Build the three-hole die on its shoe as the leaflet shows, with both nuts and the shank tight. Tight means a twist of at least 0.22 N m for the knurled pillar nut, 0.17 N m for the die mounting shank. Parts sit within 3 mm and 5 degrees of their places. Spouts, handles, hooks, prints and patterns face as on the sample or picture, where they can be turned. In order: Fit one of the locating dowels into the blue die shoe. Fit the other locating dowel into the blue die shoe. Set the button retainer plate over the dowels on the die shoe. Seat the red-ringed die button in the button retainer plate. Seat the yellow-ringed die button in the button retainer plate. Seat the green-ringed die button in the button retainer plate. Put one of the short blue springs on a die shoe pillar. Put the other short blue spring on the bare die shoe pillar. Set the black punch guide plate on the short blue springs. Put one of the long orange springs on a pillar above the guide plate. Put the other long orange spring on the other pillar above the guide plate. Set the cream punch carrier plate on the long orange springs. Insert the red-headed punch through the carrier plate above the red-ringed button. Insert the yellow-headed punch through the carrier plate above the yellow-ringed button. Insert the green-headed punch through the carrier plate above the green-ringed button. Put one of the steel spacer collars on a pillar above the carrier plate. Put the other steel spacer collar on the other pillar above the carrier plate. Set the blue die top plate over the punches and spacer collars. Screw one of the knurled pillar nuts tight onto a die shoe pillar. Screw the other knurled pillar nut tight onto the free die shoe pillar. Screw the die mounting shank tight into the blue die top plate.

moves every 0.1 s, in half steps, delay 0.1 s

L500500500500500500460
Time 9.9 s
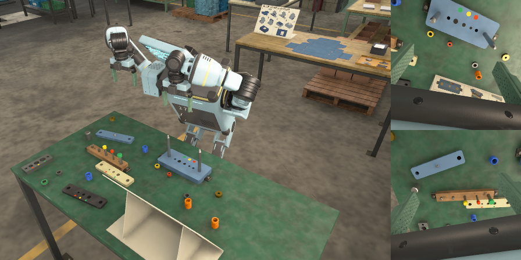C535 R409669593500600500589500454110e391629666 L477671535500600501589500454110e550642526

L494506494501492501460
L489514486504480504460
L481526471507464507460
L473538460510450510460
L466546452510440513472
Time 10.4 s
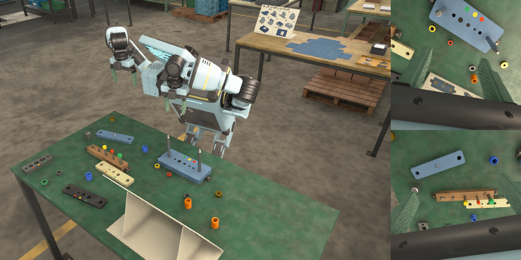C535 R409669593500600500589500454110e391629666 L474675531496600504596505473057e550644525

L462548448511434514500e507520487
L462548445512430516500e507524485
L462548445512430516500e502540476
L462552445514430515500
L460552444514430515500
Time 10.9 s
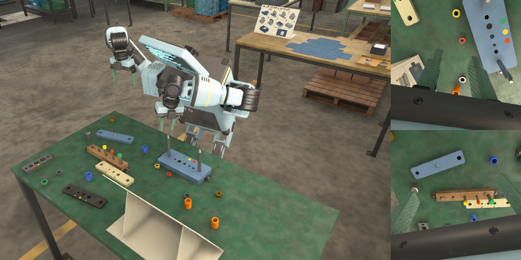C535 R409669593500600500589500454110e391629666 L463688516478597508591517537036e550652519

L462548442511430514500
L462548442511432514500
L462548442512430516500
L463550441512430516500e489514494
L463550441511430514500
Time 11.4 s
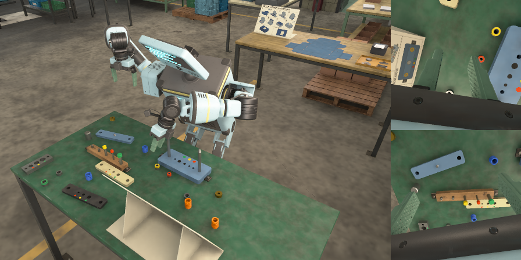C535 R409669593500600500589500454110e391629666 L453702500463593500545518588036e549659516

L463548441511430514500
L463548441512430516500
L465548440512430516500
L468548443511434514500
L469542447510438513500
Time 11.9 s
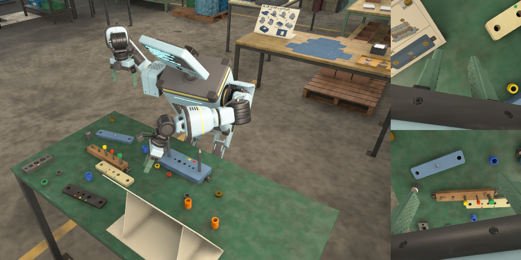C535 R409669593500600500589500454110e391629666 L443716484456588483479508597036e542664515

L476534457507450510500
L482524470504464507500e470504506
L492514483504480504500e486500505
L497504494501492501500
hold
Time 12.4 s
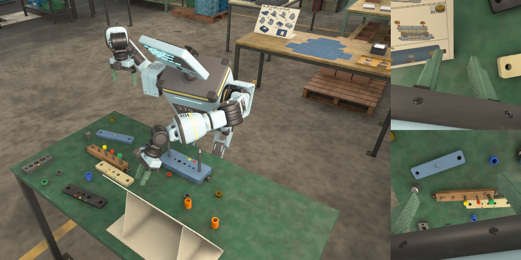C535 R409669593500600500589500454110e391629666 L438723475458587473446500584036e534666516

hold
hold
B499499500
B498496498
B496491497
B493486495
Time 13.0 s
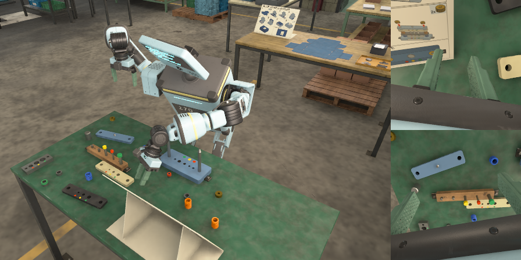C535 R409669593500600501589500454110e390629667 L437723476458587473446500584036e533666517

B491482494
B489478492
B487475491
B485472490
B484470489
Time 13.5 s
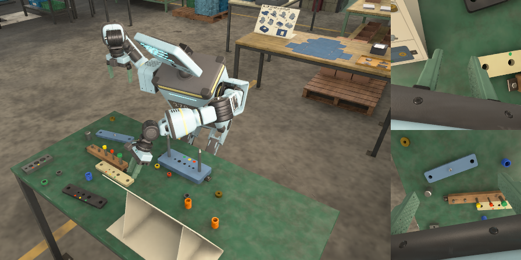C535 R402669604500600501588500452110e384629679 L428723486457587474448500585036e523666526

B483467488
B482465488
B481464487
B481463486
B481463487
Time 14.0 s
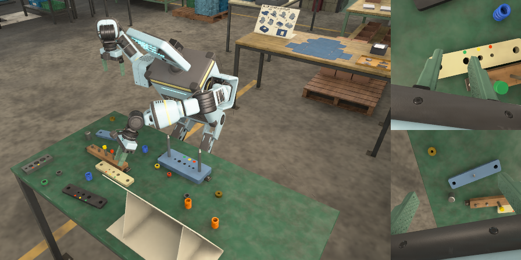C535 R387669627500600501585500448110e374629702 L407723508456587476452500588036e506666542

B481464487
B481465487
B482466488
B483468489
B485470489
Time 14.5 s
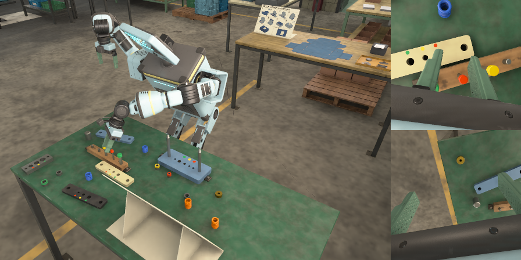C535 R374669652500600500583500444110e365629727 L388723532455587478457500590036e488666561

B486473490
B488476492
B490480493
B492484494
B494489495
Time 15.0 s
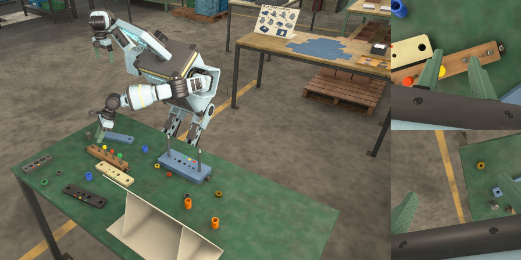C535 R365669670500600500581500441110e359629745 L375723550454587480460500592036e476666575

B496493497
hold
hold
hold
L499510499500492500500
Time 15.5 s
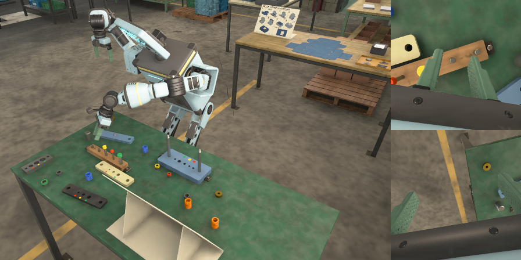C535 R364669675500600500580500440110e358629750 L372723554454587480461500592036e473666578

L497520500500482500500
L496528501500476500500
L497532500500472500500
L499530499500474500500
L499522499499480501500
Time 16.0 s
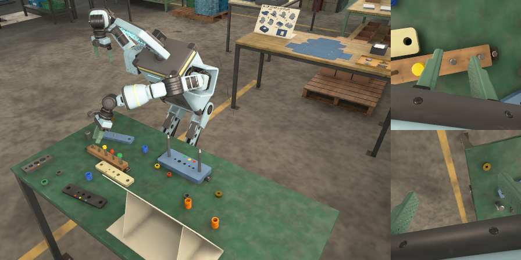C535 R364669674500600500580500440110e358629750 L371729554458587473446500584036e470666580

L500510500499490501500
hold
L500500500
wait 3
L499500501
hold
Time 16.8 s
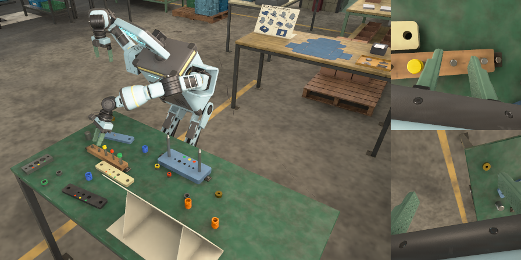C535 R364669674500600500580500440110e358629750 L371732554460586469438500579036e468666581

hold
hold
L500518503501500499492
L501534504
L501544504
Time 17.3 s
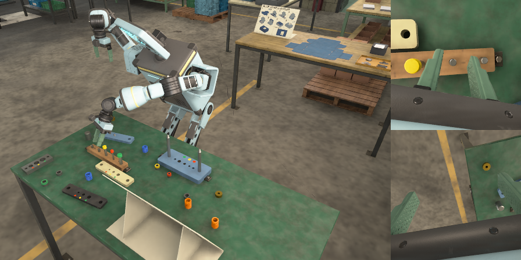C535 R364669674500600500580500440110e358629750 L371733554461587469438500579035e467667581

L503544503
L501538501
L500528500
hold
L500504500
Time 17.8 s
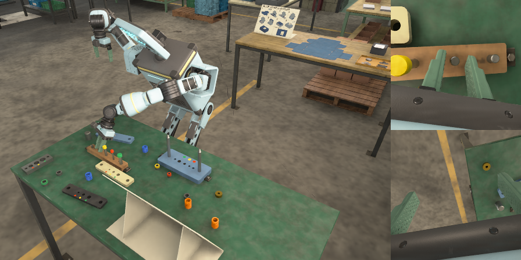C535 R364669674500600500580500440110e358629750 L371744555461587470438500579028e466672580

hold
L500500500500500500472
hold
hold
L500500500
hold
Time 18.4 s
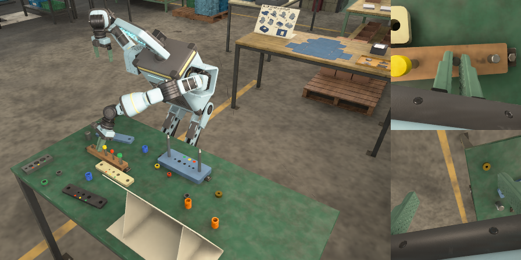C535 R364669674500600500580500440110e358629750 L371744555461587469438500579011e466672580

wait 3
L500480500
L503456500500498500500
L511428497500488500500e512452510
L526414492500478500500
L547420486500472500500
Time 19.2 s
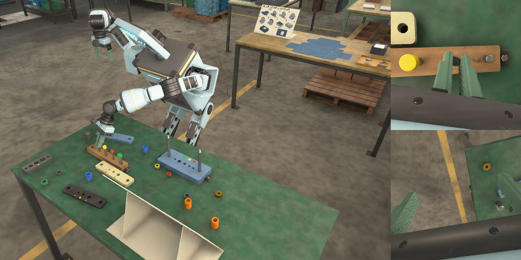C535 R364669674500600500580500440110e358629750 L372736554462587468435500576011e468667581

L571436479501468499500e555464489
L590454473501468499500e573474481
L600472469500468500500e578488475
L604486470500470500500e583498474
L604494470500472500500e584514472
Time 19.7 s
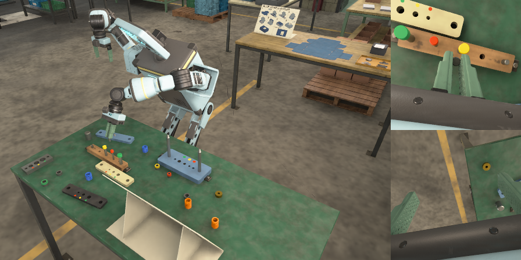C535 R364669674500600500580500440110e358629750 L393720548473587459416500555011e484657578

L605500469500474500500e584514478
L605504469501476499500e584522481
L604500470501476499500e582518488
L605502472499474499500e582524491
L607500470499474499500e584528495
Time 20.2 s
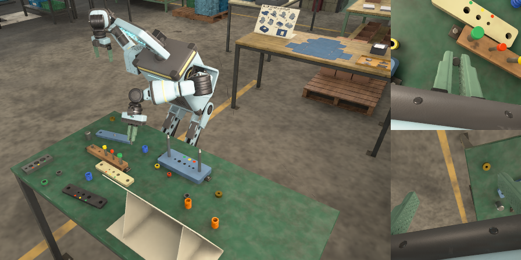C535 R364669674500600500580500440110e358629750 L421719540483587454405499533011e507661572

L604502470501474499500
L604500470500474500500
L605500472500476500500e576532508
L605502472501476499500
L607502470500474500500
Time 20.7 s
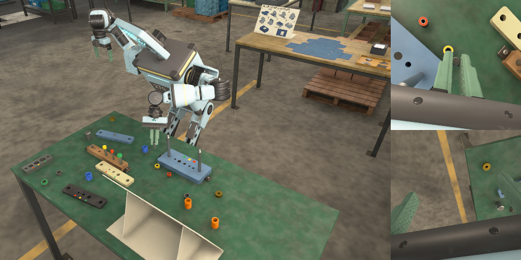C535 R364669674500600500580500440110e358629750 L448719532494587450401500511011e529669572

L605504472500472500500
L604512473499472499500
L600524474499470499500e549538517
L591536477500468500500e543536517
L574554479500468500500
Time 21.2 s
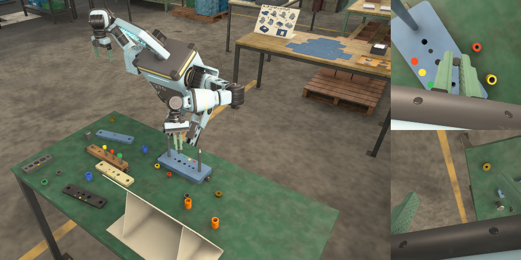C535 R364669674500600500580500440110e358629750 L479722523509587451402500482011e547677578

L557566484500474500500
L534560492500482500500
L513544499500488500500
L503522500
hold
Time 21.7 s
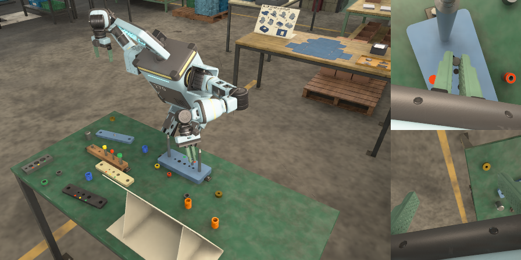C535 R364669674500600500580500440110e358629750 L493735520518587454407500462011e552684579

L499498501500500500500
hold
L499500499
L502506496
L504510496
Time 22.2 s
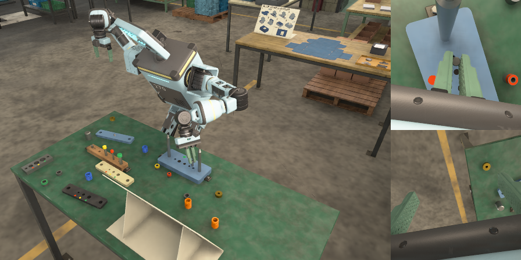C535 R364669674500600500580500440110e358629750 L493737520519587454408500461011e551684579

L504512499
L504514499
L501514499
L500512500
hold
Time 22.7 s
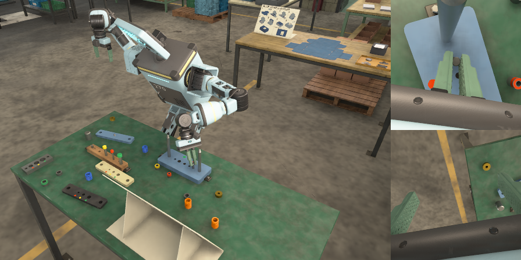C535 R364669675500600500580500440110e358629750 L494740519520587454408500461011e552685579

hold
L500504500
L500502500
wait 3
L500506500
L500508500
L500512500
L500514500
hold
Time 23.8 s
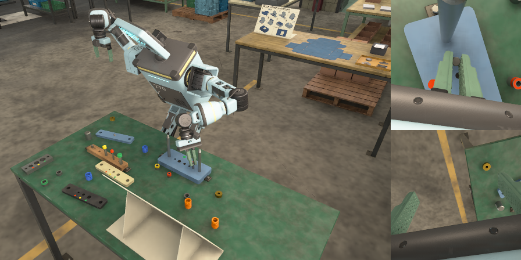C535 R364669675500600500580500440110e358629750 L494740519520586453408500461010e552685579

hold
hold
L500516500
L501522501
L501528501
L500534500
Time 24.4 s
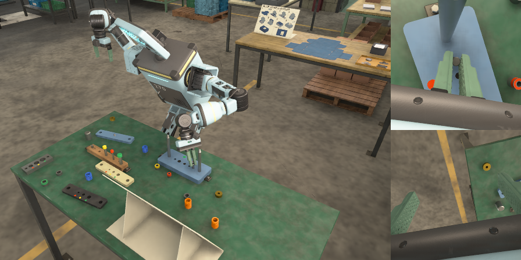C535 R364669675500600500580500440110e358629750 L493741519520586452408499461010e552685579

L500538500
L501540501
hold
L501538499
hold
hold
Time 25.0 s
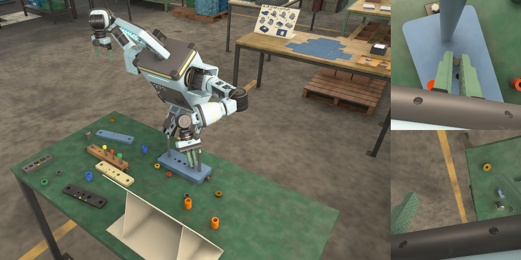C535 R364669675500600500580500440110e358629750 L494742519520585451408499461010e552686579

L503544500
L503550500
hold
hold
hold
L503522500e499498501
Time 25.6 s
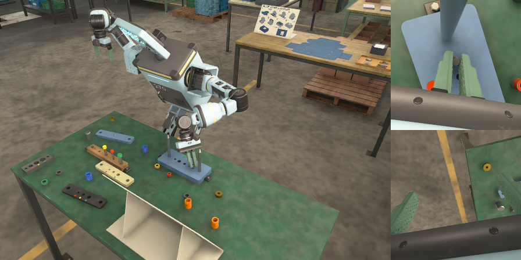C535 R364669675500600500580500440110e358629750 L494743519520585451408499461010e552686579

L503506500508500500510e501492501
L501502501507500502500
hold
hold
L500496500
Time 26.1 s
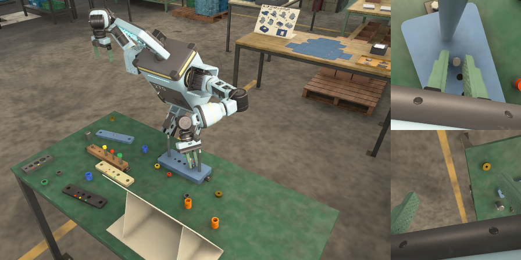C535 R364669674500600500580500440110e358629750 L494743519519587454408500461020e552685579

L500480500
L500460500500504500500
L493440501500516500500
L486426502500528500500
L476426506500534500500
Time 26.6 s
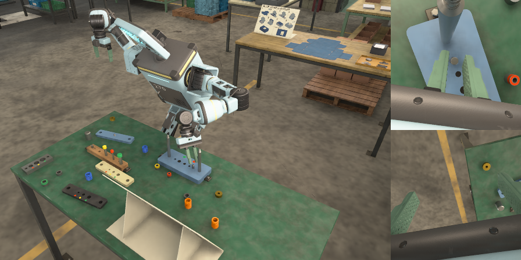C535 R364669674500600500580500440110e358629750 L493735519517587453406500466020e553684580

L464432509500536500515
L453446512500536500500e494478500
L444458514500536500500
L437468518500536500500
L432478521500534500500
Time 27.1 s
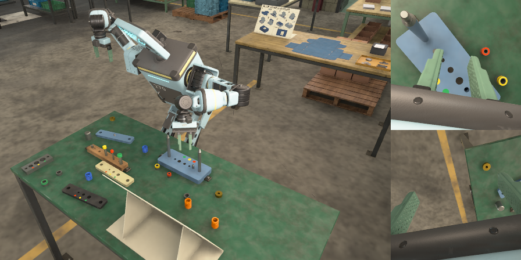C535 R364669674500600501580500440110e358629750 L483718522500587450400500499035e553679581

L422490522500534500500
L413496525500536500500
L407502527500536500500e457484480
L402508530501536501500e451480480
L400510531501536501500
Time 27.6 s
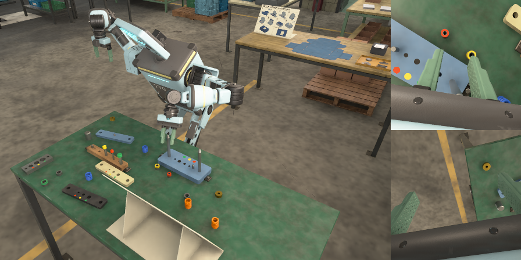C535 R364669674500600500580500440110e358629750 L460715529484587453405500532035e543675576

L400510531500536500500
L400510531500536500500
L402508533500536500500
L402510533500536500500e435490487
L400508534500536503500
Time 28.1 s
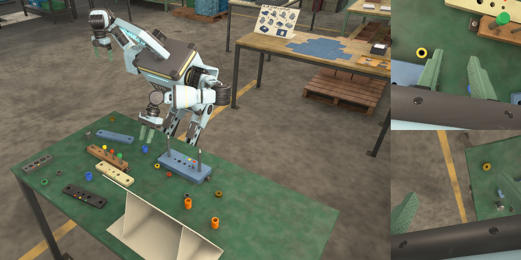C535 R364669674500600500580500440110e358629750 L436718537470587461420500560035e527673571

L402508533500536503500
L402510533500536500500
L402510533500536500500
L402508533500536500500e421504501
L403508534500536500500e419506505
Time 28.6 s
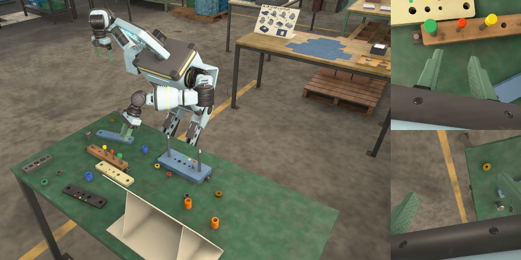C535 R364669674500600501580500440110e358629750 L405720548457587475448499585035e506673568

L403508534500534503500e419512508
L403510534500536503500
L403510534500536500500
L407512533500536500500
L414512532499534501500
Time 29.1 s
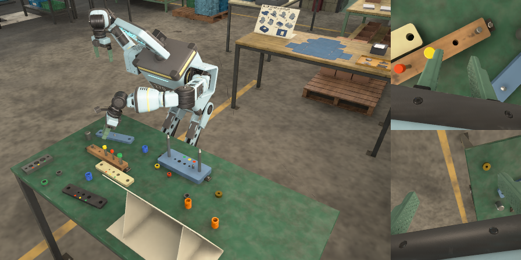C535 R364669674500600500580500440110e358629750 L379723557451587491480499598035e482677571

L427520528499532501500
L441528523500532500500
L463534513500524500500
L481532507500516503500
L496518501500508503500
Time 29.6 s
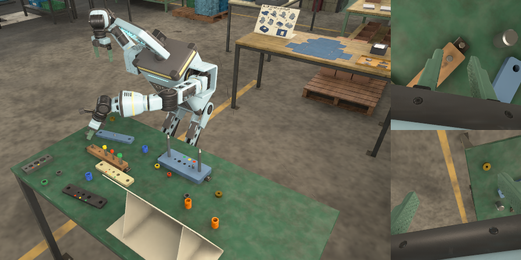C535 R363669674500600500580500440110e358629750 L360729564451587506509498600035e463685579

L500504500
hold
hold
L502518496499500499492
L503534492
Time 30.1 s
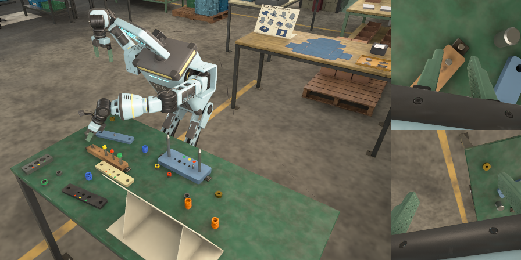C535 R364669674500600500580500440110e358629750 L360732565450586508512499599035e462687580

L502546493
L500544494
L500538497
L500526500
L501516501
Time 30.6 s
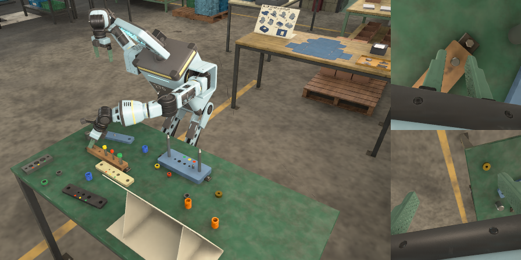C535 R364669674500600500580500440110e358629750 L360743563450587507512499599027e462692579

L500504500
hold
L500498500500500500473
L500500500
hold
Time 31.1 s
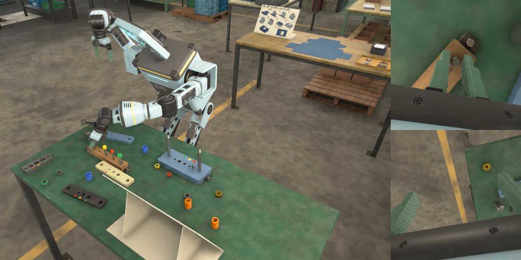C535 R364669674500600500580500440110e358629750 L360744563450586507512499599012e462693579

hold
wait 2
L500482500
L501460501
L510436504500504500500
L520422509500508500500
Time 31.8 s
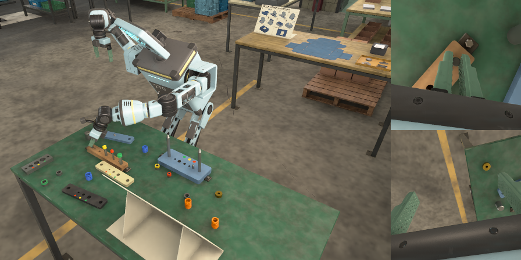C535 R364669674500600500580500440110e358629750 L360740563450586507512499599010e463691579

L536418515500510500500
L555424523500512500500
L569434529500514500500e571462471
L576444533501514499500e576466475
L581452533501512499500e580476477
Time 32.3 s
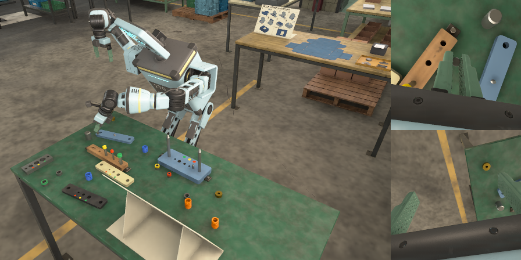C535 R364669674500600500580500440110e358629750 L372719568451586511522500598010e475680574

L583458535501512499500e581484481
L584460536501512499500e578480486
L584460536501512499500
L585456535501512501500
L585460535503512500500
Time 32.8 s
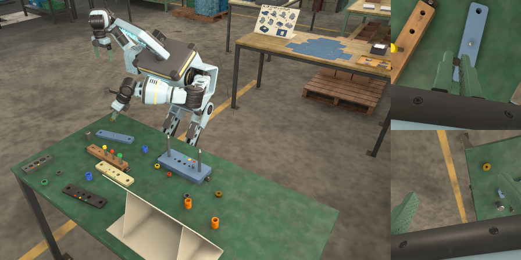C535 R364669674500600500580500440110e358629750 L395707577453587516533500594010e497674569

L585460535501512499500
L584460536500512500500
L580460535500510500500
L574464532501510499500
L556474524501508499500e542488510
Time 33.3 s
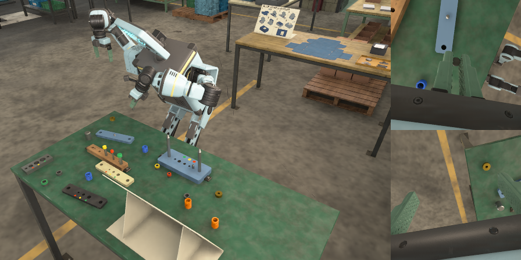C535 R364669674500600500580500440110e358629750 L418696587454586521542500591010e517672569

L536484515e530490508
L518492508501502499500
hold
L499500499
hold
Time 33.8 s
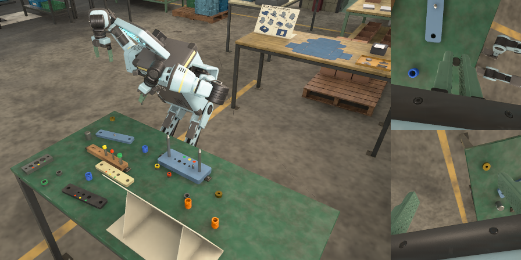C535 R364669674500600500580500440110e358629750 L427691591456587524546499589010e524671570

B501500501
B507503509
B518510523
B530518539
B540524552
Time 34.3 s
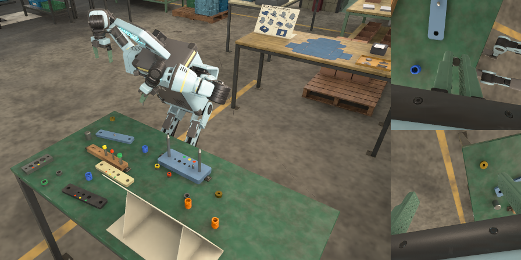C535 R364669669500600500582500443110e356629743 L430691587455587522543500590010e527671568

B547528560
B549530563
B548530562
B543526556
B535520545
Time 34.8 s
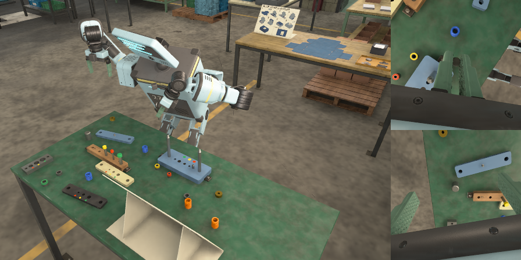C535 R372669621500600501592500460110e349629687 L453691554452587513524499597010e554671556

B524514532
B511507515
hold
hold
hold
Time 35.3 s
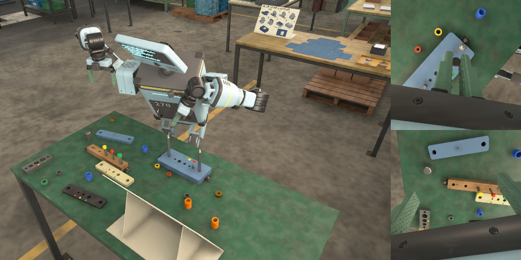C535 R382669593500600501596501472110e350629662 L471692537450586507512499599010e568671552

hold
hold
hold
hold
R489506491500490500465 L503516497
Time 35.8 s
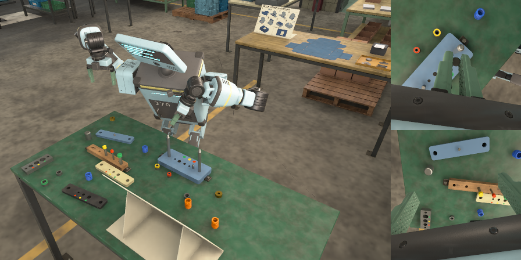C535 R381669594500600500596500472110e350629663 L470691537450587507512499599010e567671552

R476514481501476501500 L504538493
R460522469503462500500 L503564492
R446528460503450500500 L502582496
R436534453503440503500 L500592497
R432538449503434503500 L501592499500498500500e514534503
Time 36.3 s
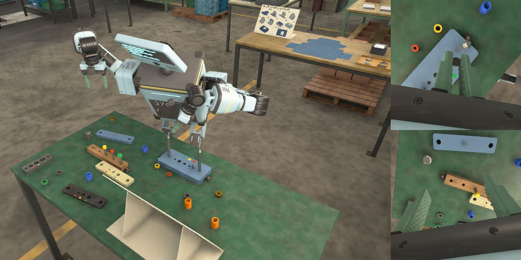C535 R373674588499600502600501499075e345633657 L471704536450586507512499599010e570677552

R429538446504430502500 L500584500e511528503
R429538446503430503500 L500574500e510526504
R429540446503430503500 L500572500
R429538446501430501500 L500566500
R429540446501430501500 L500556500
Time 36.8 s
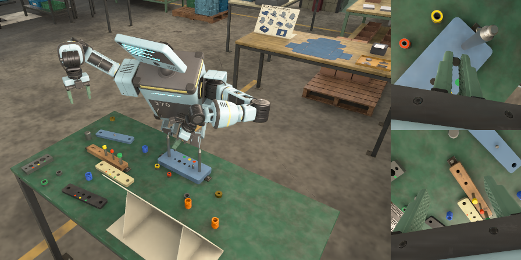C535 R354684574496600504580501560075e338642645 L471727536450586506511499599010e573686553

R428540444503430503500 L500540500
R426540443501436504500 L500520500
R425540441498442504500
R424542440497444506500
R424542440497444506500
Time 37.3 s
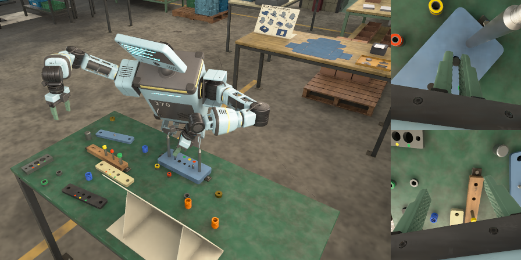C535 R336695560492600503535500594075e335650634 L471736536450586506511499599010e573690553

R427542440497444503500
R428544439497442503500
R429552440497438506500
R434558445496434507500
R442566450496434504500
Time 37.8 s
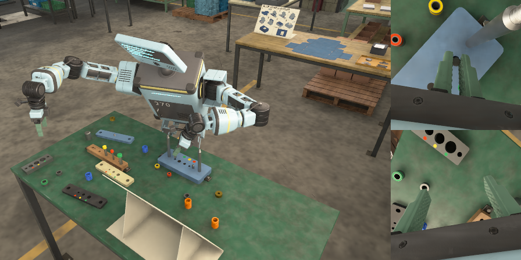C535 R313709543489599497475500597075e337659620 L471736536450586506511499599010e573690553

R452572458496438504500 L500500500
R465576467496446504500
R478570477497454503500
R489554486497466503500
R496538493497478503500
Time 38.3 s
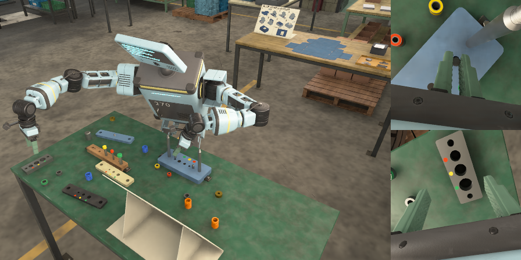C535 R301728533490599490429500570075e337673610 L471736536450586506511499599010e573690553

R500518497499490501500
hold
hold
R500500500
hold
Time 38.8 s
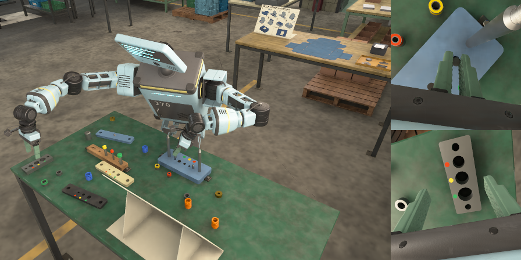C535 R300733532490599488422500562075e337675610 L471736536450586506511499599010e573690553

L499506501
L497514506499500501500
L496516507
L498516504
L499514501
L500514500
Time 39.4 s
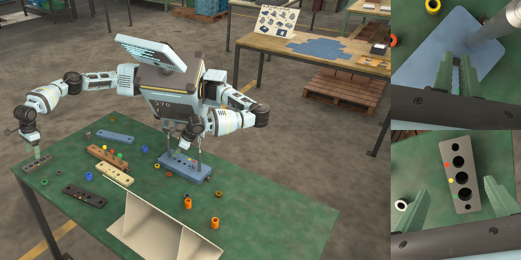C535 R300733532490599488422500563075e337675610 L470739537450586506511500599010e573691553

hold
hold
hold
L500504500
L500500500
L500498500
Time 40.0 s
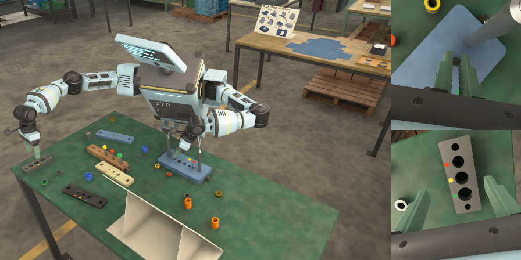C535 R300733532490599488422500563075e337675610 L470740537449586506511500599010e573692553

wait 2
L500500500
L501502501
L501506501
L500510500
hold
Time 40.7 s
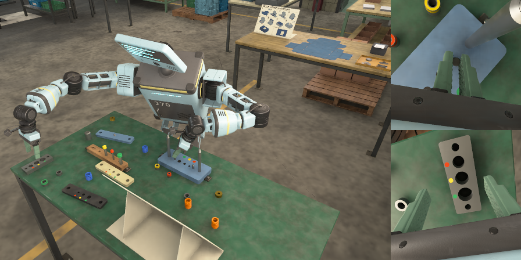C535 R300733532490599488422500563075e337675610 L470740537449586506511500599010e573692553

hold
hold
L501516501
L501522501
L503526500
L501532499502500496500e493500496
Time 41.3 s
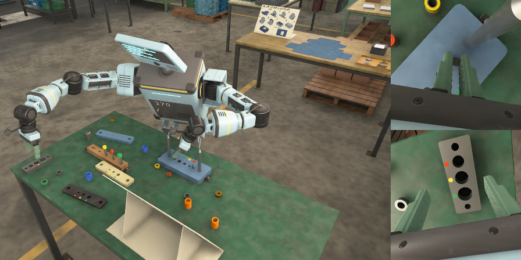C535 R300733533490599488422500563075e337675610 L470741537448585505511501599010e573692553

L501536499e493502496
L503540500
L503538500
hold
hold
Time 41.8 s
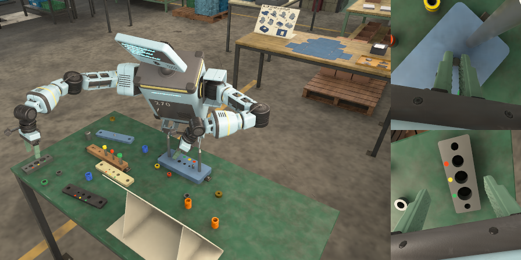C535 R300733533490599487422500563075e337675610 L470742537448585505512501599010e574692553

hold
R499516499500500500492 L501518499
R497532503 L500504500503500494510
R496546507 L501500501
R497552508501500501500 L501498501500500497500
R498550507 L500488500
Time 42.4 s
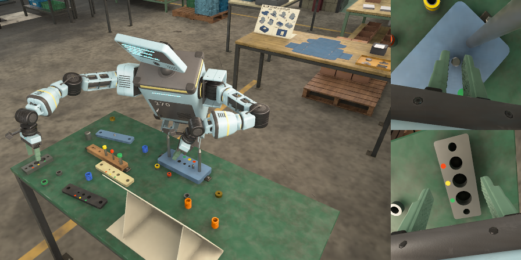C535 R300738533490599488422500562067e335677611 L470742537449586506512500599019e573692553

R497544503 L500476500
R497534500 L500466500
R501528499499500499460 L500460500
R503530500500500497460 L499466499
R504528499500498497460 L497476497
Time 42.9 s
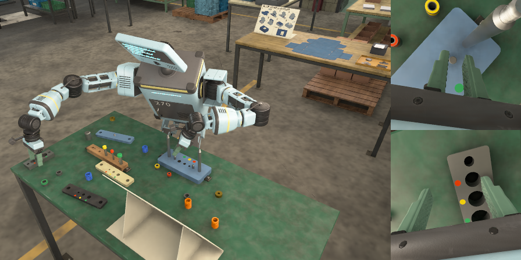C535 R299747535488599488422499563065e335681611 L470735538450586506512500599020e573689553

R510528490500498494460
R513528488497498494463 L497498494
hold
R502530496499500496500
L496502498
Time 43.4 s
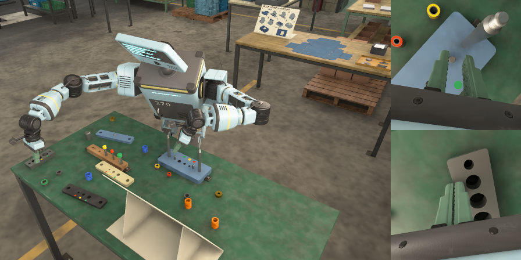C535 R300747535489599488422498562000e335680611 L471731537450586506511500599020e573688553

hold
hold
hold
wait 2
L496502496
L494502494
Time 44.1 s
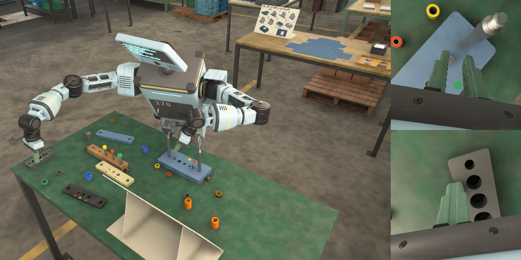C535 R300747535490599488422500562000e335681611 L471731538450586506512500599020e573688553

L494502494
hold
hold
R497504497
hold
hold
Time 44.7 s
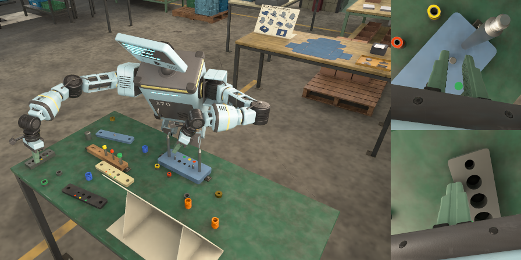C535 R300747535490599489422499562000e335681611 L470732537450586506512500599020e572688552

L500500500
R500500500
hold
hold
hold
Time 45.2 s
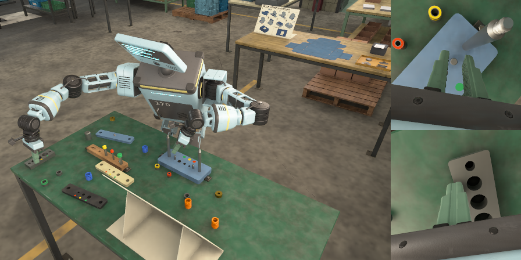C535 R300747534490599488422500562000e335680611 L470732537450586506512500599020e572688552

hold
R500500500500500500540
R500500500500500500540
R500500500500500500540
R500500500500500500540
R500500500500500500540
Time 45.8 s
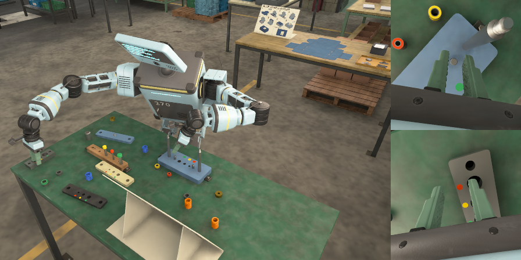C535 R300747534490599488422500562042e335680611 L470732537450586506512500599020e572688552

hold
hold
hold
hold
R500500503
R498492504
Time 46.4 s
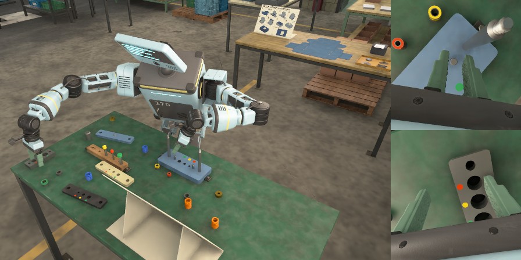C535 R300747534490599488422500562075e335680611 L470732537450586506512500599020e572688552

R500474503
R501462501
R501456501
R500460503
R500466503
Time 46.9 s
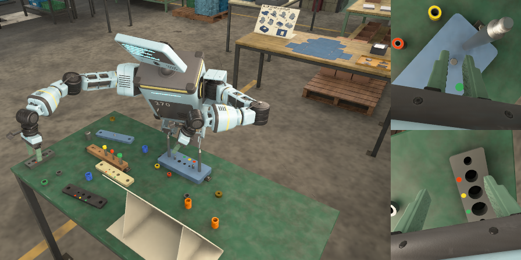C535 R300740535490599488422500562075e335677612 L470732537450586506512500599020e572688552

R500476503
R500488500
hold
hold
hold
R497500520500496500500 L507484502500500497500
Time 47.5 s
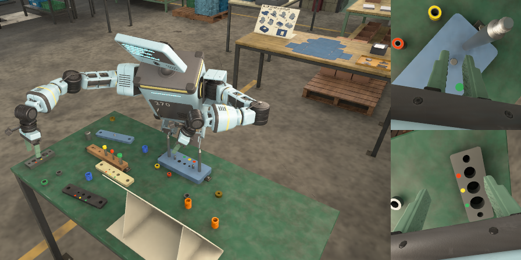C535 R300734535490599488422500562075e335674613 L470732537450586506512500599020e572688552

R496498540500492500500 L520468503500500494540
R495498547499492501500 L547464505499500490500
R498500541500494500500 L573470505499500487500
R501500524500496500500 L592482504499500487500
L599492505499500487500
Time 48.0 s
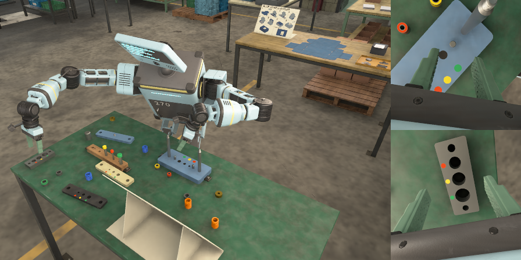C535 R299734544491599487419500558075e330673623 L479725538456590505511500599053e578685556

L602498505498500486500
L602500503498500486500
L601498496500500486500
L601498490500500486500
L598498481499500487500
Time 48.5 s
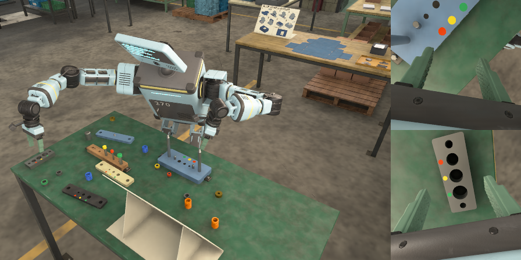C535 R299734545491599487418500557075e329673625 L505724538466594503511501599060e592687572

L598498473498500486500
L597498466499500484500
L594498460499500484500
L592498454498500483500
Re501500501 L588496450498500483500e500492500
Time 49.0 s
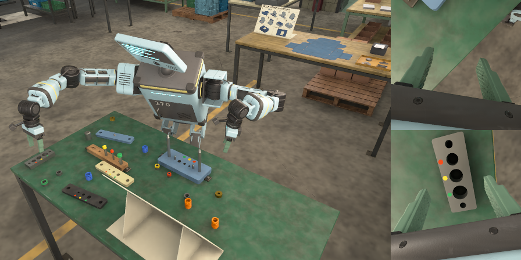C535 R299734545491599487418500557075e329673625 L534723530480598502511500599060e599688581

L585496444499500484500
L584496440499500484500
L579498444499500484500
L572498448498500486500
L553498460497500489500
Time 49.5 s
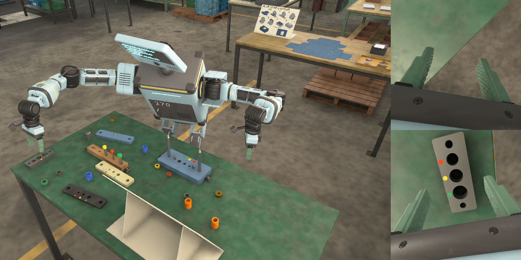C535 R299734545491599487418500557075e329673625 L556722516493600501512500599060e597687580

L535498473497500491500
L516498485
hold
hold
hold
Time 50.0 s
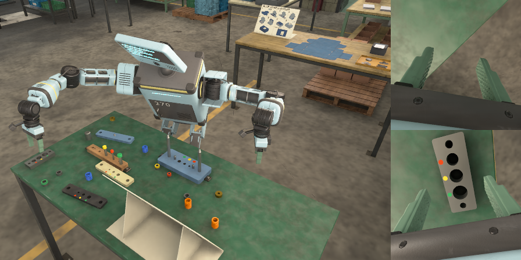C535 R299734545491599487418500557075e329673625 L566722508500600500512500599060e596687577

hold
L500500500
L503500503
hold
hold
hold
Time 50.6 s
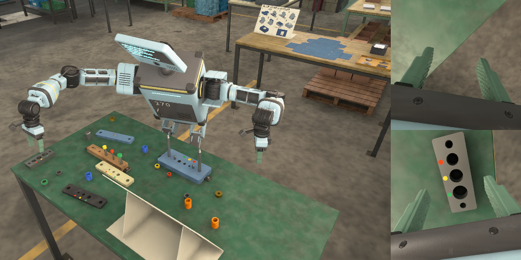C535 R299734545491599487418500557075e329673625 L567722509500600499512501599060e596687578

R499514499500500500492
R499530499
R499544499
R500552500
R500550500
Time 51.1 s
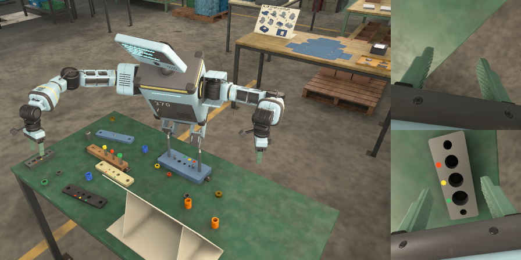C535 R299740545491599487418500557067e329675624 L567722509500600499512501599060e596687578

R500542500
R499530499
R500522500
R500510500
hold
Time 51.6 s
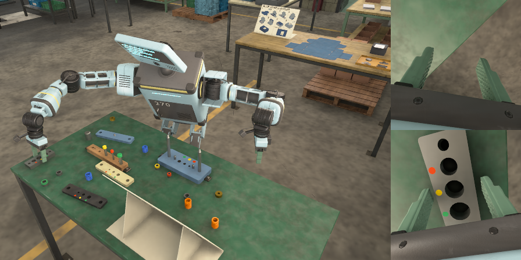C535 R299750545491599487418500557067e329679623 L567722509500600499512501599060e596687578

hold
R500500500500500500460
R500500500500500500460
R500500500500500500460
R500500500500500500490
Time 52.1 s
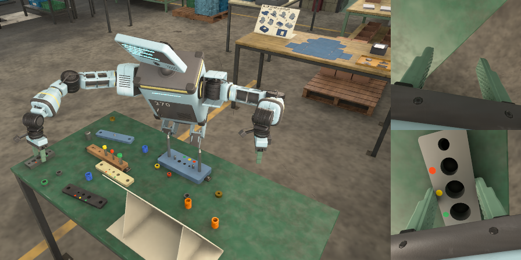C535 R299751545491599487418500557052e328679623 L567722509500600499512501599060e596687578

R500500500500500500490
R500500500500500500490
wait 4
R501480501501496499500
R504458502500492500500
R517426503499486501500
R535404511499478501500 L503498500
R553402516500472500500
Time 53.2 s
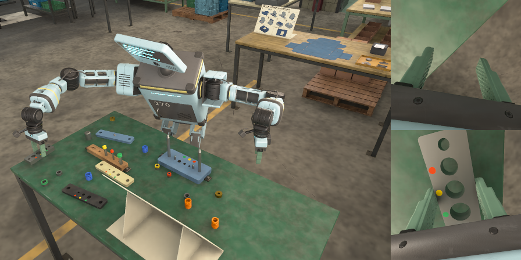C535 R301741546492599487413500550052e328676625 L566722509500600500512500599060e596687578

R569414520500470500500
R580428523500468500500
R588436526500468500500
R593444528500470500500
R595448528500472500500
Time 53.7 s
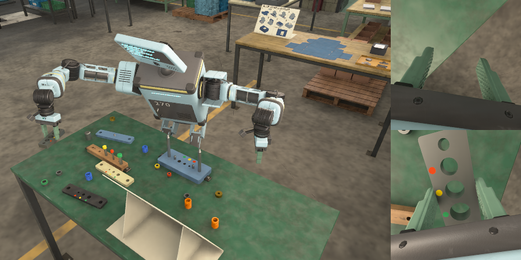C535 R322721551496599486403499523052e327667636 L567721508500600500512500599060e596687577

R598452528499472499500
R598452528499472499500
R600452529500472500500e503486511
R600450529500472500500
R600452529500474500500
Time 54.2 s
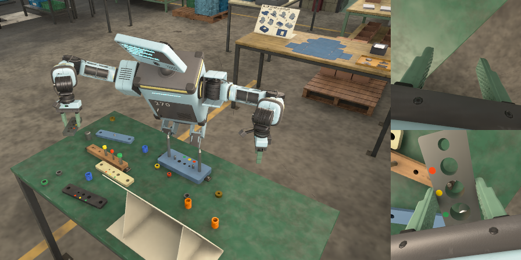C535 R348709559500599485400500497052e327663641 L567721508500600499512500599060e596687577

R597452529499474499500
R597454529499472499500
R597454529500472500500
R595454528500474500500
R586458526500476500500
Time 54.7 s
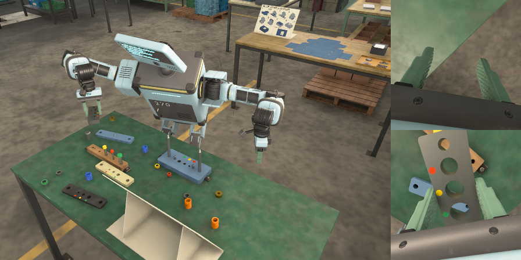C535 R374698567504599485404500472052e331655640 L567721508500600500512500599060e596687577

R566466520500482500500
R543476514499488499500
R522486506
hold
R500494500500500500500
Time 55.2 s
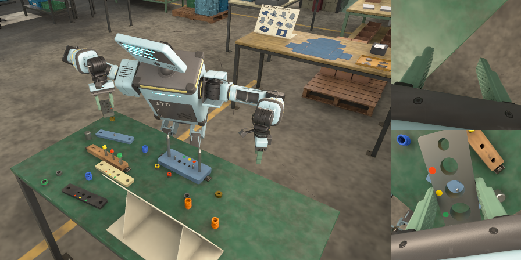C535 R387692570506599485408500461052e335649637 L567721508500600500512500599060e596687577

hold
B500500501
B501503506
B503509516
B505516528
B506521539
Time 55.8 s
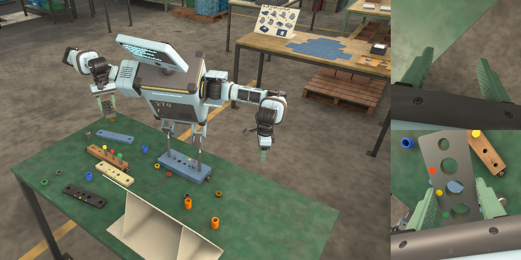C535 R391692566507599486409500458052e337649633 L573721511500600499508501600060e599687579

B507526548
B509530555
B509533560
R503496500 B509535563
B509536565
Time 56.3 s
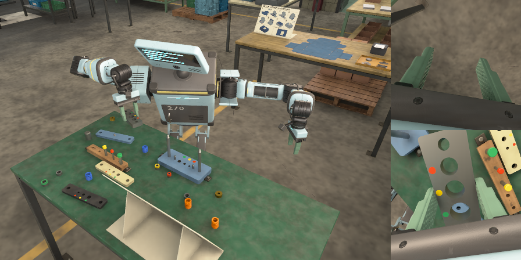C535 R426692544509599488420500440052e357649601 L615721526500600500488500599060e625687597

B509534563
B509532559
B508529553
L499500501 B507524545
B505519536
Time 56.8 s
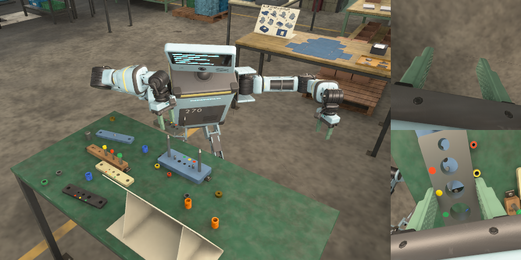C535 R466692529512599490434500425052e390649568 L655721551500600500468501595060e652687626

B504514526
B503508514
hold
hold
hold
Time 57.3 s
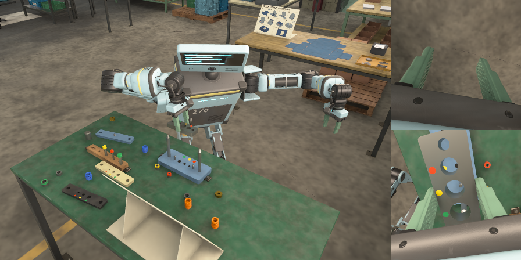C535 R483692526512599491441500420052e404649558 L669722563500600499460500592060e659687638

hold
hold
hold
hold
hold
R500514503
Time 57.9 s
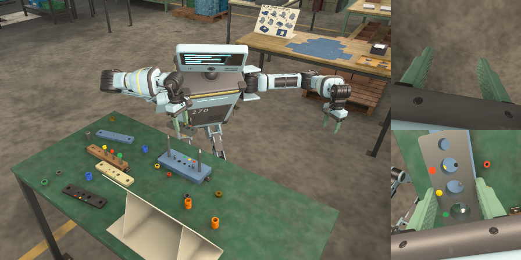C535 R482692526512599491440500420052e403649558 L668722563500600500460500592060e659687638

R500534503
R500560503
R499578501
R499588501500498500500
R500586500
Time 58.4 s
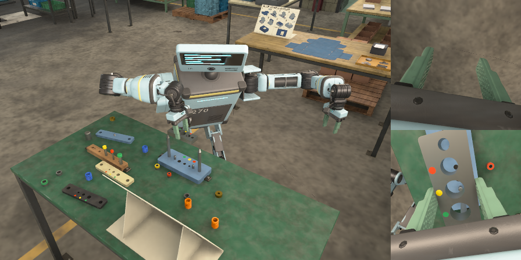C535 R482705527513599491441500420052e402653556 L668722563500600500460500592060e659687638

R500578500
R499570501
R499564501e499530484
R501560501
R500550500
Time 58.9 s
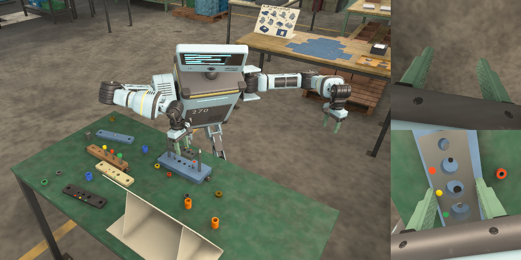C535 R482728527513599491441500419052e401661552 L668721563500600500460501592060e659687638

R500536500
R501516501
hold
hold
hold
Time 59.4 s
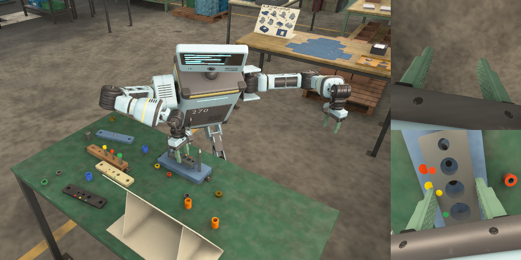C535 R482737527513599491442500419052e402664549 L668721563500600500460500592060e659687638

hold
R501498504499502499500
R503504509
R503506509
R500508506501502499500
R500508503
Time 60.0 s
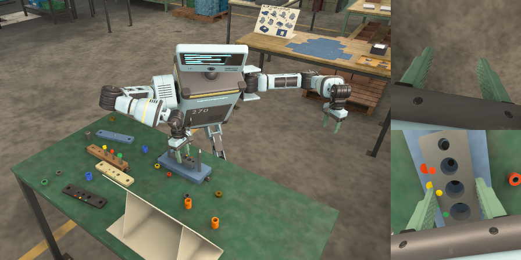C535 R483739528513599490441500419052e402664549 L668722563500600500460500592060e659687638

R499506501
R499504501
hold
hold
R499500501
R499496501
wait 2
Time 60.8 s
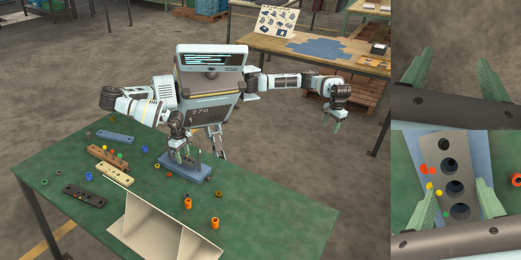C535 R483740529514599491441501420052e402665549 L668722563500600500460500592060e659687638

hold
R499500501
R499504501
R499508501
R499510501
R499508501501500501500
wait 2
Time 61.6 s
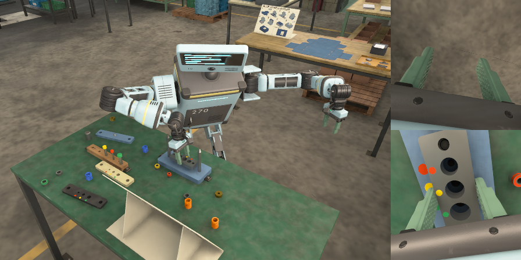C535 R482742529513599491441501420052e403665548 L668722563500600500460500592060e659687638

R500504500
R500510500
R500514500
R500512500
R500512500
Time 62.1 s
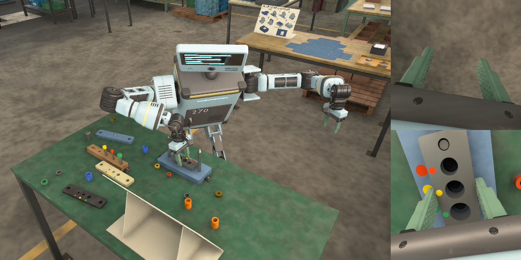C535 R482744529513599491441501420052e403666548 L668722563500600500460500592060e659687638

R500514500
hold
hold
R500506500
R500502500497500500510
R500500500
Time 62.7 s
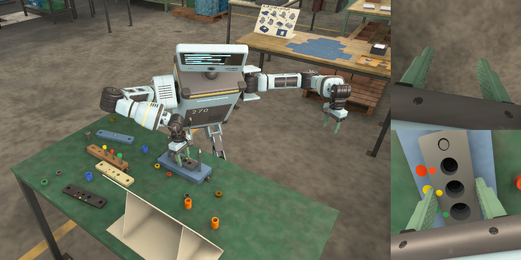C535 R483744529514599492441501419052e403666548 L668722563500600500460501592060e659687638

hold
hold
R500496500
R500482500
R499466499499502499481
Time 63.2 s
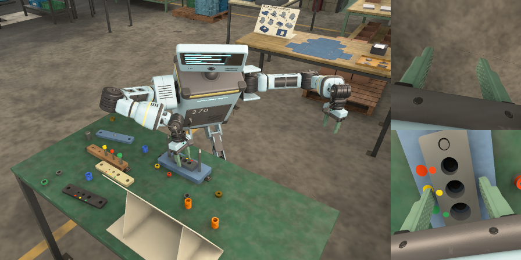C535 R483744529514599491441500419062e403666548 L668721563500600500460501592060e659687638

R488454487493500493500
R474452472489500486500
R454464455486500480500
R441482443485500478500
R441502443485500481500
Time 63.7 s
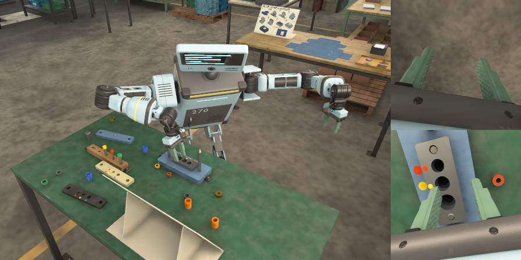C535 R477733523523596483440500420043e392668557 L668722563500600500460501592060e659687638

R452514452486500483500
R470522468489500486500
R486524485492500491500
R496516496
hold
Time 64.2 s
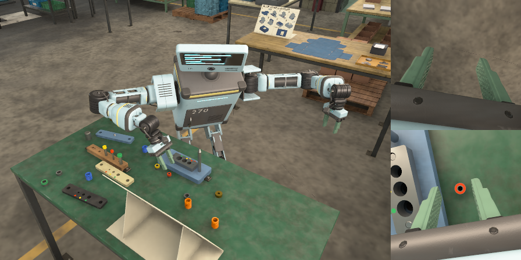C535 R466737512537589473441500419043e381681569 L668721563500600500460501592060e659687638

R500500500
hold
R500502500500500500492
R501516499
R500532497
R500540497e499514496
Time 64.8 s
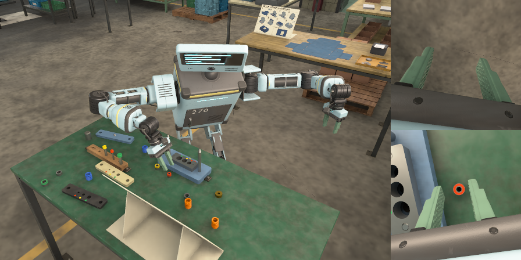C535 R466739512537589472441500419035e381681569 L668721563500600500460501592060e659687638

R500540497
R501534499
R500526500
hold
R500504500
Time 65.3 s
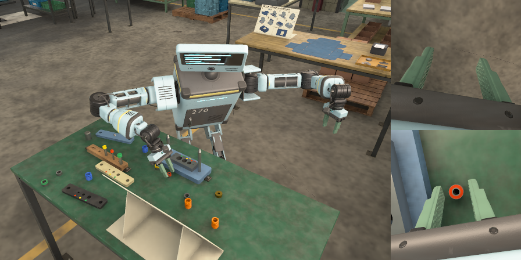C535 R466748512537589472441500419035e382683567 L668721563500600500460501592060e659687638

R500500500500500497500
R500500500501500499465
hold
hold
hold
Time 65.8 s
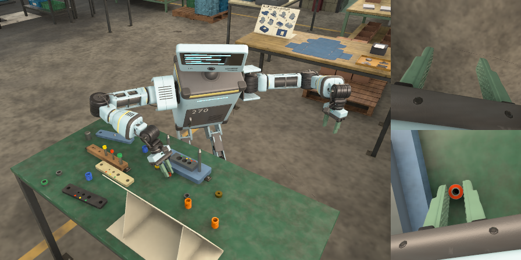C535 R466749512538588473441501419021e382683567 L668721563500600500460501592060e659687638

hold
hold
R500482500
R500462500500502500500
R501448501500508500500
R504442502500516500500
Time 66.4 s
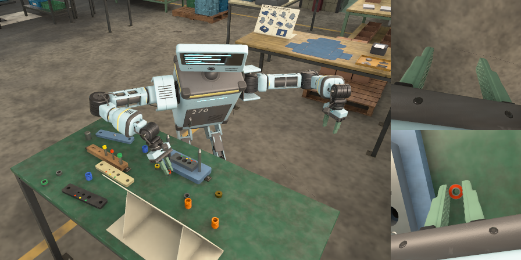C535 R466743512538588472440501420019e381683568 L668721563500600500460501592060e659687638

R511448503500526500500
R518458508500532500500
R524468511500534500500
R527476513500534500500
R531482515500534500500e532466467
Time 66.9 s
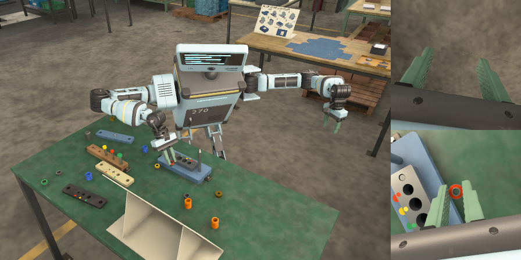C535 R470732513530588464422501437019e384676565 L668721563500600500460501592060e659687638

R535484516500534500500e538466461
R541488519500534500500
R542490521500534500500
R539492521500534500500
R536496521500534500500
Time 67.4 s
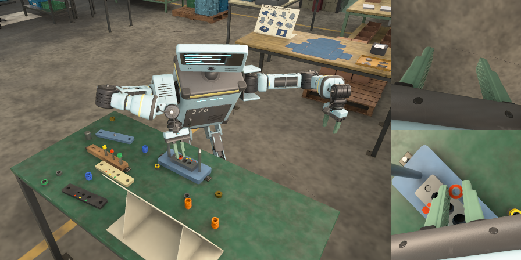C535 R481728518515588456405500468019e396665555 L668721563500600500460501592060e659687638

R531502518500534500500
R527508513500534500500e563476465
R522518512500536500500e562488463
R517528512501534499500
R510530507500526500500
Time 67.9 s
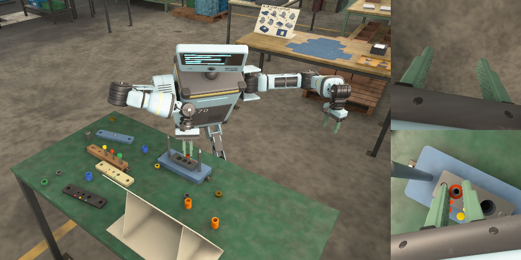C535 R488730522501588453400499497019e414657544 L668722563500600500460500592060e659687638

R503528503500516500500
R500518500500508500500
R500506500
hold
hold
R501506499
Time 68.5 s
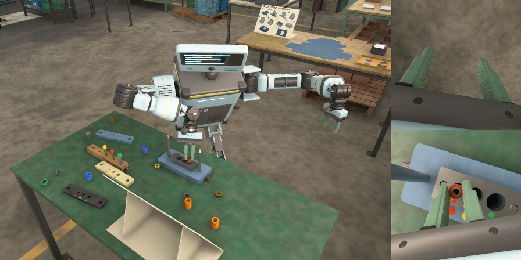C535 R489735523494588454401499511019e421657540 L668721563500600500460501592060e659687638

R500512497501500499500
R500514497
R499512499
R500512500
R500512500
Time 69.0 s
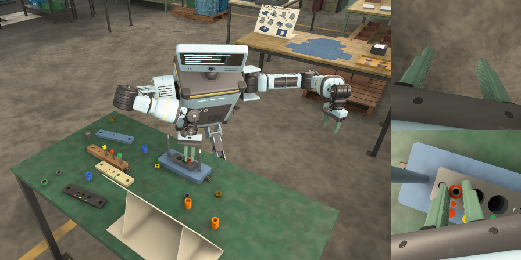C535 R489738523495589454401500511019e421659539 L668721563500600500460501592060e659687638

R500508500
hold
hold
R501502501500500500510
R500502500500500500508
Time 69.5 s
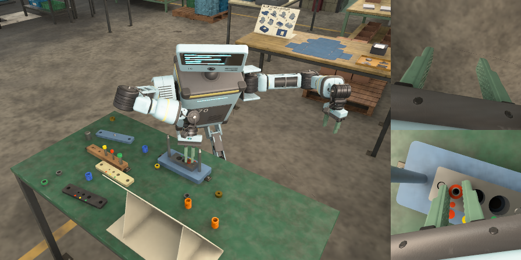C535 R489739523495589454401500511019e422659539 L668721563500600500460501592060e659687638

hold
hold
R500494500
R500486500
R501480501
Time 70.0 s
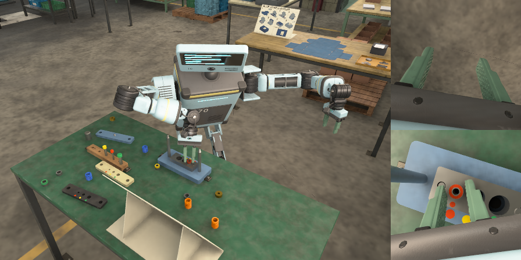C535 R489739523495589454401500511027e422659539 L668721563500600500460501592060e659687638

R501480501
R500486497
R497494491
hold
R499500496
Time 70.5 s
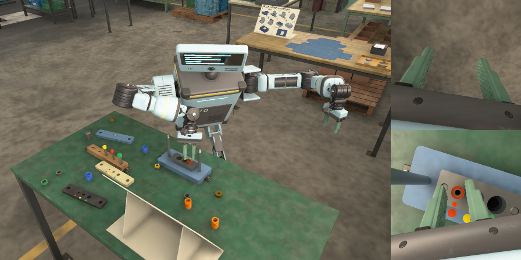C535 R489735522495589454401500511027e421657541 L668721563500600500460501592060e659687638

R501500499500500500481
R500500500
Re497508497
hold
R500502500
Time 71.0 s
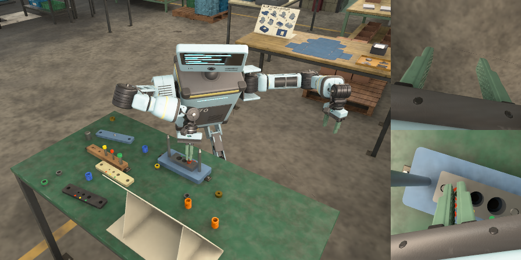C535 R489735522495589454401500511005e420658540 L668721563500600500460501592060e659687638

R500510500
R500516500
R500520500
R500520500
R500522500e502520490
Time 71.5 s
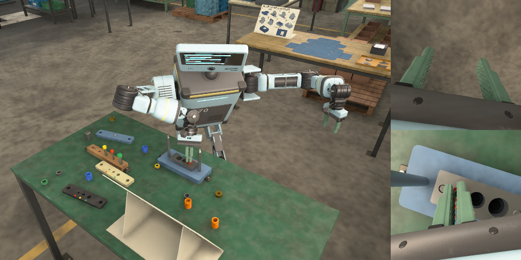C535 R489738522495589454401500511005e421659539 L668721563500600500460501592060e659687638

R500524500e500528489
R500524500e499526490
R500528500e500532489
R500530500
hold
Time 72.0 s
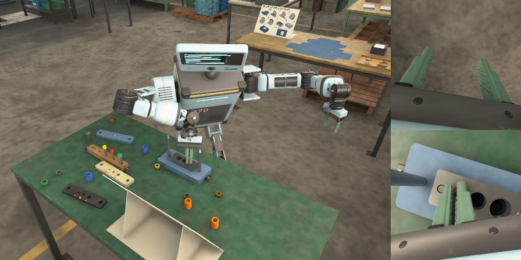C535 R489740522494588452401500511005e421664538 L668721564500600499460501592060e659687638

hold
R500510500
R500488500504506499500
R496466501503530497500
R490450504501556499500e525470501
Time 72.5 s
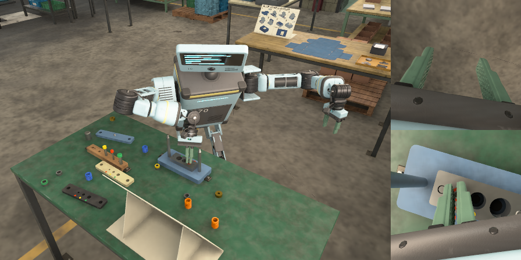C535 R489738521492588454401500516005e421663538 L668722563500600500460500592060e659687638

R484452504500568500500e533472499
R480458502500570500500e528474501
R474464505500572500500e521478502
R470470506501572501540e514484503
R467478506501572501540e506490503
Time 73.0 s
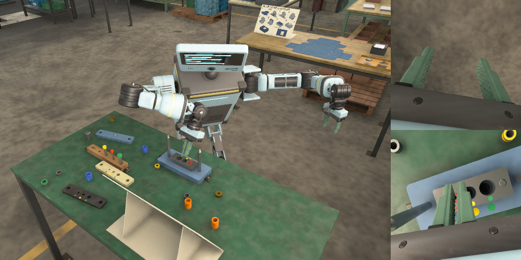C535 R483726523466588468431500573007e427656538 L668721563500600500460501592060e659687638

R464484506500572500533e496496504
R460490507500572500500e486500505
R456498509500572500500e476504506
R450504509500572500500e469510508
R449512507500570500500
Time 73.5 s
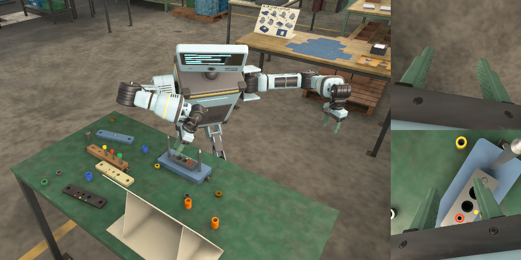C535 R472723525453588497494500600047e425655540 L668721563500600499460501592060e659687638

R452514507501570501500
R459512506501572501500
R464512506500572500500
R467512506500570500500e456522514
R469512505500570500500
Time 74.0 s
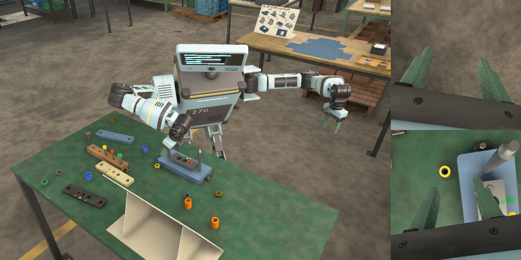C535 R460727527462588528558500581047e415658543 L668721563500600500460501592060e659687638

R469512505500572500500
R474512505500572500500
R477512502500572500500
R482514501500570500500
R484516501500570500500e453530531
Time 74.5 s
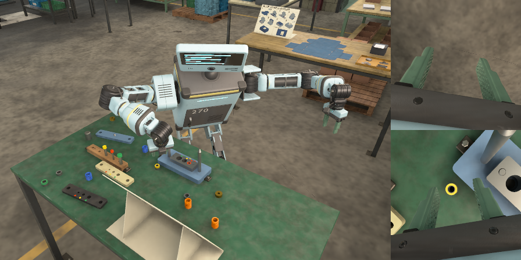C535 R453730528488588546597500525047e402664549 L668722563500600500460501592060e659687638

R484522501500570500500
R484528498500566500500
R492524497500552500500
R499518499500536500500
R500510500500518500500
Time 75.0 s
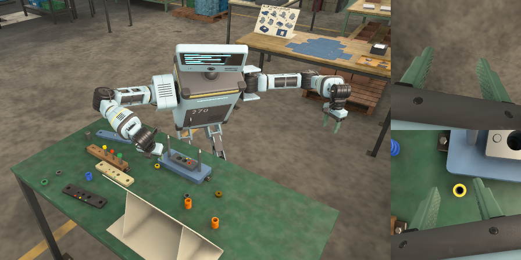C535 R450737528515588545595500468047e391671558 L668721563500600500460501592060e659687638

R500502500
hold
hold
R501516499500500500492
R501532499
R500542500500498500500
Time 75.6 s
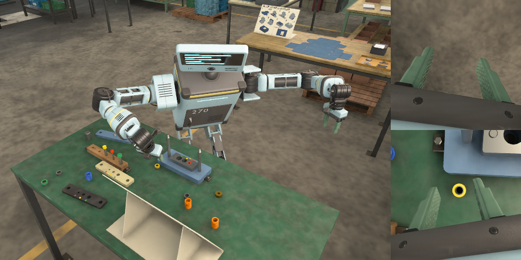C535 R450738528517588544593500463041e389673559 L668721563500600500460501592060e659687638

R501544499
R501536499
R500524500
R500512500
hold
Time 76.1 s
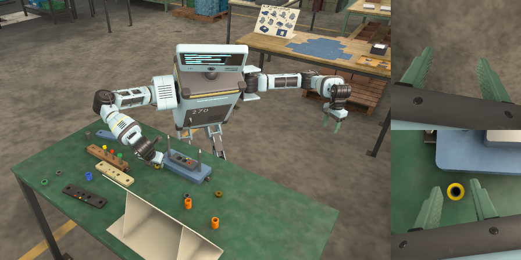C535 R450748528517588544593500464039e391675557 L668721563500600500460501592060e659687638

hold
R500500500500500500461
hold
hold
hold
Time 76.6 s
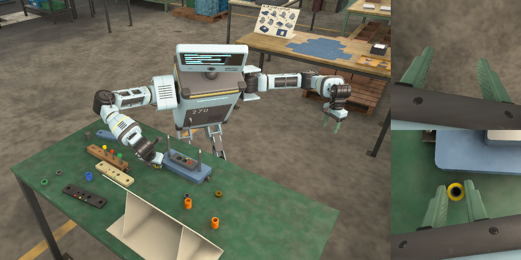C535 R450749528517588544593500464024e391675557 L668721563500600500460501592060e659687638

hold
hold
R500484500500502500500
R503464500500504500500
R513444502500510500500
R527432502500514500500
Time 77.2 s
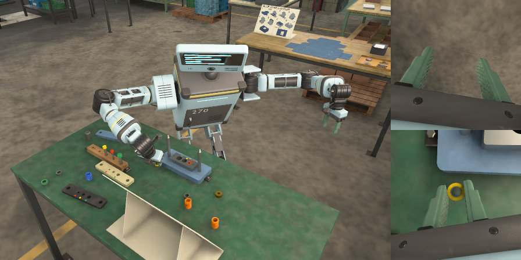C535 R451744528518588544592500462023e390674558 L668721563500600500460501592060e659687638

R551440501500516500500e513478493
R575456503500516500500e526478478
R589476504500516500500
R593490505501514499500
R588502505501514499500
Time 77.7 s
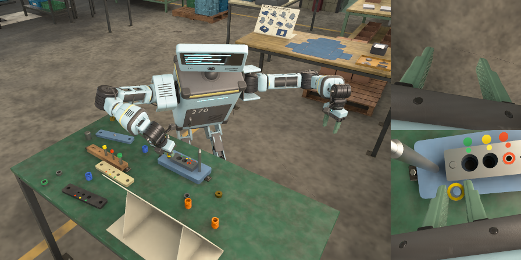C535 R469732528524589540586501448023e395667554 L668721563500600500460501592060e659687638

R578510503500514500500
R554516501499510499500
R528520501499506499500
R508516500
hold
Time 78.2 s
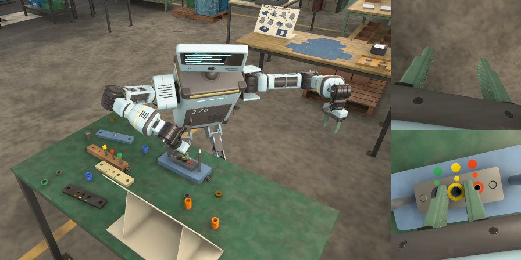C535 R484735529527588538581500441023e405663547 L668722563500600500460500592060e659687638

R500500500
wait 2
R500506497
R500512497
R500514497
R501514499
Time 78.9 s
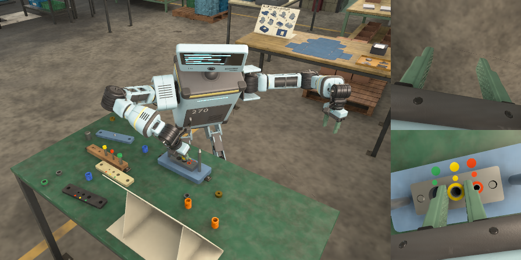C535 R484737529527588538581500441023e406664546 L668721563500600500460501592060e659687638

R500512500
R500514500
hold
R500504500
R500502500500502500500
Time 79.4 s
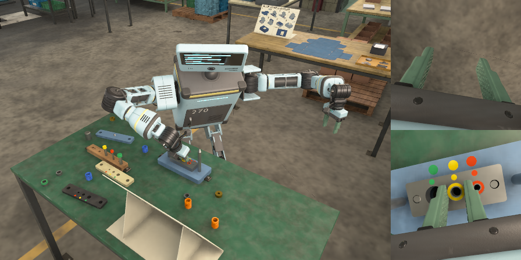C535 R484739529527588538581500441023e406665546 L668721563500600500460501592060e659687638

hold
R500502500500500500510
R500502500500500500508
R500500500
R500490500
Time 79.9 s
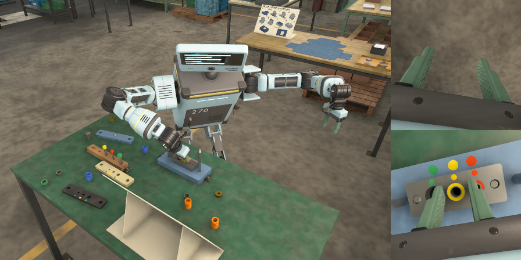C535 R484740529528588538580500440031e406665546 L668722563500600500460501592060e659687638

R500482500
R500480500
R500482500
R503488503
R506496506
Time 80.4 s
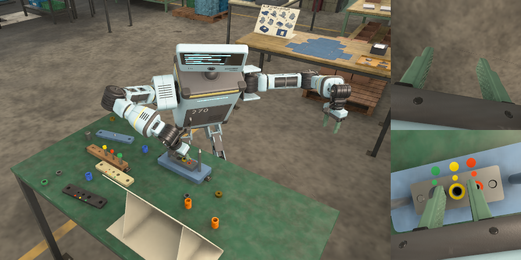C535 R484736529528588538580500440031e406664547 L668721563500600500460501592060e659687638

R506500506
hold
hold
R500500500500500500479
hold
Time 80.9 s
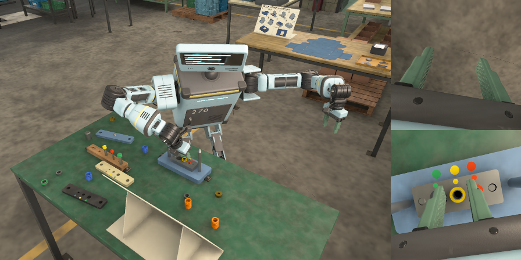C535 R484735529528588538580500440031e406663546 L668721563500600500460501592060e659687638

hold
hold
R499502499
R500508500
R500516500
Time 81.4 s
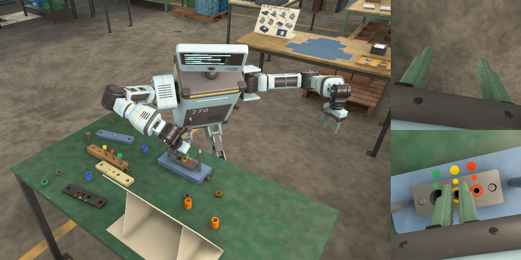C535 R484735529528588538580500440009e406663546 L668721563500600500460501592060e659687638

R500520500
R500522500
R500524500
R500524500
R500522500
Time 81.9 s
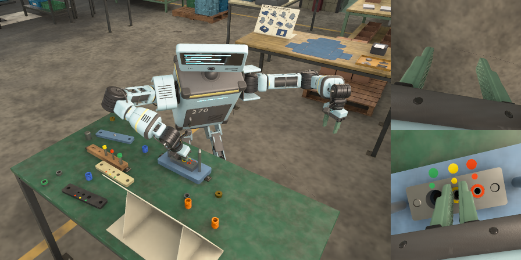C535 R484740529528588538580500440009e407665545 L668721563500600500460501592060e659687638

R500530500
hold
hold
R499510501
R496490501500498500540e496500504
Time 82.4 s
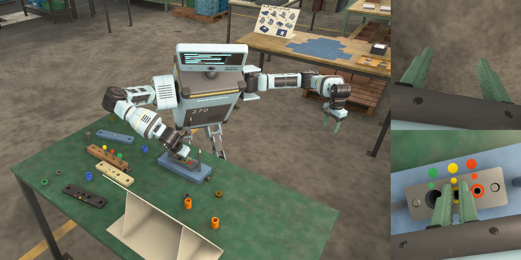C535 R484740529528588538580500440009e407665545 L668722564500600499460501592060e659687638

R479468498500486500540e487500510
R458454496500474500537
R438466493500468500500
R424486490500466500500
R408498488500464500500
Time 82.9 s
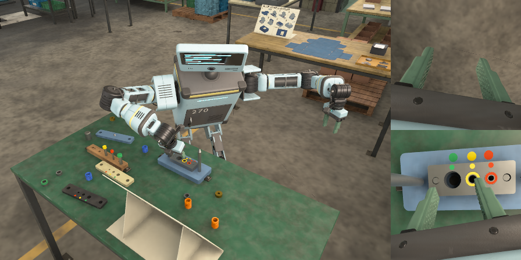C535 R476733528521588542589500454051e403665548 L668721563500600499460501592060e659687638

R400502485500464500500
R397504485500464500500
R397504485499464501500
R396504483500464503500
R396502483500464503500e475520521
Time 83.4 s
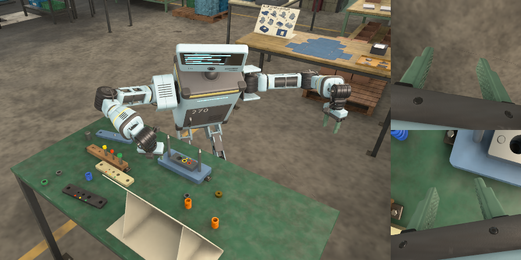C535 R446733524505588547600500490051e394669555 L668721563500600500460501592060e659687638

R396504483499462501500
R396504483500462500500
R397502482501464501500
R397504482500464503500e485500519
R396504480499464501500e491486517
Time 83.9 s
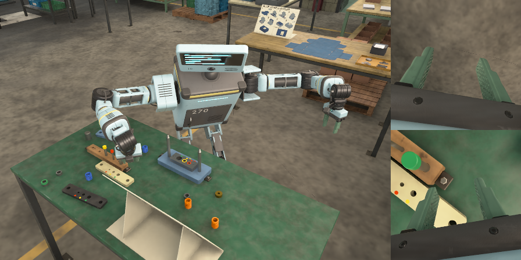C535 R418734520488588546597500525051e388674561 L668721563500600499460501592060e659687638

R397504479499464501500e495478515
R399504480499462501500e495480515
R397502479499462501500e491494517
R396502480499464501500e487506518
R396504480499464501500
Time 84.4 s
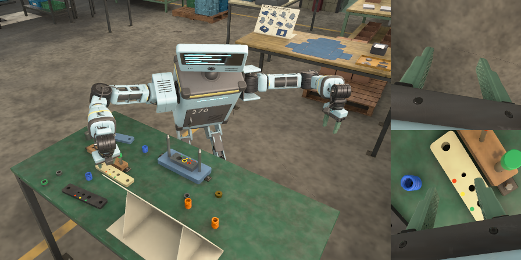C535 R389735515474588540583499556051e385671566 L668722563500600500460500592060e659687638

R396504478499462501500
R396502478499462501500
R397502479499464501500
R397504479497464503500
R397504476497462503500
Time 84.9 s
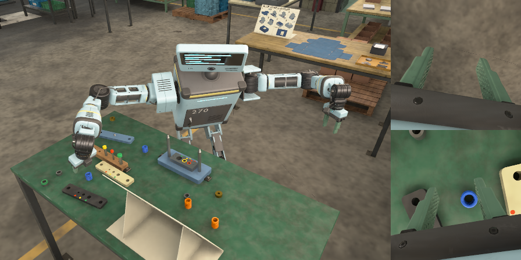C535 R361736510462588529559499581051e382674570 L668721563500600500460501592060e659687638

R397504476499462501500
R397502476499462501500
R400502476499464501500
R404502478497464503500
R411500477497466503500
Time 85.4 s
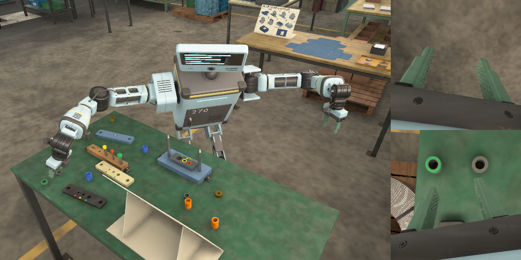C535 R334737505455588515528498596051e381677570 L668721563500600500460501592060e659687638

R433500481499474501500
R455500485499482501500
R476500489
hold
hold
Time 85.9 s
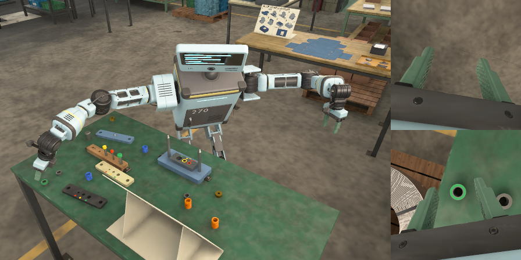C535 R320737501453588507511498599051e384679565 L668721563500600500460501592060e659687638

hold
R500516500499500501492
R503532500
R503542500500498500500
R503542497499498499500
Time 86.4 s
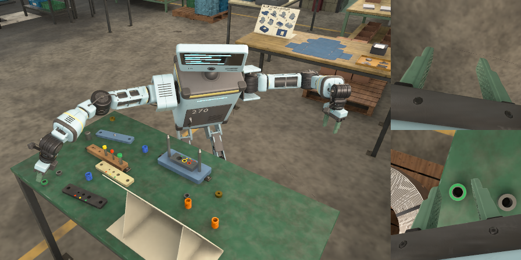C535 R321741501452588506511499599043e384680565 L668721563500600500460501592060e659687638

R501534499
R501524499
R501512499
hold
hold
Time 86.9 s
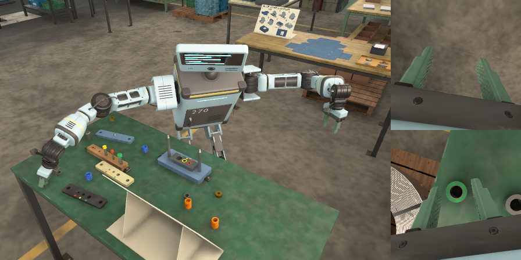C535 R321748501453588505510500600043e384682564 L668721563500600500460501592060e659687638

R499500501500500500460
R499500501500500500460
R500500500500500500460
hold
hold
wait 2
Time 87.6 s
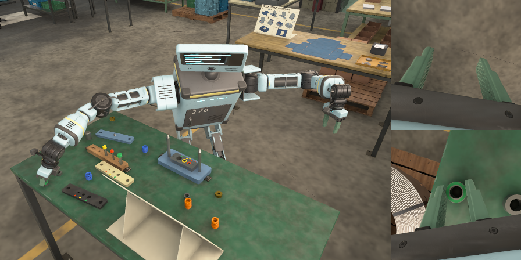C535 R321748501453588505510500600027e384682564 L668721563500600500460501592060e659687638

hold
R501480501500504500500
R507458502500508500500
R525440506500512500500
R549432514500520500500
R573440519500526500500
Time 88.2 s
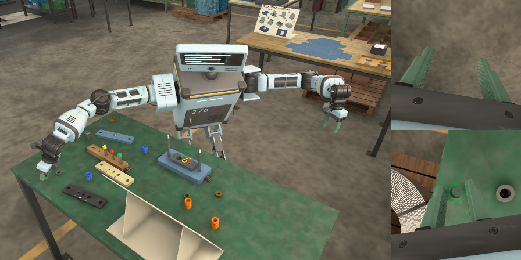C535 R325738502453588508517500598027e383679566 L668721563500600500460500592060e659687638

R590458522503530500500
R598476525503530500500
R604486525501526499500
R605494527501524499500
R607496525501524499500
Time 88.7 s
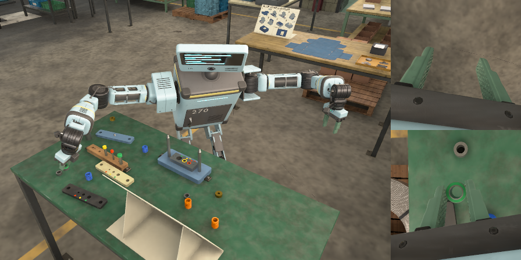C535 R350730508456588519541501591027e380676574 L668721563500600500460500592060e659687638

R608498524501524499500
R607496523501522499500
R607496523501522499500e516464488
R608498524501522499500e527440482
R608498524501524499500e533436480
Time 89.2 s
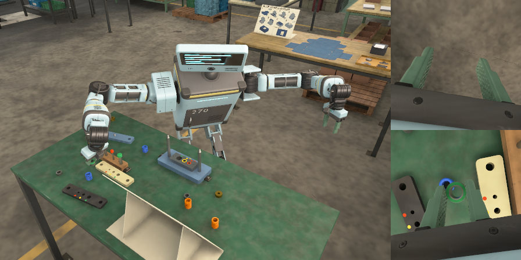C535 R379728514461588528560501580027e381671573 L668721563500600500460500592060e659687638

R608498524500524497500e532454475
R608500524500524497500
R608498524500522497500
R610498523501522499500
R610498523501524499500
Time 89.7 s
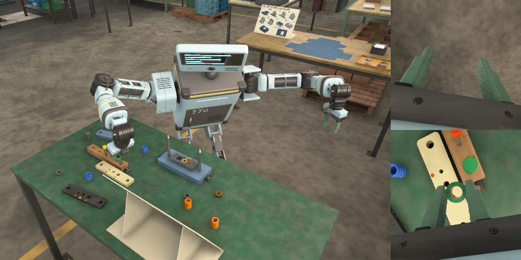C535 R408727520468588535575501566027e389659567 L668721563500600500460501592060e659687638

R610498523500524497500
R611498524500524497500
R611498524501522499500
R611498524503522497500e545486466
R610498523502524496500e543490467
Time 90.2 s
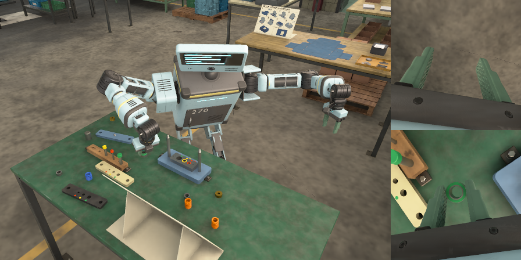C535 R438726526476588541587502548027e401651558 L668721563500600500460501592060e659687638

R610500523500524497500e549488467
R610502523501524499500e543504462
R608506524501526499500e532526458
R599522520500526497500e522544457
R583538518500526497500e518552458
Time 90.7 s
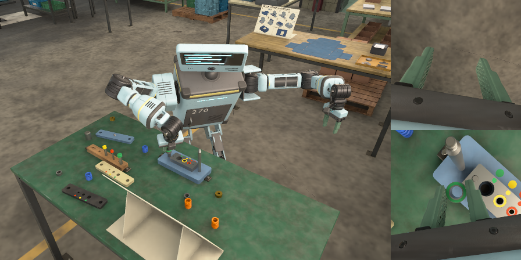C535 R467727532486588545596502528027e413651549 L668722563500600500460500592060e659687638

R554542510502520496500e508552468
R527538505503514497500e501538480
R510524502501508499500
hold
R501502501
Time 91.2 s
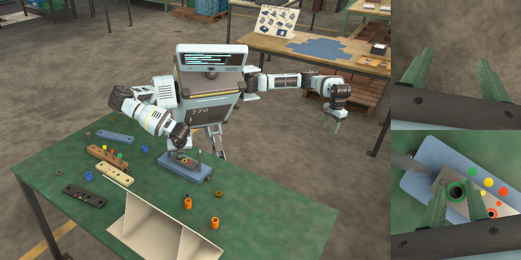C535 R476735534493588546599500515027e415661541 L668721563500600500460501592060e659687638

hold
hold
R500506497
R500512497
R499514499
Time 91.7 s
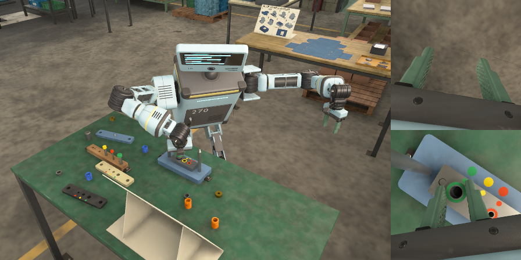C535 R476736534493588546599500515027e415661541 L668721563500600500460501592060e659687638

R499514499
R500512500
R501512501
R500508500
hold
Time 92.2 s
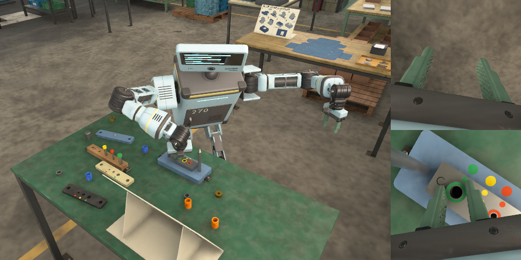C535 R476739534493588546599501515027e416662540 L668721563500600500460501592060e659687638

hold
R500500500
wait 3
R500500500500500500510
R500500500500500500508
hold
R500494500
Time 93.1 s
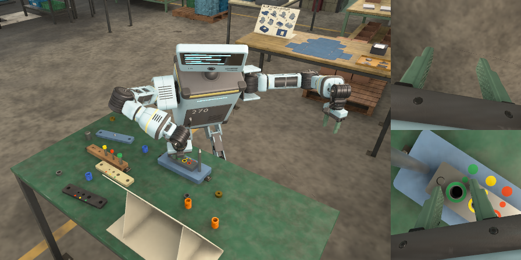C535 R476739534493588546599500515035e416663540 L668721563500600500460501592060e659687638

R500486500
R501482501
R501482501
R500488503
R498494507
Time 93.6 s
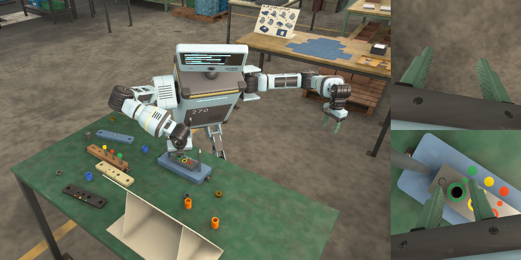C535 R476737534493588546599500515035e416661541 L668721563500600500460501592060e659687638

hold
hold
R500502500500500500478
hold
R500500500
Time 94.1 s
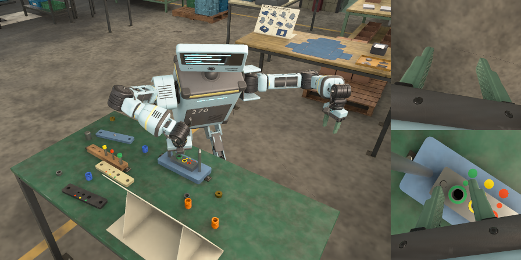C535 R476735535493588546599500515029e415661542 L668721563500600500460501592060e659687638

hold
R500500500
R500506500
R500514500
R500520500
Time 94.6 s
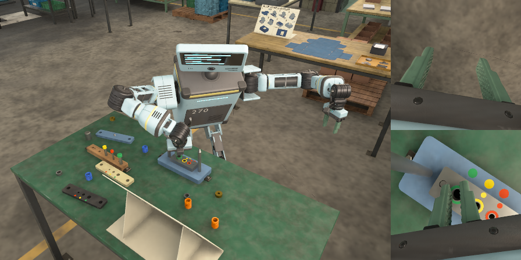C535 R476736535493588546599500515013e415661542 L668721563500600500460501592060e659687638

R500520500
R500522500
R500522500
R500520500
R500528500499500499500
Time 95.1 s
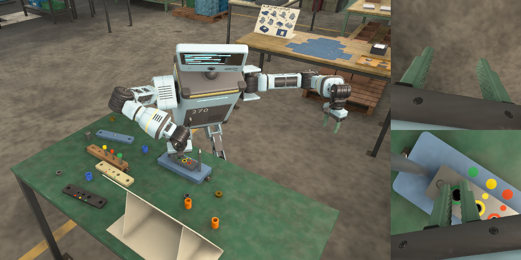C535 R476740535493588547599500515013e416663540 L668721563500600499460501592060e659687638

R500530500
hold
hold
R499508501
R493488498499500499539
R469468488
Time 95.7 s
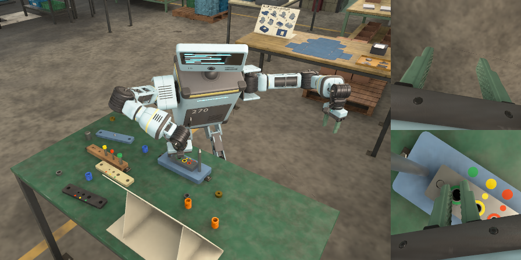C535 R476740535493588546599500515013e416662540 L668722564500600500460501592060e659687638

R443450474501500499500
R419468464
R408490455e448522527
R402500452
R402502458
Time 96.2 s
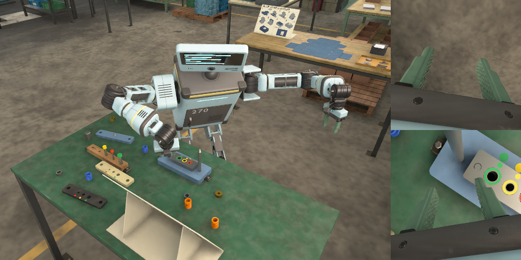C535 R460733527494588547599499515052e405663547 L668721563500600499460501592060e659687638

R401502480501498501500
R405502507
R429502548501500501500
R457504585
R476504603
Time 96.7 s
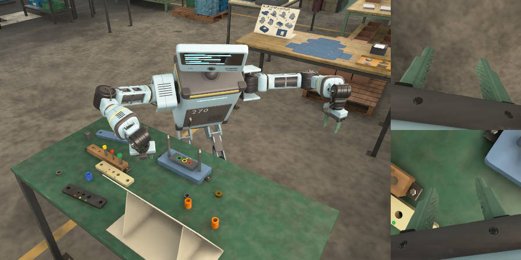C535 R435733527493587548599499515052e391669559 L668721563500600500460501592060e659687638

R485502606501500501500
R487502603503500503500
R489502596
R492502576
R494500552
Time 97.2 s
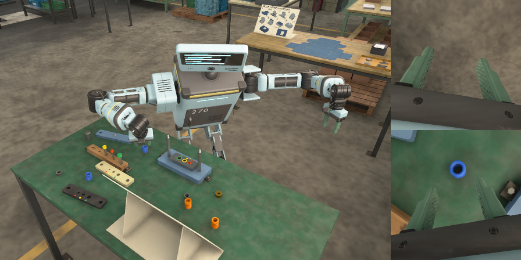C535 R431734554493587549599500515052e376686578 L668721563500600500460501592060e659687638

R497500525
hold
hold
R503512500503500500492
R504526502
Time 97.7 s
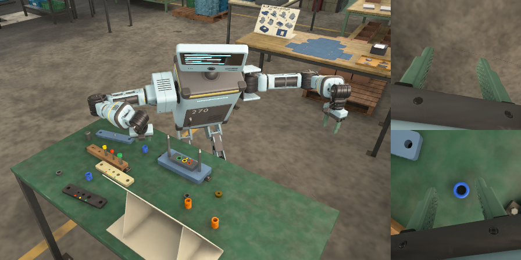C535 R430734561492587549599500515052e374692583 L668721563500600500460501592060e659687638

R504536502
R504540502500498500500
R503538500
R501534499
R500528500
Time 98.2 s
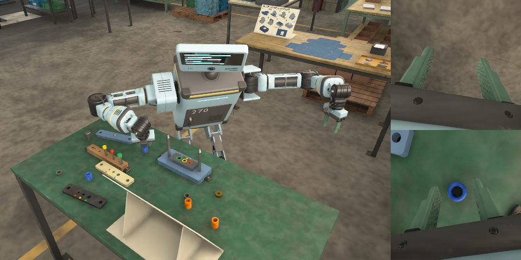C535 R431743562492586550599500516044e375692581 L668721563500600500460501592060e659687638

R500520500
R500510500
hold
hold
R500500500500500500460
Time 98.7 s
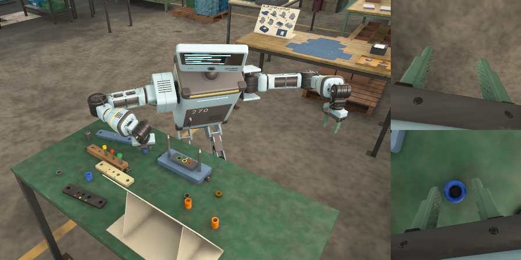C535 R431748562492586550599500516044e375692581 L668721563500600500460501592060e659687638

R500500500500500500460
R500500500500500500465
hold
hold
hold
R500478500
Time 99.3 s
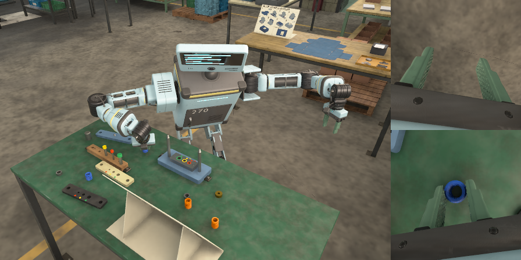C535 R431748562492586550599500516028e375692581 L668721563500600500460501592060e659687638

R501454499500498500500
R506428497500492500500
R511408495500490500500
R520400489500488500500e516442468
R530402482500488500500
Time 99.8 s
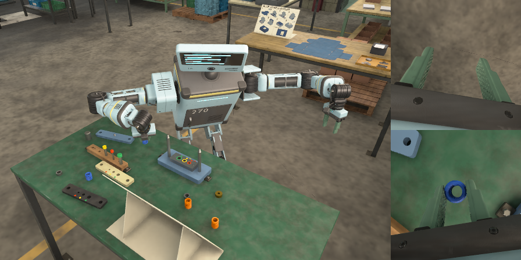C535 R433730560490587549598500521028e375687579 L668721563500600500460501592060e659687638

R547410474501488501500
R562420466500488500500
R575436459501490499500
R580448457501490499500
R582458455500490500500e582434444
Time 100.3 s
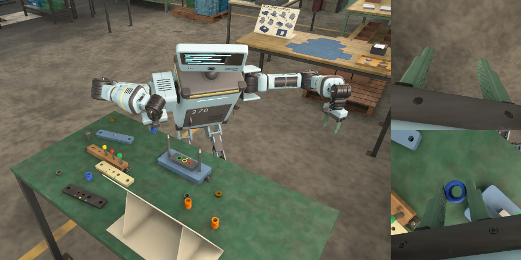C535 R448708551484586548595500532028e388662566 L668721563500600500460501592060e659687638

R576470458499490499500
R555494470499490499500
R530514485
R511516495500498500500
R503506497
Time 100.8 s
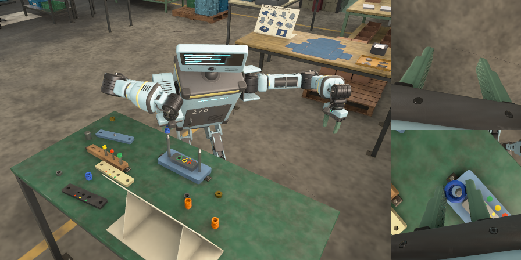C535 R463705543480587546592500539028e406650554 L668722563500600500460501592060e659687638

hold
hold
R499510499
R497520497
R499526499501500501500
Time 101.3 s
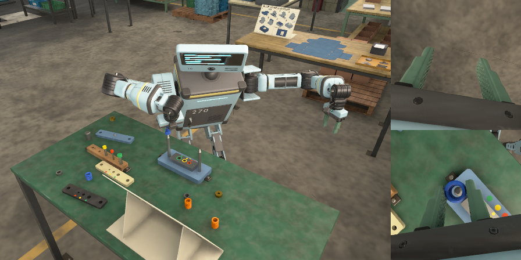C535 R463707543480587546592500539028e406651554 L668721563500600500460501592060e659687638

R500526500
R500528500
R500532500
R500544500
R500556500
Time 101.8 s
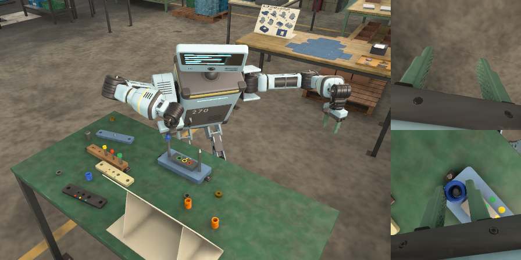C535 R463715543480586547592500539028e407653552 L668721563500600500460501592060e659687638

R499562499e500528483
R500562500
R500562500
R500560500
R500554500
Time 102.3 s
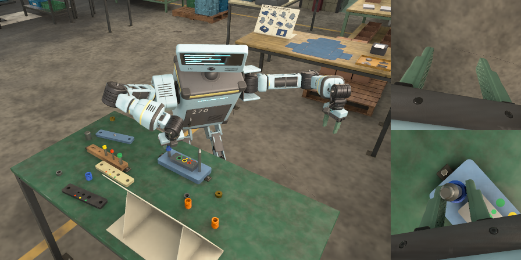C535 R463732543480586547592500539028e407659547 L668721563500600500460501592060e659687638

R500542500
R500530500
R500520500
R500510500
hold
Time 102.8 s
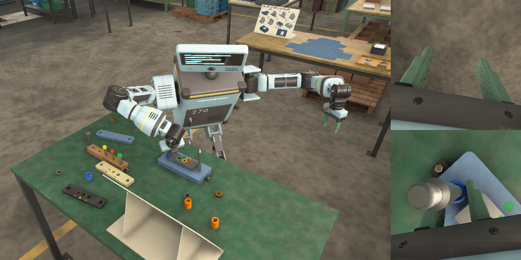C535 R463742543480586547592500540028e409663545 L668721563500600500460501592060e659687638

hold
R500502500500500500511
hold
hold
hold
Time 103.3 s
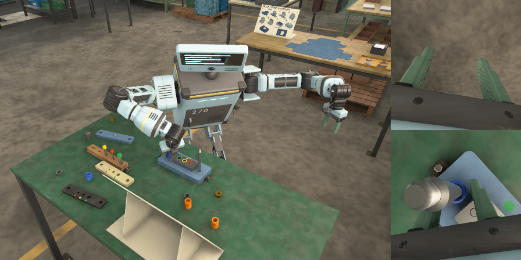C535 R463742543480586547592500540039e409663544 L668722563500600500460501592060e659687638

R500496500
R500480500
R500458500
R499432501e487480518
R500412500e488474522
R500404500e492466524
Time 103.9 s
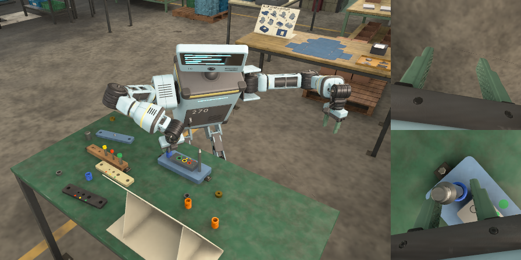C535 R463735543480586546592500540039e407660547 L668721563500600500460501592060e659687638

R499400501500496500500e495466524
R494402500500488500500
R483412497501476501512
R457444486501458501500e497478520
R431480477501442501500e487480527
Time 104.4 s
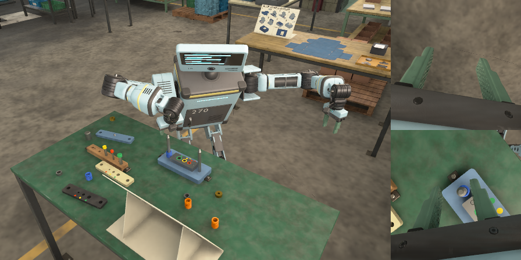C535 R461707542476586544588500548045e406651553 L668722563500600500460500592060e659687638

R413510469501438501500e477484533
R405526466500440500500e466492540
R403534465500442500500e461500543
R405534464499442501500e459502547
R405534464499442501500e458506551
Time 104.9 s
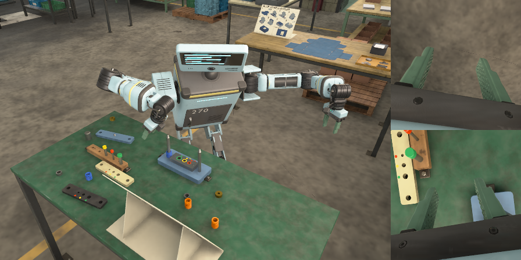C535 R438708535456586526549499587051e399648563 L668722563500600500460500592060e659687638

R405536464499442501500e456510555
R405536464500444500500e455514560
R406536465500444500500e449530560
R415532468499448501500e442556555
R424530470499454501500e446566551
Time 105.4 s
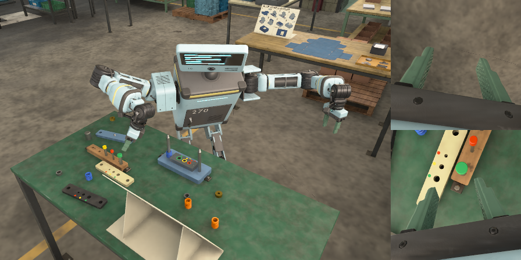C535 R412718525450586500498499600051e386653578 L668721563500600499460501592060e659687638

R430530470499454501500e466534554
R429530468499454501500e484496559
R424528470500452500500e494478561
R417530468500448500500e497480558
R413532467499446501500
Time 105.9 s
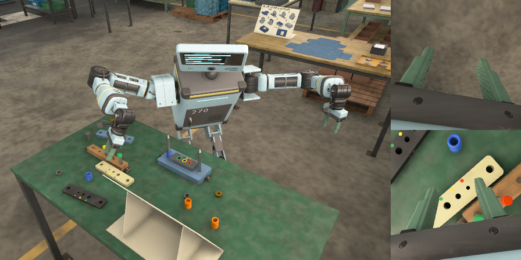C535 R392726517455587479455499589051e378659593 L668722563500600500460500592060e659687638

R420532468499450501500
R431528474499456499500
R448520480499466499500
R466512488499478501500
R485506493
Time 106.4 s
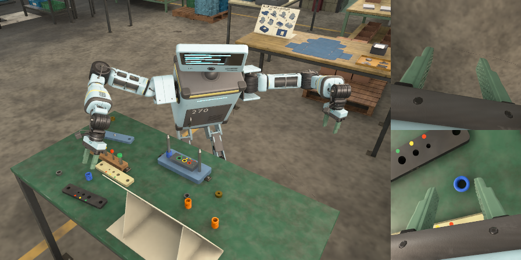C535 R372733510469587462422499562051e377658602 L668721563500600500460501592060e659687638

R496502498500496500500
R500500500
hold
R500502500500502500493
R500514500
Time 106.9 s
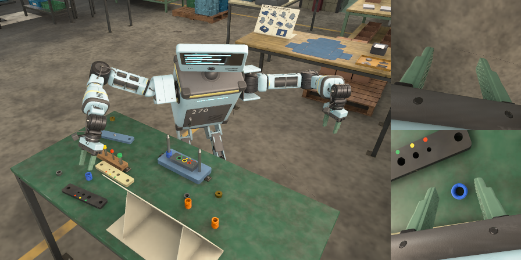C535 R370734509470587460419499558051e377658603 L668721563500600500460501592060e659687638

R500526500
R500536500
R500540500
R501540501
R500536500500500497500
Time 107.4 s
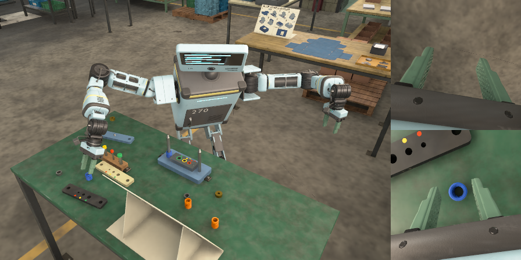C535 R370741509470587460419499559044e376661600 L668721563500600500460501592060e659687638

R500528500
R500520500
hold
R500502500
hold
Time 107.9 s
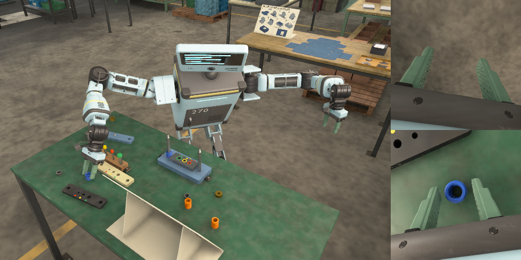C535 R371748509471587460419500559044e376664599 L668721563500600500460501592060e659687638

R500500500500500500460
R500500500500500500460
R500500500500500500460
hold
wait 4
R503482500500496500500
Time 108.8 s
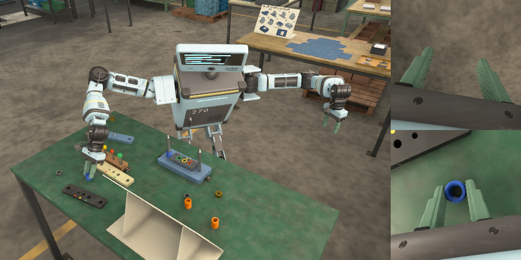C535 R371748509471587460419500559028e376664599 L668721563500600500460501592060e659687638

R511462500500492500500
R534452501499482501500
R559454502500474500500
R581460501500470500500e502490517
R593464502500468500500
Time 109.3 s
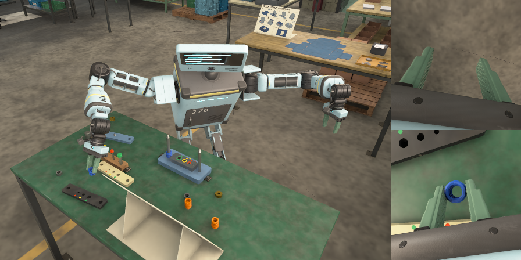C535 R378739510476587457412500548028e377659602 L668721563500600500460501592060e659687638

R600468501500466500500
R602470503500466500500
R603470501500468500500
R602470503500468500500
R603470504501468499500e493520479
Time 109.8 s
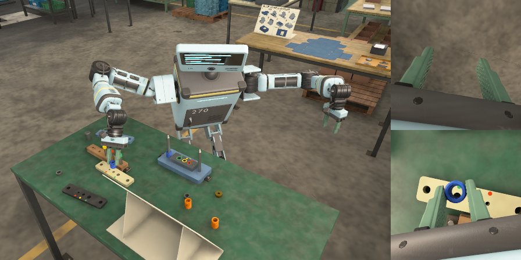C535 R402731510489587452402500522028e377658602 L668721563500600500460500592060e659687638

R602470505501468499500e492528469
R602468503500466500500e493532460
R602470503500468500500
R595472504499470499500e508510451
R589472504499472499500e521472458
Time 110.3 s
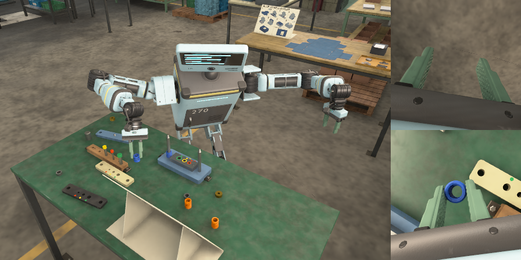C535 R433721511505587451401499488028e376666592 L668722563500600500460501592060e659687638

R595470504500470500500
R602468503500468500500e539446451
R605466503500466497500
R606466504500466497500
R605468506499468499500
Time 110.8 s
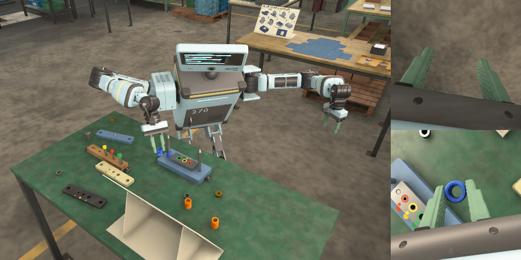C535 R459713512519587455408500460028e386653579 L668722563500600500460501592060e659687638

R605468506499468499500
R605466506499466499500
R603466507499466499500
R596474505500468497500e554486455
R585484505500468497500e540512446
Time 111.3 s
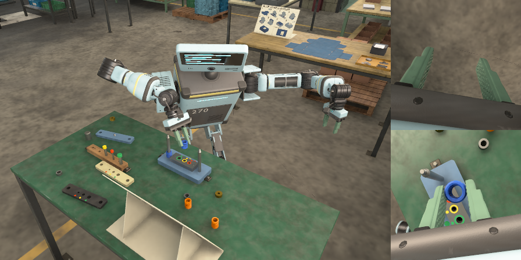C535 R488705514532587463425499434028e403639568 L668721563500600500460501592060e659687638

R561502503500472500500e525520454
R534516501500482500500
R514516500499490499500
R506506500499496499500
hold
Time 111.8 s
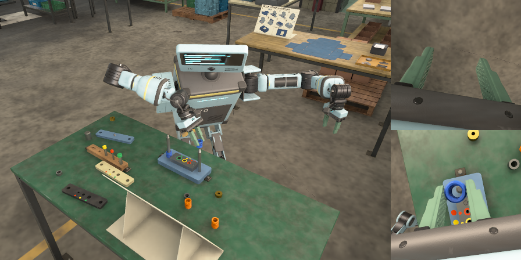C535 R502705514539587471440500420028e410642558 L668722563500600500460500592060e659687638

hold
R499510496
R496518493e496516487
R497524494e495522483
R499526499e498520486
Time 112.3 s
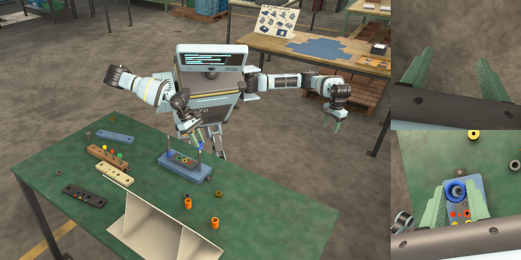C535 R502708514540587471441500420028e410643557 L668721563500600500460501592060e659687638

R500528500
R500532500
R500544500
R500556500
R500562500
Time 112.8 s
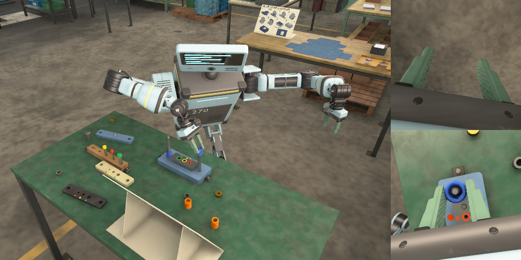C535 R502717514540587471441500419028e410647554 L668721563500600500460501592060e659687638

R500562500
R500562500
R500562500
R500554500
R500544500
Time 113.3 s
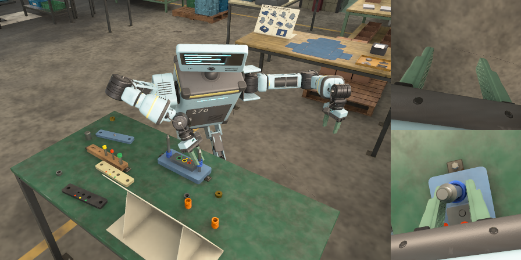C535 R502734514540587471441500419028e413652548 L668721563500600500460501592060e659687638

R499530501e503520486
R499520501
R500510500
hold
hold
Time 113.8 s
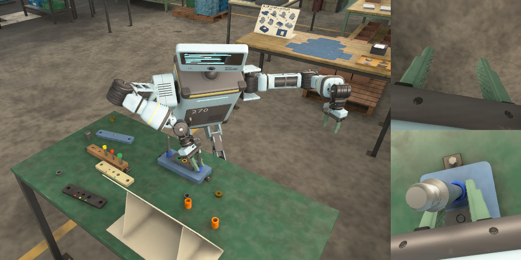C535 R502742514540587471441500419028e414655545 L668721563500600500460501592060e659687638

R500500500
hold
hold
hold
R500500500500500500510
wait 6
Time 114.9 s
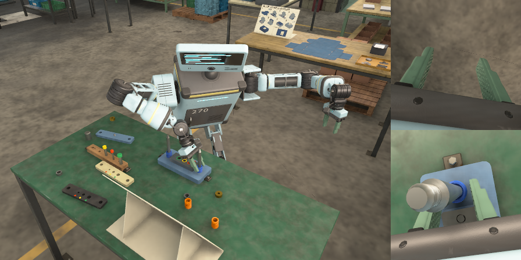C535 R502742514540587471441500419038e414655545 L668721563500600500460501592060e659687638

hold
R500494500
R500476500e487502507
R500452500e478502512
R497428500e481484524
R499408499e485470531
R501398501e486468532
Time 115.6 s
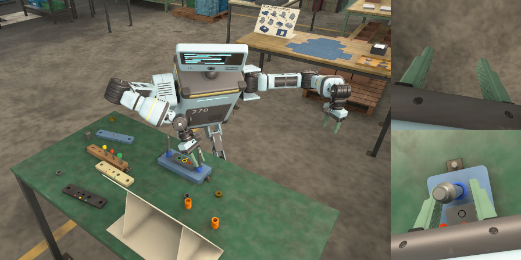C535 R502732514540587471441500419038e411654548 L668721563500600500460501592060e659686638

R500400500500506500500e489470529
R497412500501520499500e496466528
R493432501500536494462
R486462505499552493500
R477488508500564492500
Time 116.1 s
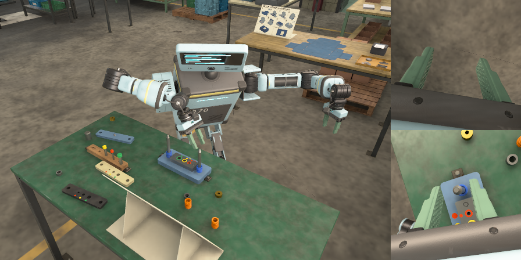C535 R501707514537586465429501429037e409645556 L668721563500600500460501592060e659687638

R474504511499570490500e518468516
R473514512499570490500e518486499
R470522515499568490500e517504483
R467530518499570490500e519510474
R463536522499570490500e523514469
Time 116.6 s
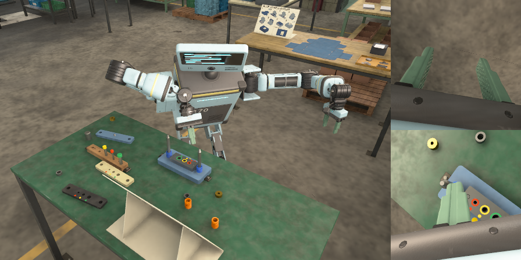C535 R495707516518584448403507478000e413639559 L668722563500600500460501592060e659687638

R460540524499570490500e524522464
R460540524499570490500e521536455
R461542526499570490500e527532458
R461544529499570490500e524530461
R460542530499570490500e523530467
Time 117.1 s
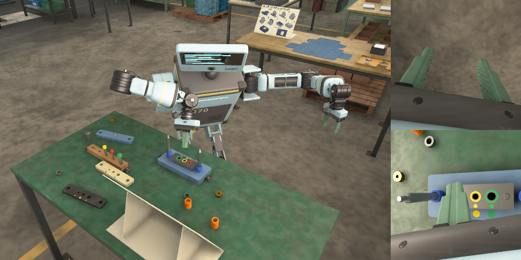C535 R484717523489582444411517542000e419646548 L668722563500600500460501592060e659687638

R460542530500572489500e520522475
R462542530500570489500e516516482
R465540530499566490500e513518485
R468534527499558493500e505518487
R477526519500544494500
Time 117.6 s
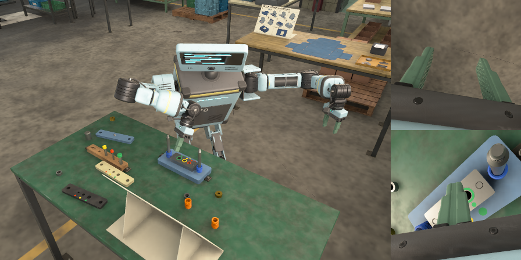C535 R472730532463584462463524590000e424652542 L668722563500600500460500592060e659687638

R487516512500526497500
R494508506500512497500
hold
R500500500500500500500
hold
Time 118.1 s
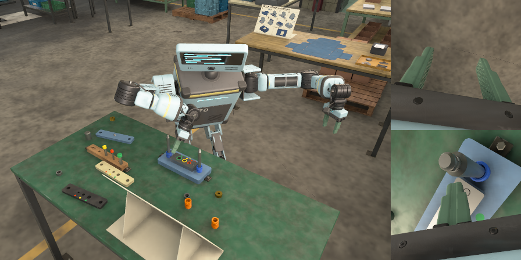C535 R469734535457586471485525596000e423654541 L668721563500600500460501592060e659686638

R500504500
R501516499
R501524499
R501524499e505522487
R500522500e498532486
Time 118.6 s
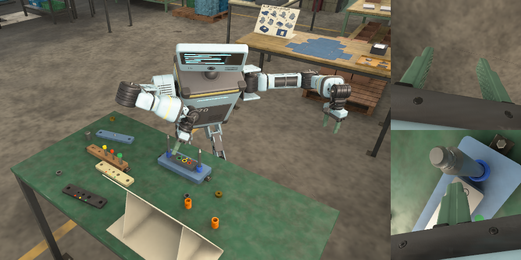C535 R469737535457585471485525596000e425655539 L668721563500600500460501592060e659686638

R500522500e495534486
R500522500e500526489
R500532500
R500536500
R497536500
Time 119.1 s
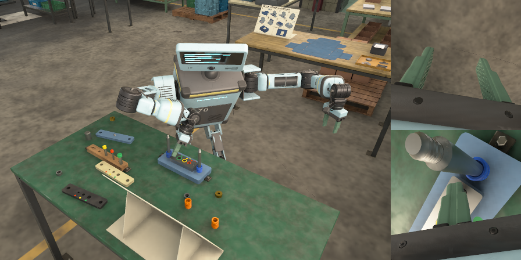C535 R469739535456585469485527595000e425661537 L668721564500600499460501592060e659686638

hold
hold
R497518500
R497500500
R497472500
R497444500e477474522
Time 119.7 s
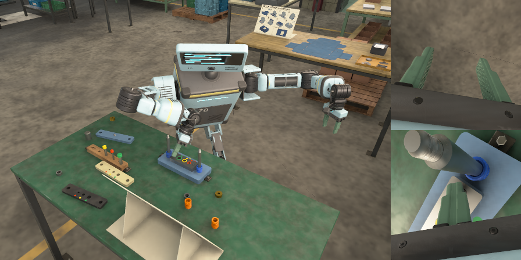C535 R469740535456585470485526595000e425660537 L668722563500600500460500592060e659687638

R500444503e480478519
R500462500
R499482499
R500494500
hold
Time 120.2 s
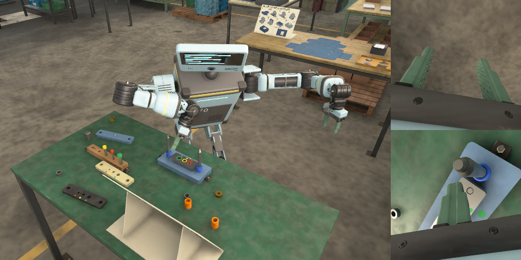C535 R469729535457585470485525596000e421655541 L668721563500600500460501592060e659687638

hold
R500480500
R500458500
R500434500
R497416500e478470529
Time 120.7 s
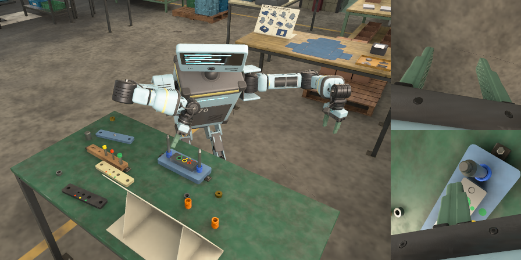C535 R469725535457585470485526596000e420653543 L668721563500600500460501592060e659687638

R487410495502504496500e467474537
R473420487504508493540e455470551
R448456472504512490540e438488556
R426494460505516487540e422512555
R418520454505516485540e422534546
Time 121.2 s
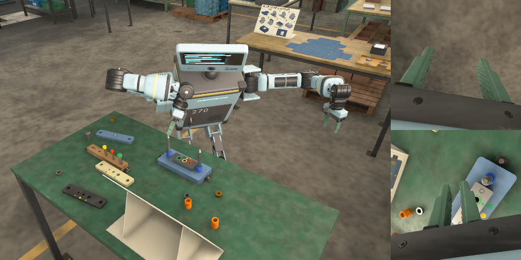C535 R465704533460588474490524596014e409646555 L668722563500600500460500592060e659687638

R416528453503514486540e425552538
R416532453503512489500
R418532451504512490500
R419532453503512489500
R418532454503512489500
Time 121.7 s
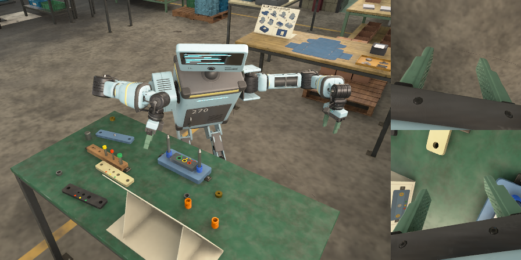C535 R440711519469594484507519598075e390660566 L668721563500600500460501592060e659687638

R418532454503512489500
R416532453503514489500
R418530451503514492500
R419530453503512492500
R421530454503512489500
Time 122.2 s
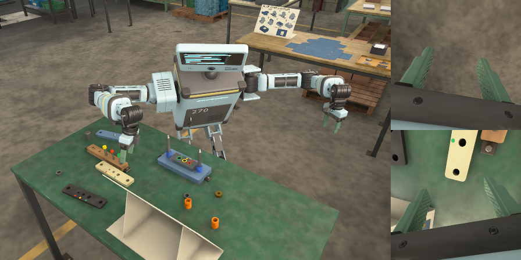C535 R417720506478597491521514597075e381673572 L668721563500600500460501592060e659687638

R419532453503512489500
R418532451503512489500
R421530451503512489500e509504480
R421528451503514489500e515502472
R423528451503512489500
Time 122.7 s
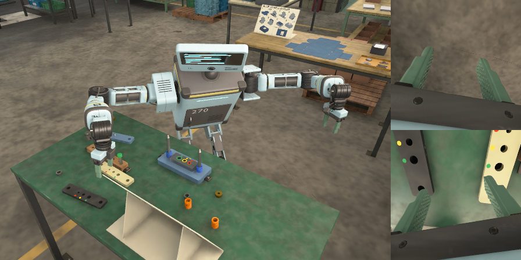C535 R397728495488599496533508594075e381676570 L668721563500600500460501592060e659687638

R425528453502512490500
R433526456500510492500
R450520465500508492500
R469512477500506494500
R486506488
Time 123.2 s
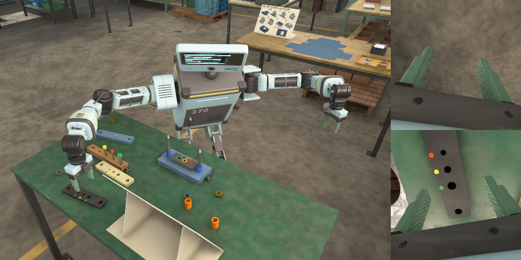C535 R375735483498600500544501590075e389676559 L668721563500600500460501592060e659687638

hold
hold
R500514497500500500492
R500528497
R500542500
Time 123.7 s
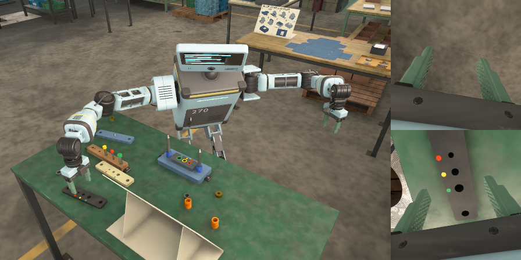C535 R373737481499600500545500589074e391677556 L668721563500600500460501592060e659687638

R500548500
R500546500
R501538499
R500530500
R500520500501500501500
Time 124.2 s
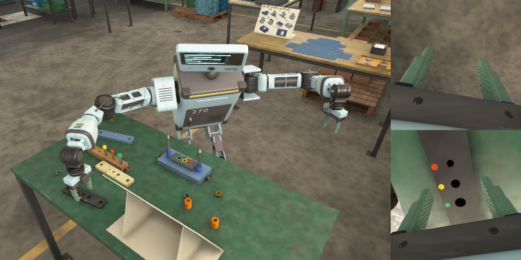C535 R373749481499600500545500589067e391681555 L668721563500600500460501592060e659687638

R500510500
hold
hold
R500500500499500499460
R500500500500500500460
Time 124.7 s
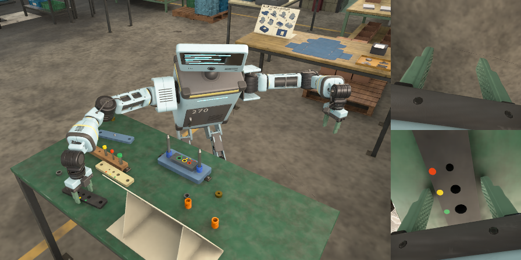C535 R373752481499600501545500589067e391682554 L668721563500600500460501592060e659687638

R500500500500500500460
R501500499500500500460
R501500499500500500490
R500500500500500500490
R500500500500500500490
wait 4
R503484500500492500500
R507466502500482500500
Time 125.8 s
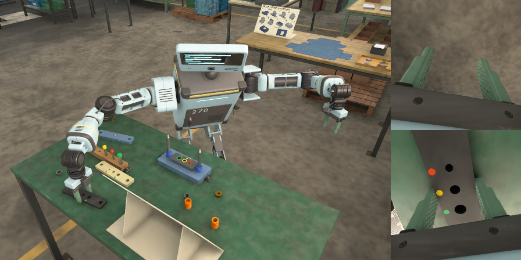C535 R373752481499600501545500589052e391682554 L668721563500600500460501592060e659687638

R524450508499466499500
R545442518500452500500
R564446524499440501500
R578454530500434500500
R588462535500432500500
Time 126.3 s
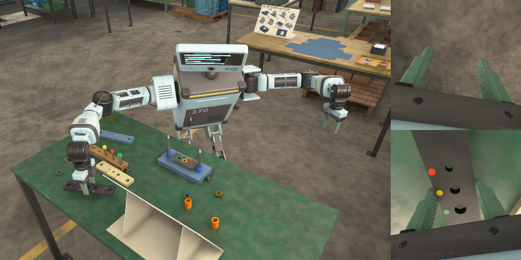C535 R382741484498600501509500600052e387677561 L668721563500600500460501592060e659687638

R592462536500430500500
R594462535501430499500
R594462535501432499500
R594462535500432500500
R594462535499430499500
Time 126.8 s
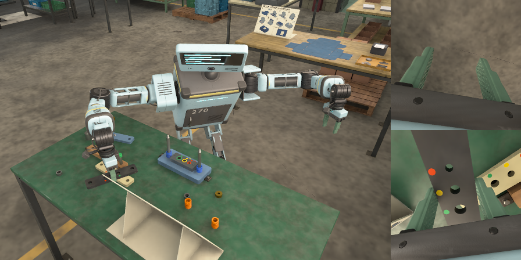C535 R404734493498600501452499587052e383676567 L668721563500600500460500592060e659687638

R591464535501432499500e506490494
R590464533501432499500
R588466532501432499500
R587466533500430500500
R584466533500430500500
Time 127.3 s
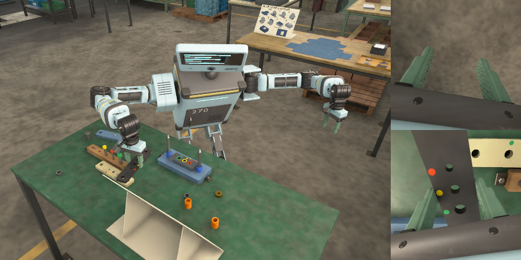C535 R432724503499600501405499533052e386671564 L668721563500600500460500592060e659687638

R583466532500432500500
R584466530500432500500
R584468530501432499500
R584468533501434499500
R583468532500434500500
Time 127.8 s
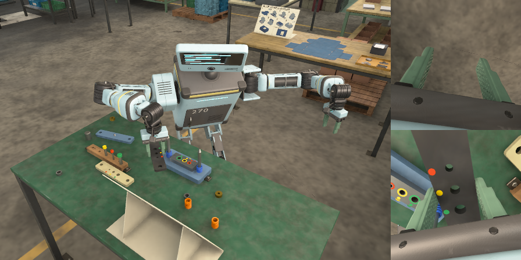C535 R453717511499600500404499473052e394662558 L668721563500600500460500592060e659687638

R574470529500438500500e540478473
R564472524500448500500
R548480518500462500500
R531484512500474497500
R514490506500488497500
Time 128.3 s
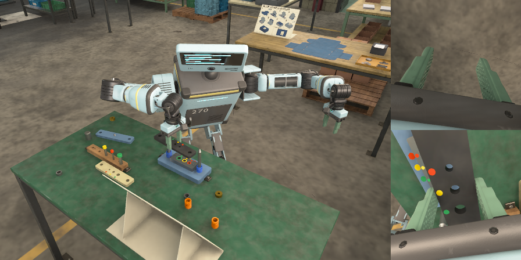C535 R474710518499600500436499423052e405656551 L668722563500600500460500592060e659687638

hold
hold
R510496513
R518496525
R523496533
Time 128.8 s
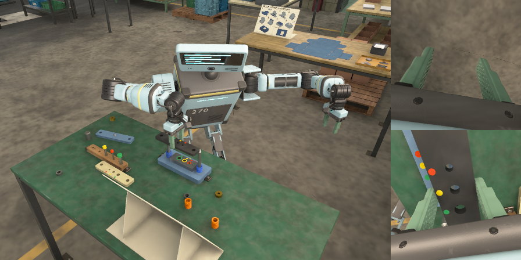C535 R476710519500600500440500420052e406655551 L668721563500600500460500592060e659687638

R525496535
R521498527
R514500517
R507506510
R503512506
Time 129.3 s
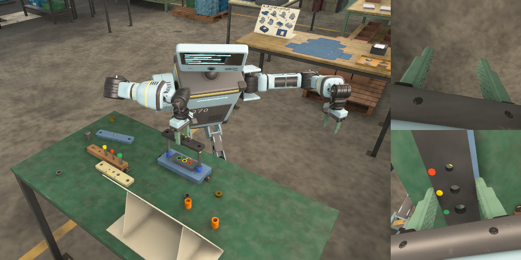C535 R482711527500600500440500420052e408653550 L668722563500600500460500592060e659687638

R501516501
R501518501
R501524501
R500530500
R500542500
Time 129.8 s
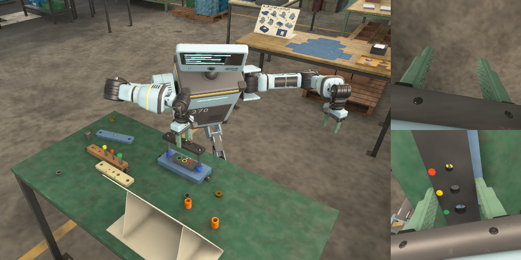C535 R482717528499600500441500420052e409654549 L668721563500600500460500592060e659687638

R499550501
R500556503
R501554501
R501542501e506522486
R500530500
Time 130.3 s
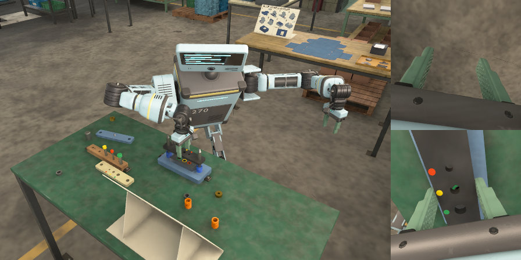C535 R482732528500600500440500420052e409659546 L668722563500600500460500592060e659687638

R500520500
R499512501
R501504501
hold
hold
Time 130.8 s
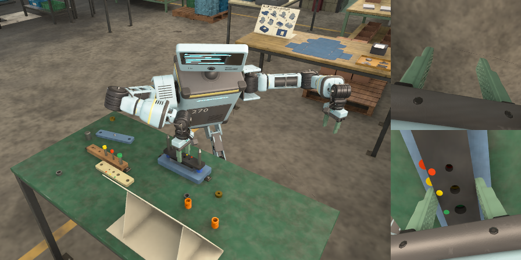C535 R482738529500600500441500420052e410662544 L668721563500600500460501592060e659687638

R500498500
R500500500501500501510
hold
hold
hold
R499496501
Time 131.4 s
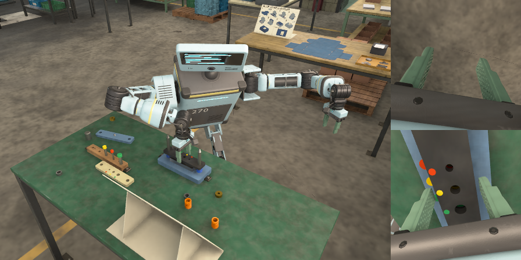C535 R482738529499600501441500420062e410662544 L668722563500600500460500592060e659687638

R499478501
R501458499499500499500
R502438487496506496500
R504430472490512493490
R506452448486518488500
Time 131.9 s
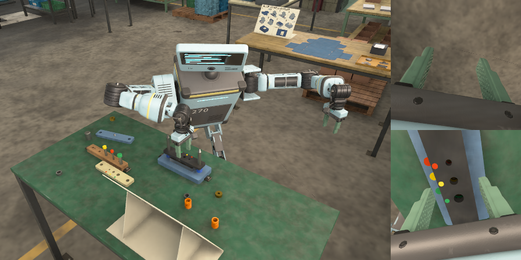C535 R483727526502600498438500422062e409659546 L668722563500600500460501592060e659687638

R510482427482522484500
R511504407481524485500
R511514396481522485500e509520483
R511520393481522485500e513524479
R511522390481522485500e518522478
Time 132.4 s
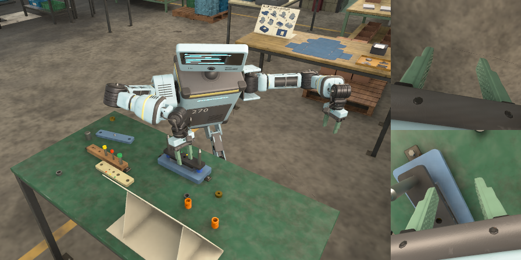C535 R485725503513597480423497436052e408660546 L668722563500600500460501592060e659687638

R511522390481522485500
R510522391481522485500
R510522397482520487500
R509520405483520488500
R508514427486516491500
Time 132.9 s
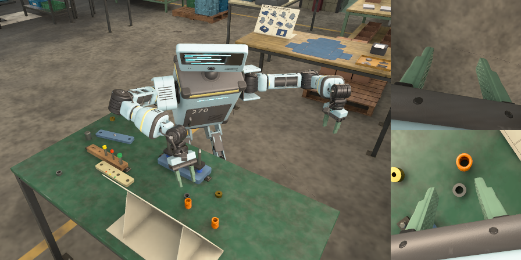C535 R488731474519590461412498453052e415665540 L668721563500600500460501592060e659687638

R504508452490510493500
R502504476
hold
hold
hold
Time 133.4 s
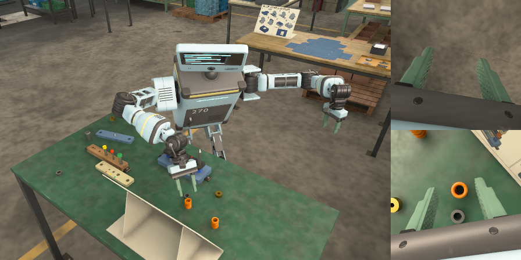C535 R489732465519587455409499459052e419667537 L668721563500600500460501592060e659687638

R500512500500500500492
R500526500e499516496
R501536499
R500540497497500500500
R500538500
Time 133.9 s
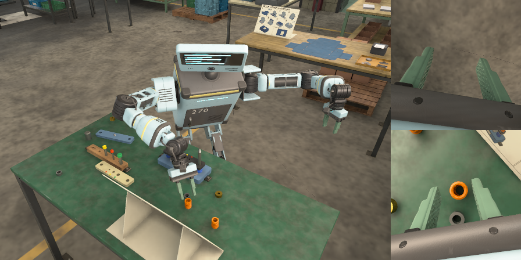C535 R489738465519587455409499459044e419670536 L668722563500600500460500592060e659687638

R500534500
R500528500
R500520500
R500510500
hold
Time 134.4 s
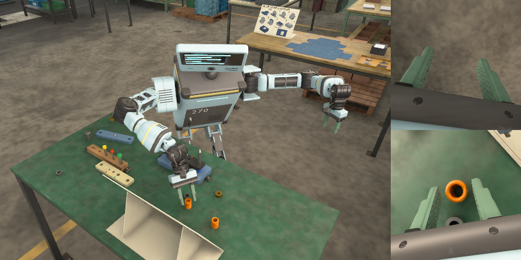C535 R489746465520587454409499459044e420673535 L668721563500600500460501592060e659687638

hold
R500500500500500500460
R500500500500500500460
R500500500500500500460
R500500500500500500471
hold
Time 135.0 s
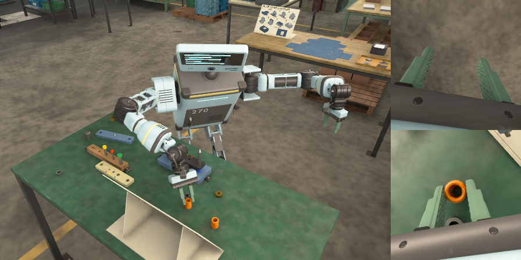C535 R489746465520587454409499459028e420673535 L668721563500600500460501592060e659687638

hold
R499482501500506500500
R497460503500512500500
R495440513500522500500
R492430524500532500500e494464514
R489434535500534500500
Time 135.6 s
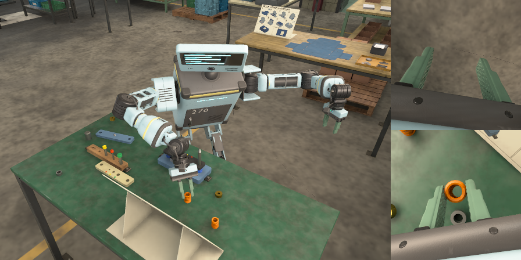C535 R488736467514586452404499471028e420668536 L668721563500600500460501592060e659687638

R488444542501534499500
R488452545500536500500
R488458545501536501500
R487464551501536501500
R486466555500536500500
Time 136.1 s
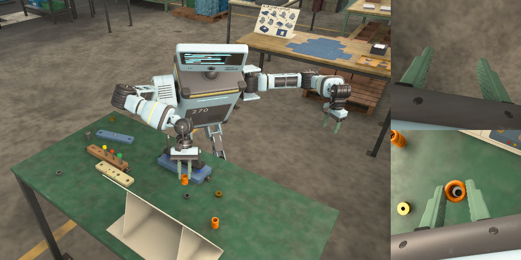C535 R484722479497586450400499505028e419658540 L668722563500600500460500592060e659687638

R484466562500536500500
R484466567503536500500e498474516
R484466570503536500500
R483466572500536500500
R483466575500538500500
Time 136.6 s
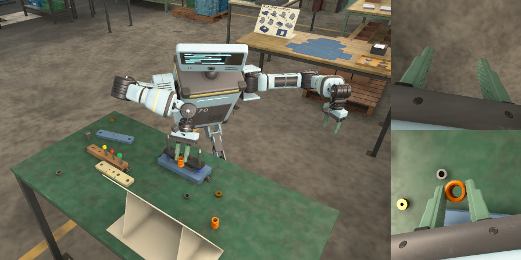C535 R480713496480587454408500539028e419650545 L668721563500600500460501592060e659686638

R482468577503538500500
R484468576503536500500e504474518
R484468576501536501500
R484466576501536501500
R485466575501536499500
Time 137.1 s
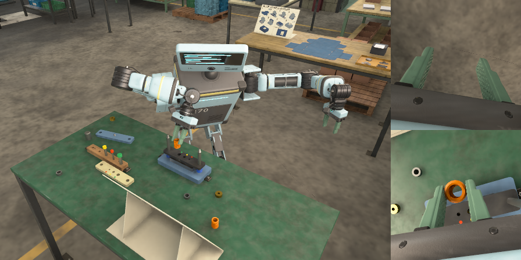C535 R476704515467586462425500566028e420642551 L668722563500600500460500592060e659687638

R487468576501536499500
R487470573503534500500e502476523
R489476558503528500500
R493482539501520499500
R497492520
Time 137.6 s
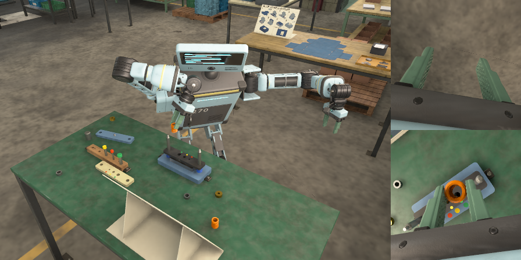C535 R471695535457587476450500587028e420634558 L668721563500600500460501592060e659686638

R500498506501502501500
hold
hold
B500500499
B503504491
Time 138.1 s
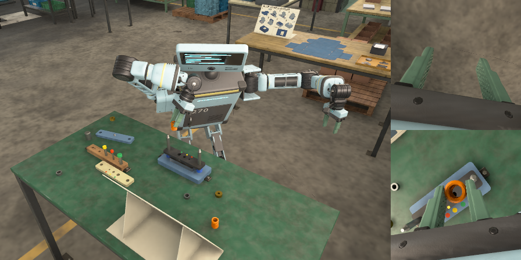C535 R471695537456587477453499588028e420633559 L668722563500600500460500592060e659687638

B508511477
B514519461
B519525448
B522529440
B522530437
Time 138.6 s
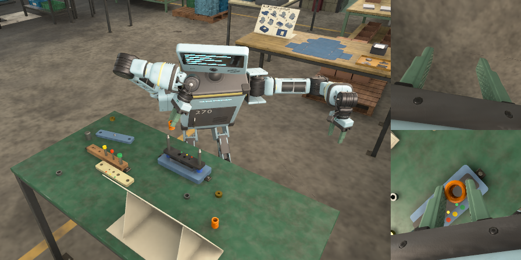C535 R468695538454587482462499593028e420633566 L667721543500600499470501595060e666687618

B521528439
B519525446
B515520458
B510513473
B504505489
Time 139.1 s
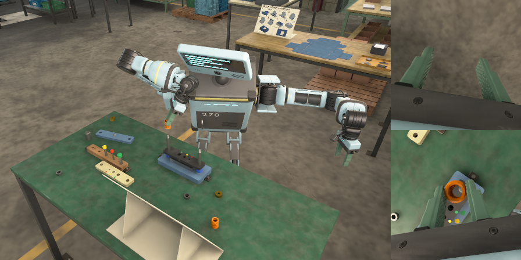C535 R463695541451587493484499599028e422633578 L658722502500600500492500600060e674686577

hold
hold
hold
hold
hold
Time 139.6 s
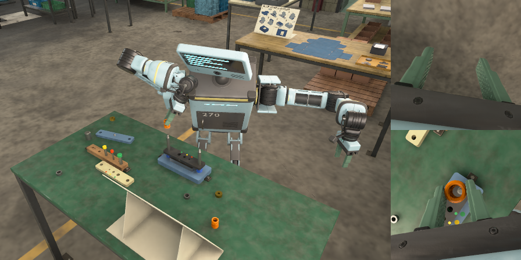C535 R463695541451587493485499599028e422633580 L657721501500600499493501600060e674686574

hold
hold
R500518503 L482502492499498501491
R501536504 L462504483498494504500
R500540503500502500500 L438504473497490506500
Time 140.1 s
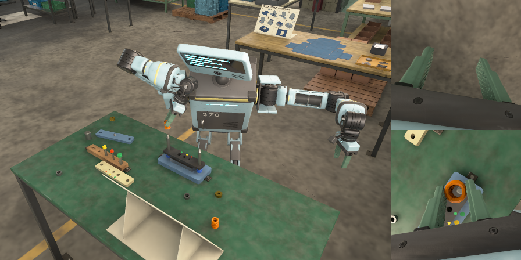C535 R463697542450587493485499599028e422634579 L655722499499600499492501600053e674686573

R499534501 L420504465496486507500
R500520500 L409506462494484508500
R500508500 L405508461496484510500
L405508461496484510500
L403506459496484510500e472494450
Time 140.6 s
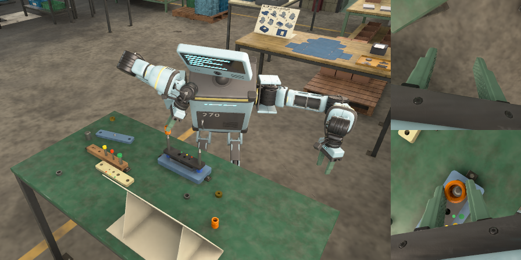C535 R463703542451587494486499599028e423635577 L634723491493600495480503598051e669686563

L403506459496484510500e467490451
L405506458494484508500
L406508459493484510500
L406506459494484511500
L406506459496484510500
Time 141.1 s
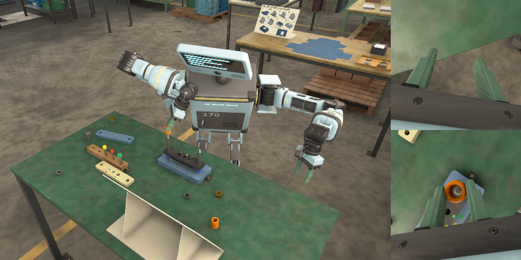C535 R463704542451587494486499599028e422635577 L605726479485598488463505593051e659685549

L405508458494484508500
L405506458494484508500e447500453
Re497504500 L405504458493486510500e445496456
L406504459493486510500e442498459
L403504459494484511500
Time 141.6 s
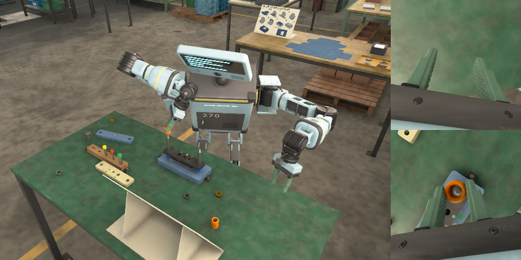C535 R463704542451587494486499599028e422636577 L581727469479596482450505587051e644685535

R500502500500500500500 L406512459496484510500
L406506459494484508500
L406506459494484508500
L406506459496484510500
L406506459496484510500
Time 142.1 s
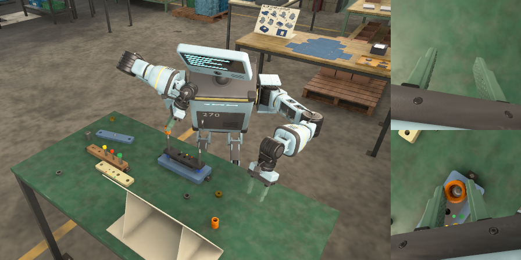C535 R463703542451587493486499599028e422635577 L552729456474593473436504577051e625686525

L405506458493484510500
L405506458493484510500
L406506459494484508500
L412504462494484508500
L419504464494486508500
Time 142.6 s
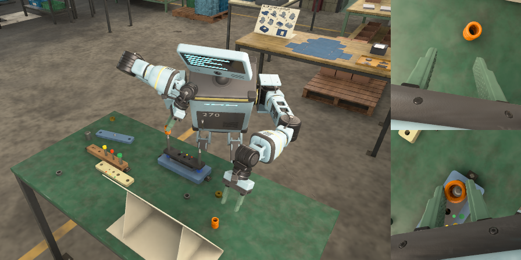C535 R463703542451587493486499599028e422635577 L528731447470589466426501567051e599688520

R500500500 L440504472496490507500
L461502482496494504500
L482500490
L496500496500498500500
hold
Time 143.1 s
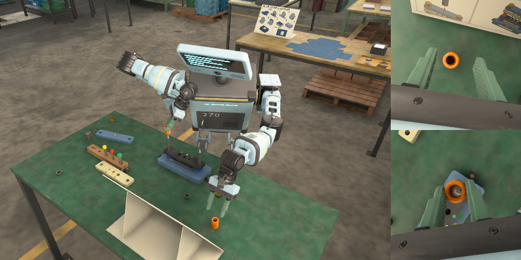C535 R463703542451587493486499599028e422635577 L513732440469587461420499560051e580689521

hold
R499510499
R500522497499500501500
R500526497 L500500500
R500528500
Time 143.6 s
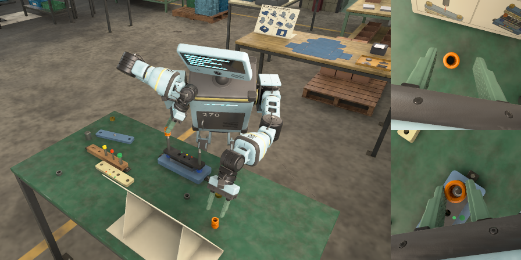C535 R463707542450586493486500599028e422636575 L514732440469587461420499560051e580689521

R500534500
R500540500e501518477
R500550500e491540464
R500560500e491548459
R499558499e494548462
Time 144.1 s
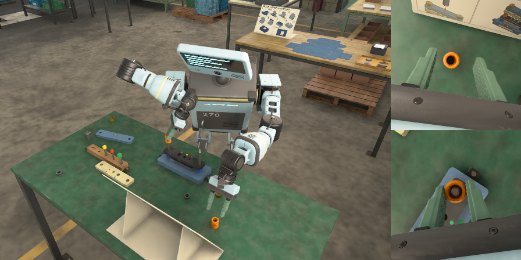C535 R463716542450586493486500599028e422641569 L514732440469587461420499560051e580689521

R500548500e494544467
R500534500e496532479
R500524500
R500512500
hold
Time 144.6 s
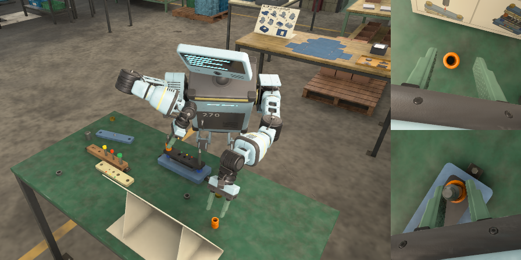C535 R463728542450586493485500599028e421650562 L514732440469587461420499560051e580689521

hold
R500500500
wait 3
R500500500500500500510 L501512499499500499492
R500498500 L501526499
R500488500 L501536499
R500474500 L500540497
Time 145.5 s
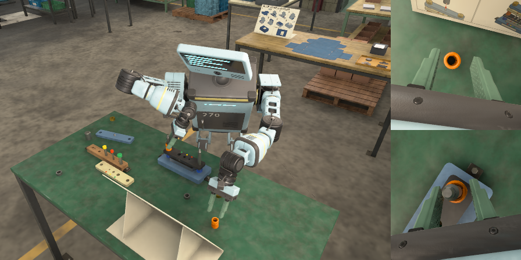C535 R463728542450586493485500599038e421650562 L514735440470587460420500560043e580690521

R500462500 L501540499
R500458500 L500534500
R500462500 L500526500
R500472500 L500520500
R500484500
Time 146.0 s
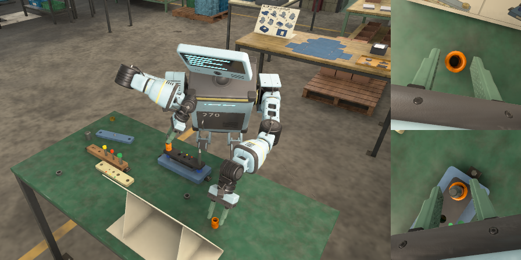C535 R463719542450586493485500599038e420646567 L514744440470587460420499560043e580695521

L500504500
hold
L500500500500500500460
L500500500500500500460
L500500500500500500460
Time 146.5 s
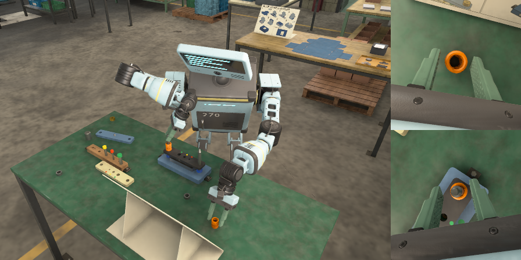C535 R463717542450586493486500599038e420645568 L514745440470587460420499560036e580696521

L500500500500500500471
hold
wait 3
R483506491500506497537 L499482501
R465512484497512491500e459530517 L498460504
R444518476498520486500 L497438520
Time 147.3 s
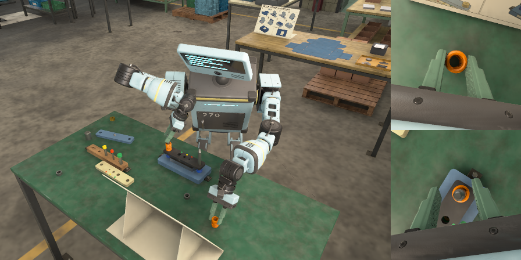C535 R460718541451587494489500599051e419646568 L514743440470587460420499560028e580695521

R430522470496526482500 L493426537
R423524465495530480500 L492426555
R422524464493530481500 L487434570
R420526463493530481500 L485444580
R422526461495528480500e458550543 L484452587
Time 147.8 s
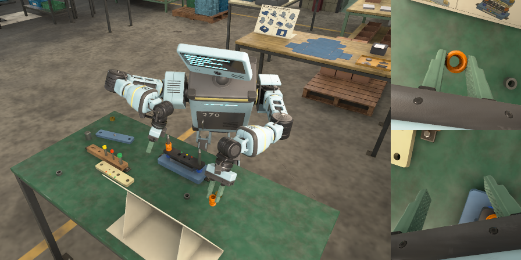C535 R441724532467594501515504599075e402658580 L511724454470586460420500560028e590685520

R420526460495528480500e467548535 L484458590
R420524460493530481500e474540530 L482460591
R422524461493530481500 L482462591
R422524461495530480500 L482462591
R426524463495528480500 L481462590
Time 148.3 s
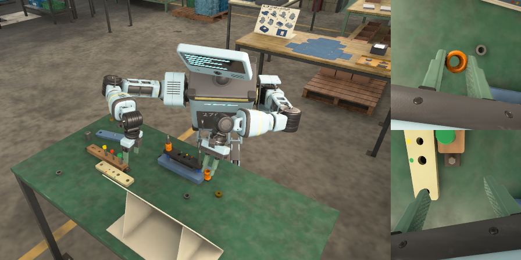C535 R419731521486599503543503590075e394670589 L507713479470587460420500560028e597677521

R430522464493526481500 L481460590
R446516472495520486500 L482462591
R464510479496514493500 L482462591
R485504490497508497500 L484470587e484468509
L485476580e484470509
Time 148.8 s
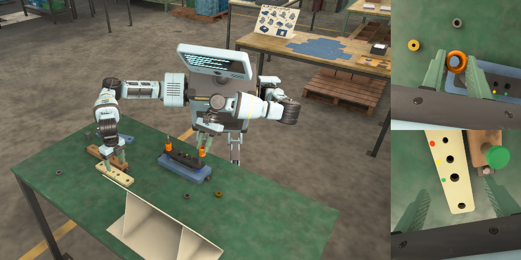C535 R404736514499600501560500580075e393674590 L502702504470587460420500560028e596669523

L489496558e489484505
R500500500 L494514531
L497516511
hold
hold
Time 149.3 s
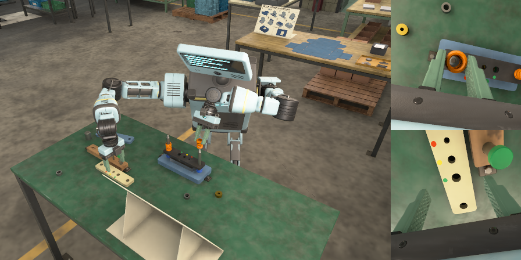C535 R404736514500600500560500580075e393675590 L501703514470587461420499560028e593665524

hold
L500510500
L499522499501500501500
L500528497
L500528500
L500532500
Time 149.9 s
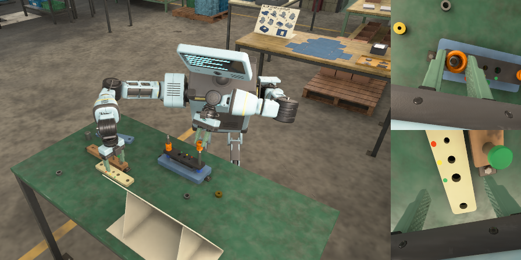C535 R404736514500600500560500580075e393675590 L500707514469587461420499560028e593667523

L500540500
L500552500
L500560500
L500558500
L501550501
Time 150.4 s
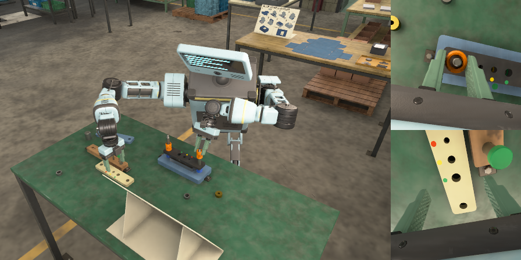C535 R404736514500600500560500580075e393675590 L500717514469587461420498560028e593674521

L500536500
L500524500e499506499
L500512500
hold
R500500500 L500504500500500500500
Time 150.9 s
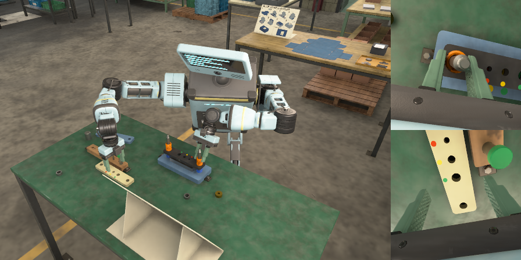C535 R404736514500600500560500580075e393674590 L500728514469587461420498560028e593678521

hold
R501502499500500500487
R502514496 L500500500
R503528494 L500498500500500500511
R503540492501498499500
R503548492 L500496500
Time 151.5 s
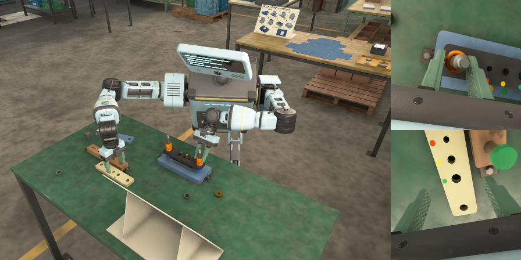C535 R404738513500600500560500580075e393675589 L500728514469587461420499560029e593678521

R503546494 L500486500
R503540497 L500474500
R501528499 L501462501
R500520500499500501460 L500456500
R500510500500500500460 L500460500
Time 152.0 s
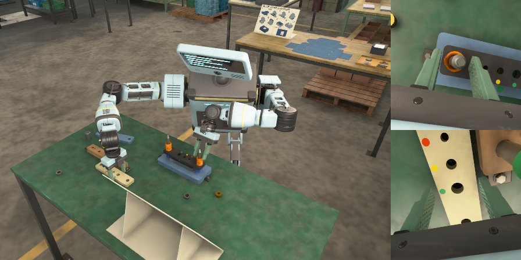C535 R405750512500600501559499580062e394677586 L500724514469587461420499560039e594676521

R499508499500500500460 L499470501
R499508499500500500490 L499486499
R497508500500500500490
R497508500500500500490
hold
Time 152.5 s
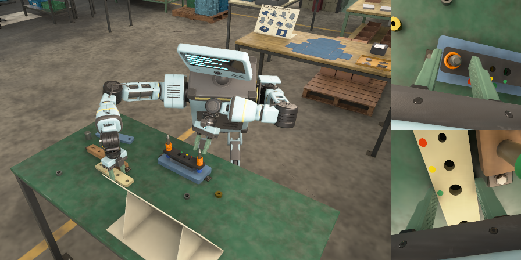C535 R405751512500600501560500580052e394677585 L501716514469587461420499560039e593672522

hold
hold
R499488501 L500480500
R499464501500496500500e497496511 L503458500501500499521
R503434500499486501500e498488510 L518438499504500496500
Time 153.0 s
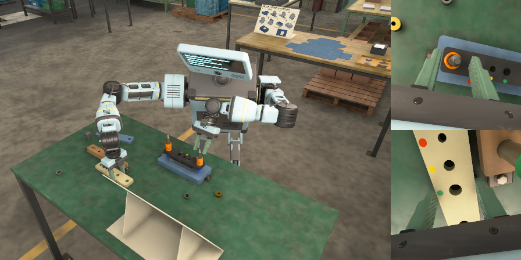C535 R405751512500600501560499580052e394677586 L501714514469587461420499560039e594672522

R510416502500472503500e503476506 L542434501510500493500
R523414503500452503500e504476502 L574462499514500492500
R534430507500438503500 L598498495516500488500
R539450507500434503500 L606518493516500488500
R544462508501432501500 L606526493514500489500e587518511
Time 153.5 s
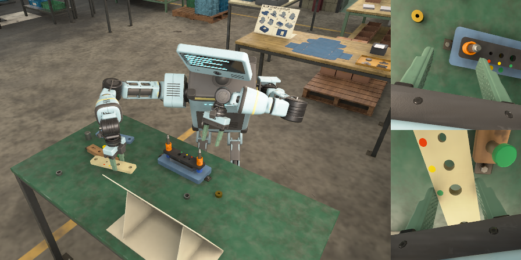C535 R409733513500600500528500596052e393674588 L515703513476592469420499560060e604667524

R549466508501432501500 L606528493513500490500
R555468511500432503500 L606526496513500490500
R559470513498432504500 L606526496513500490500
R561468511498432504500 L605526494512500489500
R562468513500432503500 L605526494513500488500
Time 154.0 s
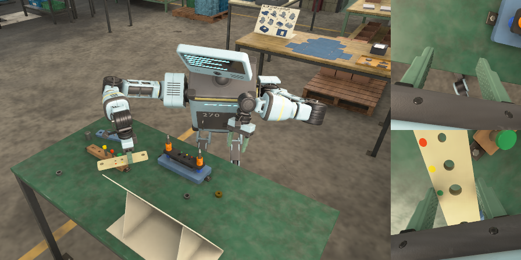C535 R423726515500600501463499593052e395670587 L544711511484597481420498560060e628674528

R562470513499432501500e510490485 L605526494514500489500e571518534
R559472510499432501500 L605526494513498490500e571516543
R556474510499432501500 L603524496513498490500
R554474510499432501500 L601524496513500490500
R551474510499432501500 L594522494510500490500
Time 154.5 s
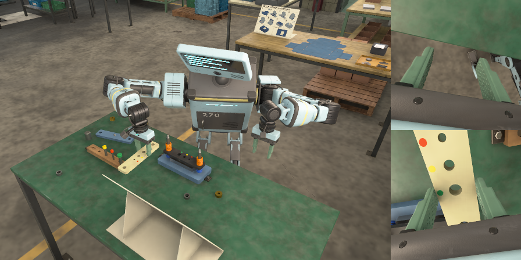C535 R438720518500600501417499555052e398667582 L570717509493599492420499560060e648679539

R549474511499434501500 L571516496507500493500
R549474511499434501500 L547510500506500494500
R548474510497432500500 L524504499
R549474508497432500500e513496479 L507502499501500499500
R551476510497432500500e515496478 L500500500
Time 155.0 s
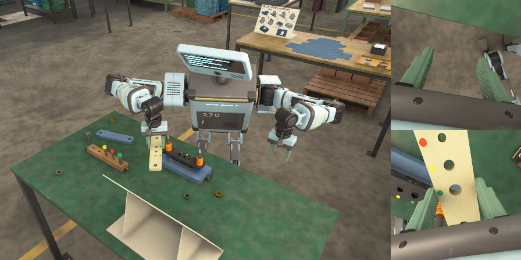C535 R452715521499600502400499492052e402662577 L589722508499600500420499560060e656683546

R551476510499432499500e517488481
R548474510499436499500e519484482
R544476508497440500500
R532482505497456500500e510500485
R521488505499472499500e503534475
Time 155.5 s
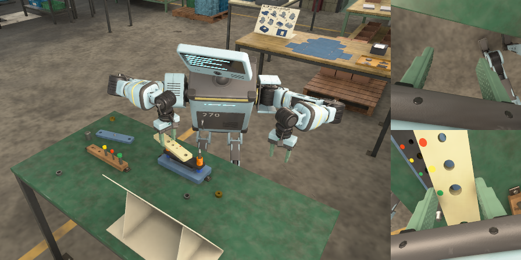C535 R467710523498600501429499429052e407659571 L590722508500600501420499560060e656683546

R511490503500484497500e495554474
Re495538486
hold
R501492501497500497500
hold
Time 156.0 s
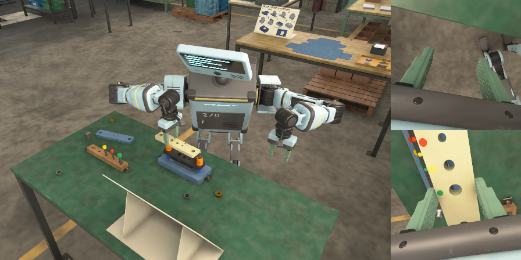C535 R469709524498600501440500420052e408668566 L590722508500600501420499560060e656683545

R501492499
R501492499
R501492501497500497500 L501500501
R501492501
hold
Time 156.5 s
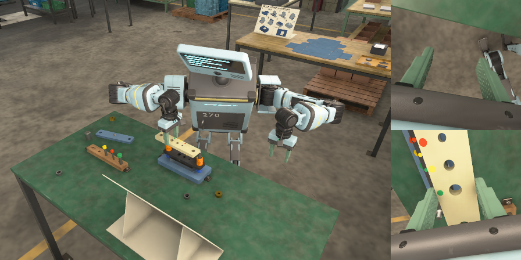C535 R470709524499600501441500420052e407668566 L590722508500600501420499560060e656683546

R503492500 L501500501
R503492500
hold
R501492501
R508494512
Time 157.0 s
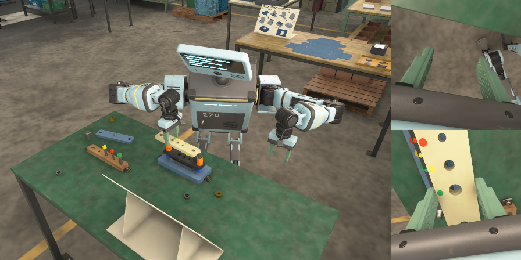C535 R470708524499600500441500420052e407668566 L590722508500600501420499560060e656683546

R518494525497500497500
R525494532497498497500
R527494535499498496500
R522496529
R515498519497500497500
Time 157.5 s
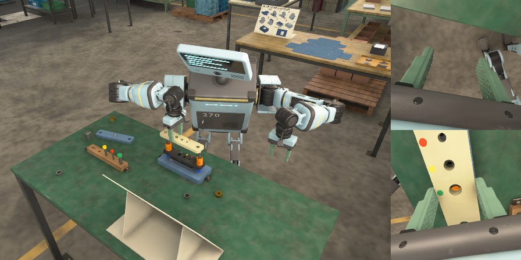C535 R474709530500600500441500419052e407666566 L590722508500600501420499560060e656683546

R510504510
R504510504
R500514503
R501518501
R501522501
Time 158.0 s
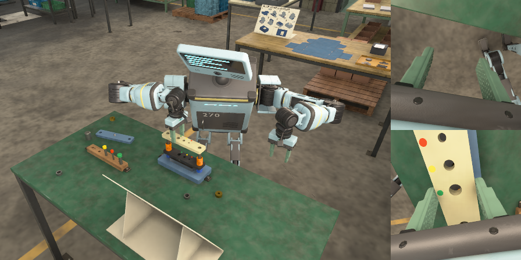C535 R476713533501600499441500419052e407667567 L590722508500600501420499560060e656683546

R500526500
R500530500
R501528501
R501520501e497518497
R501514501e497518497
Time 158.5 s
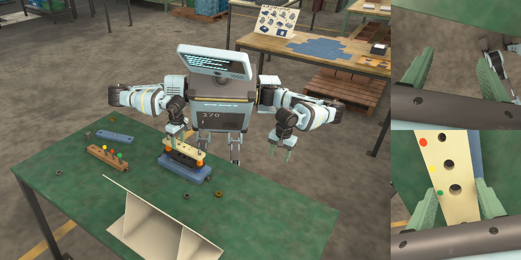C535 R477722533501600499441500419052e406670566 L590722508500600501420499560060e656683546

R501506501e500504500
hold
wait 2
R501496501
R500500500503498503510
hold
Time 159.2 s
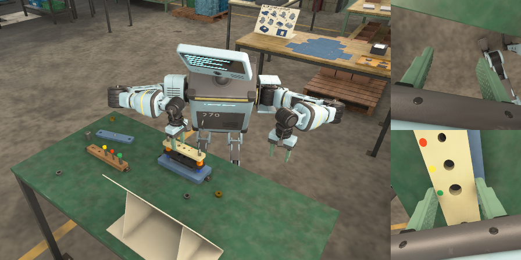C535 R477723533503600498441500419052e405673566 L590722508500600501420499560060e656683546

hold
hold
R499496501
R500478503
R499458501499504501476
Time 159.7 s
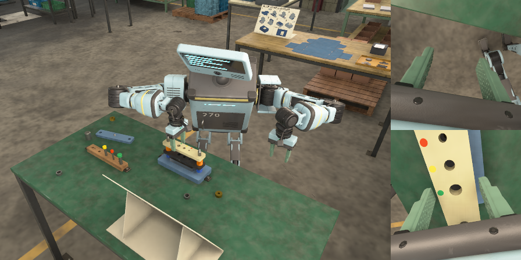C535 R477723533502600499442500419062e406672566 L590722508500600501420499560060e656683546

R484442501496518501500
R465436501494536500500
R436454503490552498500e466496554
R415478503486562500500e454516568
R399496504487564501500e451526577
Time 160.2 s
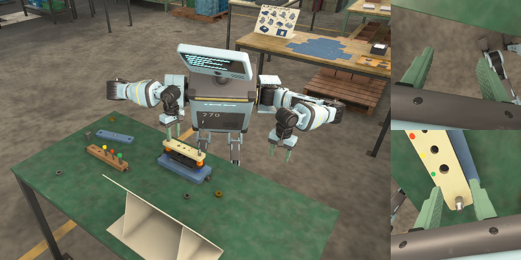C535 R471710533501600495427497432038e402667574 L590722508500600501420499560060e656683546

R394504504489560500500e455532581
R392508506489558500500e460538582
R391508507489558500500e467542578
R391508504487556501500
R390508506489556503500
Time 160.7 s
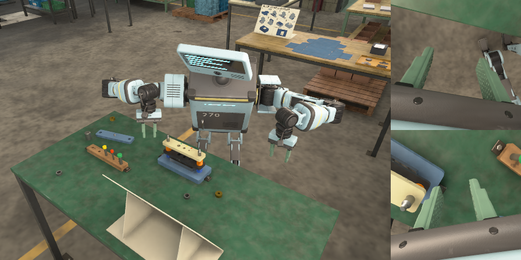C535 R440710535494598483401493489038e390677596 L590722508500600501420499560060e656683546

R390508506490558501500
R391508507489558500500
R392510506487560501500
R395514506487562501500
R412526506487558501500
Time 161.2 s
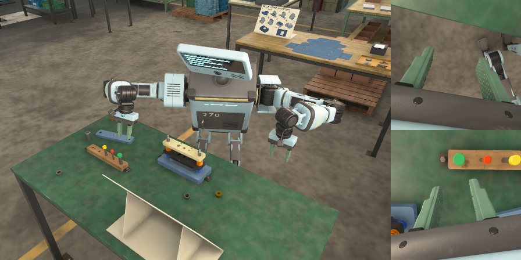C535 R410712536483596479411494544038e387686613 L590722508500600501420499560060e656683546

R432536504489550503500
R459538503493538501500
R482532501494524500500
R494518500497512500500
R500506500
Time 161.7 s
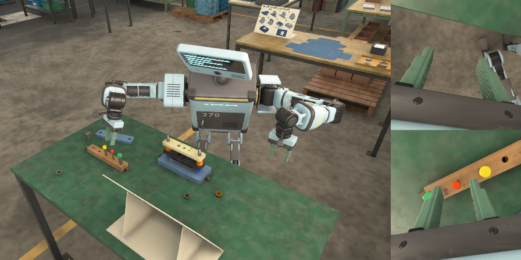C535 R394721538474594479436499577038e387691620 L590722508500600501420499560060e656683546

hold
hold
R503514497500498500492
R503530494
R502540496500500503500
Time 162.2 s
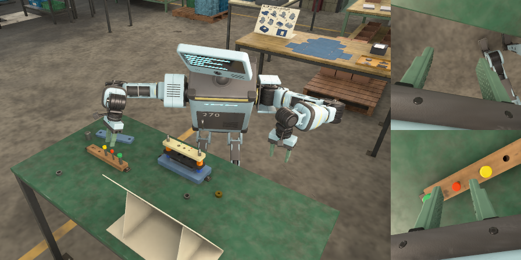C535 R394723537474594479437499578031e387691620 L590722508500600500420499560060e656683546

R500540497
R501534499
R501524499
R500512500
hold
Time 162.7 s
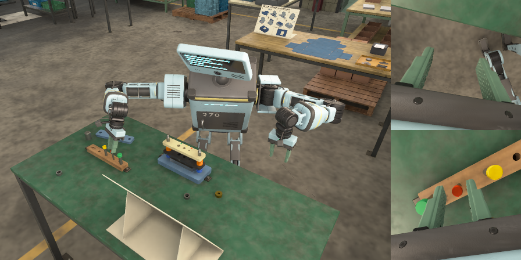C535 R395733537472594479437499578030e387692621 L590722508500600501420499560060e656683546

hold
R500500500500498500470
hold
hold
hold
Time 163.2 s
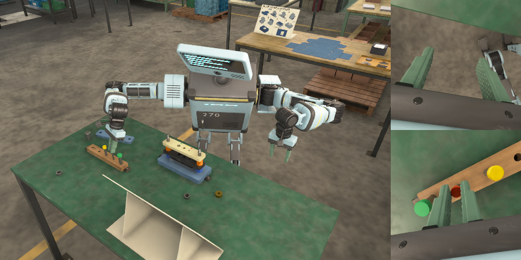C535 R394733537473594479437499577014e387693621 L590722508500600501420499560060e656683546

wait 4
R499500501
hold
hold
R500480500
R500458500
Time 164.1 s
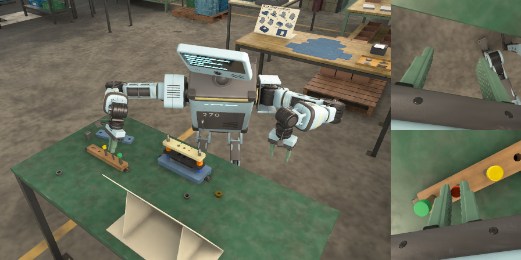C535 R394733537473594479437499577013e387693621 L590722508500600501420499560060e656683546

R500432500
R503416500500496500500
R518420496500484500500
R536436494500472500500
R550456491500466500500
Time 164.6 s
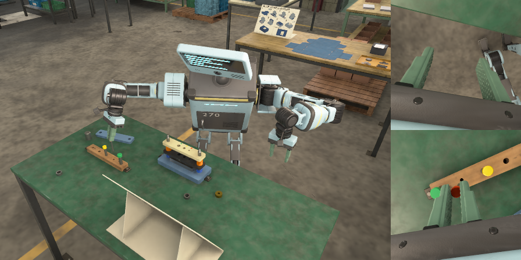C535 R397714536475594477431499572013e387689618 L590722508500600501420499560060e656683546

R558472489500464500500
R568482488500464500500
R575486486500464500500
R581488487501466499500e501484466
R587488487501466499500
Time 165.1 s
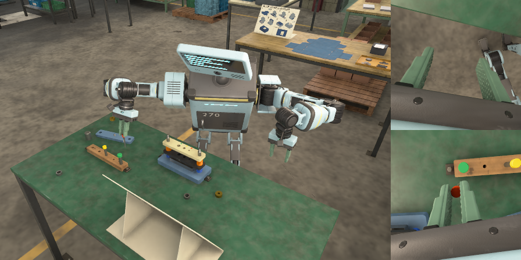C535 R415707533483594470411498545013e387684612 L590722508500600501420499560060e656683546

R588490485500464500500
R588486485499464499500
R587488487499464499500
R585490488500464500500
R587490487500464500500e517474448
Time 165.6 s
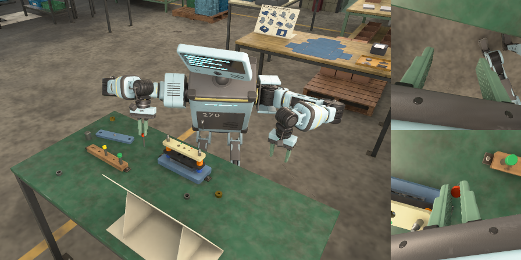C535 R437704530494594466401499516013e389677601 L590722508500600500420499560060e656683546

R587488487500464500500e521474444
R588488488501464499500e526472443
R588488488501464499500e527474444
R587488487499464499500
R585488488499464499500
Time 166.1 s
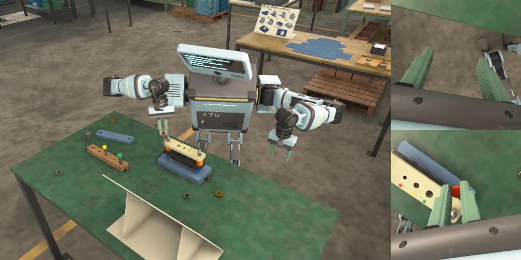C535 R463701526506594467402499478013e396669585 L590722508500600501420499560060e656683546

R585488488500464500500
R584490489500466500500e541478444
R574496491500466500500e534490451
R562506493501468499500e528498460
R543516495500474497500
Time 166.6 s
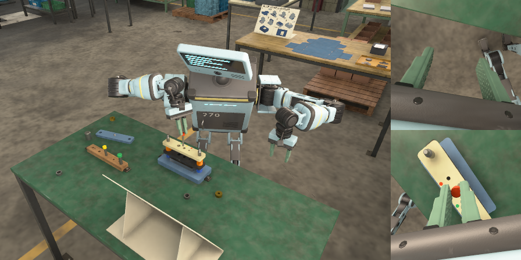C535 R484698523516594471414499450013e406663570 L590722508500600500420499560060e656683546

R523522498499482499500
R508516500500490500500
hold
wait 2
R500502500
R500506500499500499500
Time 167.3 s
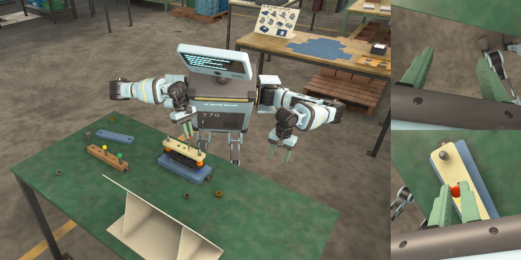C535 R490702522521594474422500437013e409664566 L590722508500600501420499560060e656683546

R500510500
R499510499
R501510499
R500510500
R500508500
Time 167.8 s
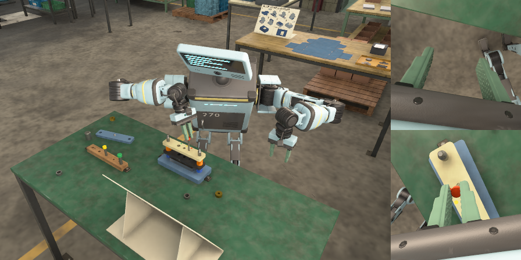C535 R490704522521594473422500437013e408665566 L590722508500600501420499560060e656683546

hold
hold
hold
R500516500
R500532500
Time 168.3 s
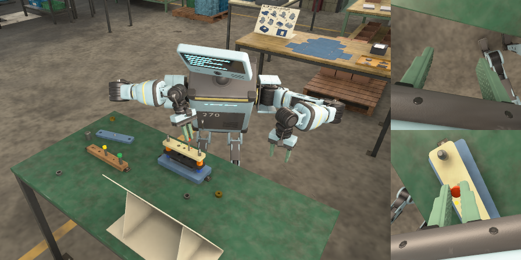C535 R490706522522594474422500437013e408665566 L590722508500600500420499560060e656683546

R499542499
R499546499e497524494
R500540500e496522496
R500528500e499516496
R500522500
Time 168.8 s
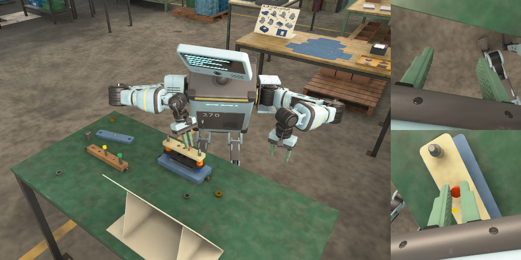C535 R490716522521594473422500437013e407670566 L590722508500600501420499560060e656683546

R500518500
R499512499
hold
R500500500
hold
R500500500499500501510
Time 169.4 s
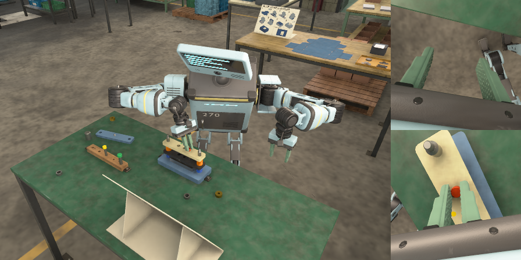C535 R490720523522594474422500437013e406672565 L590722508500600501420499560060e656683546

hold
R500500500500500500500
R500500500
R500498500
R500482500
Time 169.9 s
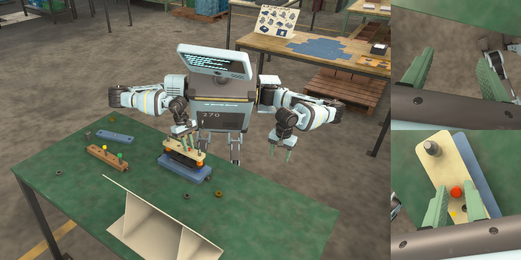C535 R490720523521594473422500437023e406672565 L590722508500600501420499560060e656683546

R496462501500504500519
R477452505504512502500
R454452510508520500500
R430470514510526502500e469502543
R410492516510530502500e460518554
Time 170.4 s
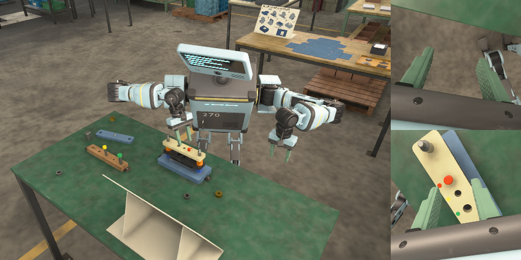C535 R483710524518595475416502446042e405668569 L590722508500600501420499560060e656683546

R403508517510530502500e456524564
R399512519510528502500e460530565
R398516520511526503500
R399516519510524502500
R399514519510526502500
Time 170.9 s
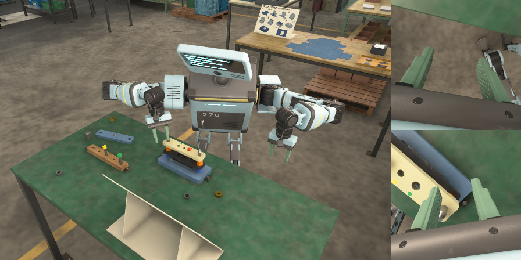C535 R456712529511597480404505471042e394675587 L590722508500600501420499560060e656683546

R400514520508526503500
R402514519508526503500
R400516520510526502500
R399516519510526502500
R399514519508526503500
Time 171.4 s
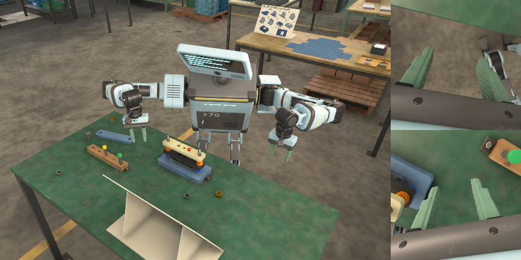C535 R428716535505599487400505496042e388682604 L590722508500600500420499560060e656683546

R400514520510526504500
R402514522511524503500
R400514520510526502500
R402514519508526503500
R406514517508524503500
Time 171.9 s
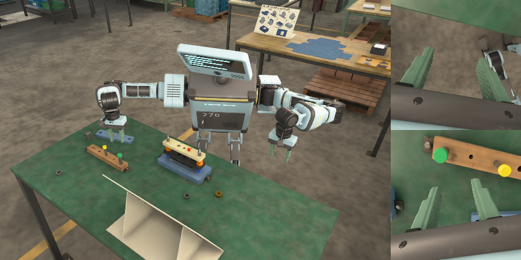C535 R400720540501600495402502521042e387688615 L590722508500600500420499560060e656683546

R418512515507522502500
R437508513506516500500
R459506509504510502500
R479504504
hold
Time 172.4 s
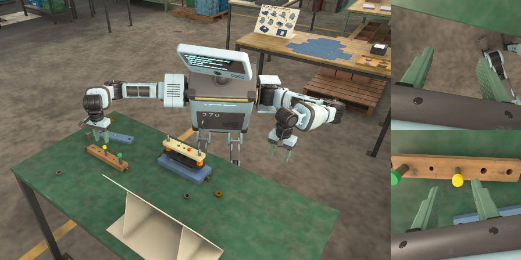C535 R383723544500600501407500536042e387690617 L590722508500600500420499560060e656683546

hold
hold
hold
R504514504500502500492
R507530507
R505538509
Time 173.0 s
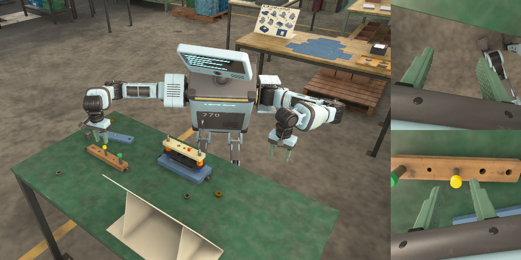C535 R383725545500600501407499537034e387690618 L590722508500600501420499560060e656683546

R504540507
R504534504
R501526501
hold
R500504500
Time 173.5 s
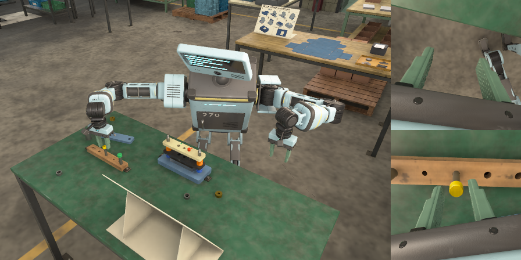C535 R384733546500600501407499537034e387693621 L590722508500600501420499560060e656683546

R500500500500500500466
hold
hold
hold
hold
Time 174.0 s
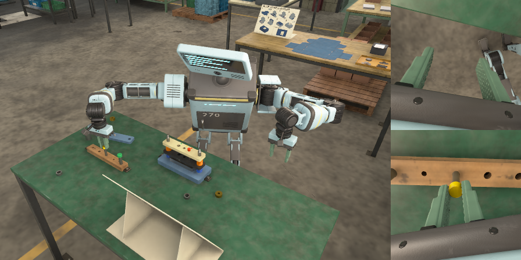C535 R384734546500600501407499537018e387693621 L590722508500600501420499560060e656683546

hold
R500480500
R503458500500498500500
R510434499500490500500
R524420496500480500500
R545422493500474500500
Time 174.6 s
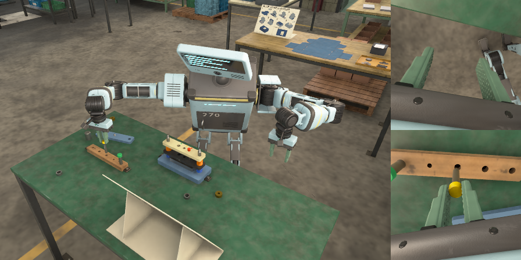C535 R385723546500600501405500532018e387691620 L590722508500600501420499560060e656683546

R565434488500472500500
R582448485500470500500
R592462484500468500500
R597472483500470500500
R598482481500474500500e508472451
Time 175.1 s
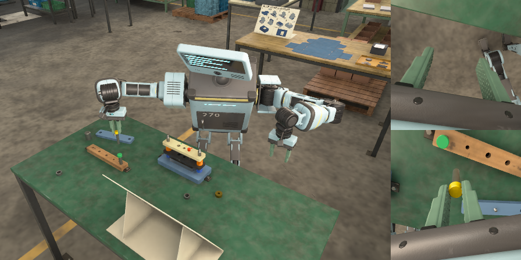C535 R406708542499600500400499504018e387684611 L590722508500600501420499560060e656683546

R601486481500474500500
R602488480501474499500
R601486481501476499500
R601486481499476499500
R601486481499474499500
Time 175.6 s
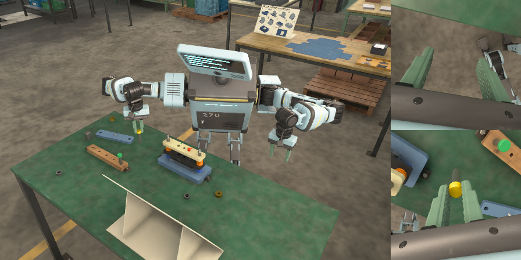C535 R434704536499600501402499480018e391674597 L590722508500600501420499560060e656683546

R601488481500474500500e533464433
R601488481500476500500e540466429
R602488480500476497500e547464430 L500500500
R601486481500476497500e553462433
R599488483500474500500e560464432
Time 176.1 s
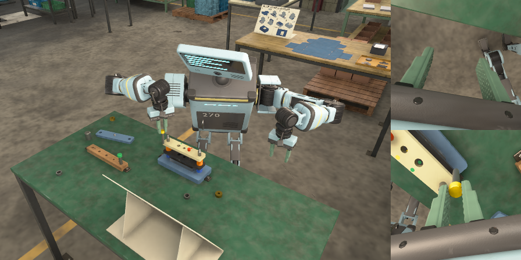C535 R462701531499600501410500457018e401663578 L590722508500600501420499560060e656683546

R594494483500474500500e558470439
R584502484499474499500e554482446
R555514489499482499500
R528522495500488500500
R510516499
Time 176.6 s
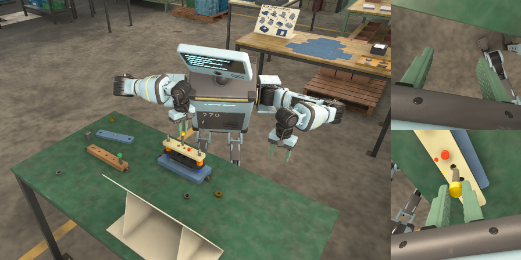C535 R483702527499600500421499439018e415657563 L590722508500600501420499560060e656683546

hold
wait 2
R500502500
R500504500500500497500
R499508501
R499508501
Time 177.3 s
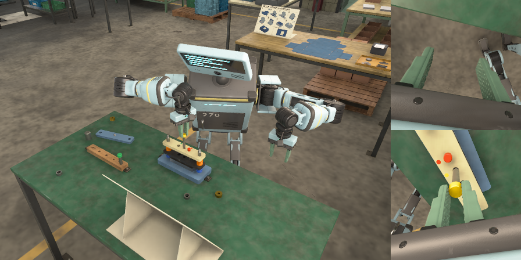C535 R484704527500600500422500438018e416658562 L590722508500600501420499560060e656683546

R499508501
R499508501
R500510500
R500508500
R500506500
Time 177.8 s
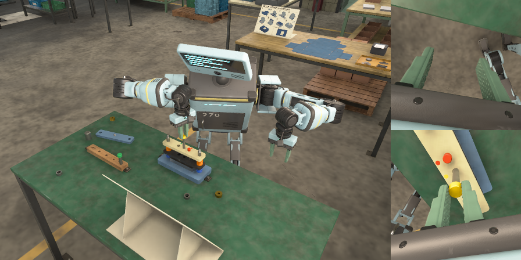C535 R483706527500600500422500438018e415659562 L590722508500600501420499560060e656683546

hold
hold
hold
R500514500
R500532500
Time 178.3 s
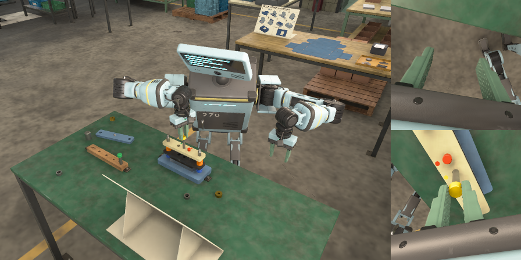C535 R483707527500600500422500438018e415659562 L590722508500600501420499560060e656683546

R500544500
R500546500e496522493
R500538500e496522493
R500528500
R501522501
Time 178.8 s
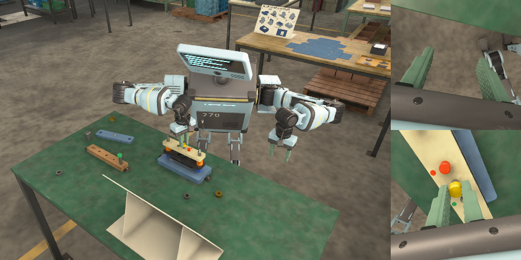C535 R483718528500600500422500438018e414664561 L590722508500600501420499560060e656683546

R500518500
R500510500
R500504500
hold
hold
R500500500
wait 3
R500500500500500500510
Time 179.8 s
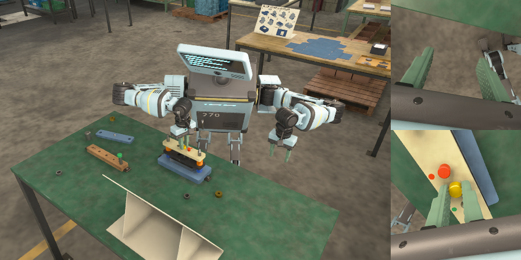C535 R483721528500600500422500438018e413665560 L590722508500600501420499560060e656683546

hold
hold
hold
R500494500
R499478501500502500500
R487466501500508500519
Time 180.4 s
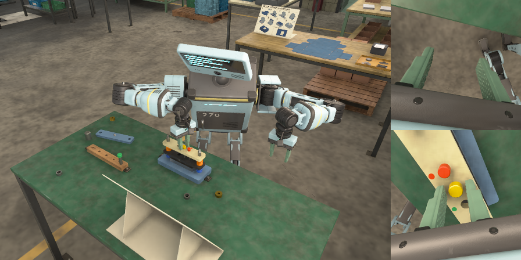C535 R483721528500600500422500438028e413665560 L590722508500600501420499560060e656683546

R459466500500518500500
R431476500500526500500
R410494498500528500500e451522552
R400508499501528501500
R398514500501528501500
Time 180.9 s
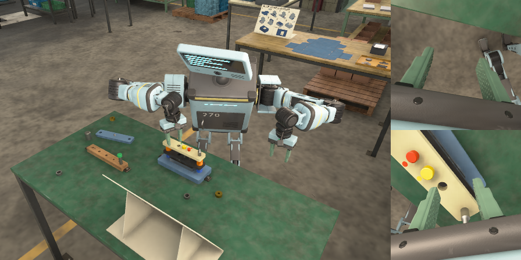C535 R470714528500600500412500453047e405665570 L590722508500600500420499560060e656683546

R400514499500528500500
R400514499500528500500
R397514499500526503500
R397514499500526503500e475532549
R398512497500528500500e478534546
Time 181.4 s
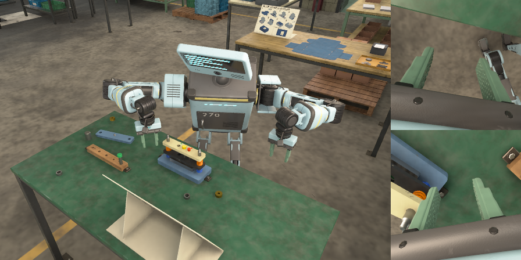C535 R442718528500600501403500477047e394673587 L590722508500600500420499560060e656683546

R400514499500528500500
R401514500500526503500
R408512499500524503500
R419510499500522500500
R441508498500516500500
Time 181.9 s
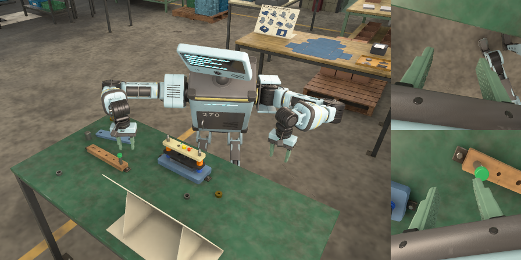C535 R414722527500600501400500503047e389680599 L590722508500600500420499560060e656683546

R463504499500510503500
R484502501
hold
hold
R503516503499500499491
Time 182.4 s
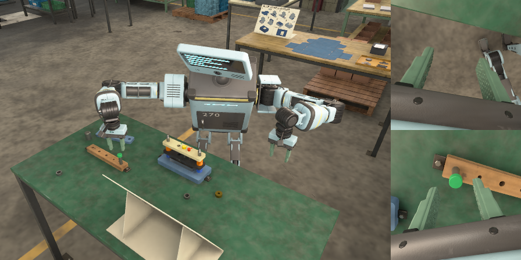C535 R405723527499600501401499511047e389681601 L590722508500600501420499560060e656683546

R504532507
R504540510
R504540507
R501534504
R500526500
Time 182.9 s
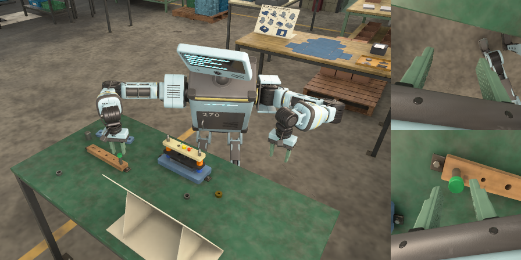C535 R406731529500600500401500511038e388684604 L590722508500600501420499560060e656683546

R500514500
hold
hold
R500498500500500500463
hold
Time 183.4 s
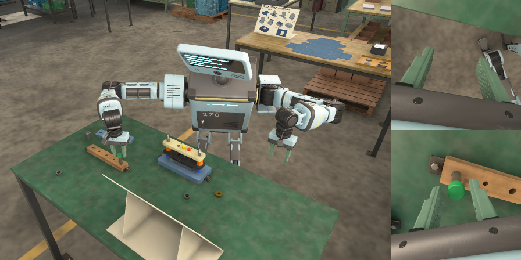C535 R406734530500600501401500511038e388685604 L590722508500600500420499560060e656683546

hold
hold
hold
hold
R500480500
R503456500500498500500
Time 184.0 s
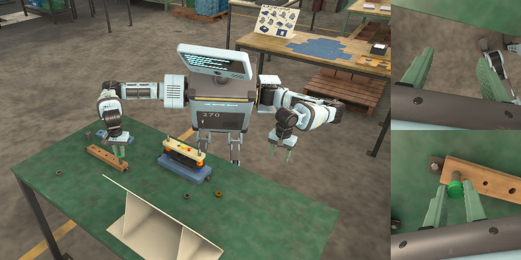C535 R406734530500600501401500511022e388684604 L590722508500600501420499560060e656683546

R514428500500488500500
R527414502500478500500e505482482
R549416503500472500500
R572430503500470500500
R588444505500470500500
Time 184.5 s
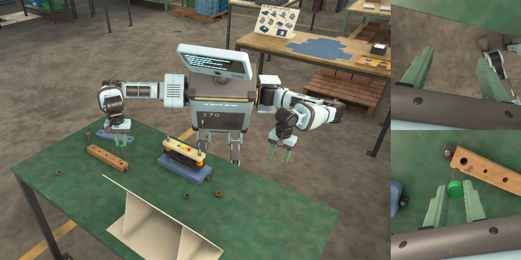C535 R412716530500600500400500497022e389680600 L590722508500600501420499560060e656683546

R597458507500470500500
R602470505500470500500
R603476504500472500500e522470451
R606480504501474499500
R606482504501476499500
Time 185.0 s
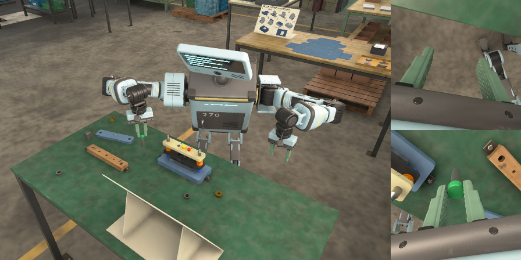C535 R439705531499600500405499469022e394671590 L590722508500600500420499560060e656683546

R606482504500476500500
R606482504500474500500e545462440
R602486505500474500500e547468442
R590494505501474499500e547474447
R562510504501480499500
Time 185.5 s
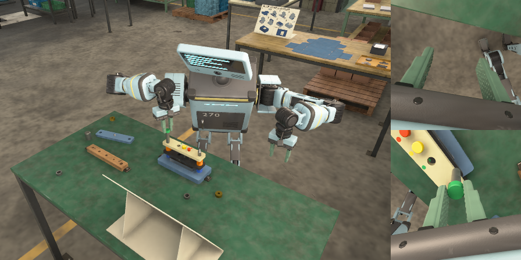C535 R468700532499600500415499447022e405660574 L590722508500600501420499560060e656683546

R534522501499486499500
R511516500
hold
R500500500
hold
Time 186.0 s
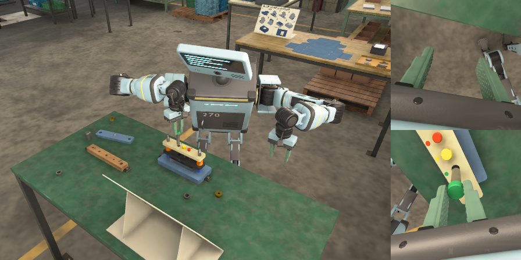C535 R477703533499600500422500438022e410659568 L590722508500600501420499560060e656683546

hold
R500502497
R500506497503500500500
R501508499
R501508499
R501506499
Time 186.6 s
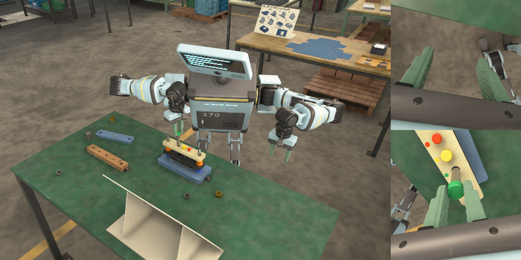C535 R477704532499600501422500438022e410659568 L590722508500600501420499560060e656683546

R500508500
R500508500
R500508500
hold
hold
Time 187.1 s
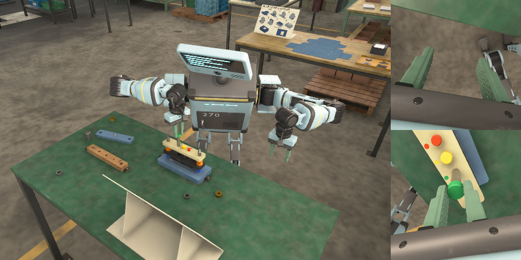C535 R477707532499600501422500438022e410660567 L590722508500600501420499560060e656683546

hold
R500514500
R500530500
R500542500
R500544500
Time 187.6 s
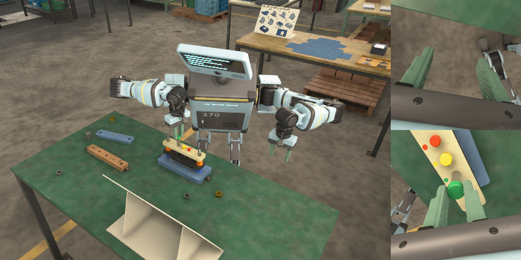C535 R477710532499600502422500438022e409661567 L590722508500600501420499560060e656683546

R500538500e494522494
R500528500
R500522500
R500518500
hold
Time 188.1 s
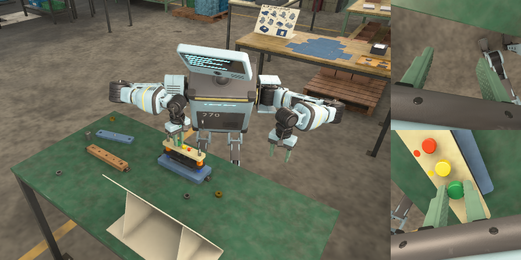C535 R477719532499600501422500438022e408666566 L590722508500600501420499560060e656683546

R500502500
hold
hold
R500502500500500500510
hold
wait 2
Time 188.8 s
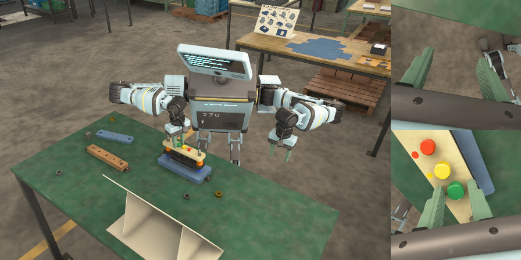C535 R477721532500600501422500438032e408666566 L590722508500600501420499560060e656683546

R500488500
R500470500
R492454500497508500519
R475450497496520501500
R456460495494530503500
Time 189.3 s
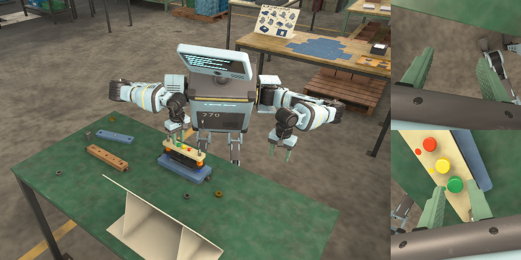C535 R477717532499600501421500438032e408664567 L590722508500600501420499560060e656683546

R446480493494534503500
R435498493494534503500e468518539
R424510490494534503500e464528543
R415518489493536504500e463532546
R410520489493536504500
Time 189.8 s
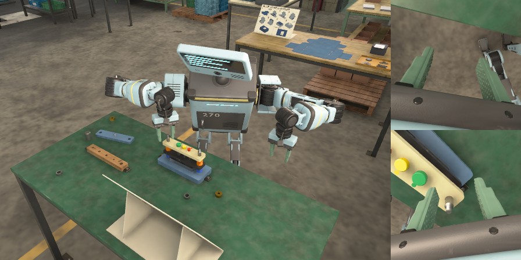C535 R460711530497600496406495467051e400665578 L590722508500600501420499560060e656683546

R408520491493534504500
R408520491493534504500
R408518491493536504500
R407520489493536504500
R408520488493536504500
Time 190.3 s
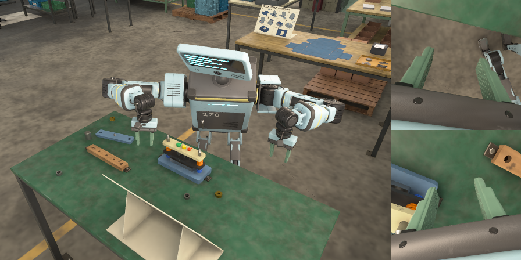C535 R435717528491599491400491501051e392674592 L590722508500600501420499560060e656683546

R410520489494536503500
R408520491493534504500e488532531
R408520491493534504500
R408520491493536504500
R410518489493536504500
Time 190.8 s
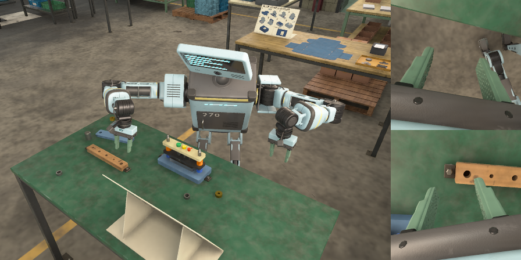C535 R410722525485598489407489534051e389681601 L590722508500600501420499560060e656683546

R411518491493534504500
R410520492493534504500
R408520491493536504500
R408520491493536504500
R408518491491534503500
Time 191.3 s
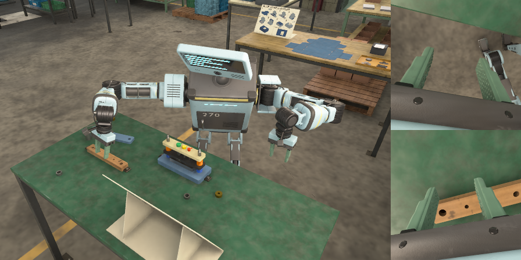C535 R387727523478597489422489561051e388684604 L590722508500600500420499560060e656683546

R410518492491534503500
R410520492493536504500
R411520491493536504500
R410520489493534504500e505500470
R410520489493534504500e507504461
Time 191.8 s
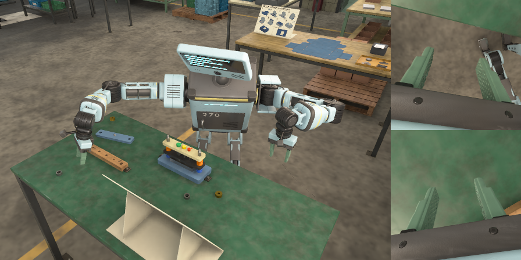C535 R359733520471595491450493586051e388683601 L590722508500600500420499560060e656683546

R413520489494534503500
R418518489493532504500
R431516491493528504500
R449512493496522501500
R470508495499512501500
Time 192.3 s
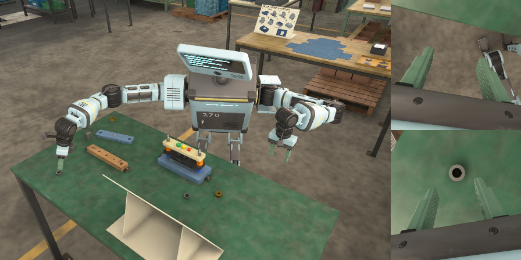C535 R336738519466594495479497598051e392684589 L590722508500600500420499560060e656683546

R489504497499504501500
hold
R500498500
hold
R500508500500500500492
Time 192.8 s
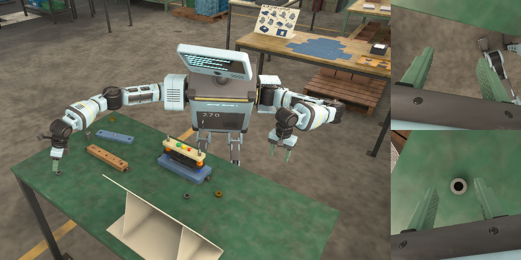C535 R332739518465594496485499599051e393684584 L590722508500600500420499560060e656683546

R500524500
R499538501
R499542501
R497538500
R499530499
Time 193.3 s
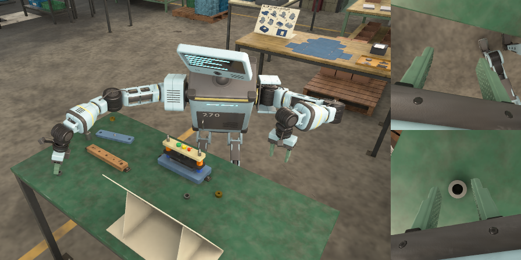C535 R331746518465594496485498599043e393686584 L590722508500600501420499560060e656683546

R501518499
R500508500
hold
hold
R500500500500500500460
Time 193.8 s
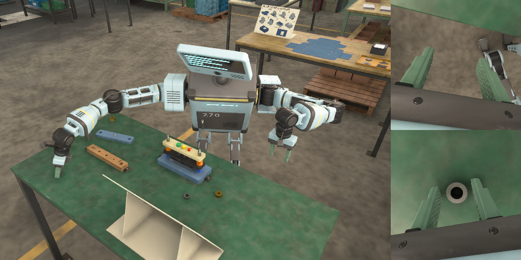C535 R331751518465594496485499599043e393688583 L590722508500600501420499560060e656683546

R500500500500500500460
R500500500500500500462
hold
hold
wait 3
R506480500
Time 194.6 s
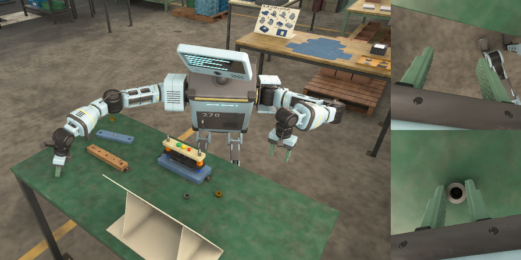C535 R331751518465594496485499599027e393688583 L590722508500600501420499560060e656683546

R514460503
R538448508
R565450513
R583456518
R593464519
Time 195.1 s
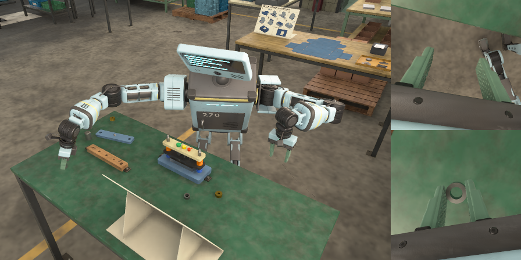C535 R339741520465594496485499599027e390684592 L590722508500600501420499560060e656683546

R599466520
R600468518
R600468518e494508525
R600468518
R599470520
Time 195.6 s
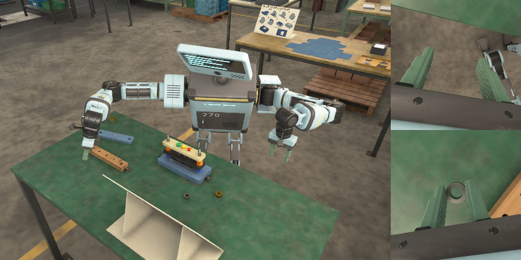C535 R366731524465594495485500599027e388685604 L590722508500600501420499560060e656683546

R600470518
R601468520
R601468520
R600468518
R601470517
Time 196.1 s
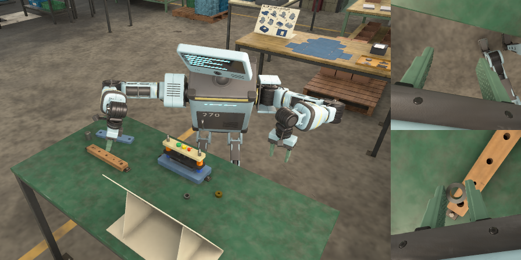C535 R393723530465594495485500599027e388683605 L590722508500600501420499560060e656683546

R601470517e509480463
R601468517e514474457
R603470518e520454457
R603468518e525436460
R603468518e535418461
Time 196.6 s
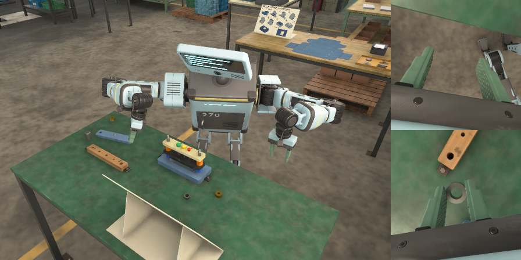C535 R423713535466594495485500599027e391675596 L590722508500600501420499560060e656683546

R603470518e545408463
R603468518e555402467
R603470518e560412465
R599480520
R593496517
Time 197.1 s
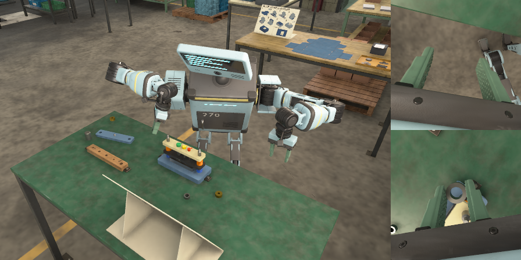C535 R451705540465594495485500599027e404651586 L590722508500600501420499560060e656683546

R566514512
R535528505
R513522502
R503508500
hold
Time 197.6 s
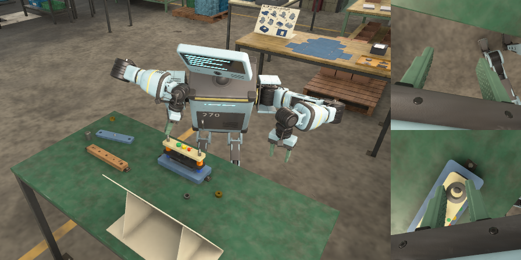C535 R462708542466594496485499599027e413644578 L590722508500600501420499560060e656683546

hold
R500512497
R500522497
R499526499
R500528500
R500532500e500514486
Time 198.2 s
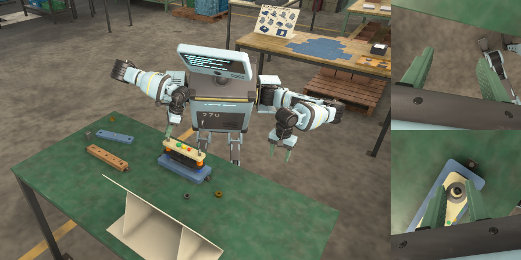C535 R463712542466594496485499599027e413645577 L590722508500600501420499560060e656683546

R500532500e499516484
R500528500e499514487
R500522500
R500512500
hold
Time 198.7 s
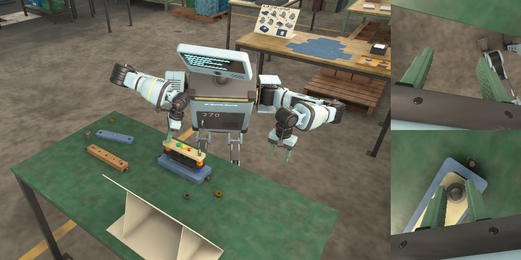C535 R463720542466594496485499599027e412648573 L590722508500600501420499560060e656683546

hold
R500500500
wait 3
R500500500500500500511 L483500500500500500491
R500498500 L462500498500502500500
R500482500 L438500496
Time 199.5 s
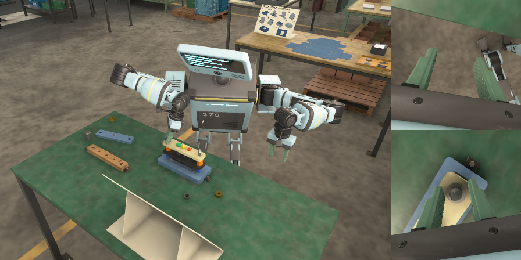C535 R463720542466594496485499599034e413648573 L589722508500600500420499560052e655683545

R497464500501500499522 L421500495500502500500
R476448501502500493500 L408500496500504500500
R450444500502500484500 L404502495e426488449
R425462499502500482500 L402500496500502500500e423488454
R407486500502500482500 L402500496499504501500e422492458
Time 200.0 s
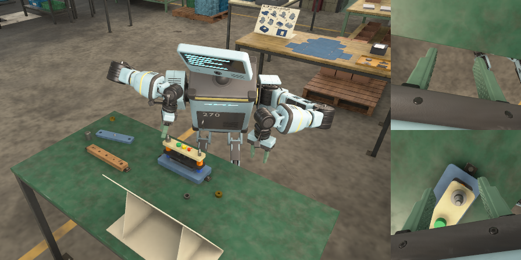C535 R458710542472596497485499599060e406649582 L567722507500600501422499562051e639681532

R400500499503500483500 L404502495499504501500e419494464
R398504497505500485500 L404500495500504500500e415492468
R401506497503500486500 L405500493e410494472
R402506499502500484500 L407502495500504500500e410496478
R405506499500500486500 L411500496e417492488
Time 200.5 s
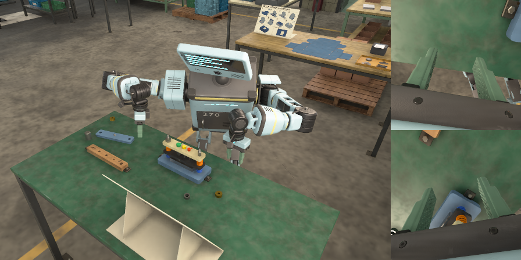C535 R428709541490600500485499599060e391669602 L538722506500600501424499565051e615679523

R412504498502500487500 L417498496499502501500
R434504500503500492500 L436500497499502501500
R458502499502500496500 L460502496
R480500499 L482500498
hold
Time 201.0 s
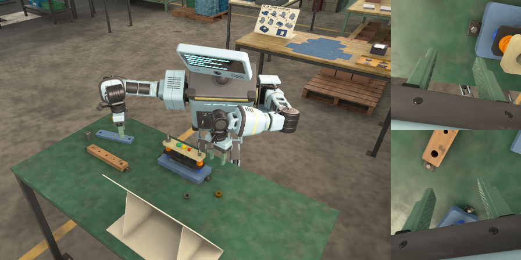C535 R410710541500600501485499599060e388679610 L520722505500600501425499566051e596678521

hold
hold
R500500497499500499500
B501502496
R500500500 B504506490
B507511483
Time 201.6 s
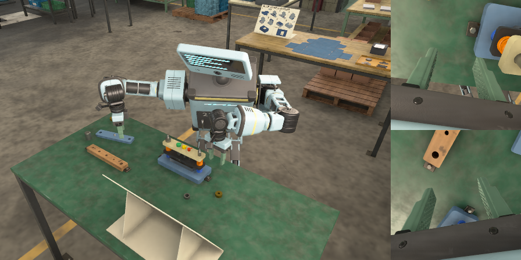C535 R409710542500600500485500599060e388680611 L520722505499600501425499566051e595677520

B510516477
B513520470
B516523464
B518526459
B519529454
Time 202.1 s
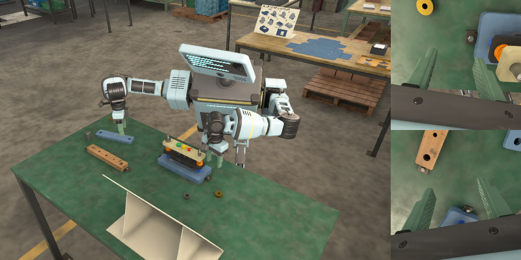C535 R410710547500600500495500600060e395680619 L516722500499600501432499573051e593677508

B521532450
B523534448
B524535445
L500502497 B524535444
B524535444
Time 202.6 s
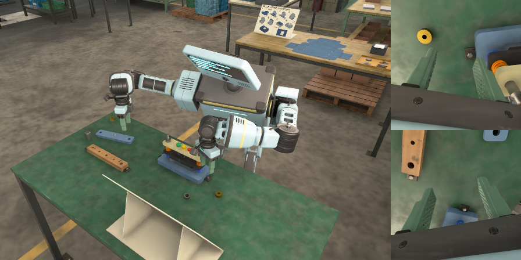C535 R413710558500600500514500599060e412680631 L508722492500600501448499585051e584677485

B524535444
B524534446
B523533447
B521531451
B519529455
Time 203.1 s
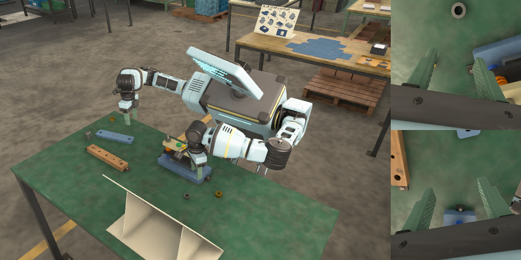C535 R417710569500600500533500594060e432680641 L497722485500600501465499594051e569678462

B517526459
B515523464
B513519470
B510515477
B507511483
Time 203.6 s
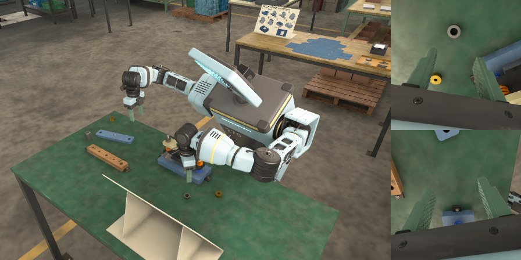C535 R422710577500600500549500587060e447680646 L487722481500600501481499598051e557678447

B504506490
hold
hold
hold
hold
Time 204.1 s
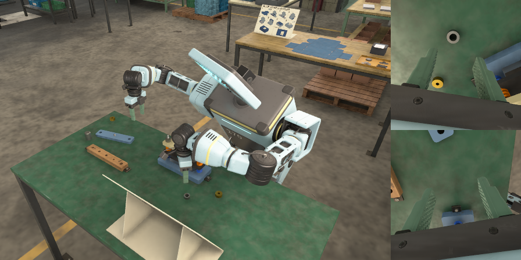C535 R423710579500600500552500586060e451680646 L485722480500600501485499599051e553678444

hold
hold
hold
L499518496
L496538493
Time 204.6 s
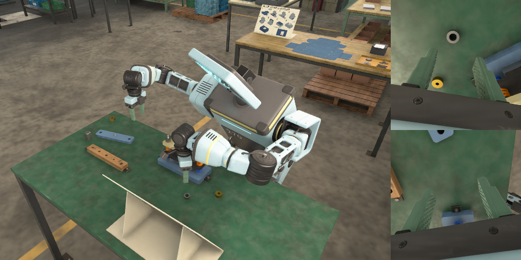C535 R423710579500600500551500586060e451680646 L485722481500600501484499599051e553678444

L496560493500502500500
L497572497500504500500
L499562499
L500542500
L501522501
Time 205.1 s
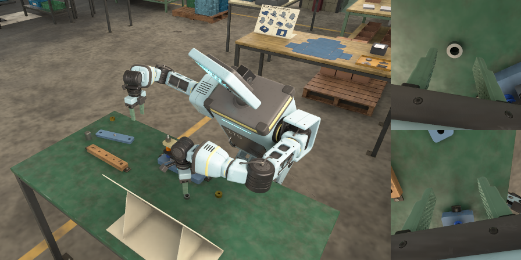C535 R423710579500600500551500586060e451680646 L484737479500600501486499599051e553686443

L500506500
hold
hold
L507514502500500500492
L513530502
L513540499
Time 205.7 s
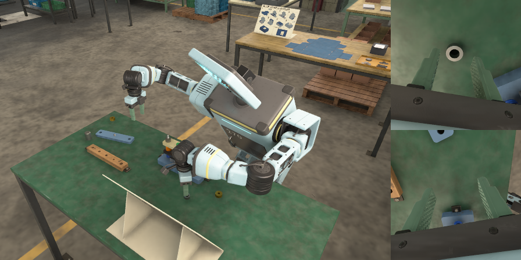C535 R423710579500600500551500586060e451680646 L486742480500600501486499599043e554688443

L508540500
L504534502500502500500
L501524501
L500512500
hold
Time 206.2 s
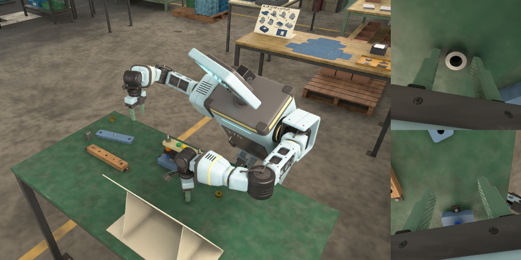C535 R423710579500600500551500586060e451680646 L487750480500600501487499599043e555693442

hold
L500500500500500500460
L500500500500500500460
L500500500500500500460
L500500500500500500473
hold
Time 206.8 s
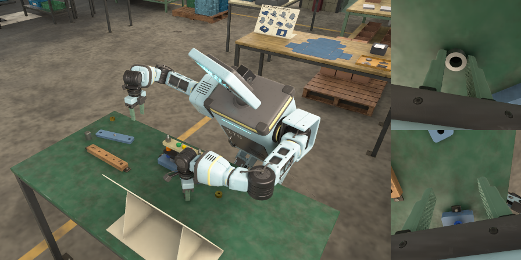C535 R423710579500600500551500586060e451680646 L487751480500600501487499599027e555693442

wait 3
R483506505500498500515 L500478500
R463516513500496500500 L501454501
R441526523500494500500 L503426509
R424532528500492500500 L507408516
R416534530500490500500 L512402530
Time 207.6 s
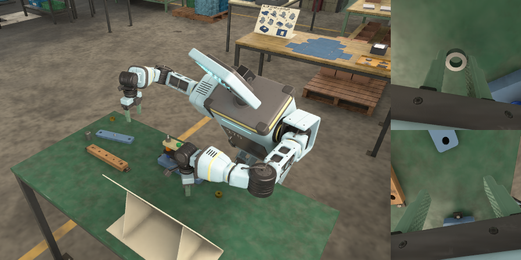C535 R416713581501600500549499587075e451681646 L488742480500600501487499599027e555688442

R411536532501490501500 L517404541
R410540530501490501500 L523412556501498499500e490446518
R414544529500488503500 L528422567e490446521
R427554525500488503500 L531432576
R441560520500490500500 L533440581
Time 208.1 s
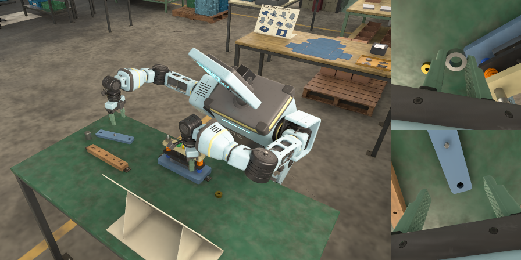C535 R392724590501600501540499592075e448679642 L493717493500600501486499599027e553674445

R463554510500494500500 L533452584
R483540505500496503500 L532468580500500500500
R496520501 L523496556
R500506500 L513520529
L505522509
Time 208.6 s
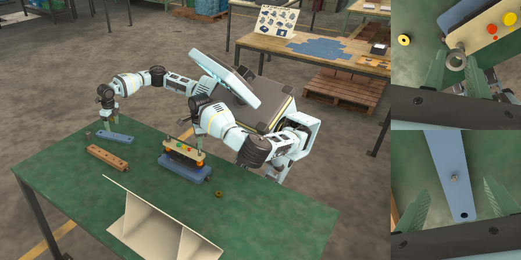C535 R384736594500600501535499594075e446679638 L501706514500600501486499599027e548666453

hold
hold
hold
hold
hold
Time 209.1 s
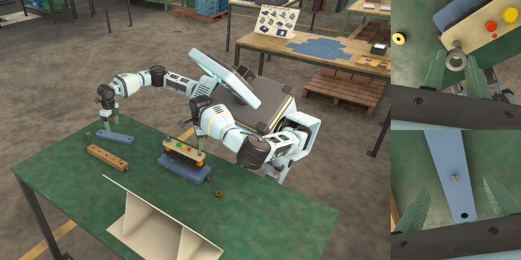C535 R384736593500600501535499594075e446679639 L502709515500600501486499599027e548667453

L497500500
hold
hold
hold
L500510500
L501522501
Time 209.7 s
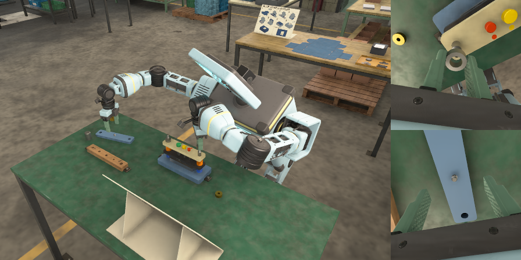C535 R384736593500600501535499594075e446679639 L502709515500600501486499599027e548667453

L501526501
L500526500
L499530499
L500532500
L500528500
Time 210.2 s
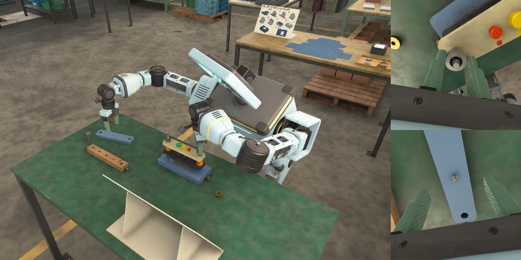C535 R384736593500600501535499594075e446679639 L502717515500600501486499599027e547671452

L500520500
L500510500
hold
hold
L500500500
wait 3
R500514497500500500492 L500500500500500500511
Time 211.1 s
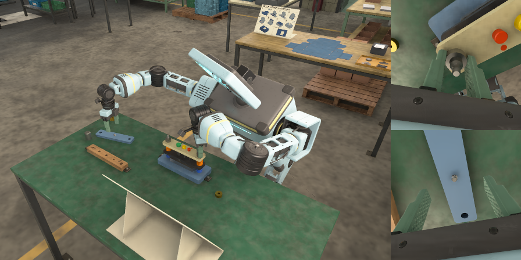C535 R384736593500600501535499594075e446679639 L502720515500600501486499599027e547673452

R502528496 L500498500
R503542494 L500482500
R503548494499498499500 L500464500
R503546497 L500458500
R501540499 L500462500
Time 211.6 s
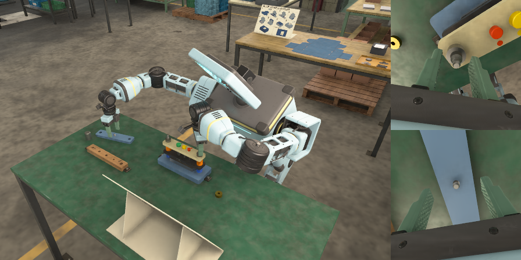C535 R384746592501600501534499594067e445681638 L502715515500600501486499599038e547671452

R500530497 L500476500
R499520499 L500492500
R500512500
hold
hold
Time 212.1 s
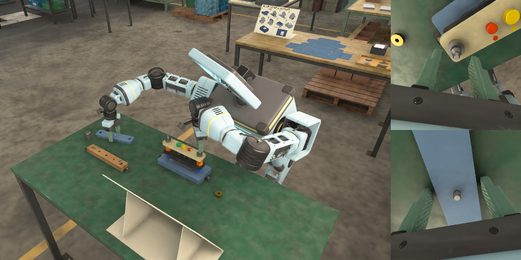C535 R384752592501600501534499594067e445682637 L502711515500600501486499599038e547668453

R500498500500500500460
R500498500500500500460
R500500500500500500460
R500500500500500500490
R500500500500500500490
R500500500500500500490
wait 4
R500480500 L504488490500492500517
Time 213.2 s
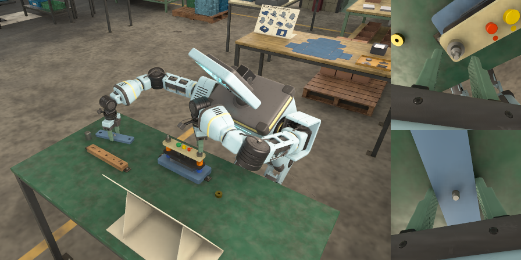C535 R384752592501600501534499594052e445682637 L502711515500600501486499599038e547668453

R500454500 L510480479500482500500
R502418496 L522486465500474500500
R506392494501502501500 L530496450500470500500
R514386489501506501500 L536504436500466500500
R526390481499506501500 L539512430500464500500
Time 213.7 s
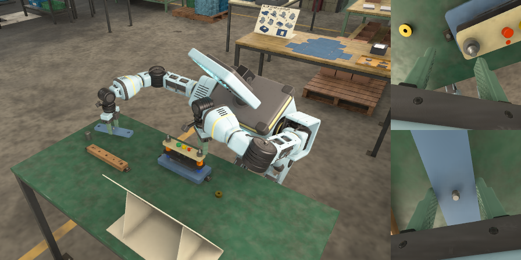C535 R385738592501600501535498594052e446679638 L506708508500600501469499595055e554667447

R542402469500506500500 L539514430500464500500
R558416459500506500500 L538516433500466500500
R571432449500508500500 L536526439499466499500
R579448444500508500500e501492499 L530536447499466499500
R585464439500506500500e500494497 L522542457500466500500
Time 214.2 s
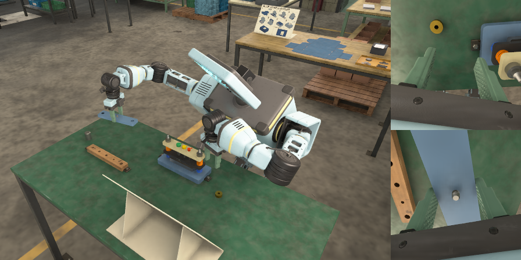C535 R397715583501600501541499591052e447673639 L515713489500600501439499579055e570670435

R588476436500504500500e499488493 L519548465500466500500
R588480436500504500500e499478487 L515554475500466500500
R588482436499506499500e498470480 L512558480500466500500
R588482436499506499500 L507562487500466500500
R589482434500504500500 L506562492500468500500
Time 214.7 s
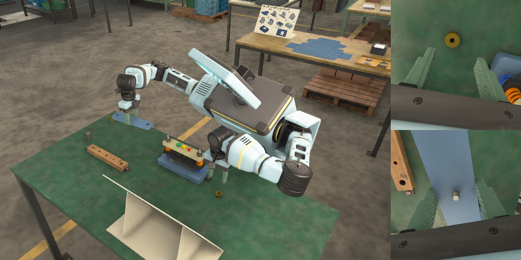C535 R420709566500600501547499588052e447669636 L520727480500600501416499555055e579678430

R589484434500504500500 L504554496500476500500
R588482436500506500500 L501540499499486501500e503510497
R589482437500506500500e498456449 L500520500499494501500e500502500
R589484437499506499500 L501504501500498500500
R588484436499506499500
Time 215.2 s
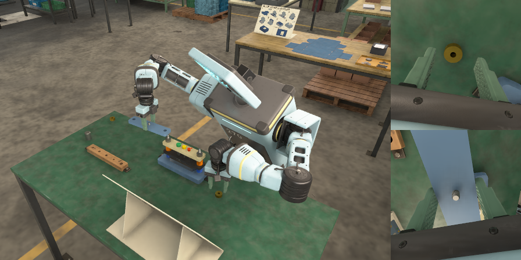C535 R441706550500600501551499586052e446657625 L521739479500600501408499538055e580683429

R589480434500504500500 L500498500
R591484436500504500500
R591488436499506499500
R584500440499506499500
R575512445499506499500e513476427
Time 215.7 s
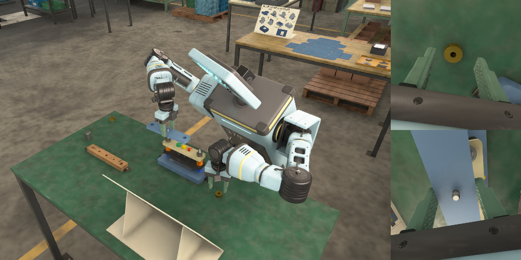C535 R465703533500600501556499583052e450643606 L521739479500600501407499538055e580683429

R549524464499506499500e497504445
R523528481e485520467
R507516493e489518486
hold
hold
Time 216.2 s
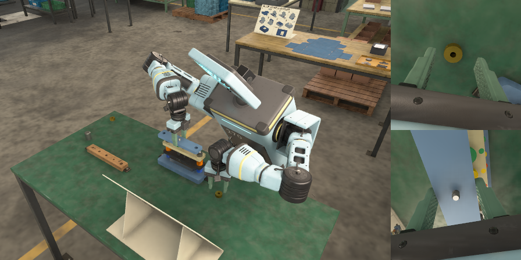C535 R479709523500600500559500581052e449643593 L521739479500600501407499538055e580683429

hold
hold
R500496500
R504496507
R514496517
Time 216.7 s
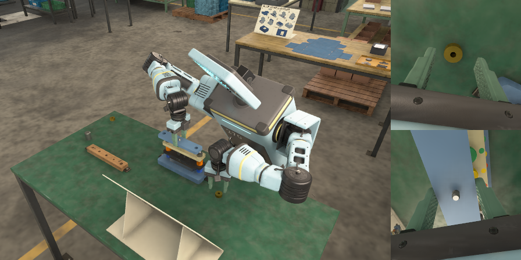C535 R479709523501600500559500581052e449643593 L521739479500600501407499538055e580683429

R516496523
R515498522
R512502516
R508506509
R503510503
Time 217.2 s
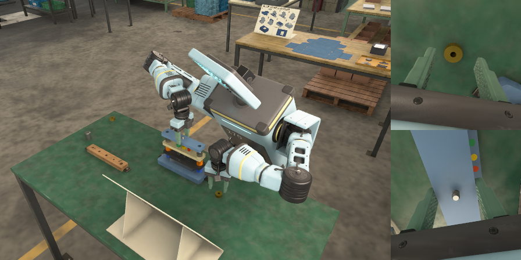C535 R482711528501600500559500580052e449643596 L521739479500600501407499538055e580683429

R501514501
R501516501
R500516500
R500514500
R500512500
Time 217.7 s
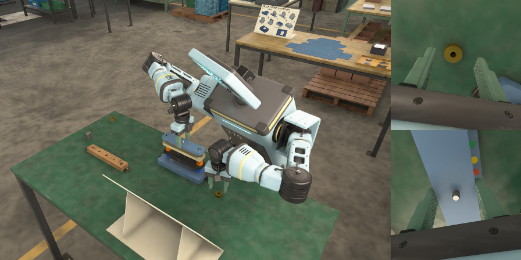C535 R483716528501600500559500581052e448644595 L521739479500600501407499538055e580683429

R500508500
hold
hold
R500498500 L503514506500500500492
R500500500500500500510 L507530513
L510540513
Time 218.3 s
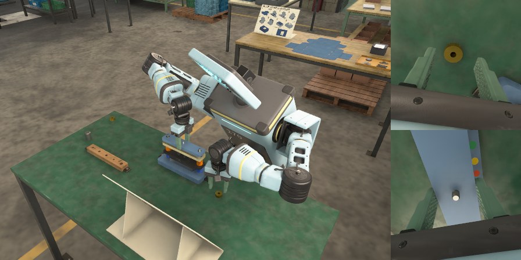C535 R483718528501600500559500580052e448645595 L521740480500600501407499538049e580684429

R500496500 L507542510
R500480500 L501536504
R500462500 L501526501500500500460
R501456501 L500512500500500500460
R501458501 L500504500500500500468
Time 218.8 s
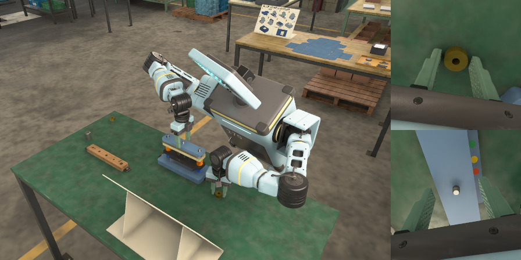C535 R482715528501600500559500580062e449643596 L522750482500600501407499538040e579689429

R500476500
hold
hold
R493484507 L500486500500498500500
R483472517500498500493 L499464501500496500500
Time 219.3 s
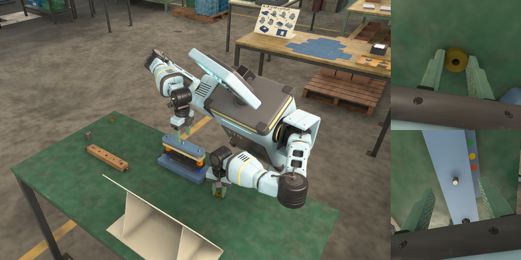C535 R483708528501600500559500580062e450642597 L522750482500600501407499538031e579689429

R461480537500496500500e487522551 L498438504500490500500
R441496556500494500500e480540572 L496422507500482500500
R430512566e481550584 L490412515500478500500
R429522570501496501500e485558583 L485410525500476500500
R429526570501496501500 L479414533500476500500
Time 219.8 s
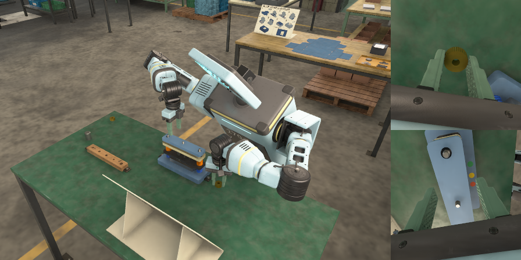C535 R471705539501600500557500582055e447649613 L521733484499600501403499526031e578680430

R427524569501496501500 L473420545501478499500e457442533
R426524570501496501500 L465432556501478499500
R427524572500496500500 L459442564500478500500
R429524570500496500500 L457450568500480500500
R429524567501496501500 L457456571500482500500
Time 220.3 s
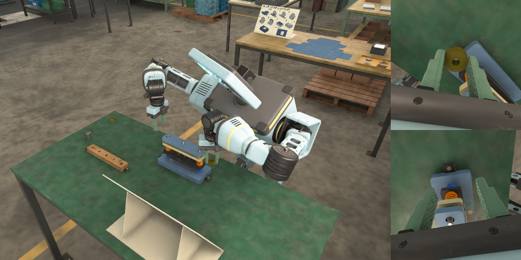C535 R451712559501600500553499585055e447668635 L513713497500600501400500504031e565665439

R427524569501496501500 L457460568500482500500
R427524569501496501500 L462464561500482500500
R427524569501494501500 L472472546501486501500
R427522569 L481482529500492503500
R429522567501496501500 L491492514
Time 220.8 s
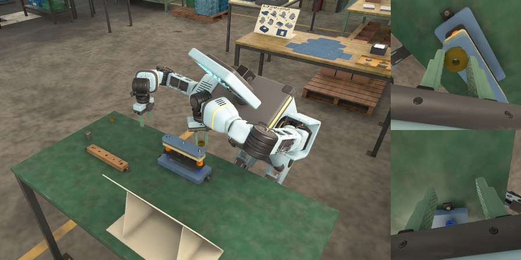C535 R433718576501600500550499587055e452685649 L503703513501600501401501489031e552656454

R429522567501496501500
R427522569500496500500 L500500500
R427524569500496500500
R427524569501496501500
R427522569501496501500
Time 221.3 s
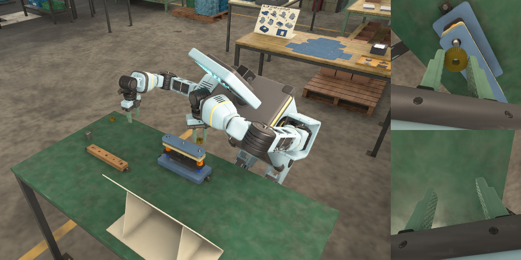C535 R412725597502600501545499589055e457695654 L502701516499600501401500486031e551656456

R426522567500496503500
R426522567500496503500
R426522567500496503500
R425522566501494501500
R425522566
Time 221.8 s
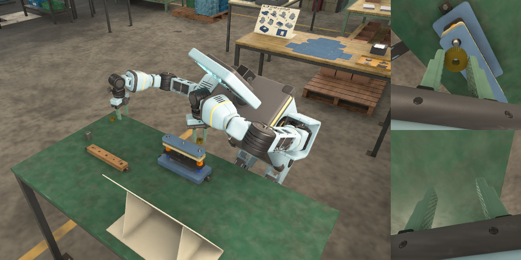C535 R392732617502600501542499591055e456695654 L502701516499600501401500486031e551656456

R425520566500496503500
R428520563500496503500
R434518555500496503500e464464451
R448512541
R461510526500498503500
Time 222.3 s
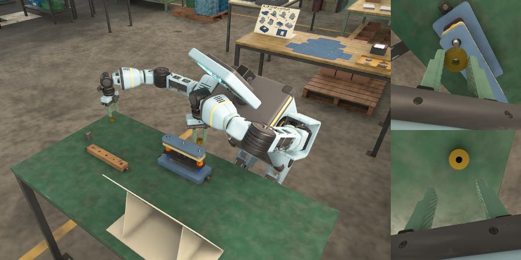C535 R374739635502600501538498593055e449685645 L502701516499600501401500486031e551656456

R477502511
hold
hold
R499500499501500501500
hold
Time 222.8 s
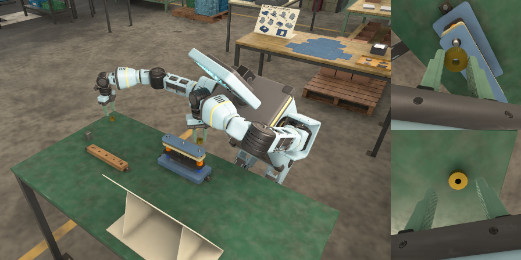C535 R369740639501600501537498593055e446683639 L502701516500600501401500487031e551656456

hold
L500512497
L502526496501500499500
L503534494
L503534494
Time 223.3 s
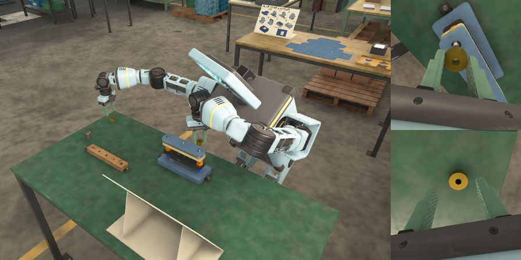C535 R369740639501600502537498593055e446683639 L502704515500600501401500486031e551657455

L502526496
L501520499
L499516499
L499514499
hold
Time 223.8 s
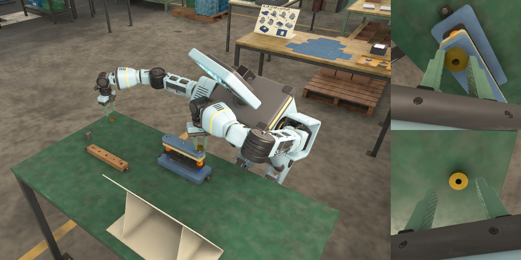C535 R369740639501600502537498593055e446683639 L502710515500600502401500487031e551660453

hold
L499508499
L500502500
L500500500
hold
hold
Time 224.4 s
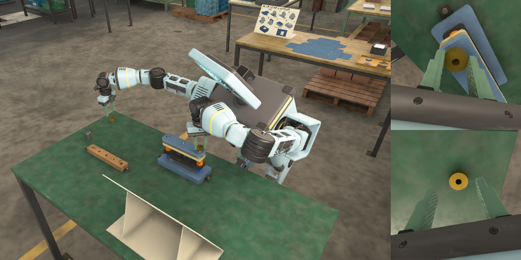C535 R369740639501600502537498593055e446683639 L502710515500600502401500487031e551660453

L499498499
L499498499503500500500
L500500497
L500504497
L500508500
L500512500
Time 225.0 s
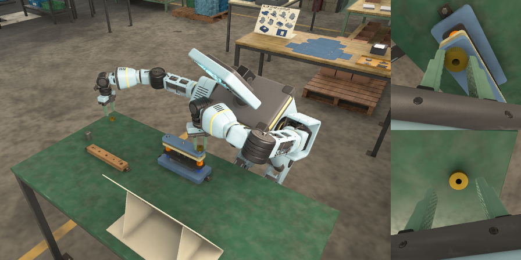C535 R369740639501600502537498593055e446683639 L502710514500600503401500486031e551661453

L500500500
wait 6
L500502500
L500504500
L500506500
hold
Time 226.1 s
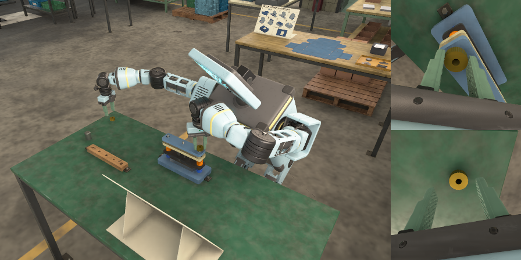C535 R369740639501600502537498593055e446683639 L502710514500600503401500486031e551661453

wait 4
L499508499
L497506500
L499506501
hold
L500506503
L503506503
hold
L504506499
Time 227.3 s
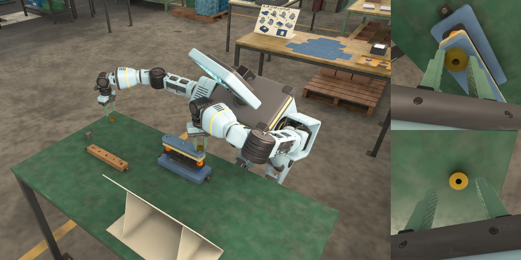C535 R369740639501600502537498593055e446683639 L502710514500600503401500486031e551661453

L503506497
L502506496
L502508496
L500508494
L497506494
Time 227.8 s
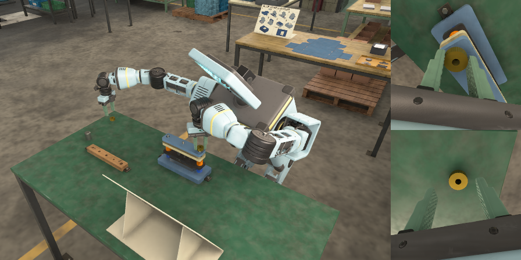C535 R369740639501600502537498593055e446683639 L502710514500600503401500487031e551661452

L497506494
L494506497
L494508500
L497506503
L498506504
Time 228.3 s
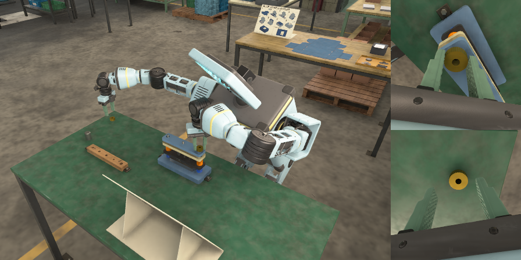C535 R369740639501600502537498593055e446683639 L502710513500600503401500487031e551661452

L498506507
L500506508
hold
L503506503
L501502499
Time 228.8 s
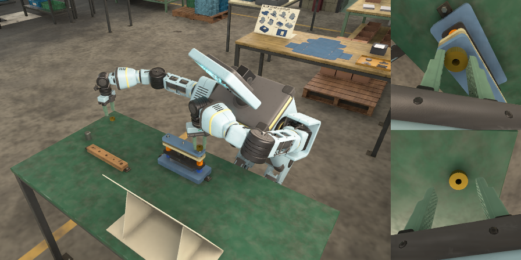C535 R369740639501600502537498593055e446683639 L502711515500600503401500487031e550661453

L500502497
L501506499
L501508499
L501510499
L500510500
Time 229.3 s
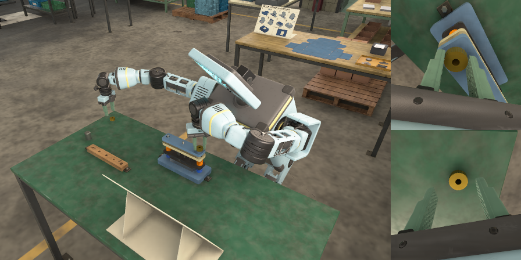C535 R369740639501600502537498593055e446683639 L502712515500600503401500487031e550661453

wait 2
L500510500501500499500
hold
L501508499
hold
L500506500
hold
L499506499
hold
L500506503
hold
L501506501
hold
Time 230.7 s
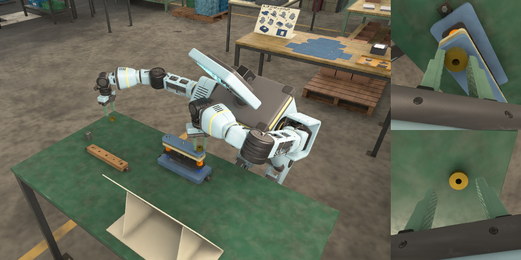C535 R369740639501600502537498593055e446683639 L502712515500600503401500487031e550661453

L503506503
L504506502
L504508499500500497500
L504506499
hold
L503506497
L503506494
L502508496
L500508497
L499508496
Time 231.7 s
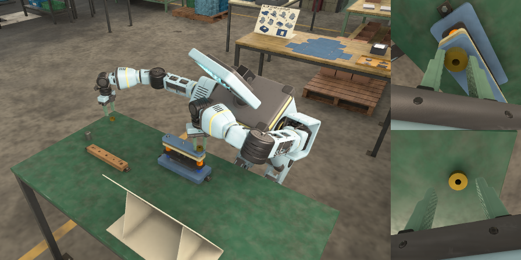C535 R369740639501600502537498593055e446683639 L502712515500600503401501487031e550662453

L499506496
L497506497
L496508498
L494506500
L496506501
L497508503
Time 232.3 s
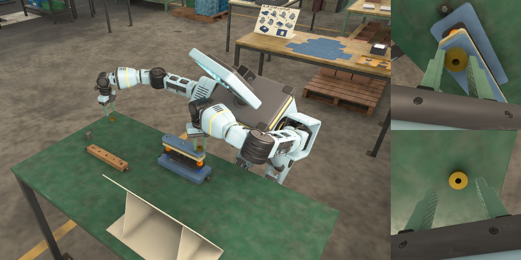C535 R369740639501600502537498593055e446683639 L502712515500600503401501487031e550662453

L496506504
L497506506
L498506507
L500506508
hold
L503506509
L505506509
L506506506
L499500501500500500500
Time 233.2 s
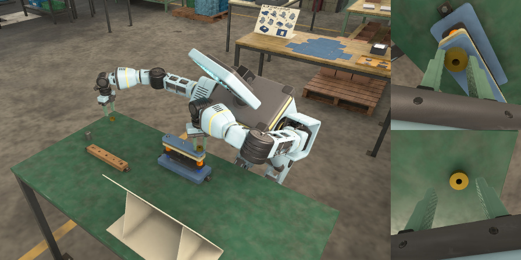C535 R369740639501600502537498593055e446683639 L502712515500600503401501486031e550661453

hold
hold
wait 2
L500500503500544500500
L500500503499588501500
L500500503500604503500
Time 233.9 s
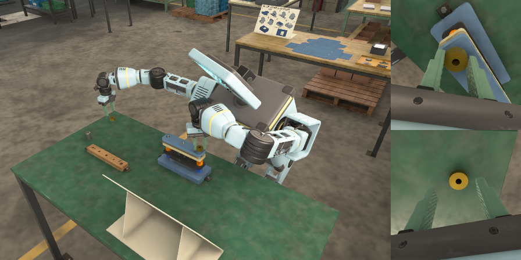C535 R369740639501600502537498593055e446683639 L502712515500600503400500499031e550662453

L500500503500604503500
L500500503500606503500
L500500503501606504500
L500500503503604503500
L500500503503606503500e499508499
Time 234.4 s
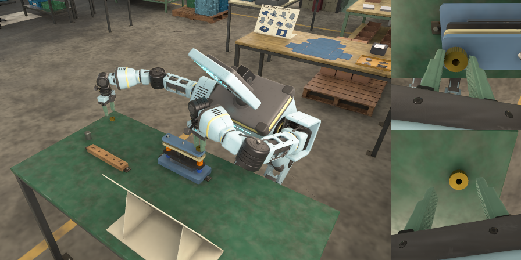C535 R369740639501600502537498593055e446683639 L502712515501600502444499583031e547670453

L500500503504606504500e506498494
L500500503504604504500
L500500503504604502500e503506494
L500500503504604502500e504498496
L500500503504604502500
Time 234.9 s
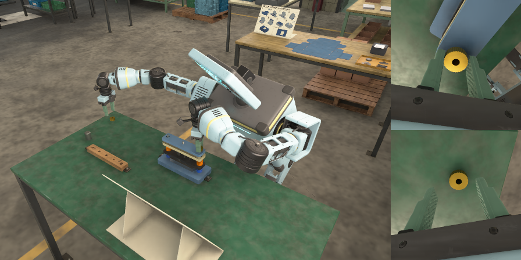C535 R369740639501600502537498593055e446683639 L502712515500600501539499592031e546671453

L500500503504604502500e501500499
L500500503503604500500e503492500
L500500503503604500500
L500500503503606500500e502506496
L500500503501606501500e504498496
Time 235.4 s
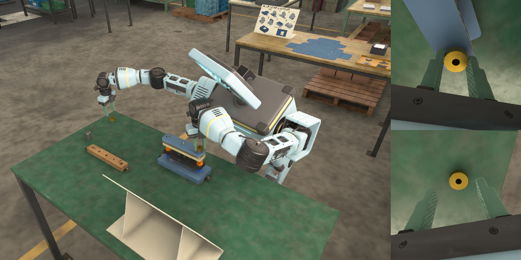C535 R369740639501600502537498593055e446683639 L502712515500600502598499518031e547671453

L500500503503604503500
L500500503504604502500e499510499
L500500503503604503500e504498496
L500500503503604503500e501500499
L500500503503604503500e502506496
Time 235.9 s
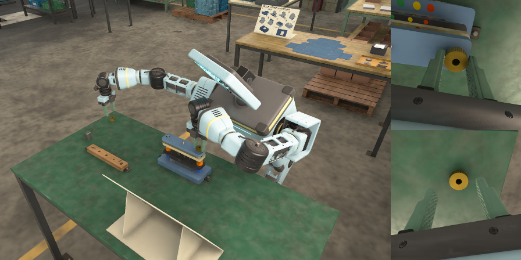C535 R369740639501600502537498593055e446683639 L502712515501600502576500435031e546671453

L500500503504604502500e504498496
L500500503504604502500
L500500503504604502500
L500500503504604502500e494526497
L500500503504598502500
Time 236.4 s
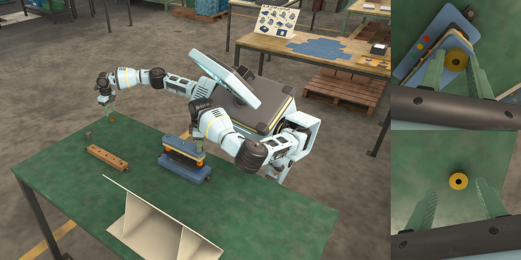C535 R369740639501600502537498593055e446683639 L502712515501600501478501403031e546672453

L500500503504562502500
hold
hold
hold
L500500503503454500510
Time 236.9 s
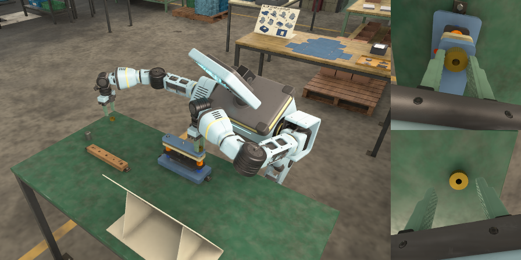C535 R369740639501600502537498593055e446683639 L502712515500600502436501424031e545675453

L500500503503410497508e507480499
L500500500503394497500
L500500497501394499500
L500500500501394499500
L500500500500392497500e508476500
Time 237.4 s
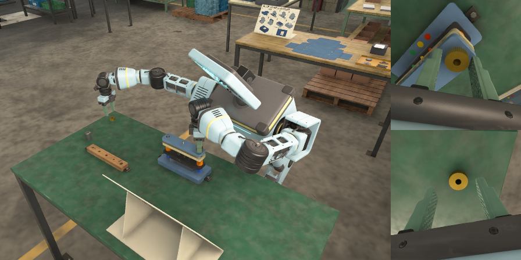C535 R369740639501600502537498593055e446683639 L502712515500600503503503400039e547671453

L500498500499394499500
L500500500500394500500
L500500500501394499500e511470503
L500500500500394497500
L500498500500394497500
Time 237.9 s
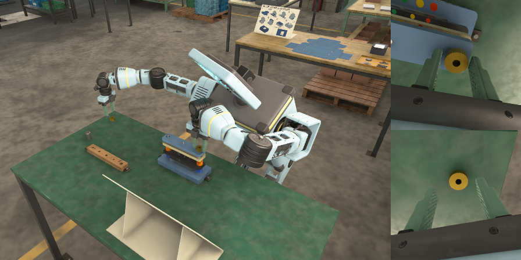C535 R369740639501600502537498593055e446683639 L502712515500600503581502442039e549664453

L500500500501394499500
L499500499500394500500e513466507
L500500500499394499500
L501498501500394497500
L500500500501394499500e514466512
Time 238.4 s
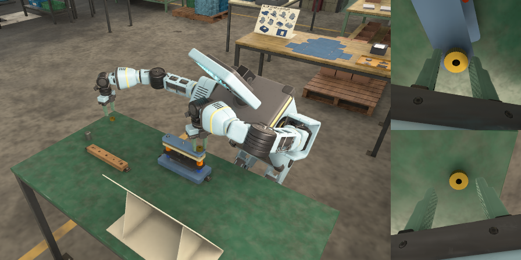C535 R369740639501600502537498593055e446683639 L502712515500600503588499547039e552655455

L499500499500394500500
L500498500500394497500
L501498501500394497500
L500500500500394497500e515460522
L500500500500394497500
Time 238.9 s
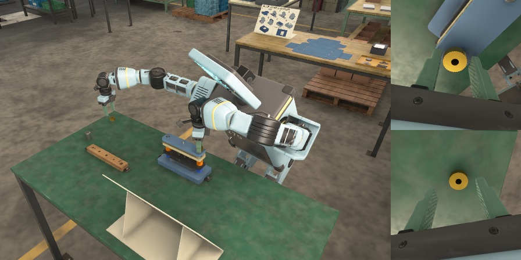C535 R369740639501600502537498593055e446683639 L502712515500600503507497600039e555646459

L500500500499394499500
L500500500499396499500
L500500500501408499485e505488509
L501500501500478500500e484542468
L501502499500558500500e465592443
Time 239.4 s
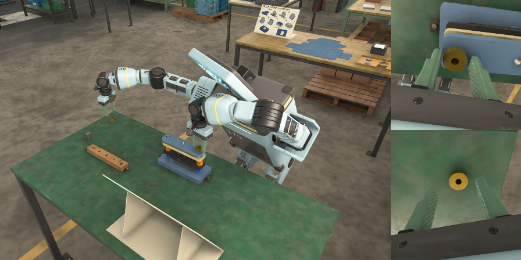C535 R369740639501600502537498593055e446683639 L502712515500600503422498563036e559638465

L499502501501598501500e467588454
L499502501500606503500
L499502501500608503500
L499502501501608501490
L499502501501610501500
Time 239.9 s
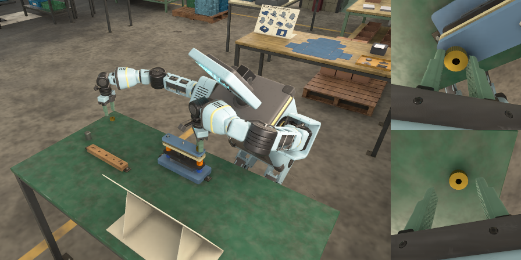C535 R369740639501600502537498593055e446683639 L502712515501600502478498598031e552655455

L499502501503608503500e492530491
L497502503503606503500e496516496
L498502504503606503500
L498502504503606503500
L498502504503606503500
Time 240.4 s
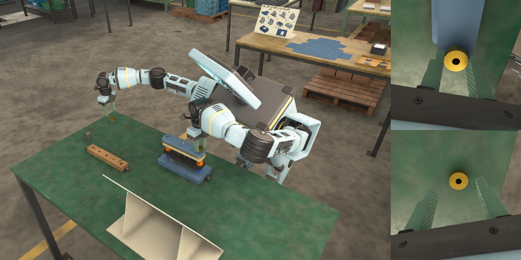C535 R369740639501600502537498593055e446683639 L502712515501600502570498571031e550662454

L498502504503608503500
L498502504503608503500e493526496
L498502504503610503500
L500502503503608503500
L501502504504608504500
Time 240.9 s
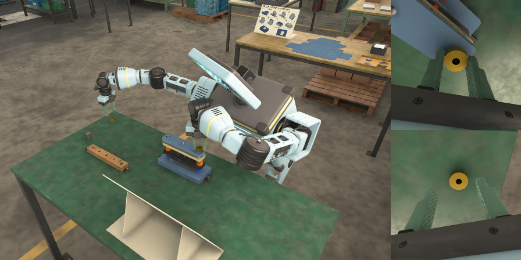C535 R369740639501600502537498593055e446683639 L502712515501600501595499470031e547669453

L501502504504610504500e496526496
L501502504506610503500e506498494
L501502504506608503500
L501502504506608503500e500516494
L501502504504608502500e504498496
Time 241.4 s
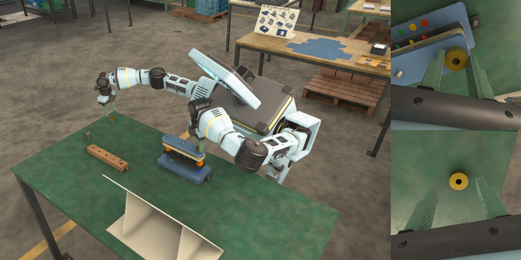C535 R369740639501600502537498593055e446683639 L502712515501600501526501404031e546672453

L501502501504608502500
L501502501506606500500e497518497
L501502501504574499500
L501502501504532499500
hold
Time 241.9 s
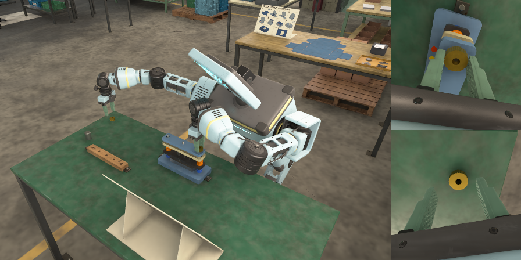C535 R369740639501600502537498593055e446683639 L502712515500600501444501417031e546673453

hold
L501502501504456499510
L501502501503414497508
L500502500503398497500e507482499
L499498501501398499500
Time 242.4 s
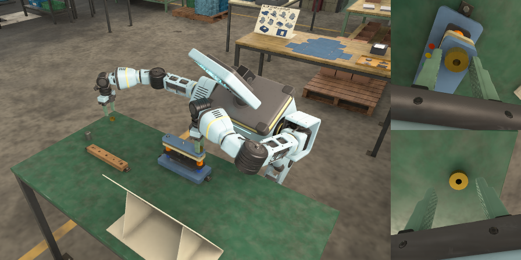C535 R369740639501600502537498593055e446683639 L502712515500600502458501409039e546672453

L500498500501398499500
L500500500501396499500e511472500
L500500500501398499500
L500498500500398497500
L500500500500398497500
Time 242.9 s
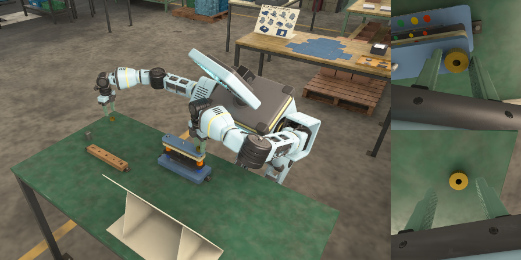C535 R369740639501600502537498593055e446683639 L502712515500600503559502419039e549665453

L500500500500398500500e510472504
L500500500500398500500
L500498500500398497500e513466507
L500500500500396497500
L500500500499398499500
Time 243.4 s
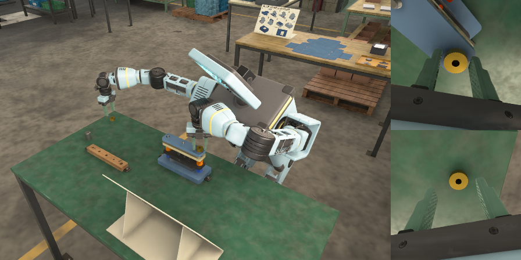C535 R369740639501600502537498593055e446683639 L502712515500600503600499503039e551658454

L500500500500398500500e511468512
L500498500501398499500
L500498500501398499500
L500500500500398497500e514462517
L500500500500400497500
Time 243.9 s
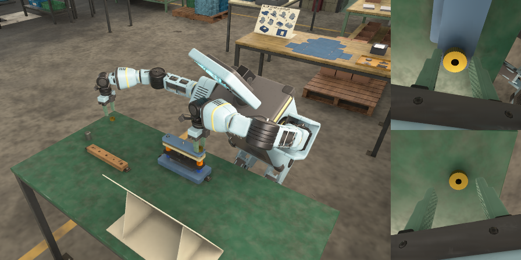C535 R369740639501600502537498593055e446683639 L502712515500600503561497579039e554649457

L500500500499402499500e507482510
L500500500499404499500e503494503
L500500500501404499500e500502500
L500500500501402499500e501500499
L500500500500404497485e499502499
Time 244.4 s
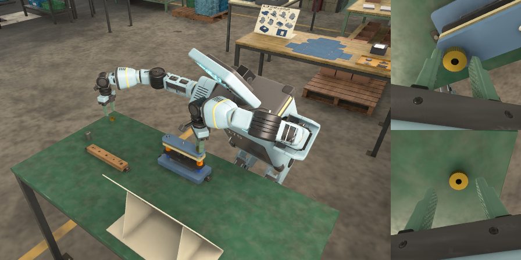C535 R369740639501600502537498593055e446683639 L502712515500600503472497596039e556644460

L500500500499462499500e489528486
L500502500499544501500
L499502501500590503500
L499502501500602503500
L499502501501606501500
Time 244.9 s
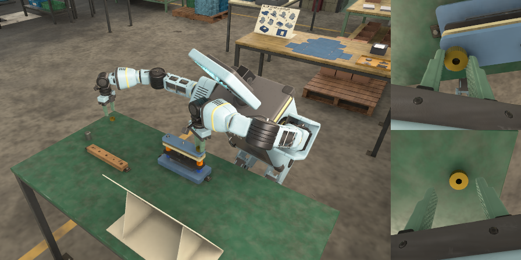C535 R369740639501600502537498593055e446683639 L502712515501600502450498586031e554651457

L499502501501604501490
L499502501503604503500
L497502503503604503500
L497502503503604503500e496518493
L498502504503606503500
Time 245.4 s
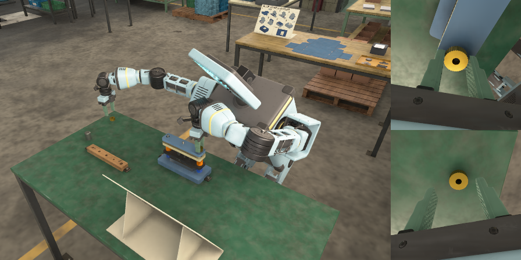C535 R369740639501600502537498593055e446683639 L502712515501600502551498586031e550660454

L498502504503606503500
L498502504503604503500e493528493
L498502504503604503500
L498502504503606503500
L498502504503606503500
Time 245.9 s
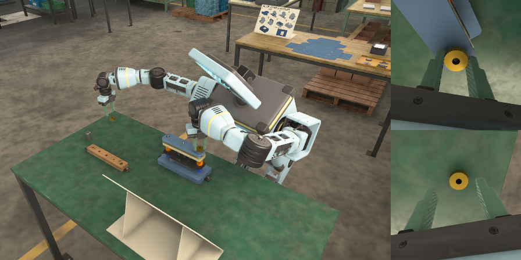C535 R369740639501600502537498593055e446683639 L502712515501600501600499507031e548666453

L500502503503604503500
L501502504503604503500e496524496
L501502504504604502500e499516496
L501502504504606502500e500508497
L501502504504606502500e504498496
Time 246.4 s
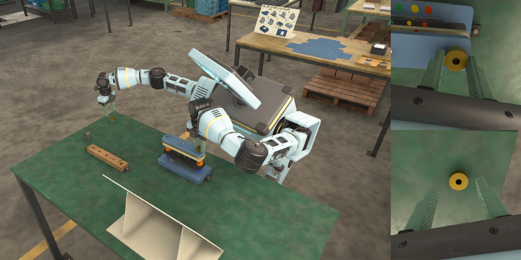C535 R369740639501600502537498593055e446683639 L502712515501600501563500422031e546672453

L501502504506604503500e506498494
L501502504506604503500
L501502501504604502500
L501502501504604502500e499524493
L501502501506574500500
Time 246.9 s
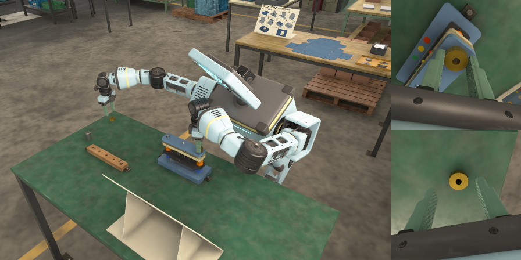C535 R369740639501600502537498593055e446683639 L502712515500600501471501404031e545673453

L501502501506532500500
L501502501504508499500
hold
L501502501504498499510
L501502501504468499508
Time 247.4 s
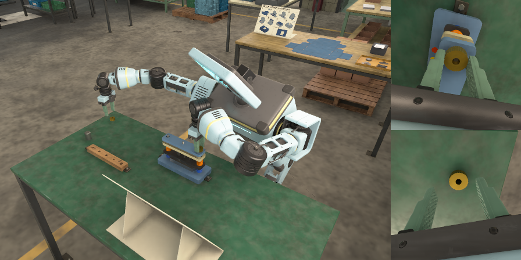C535 R369740639501600502537498593055e446682639 L502712515499600501441501419031e545675453

L501502501503426497500
L500500500503400497500e509480497
L500498500501394499500
L500498500500394497500
L500500500500394497500e507472504
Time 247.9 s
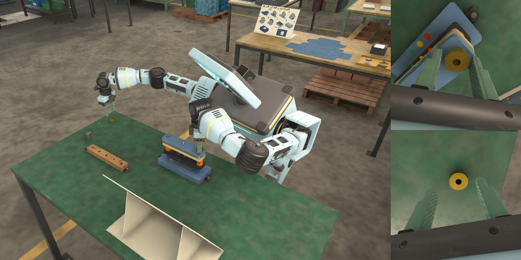C535 R369740639501600502537498593055e446683639 L502712515500600503505503400039e547671452

L500500500501394499500
L500498500500394500500
L500498500499394499500
L500500500500394497500e510470504
L500500500501392499500
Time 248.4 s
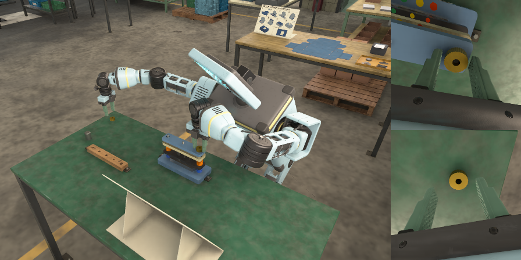C535 R369740639501600502537498593055e446683639 L502712515500600502587501451039e549664453

L500500500501394499500
L500500500500394497500e511468509
L500500500499394499500
L500500500499394499500
L500498500501394499500e514466512
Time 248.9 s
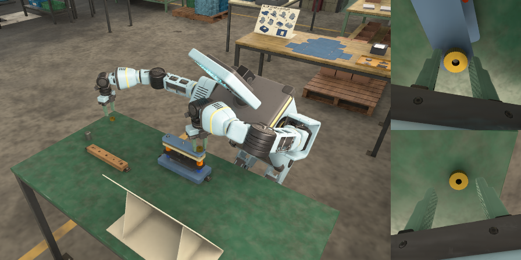C535 R369740639501600502537498593055e446683639 L502712515500600502588499548039e552655455

L500498500501394499500
L500500500499394499500
L500500500499394499500
L500500500501394499500e515462519
L500500500501394499500
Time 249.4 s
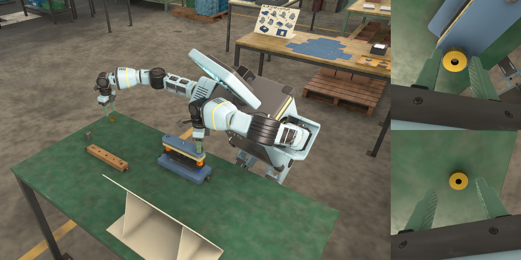C535 R369740639501600502537498593055e446683639 L502712515500600502516498599039e555646459

L500500500500394497500
L500500500500396497500
L500498500500400497485e507480516
L500500500499454499500e491522484
L500502500500538500500e473576448
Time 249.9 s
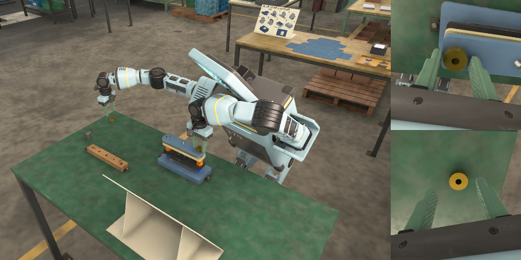C535 R369740639501600502537498593055e446683639 L502712515500600503425498567039e559638465

L499502501501590501500e469590447
L497502500500606503500
L497502500501608504500
L497502500503608503490
L497502503503608503500
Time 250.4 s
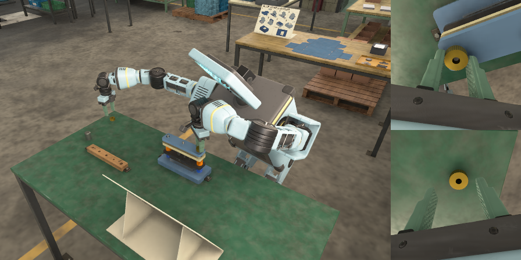C535 R369740639501600502537498593055e446683639 L502712515501600502466498594031e552654456

L497502503503608503500
L497502503503606503500e495524491
L497502503504606504500
L497502503504606504500e496526490
L498502504504608502500
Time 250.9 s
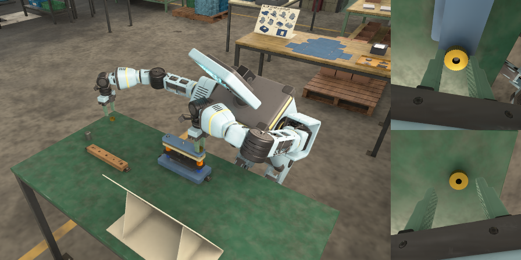C535 R369740639501600502537498593055e446683639 L502712515501600501568499573031e550662454

L498502504501608501500
L498502504503608503500
L500502506503608503500e492528497
L500502506503608503500
L500502506503610503500
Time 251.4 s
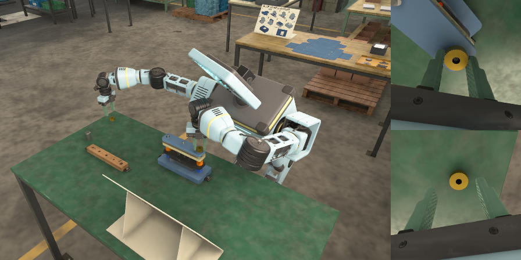C535 R369740639501600502537498593055e446683639 L502712515501600502600500493031e547669453

L500502506503610503500
L501502504503608503500e500508497
L501502504503608503500e506496494
L501502504504610502500
L503502503504610502500e499518496
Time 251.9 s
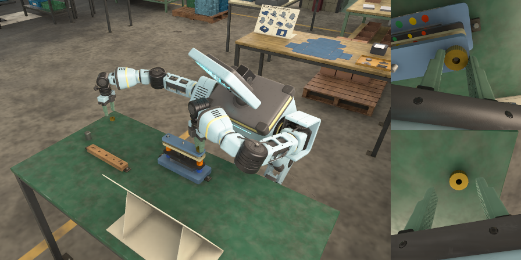C535 R369740639501600502537498593055e446682639 L501712515501600501548501412031e546672453

L503502503504608502500e507498493
L503502503504608502500e506498494
L503502503504584502500
L501502501506542500500
hold
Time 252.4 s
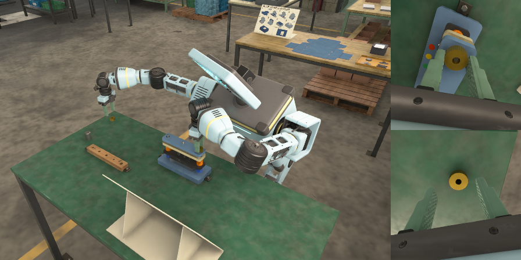C535 R369740639501600502537498593055e446683639 L501712515500600501449501414031e546672453

L503502500504504499500
hold
L501502501504478499510
L501502501504436499508
L501502499503408497500e509482497
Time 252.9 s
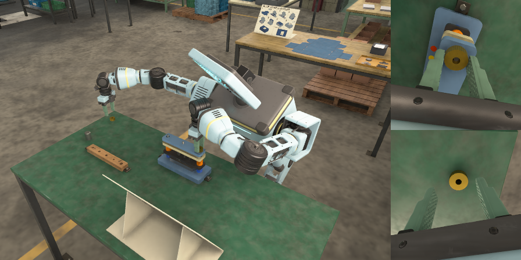C535 R369740639501600502537498593055e446683639 L502712515500600502450501413039e546673453

L500500500501398499500
L500498500501398499500
L500498500501398499500e508472503
L500500500500398497500
L500500500500398497500
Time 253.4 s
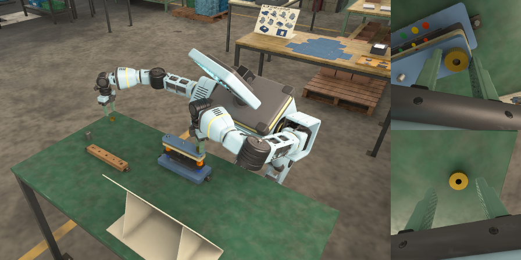C535 R369740639501600502537498593055e446683639 L502712515500600503540502408039e548667453

L500500500501398499500
L500500500500396500500e511472503
L500500500499396499500
L500498500500398497500e511466509
L500498500501398499500
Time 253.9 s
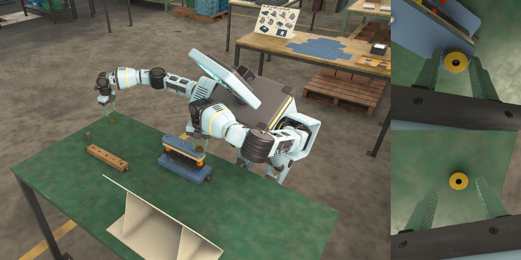C535 R369740639501600502537498593055e446683639 L502713515500600502598500482039e550660454

L500500500500398500500
L500500500500398497500
L500500500500398497500e511466514
L500500500500398500500
L500500500500398500500
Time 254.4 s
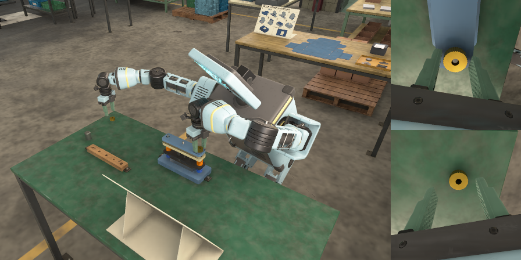C535 R369740639501600502537498593055e446683639 L502712515501600503571498571039e553651457

L500498500500400497500e512464519
L500500500500400497500e507478513
L500500500500402497500e506490506
L500500500501404499500e500502500
L500498500500402500500e500500500
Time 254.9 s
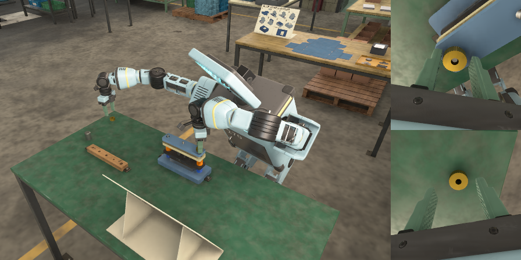C535 R369740639501600502537498593055e446683639 L502713515500600503492497600039e556644460

L500500500499402499500e500500500
L500500500500428497485e497508494
L500502500500506500500e488534481
L500502500499574501500e484546477
L499502501501600501500
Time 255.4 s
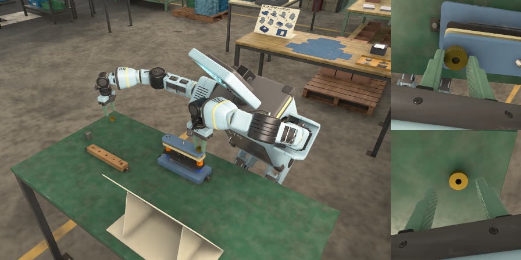C535 R369740639501600502537498593055e446683639 L502712515500600503426499568031e555647458

L499502501501606501500
L499502501500608503492
L497502503503606503500e492528488
L497502503503606503500
L497502503503608503500
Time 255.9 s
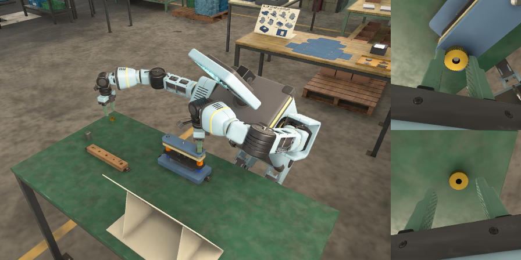C535 R369740639501600502537498593055e446683639 L502712515501600502520498598030e551657455

L497502503503608503500e494520494
L498502504503608503500
L498502504503606503500
L498502504503606503500
L498502504503606503500
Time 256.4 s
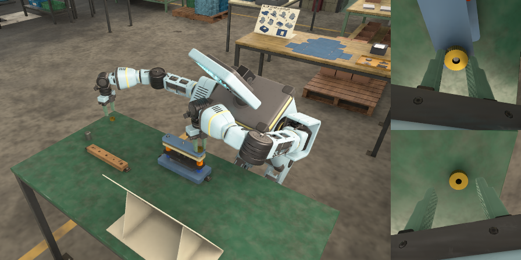C535 R369740639501600502537498593055e446683639 L502712515501600501593499537030e549664453

L498502504503608503500e493526496
L500502506503608503500
L500502506503608503500
L501502504504608502500
L501502504504608502500e499516496
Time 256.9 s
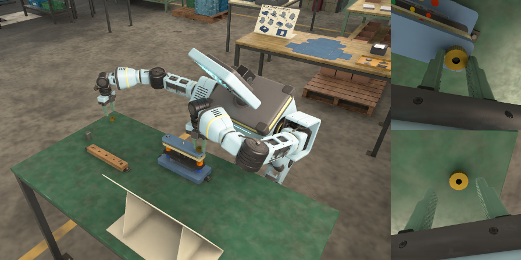C535 R369740639501600502537498593055e446683639 L502712515501600501582500442030e546671453

L501502504504608502500e502508496
L501502504504606502500e507496493
L501502504506606503500e506498494
L503502503506608503500
L503502503504608502500
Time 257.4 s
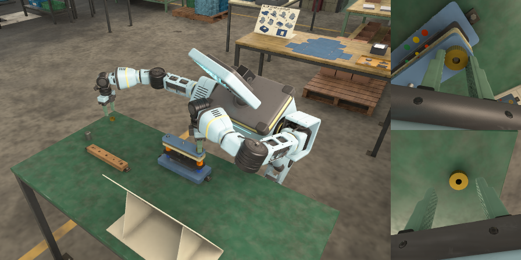C535 R369740639501600502537498593055e446683639 L501712515501600501496501400030e546671453

L503502503503594500500e496520498
L501502501503554500500
hold
hold
L501502501504458499510
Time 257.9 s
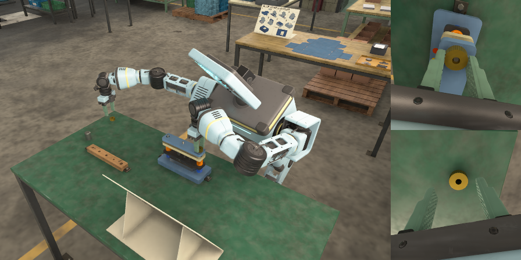C535 R369740639501600502537498593055e446683639 L501712515500600501438501421030e545675453

L501502501504414499508
L501502501501398499500e511478495
L500500500500396497500
L500498500501396499500
L500500500501396499500
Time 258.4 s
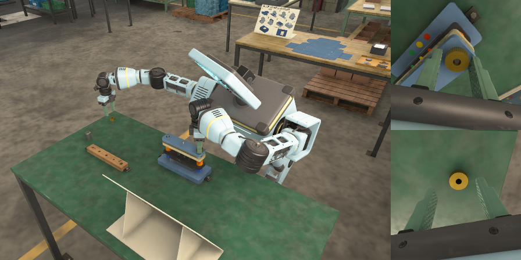C535 R369740639501600502537498593055e446683639 L502713515500600502504502400038e547671453

L501500499500396497500e510472502
L500500500500398497500
L500498500500396500500
L500500500500396500500
L500500500500396497500e510472504
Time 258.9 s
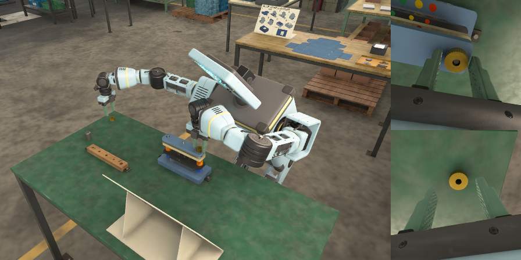C535 R369740639501600502537498593055e446683639 L502713515500600503586501448038e549664453

L500500500500396497500
L500500500499396499500e513466507
L500500500500396500500
L500498500501396499500
L500498500501412499486e510472510
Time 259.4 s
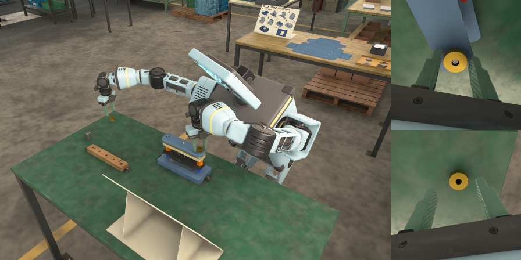C535 R369740639501600502537498593055e446683639 L502713515500600502590499544038e552656455

L499500499500482500500
L500500500500560500500
L501500501499596501500
L501500501500602503500e492526491
L500500500501602501500
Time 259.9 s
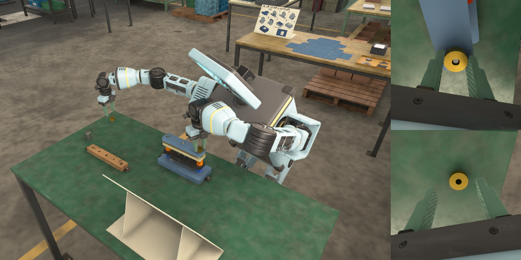C535 R369740639501600502537498593055e446683639 L502713515500600503587498549031e552656455

L500500500500600503490
L500500500500600503500
L499500501501602504500e493528493
L499500501501602504500
L499500501503602503500
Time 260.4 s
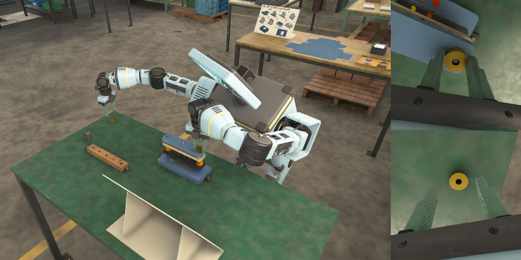C535 R369740639501600502537498593055e446683639 L502713515502600502585500447031e549664453

L499500501504600504500e496526493
L499500501504600504500
L499500501504600504500
L499500501506594503500e496524496
L499500501504560502500
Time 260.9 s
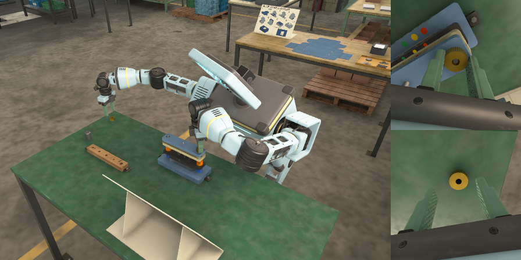C535 R369740639501600502537498593055e446683639 L502713515501600501506501400031e546671453

hold
L500500500500492500500
hold
hold
hold
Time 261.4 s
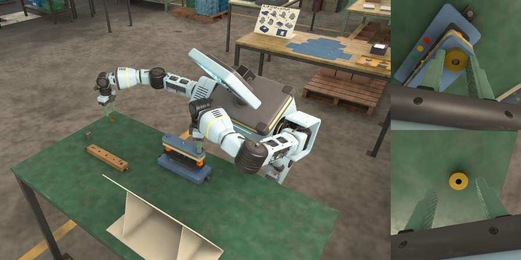C535 R369740639501600502537498593055e446683639 L502713515500600501484501401031e546672453

hold
L500500500500508500500
L500500500500522500500
L500500500500534500500e501492501
L500500500500538500500e507482499
L500500500500538500500
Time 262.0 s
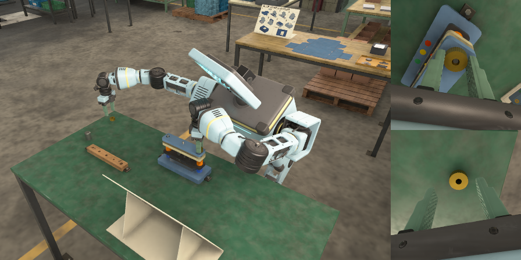C535 R369740639501600502537498593055e446683639 L502713515500600501473501404031e546671453

L500500500500536500500
L500500500500526500500
hold
hold
hold
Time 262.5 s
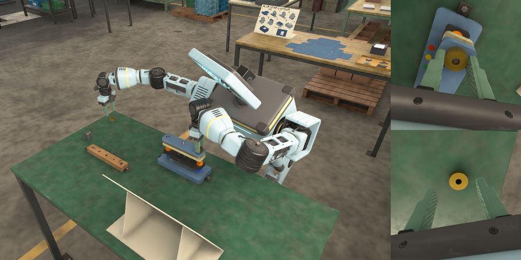C535 R369740639501600502537498593055e446683639 L502713515500600501454501411031e546671453

hold
hold
L503500500
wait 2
R506514500500500500492 L503500500500508500511
R511530500 L503496500
R510540502 L500480500
R506542500 L500464500e503472509
R503534500 L500456500
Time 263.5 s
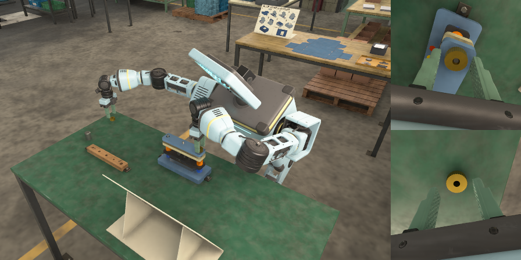C535 R370744639501600502537498593047e447685642 L502712515500600501452501412042e547670453

R501524499 L499460499
R500512500 L500476500
R500504500
R500500500
R500500500500500500460
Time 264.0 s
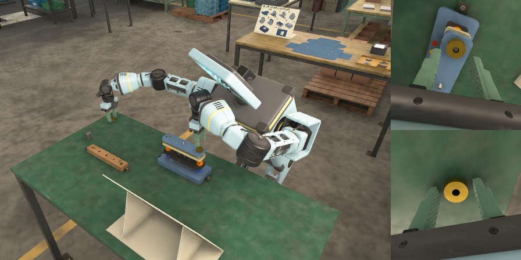C535 R371751639501600502537498593047e447686642 L502703515500600501451501413042e547665454

R500500500500500500460
R500500500500500500460
R500500500500500500469
hold
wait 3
R503482497500494500500
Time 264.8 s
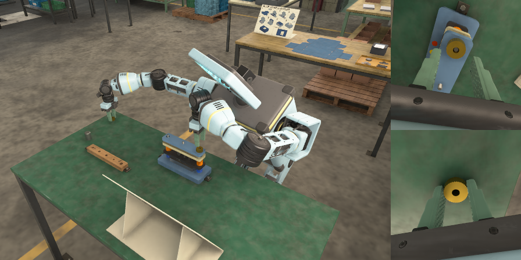C535 R371751639501600502537498593031e447686642 L502703515500600501451501413042e547665454

R507464493500488500500
R520454481500480500500
R535454467500472500500
R548460455500468500500
R557468443499466499500
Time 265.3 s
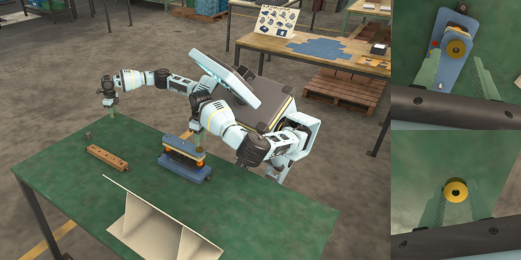C535 R376741633500600502520498598031e451687648 L502703515500600501451501413042e547665454

R562472438499466499500
R565472435501466499500
R568470432501464499500
R567470431499464499500
R567472431499464499500
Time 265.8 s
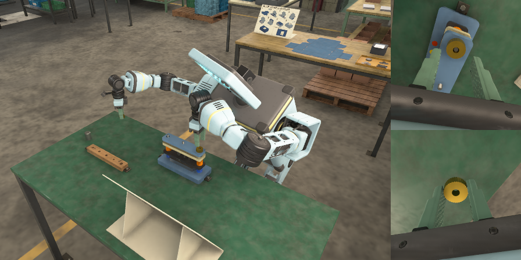C535 R392734617499600502490498599031e457695655 L502703515500600501451501413042e547665454

R565474432500464497500
R567472431500464497500
R567470431499464496500
R567470431500464497500
R567472431500464497500
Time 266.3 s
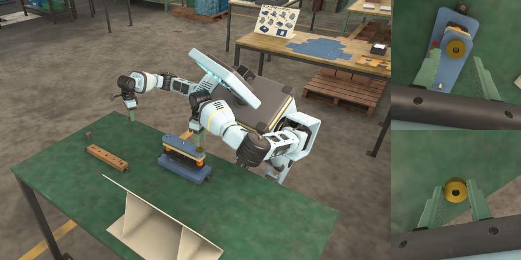C535 R410726599500600502457498590031e457695654 L502703515500600501451501413042e547665454

R568472430499464499500
R568472430499464499500
R567472431500464497500
R567472431500464497500e478448465
R567472428499464496500e477450458
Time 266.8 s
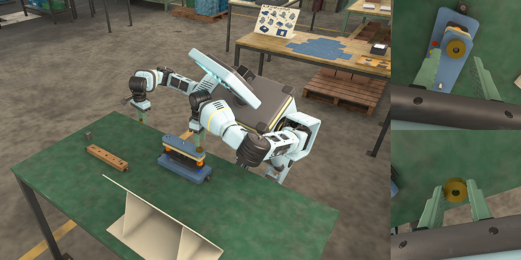C535 R428718580499600502429498571031e452684649 L502703515500600501451501413042e547665454

R568474427499464496500e479444454
R568472430499464499500
R568470430499464499500
R568470430499464499500
R567472428500464497500
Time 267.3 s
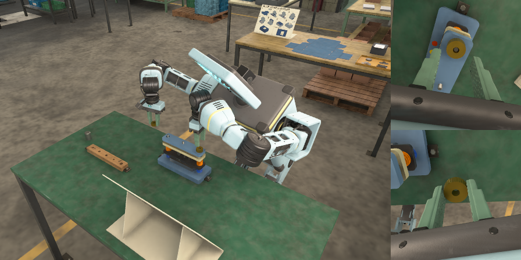C535 R448709559499600501408499540031e447669637 L502703515500600501451501413042e547665454

R564474431500466497500
R558476439500470497500
R545480454499478499500
R531486468499484499500
R516494485
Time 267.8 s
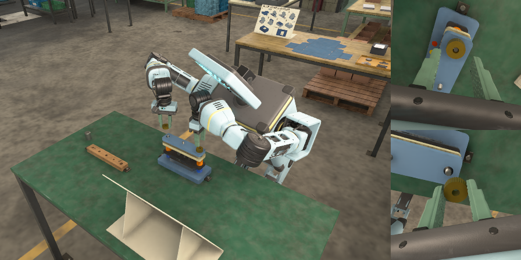C535 R462703545499600501401499515031e447653620 L502703515500600501451501413042e547665454

hold
R500500500
hold
L501500499500498500518
L510500488500492500500
L521500472500484500500
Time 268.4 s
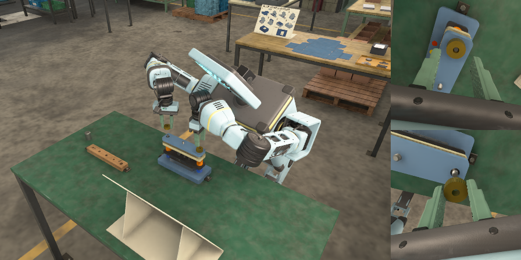C535 R464702543500600501401500512031e447652618 L502703515500600501451501413043e547665454

L532502458500476500500
L541502447500470500500
L547500442500468500500
L548500440500466500500e565496455
L545502440500466500500e576478461
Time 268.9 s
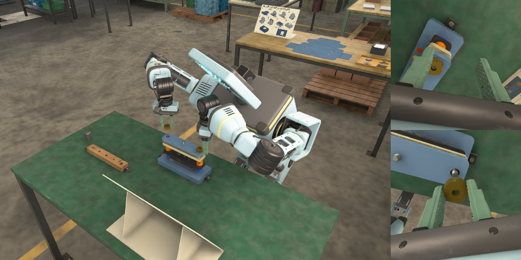C535 R464702543500600501401500512031e447652618 L510703505500600501470501405060e559666444

L545502440500466497500e579478464
L547500442501466499500e574490468
L548500440500466500500
L548502440500466500500
L545502440499466499500
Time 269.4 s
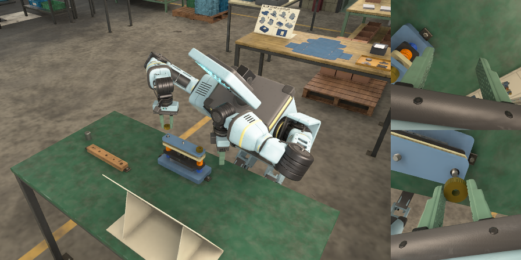C535 R464702543500600501401500512031e447652618 L523704488500600501503501400060e580663434

L545502440499466499500
L545502440500466500500e578508484
L547502439500466500500
L547500442500466500500
L547502442500466500500
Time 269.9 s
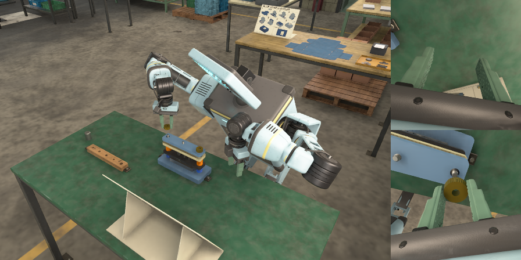C535 R464702543500600501401500512031e447652618 L537704470500600501538501407060e600667428

L545502440499466499500
L545502440499468499500e566510503
L542502446500470500500
L535500458499476501500
L523502472500482500500
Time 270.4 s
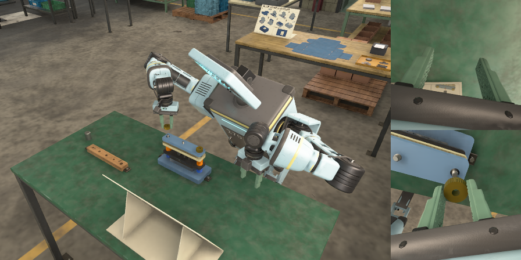C535 R464702543500600501401500512031e447652618 L548705455500600501563501422060e619671428

L510500485
hold
L500500500
hold
R501502499
R500512497
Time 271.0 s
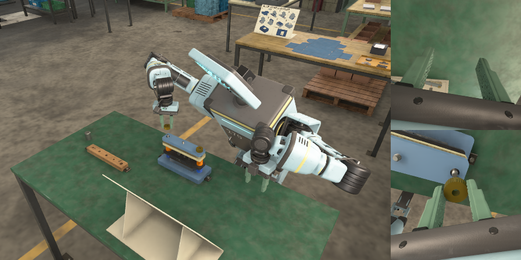C535 R464702543500600501401500512031e447652618 L552705449499600501571501429060e624673428

R500524497
R500532497
R500534497e490518496
R500526497
R501520499
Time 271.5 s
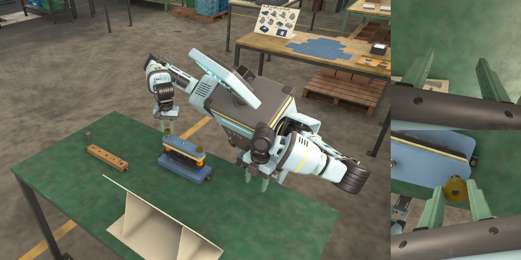C535 R464709542500600501401500512031e445654617 L552705450500600501570501429060e623673428

R500516500
R500514500
R500508500499500499500
hold
hold
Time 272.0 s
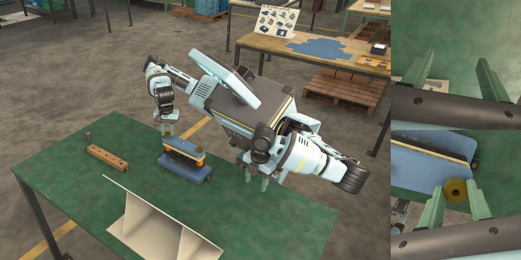C535 R464713542500600501401500512031e444656616 L552705450499600501570501429060e623673428

R500500500500500500500
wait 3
R501502499499544499500
R500504497499590499500
R500504497500606500500
R500504497500608500500
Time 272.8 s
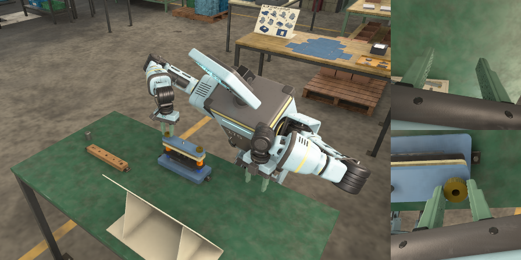C535 R464713542500600501415499552031e445654616 L552705450499600501570501429060e623673428

R501504499500608500500e507488502
R501504499500608500500
R500504497500610500500
R500504497500610500500
R500504497500608500500
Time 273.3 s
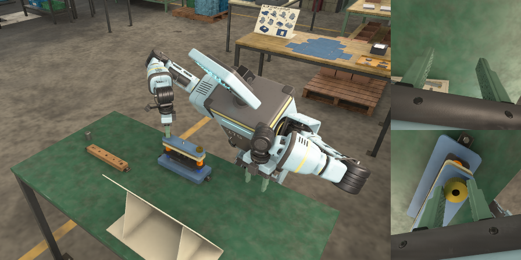C535 R464713542501600501500499600031e448649617 L552705450499600501570501429060e623673428

R501504499500608500500
R501504499501608501500
R501504499501608501500
R501504499501608501500
R501504499501608501500
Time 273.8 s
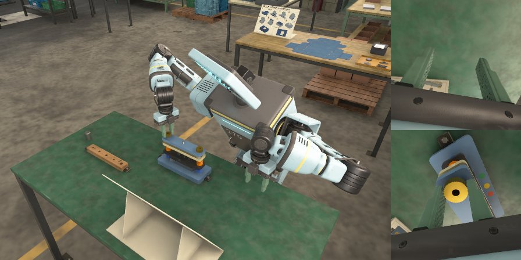C535 R464713542501600500585499552031e453642617 L552705450500600501570501429060e623673428

R501504499501608501500
R503504497501610501500
R503504497501610499500
R503504497501608499500e526472487
R503504497503604500500e513484490
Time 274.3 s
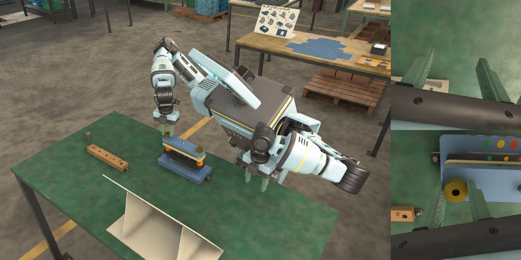C535 R464713542500600500589500454031e461633615 L552705450500600501570501429060e623673428

R503504497501606499500e502496493
R503504497501604499500e500498494
R503502497501604499500e502496493
R503502497501604499500e499500496
R503502497501604499500e492508497
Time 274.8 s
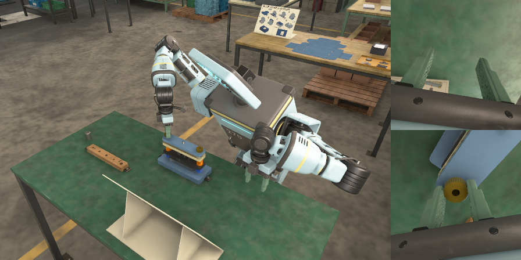C535 R464713542500600500511500401031e463630614 L552705450499600501570501429060e623673428

R503502497501604499500e493506496
R503502497501604499500e504494493
R503502497501602499500e510490490
R503502497501602499500e512488489
R503502497501580499500
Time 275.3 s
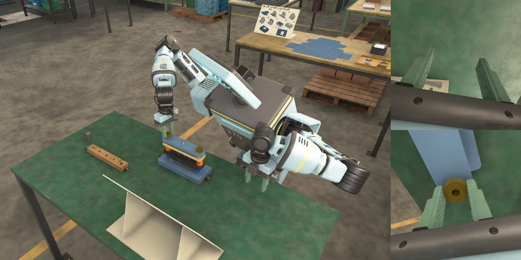C535 R464713543500600500424500434031e463630614 L552705450500600501570501429060e623673428

R503502497501540499500
hold
hold
R500500500500500500500
hold
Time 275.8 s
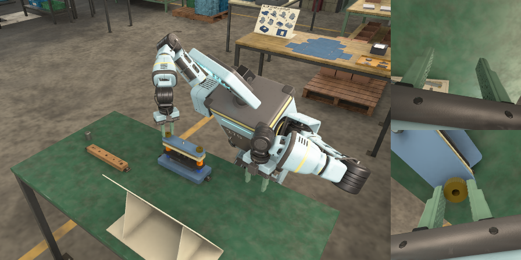C535 R464713543500600501410500457031e466627613 L552705450500600501570501429060e623673428

hold
hold
R503500497501454499510e452546510
R503502497501410499508e429572515
R497502500499396499500
R500500500499392499500
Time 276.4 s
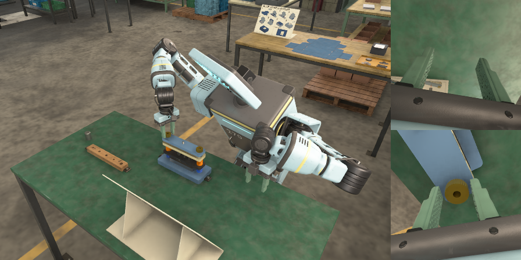C535 R464713542500600501429501430039e458636615 L552705449499600501571501429060e624673428

R501500499500392500500
R500500500500394500500
R499500501500394500500e477532502
R499500501500394500500
R500502500500394500500
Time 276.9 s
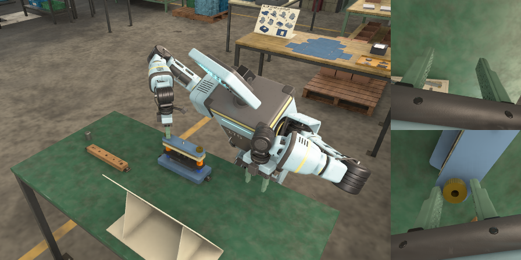C535 R464713542500600501512501401039e451644617 L552705449499600501570501429060e623673428

R501500499500396500500
R500500500500396500500
R499500501501396499500
R500500500501394499500
R500500500499392499500
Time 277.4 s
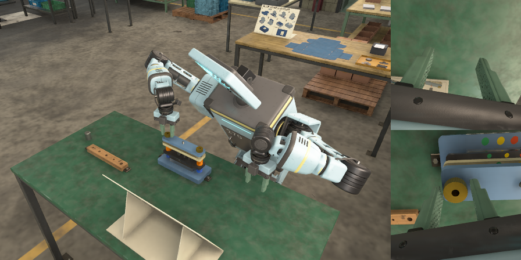C535 R464713542500600501594500466039e447650617 L552705450499600501570501429060e623673428

R500500500499394499500
R500500500500392500500
R500500500500392500500e489520497
R500500500500394500500
R500502500500394500500
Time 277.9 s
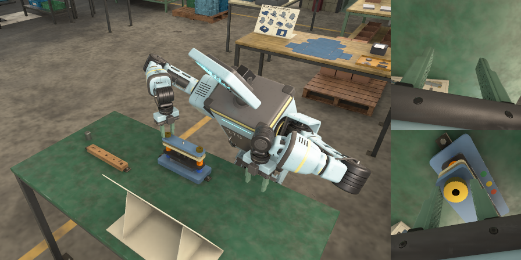C535 R464713542501600501578499563039e445655616 L552705450499600501570501429060e623673428

R500500500499392499500
R500500500499394499500e490522498
R500500500500394500500
R500500500500392500500
R500500500500392500500
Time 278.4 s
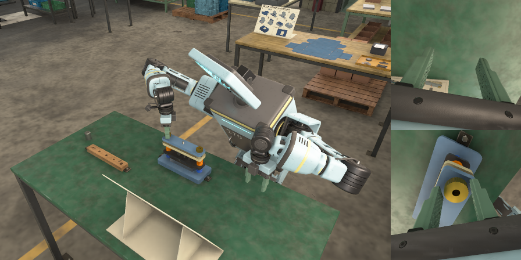C535 R464713542501600501489499599039e443659616 L552705450500600501571501429060e623673428

R500500500499394499500e493518498
R500500500499394499500
R499500501500392500500
R500500500500402500485
R500500500500474500500e497506500
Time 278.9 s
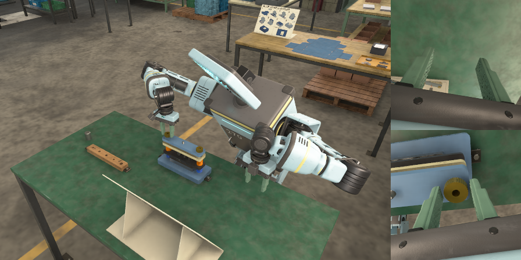C535 R464713542501600501409500542039e441663615 L552705450500600501570501429060e623673428

R500500500500558500500
R500500500500598500500
R500500500500606500500e504490504
R500500500500608500491
R500500500501608501500
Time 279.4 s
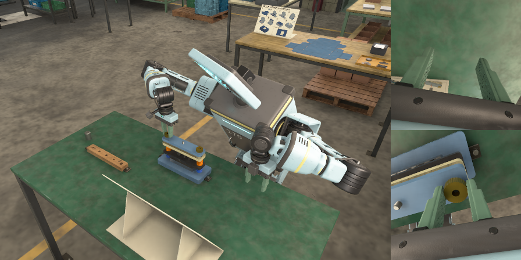C535 R464713542501600501434500575030e442661616 L552705450499600501570501429060e623673428

R500500500501606501500e506486500
R500500500501606501500
R500500500501606501500
R500500500501606501500e507486499
R500500500501606501500
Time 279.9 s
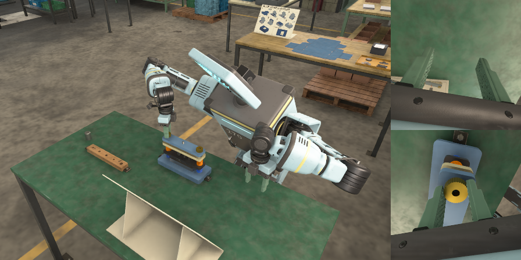C535 R464713542501600500529499596030e444657617 L552705450499600501570501429060e623673428

R500500500503606500500
R501500499503606500500
R501500499503606500500e507484496
R501500499503606500500
R501500499503606500500
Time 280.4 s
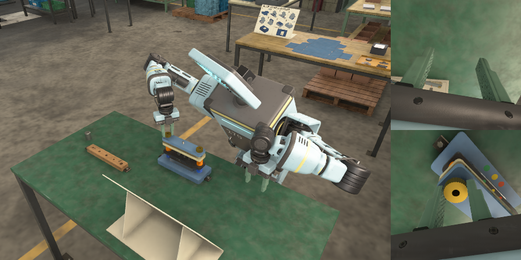C535 R464713542500600500593500536030e446653617 L552705450499600501570501429060e623673428

R501500499501606499500
R501500499501608499500e511480497
R501500499501606499500
R501500499501606499500
R501500499501606499500e514476498
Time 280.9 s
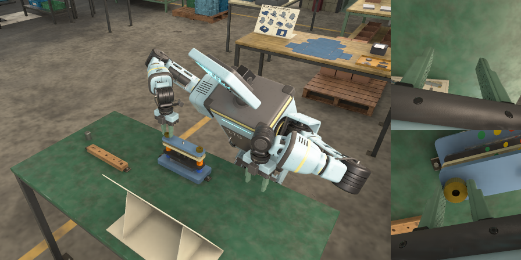C535 R464713542500600500573500432030e449647617 L552705450499600501570501429060e623673428

R501500499501606499500
R501500499501608499500
R501500499501606499500e520474495
R503500497501606499500
R503500497501606499500
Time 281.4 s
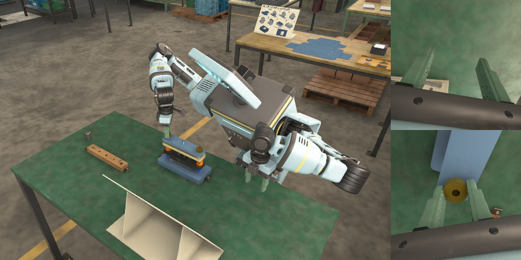C535 R464713542500600501481501402030e454640616 L552705450500600501570501429060e623673428

R503500497501606499500
R503500497501600499500e526470489
R503500497500566500500
R503500497500524500500
hold
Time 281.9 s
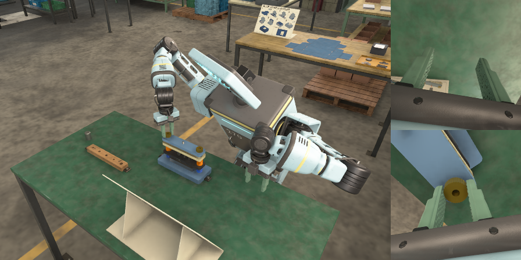C535 R464713542500600501412500452030e461632615 L552705450500600501570501429060e623673428

hold
R501500499500500500500
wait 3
R500500500500500500500
hold
hold
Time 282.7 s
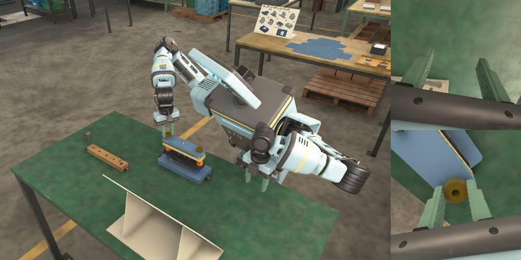C535 R464713542500600501411500455030e462632615 L552705449499600501571501429060e623673428

hold
R501500499501452499510
R503500497501406499508
R503500497499392499500
R501500499500390497500
R501500499501390499500
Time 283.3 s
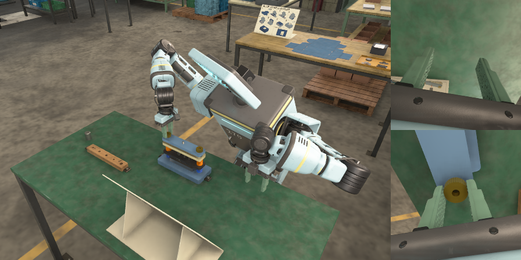C535 R464713542500600501439501421030e457637616 L552705450500600501570501429060e623673428

R501500499500392497500
R501500499500392497500
R500500500500392500500e477532502
R499500501500392500500
R499500501500392500500
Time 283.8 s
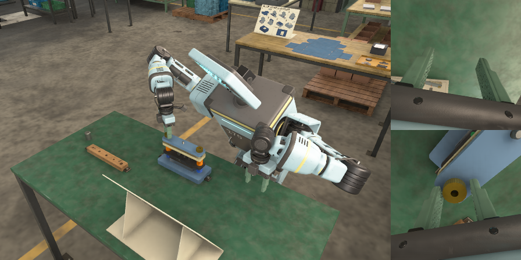C535 R464713542501600501536500407038e451645617 L552705449499600501571501429060e624673428

R500500500500392500500
R500500500500392500500
R500500500501392499500e484524498
R500500500501392499500
R500500500499394499500
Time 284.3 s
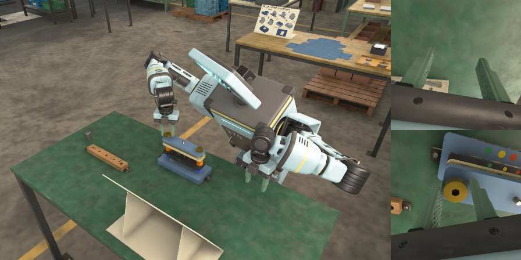C535 R464713542500600501600500493038e447651617 L552705450499600501570501429060e623673428

R500500500499394499500
R500500500500392500500e489520497
R500500500500392500500
R500502500500392500500
R500500500500394500500
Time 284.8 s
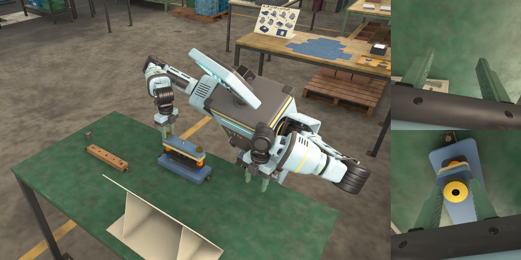C535 R464713542501600501558499582038e444656616 L552705450499600501570501429060e623673428

R500500500499394499500e492518500
R500500500499392499500
R499500501500392500500
R500500500500392500500e492518497
R500500500499394499500
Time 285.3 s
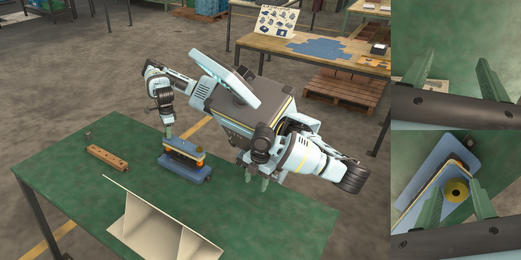C535 R464713542501600501470499595038e442660616 L552705450499600501570501429060e623673428

R500502500499392499500
R500500500499392501500
R500500500500408500486e494512497
R500500500500482500500
R500500500500564500500
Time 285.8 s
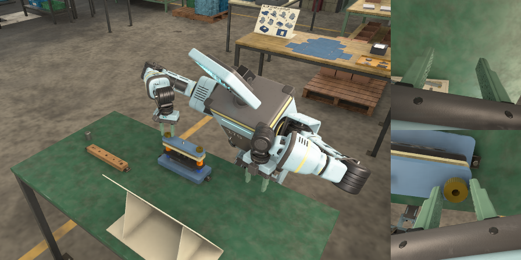C535 R464713542500600501402500518033e441664615 L552705450499600501571501429060e623673428

R500500500500600500500e504490502
R500500500500608500500
R500500500500608500491
R500500500501608501500e506486500
R500500500501608501500
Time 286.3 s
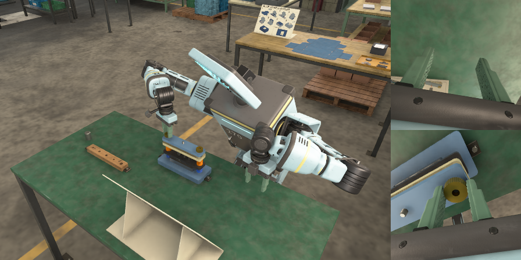C535 R464713542501600501447500585030e442661616 L552705450499600501570501429060e623673428

R500500500501606501500
R500500500501606501500e506486500
R500500500501608501500
R500500500503608500500
R500500500501608499500
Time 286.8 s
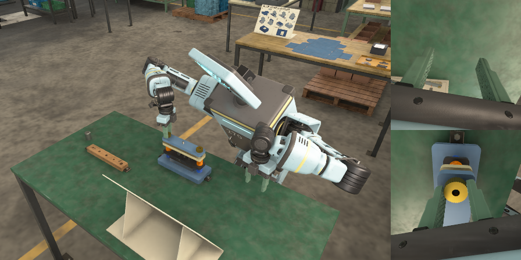C535 R464713542501600500535500594030e444657616 L552705450499600501570501429060e624673428

R500500500503606500500e507486499
R500500500503606500500
R500500500501608499500
R501500499501608499500
R501500499501608499500e509482497
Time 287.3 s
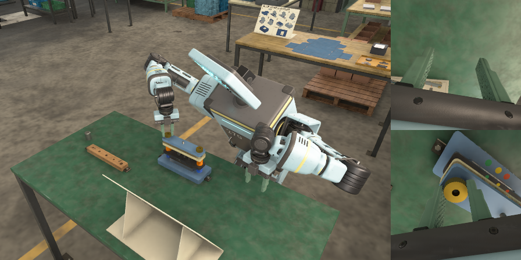C535 R464713542500600500600500509030e446652617 L552705450499600501571501429060e623673428

R501500499501606499500
R501500499501606499500
R501500499501606499500e513480499
R501500499501606499500
R501500499501608499500
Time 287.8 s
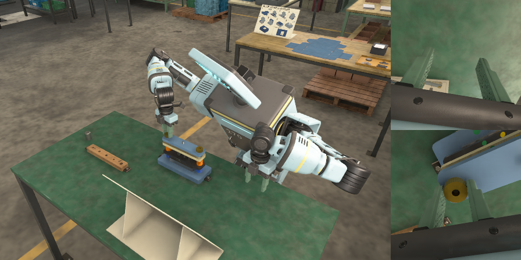C535 R464714542500600501559500420030e450646617 L552705450500600501570501429060e623673428

R501500499500608500500
R501500499500606500500e518474496
R501500499501606499500
R503500497501606499500
R503502497500608500500
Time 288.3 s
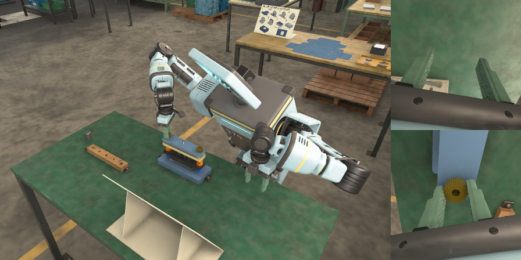C535 R464714542500600501463501407030e455639616 L552705450499600501571501429060e623673428

R503502497500600500500e524470491
R503502497500562500500
hold
hold
R503500497500500500500
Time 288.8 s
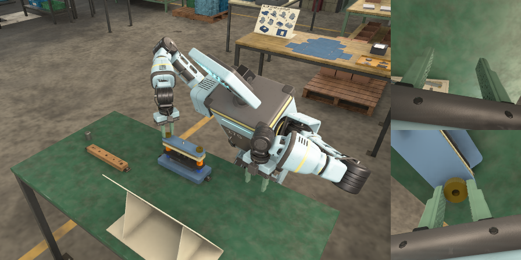C535 R464714543500600501412501452030e460633615 L552705450500600501570501429060e623673428

hold
R501500499
hold
hold
hold
R500500500500500500500
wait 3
R500500500500490500510
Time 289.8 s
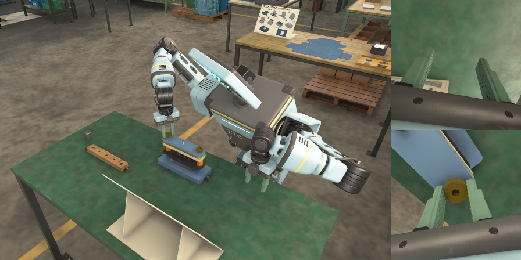C535 R464714543500600501412501453030e460633615 L552705449499600501571501429060e624673428

R501500499500452500508
R503500497500412500500
R500502497500396500500
R500500500501394499500
R499500501501392499500
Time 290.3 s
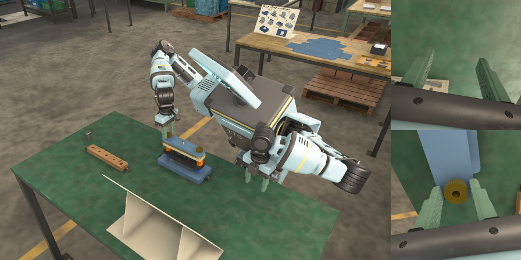C535 R464714542500600501449501414038e456637615 L552705450499600501570501429060e624673428

R500500500499392499500
R500500500499394499500e477534505
R500500500500392500500
R499500501500392500500
R500500500500392500500
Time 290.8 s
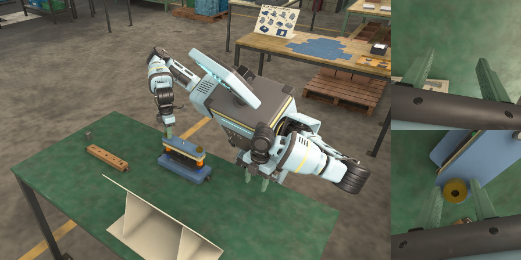C535 R464714542500600501547501412038e450646617 L552705450500600501570501429060e624673428

R500500500500392500500
R500500500500392500500e483526500
R500500500500394500500
R499502501500392500500
R500502500501392499500
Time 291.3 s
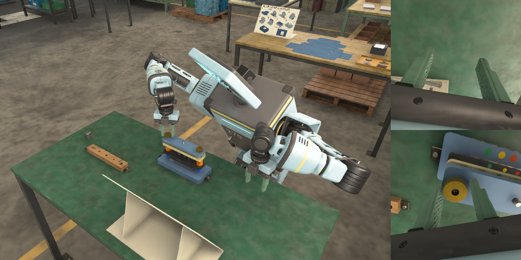C535 R464714542500600501600500495038e446652617 L552705450499600501570501429060e624672428

R500500500501392499500
R500500500499394499500e490522498
R500500500499392499500
R500500500500392500500
R500500500500394500500e492516497
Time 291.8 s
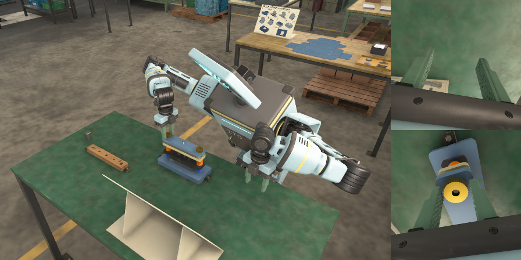C535 R464714542501600501556499583038e444657616 L552705450500600501571501429060e624673428

R500500500500394500500
R500500500499392499500
R500500500499392499500
R500500500500392500500e492516500
R500500500500392500500
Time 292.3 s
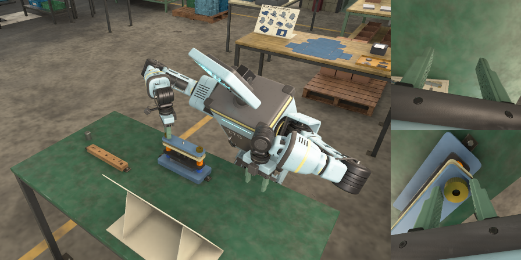C535 R464714542501600501459499591038e442660616 L552705450499600501570501429060e624673428

R500500500499392499500
R499500501499392499500e494518500
R499500501500408500486
R500502500500482500500
R500500500500564500500
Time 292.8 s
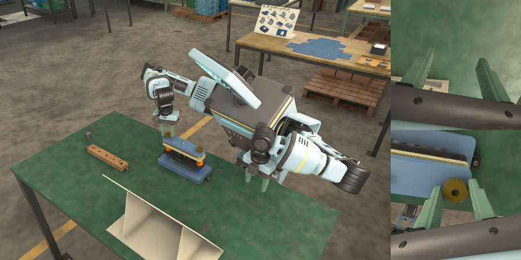C535 R464714542501600501401501517032e440664615 L552705450500600501570501429060e624673428

R500500500501600501500e503490500
R499500499501608501500
R499500499501608501490
R499500499501608501500
R500500500501608501500e506488500
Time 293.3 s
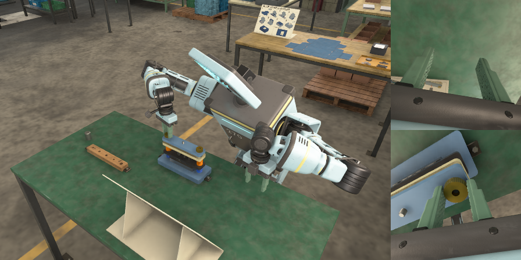C535 R464714542501600501446500584031e442661616 L552705450499600501570501429060e623673428

R500500500501608501500
R500500500501606501500
R500500500503606500500e506484497
R500500500503608500500
R500500500503608500500
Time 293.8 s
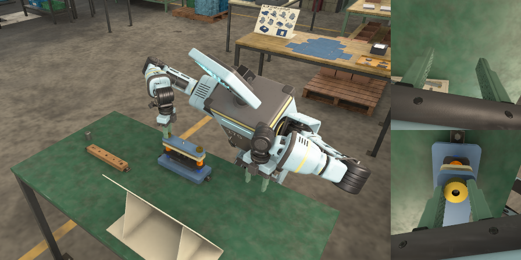C535 R464714542501600500534500594031e443658617 L552705450499600501571501429060e624672428

R500500500503606500500e507484496
R500500500503608500500
R500500500504608499500
R500500500503608497500
R500500500501608499500e509484497
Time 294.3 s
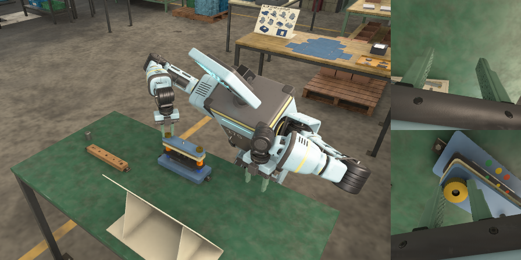C535 R464714542500600500598500520031e446652617 L552705450500600501570501429060e624672428

R501500499501606499500
R501500499501606499500
R501500499501608499500
R501500499501608499500e513480499
R501500499501606499500
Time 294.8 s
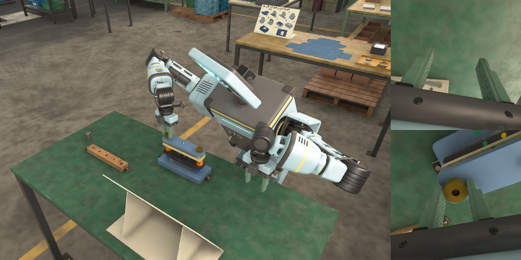C535 R464714542500600501560501420031e449646617 L552705450499600501570501429060e624672428

R501500499500606500500
R501500499500608500500
R501500499500608500500e518474496
R503500497500606500500
R503500497500606500500
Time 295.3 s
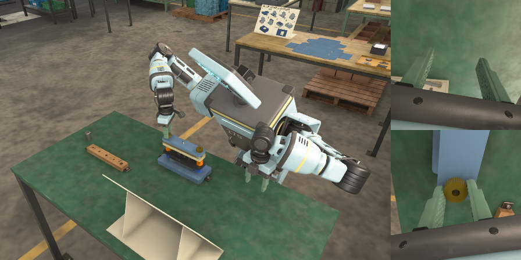C535 R464714542500600501473501404031e454639616 L552705450499600501571501429060e624672428

R503500497500600500500
R503500497500562500500
R503500497500522500500
hold
hold
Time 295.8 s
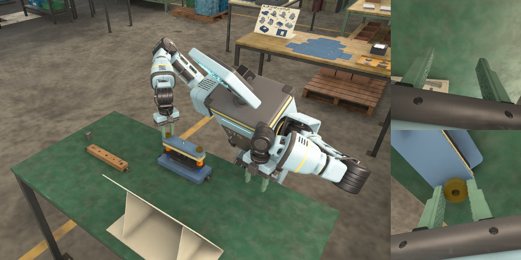C535 R464714543500600501413501451031e460633615 L552705450500600501570501429060e624672428

R501500499500500500500
hold
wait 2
R500500500500500500500
hold
hold
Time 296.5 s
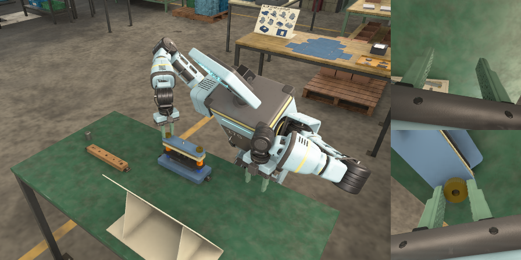C535 R464714543500600501412501452031e460633615 L552705450499600501571501429060e624672428

hold
R500500500500490500510
R501500499500450500508
R503500497500412500500
R500500497500396500500
R499500499500392500500
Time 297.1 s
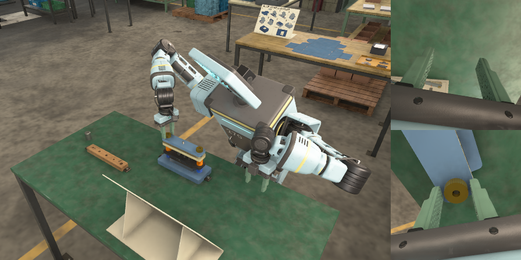C535 R464714542500600501427501432039e457636615 L552705450499600501571501429060e624672428

R500500500500392497500
R500500500499394499500
R499500501500394500500e479532504
R500502503500392500500
R500502500500394500500
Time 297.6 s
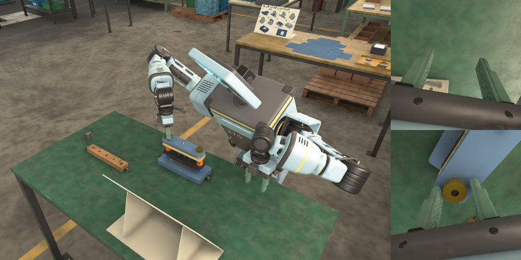C535 R464714542500600501530501405039e451644616 L552705450499600501570501429060e624673428

R500500500500394500500
R500500500500392500500
R500500500500392500500e484524498
R500500500500392500500
R500500500500394500500
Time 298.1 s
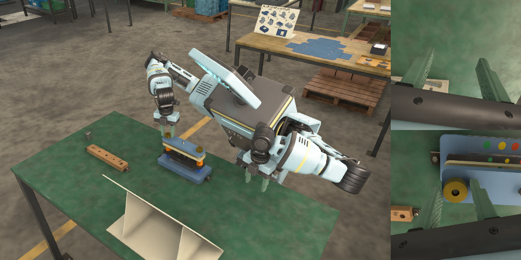C535 R464714542500600501597500476039e447651617 L552705450499600501570501429060e624672428

R500500500501394499500
R500500500500394500500e489522497
R500500500499392499500
R500500500500392500500
R500500500500394500500
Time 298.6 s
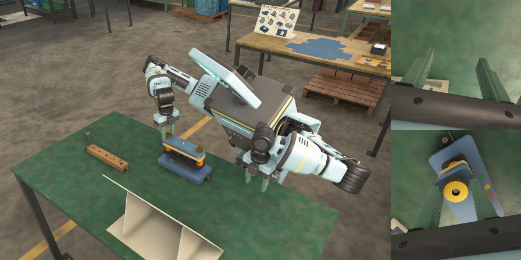C535 R464714542501600501572499570039e444656616 L552705450500600501570501429060e624673428

R500500500500394500500e492518497
R500500500500392500500
R499502501500392500500
R500500500499394499500
R500500500499394499500e493518498
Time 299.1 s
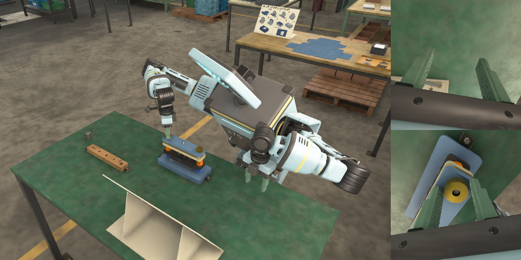C535 R464714542500600501478499597039e442660616 L552705450499600501571501429060e624673428

R500500500500394500500
R500500500500392500500
R500500500500392500500e494514497
R500500500500408500485
R500500500500484500500
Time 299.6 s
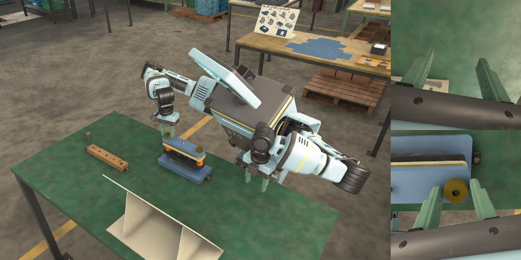C535 R464714542500600501405500532039e441663615 L552705450500600501570501429060e624673428

R500500500500564500500
R500500500500600500500e503492503
R500500500500606500500
R500500500500606500500
R500500500500606500490e506488503
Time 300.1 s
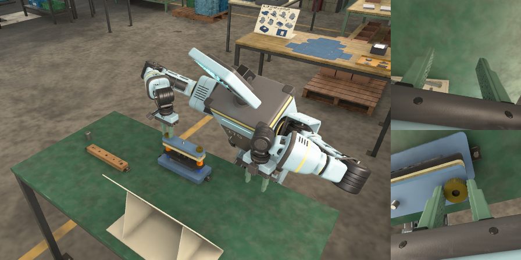C535 R464714542501600501423500564031e441662615 L552705450499600501570501429060e624672428

R500500500500606500500
R500500500501606501500
R500500500501606501500e506488500
R501500499501606501500
R501500499501606501500
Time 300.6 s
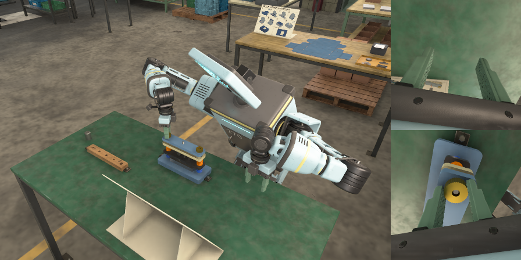C535 R464714542501600500523499597031e443658616 L552705450500600501570501429060e624673428

R501500499503606500500
R501500499503606500500e506484497
R501500499503606500500
R501500499501608499500
R501500499501606499500e510482496
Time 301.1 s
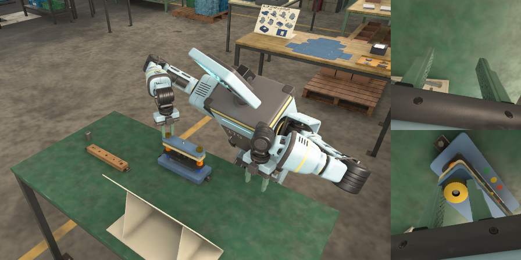C535 R464714542500600500591500541031e445654617 L552705450499600501570501429060e624672428

R500500497501606499500
R500500497501606499500
R500500497501606499500e510482496
R500500497501606499500
R500500497501606499500
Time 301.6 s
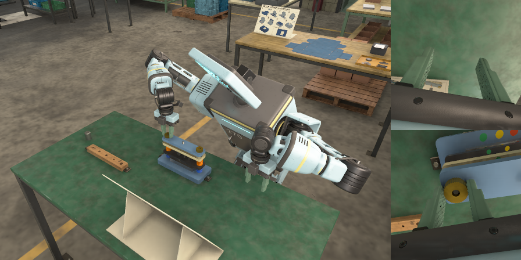C535 R464714542500600501577500437031e448648617 L552705450499600501570501429060e624673428

R500500497500606500500
R500500497500606500500e516476496
R500500497500608500500
R500500497500606500500
R500500497500600500500
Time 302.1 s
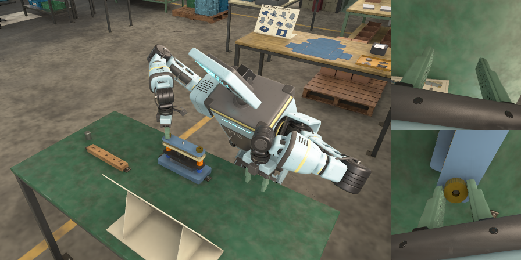C535 R464714542500600501487501401031e453642616 L552705450499600501570501429060e624672428

R500500497500564500500e511484495
R500500500500488500500
hold
hold
hold
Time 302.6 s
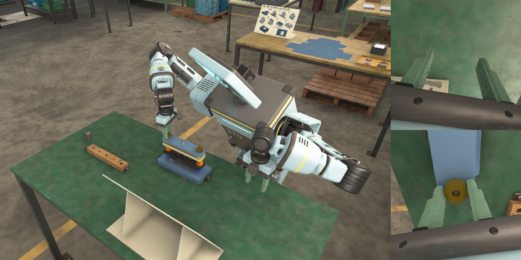C535 R464714542500600501455501411031e455639616 L552705449499600501571501429060e624672428

hold
R499500499500510500500
R499500499500524500500
R500500500500534500500
R500500500500536500500
R500500500500536500500
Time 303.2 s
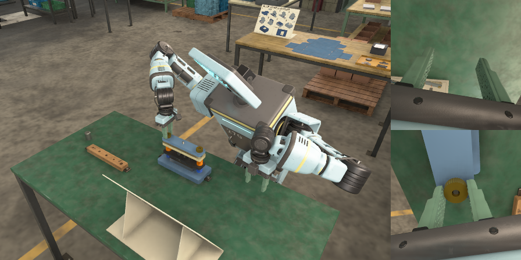C535 R464714542500600501444501417031e456638616 L552705450500600501570501429060e624672428

R500500500500534500500
R500500500500524500500
hold
hold
R500500500500508500511
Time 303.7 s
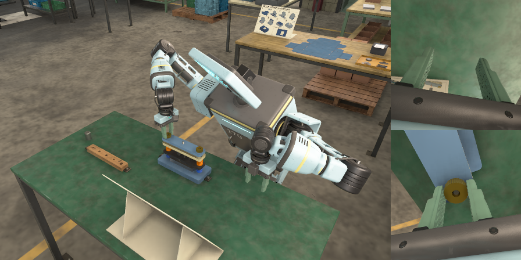C535 R464714542500600500429501429030e457636615 L552705449499600501571501429060e624672428

hold
hold
hold
R500498500
R500480500
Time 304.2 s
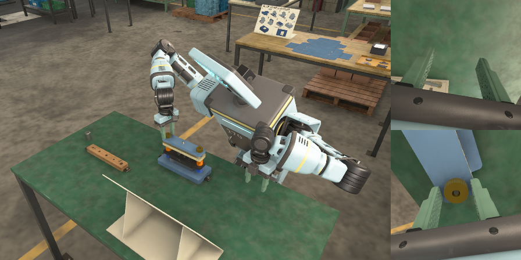C535 R464714542500600500427501432041e457636615 L552705450499600501570501429060e624672428

R496462501501496501514
R479452509501488504500
R454452519501478507500
R427470528501472507500
R411494535503472509500
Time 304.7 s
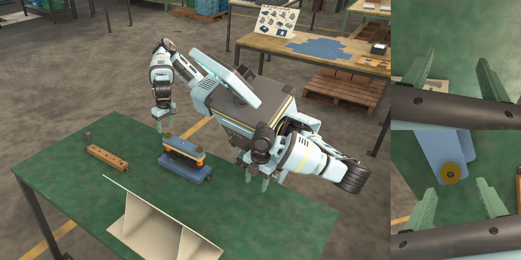C535 R459705544497600501434499425055e459636620 L552705449499600501570501429060e624672428

R406510537503474509500
R403514537503474509500
R401514538503474509500
R403516537503476509500
R403516537501476507500
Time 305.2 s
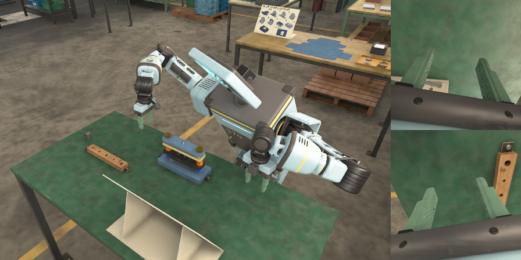C535 R433706554490600501455496411055e454646629 L552705450499600501570501429060e624672428

R403516537501476507500
R403516537501476510500
R401514536501474510500
R404514536503474509500
R404516536503476509500
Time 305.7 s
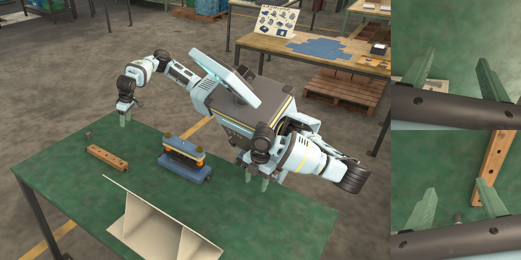C535 R409710564484599499475495403055e451656634 L552705450499600501570501429060e624672428

R403516534501476510500
R403514534501476510500
R403514534501474510500
R403514534500474508500
R403514534501476507500
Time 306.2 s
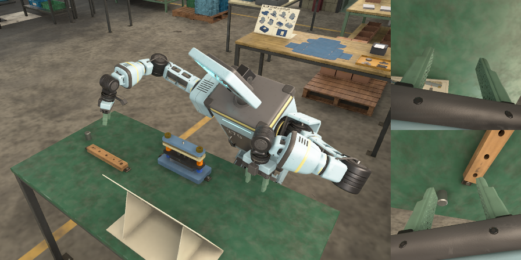C535 R380714575477597496502496400055e448660632 L552705450499600501571501429060e624672428

R404516533503474509500
R407522530501472510500
R412532529500470511500
R424544525500472511500
R440554518501476510500
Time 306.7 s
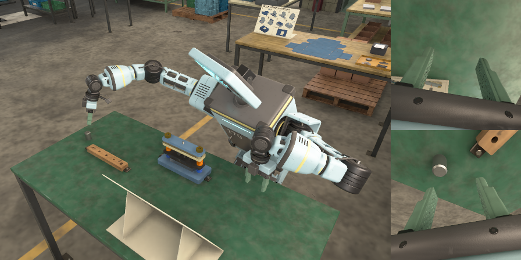C535 R355720585472596491527499404055e441666621 L552705449499600501570501429060e624672428

R464550506501482507500
R484538501501488504500
R496518498
R499506499
hold
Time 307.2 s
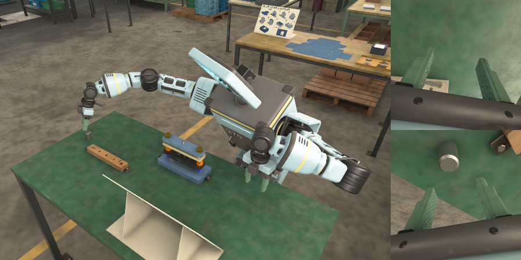C535 R346731588469594488541502409055e438674615 L552705449499600501570501429060e624672428

hold
hold
hold
R501512504499500501492
R504528510499502501500
R504538513
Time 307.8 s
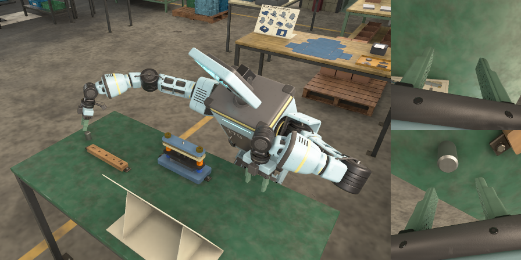C535 R346732588468594487541502409047e438674616 L552705449499600501570501429060e624672428

R504542507500502500500
R503544503
R501540501
R500530500
R500520500
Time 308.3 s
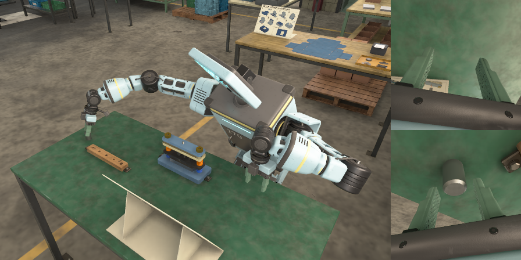C535 R347744590468594488540502408047e438678618 L552705449499600501570501429060e624672428

R500512500
hold
hold
R500498500500500500460
R500498500500500500460
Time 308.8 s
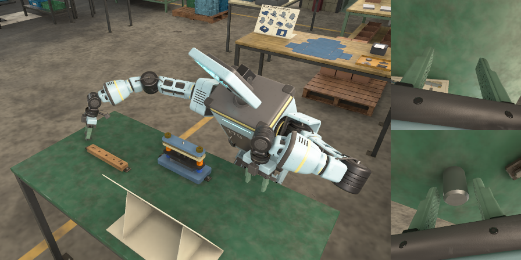C535 R347746590468594488540502408047e437679618 L552705450499600501570501429060e624672428

R500500500500500500460
R500500500500500500469
hold
hold
R500480500
R501458499
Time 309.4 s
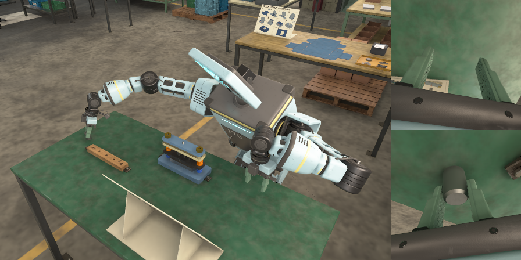C535 R347746590468594488540502408031e437679618 L552705450500600501570501429060e624672428

R509428495
R520410492
R536406485
R550414477
R566428471
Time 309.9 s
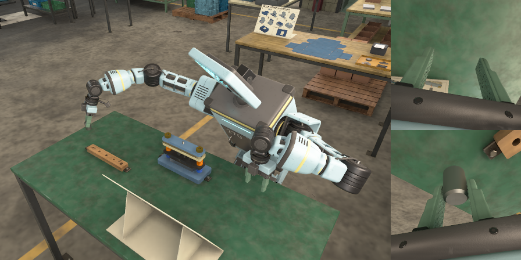C535 R353725587468594488540502408031e441671623 L552705450500600501570501429060e624672428

R577440465
R586458463501498499500
R592470457
R593480456
R594484457
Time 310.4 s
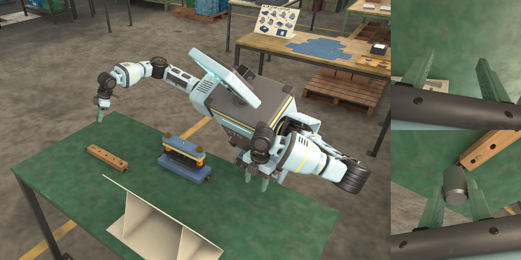C535 R375713577468594488540502409031e448666636 L552705450500600501570501429060e624672428

R596486456
R596486456
R596486456e505500509
R596486456
R596488456
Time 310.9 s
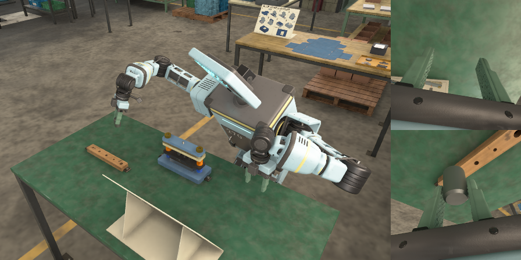C535 R401709565468594487540502409031e451666641 L552705450500600501571501429060e624672428

R595486454
R595486454
R596486456
R596486456
R596486456
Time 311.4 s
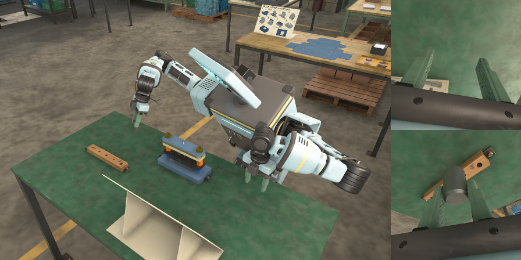C535 R426705553468594487540501409031e452657637 L552705450500600501570501429060e624672428

R595486454499498499500
R595486454e513448452
R596486456e516446444
R596486456e521442438
R596486453
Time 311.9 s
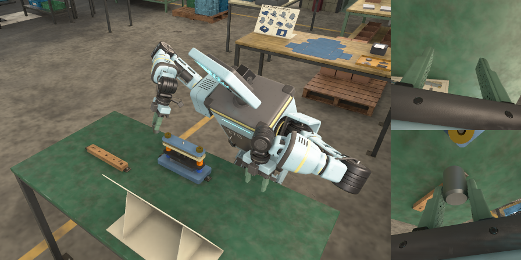C535 R449702542468594487541501409031e456642625 L552705450500600501570501429060e624672428

R596486453e522452430
R593486456e505476427
R584488461e493492426
R566492471e492500439
R544494480e500496459
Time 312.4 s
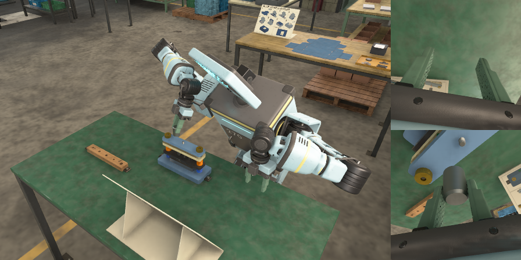C535 R476698529468594487541501409031e460631606 L552705449500600501571501429060e624672428

R523496489
R509498495500498500500
hold
R500498500
R500500500
R503510503
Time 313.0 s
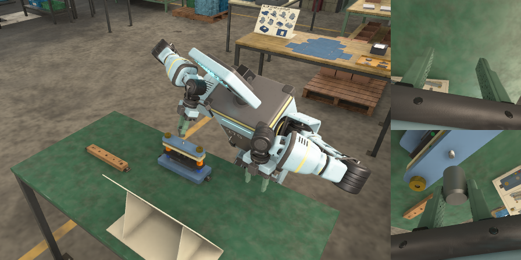C535 R480697527468594486542501409031e460630600 L552705449500600501570501429060e624672428

R506524503e486514488
R507530502e476522484
R504530502e482518484
R504524502
R503520500
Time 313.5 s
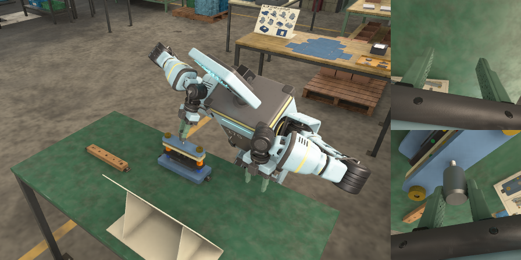C535 R481704528468594486542501409031e457634597 L552705449500600501571501429060e624672428

R501516501
R500512500
R500506500
hold
hold
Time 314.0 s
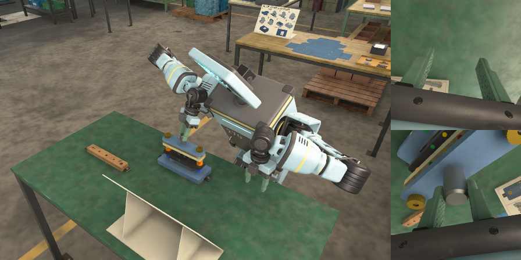C535 R482707528469594486542500409031e456634596 L552705450499600501570501429060e624672428

R500498500
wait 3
R500500500500500500510
R500500500500500500509
hold
hold
R500502500502500496500
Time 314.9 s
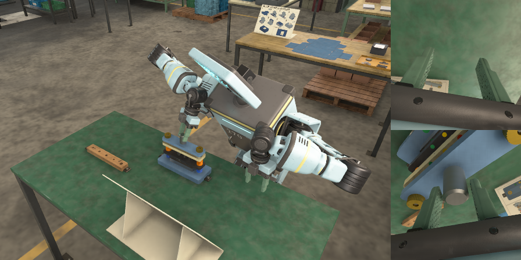C535 R482707528469594486542500409040e456634596 L552705450499600501570501429060e624672428

R500504500507502485500
R501504501512502475500
R501504501513502471500
R501504501513502471500
R503506503513502473500
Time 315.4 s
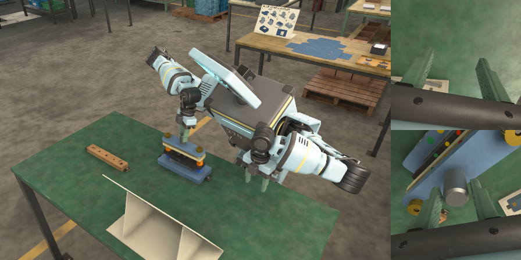C535 R482708528481598492541501409040e452638597 L552705450499600501570501429060e624672428

R503504503510500479500
R501502501506500489500
hold
hold
R501500499500542500485e504494502
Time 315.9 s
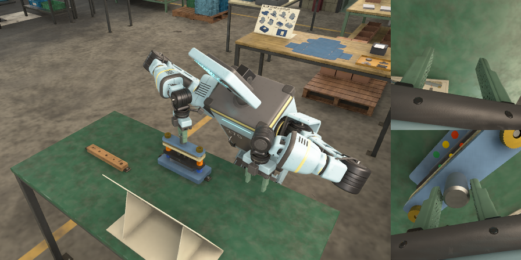C535 R482709528499600501540501408040e449642596 L552705450499600501570501429060e624672428

R500500500499584501500
R500498500499598501500e515478505
R500498500499598501500e504492502
R500496500499598501500
R500496500499592501500e518478505
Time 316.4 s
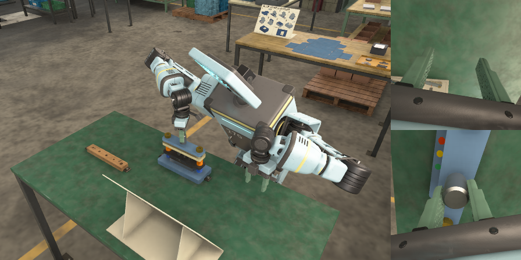C535 R482709528500600501473501404031e452639597 L552705450499600501570501429060e624672428

R499496499499558501490
hold
hold
hold
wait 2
R499496499499456501510
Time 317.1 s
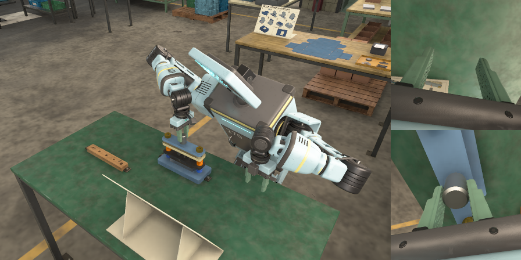C535 R482709528500600501434501425031e454636597 L552705450500600501570501429060e624672428

R499496499499410501508e480526497
R499496499500394500500
R499500501500392500500e478532494
R500500500500392500500
R500500500500392500500e480530494
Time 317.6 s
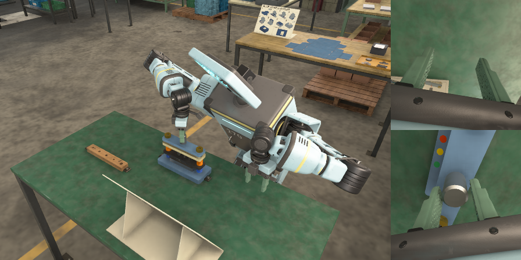C535 R482708528500600501502501400039e449642597 L552705449499600501571501429060e624672428

R500500500500394500500
R499502501500394500500e483528494
R501502501503394500500
R500500500503392500500e485528490
R500500500500392500500
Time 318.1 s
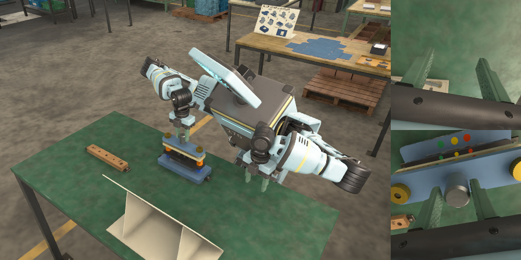C535 R482709528500600501586501449039e445650595 L552705450499600501570501429060e624672428

R499500501500394500500
R499500501500392500500e487526493
R500500500501394499500
R500502500501394499500e490526490
R500500500500394500500
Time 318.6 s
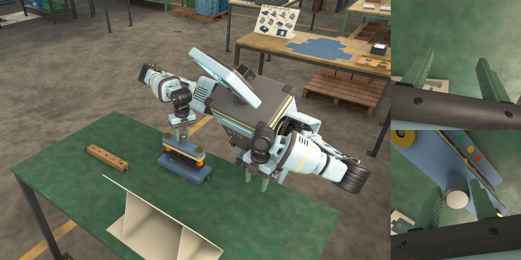C535 R482708528500600501592500538039e441657593 L552705450499600501570501429060e624672428

R500500500500392500500e492524491
R500500500500392500500
R500500500500394500500e492524491
R500500500500394500500
R500500500501392499500e495524486
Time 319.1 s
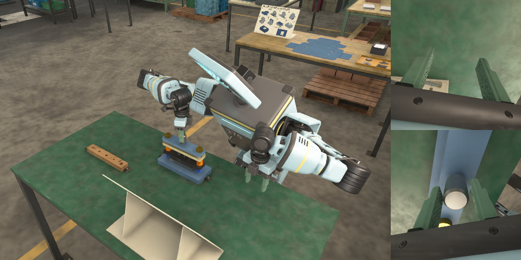C535 R482708528500600501506499600039e439663591 L552705450499600501571501429060e624672428

R500500500501392501500
R500500500500394500500e496522487
R500500500500392500500
R500502500500394500500e499502501
R500500500500396500500
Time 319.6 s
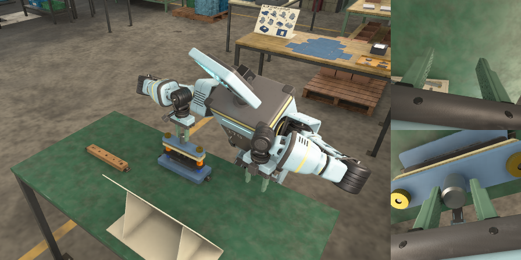C535 R482708528500600501424499566039e437669588 L552705450499600501570501429060e624672428

R500498500501396499500
R500500500501404499486
R500500500500474500500
R494500500499560501500
R496500498500600503500e504478510
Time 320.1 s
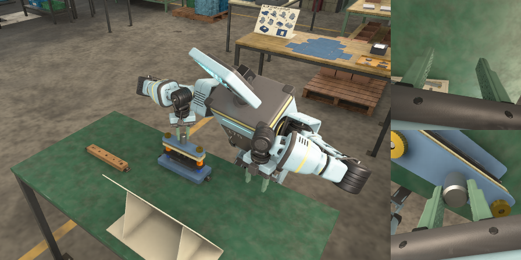C535 R483708528500600501401500486031e437669588 L552705449499600501570501429060e624672428

R496500498500608503500
R494500500500608503490e507478507
R494500500500610503500
R494500500500610503500e508478506
R494500500500610503500
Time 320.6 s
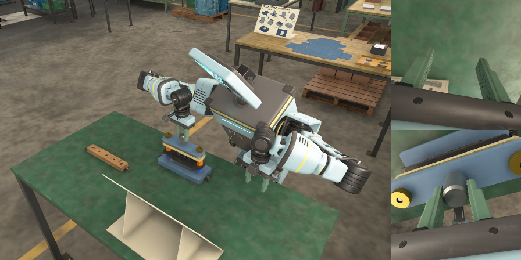C535 R483709528501600501432500574031e439663591 L552705449499600501571501429060e624672428

R494500500500610503500e508476509
R494500500500610503500
R494500500501610504500e510474504
R493500501503610503500
R494498503503608503500e511474506
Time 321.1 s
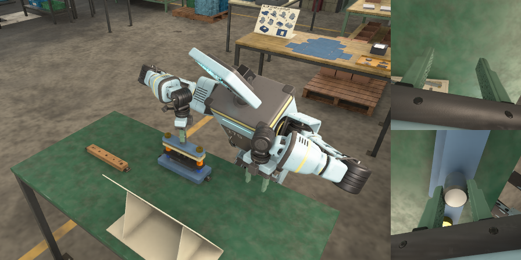C535 R483709528501600500527500596031e441657593 L552705450499600501570501429060e624672428

R494498503503610503500
R494498503501610501500e514474506
R496498501501608501500
R497498503501610501500
R497498503501610501500e515472505
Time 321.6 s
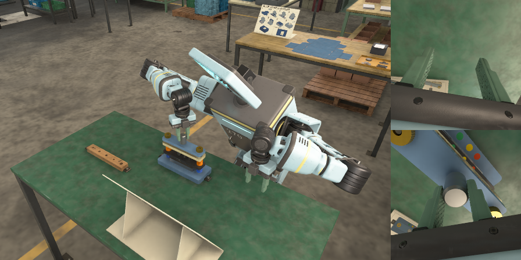C535 R483709528500600500596500528031e444651595 L552705449499600501571501429060e624672428

R497498503501610501500
R497498503501610501500
R499498501501610501500e520472503
R499498501501608501500
R499498501500606500500
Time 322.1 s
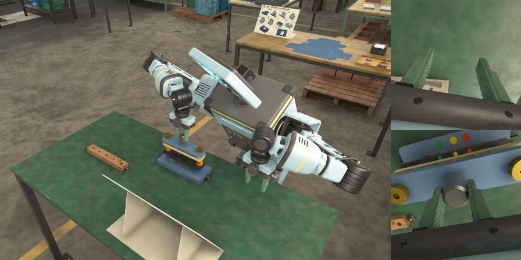C535 R482709528499600500580500440031e449643597 L552705449499600501570501429060e624672428

R501498501500606500500e524468505
R500498500500608500500
R500498500500608500500
R501498499500606500500e531468504
R501498499500600500500
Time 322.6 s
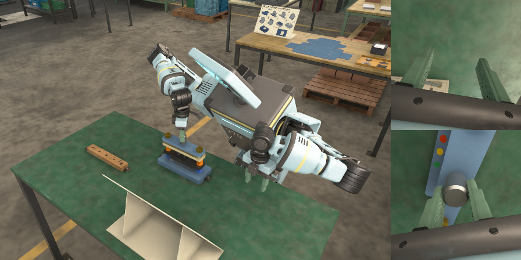C535 R482709528499600501481501402031e456634598 L552705450500600501570501429060e624672428

R501498499500566500500
R501498499500524500500
R501498499500504500500
hold
R501498499500494500510e490508498
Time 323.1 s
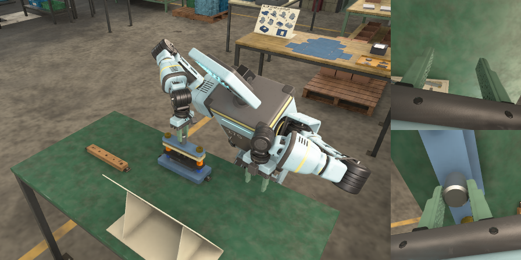C535 R482709528500600501436501423031e461629598 L552705450500600501570501429060e624673428

R501498499500458500508e455544496
R500496500500418500500e438568493
R496500501500398500500
R497500500500396500500
R501500499501396499500e478530491
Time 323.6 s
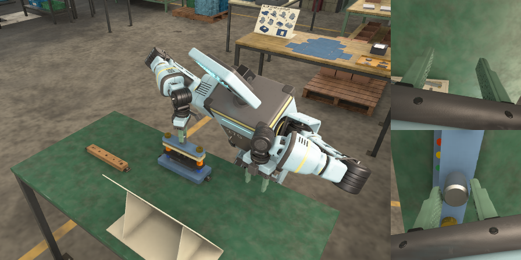C535 R482708528499600501483500402039e451640597 L552705449500600501571501429060e624672428

R500500500503396500500
R499502501500396500500e480530494
R500502500500396500500
R500500500501396499500e485528493
R500500500501394499500
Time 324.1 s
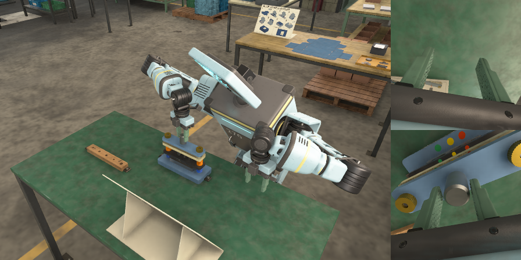C535 R482708528499600501566501425039e446647596 L552705449499600501570501429060e624672428

R500500500500396500500e486526494
R500500500500396500500
R500500500501396499500
R500500500501396501500
R500500500500394500500
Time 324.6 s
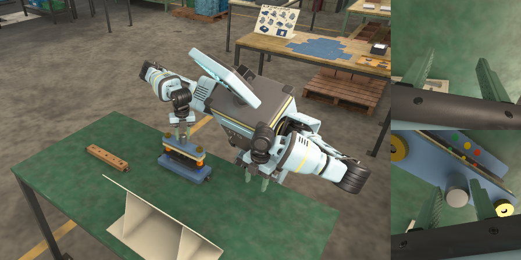C535 R482708528500600501599500514039e443654594 L552705450499600501571501429060e624672428

R500500500500396500500e490522493
R499500501500396500500
R499500501501396499500e490524493
R500500500501394499500
R500502500500394500500e492526488
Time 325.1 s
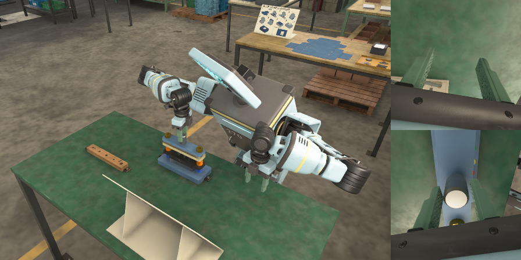C535 R482708528500600501542500591039e440659592 L552705450499600501570501429060e624672428

R500500500500396500500
R500500500500396500500e495522489
R500500500500396500500
R500502500500396500500e495524489
R500500500500396500500e499508496
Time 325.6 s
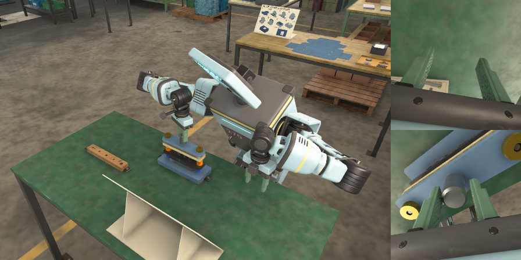C535 R482708528500600501438499578039e438665590 L552705450500600501571501429060e624672428

R500500500501396499500
R500500500501394499500
R500500500500404500486
R500500500500476500500e504482507
R496498498499560501500
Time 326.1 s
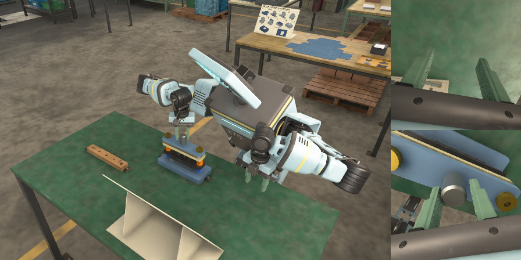C535 R483708528500600501400500493032e438668588 L552705450499600501571501429060e624673428

R496498498499600501500
R496498498500610503491e507476510
R496498498500612503500
R494498500500610503500e510476507
R494498500500610503500
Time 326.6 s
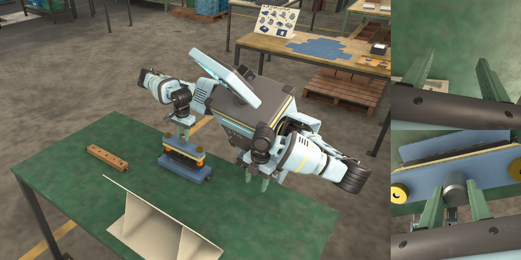C535 R483708528500600501419500558031e440660592 L552705450499600501570501429060e624672428

R494498500500610503500e511474509
R494498500500610503500
R494498500500608503500e508482503
R494498500500608503500e507486502
R494498500500608503500
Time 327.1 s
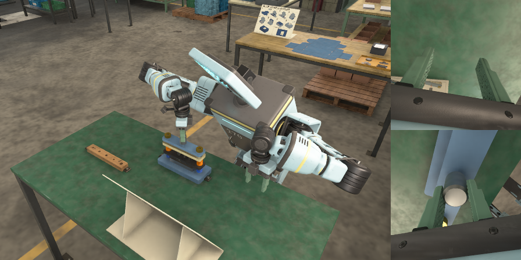C535 R483709528501600500516499599031e442655594 L552705449499600501571501429060e624672428

R496498501503610503500e513474505
R496498501503612503500
R496498501501610501500e515472505
R496498501501610501500
R497496503501610501500e518472505
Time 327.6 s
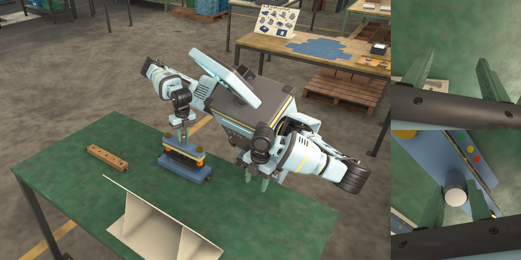C535 R483709528500600500592500539031e445649595 L552705449499600501570501429060e624672428

R497496503501610501500
R497496503501610501500
R499496501501610501500e523468503
R499496501501612501500
R499496501501610501500
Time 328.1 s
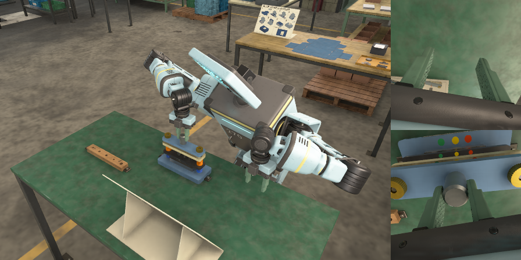C535 R482709528500600500587500450031e450641597 L552705449499600501571501429060e624672428

R500496500501608501500e528466504
R500496500500608500500
R500496500500606500500
R500496500500606500500e528470501
R501496499500608500500e513486499
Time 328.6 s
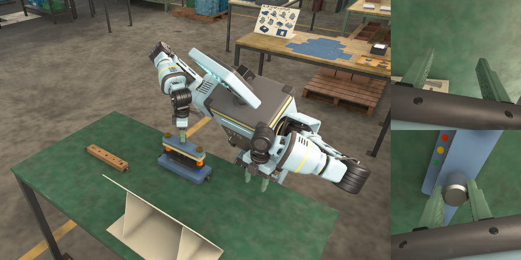C535 R482709528499600501491500400031e459632598 L552705450500600501570501429060e623672428

R501496499500604500500e504496499
R501496499500570500500e501500499
R501496499500528500500
hold
hold
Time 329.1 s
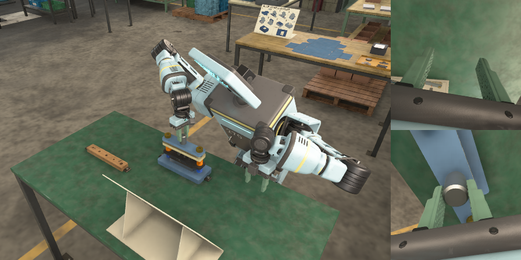C535 R482709528500600501427500432031e460630598 L552705450500600501570501429060e624672428

R500496497500452500510e466534496
R500496497500408500508e446556496
R499498501501394499500e446562493
R499500501501392499500
R499502501500392500500e473538492
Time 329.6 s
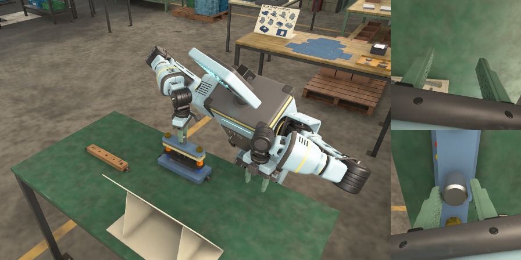C535 R482708528500600501473501404039e452639597 L552705449499600501571501429060e624672428

R500500500500392500500
R499500501500394500500e482530492
R500500500500394500500
R500502500503392500500e485526490
R500500500503392500500
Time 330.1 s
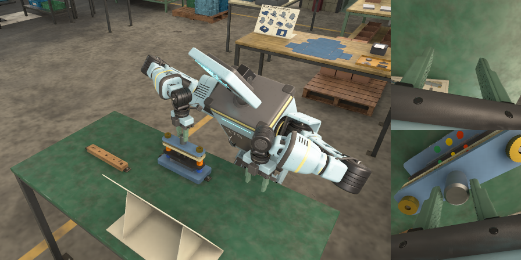C535 R482708528500600500568500427039e446648596 L552705450499600501570501429060e624672428

R500500500500392500500e485530493
R500500500500394500500
R499500501501396499500
R500500500501396499500
R500500500500394500500
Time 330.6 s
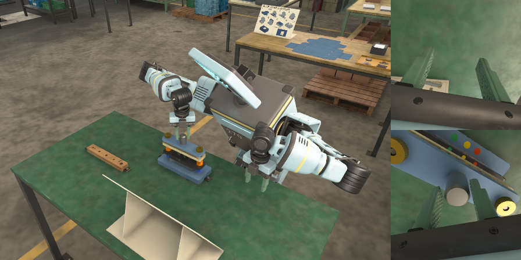C535 R482708528500600501598500519039e442655594 L552705450499600501570501429060e624672428

R500500500500394500500e490522493
R500500500500394500500
R500502500500392500500e492524491
R500500500500392500500
R500500500501392499500e493524487
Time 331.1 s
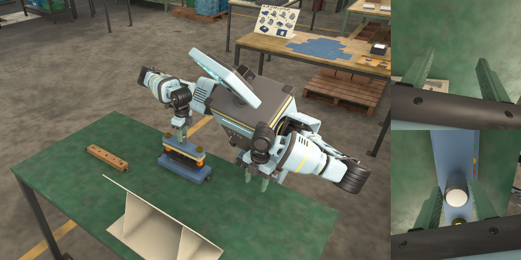C535 R482708528499600501536500593039e440660592 L552705450500600501570501429060e624672428

R500500500503392500500
R500502500500392500500e493524490
R500500500500392500500
R499500501500394500500e493524493
R500500500500394500500
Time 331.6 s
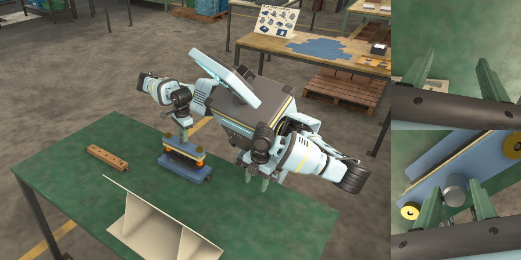C535 R482708528499600501439499579039e438666589 L552705450500600501570501429060e624672428

R500500500501396499500
R500500500501398499500e499502501
R500500500500402500486
R500500500500460500500e506482506
R500500500500544500500
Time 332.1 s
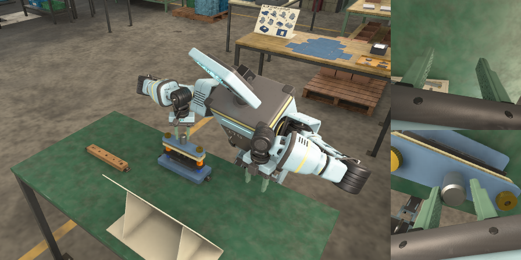C535 R482708528499600501400500493038e437669588 L552705450500600501570501429060e624672428

R496500498499596501500
R496500498499608501500e507474513
R496500498499610501500
R496498498500612503490e508474509
R494498500500610503500
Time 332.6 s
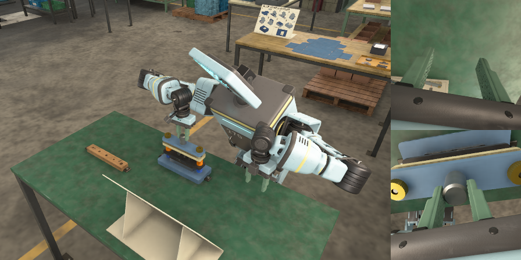C535 R483708528500600501415500553031e440661591 L552705450499600501571501429060e624672428

R494498500500610503500e508478509
R494498500500610503500
R494498500500610503500e511474506
R494498500500608503500e510480504
R493498501500608503500e507486504
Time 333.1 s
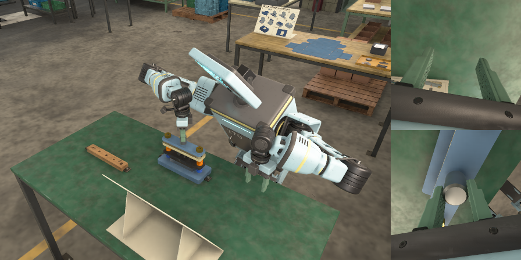C535 R483708528501600501500499600031e442655593 L552705449499600501570501429060e624672428

R494498503500608503500
R494498503503608503500e513474505
R496498501503608503500
R496498501501610501500e517472506
R497498503501610501500
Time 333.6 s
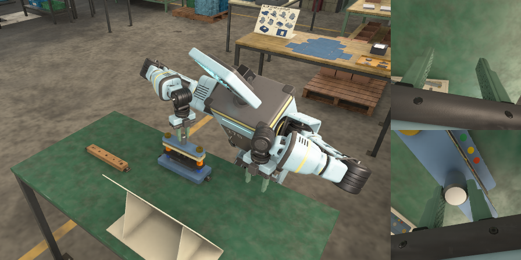C535 R483708528500600500589500545031e445650595 L552705449499600501570501429060e624672428

R497498503501610501500e518470505
R497498503501610501500
R497498503501610501500e520470503
R499496501501610501500
R500496503501610501500
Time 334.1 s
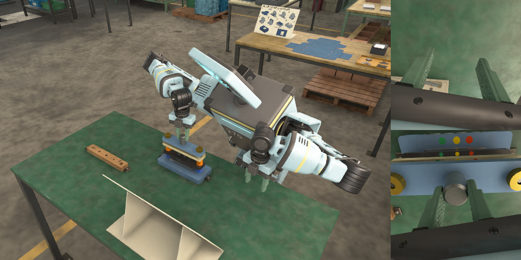C535 R482708528500600500585500448031e449643597 L552705449499600501570501429060e624672428

R500496503501610501500e525468503
R501496501501608501500
R501496501501608501500
R501496501500608500500
R501496499500608500500e528472501
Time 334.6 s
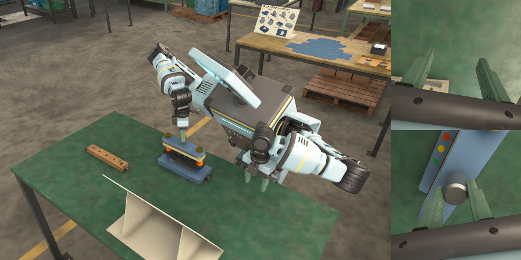C535 R482708528499600500499500400031e457633598 L552705450500600501570501429060e624672428

R501496499500606500500e513488499
R501496499500578500500e504496499
R501496499500534500500
hold
hold
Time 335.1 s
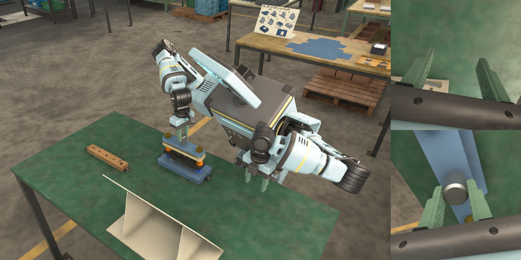C535 R482708528500600501430500429031e460630598 L552705450500600501570501429060e624672428

R501496499500454500510e466536496
R501496499500408500508e438568493
R497498500501394499500e446564490
R497500500501394499500
R500500500500394500500e478532494
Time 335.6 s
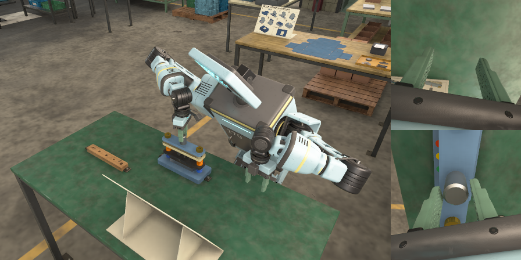C535 R482708528500600501476501403039e451640597 L552705450500600501570501429060e624672428

R500500500500394500500
R499502501501394501500e482528492
R499502501500394500500
R500500500501392499500e483528491
R500500500503392500500
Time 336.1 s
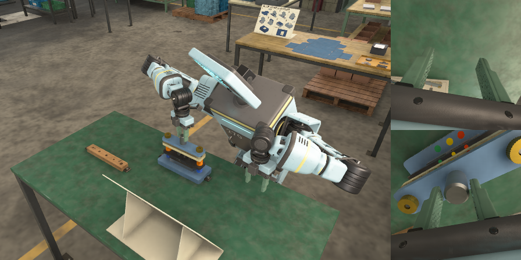C535 R482708528499600501562501421039e446648596 L552705450499600501571501429060e624672428

R500500500500394500500e486528491
R500500500500394500500
R500500500501396499500
R500500500501396499500
R500500500500396500500
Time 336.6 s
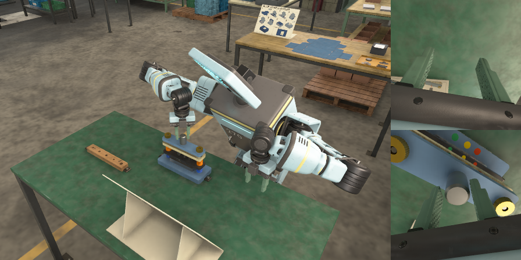C535 R482708528500600501598500521039e442654594 L552705450500600501570501429060e624672428

R500500500500394500500e490522493
R500500500500394500500
R500502500500394500500e490524493
R500500500500394500500
R500500500501394499500e493524487
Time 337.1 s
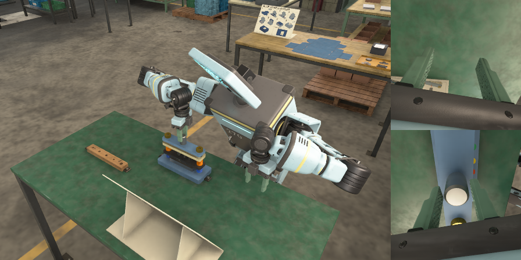C535 R482708528500600501535500594039e440660592 L552705450499600501570501429060e624672428

R500500500501394501500
R500502500500394500500e495522489
R499500501500392500500
R499500501500394500500e493524493
R500500500501396499500
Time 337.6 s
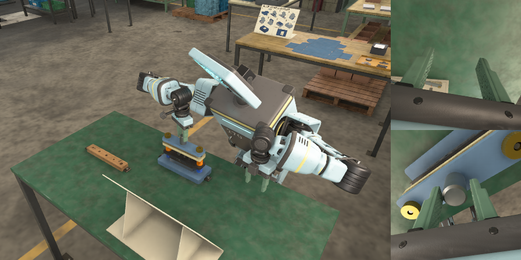C535 R482708528500600501447499585039e438666590 L552705449499600501571501429060e624672428

R501500499501398499500
R500500500500396500500e500500500
R500500500500400500486
R500500500500466500500e506482506
R497500500500552500500
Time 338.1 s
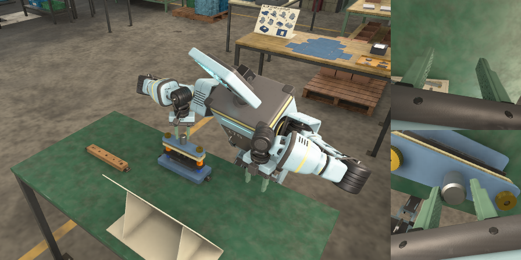C535 R482708528500600501400500493034e437669588 L552705450499600501570501429060e624672428

R496500498499598501500
R496500498499608501500e508476509
R496500498499610501500
R494500500500610503490
R494500500500608503500e508476509
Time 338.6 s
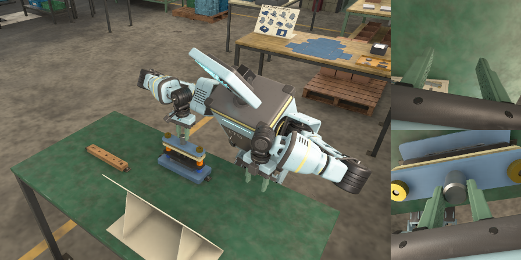C535 R483708528500600501423500563031e440661591 L552705450499600501571501429060e624672428

R494500500500608503500
R494500500500610503500e510476507
R494500500500610503500
R494500500500608503500e508482506
R496500501500606503500e506488503
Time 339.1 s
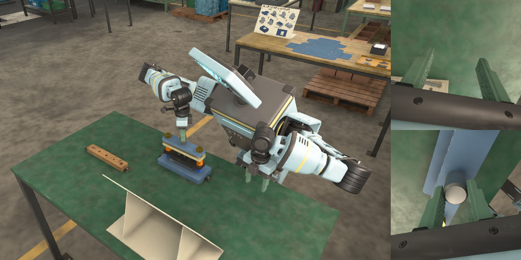C535 R483708528501600501512499599031e442655594 L552705449499600501570501429060e624672428

R496500501500606503500
R496498501501608501500e514474506
R496498501501610501500
R496498501501608501500e515474505
R497498503501608501500
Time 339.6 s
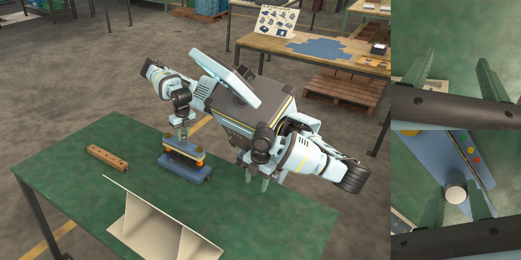C535 R483708528500600500590500544031e445649595 L552705449500600501571501429060e624672428

R497498503501610501500
R497498503501610501500e518472505
R499498501501610501500
R499498501501610501500
R499498501501608501500e525468503
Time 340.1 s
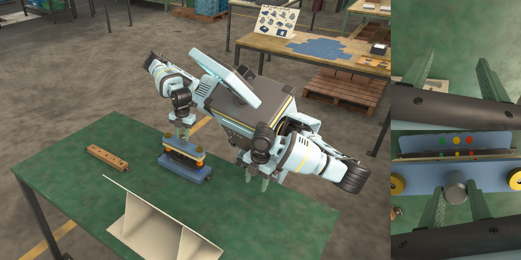C535 R482708528500600500585500447031e450642597 L552705449499600501570501429060e624672428

R499498501501608501500
R500498500501606501500
R500498500501606501500e528468501
R500498500500606500500
R501498499500606500500e527472499
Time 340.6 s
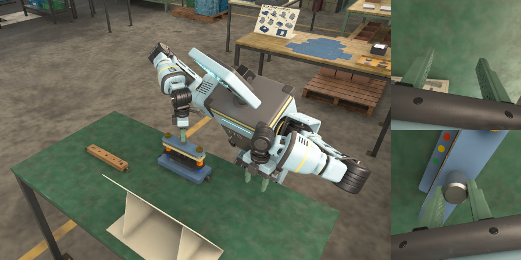C535 R482708528500600500499500400031e457633598 L552705450500600501570501429060e624672428

R501498499500604500500e514484498
R501498499500574500500e504496499
R501498499500532500500
hold
hold
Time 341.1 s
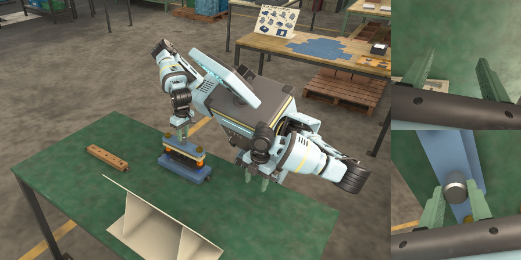C535 R482708528500600501432500427031e460630598 L552705450500600501570501429060e624672428

R501498499500454500510e462538495
R501496499500408500508e435570493
R497498500501394499500
R497500500503394500500e469538494
R500500500500394500500
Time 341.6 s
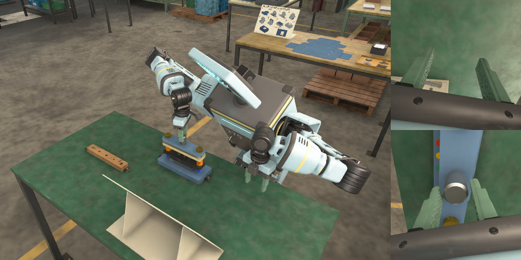C535 R482708528500600501479501402039e452639597 L552705449500600501571501429060e624672428

R500502500500394500500
R499502501500394500500e480530494
R500500500501394499500
R500500500501394499500e483530491
R500500500500394500500
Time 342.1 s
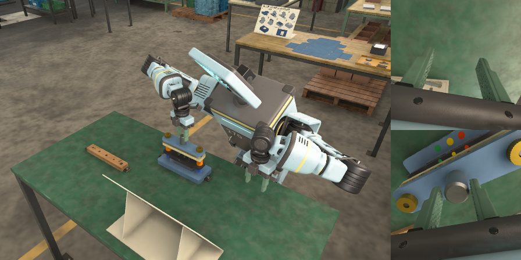C535 R482708528500600501571501430039e446647596 L552705450499600501570501429060e624672428

R500500500500394500500e486526491
R500500500501394501500
R500500500503396500500
R500500500501398499500
R499500501500398500500
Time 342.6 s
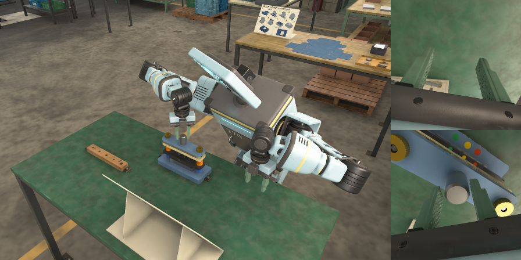C535 R482708528499600501597500523039e443654593 L552705450499600501570501429060e624672428

R499500501500394500500e489524497
R500500500501394499500
R500500500501394499500e492524488
R500500500500394500500
R500502500500394500500e492524491
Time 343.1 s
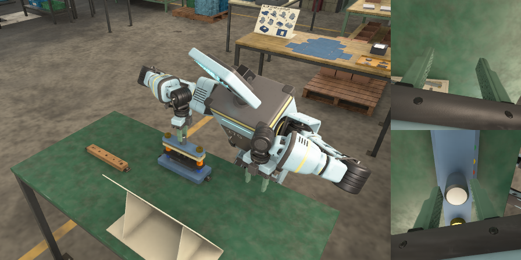C535 R482708528500600501543499590039e440660592 L552705450500600501571501429060e624672428

R500500500500394500500
R500500500500394500500e493524490
R500500500500394500500
R500502500501394499500e493524490
R500500500501396499500
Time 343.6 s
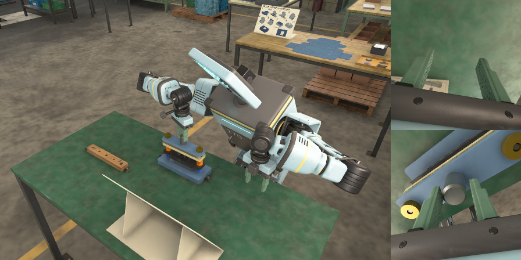C535 R482708528499600501438499578039e438666590 L552705450499600501571501429060e624672428

R500500500500398500500e499502501
R500500500500398500500
R500500500500402500486
R500500500500466500500e504486504
R496500501501550501500
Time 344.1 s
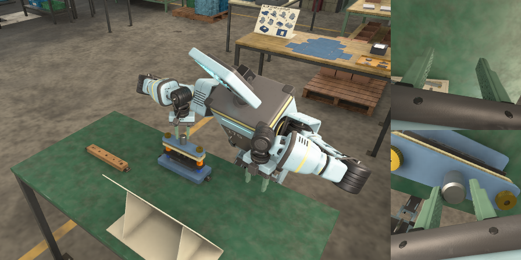C535 R483708528500600501400500493031e437668588 L552705450499600501570501429060e624672428

R496500501501596501500
R496500501500606503491e508474512
R496500501500608503500
R496500501500608503500e508476509
R494500500500608503500
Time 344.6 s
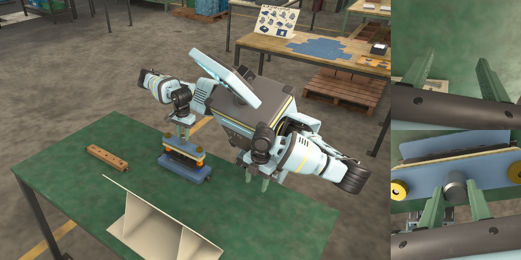C535 R483708528500600501421500562031e440661591 L552705449499600501571501429060e624673428

R494498500500608503500e510476507
R496498501500608503500
R496498501500608503500e513474505
R496498501500608503500e508482503
R496498501501606501500
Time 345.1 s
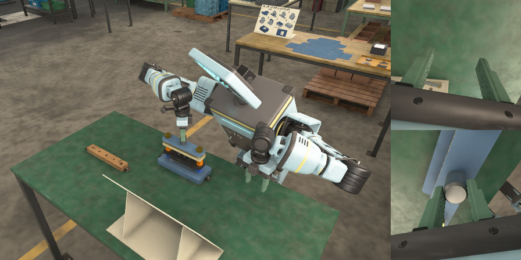C535 R483708528500600501499499600031e442655594 L552705449499600501570501429060e624672428

R496498501501604501500e510480504
R496498501501606501500
R496498501501608501500e514474506
R496498501501608501500
R496498501501608501500e517472506
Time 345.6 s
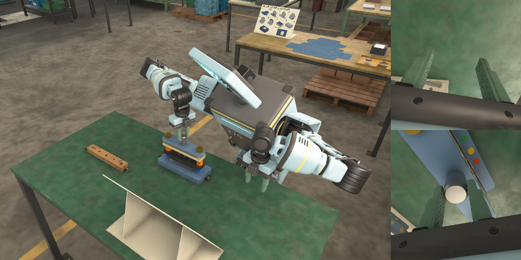C535 R483708528500600500588500548031e445650595 L552705449499600501570501429060e624672428

R497498503501608501500
R499498501501608501500e518472505
R499498501501608501500
R499496501501608501500
R499496501501608501500e523470503
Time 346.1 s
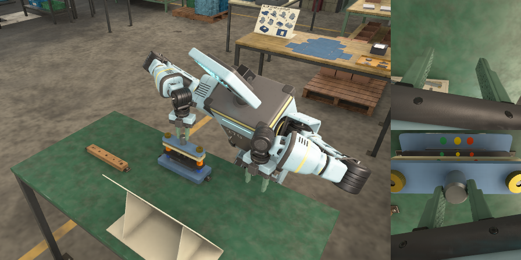C535 R482708528500600500592500461031e450642597 L552705449500600501571501429060e624672428

R500500500499468501500
hold
hold
hold
hold
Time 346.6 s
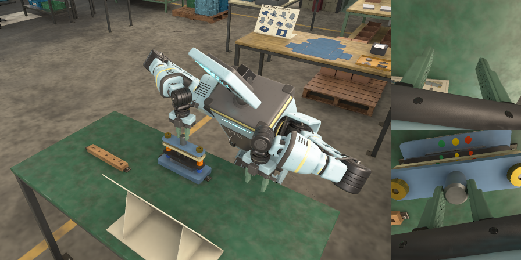C535 R483708528500600501586501449031e450642597 L552705450500600501570501429060e624672428

R499500499499514501500
R499500499499526501500
R499500499499532501500
R499500499499534501500
R499500499499534501500
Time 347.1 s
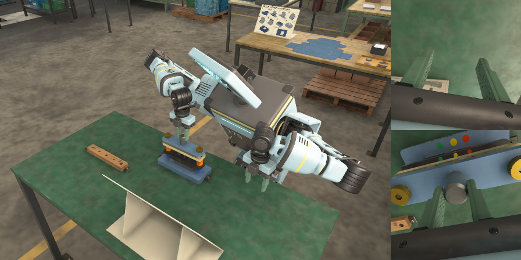C535 R483708528500600501577501436031e451640597 L552705450499600501570501429060e624672428

R499500499499530501500
R499500499499520501500
hold
hold
R499500499499512501500
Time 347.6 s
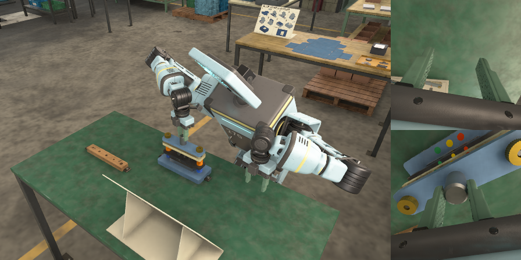C535 R483708528500600501562501422031e452638597 L552705450499600501571501429060e624672428

R499500499499524501500e494508500
R499500499499534501500e489514500
R500500500500536500500
R500500500500524500500
R500500500500514500500
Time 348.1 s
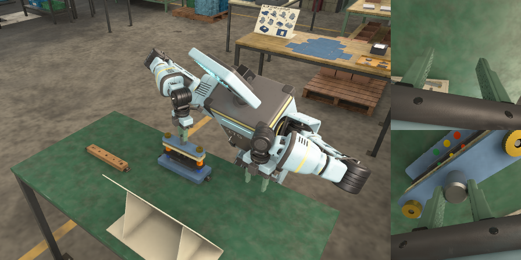C535 R482708528500600500550500413032e451640597 L552705450500600501571501429060e624672428

hold
hold
R500500500500506500511
hold
hold
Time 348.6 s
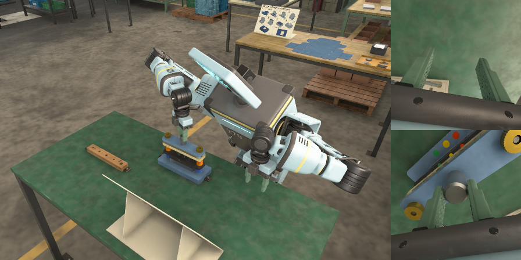C535 R482708528500600500547500412032e451640597 L552705450499600501570501429060e624672428

hold
R500496500
R500480500
R499460501500500500528
R488438511e506492524
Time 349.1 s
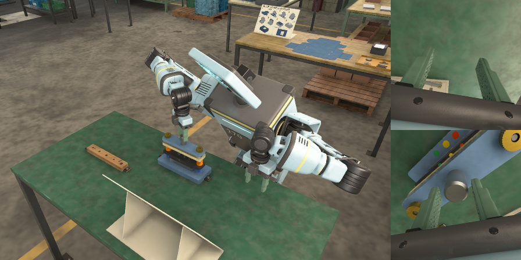C535 R482707528500600501545500411042e452639598 L552705450500600501570501429060e624672428

R474424522e505498537
R454434536e499508551
R442452544e493518556
R448470538
R464482526
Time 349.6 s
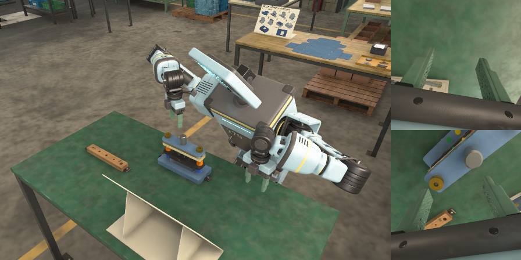C535 R473689535500600500545500411070e452640609 L552705450499600501570501429060e624672428

R484490512
R496496504
R500500500
hold
hold
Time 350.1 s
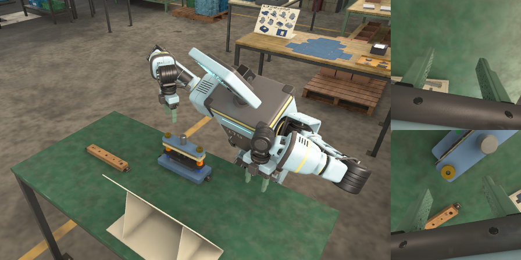C535 R468687539500600500545500411070e452641613 L552705449499600501571501429060e624672428

hold
hold
hold
hold
hold
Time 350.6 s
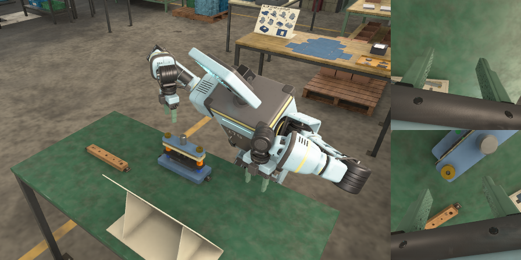C535 R468687539500600501545501411070e452641613 L552705450499600501570501429060e624672428

done
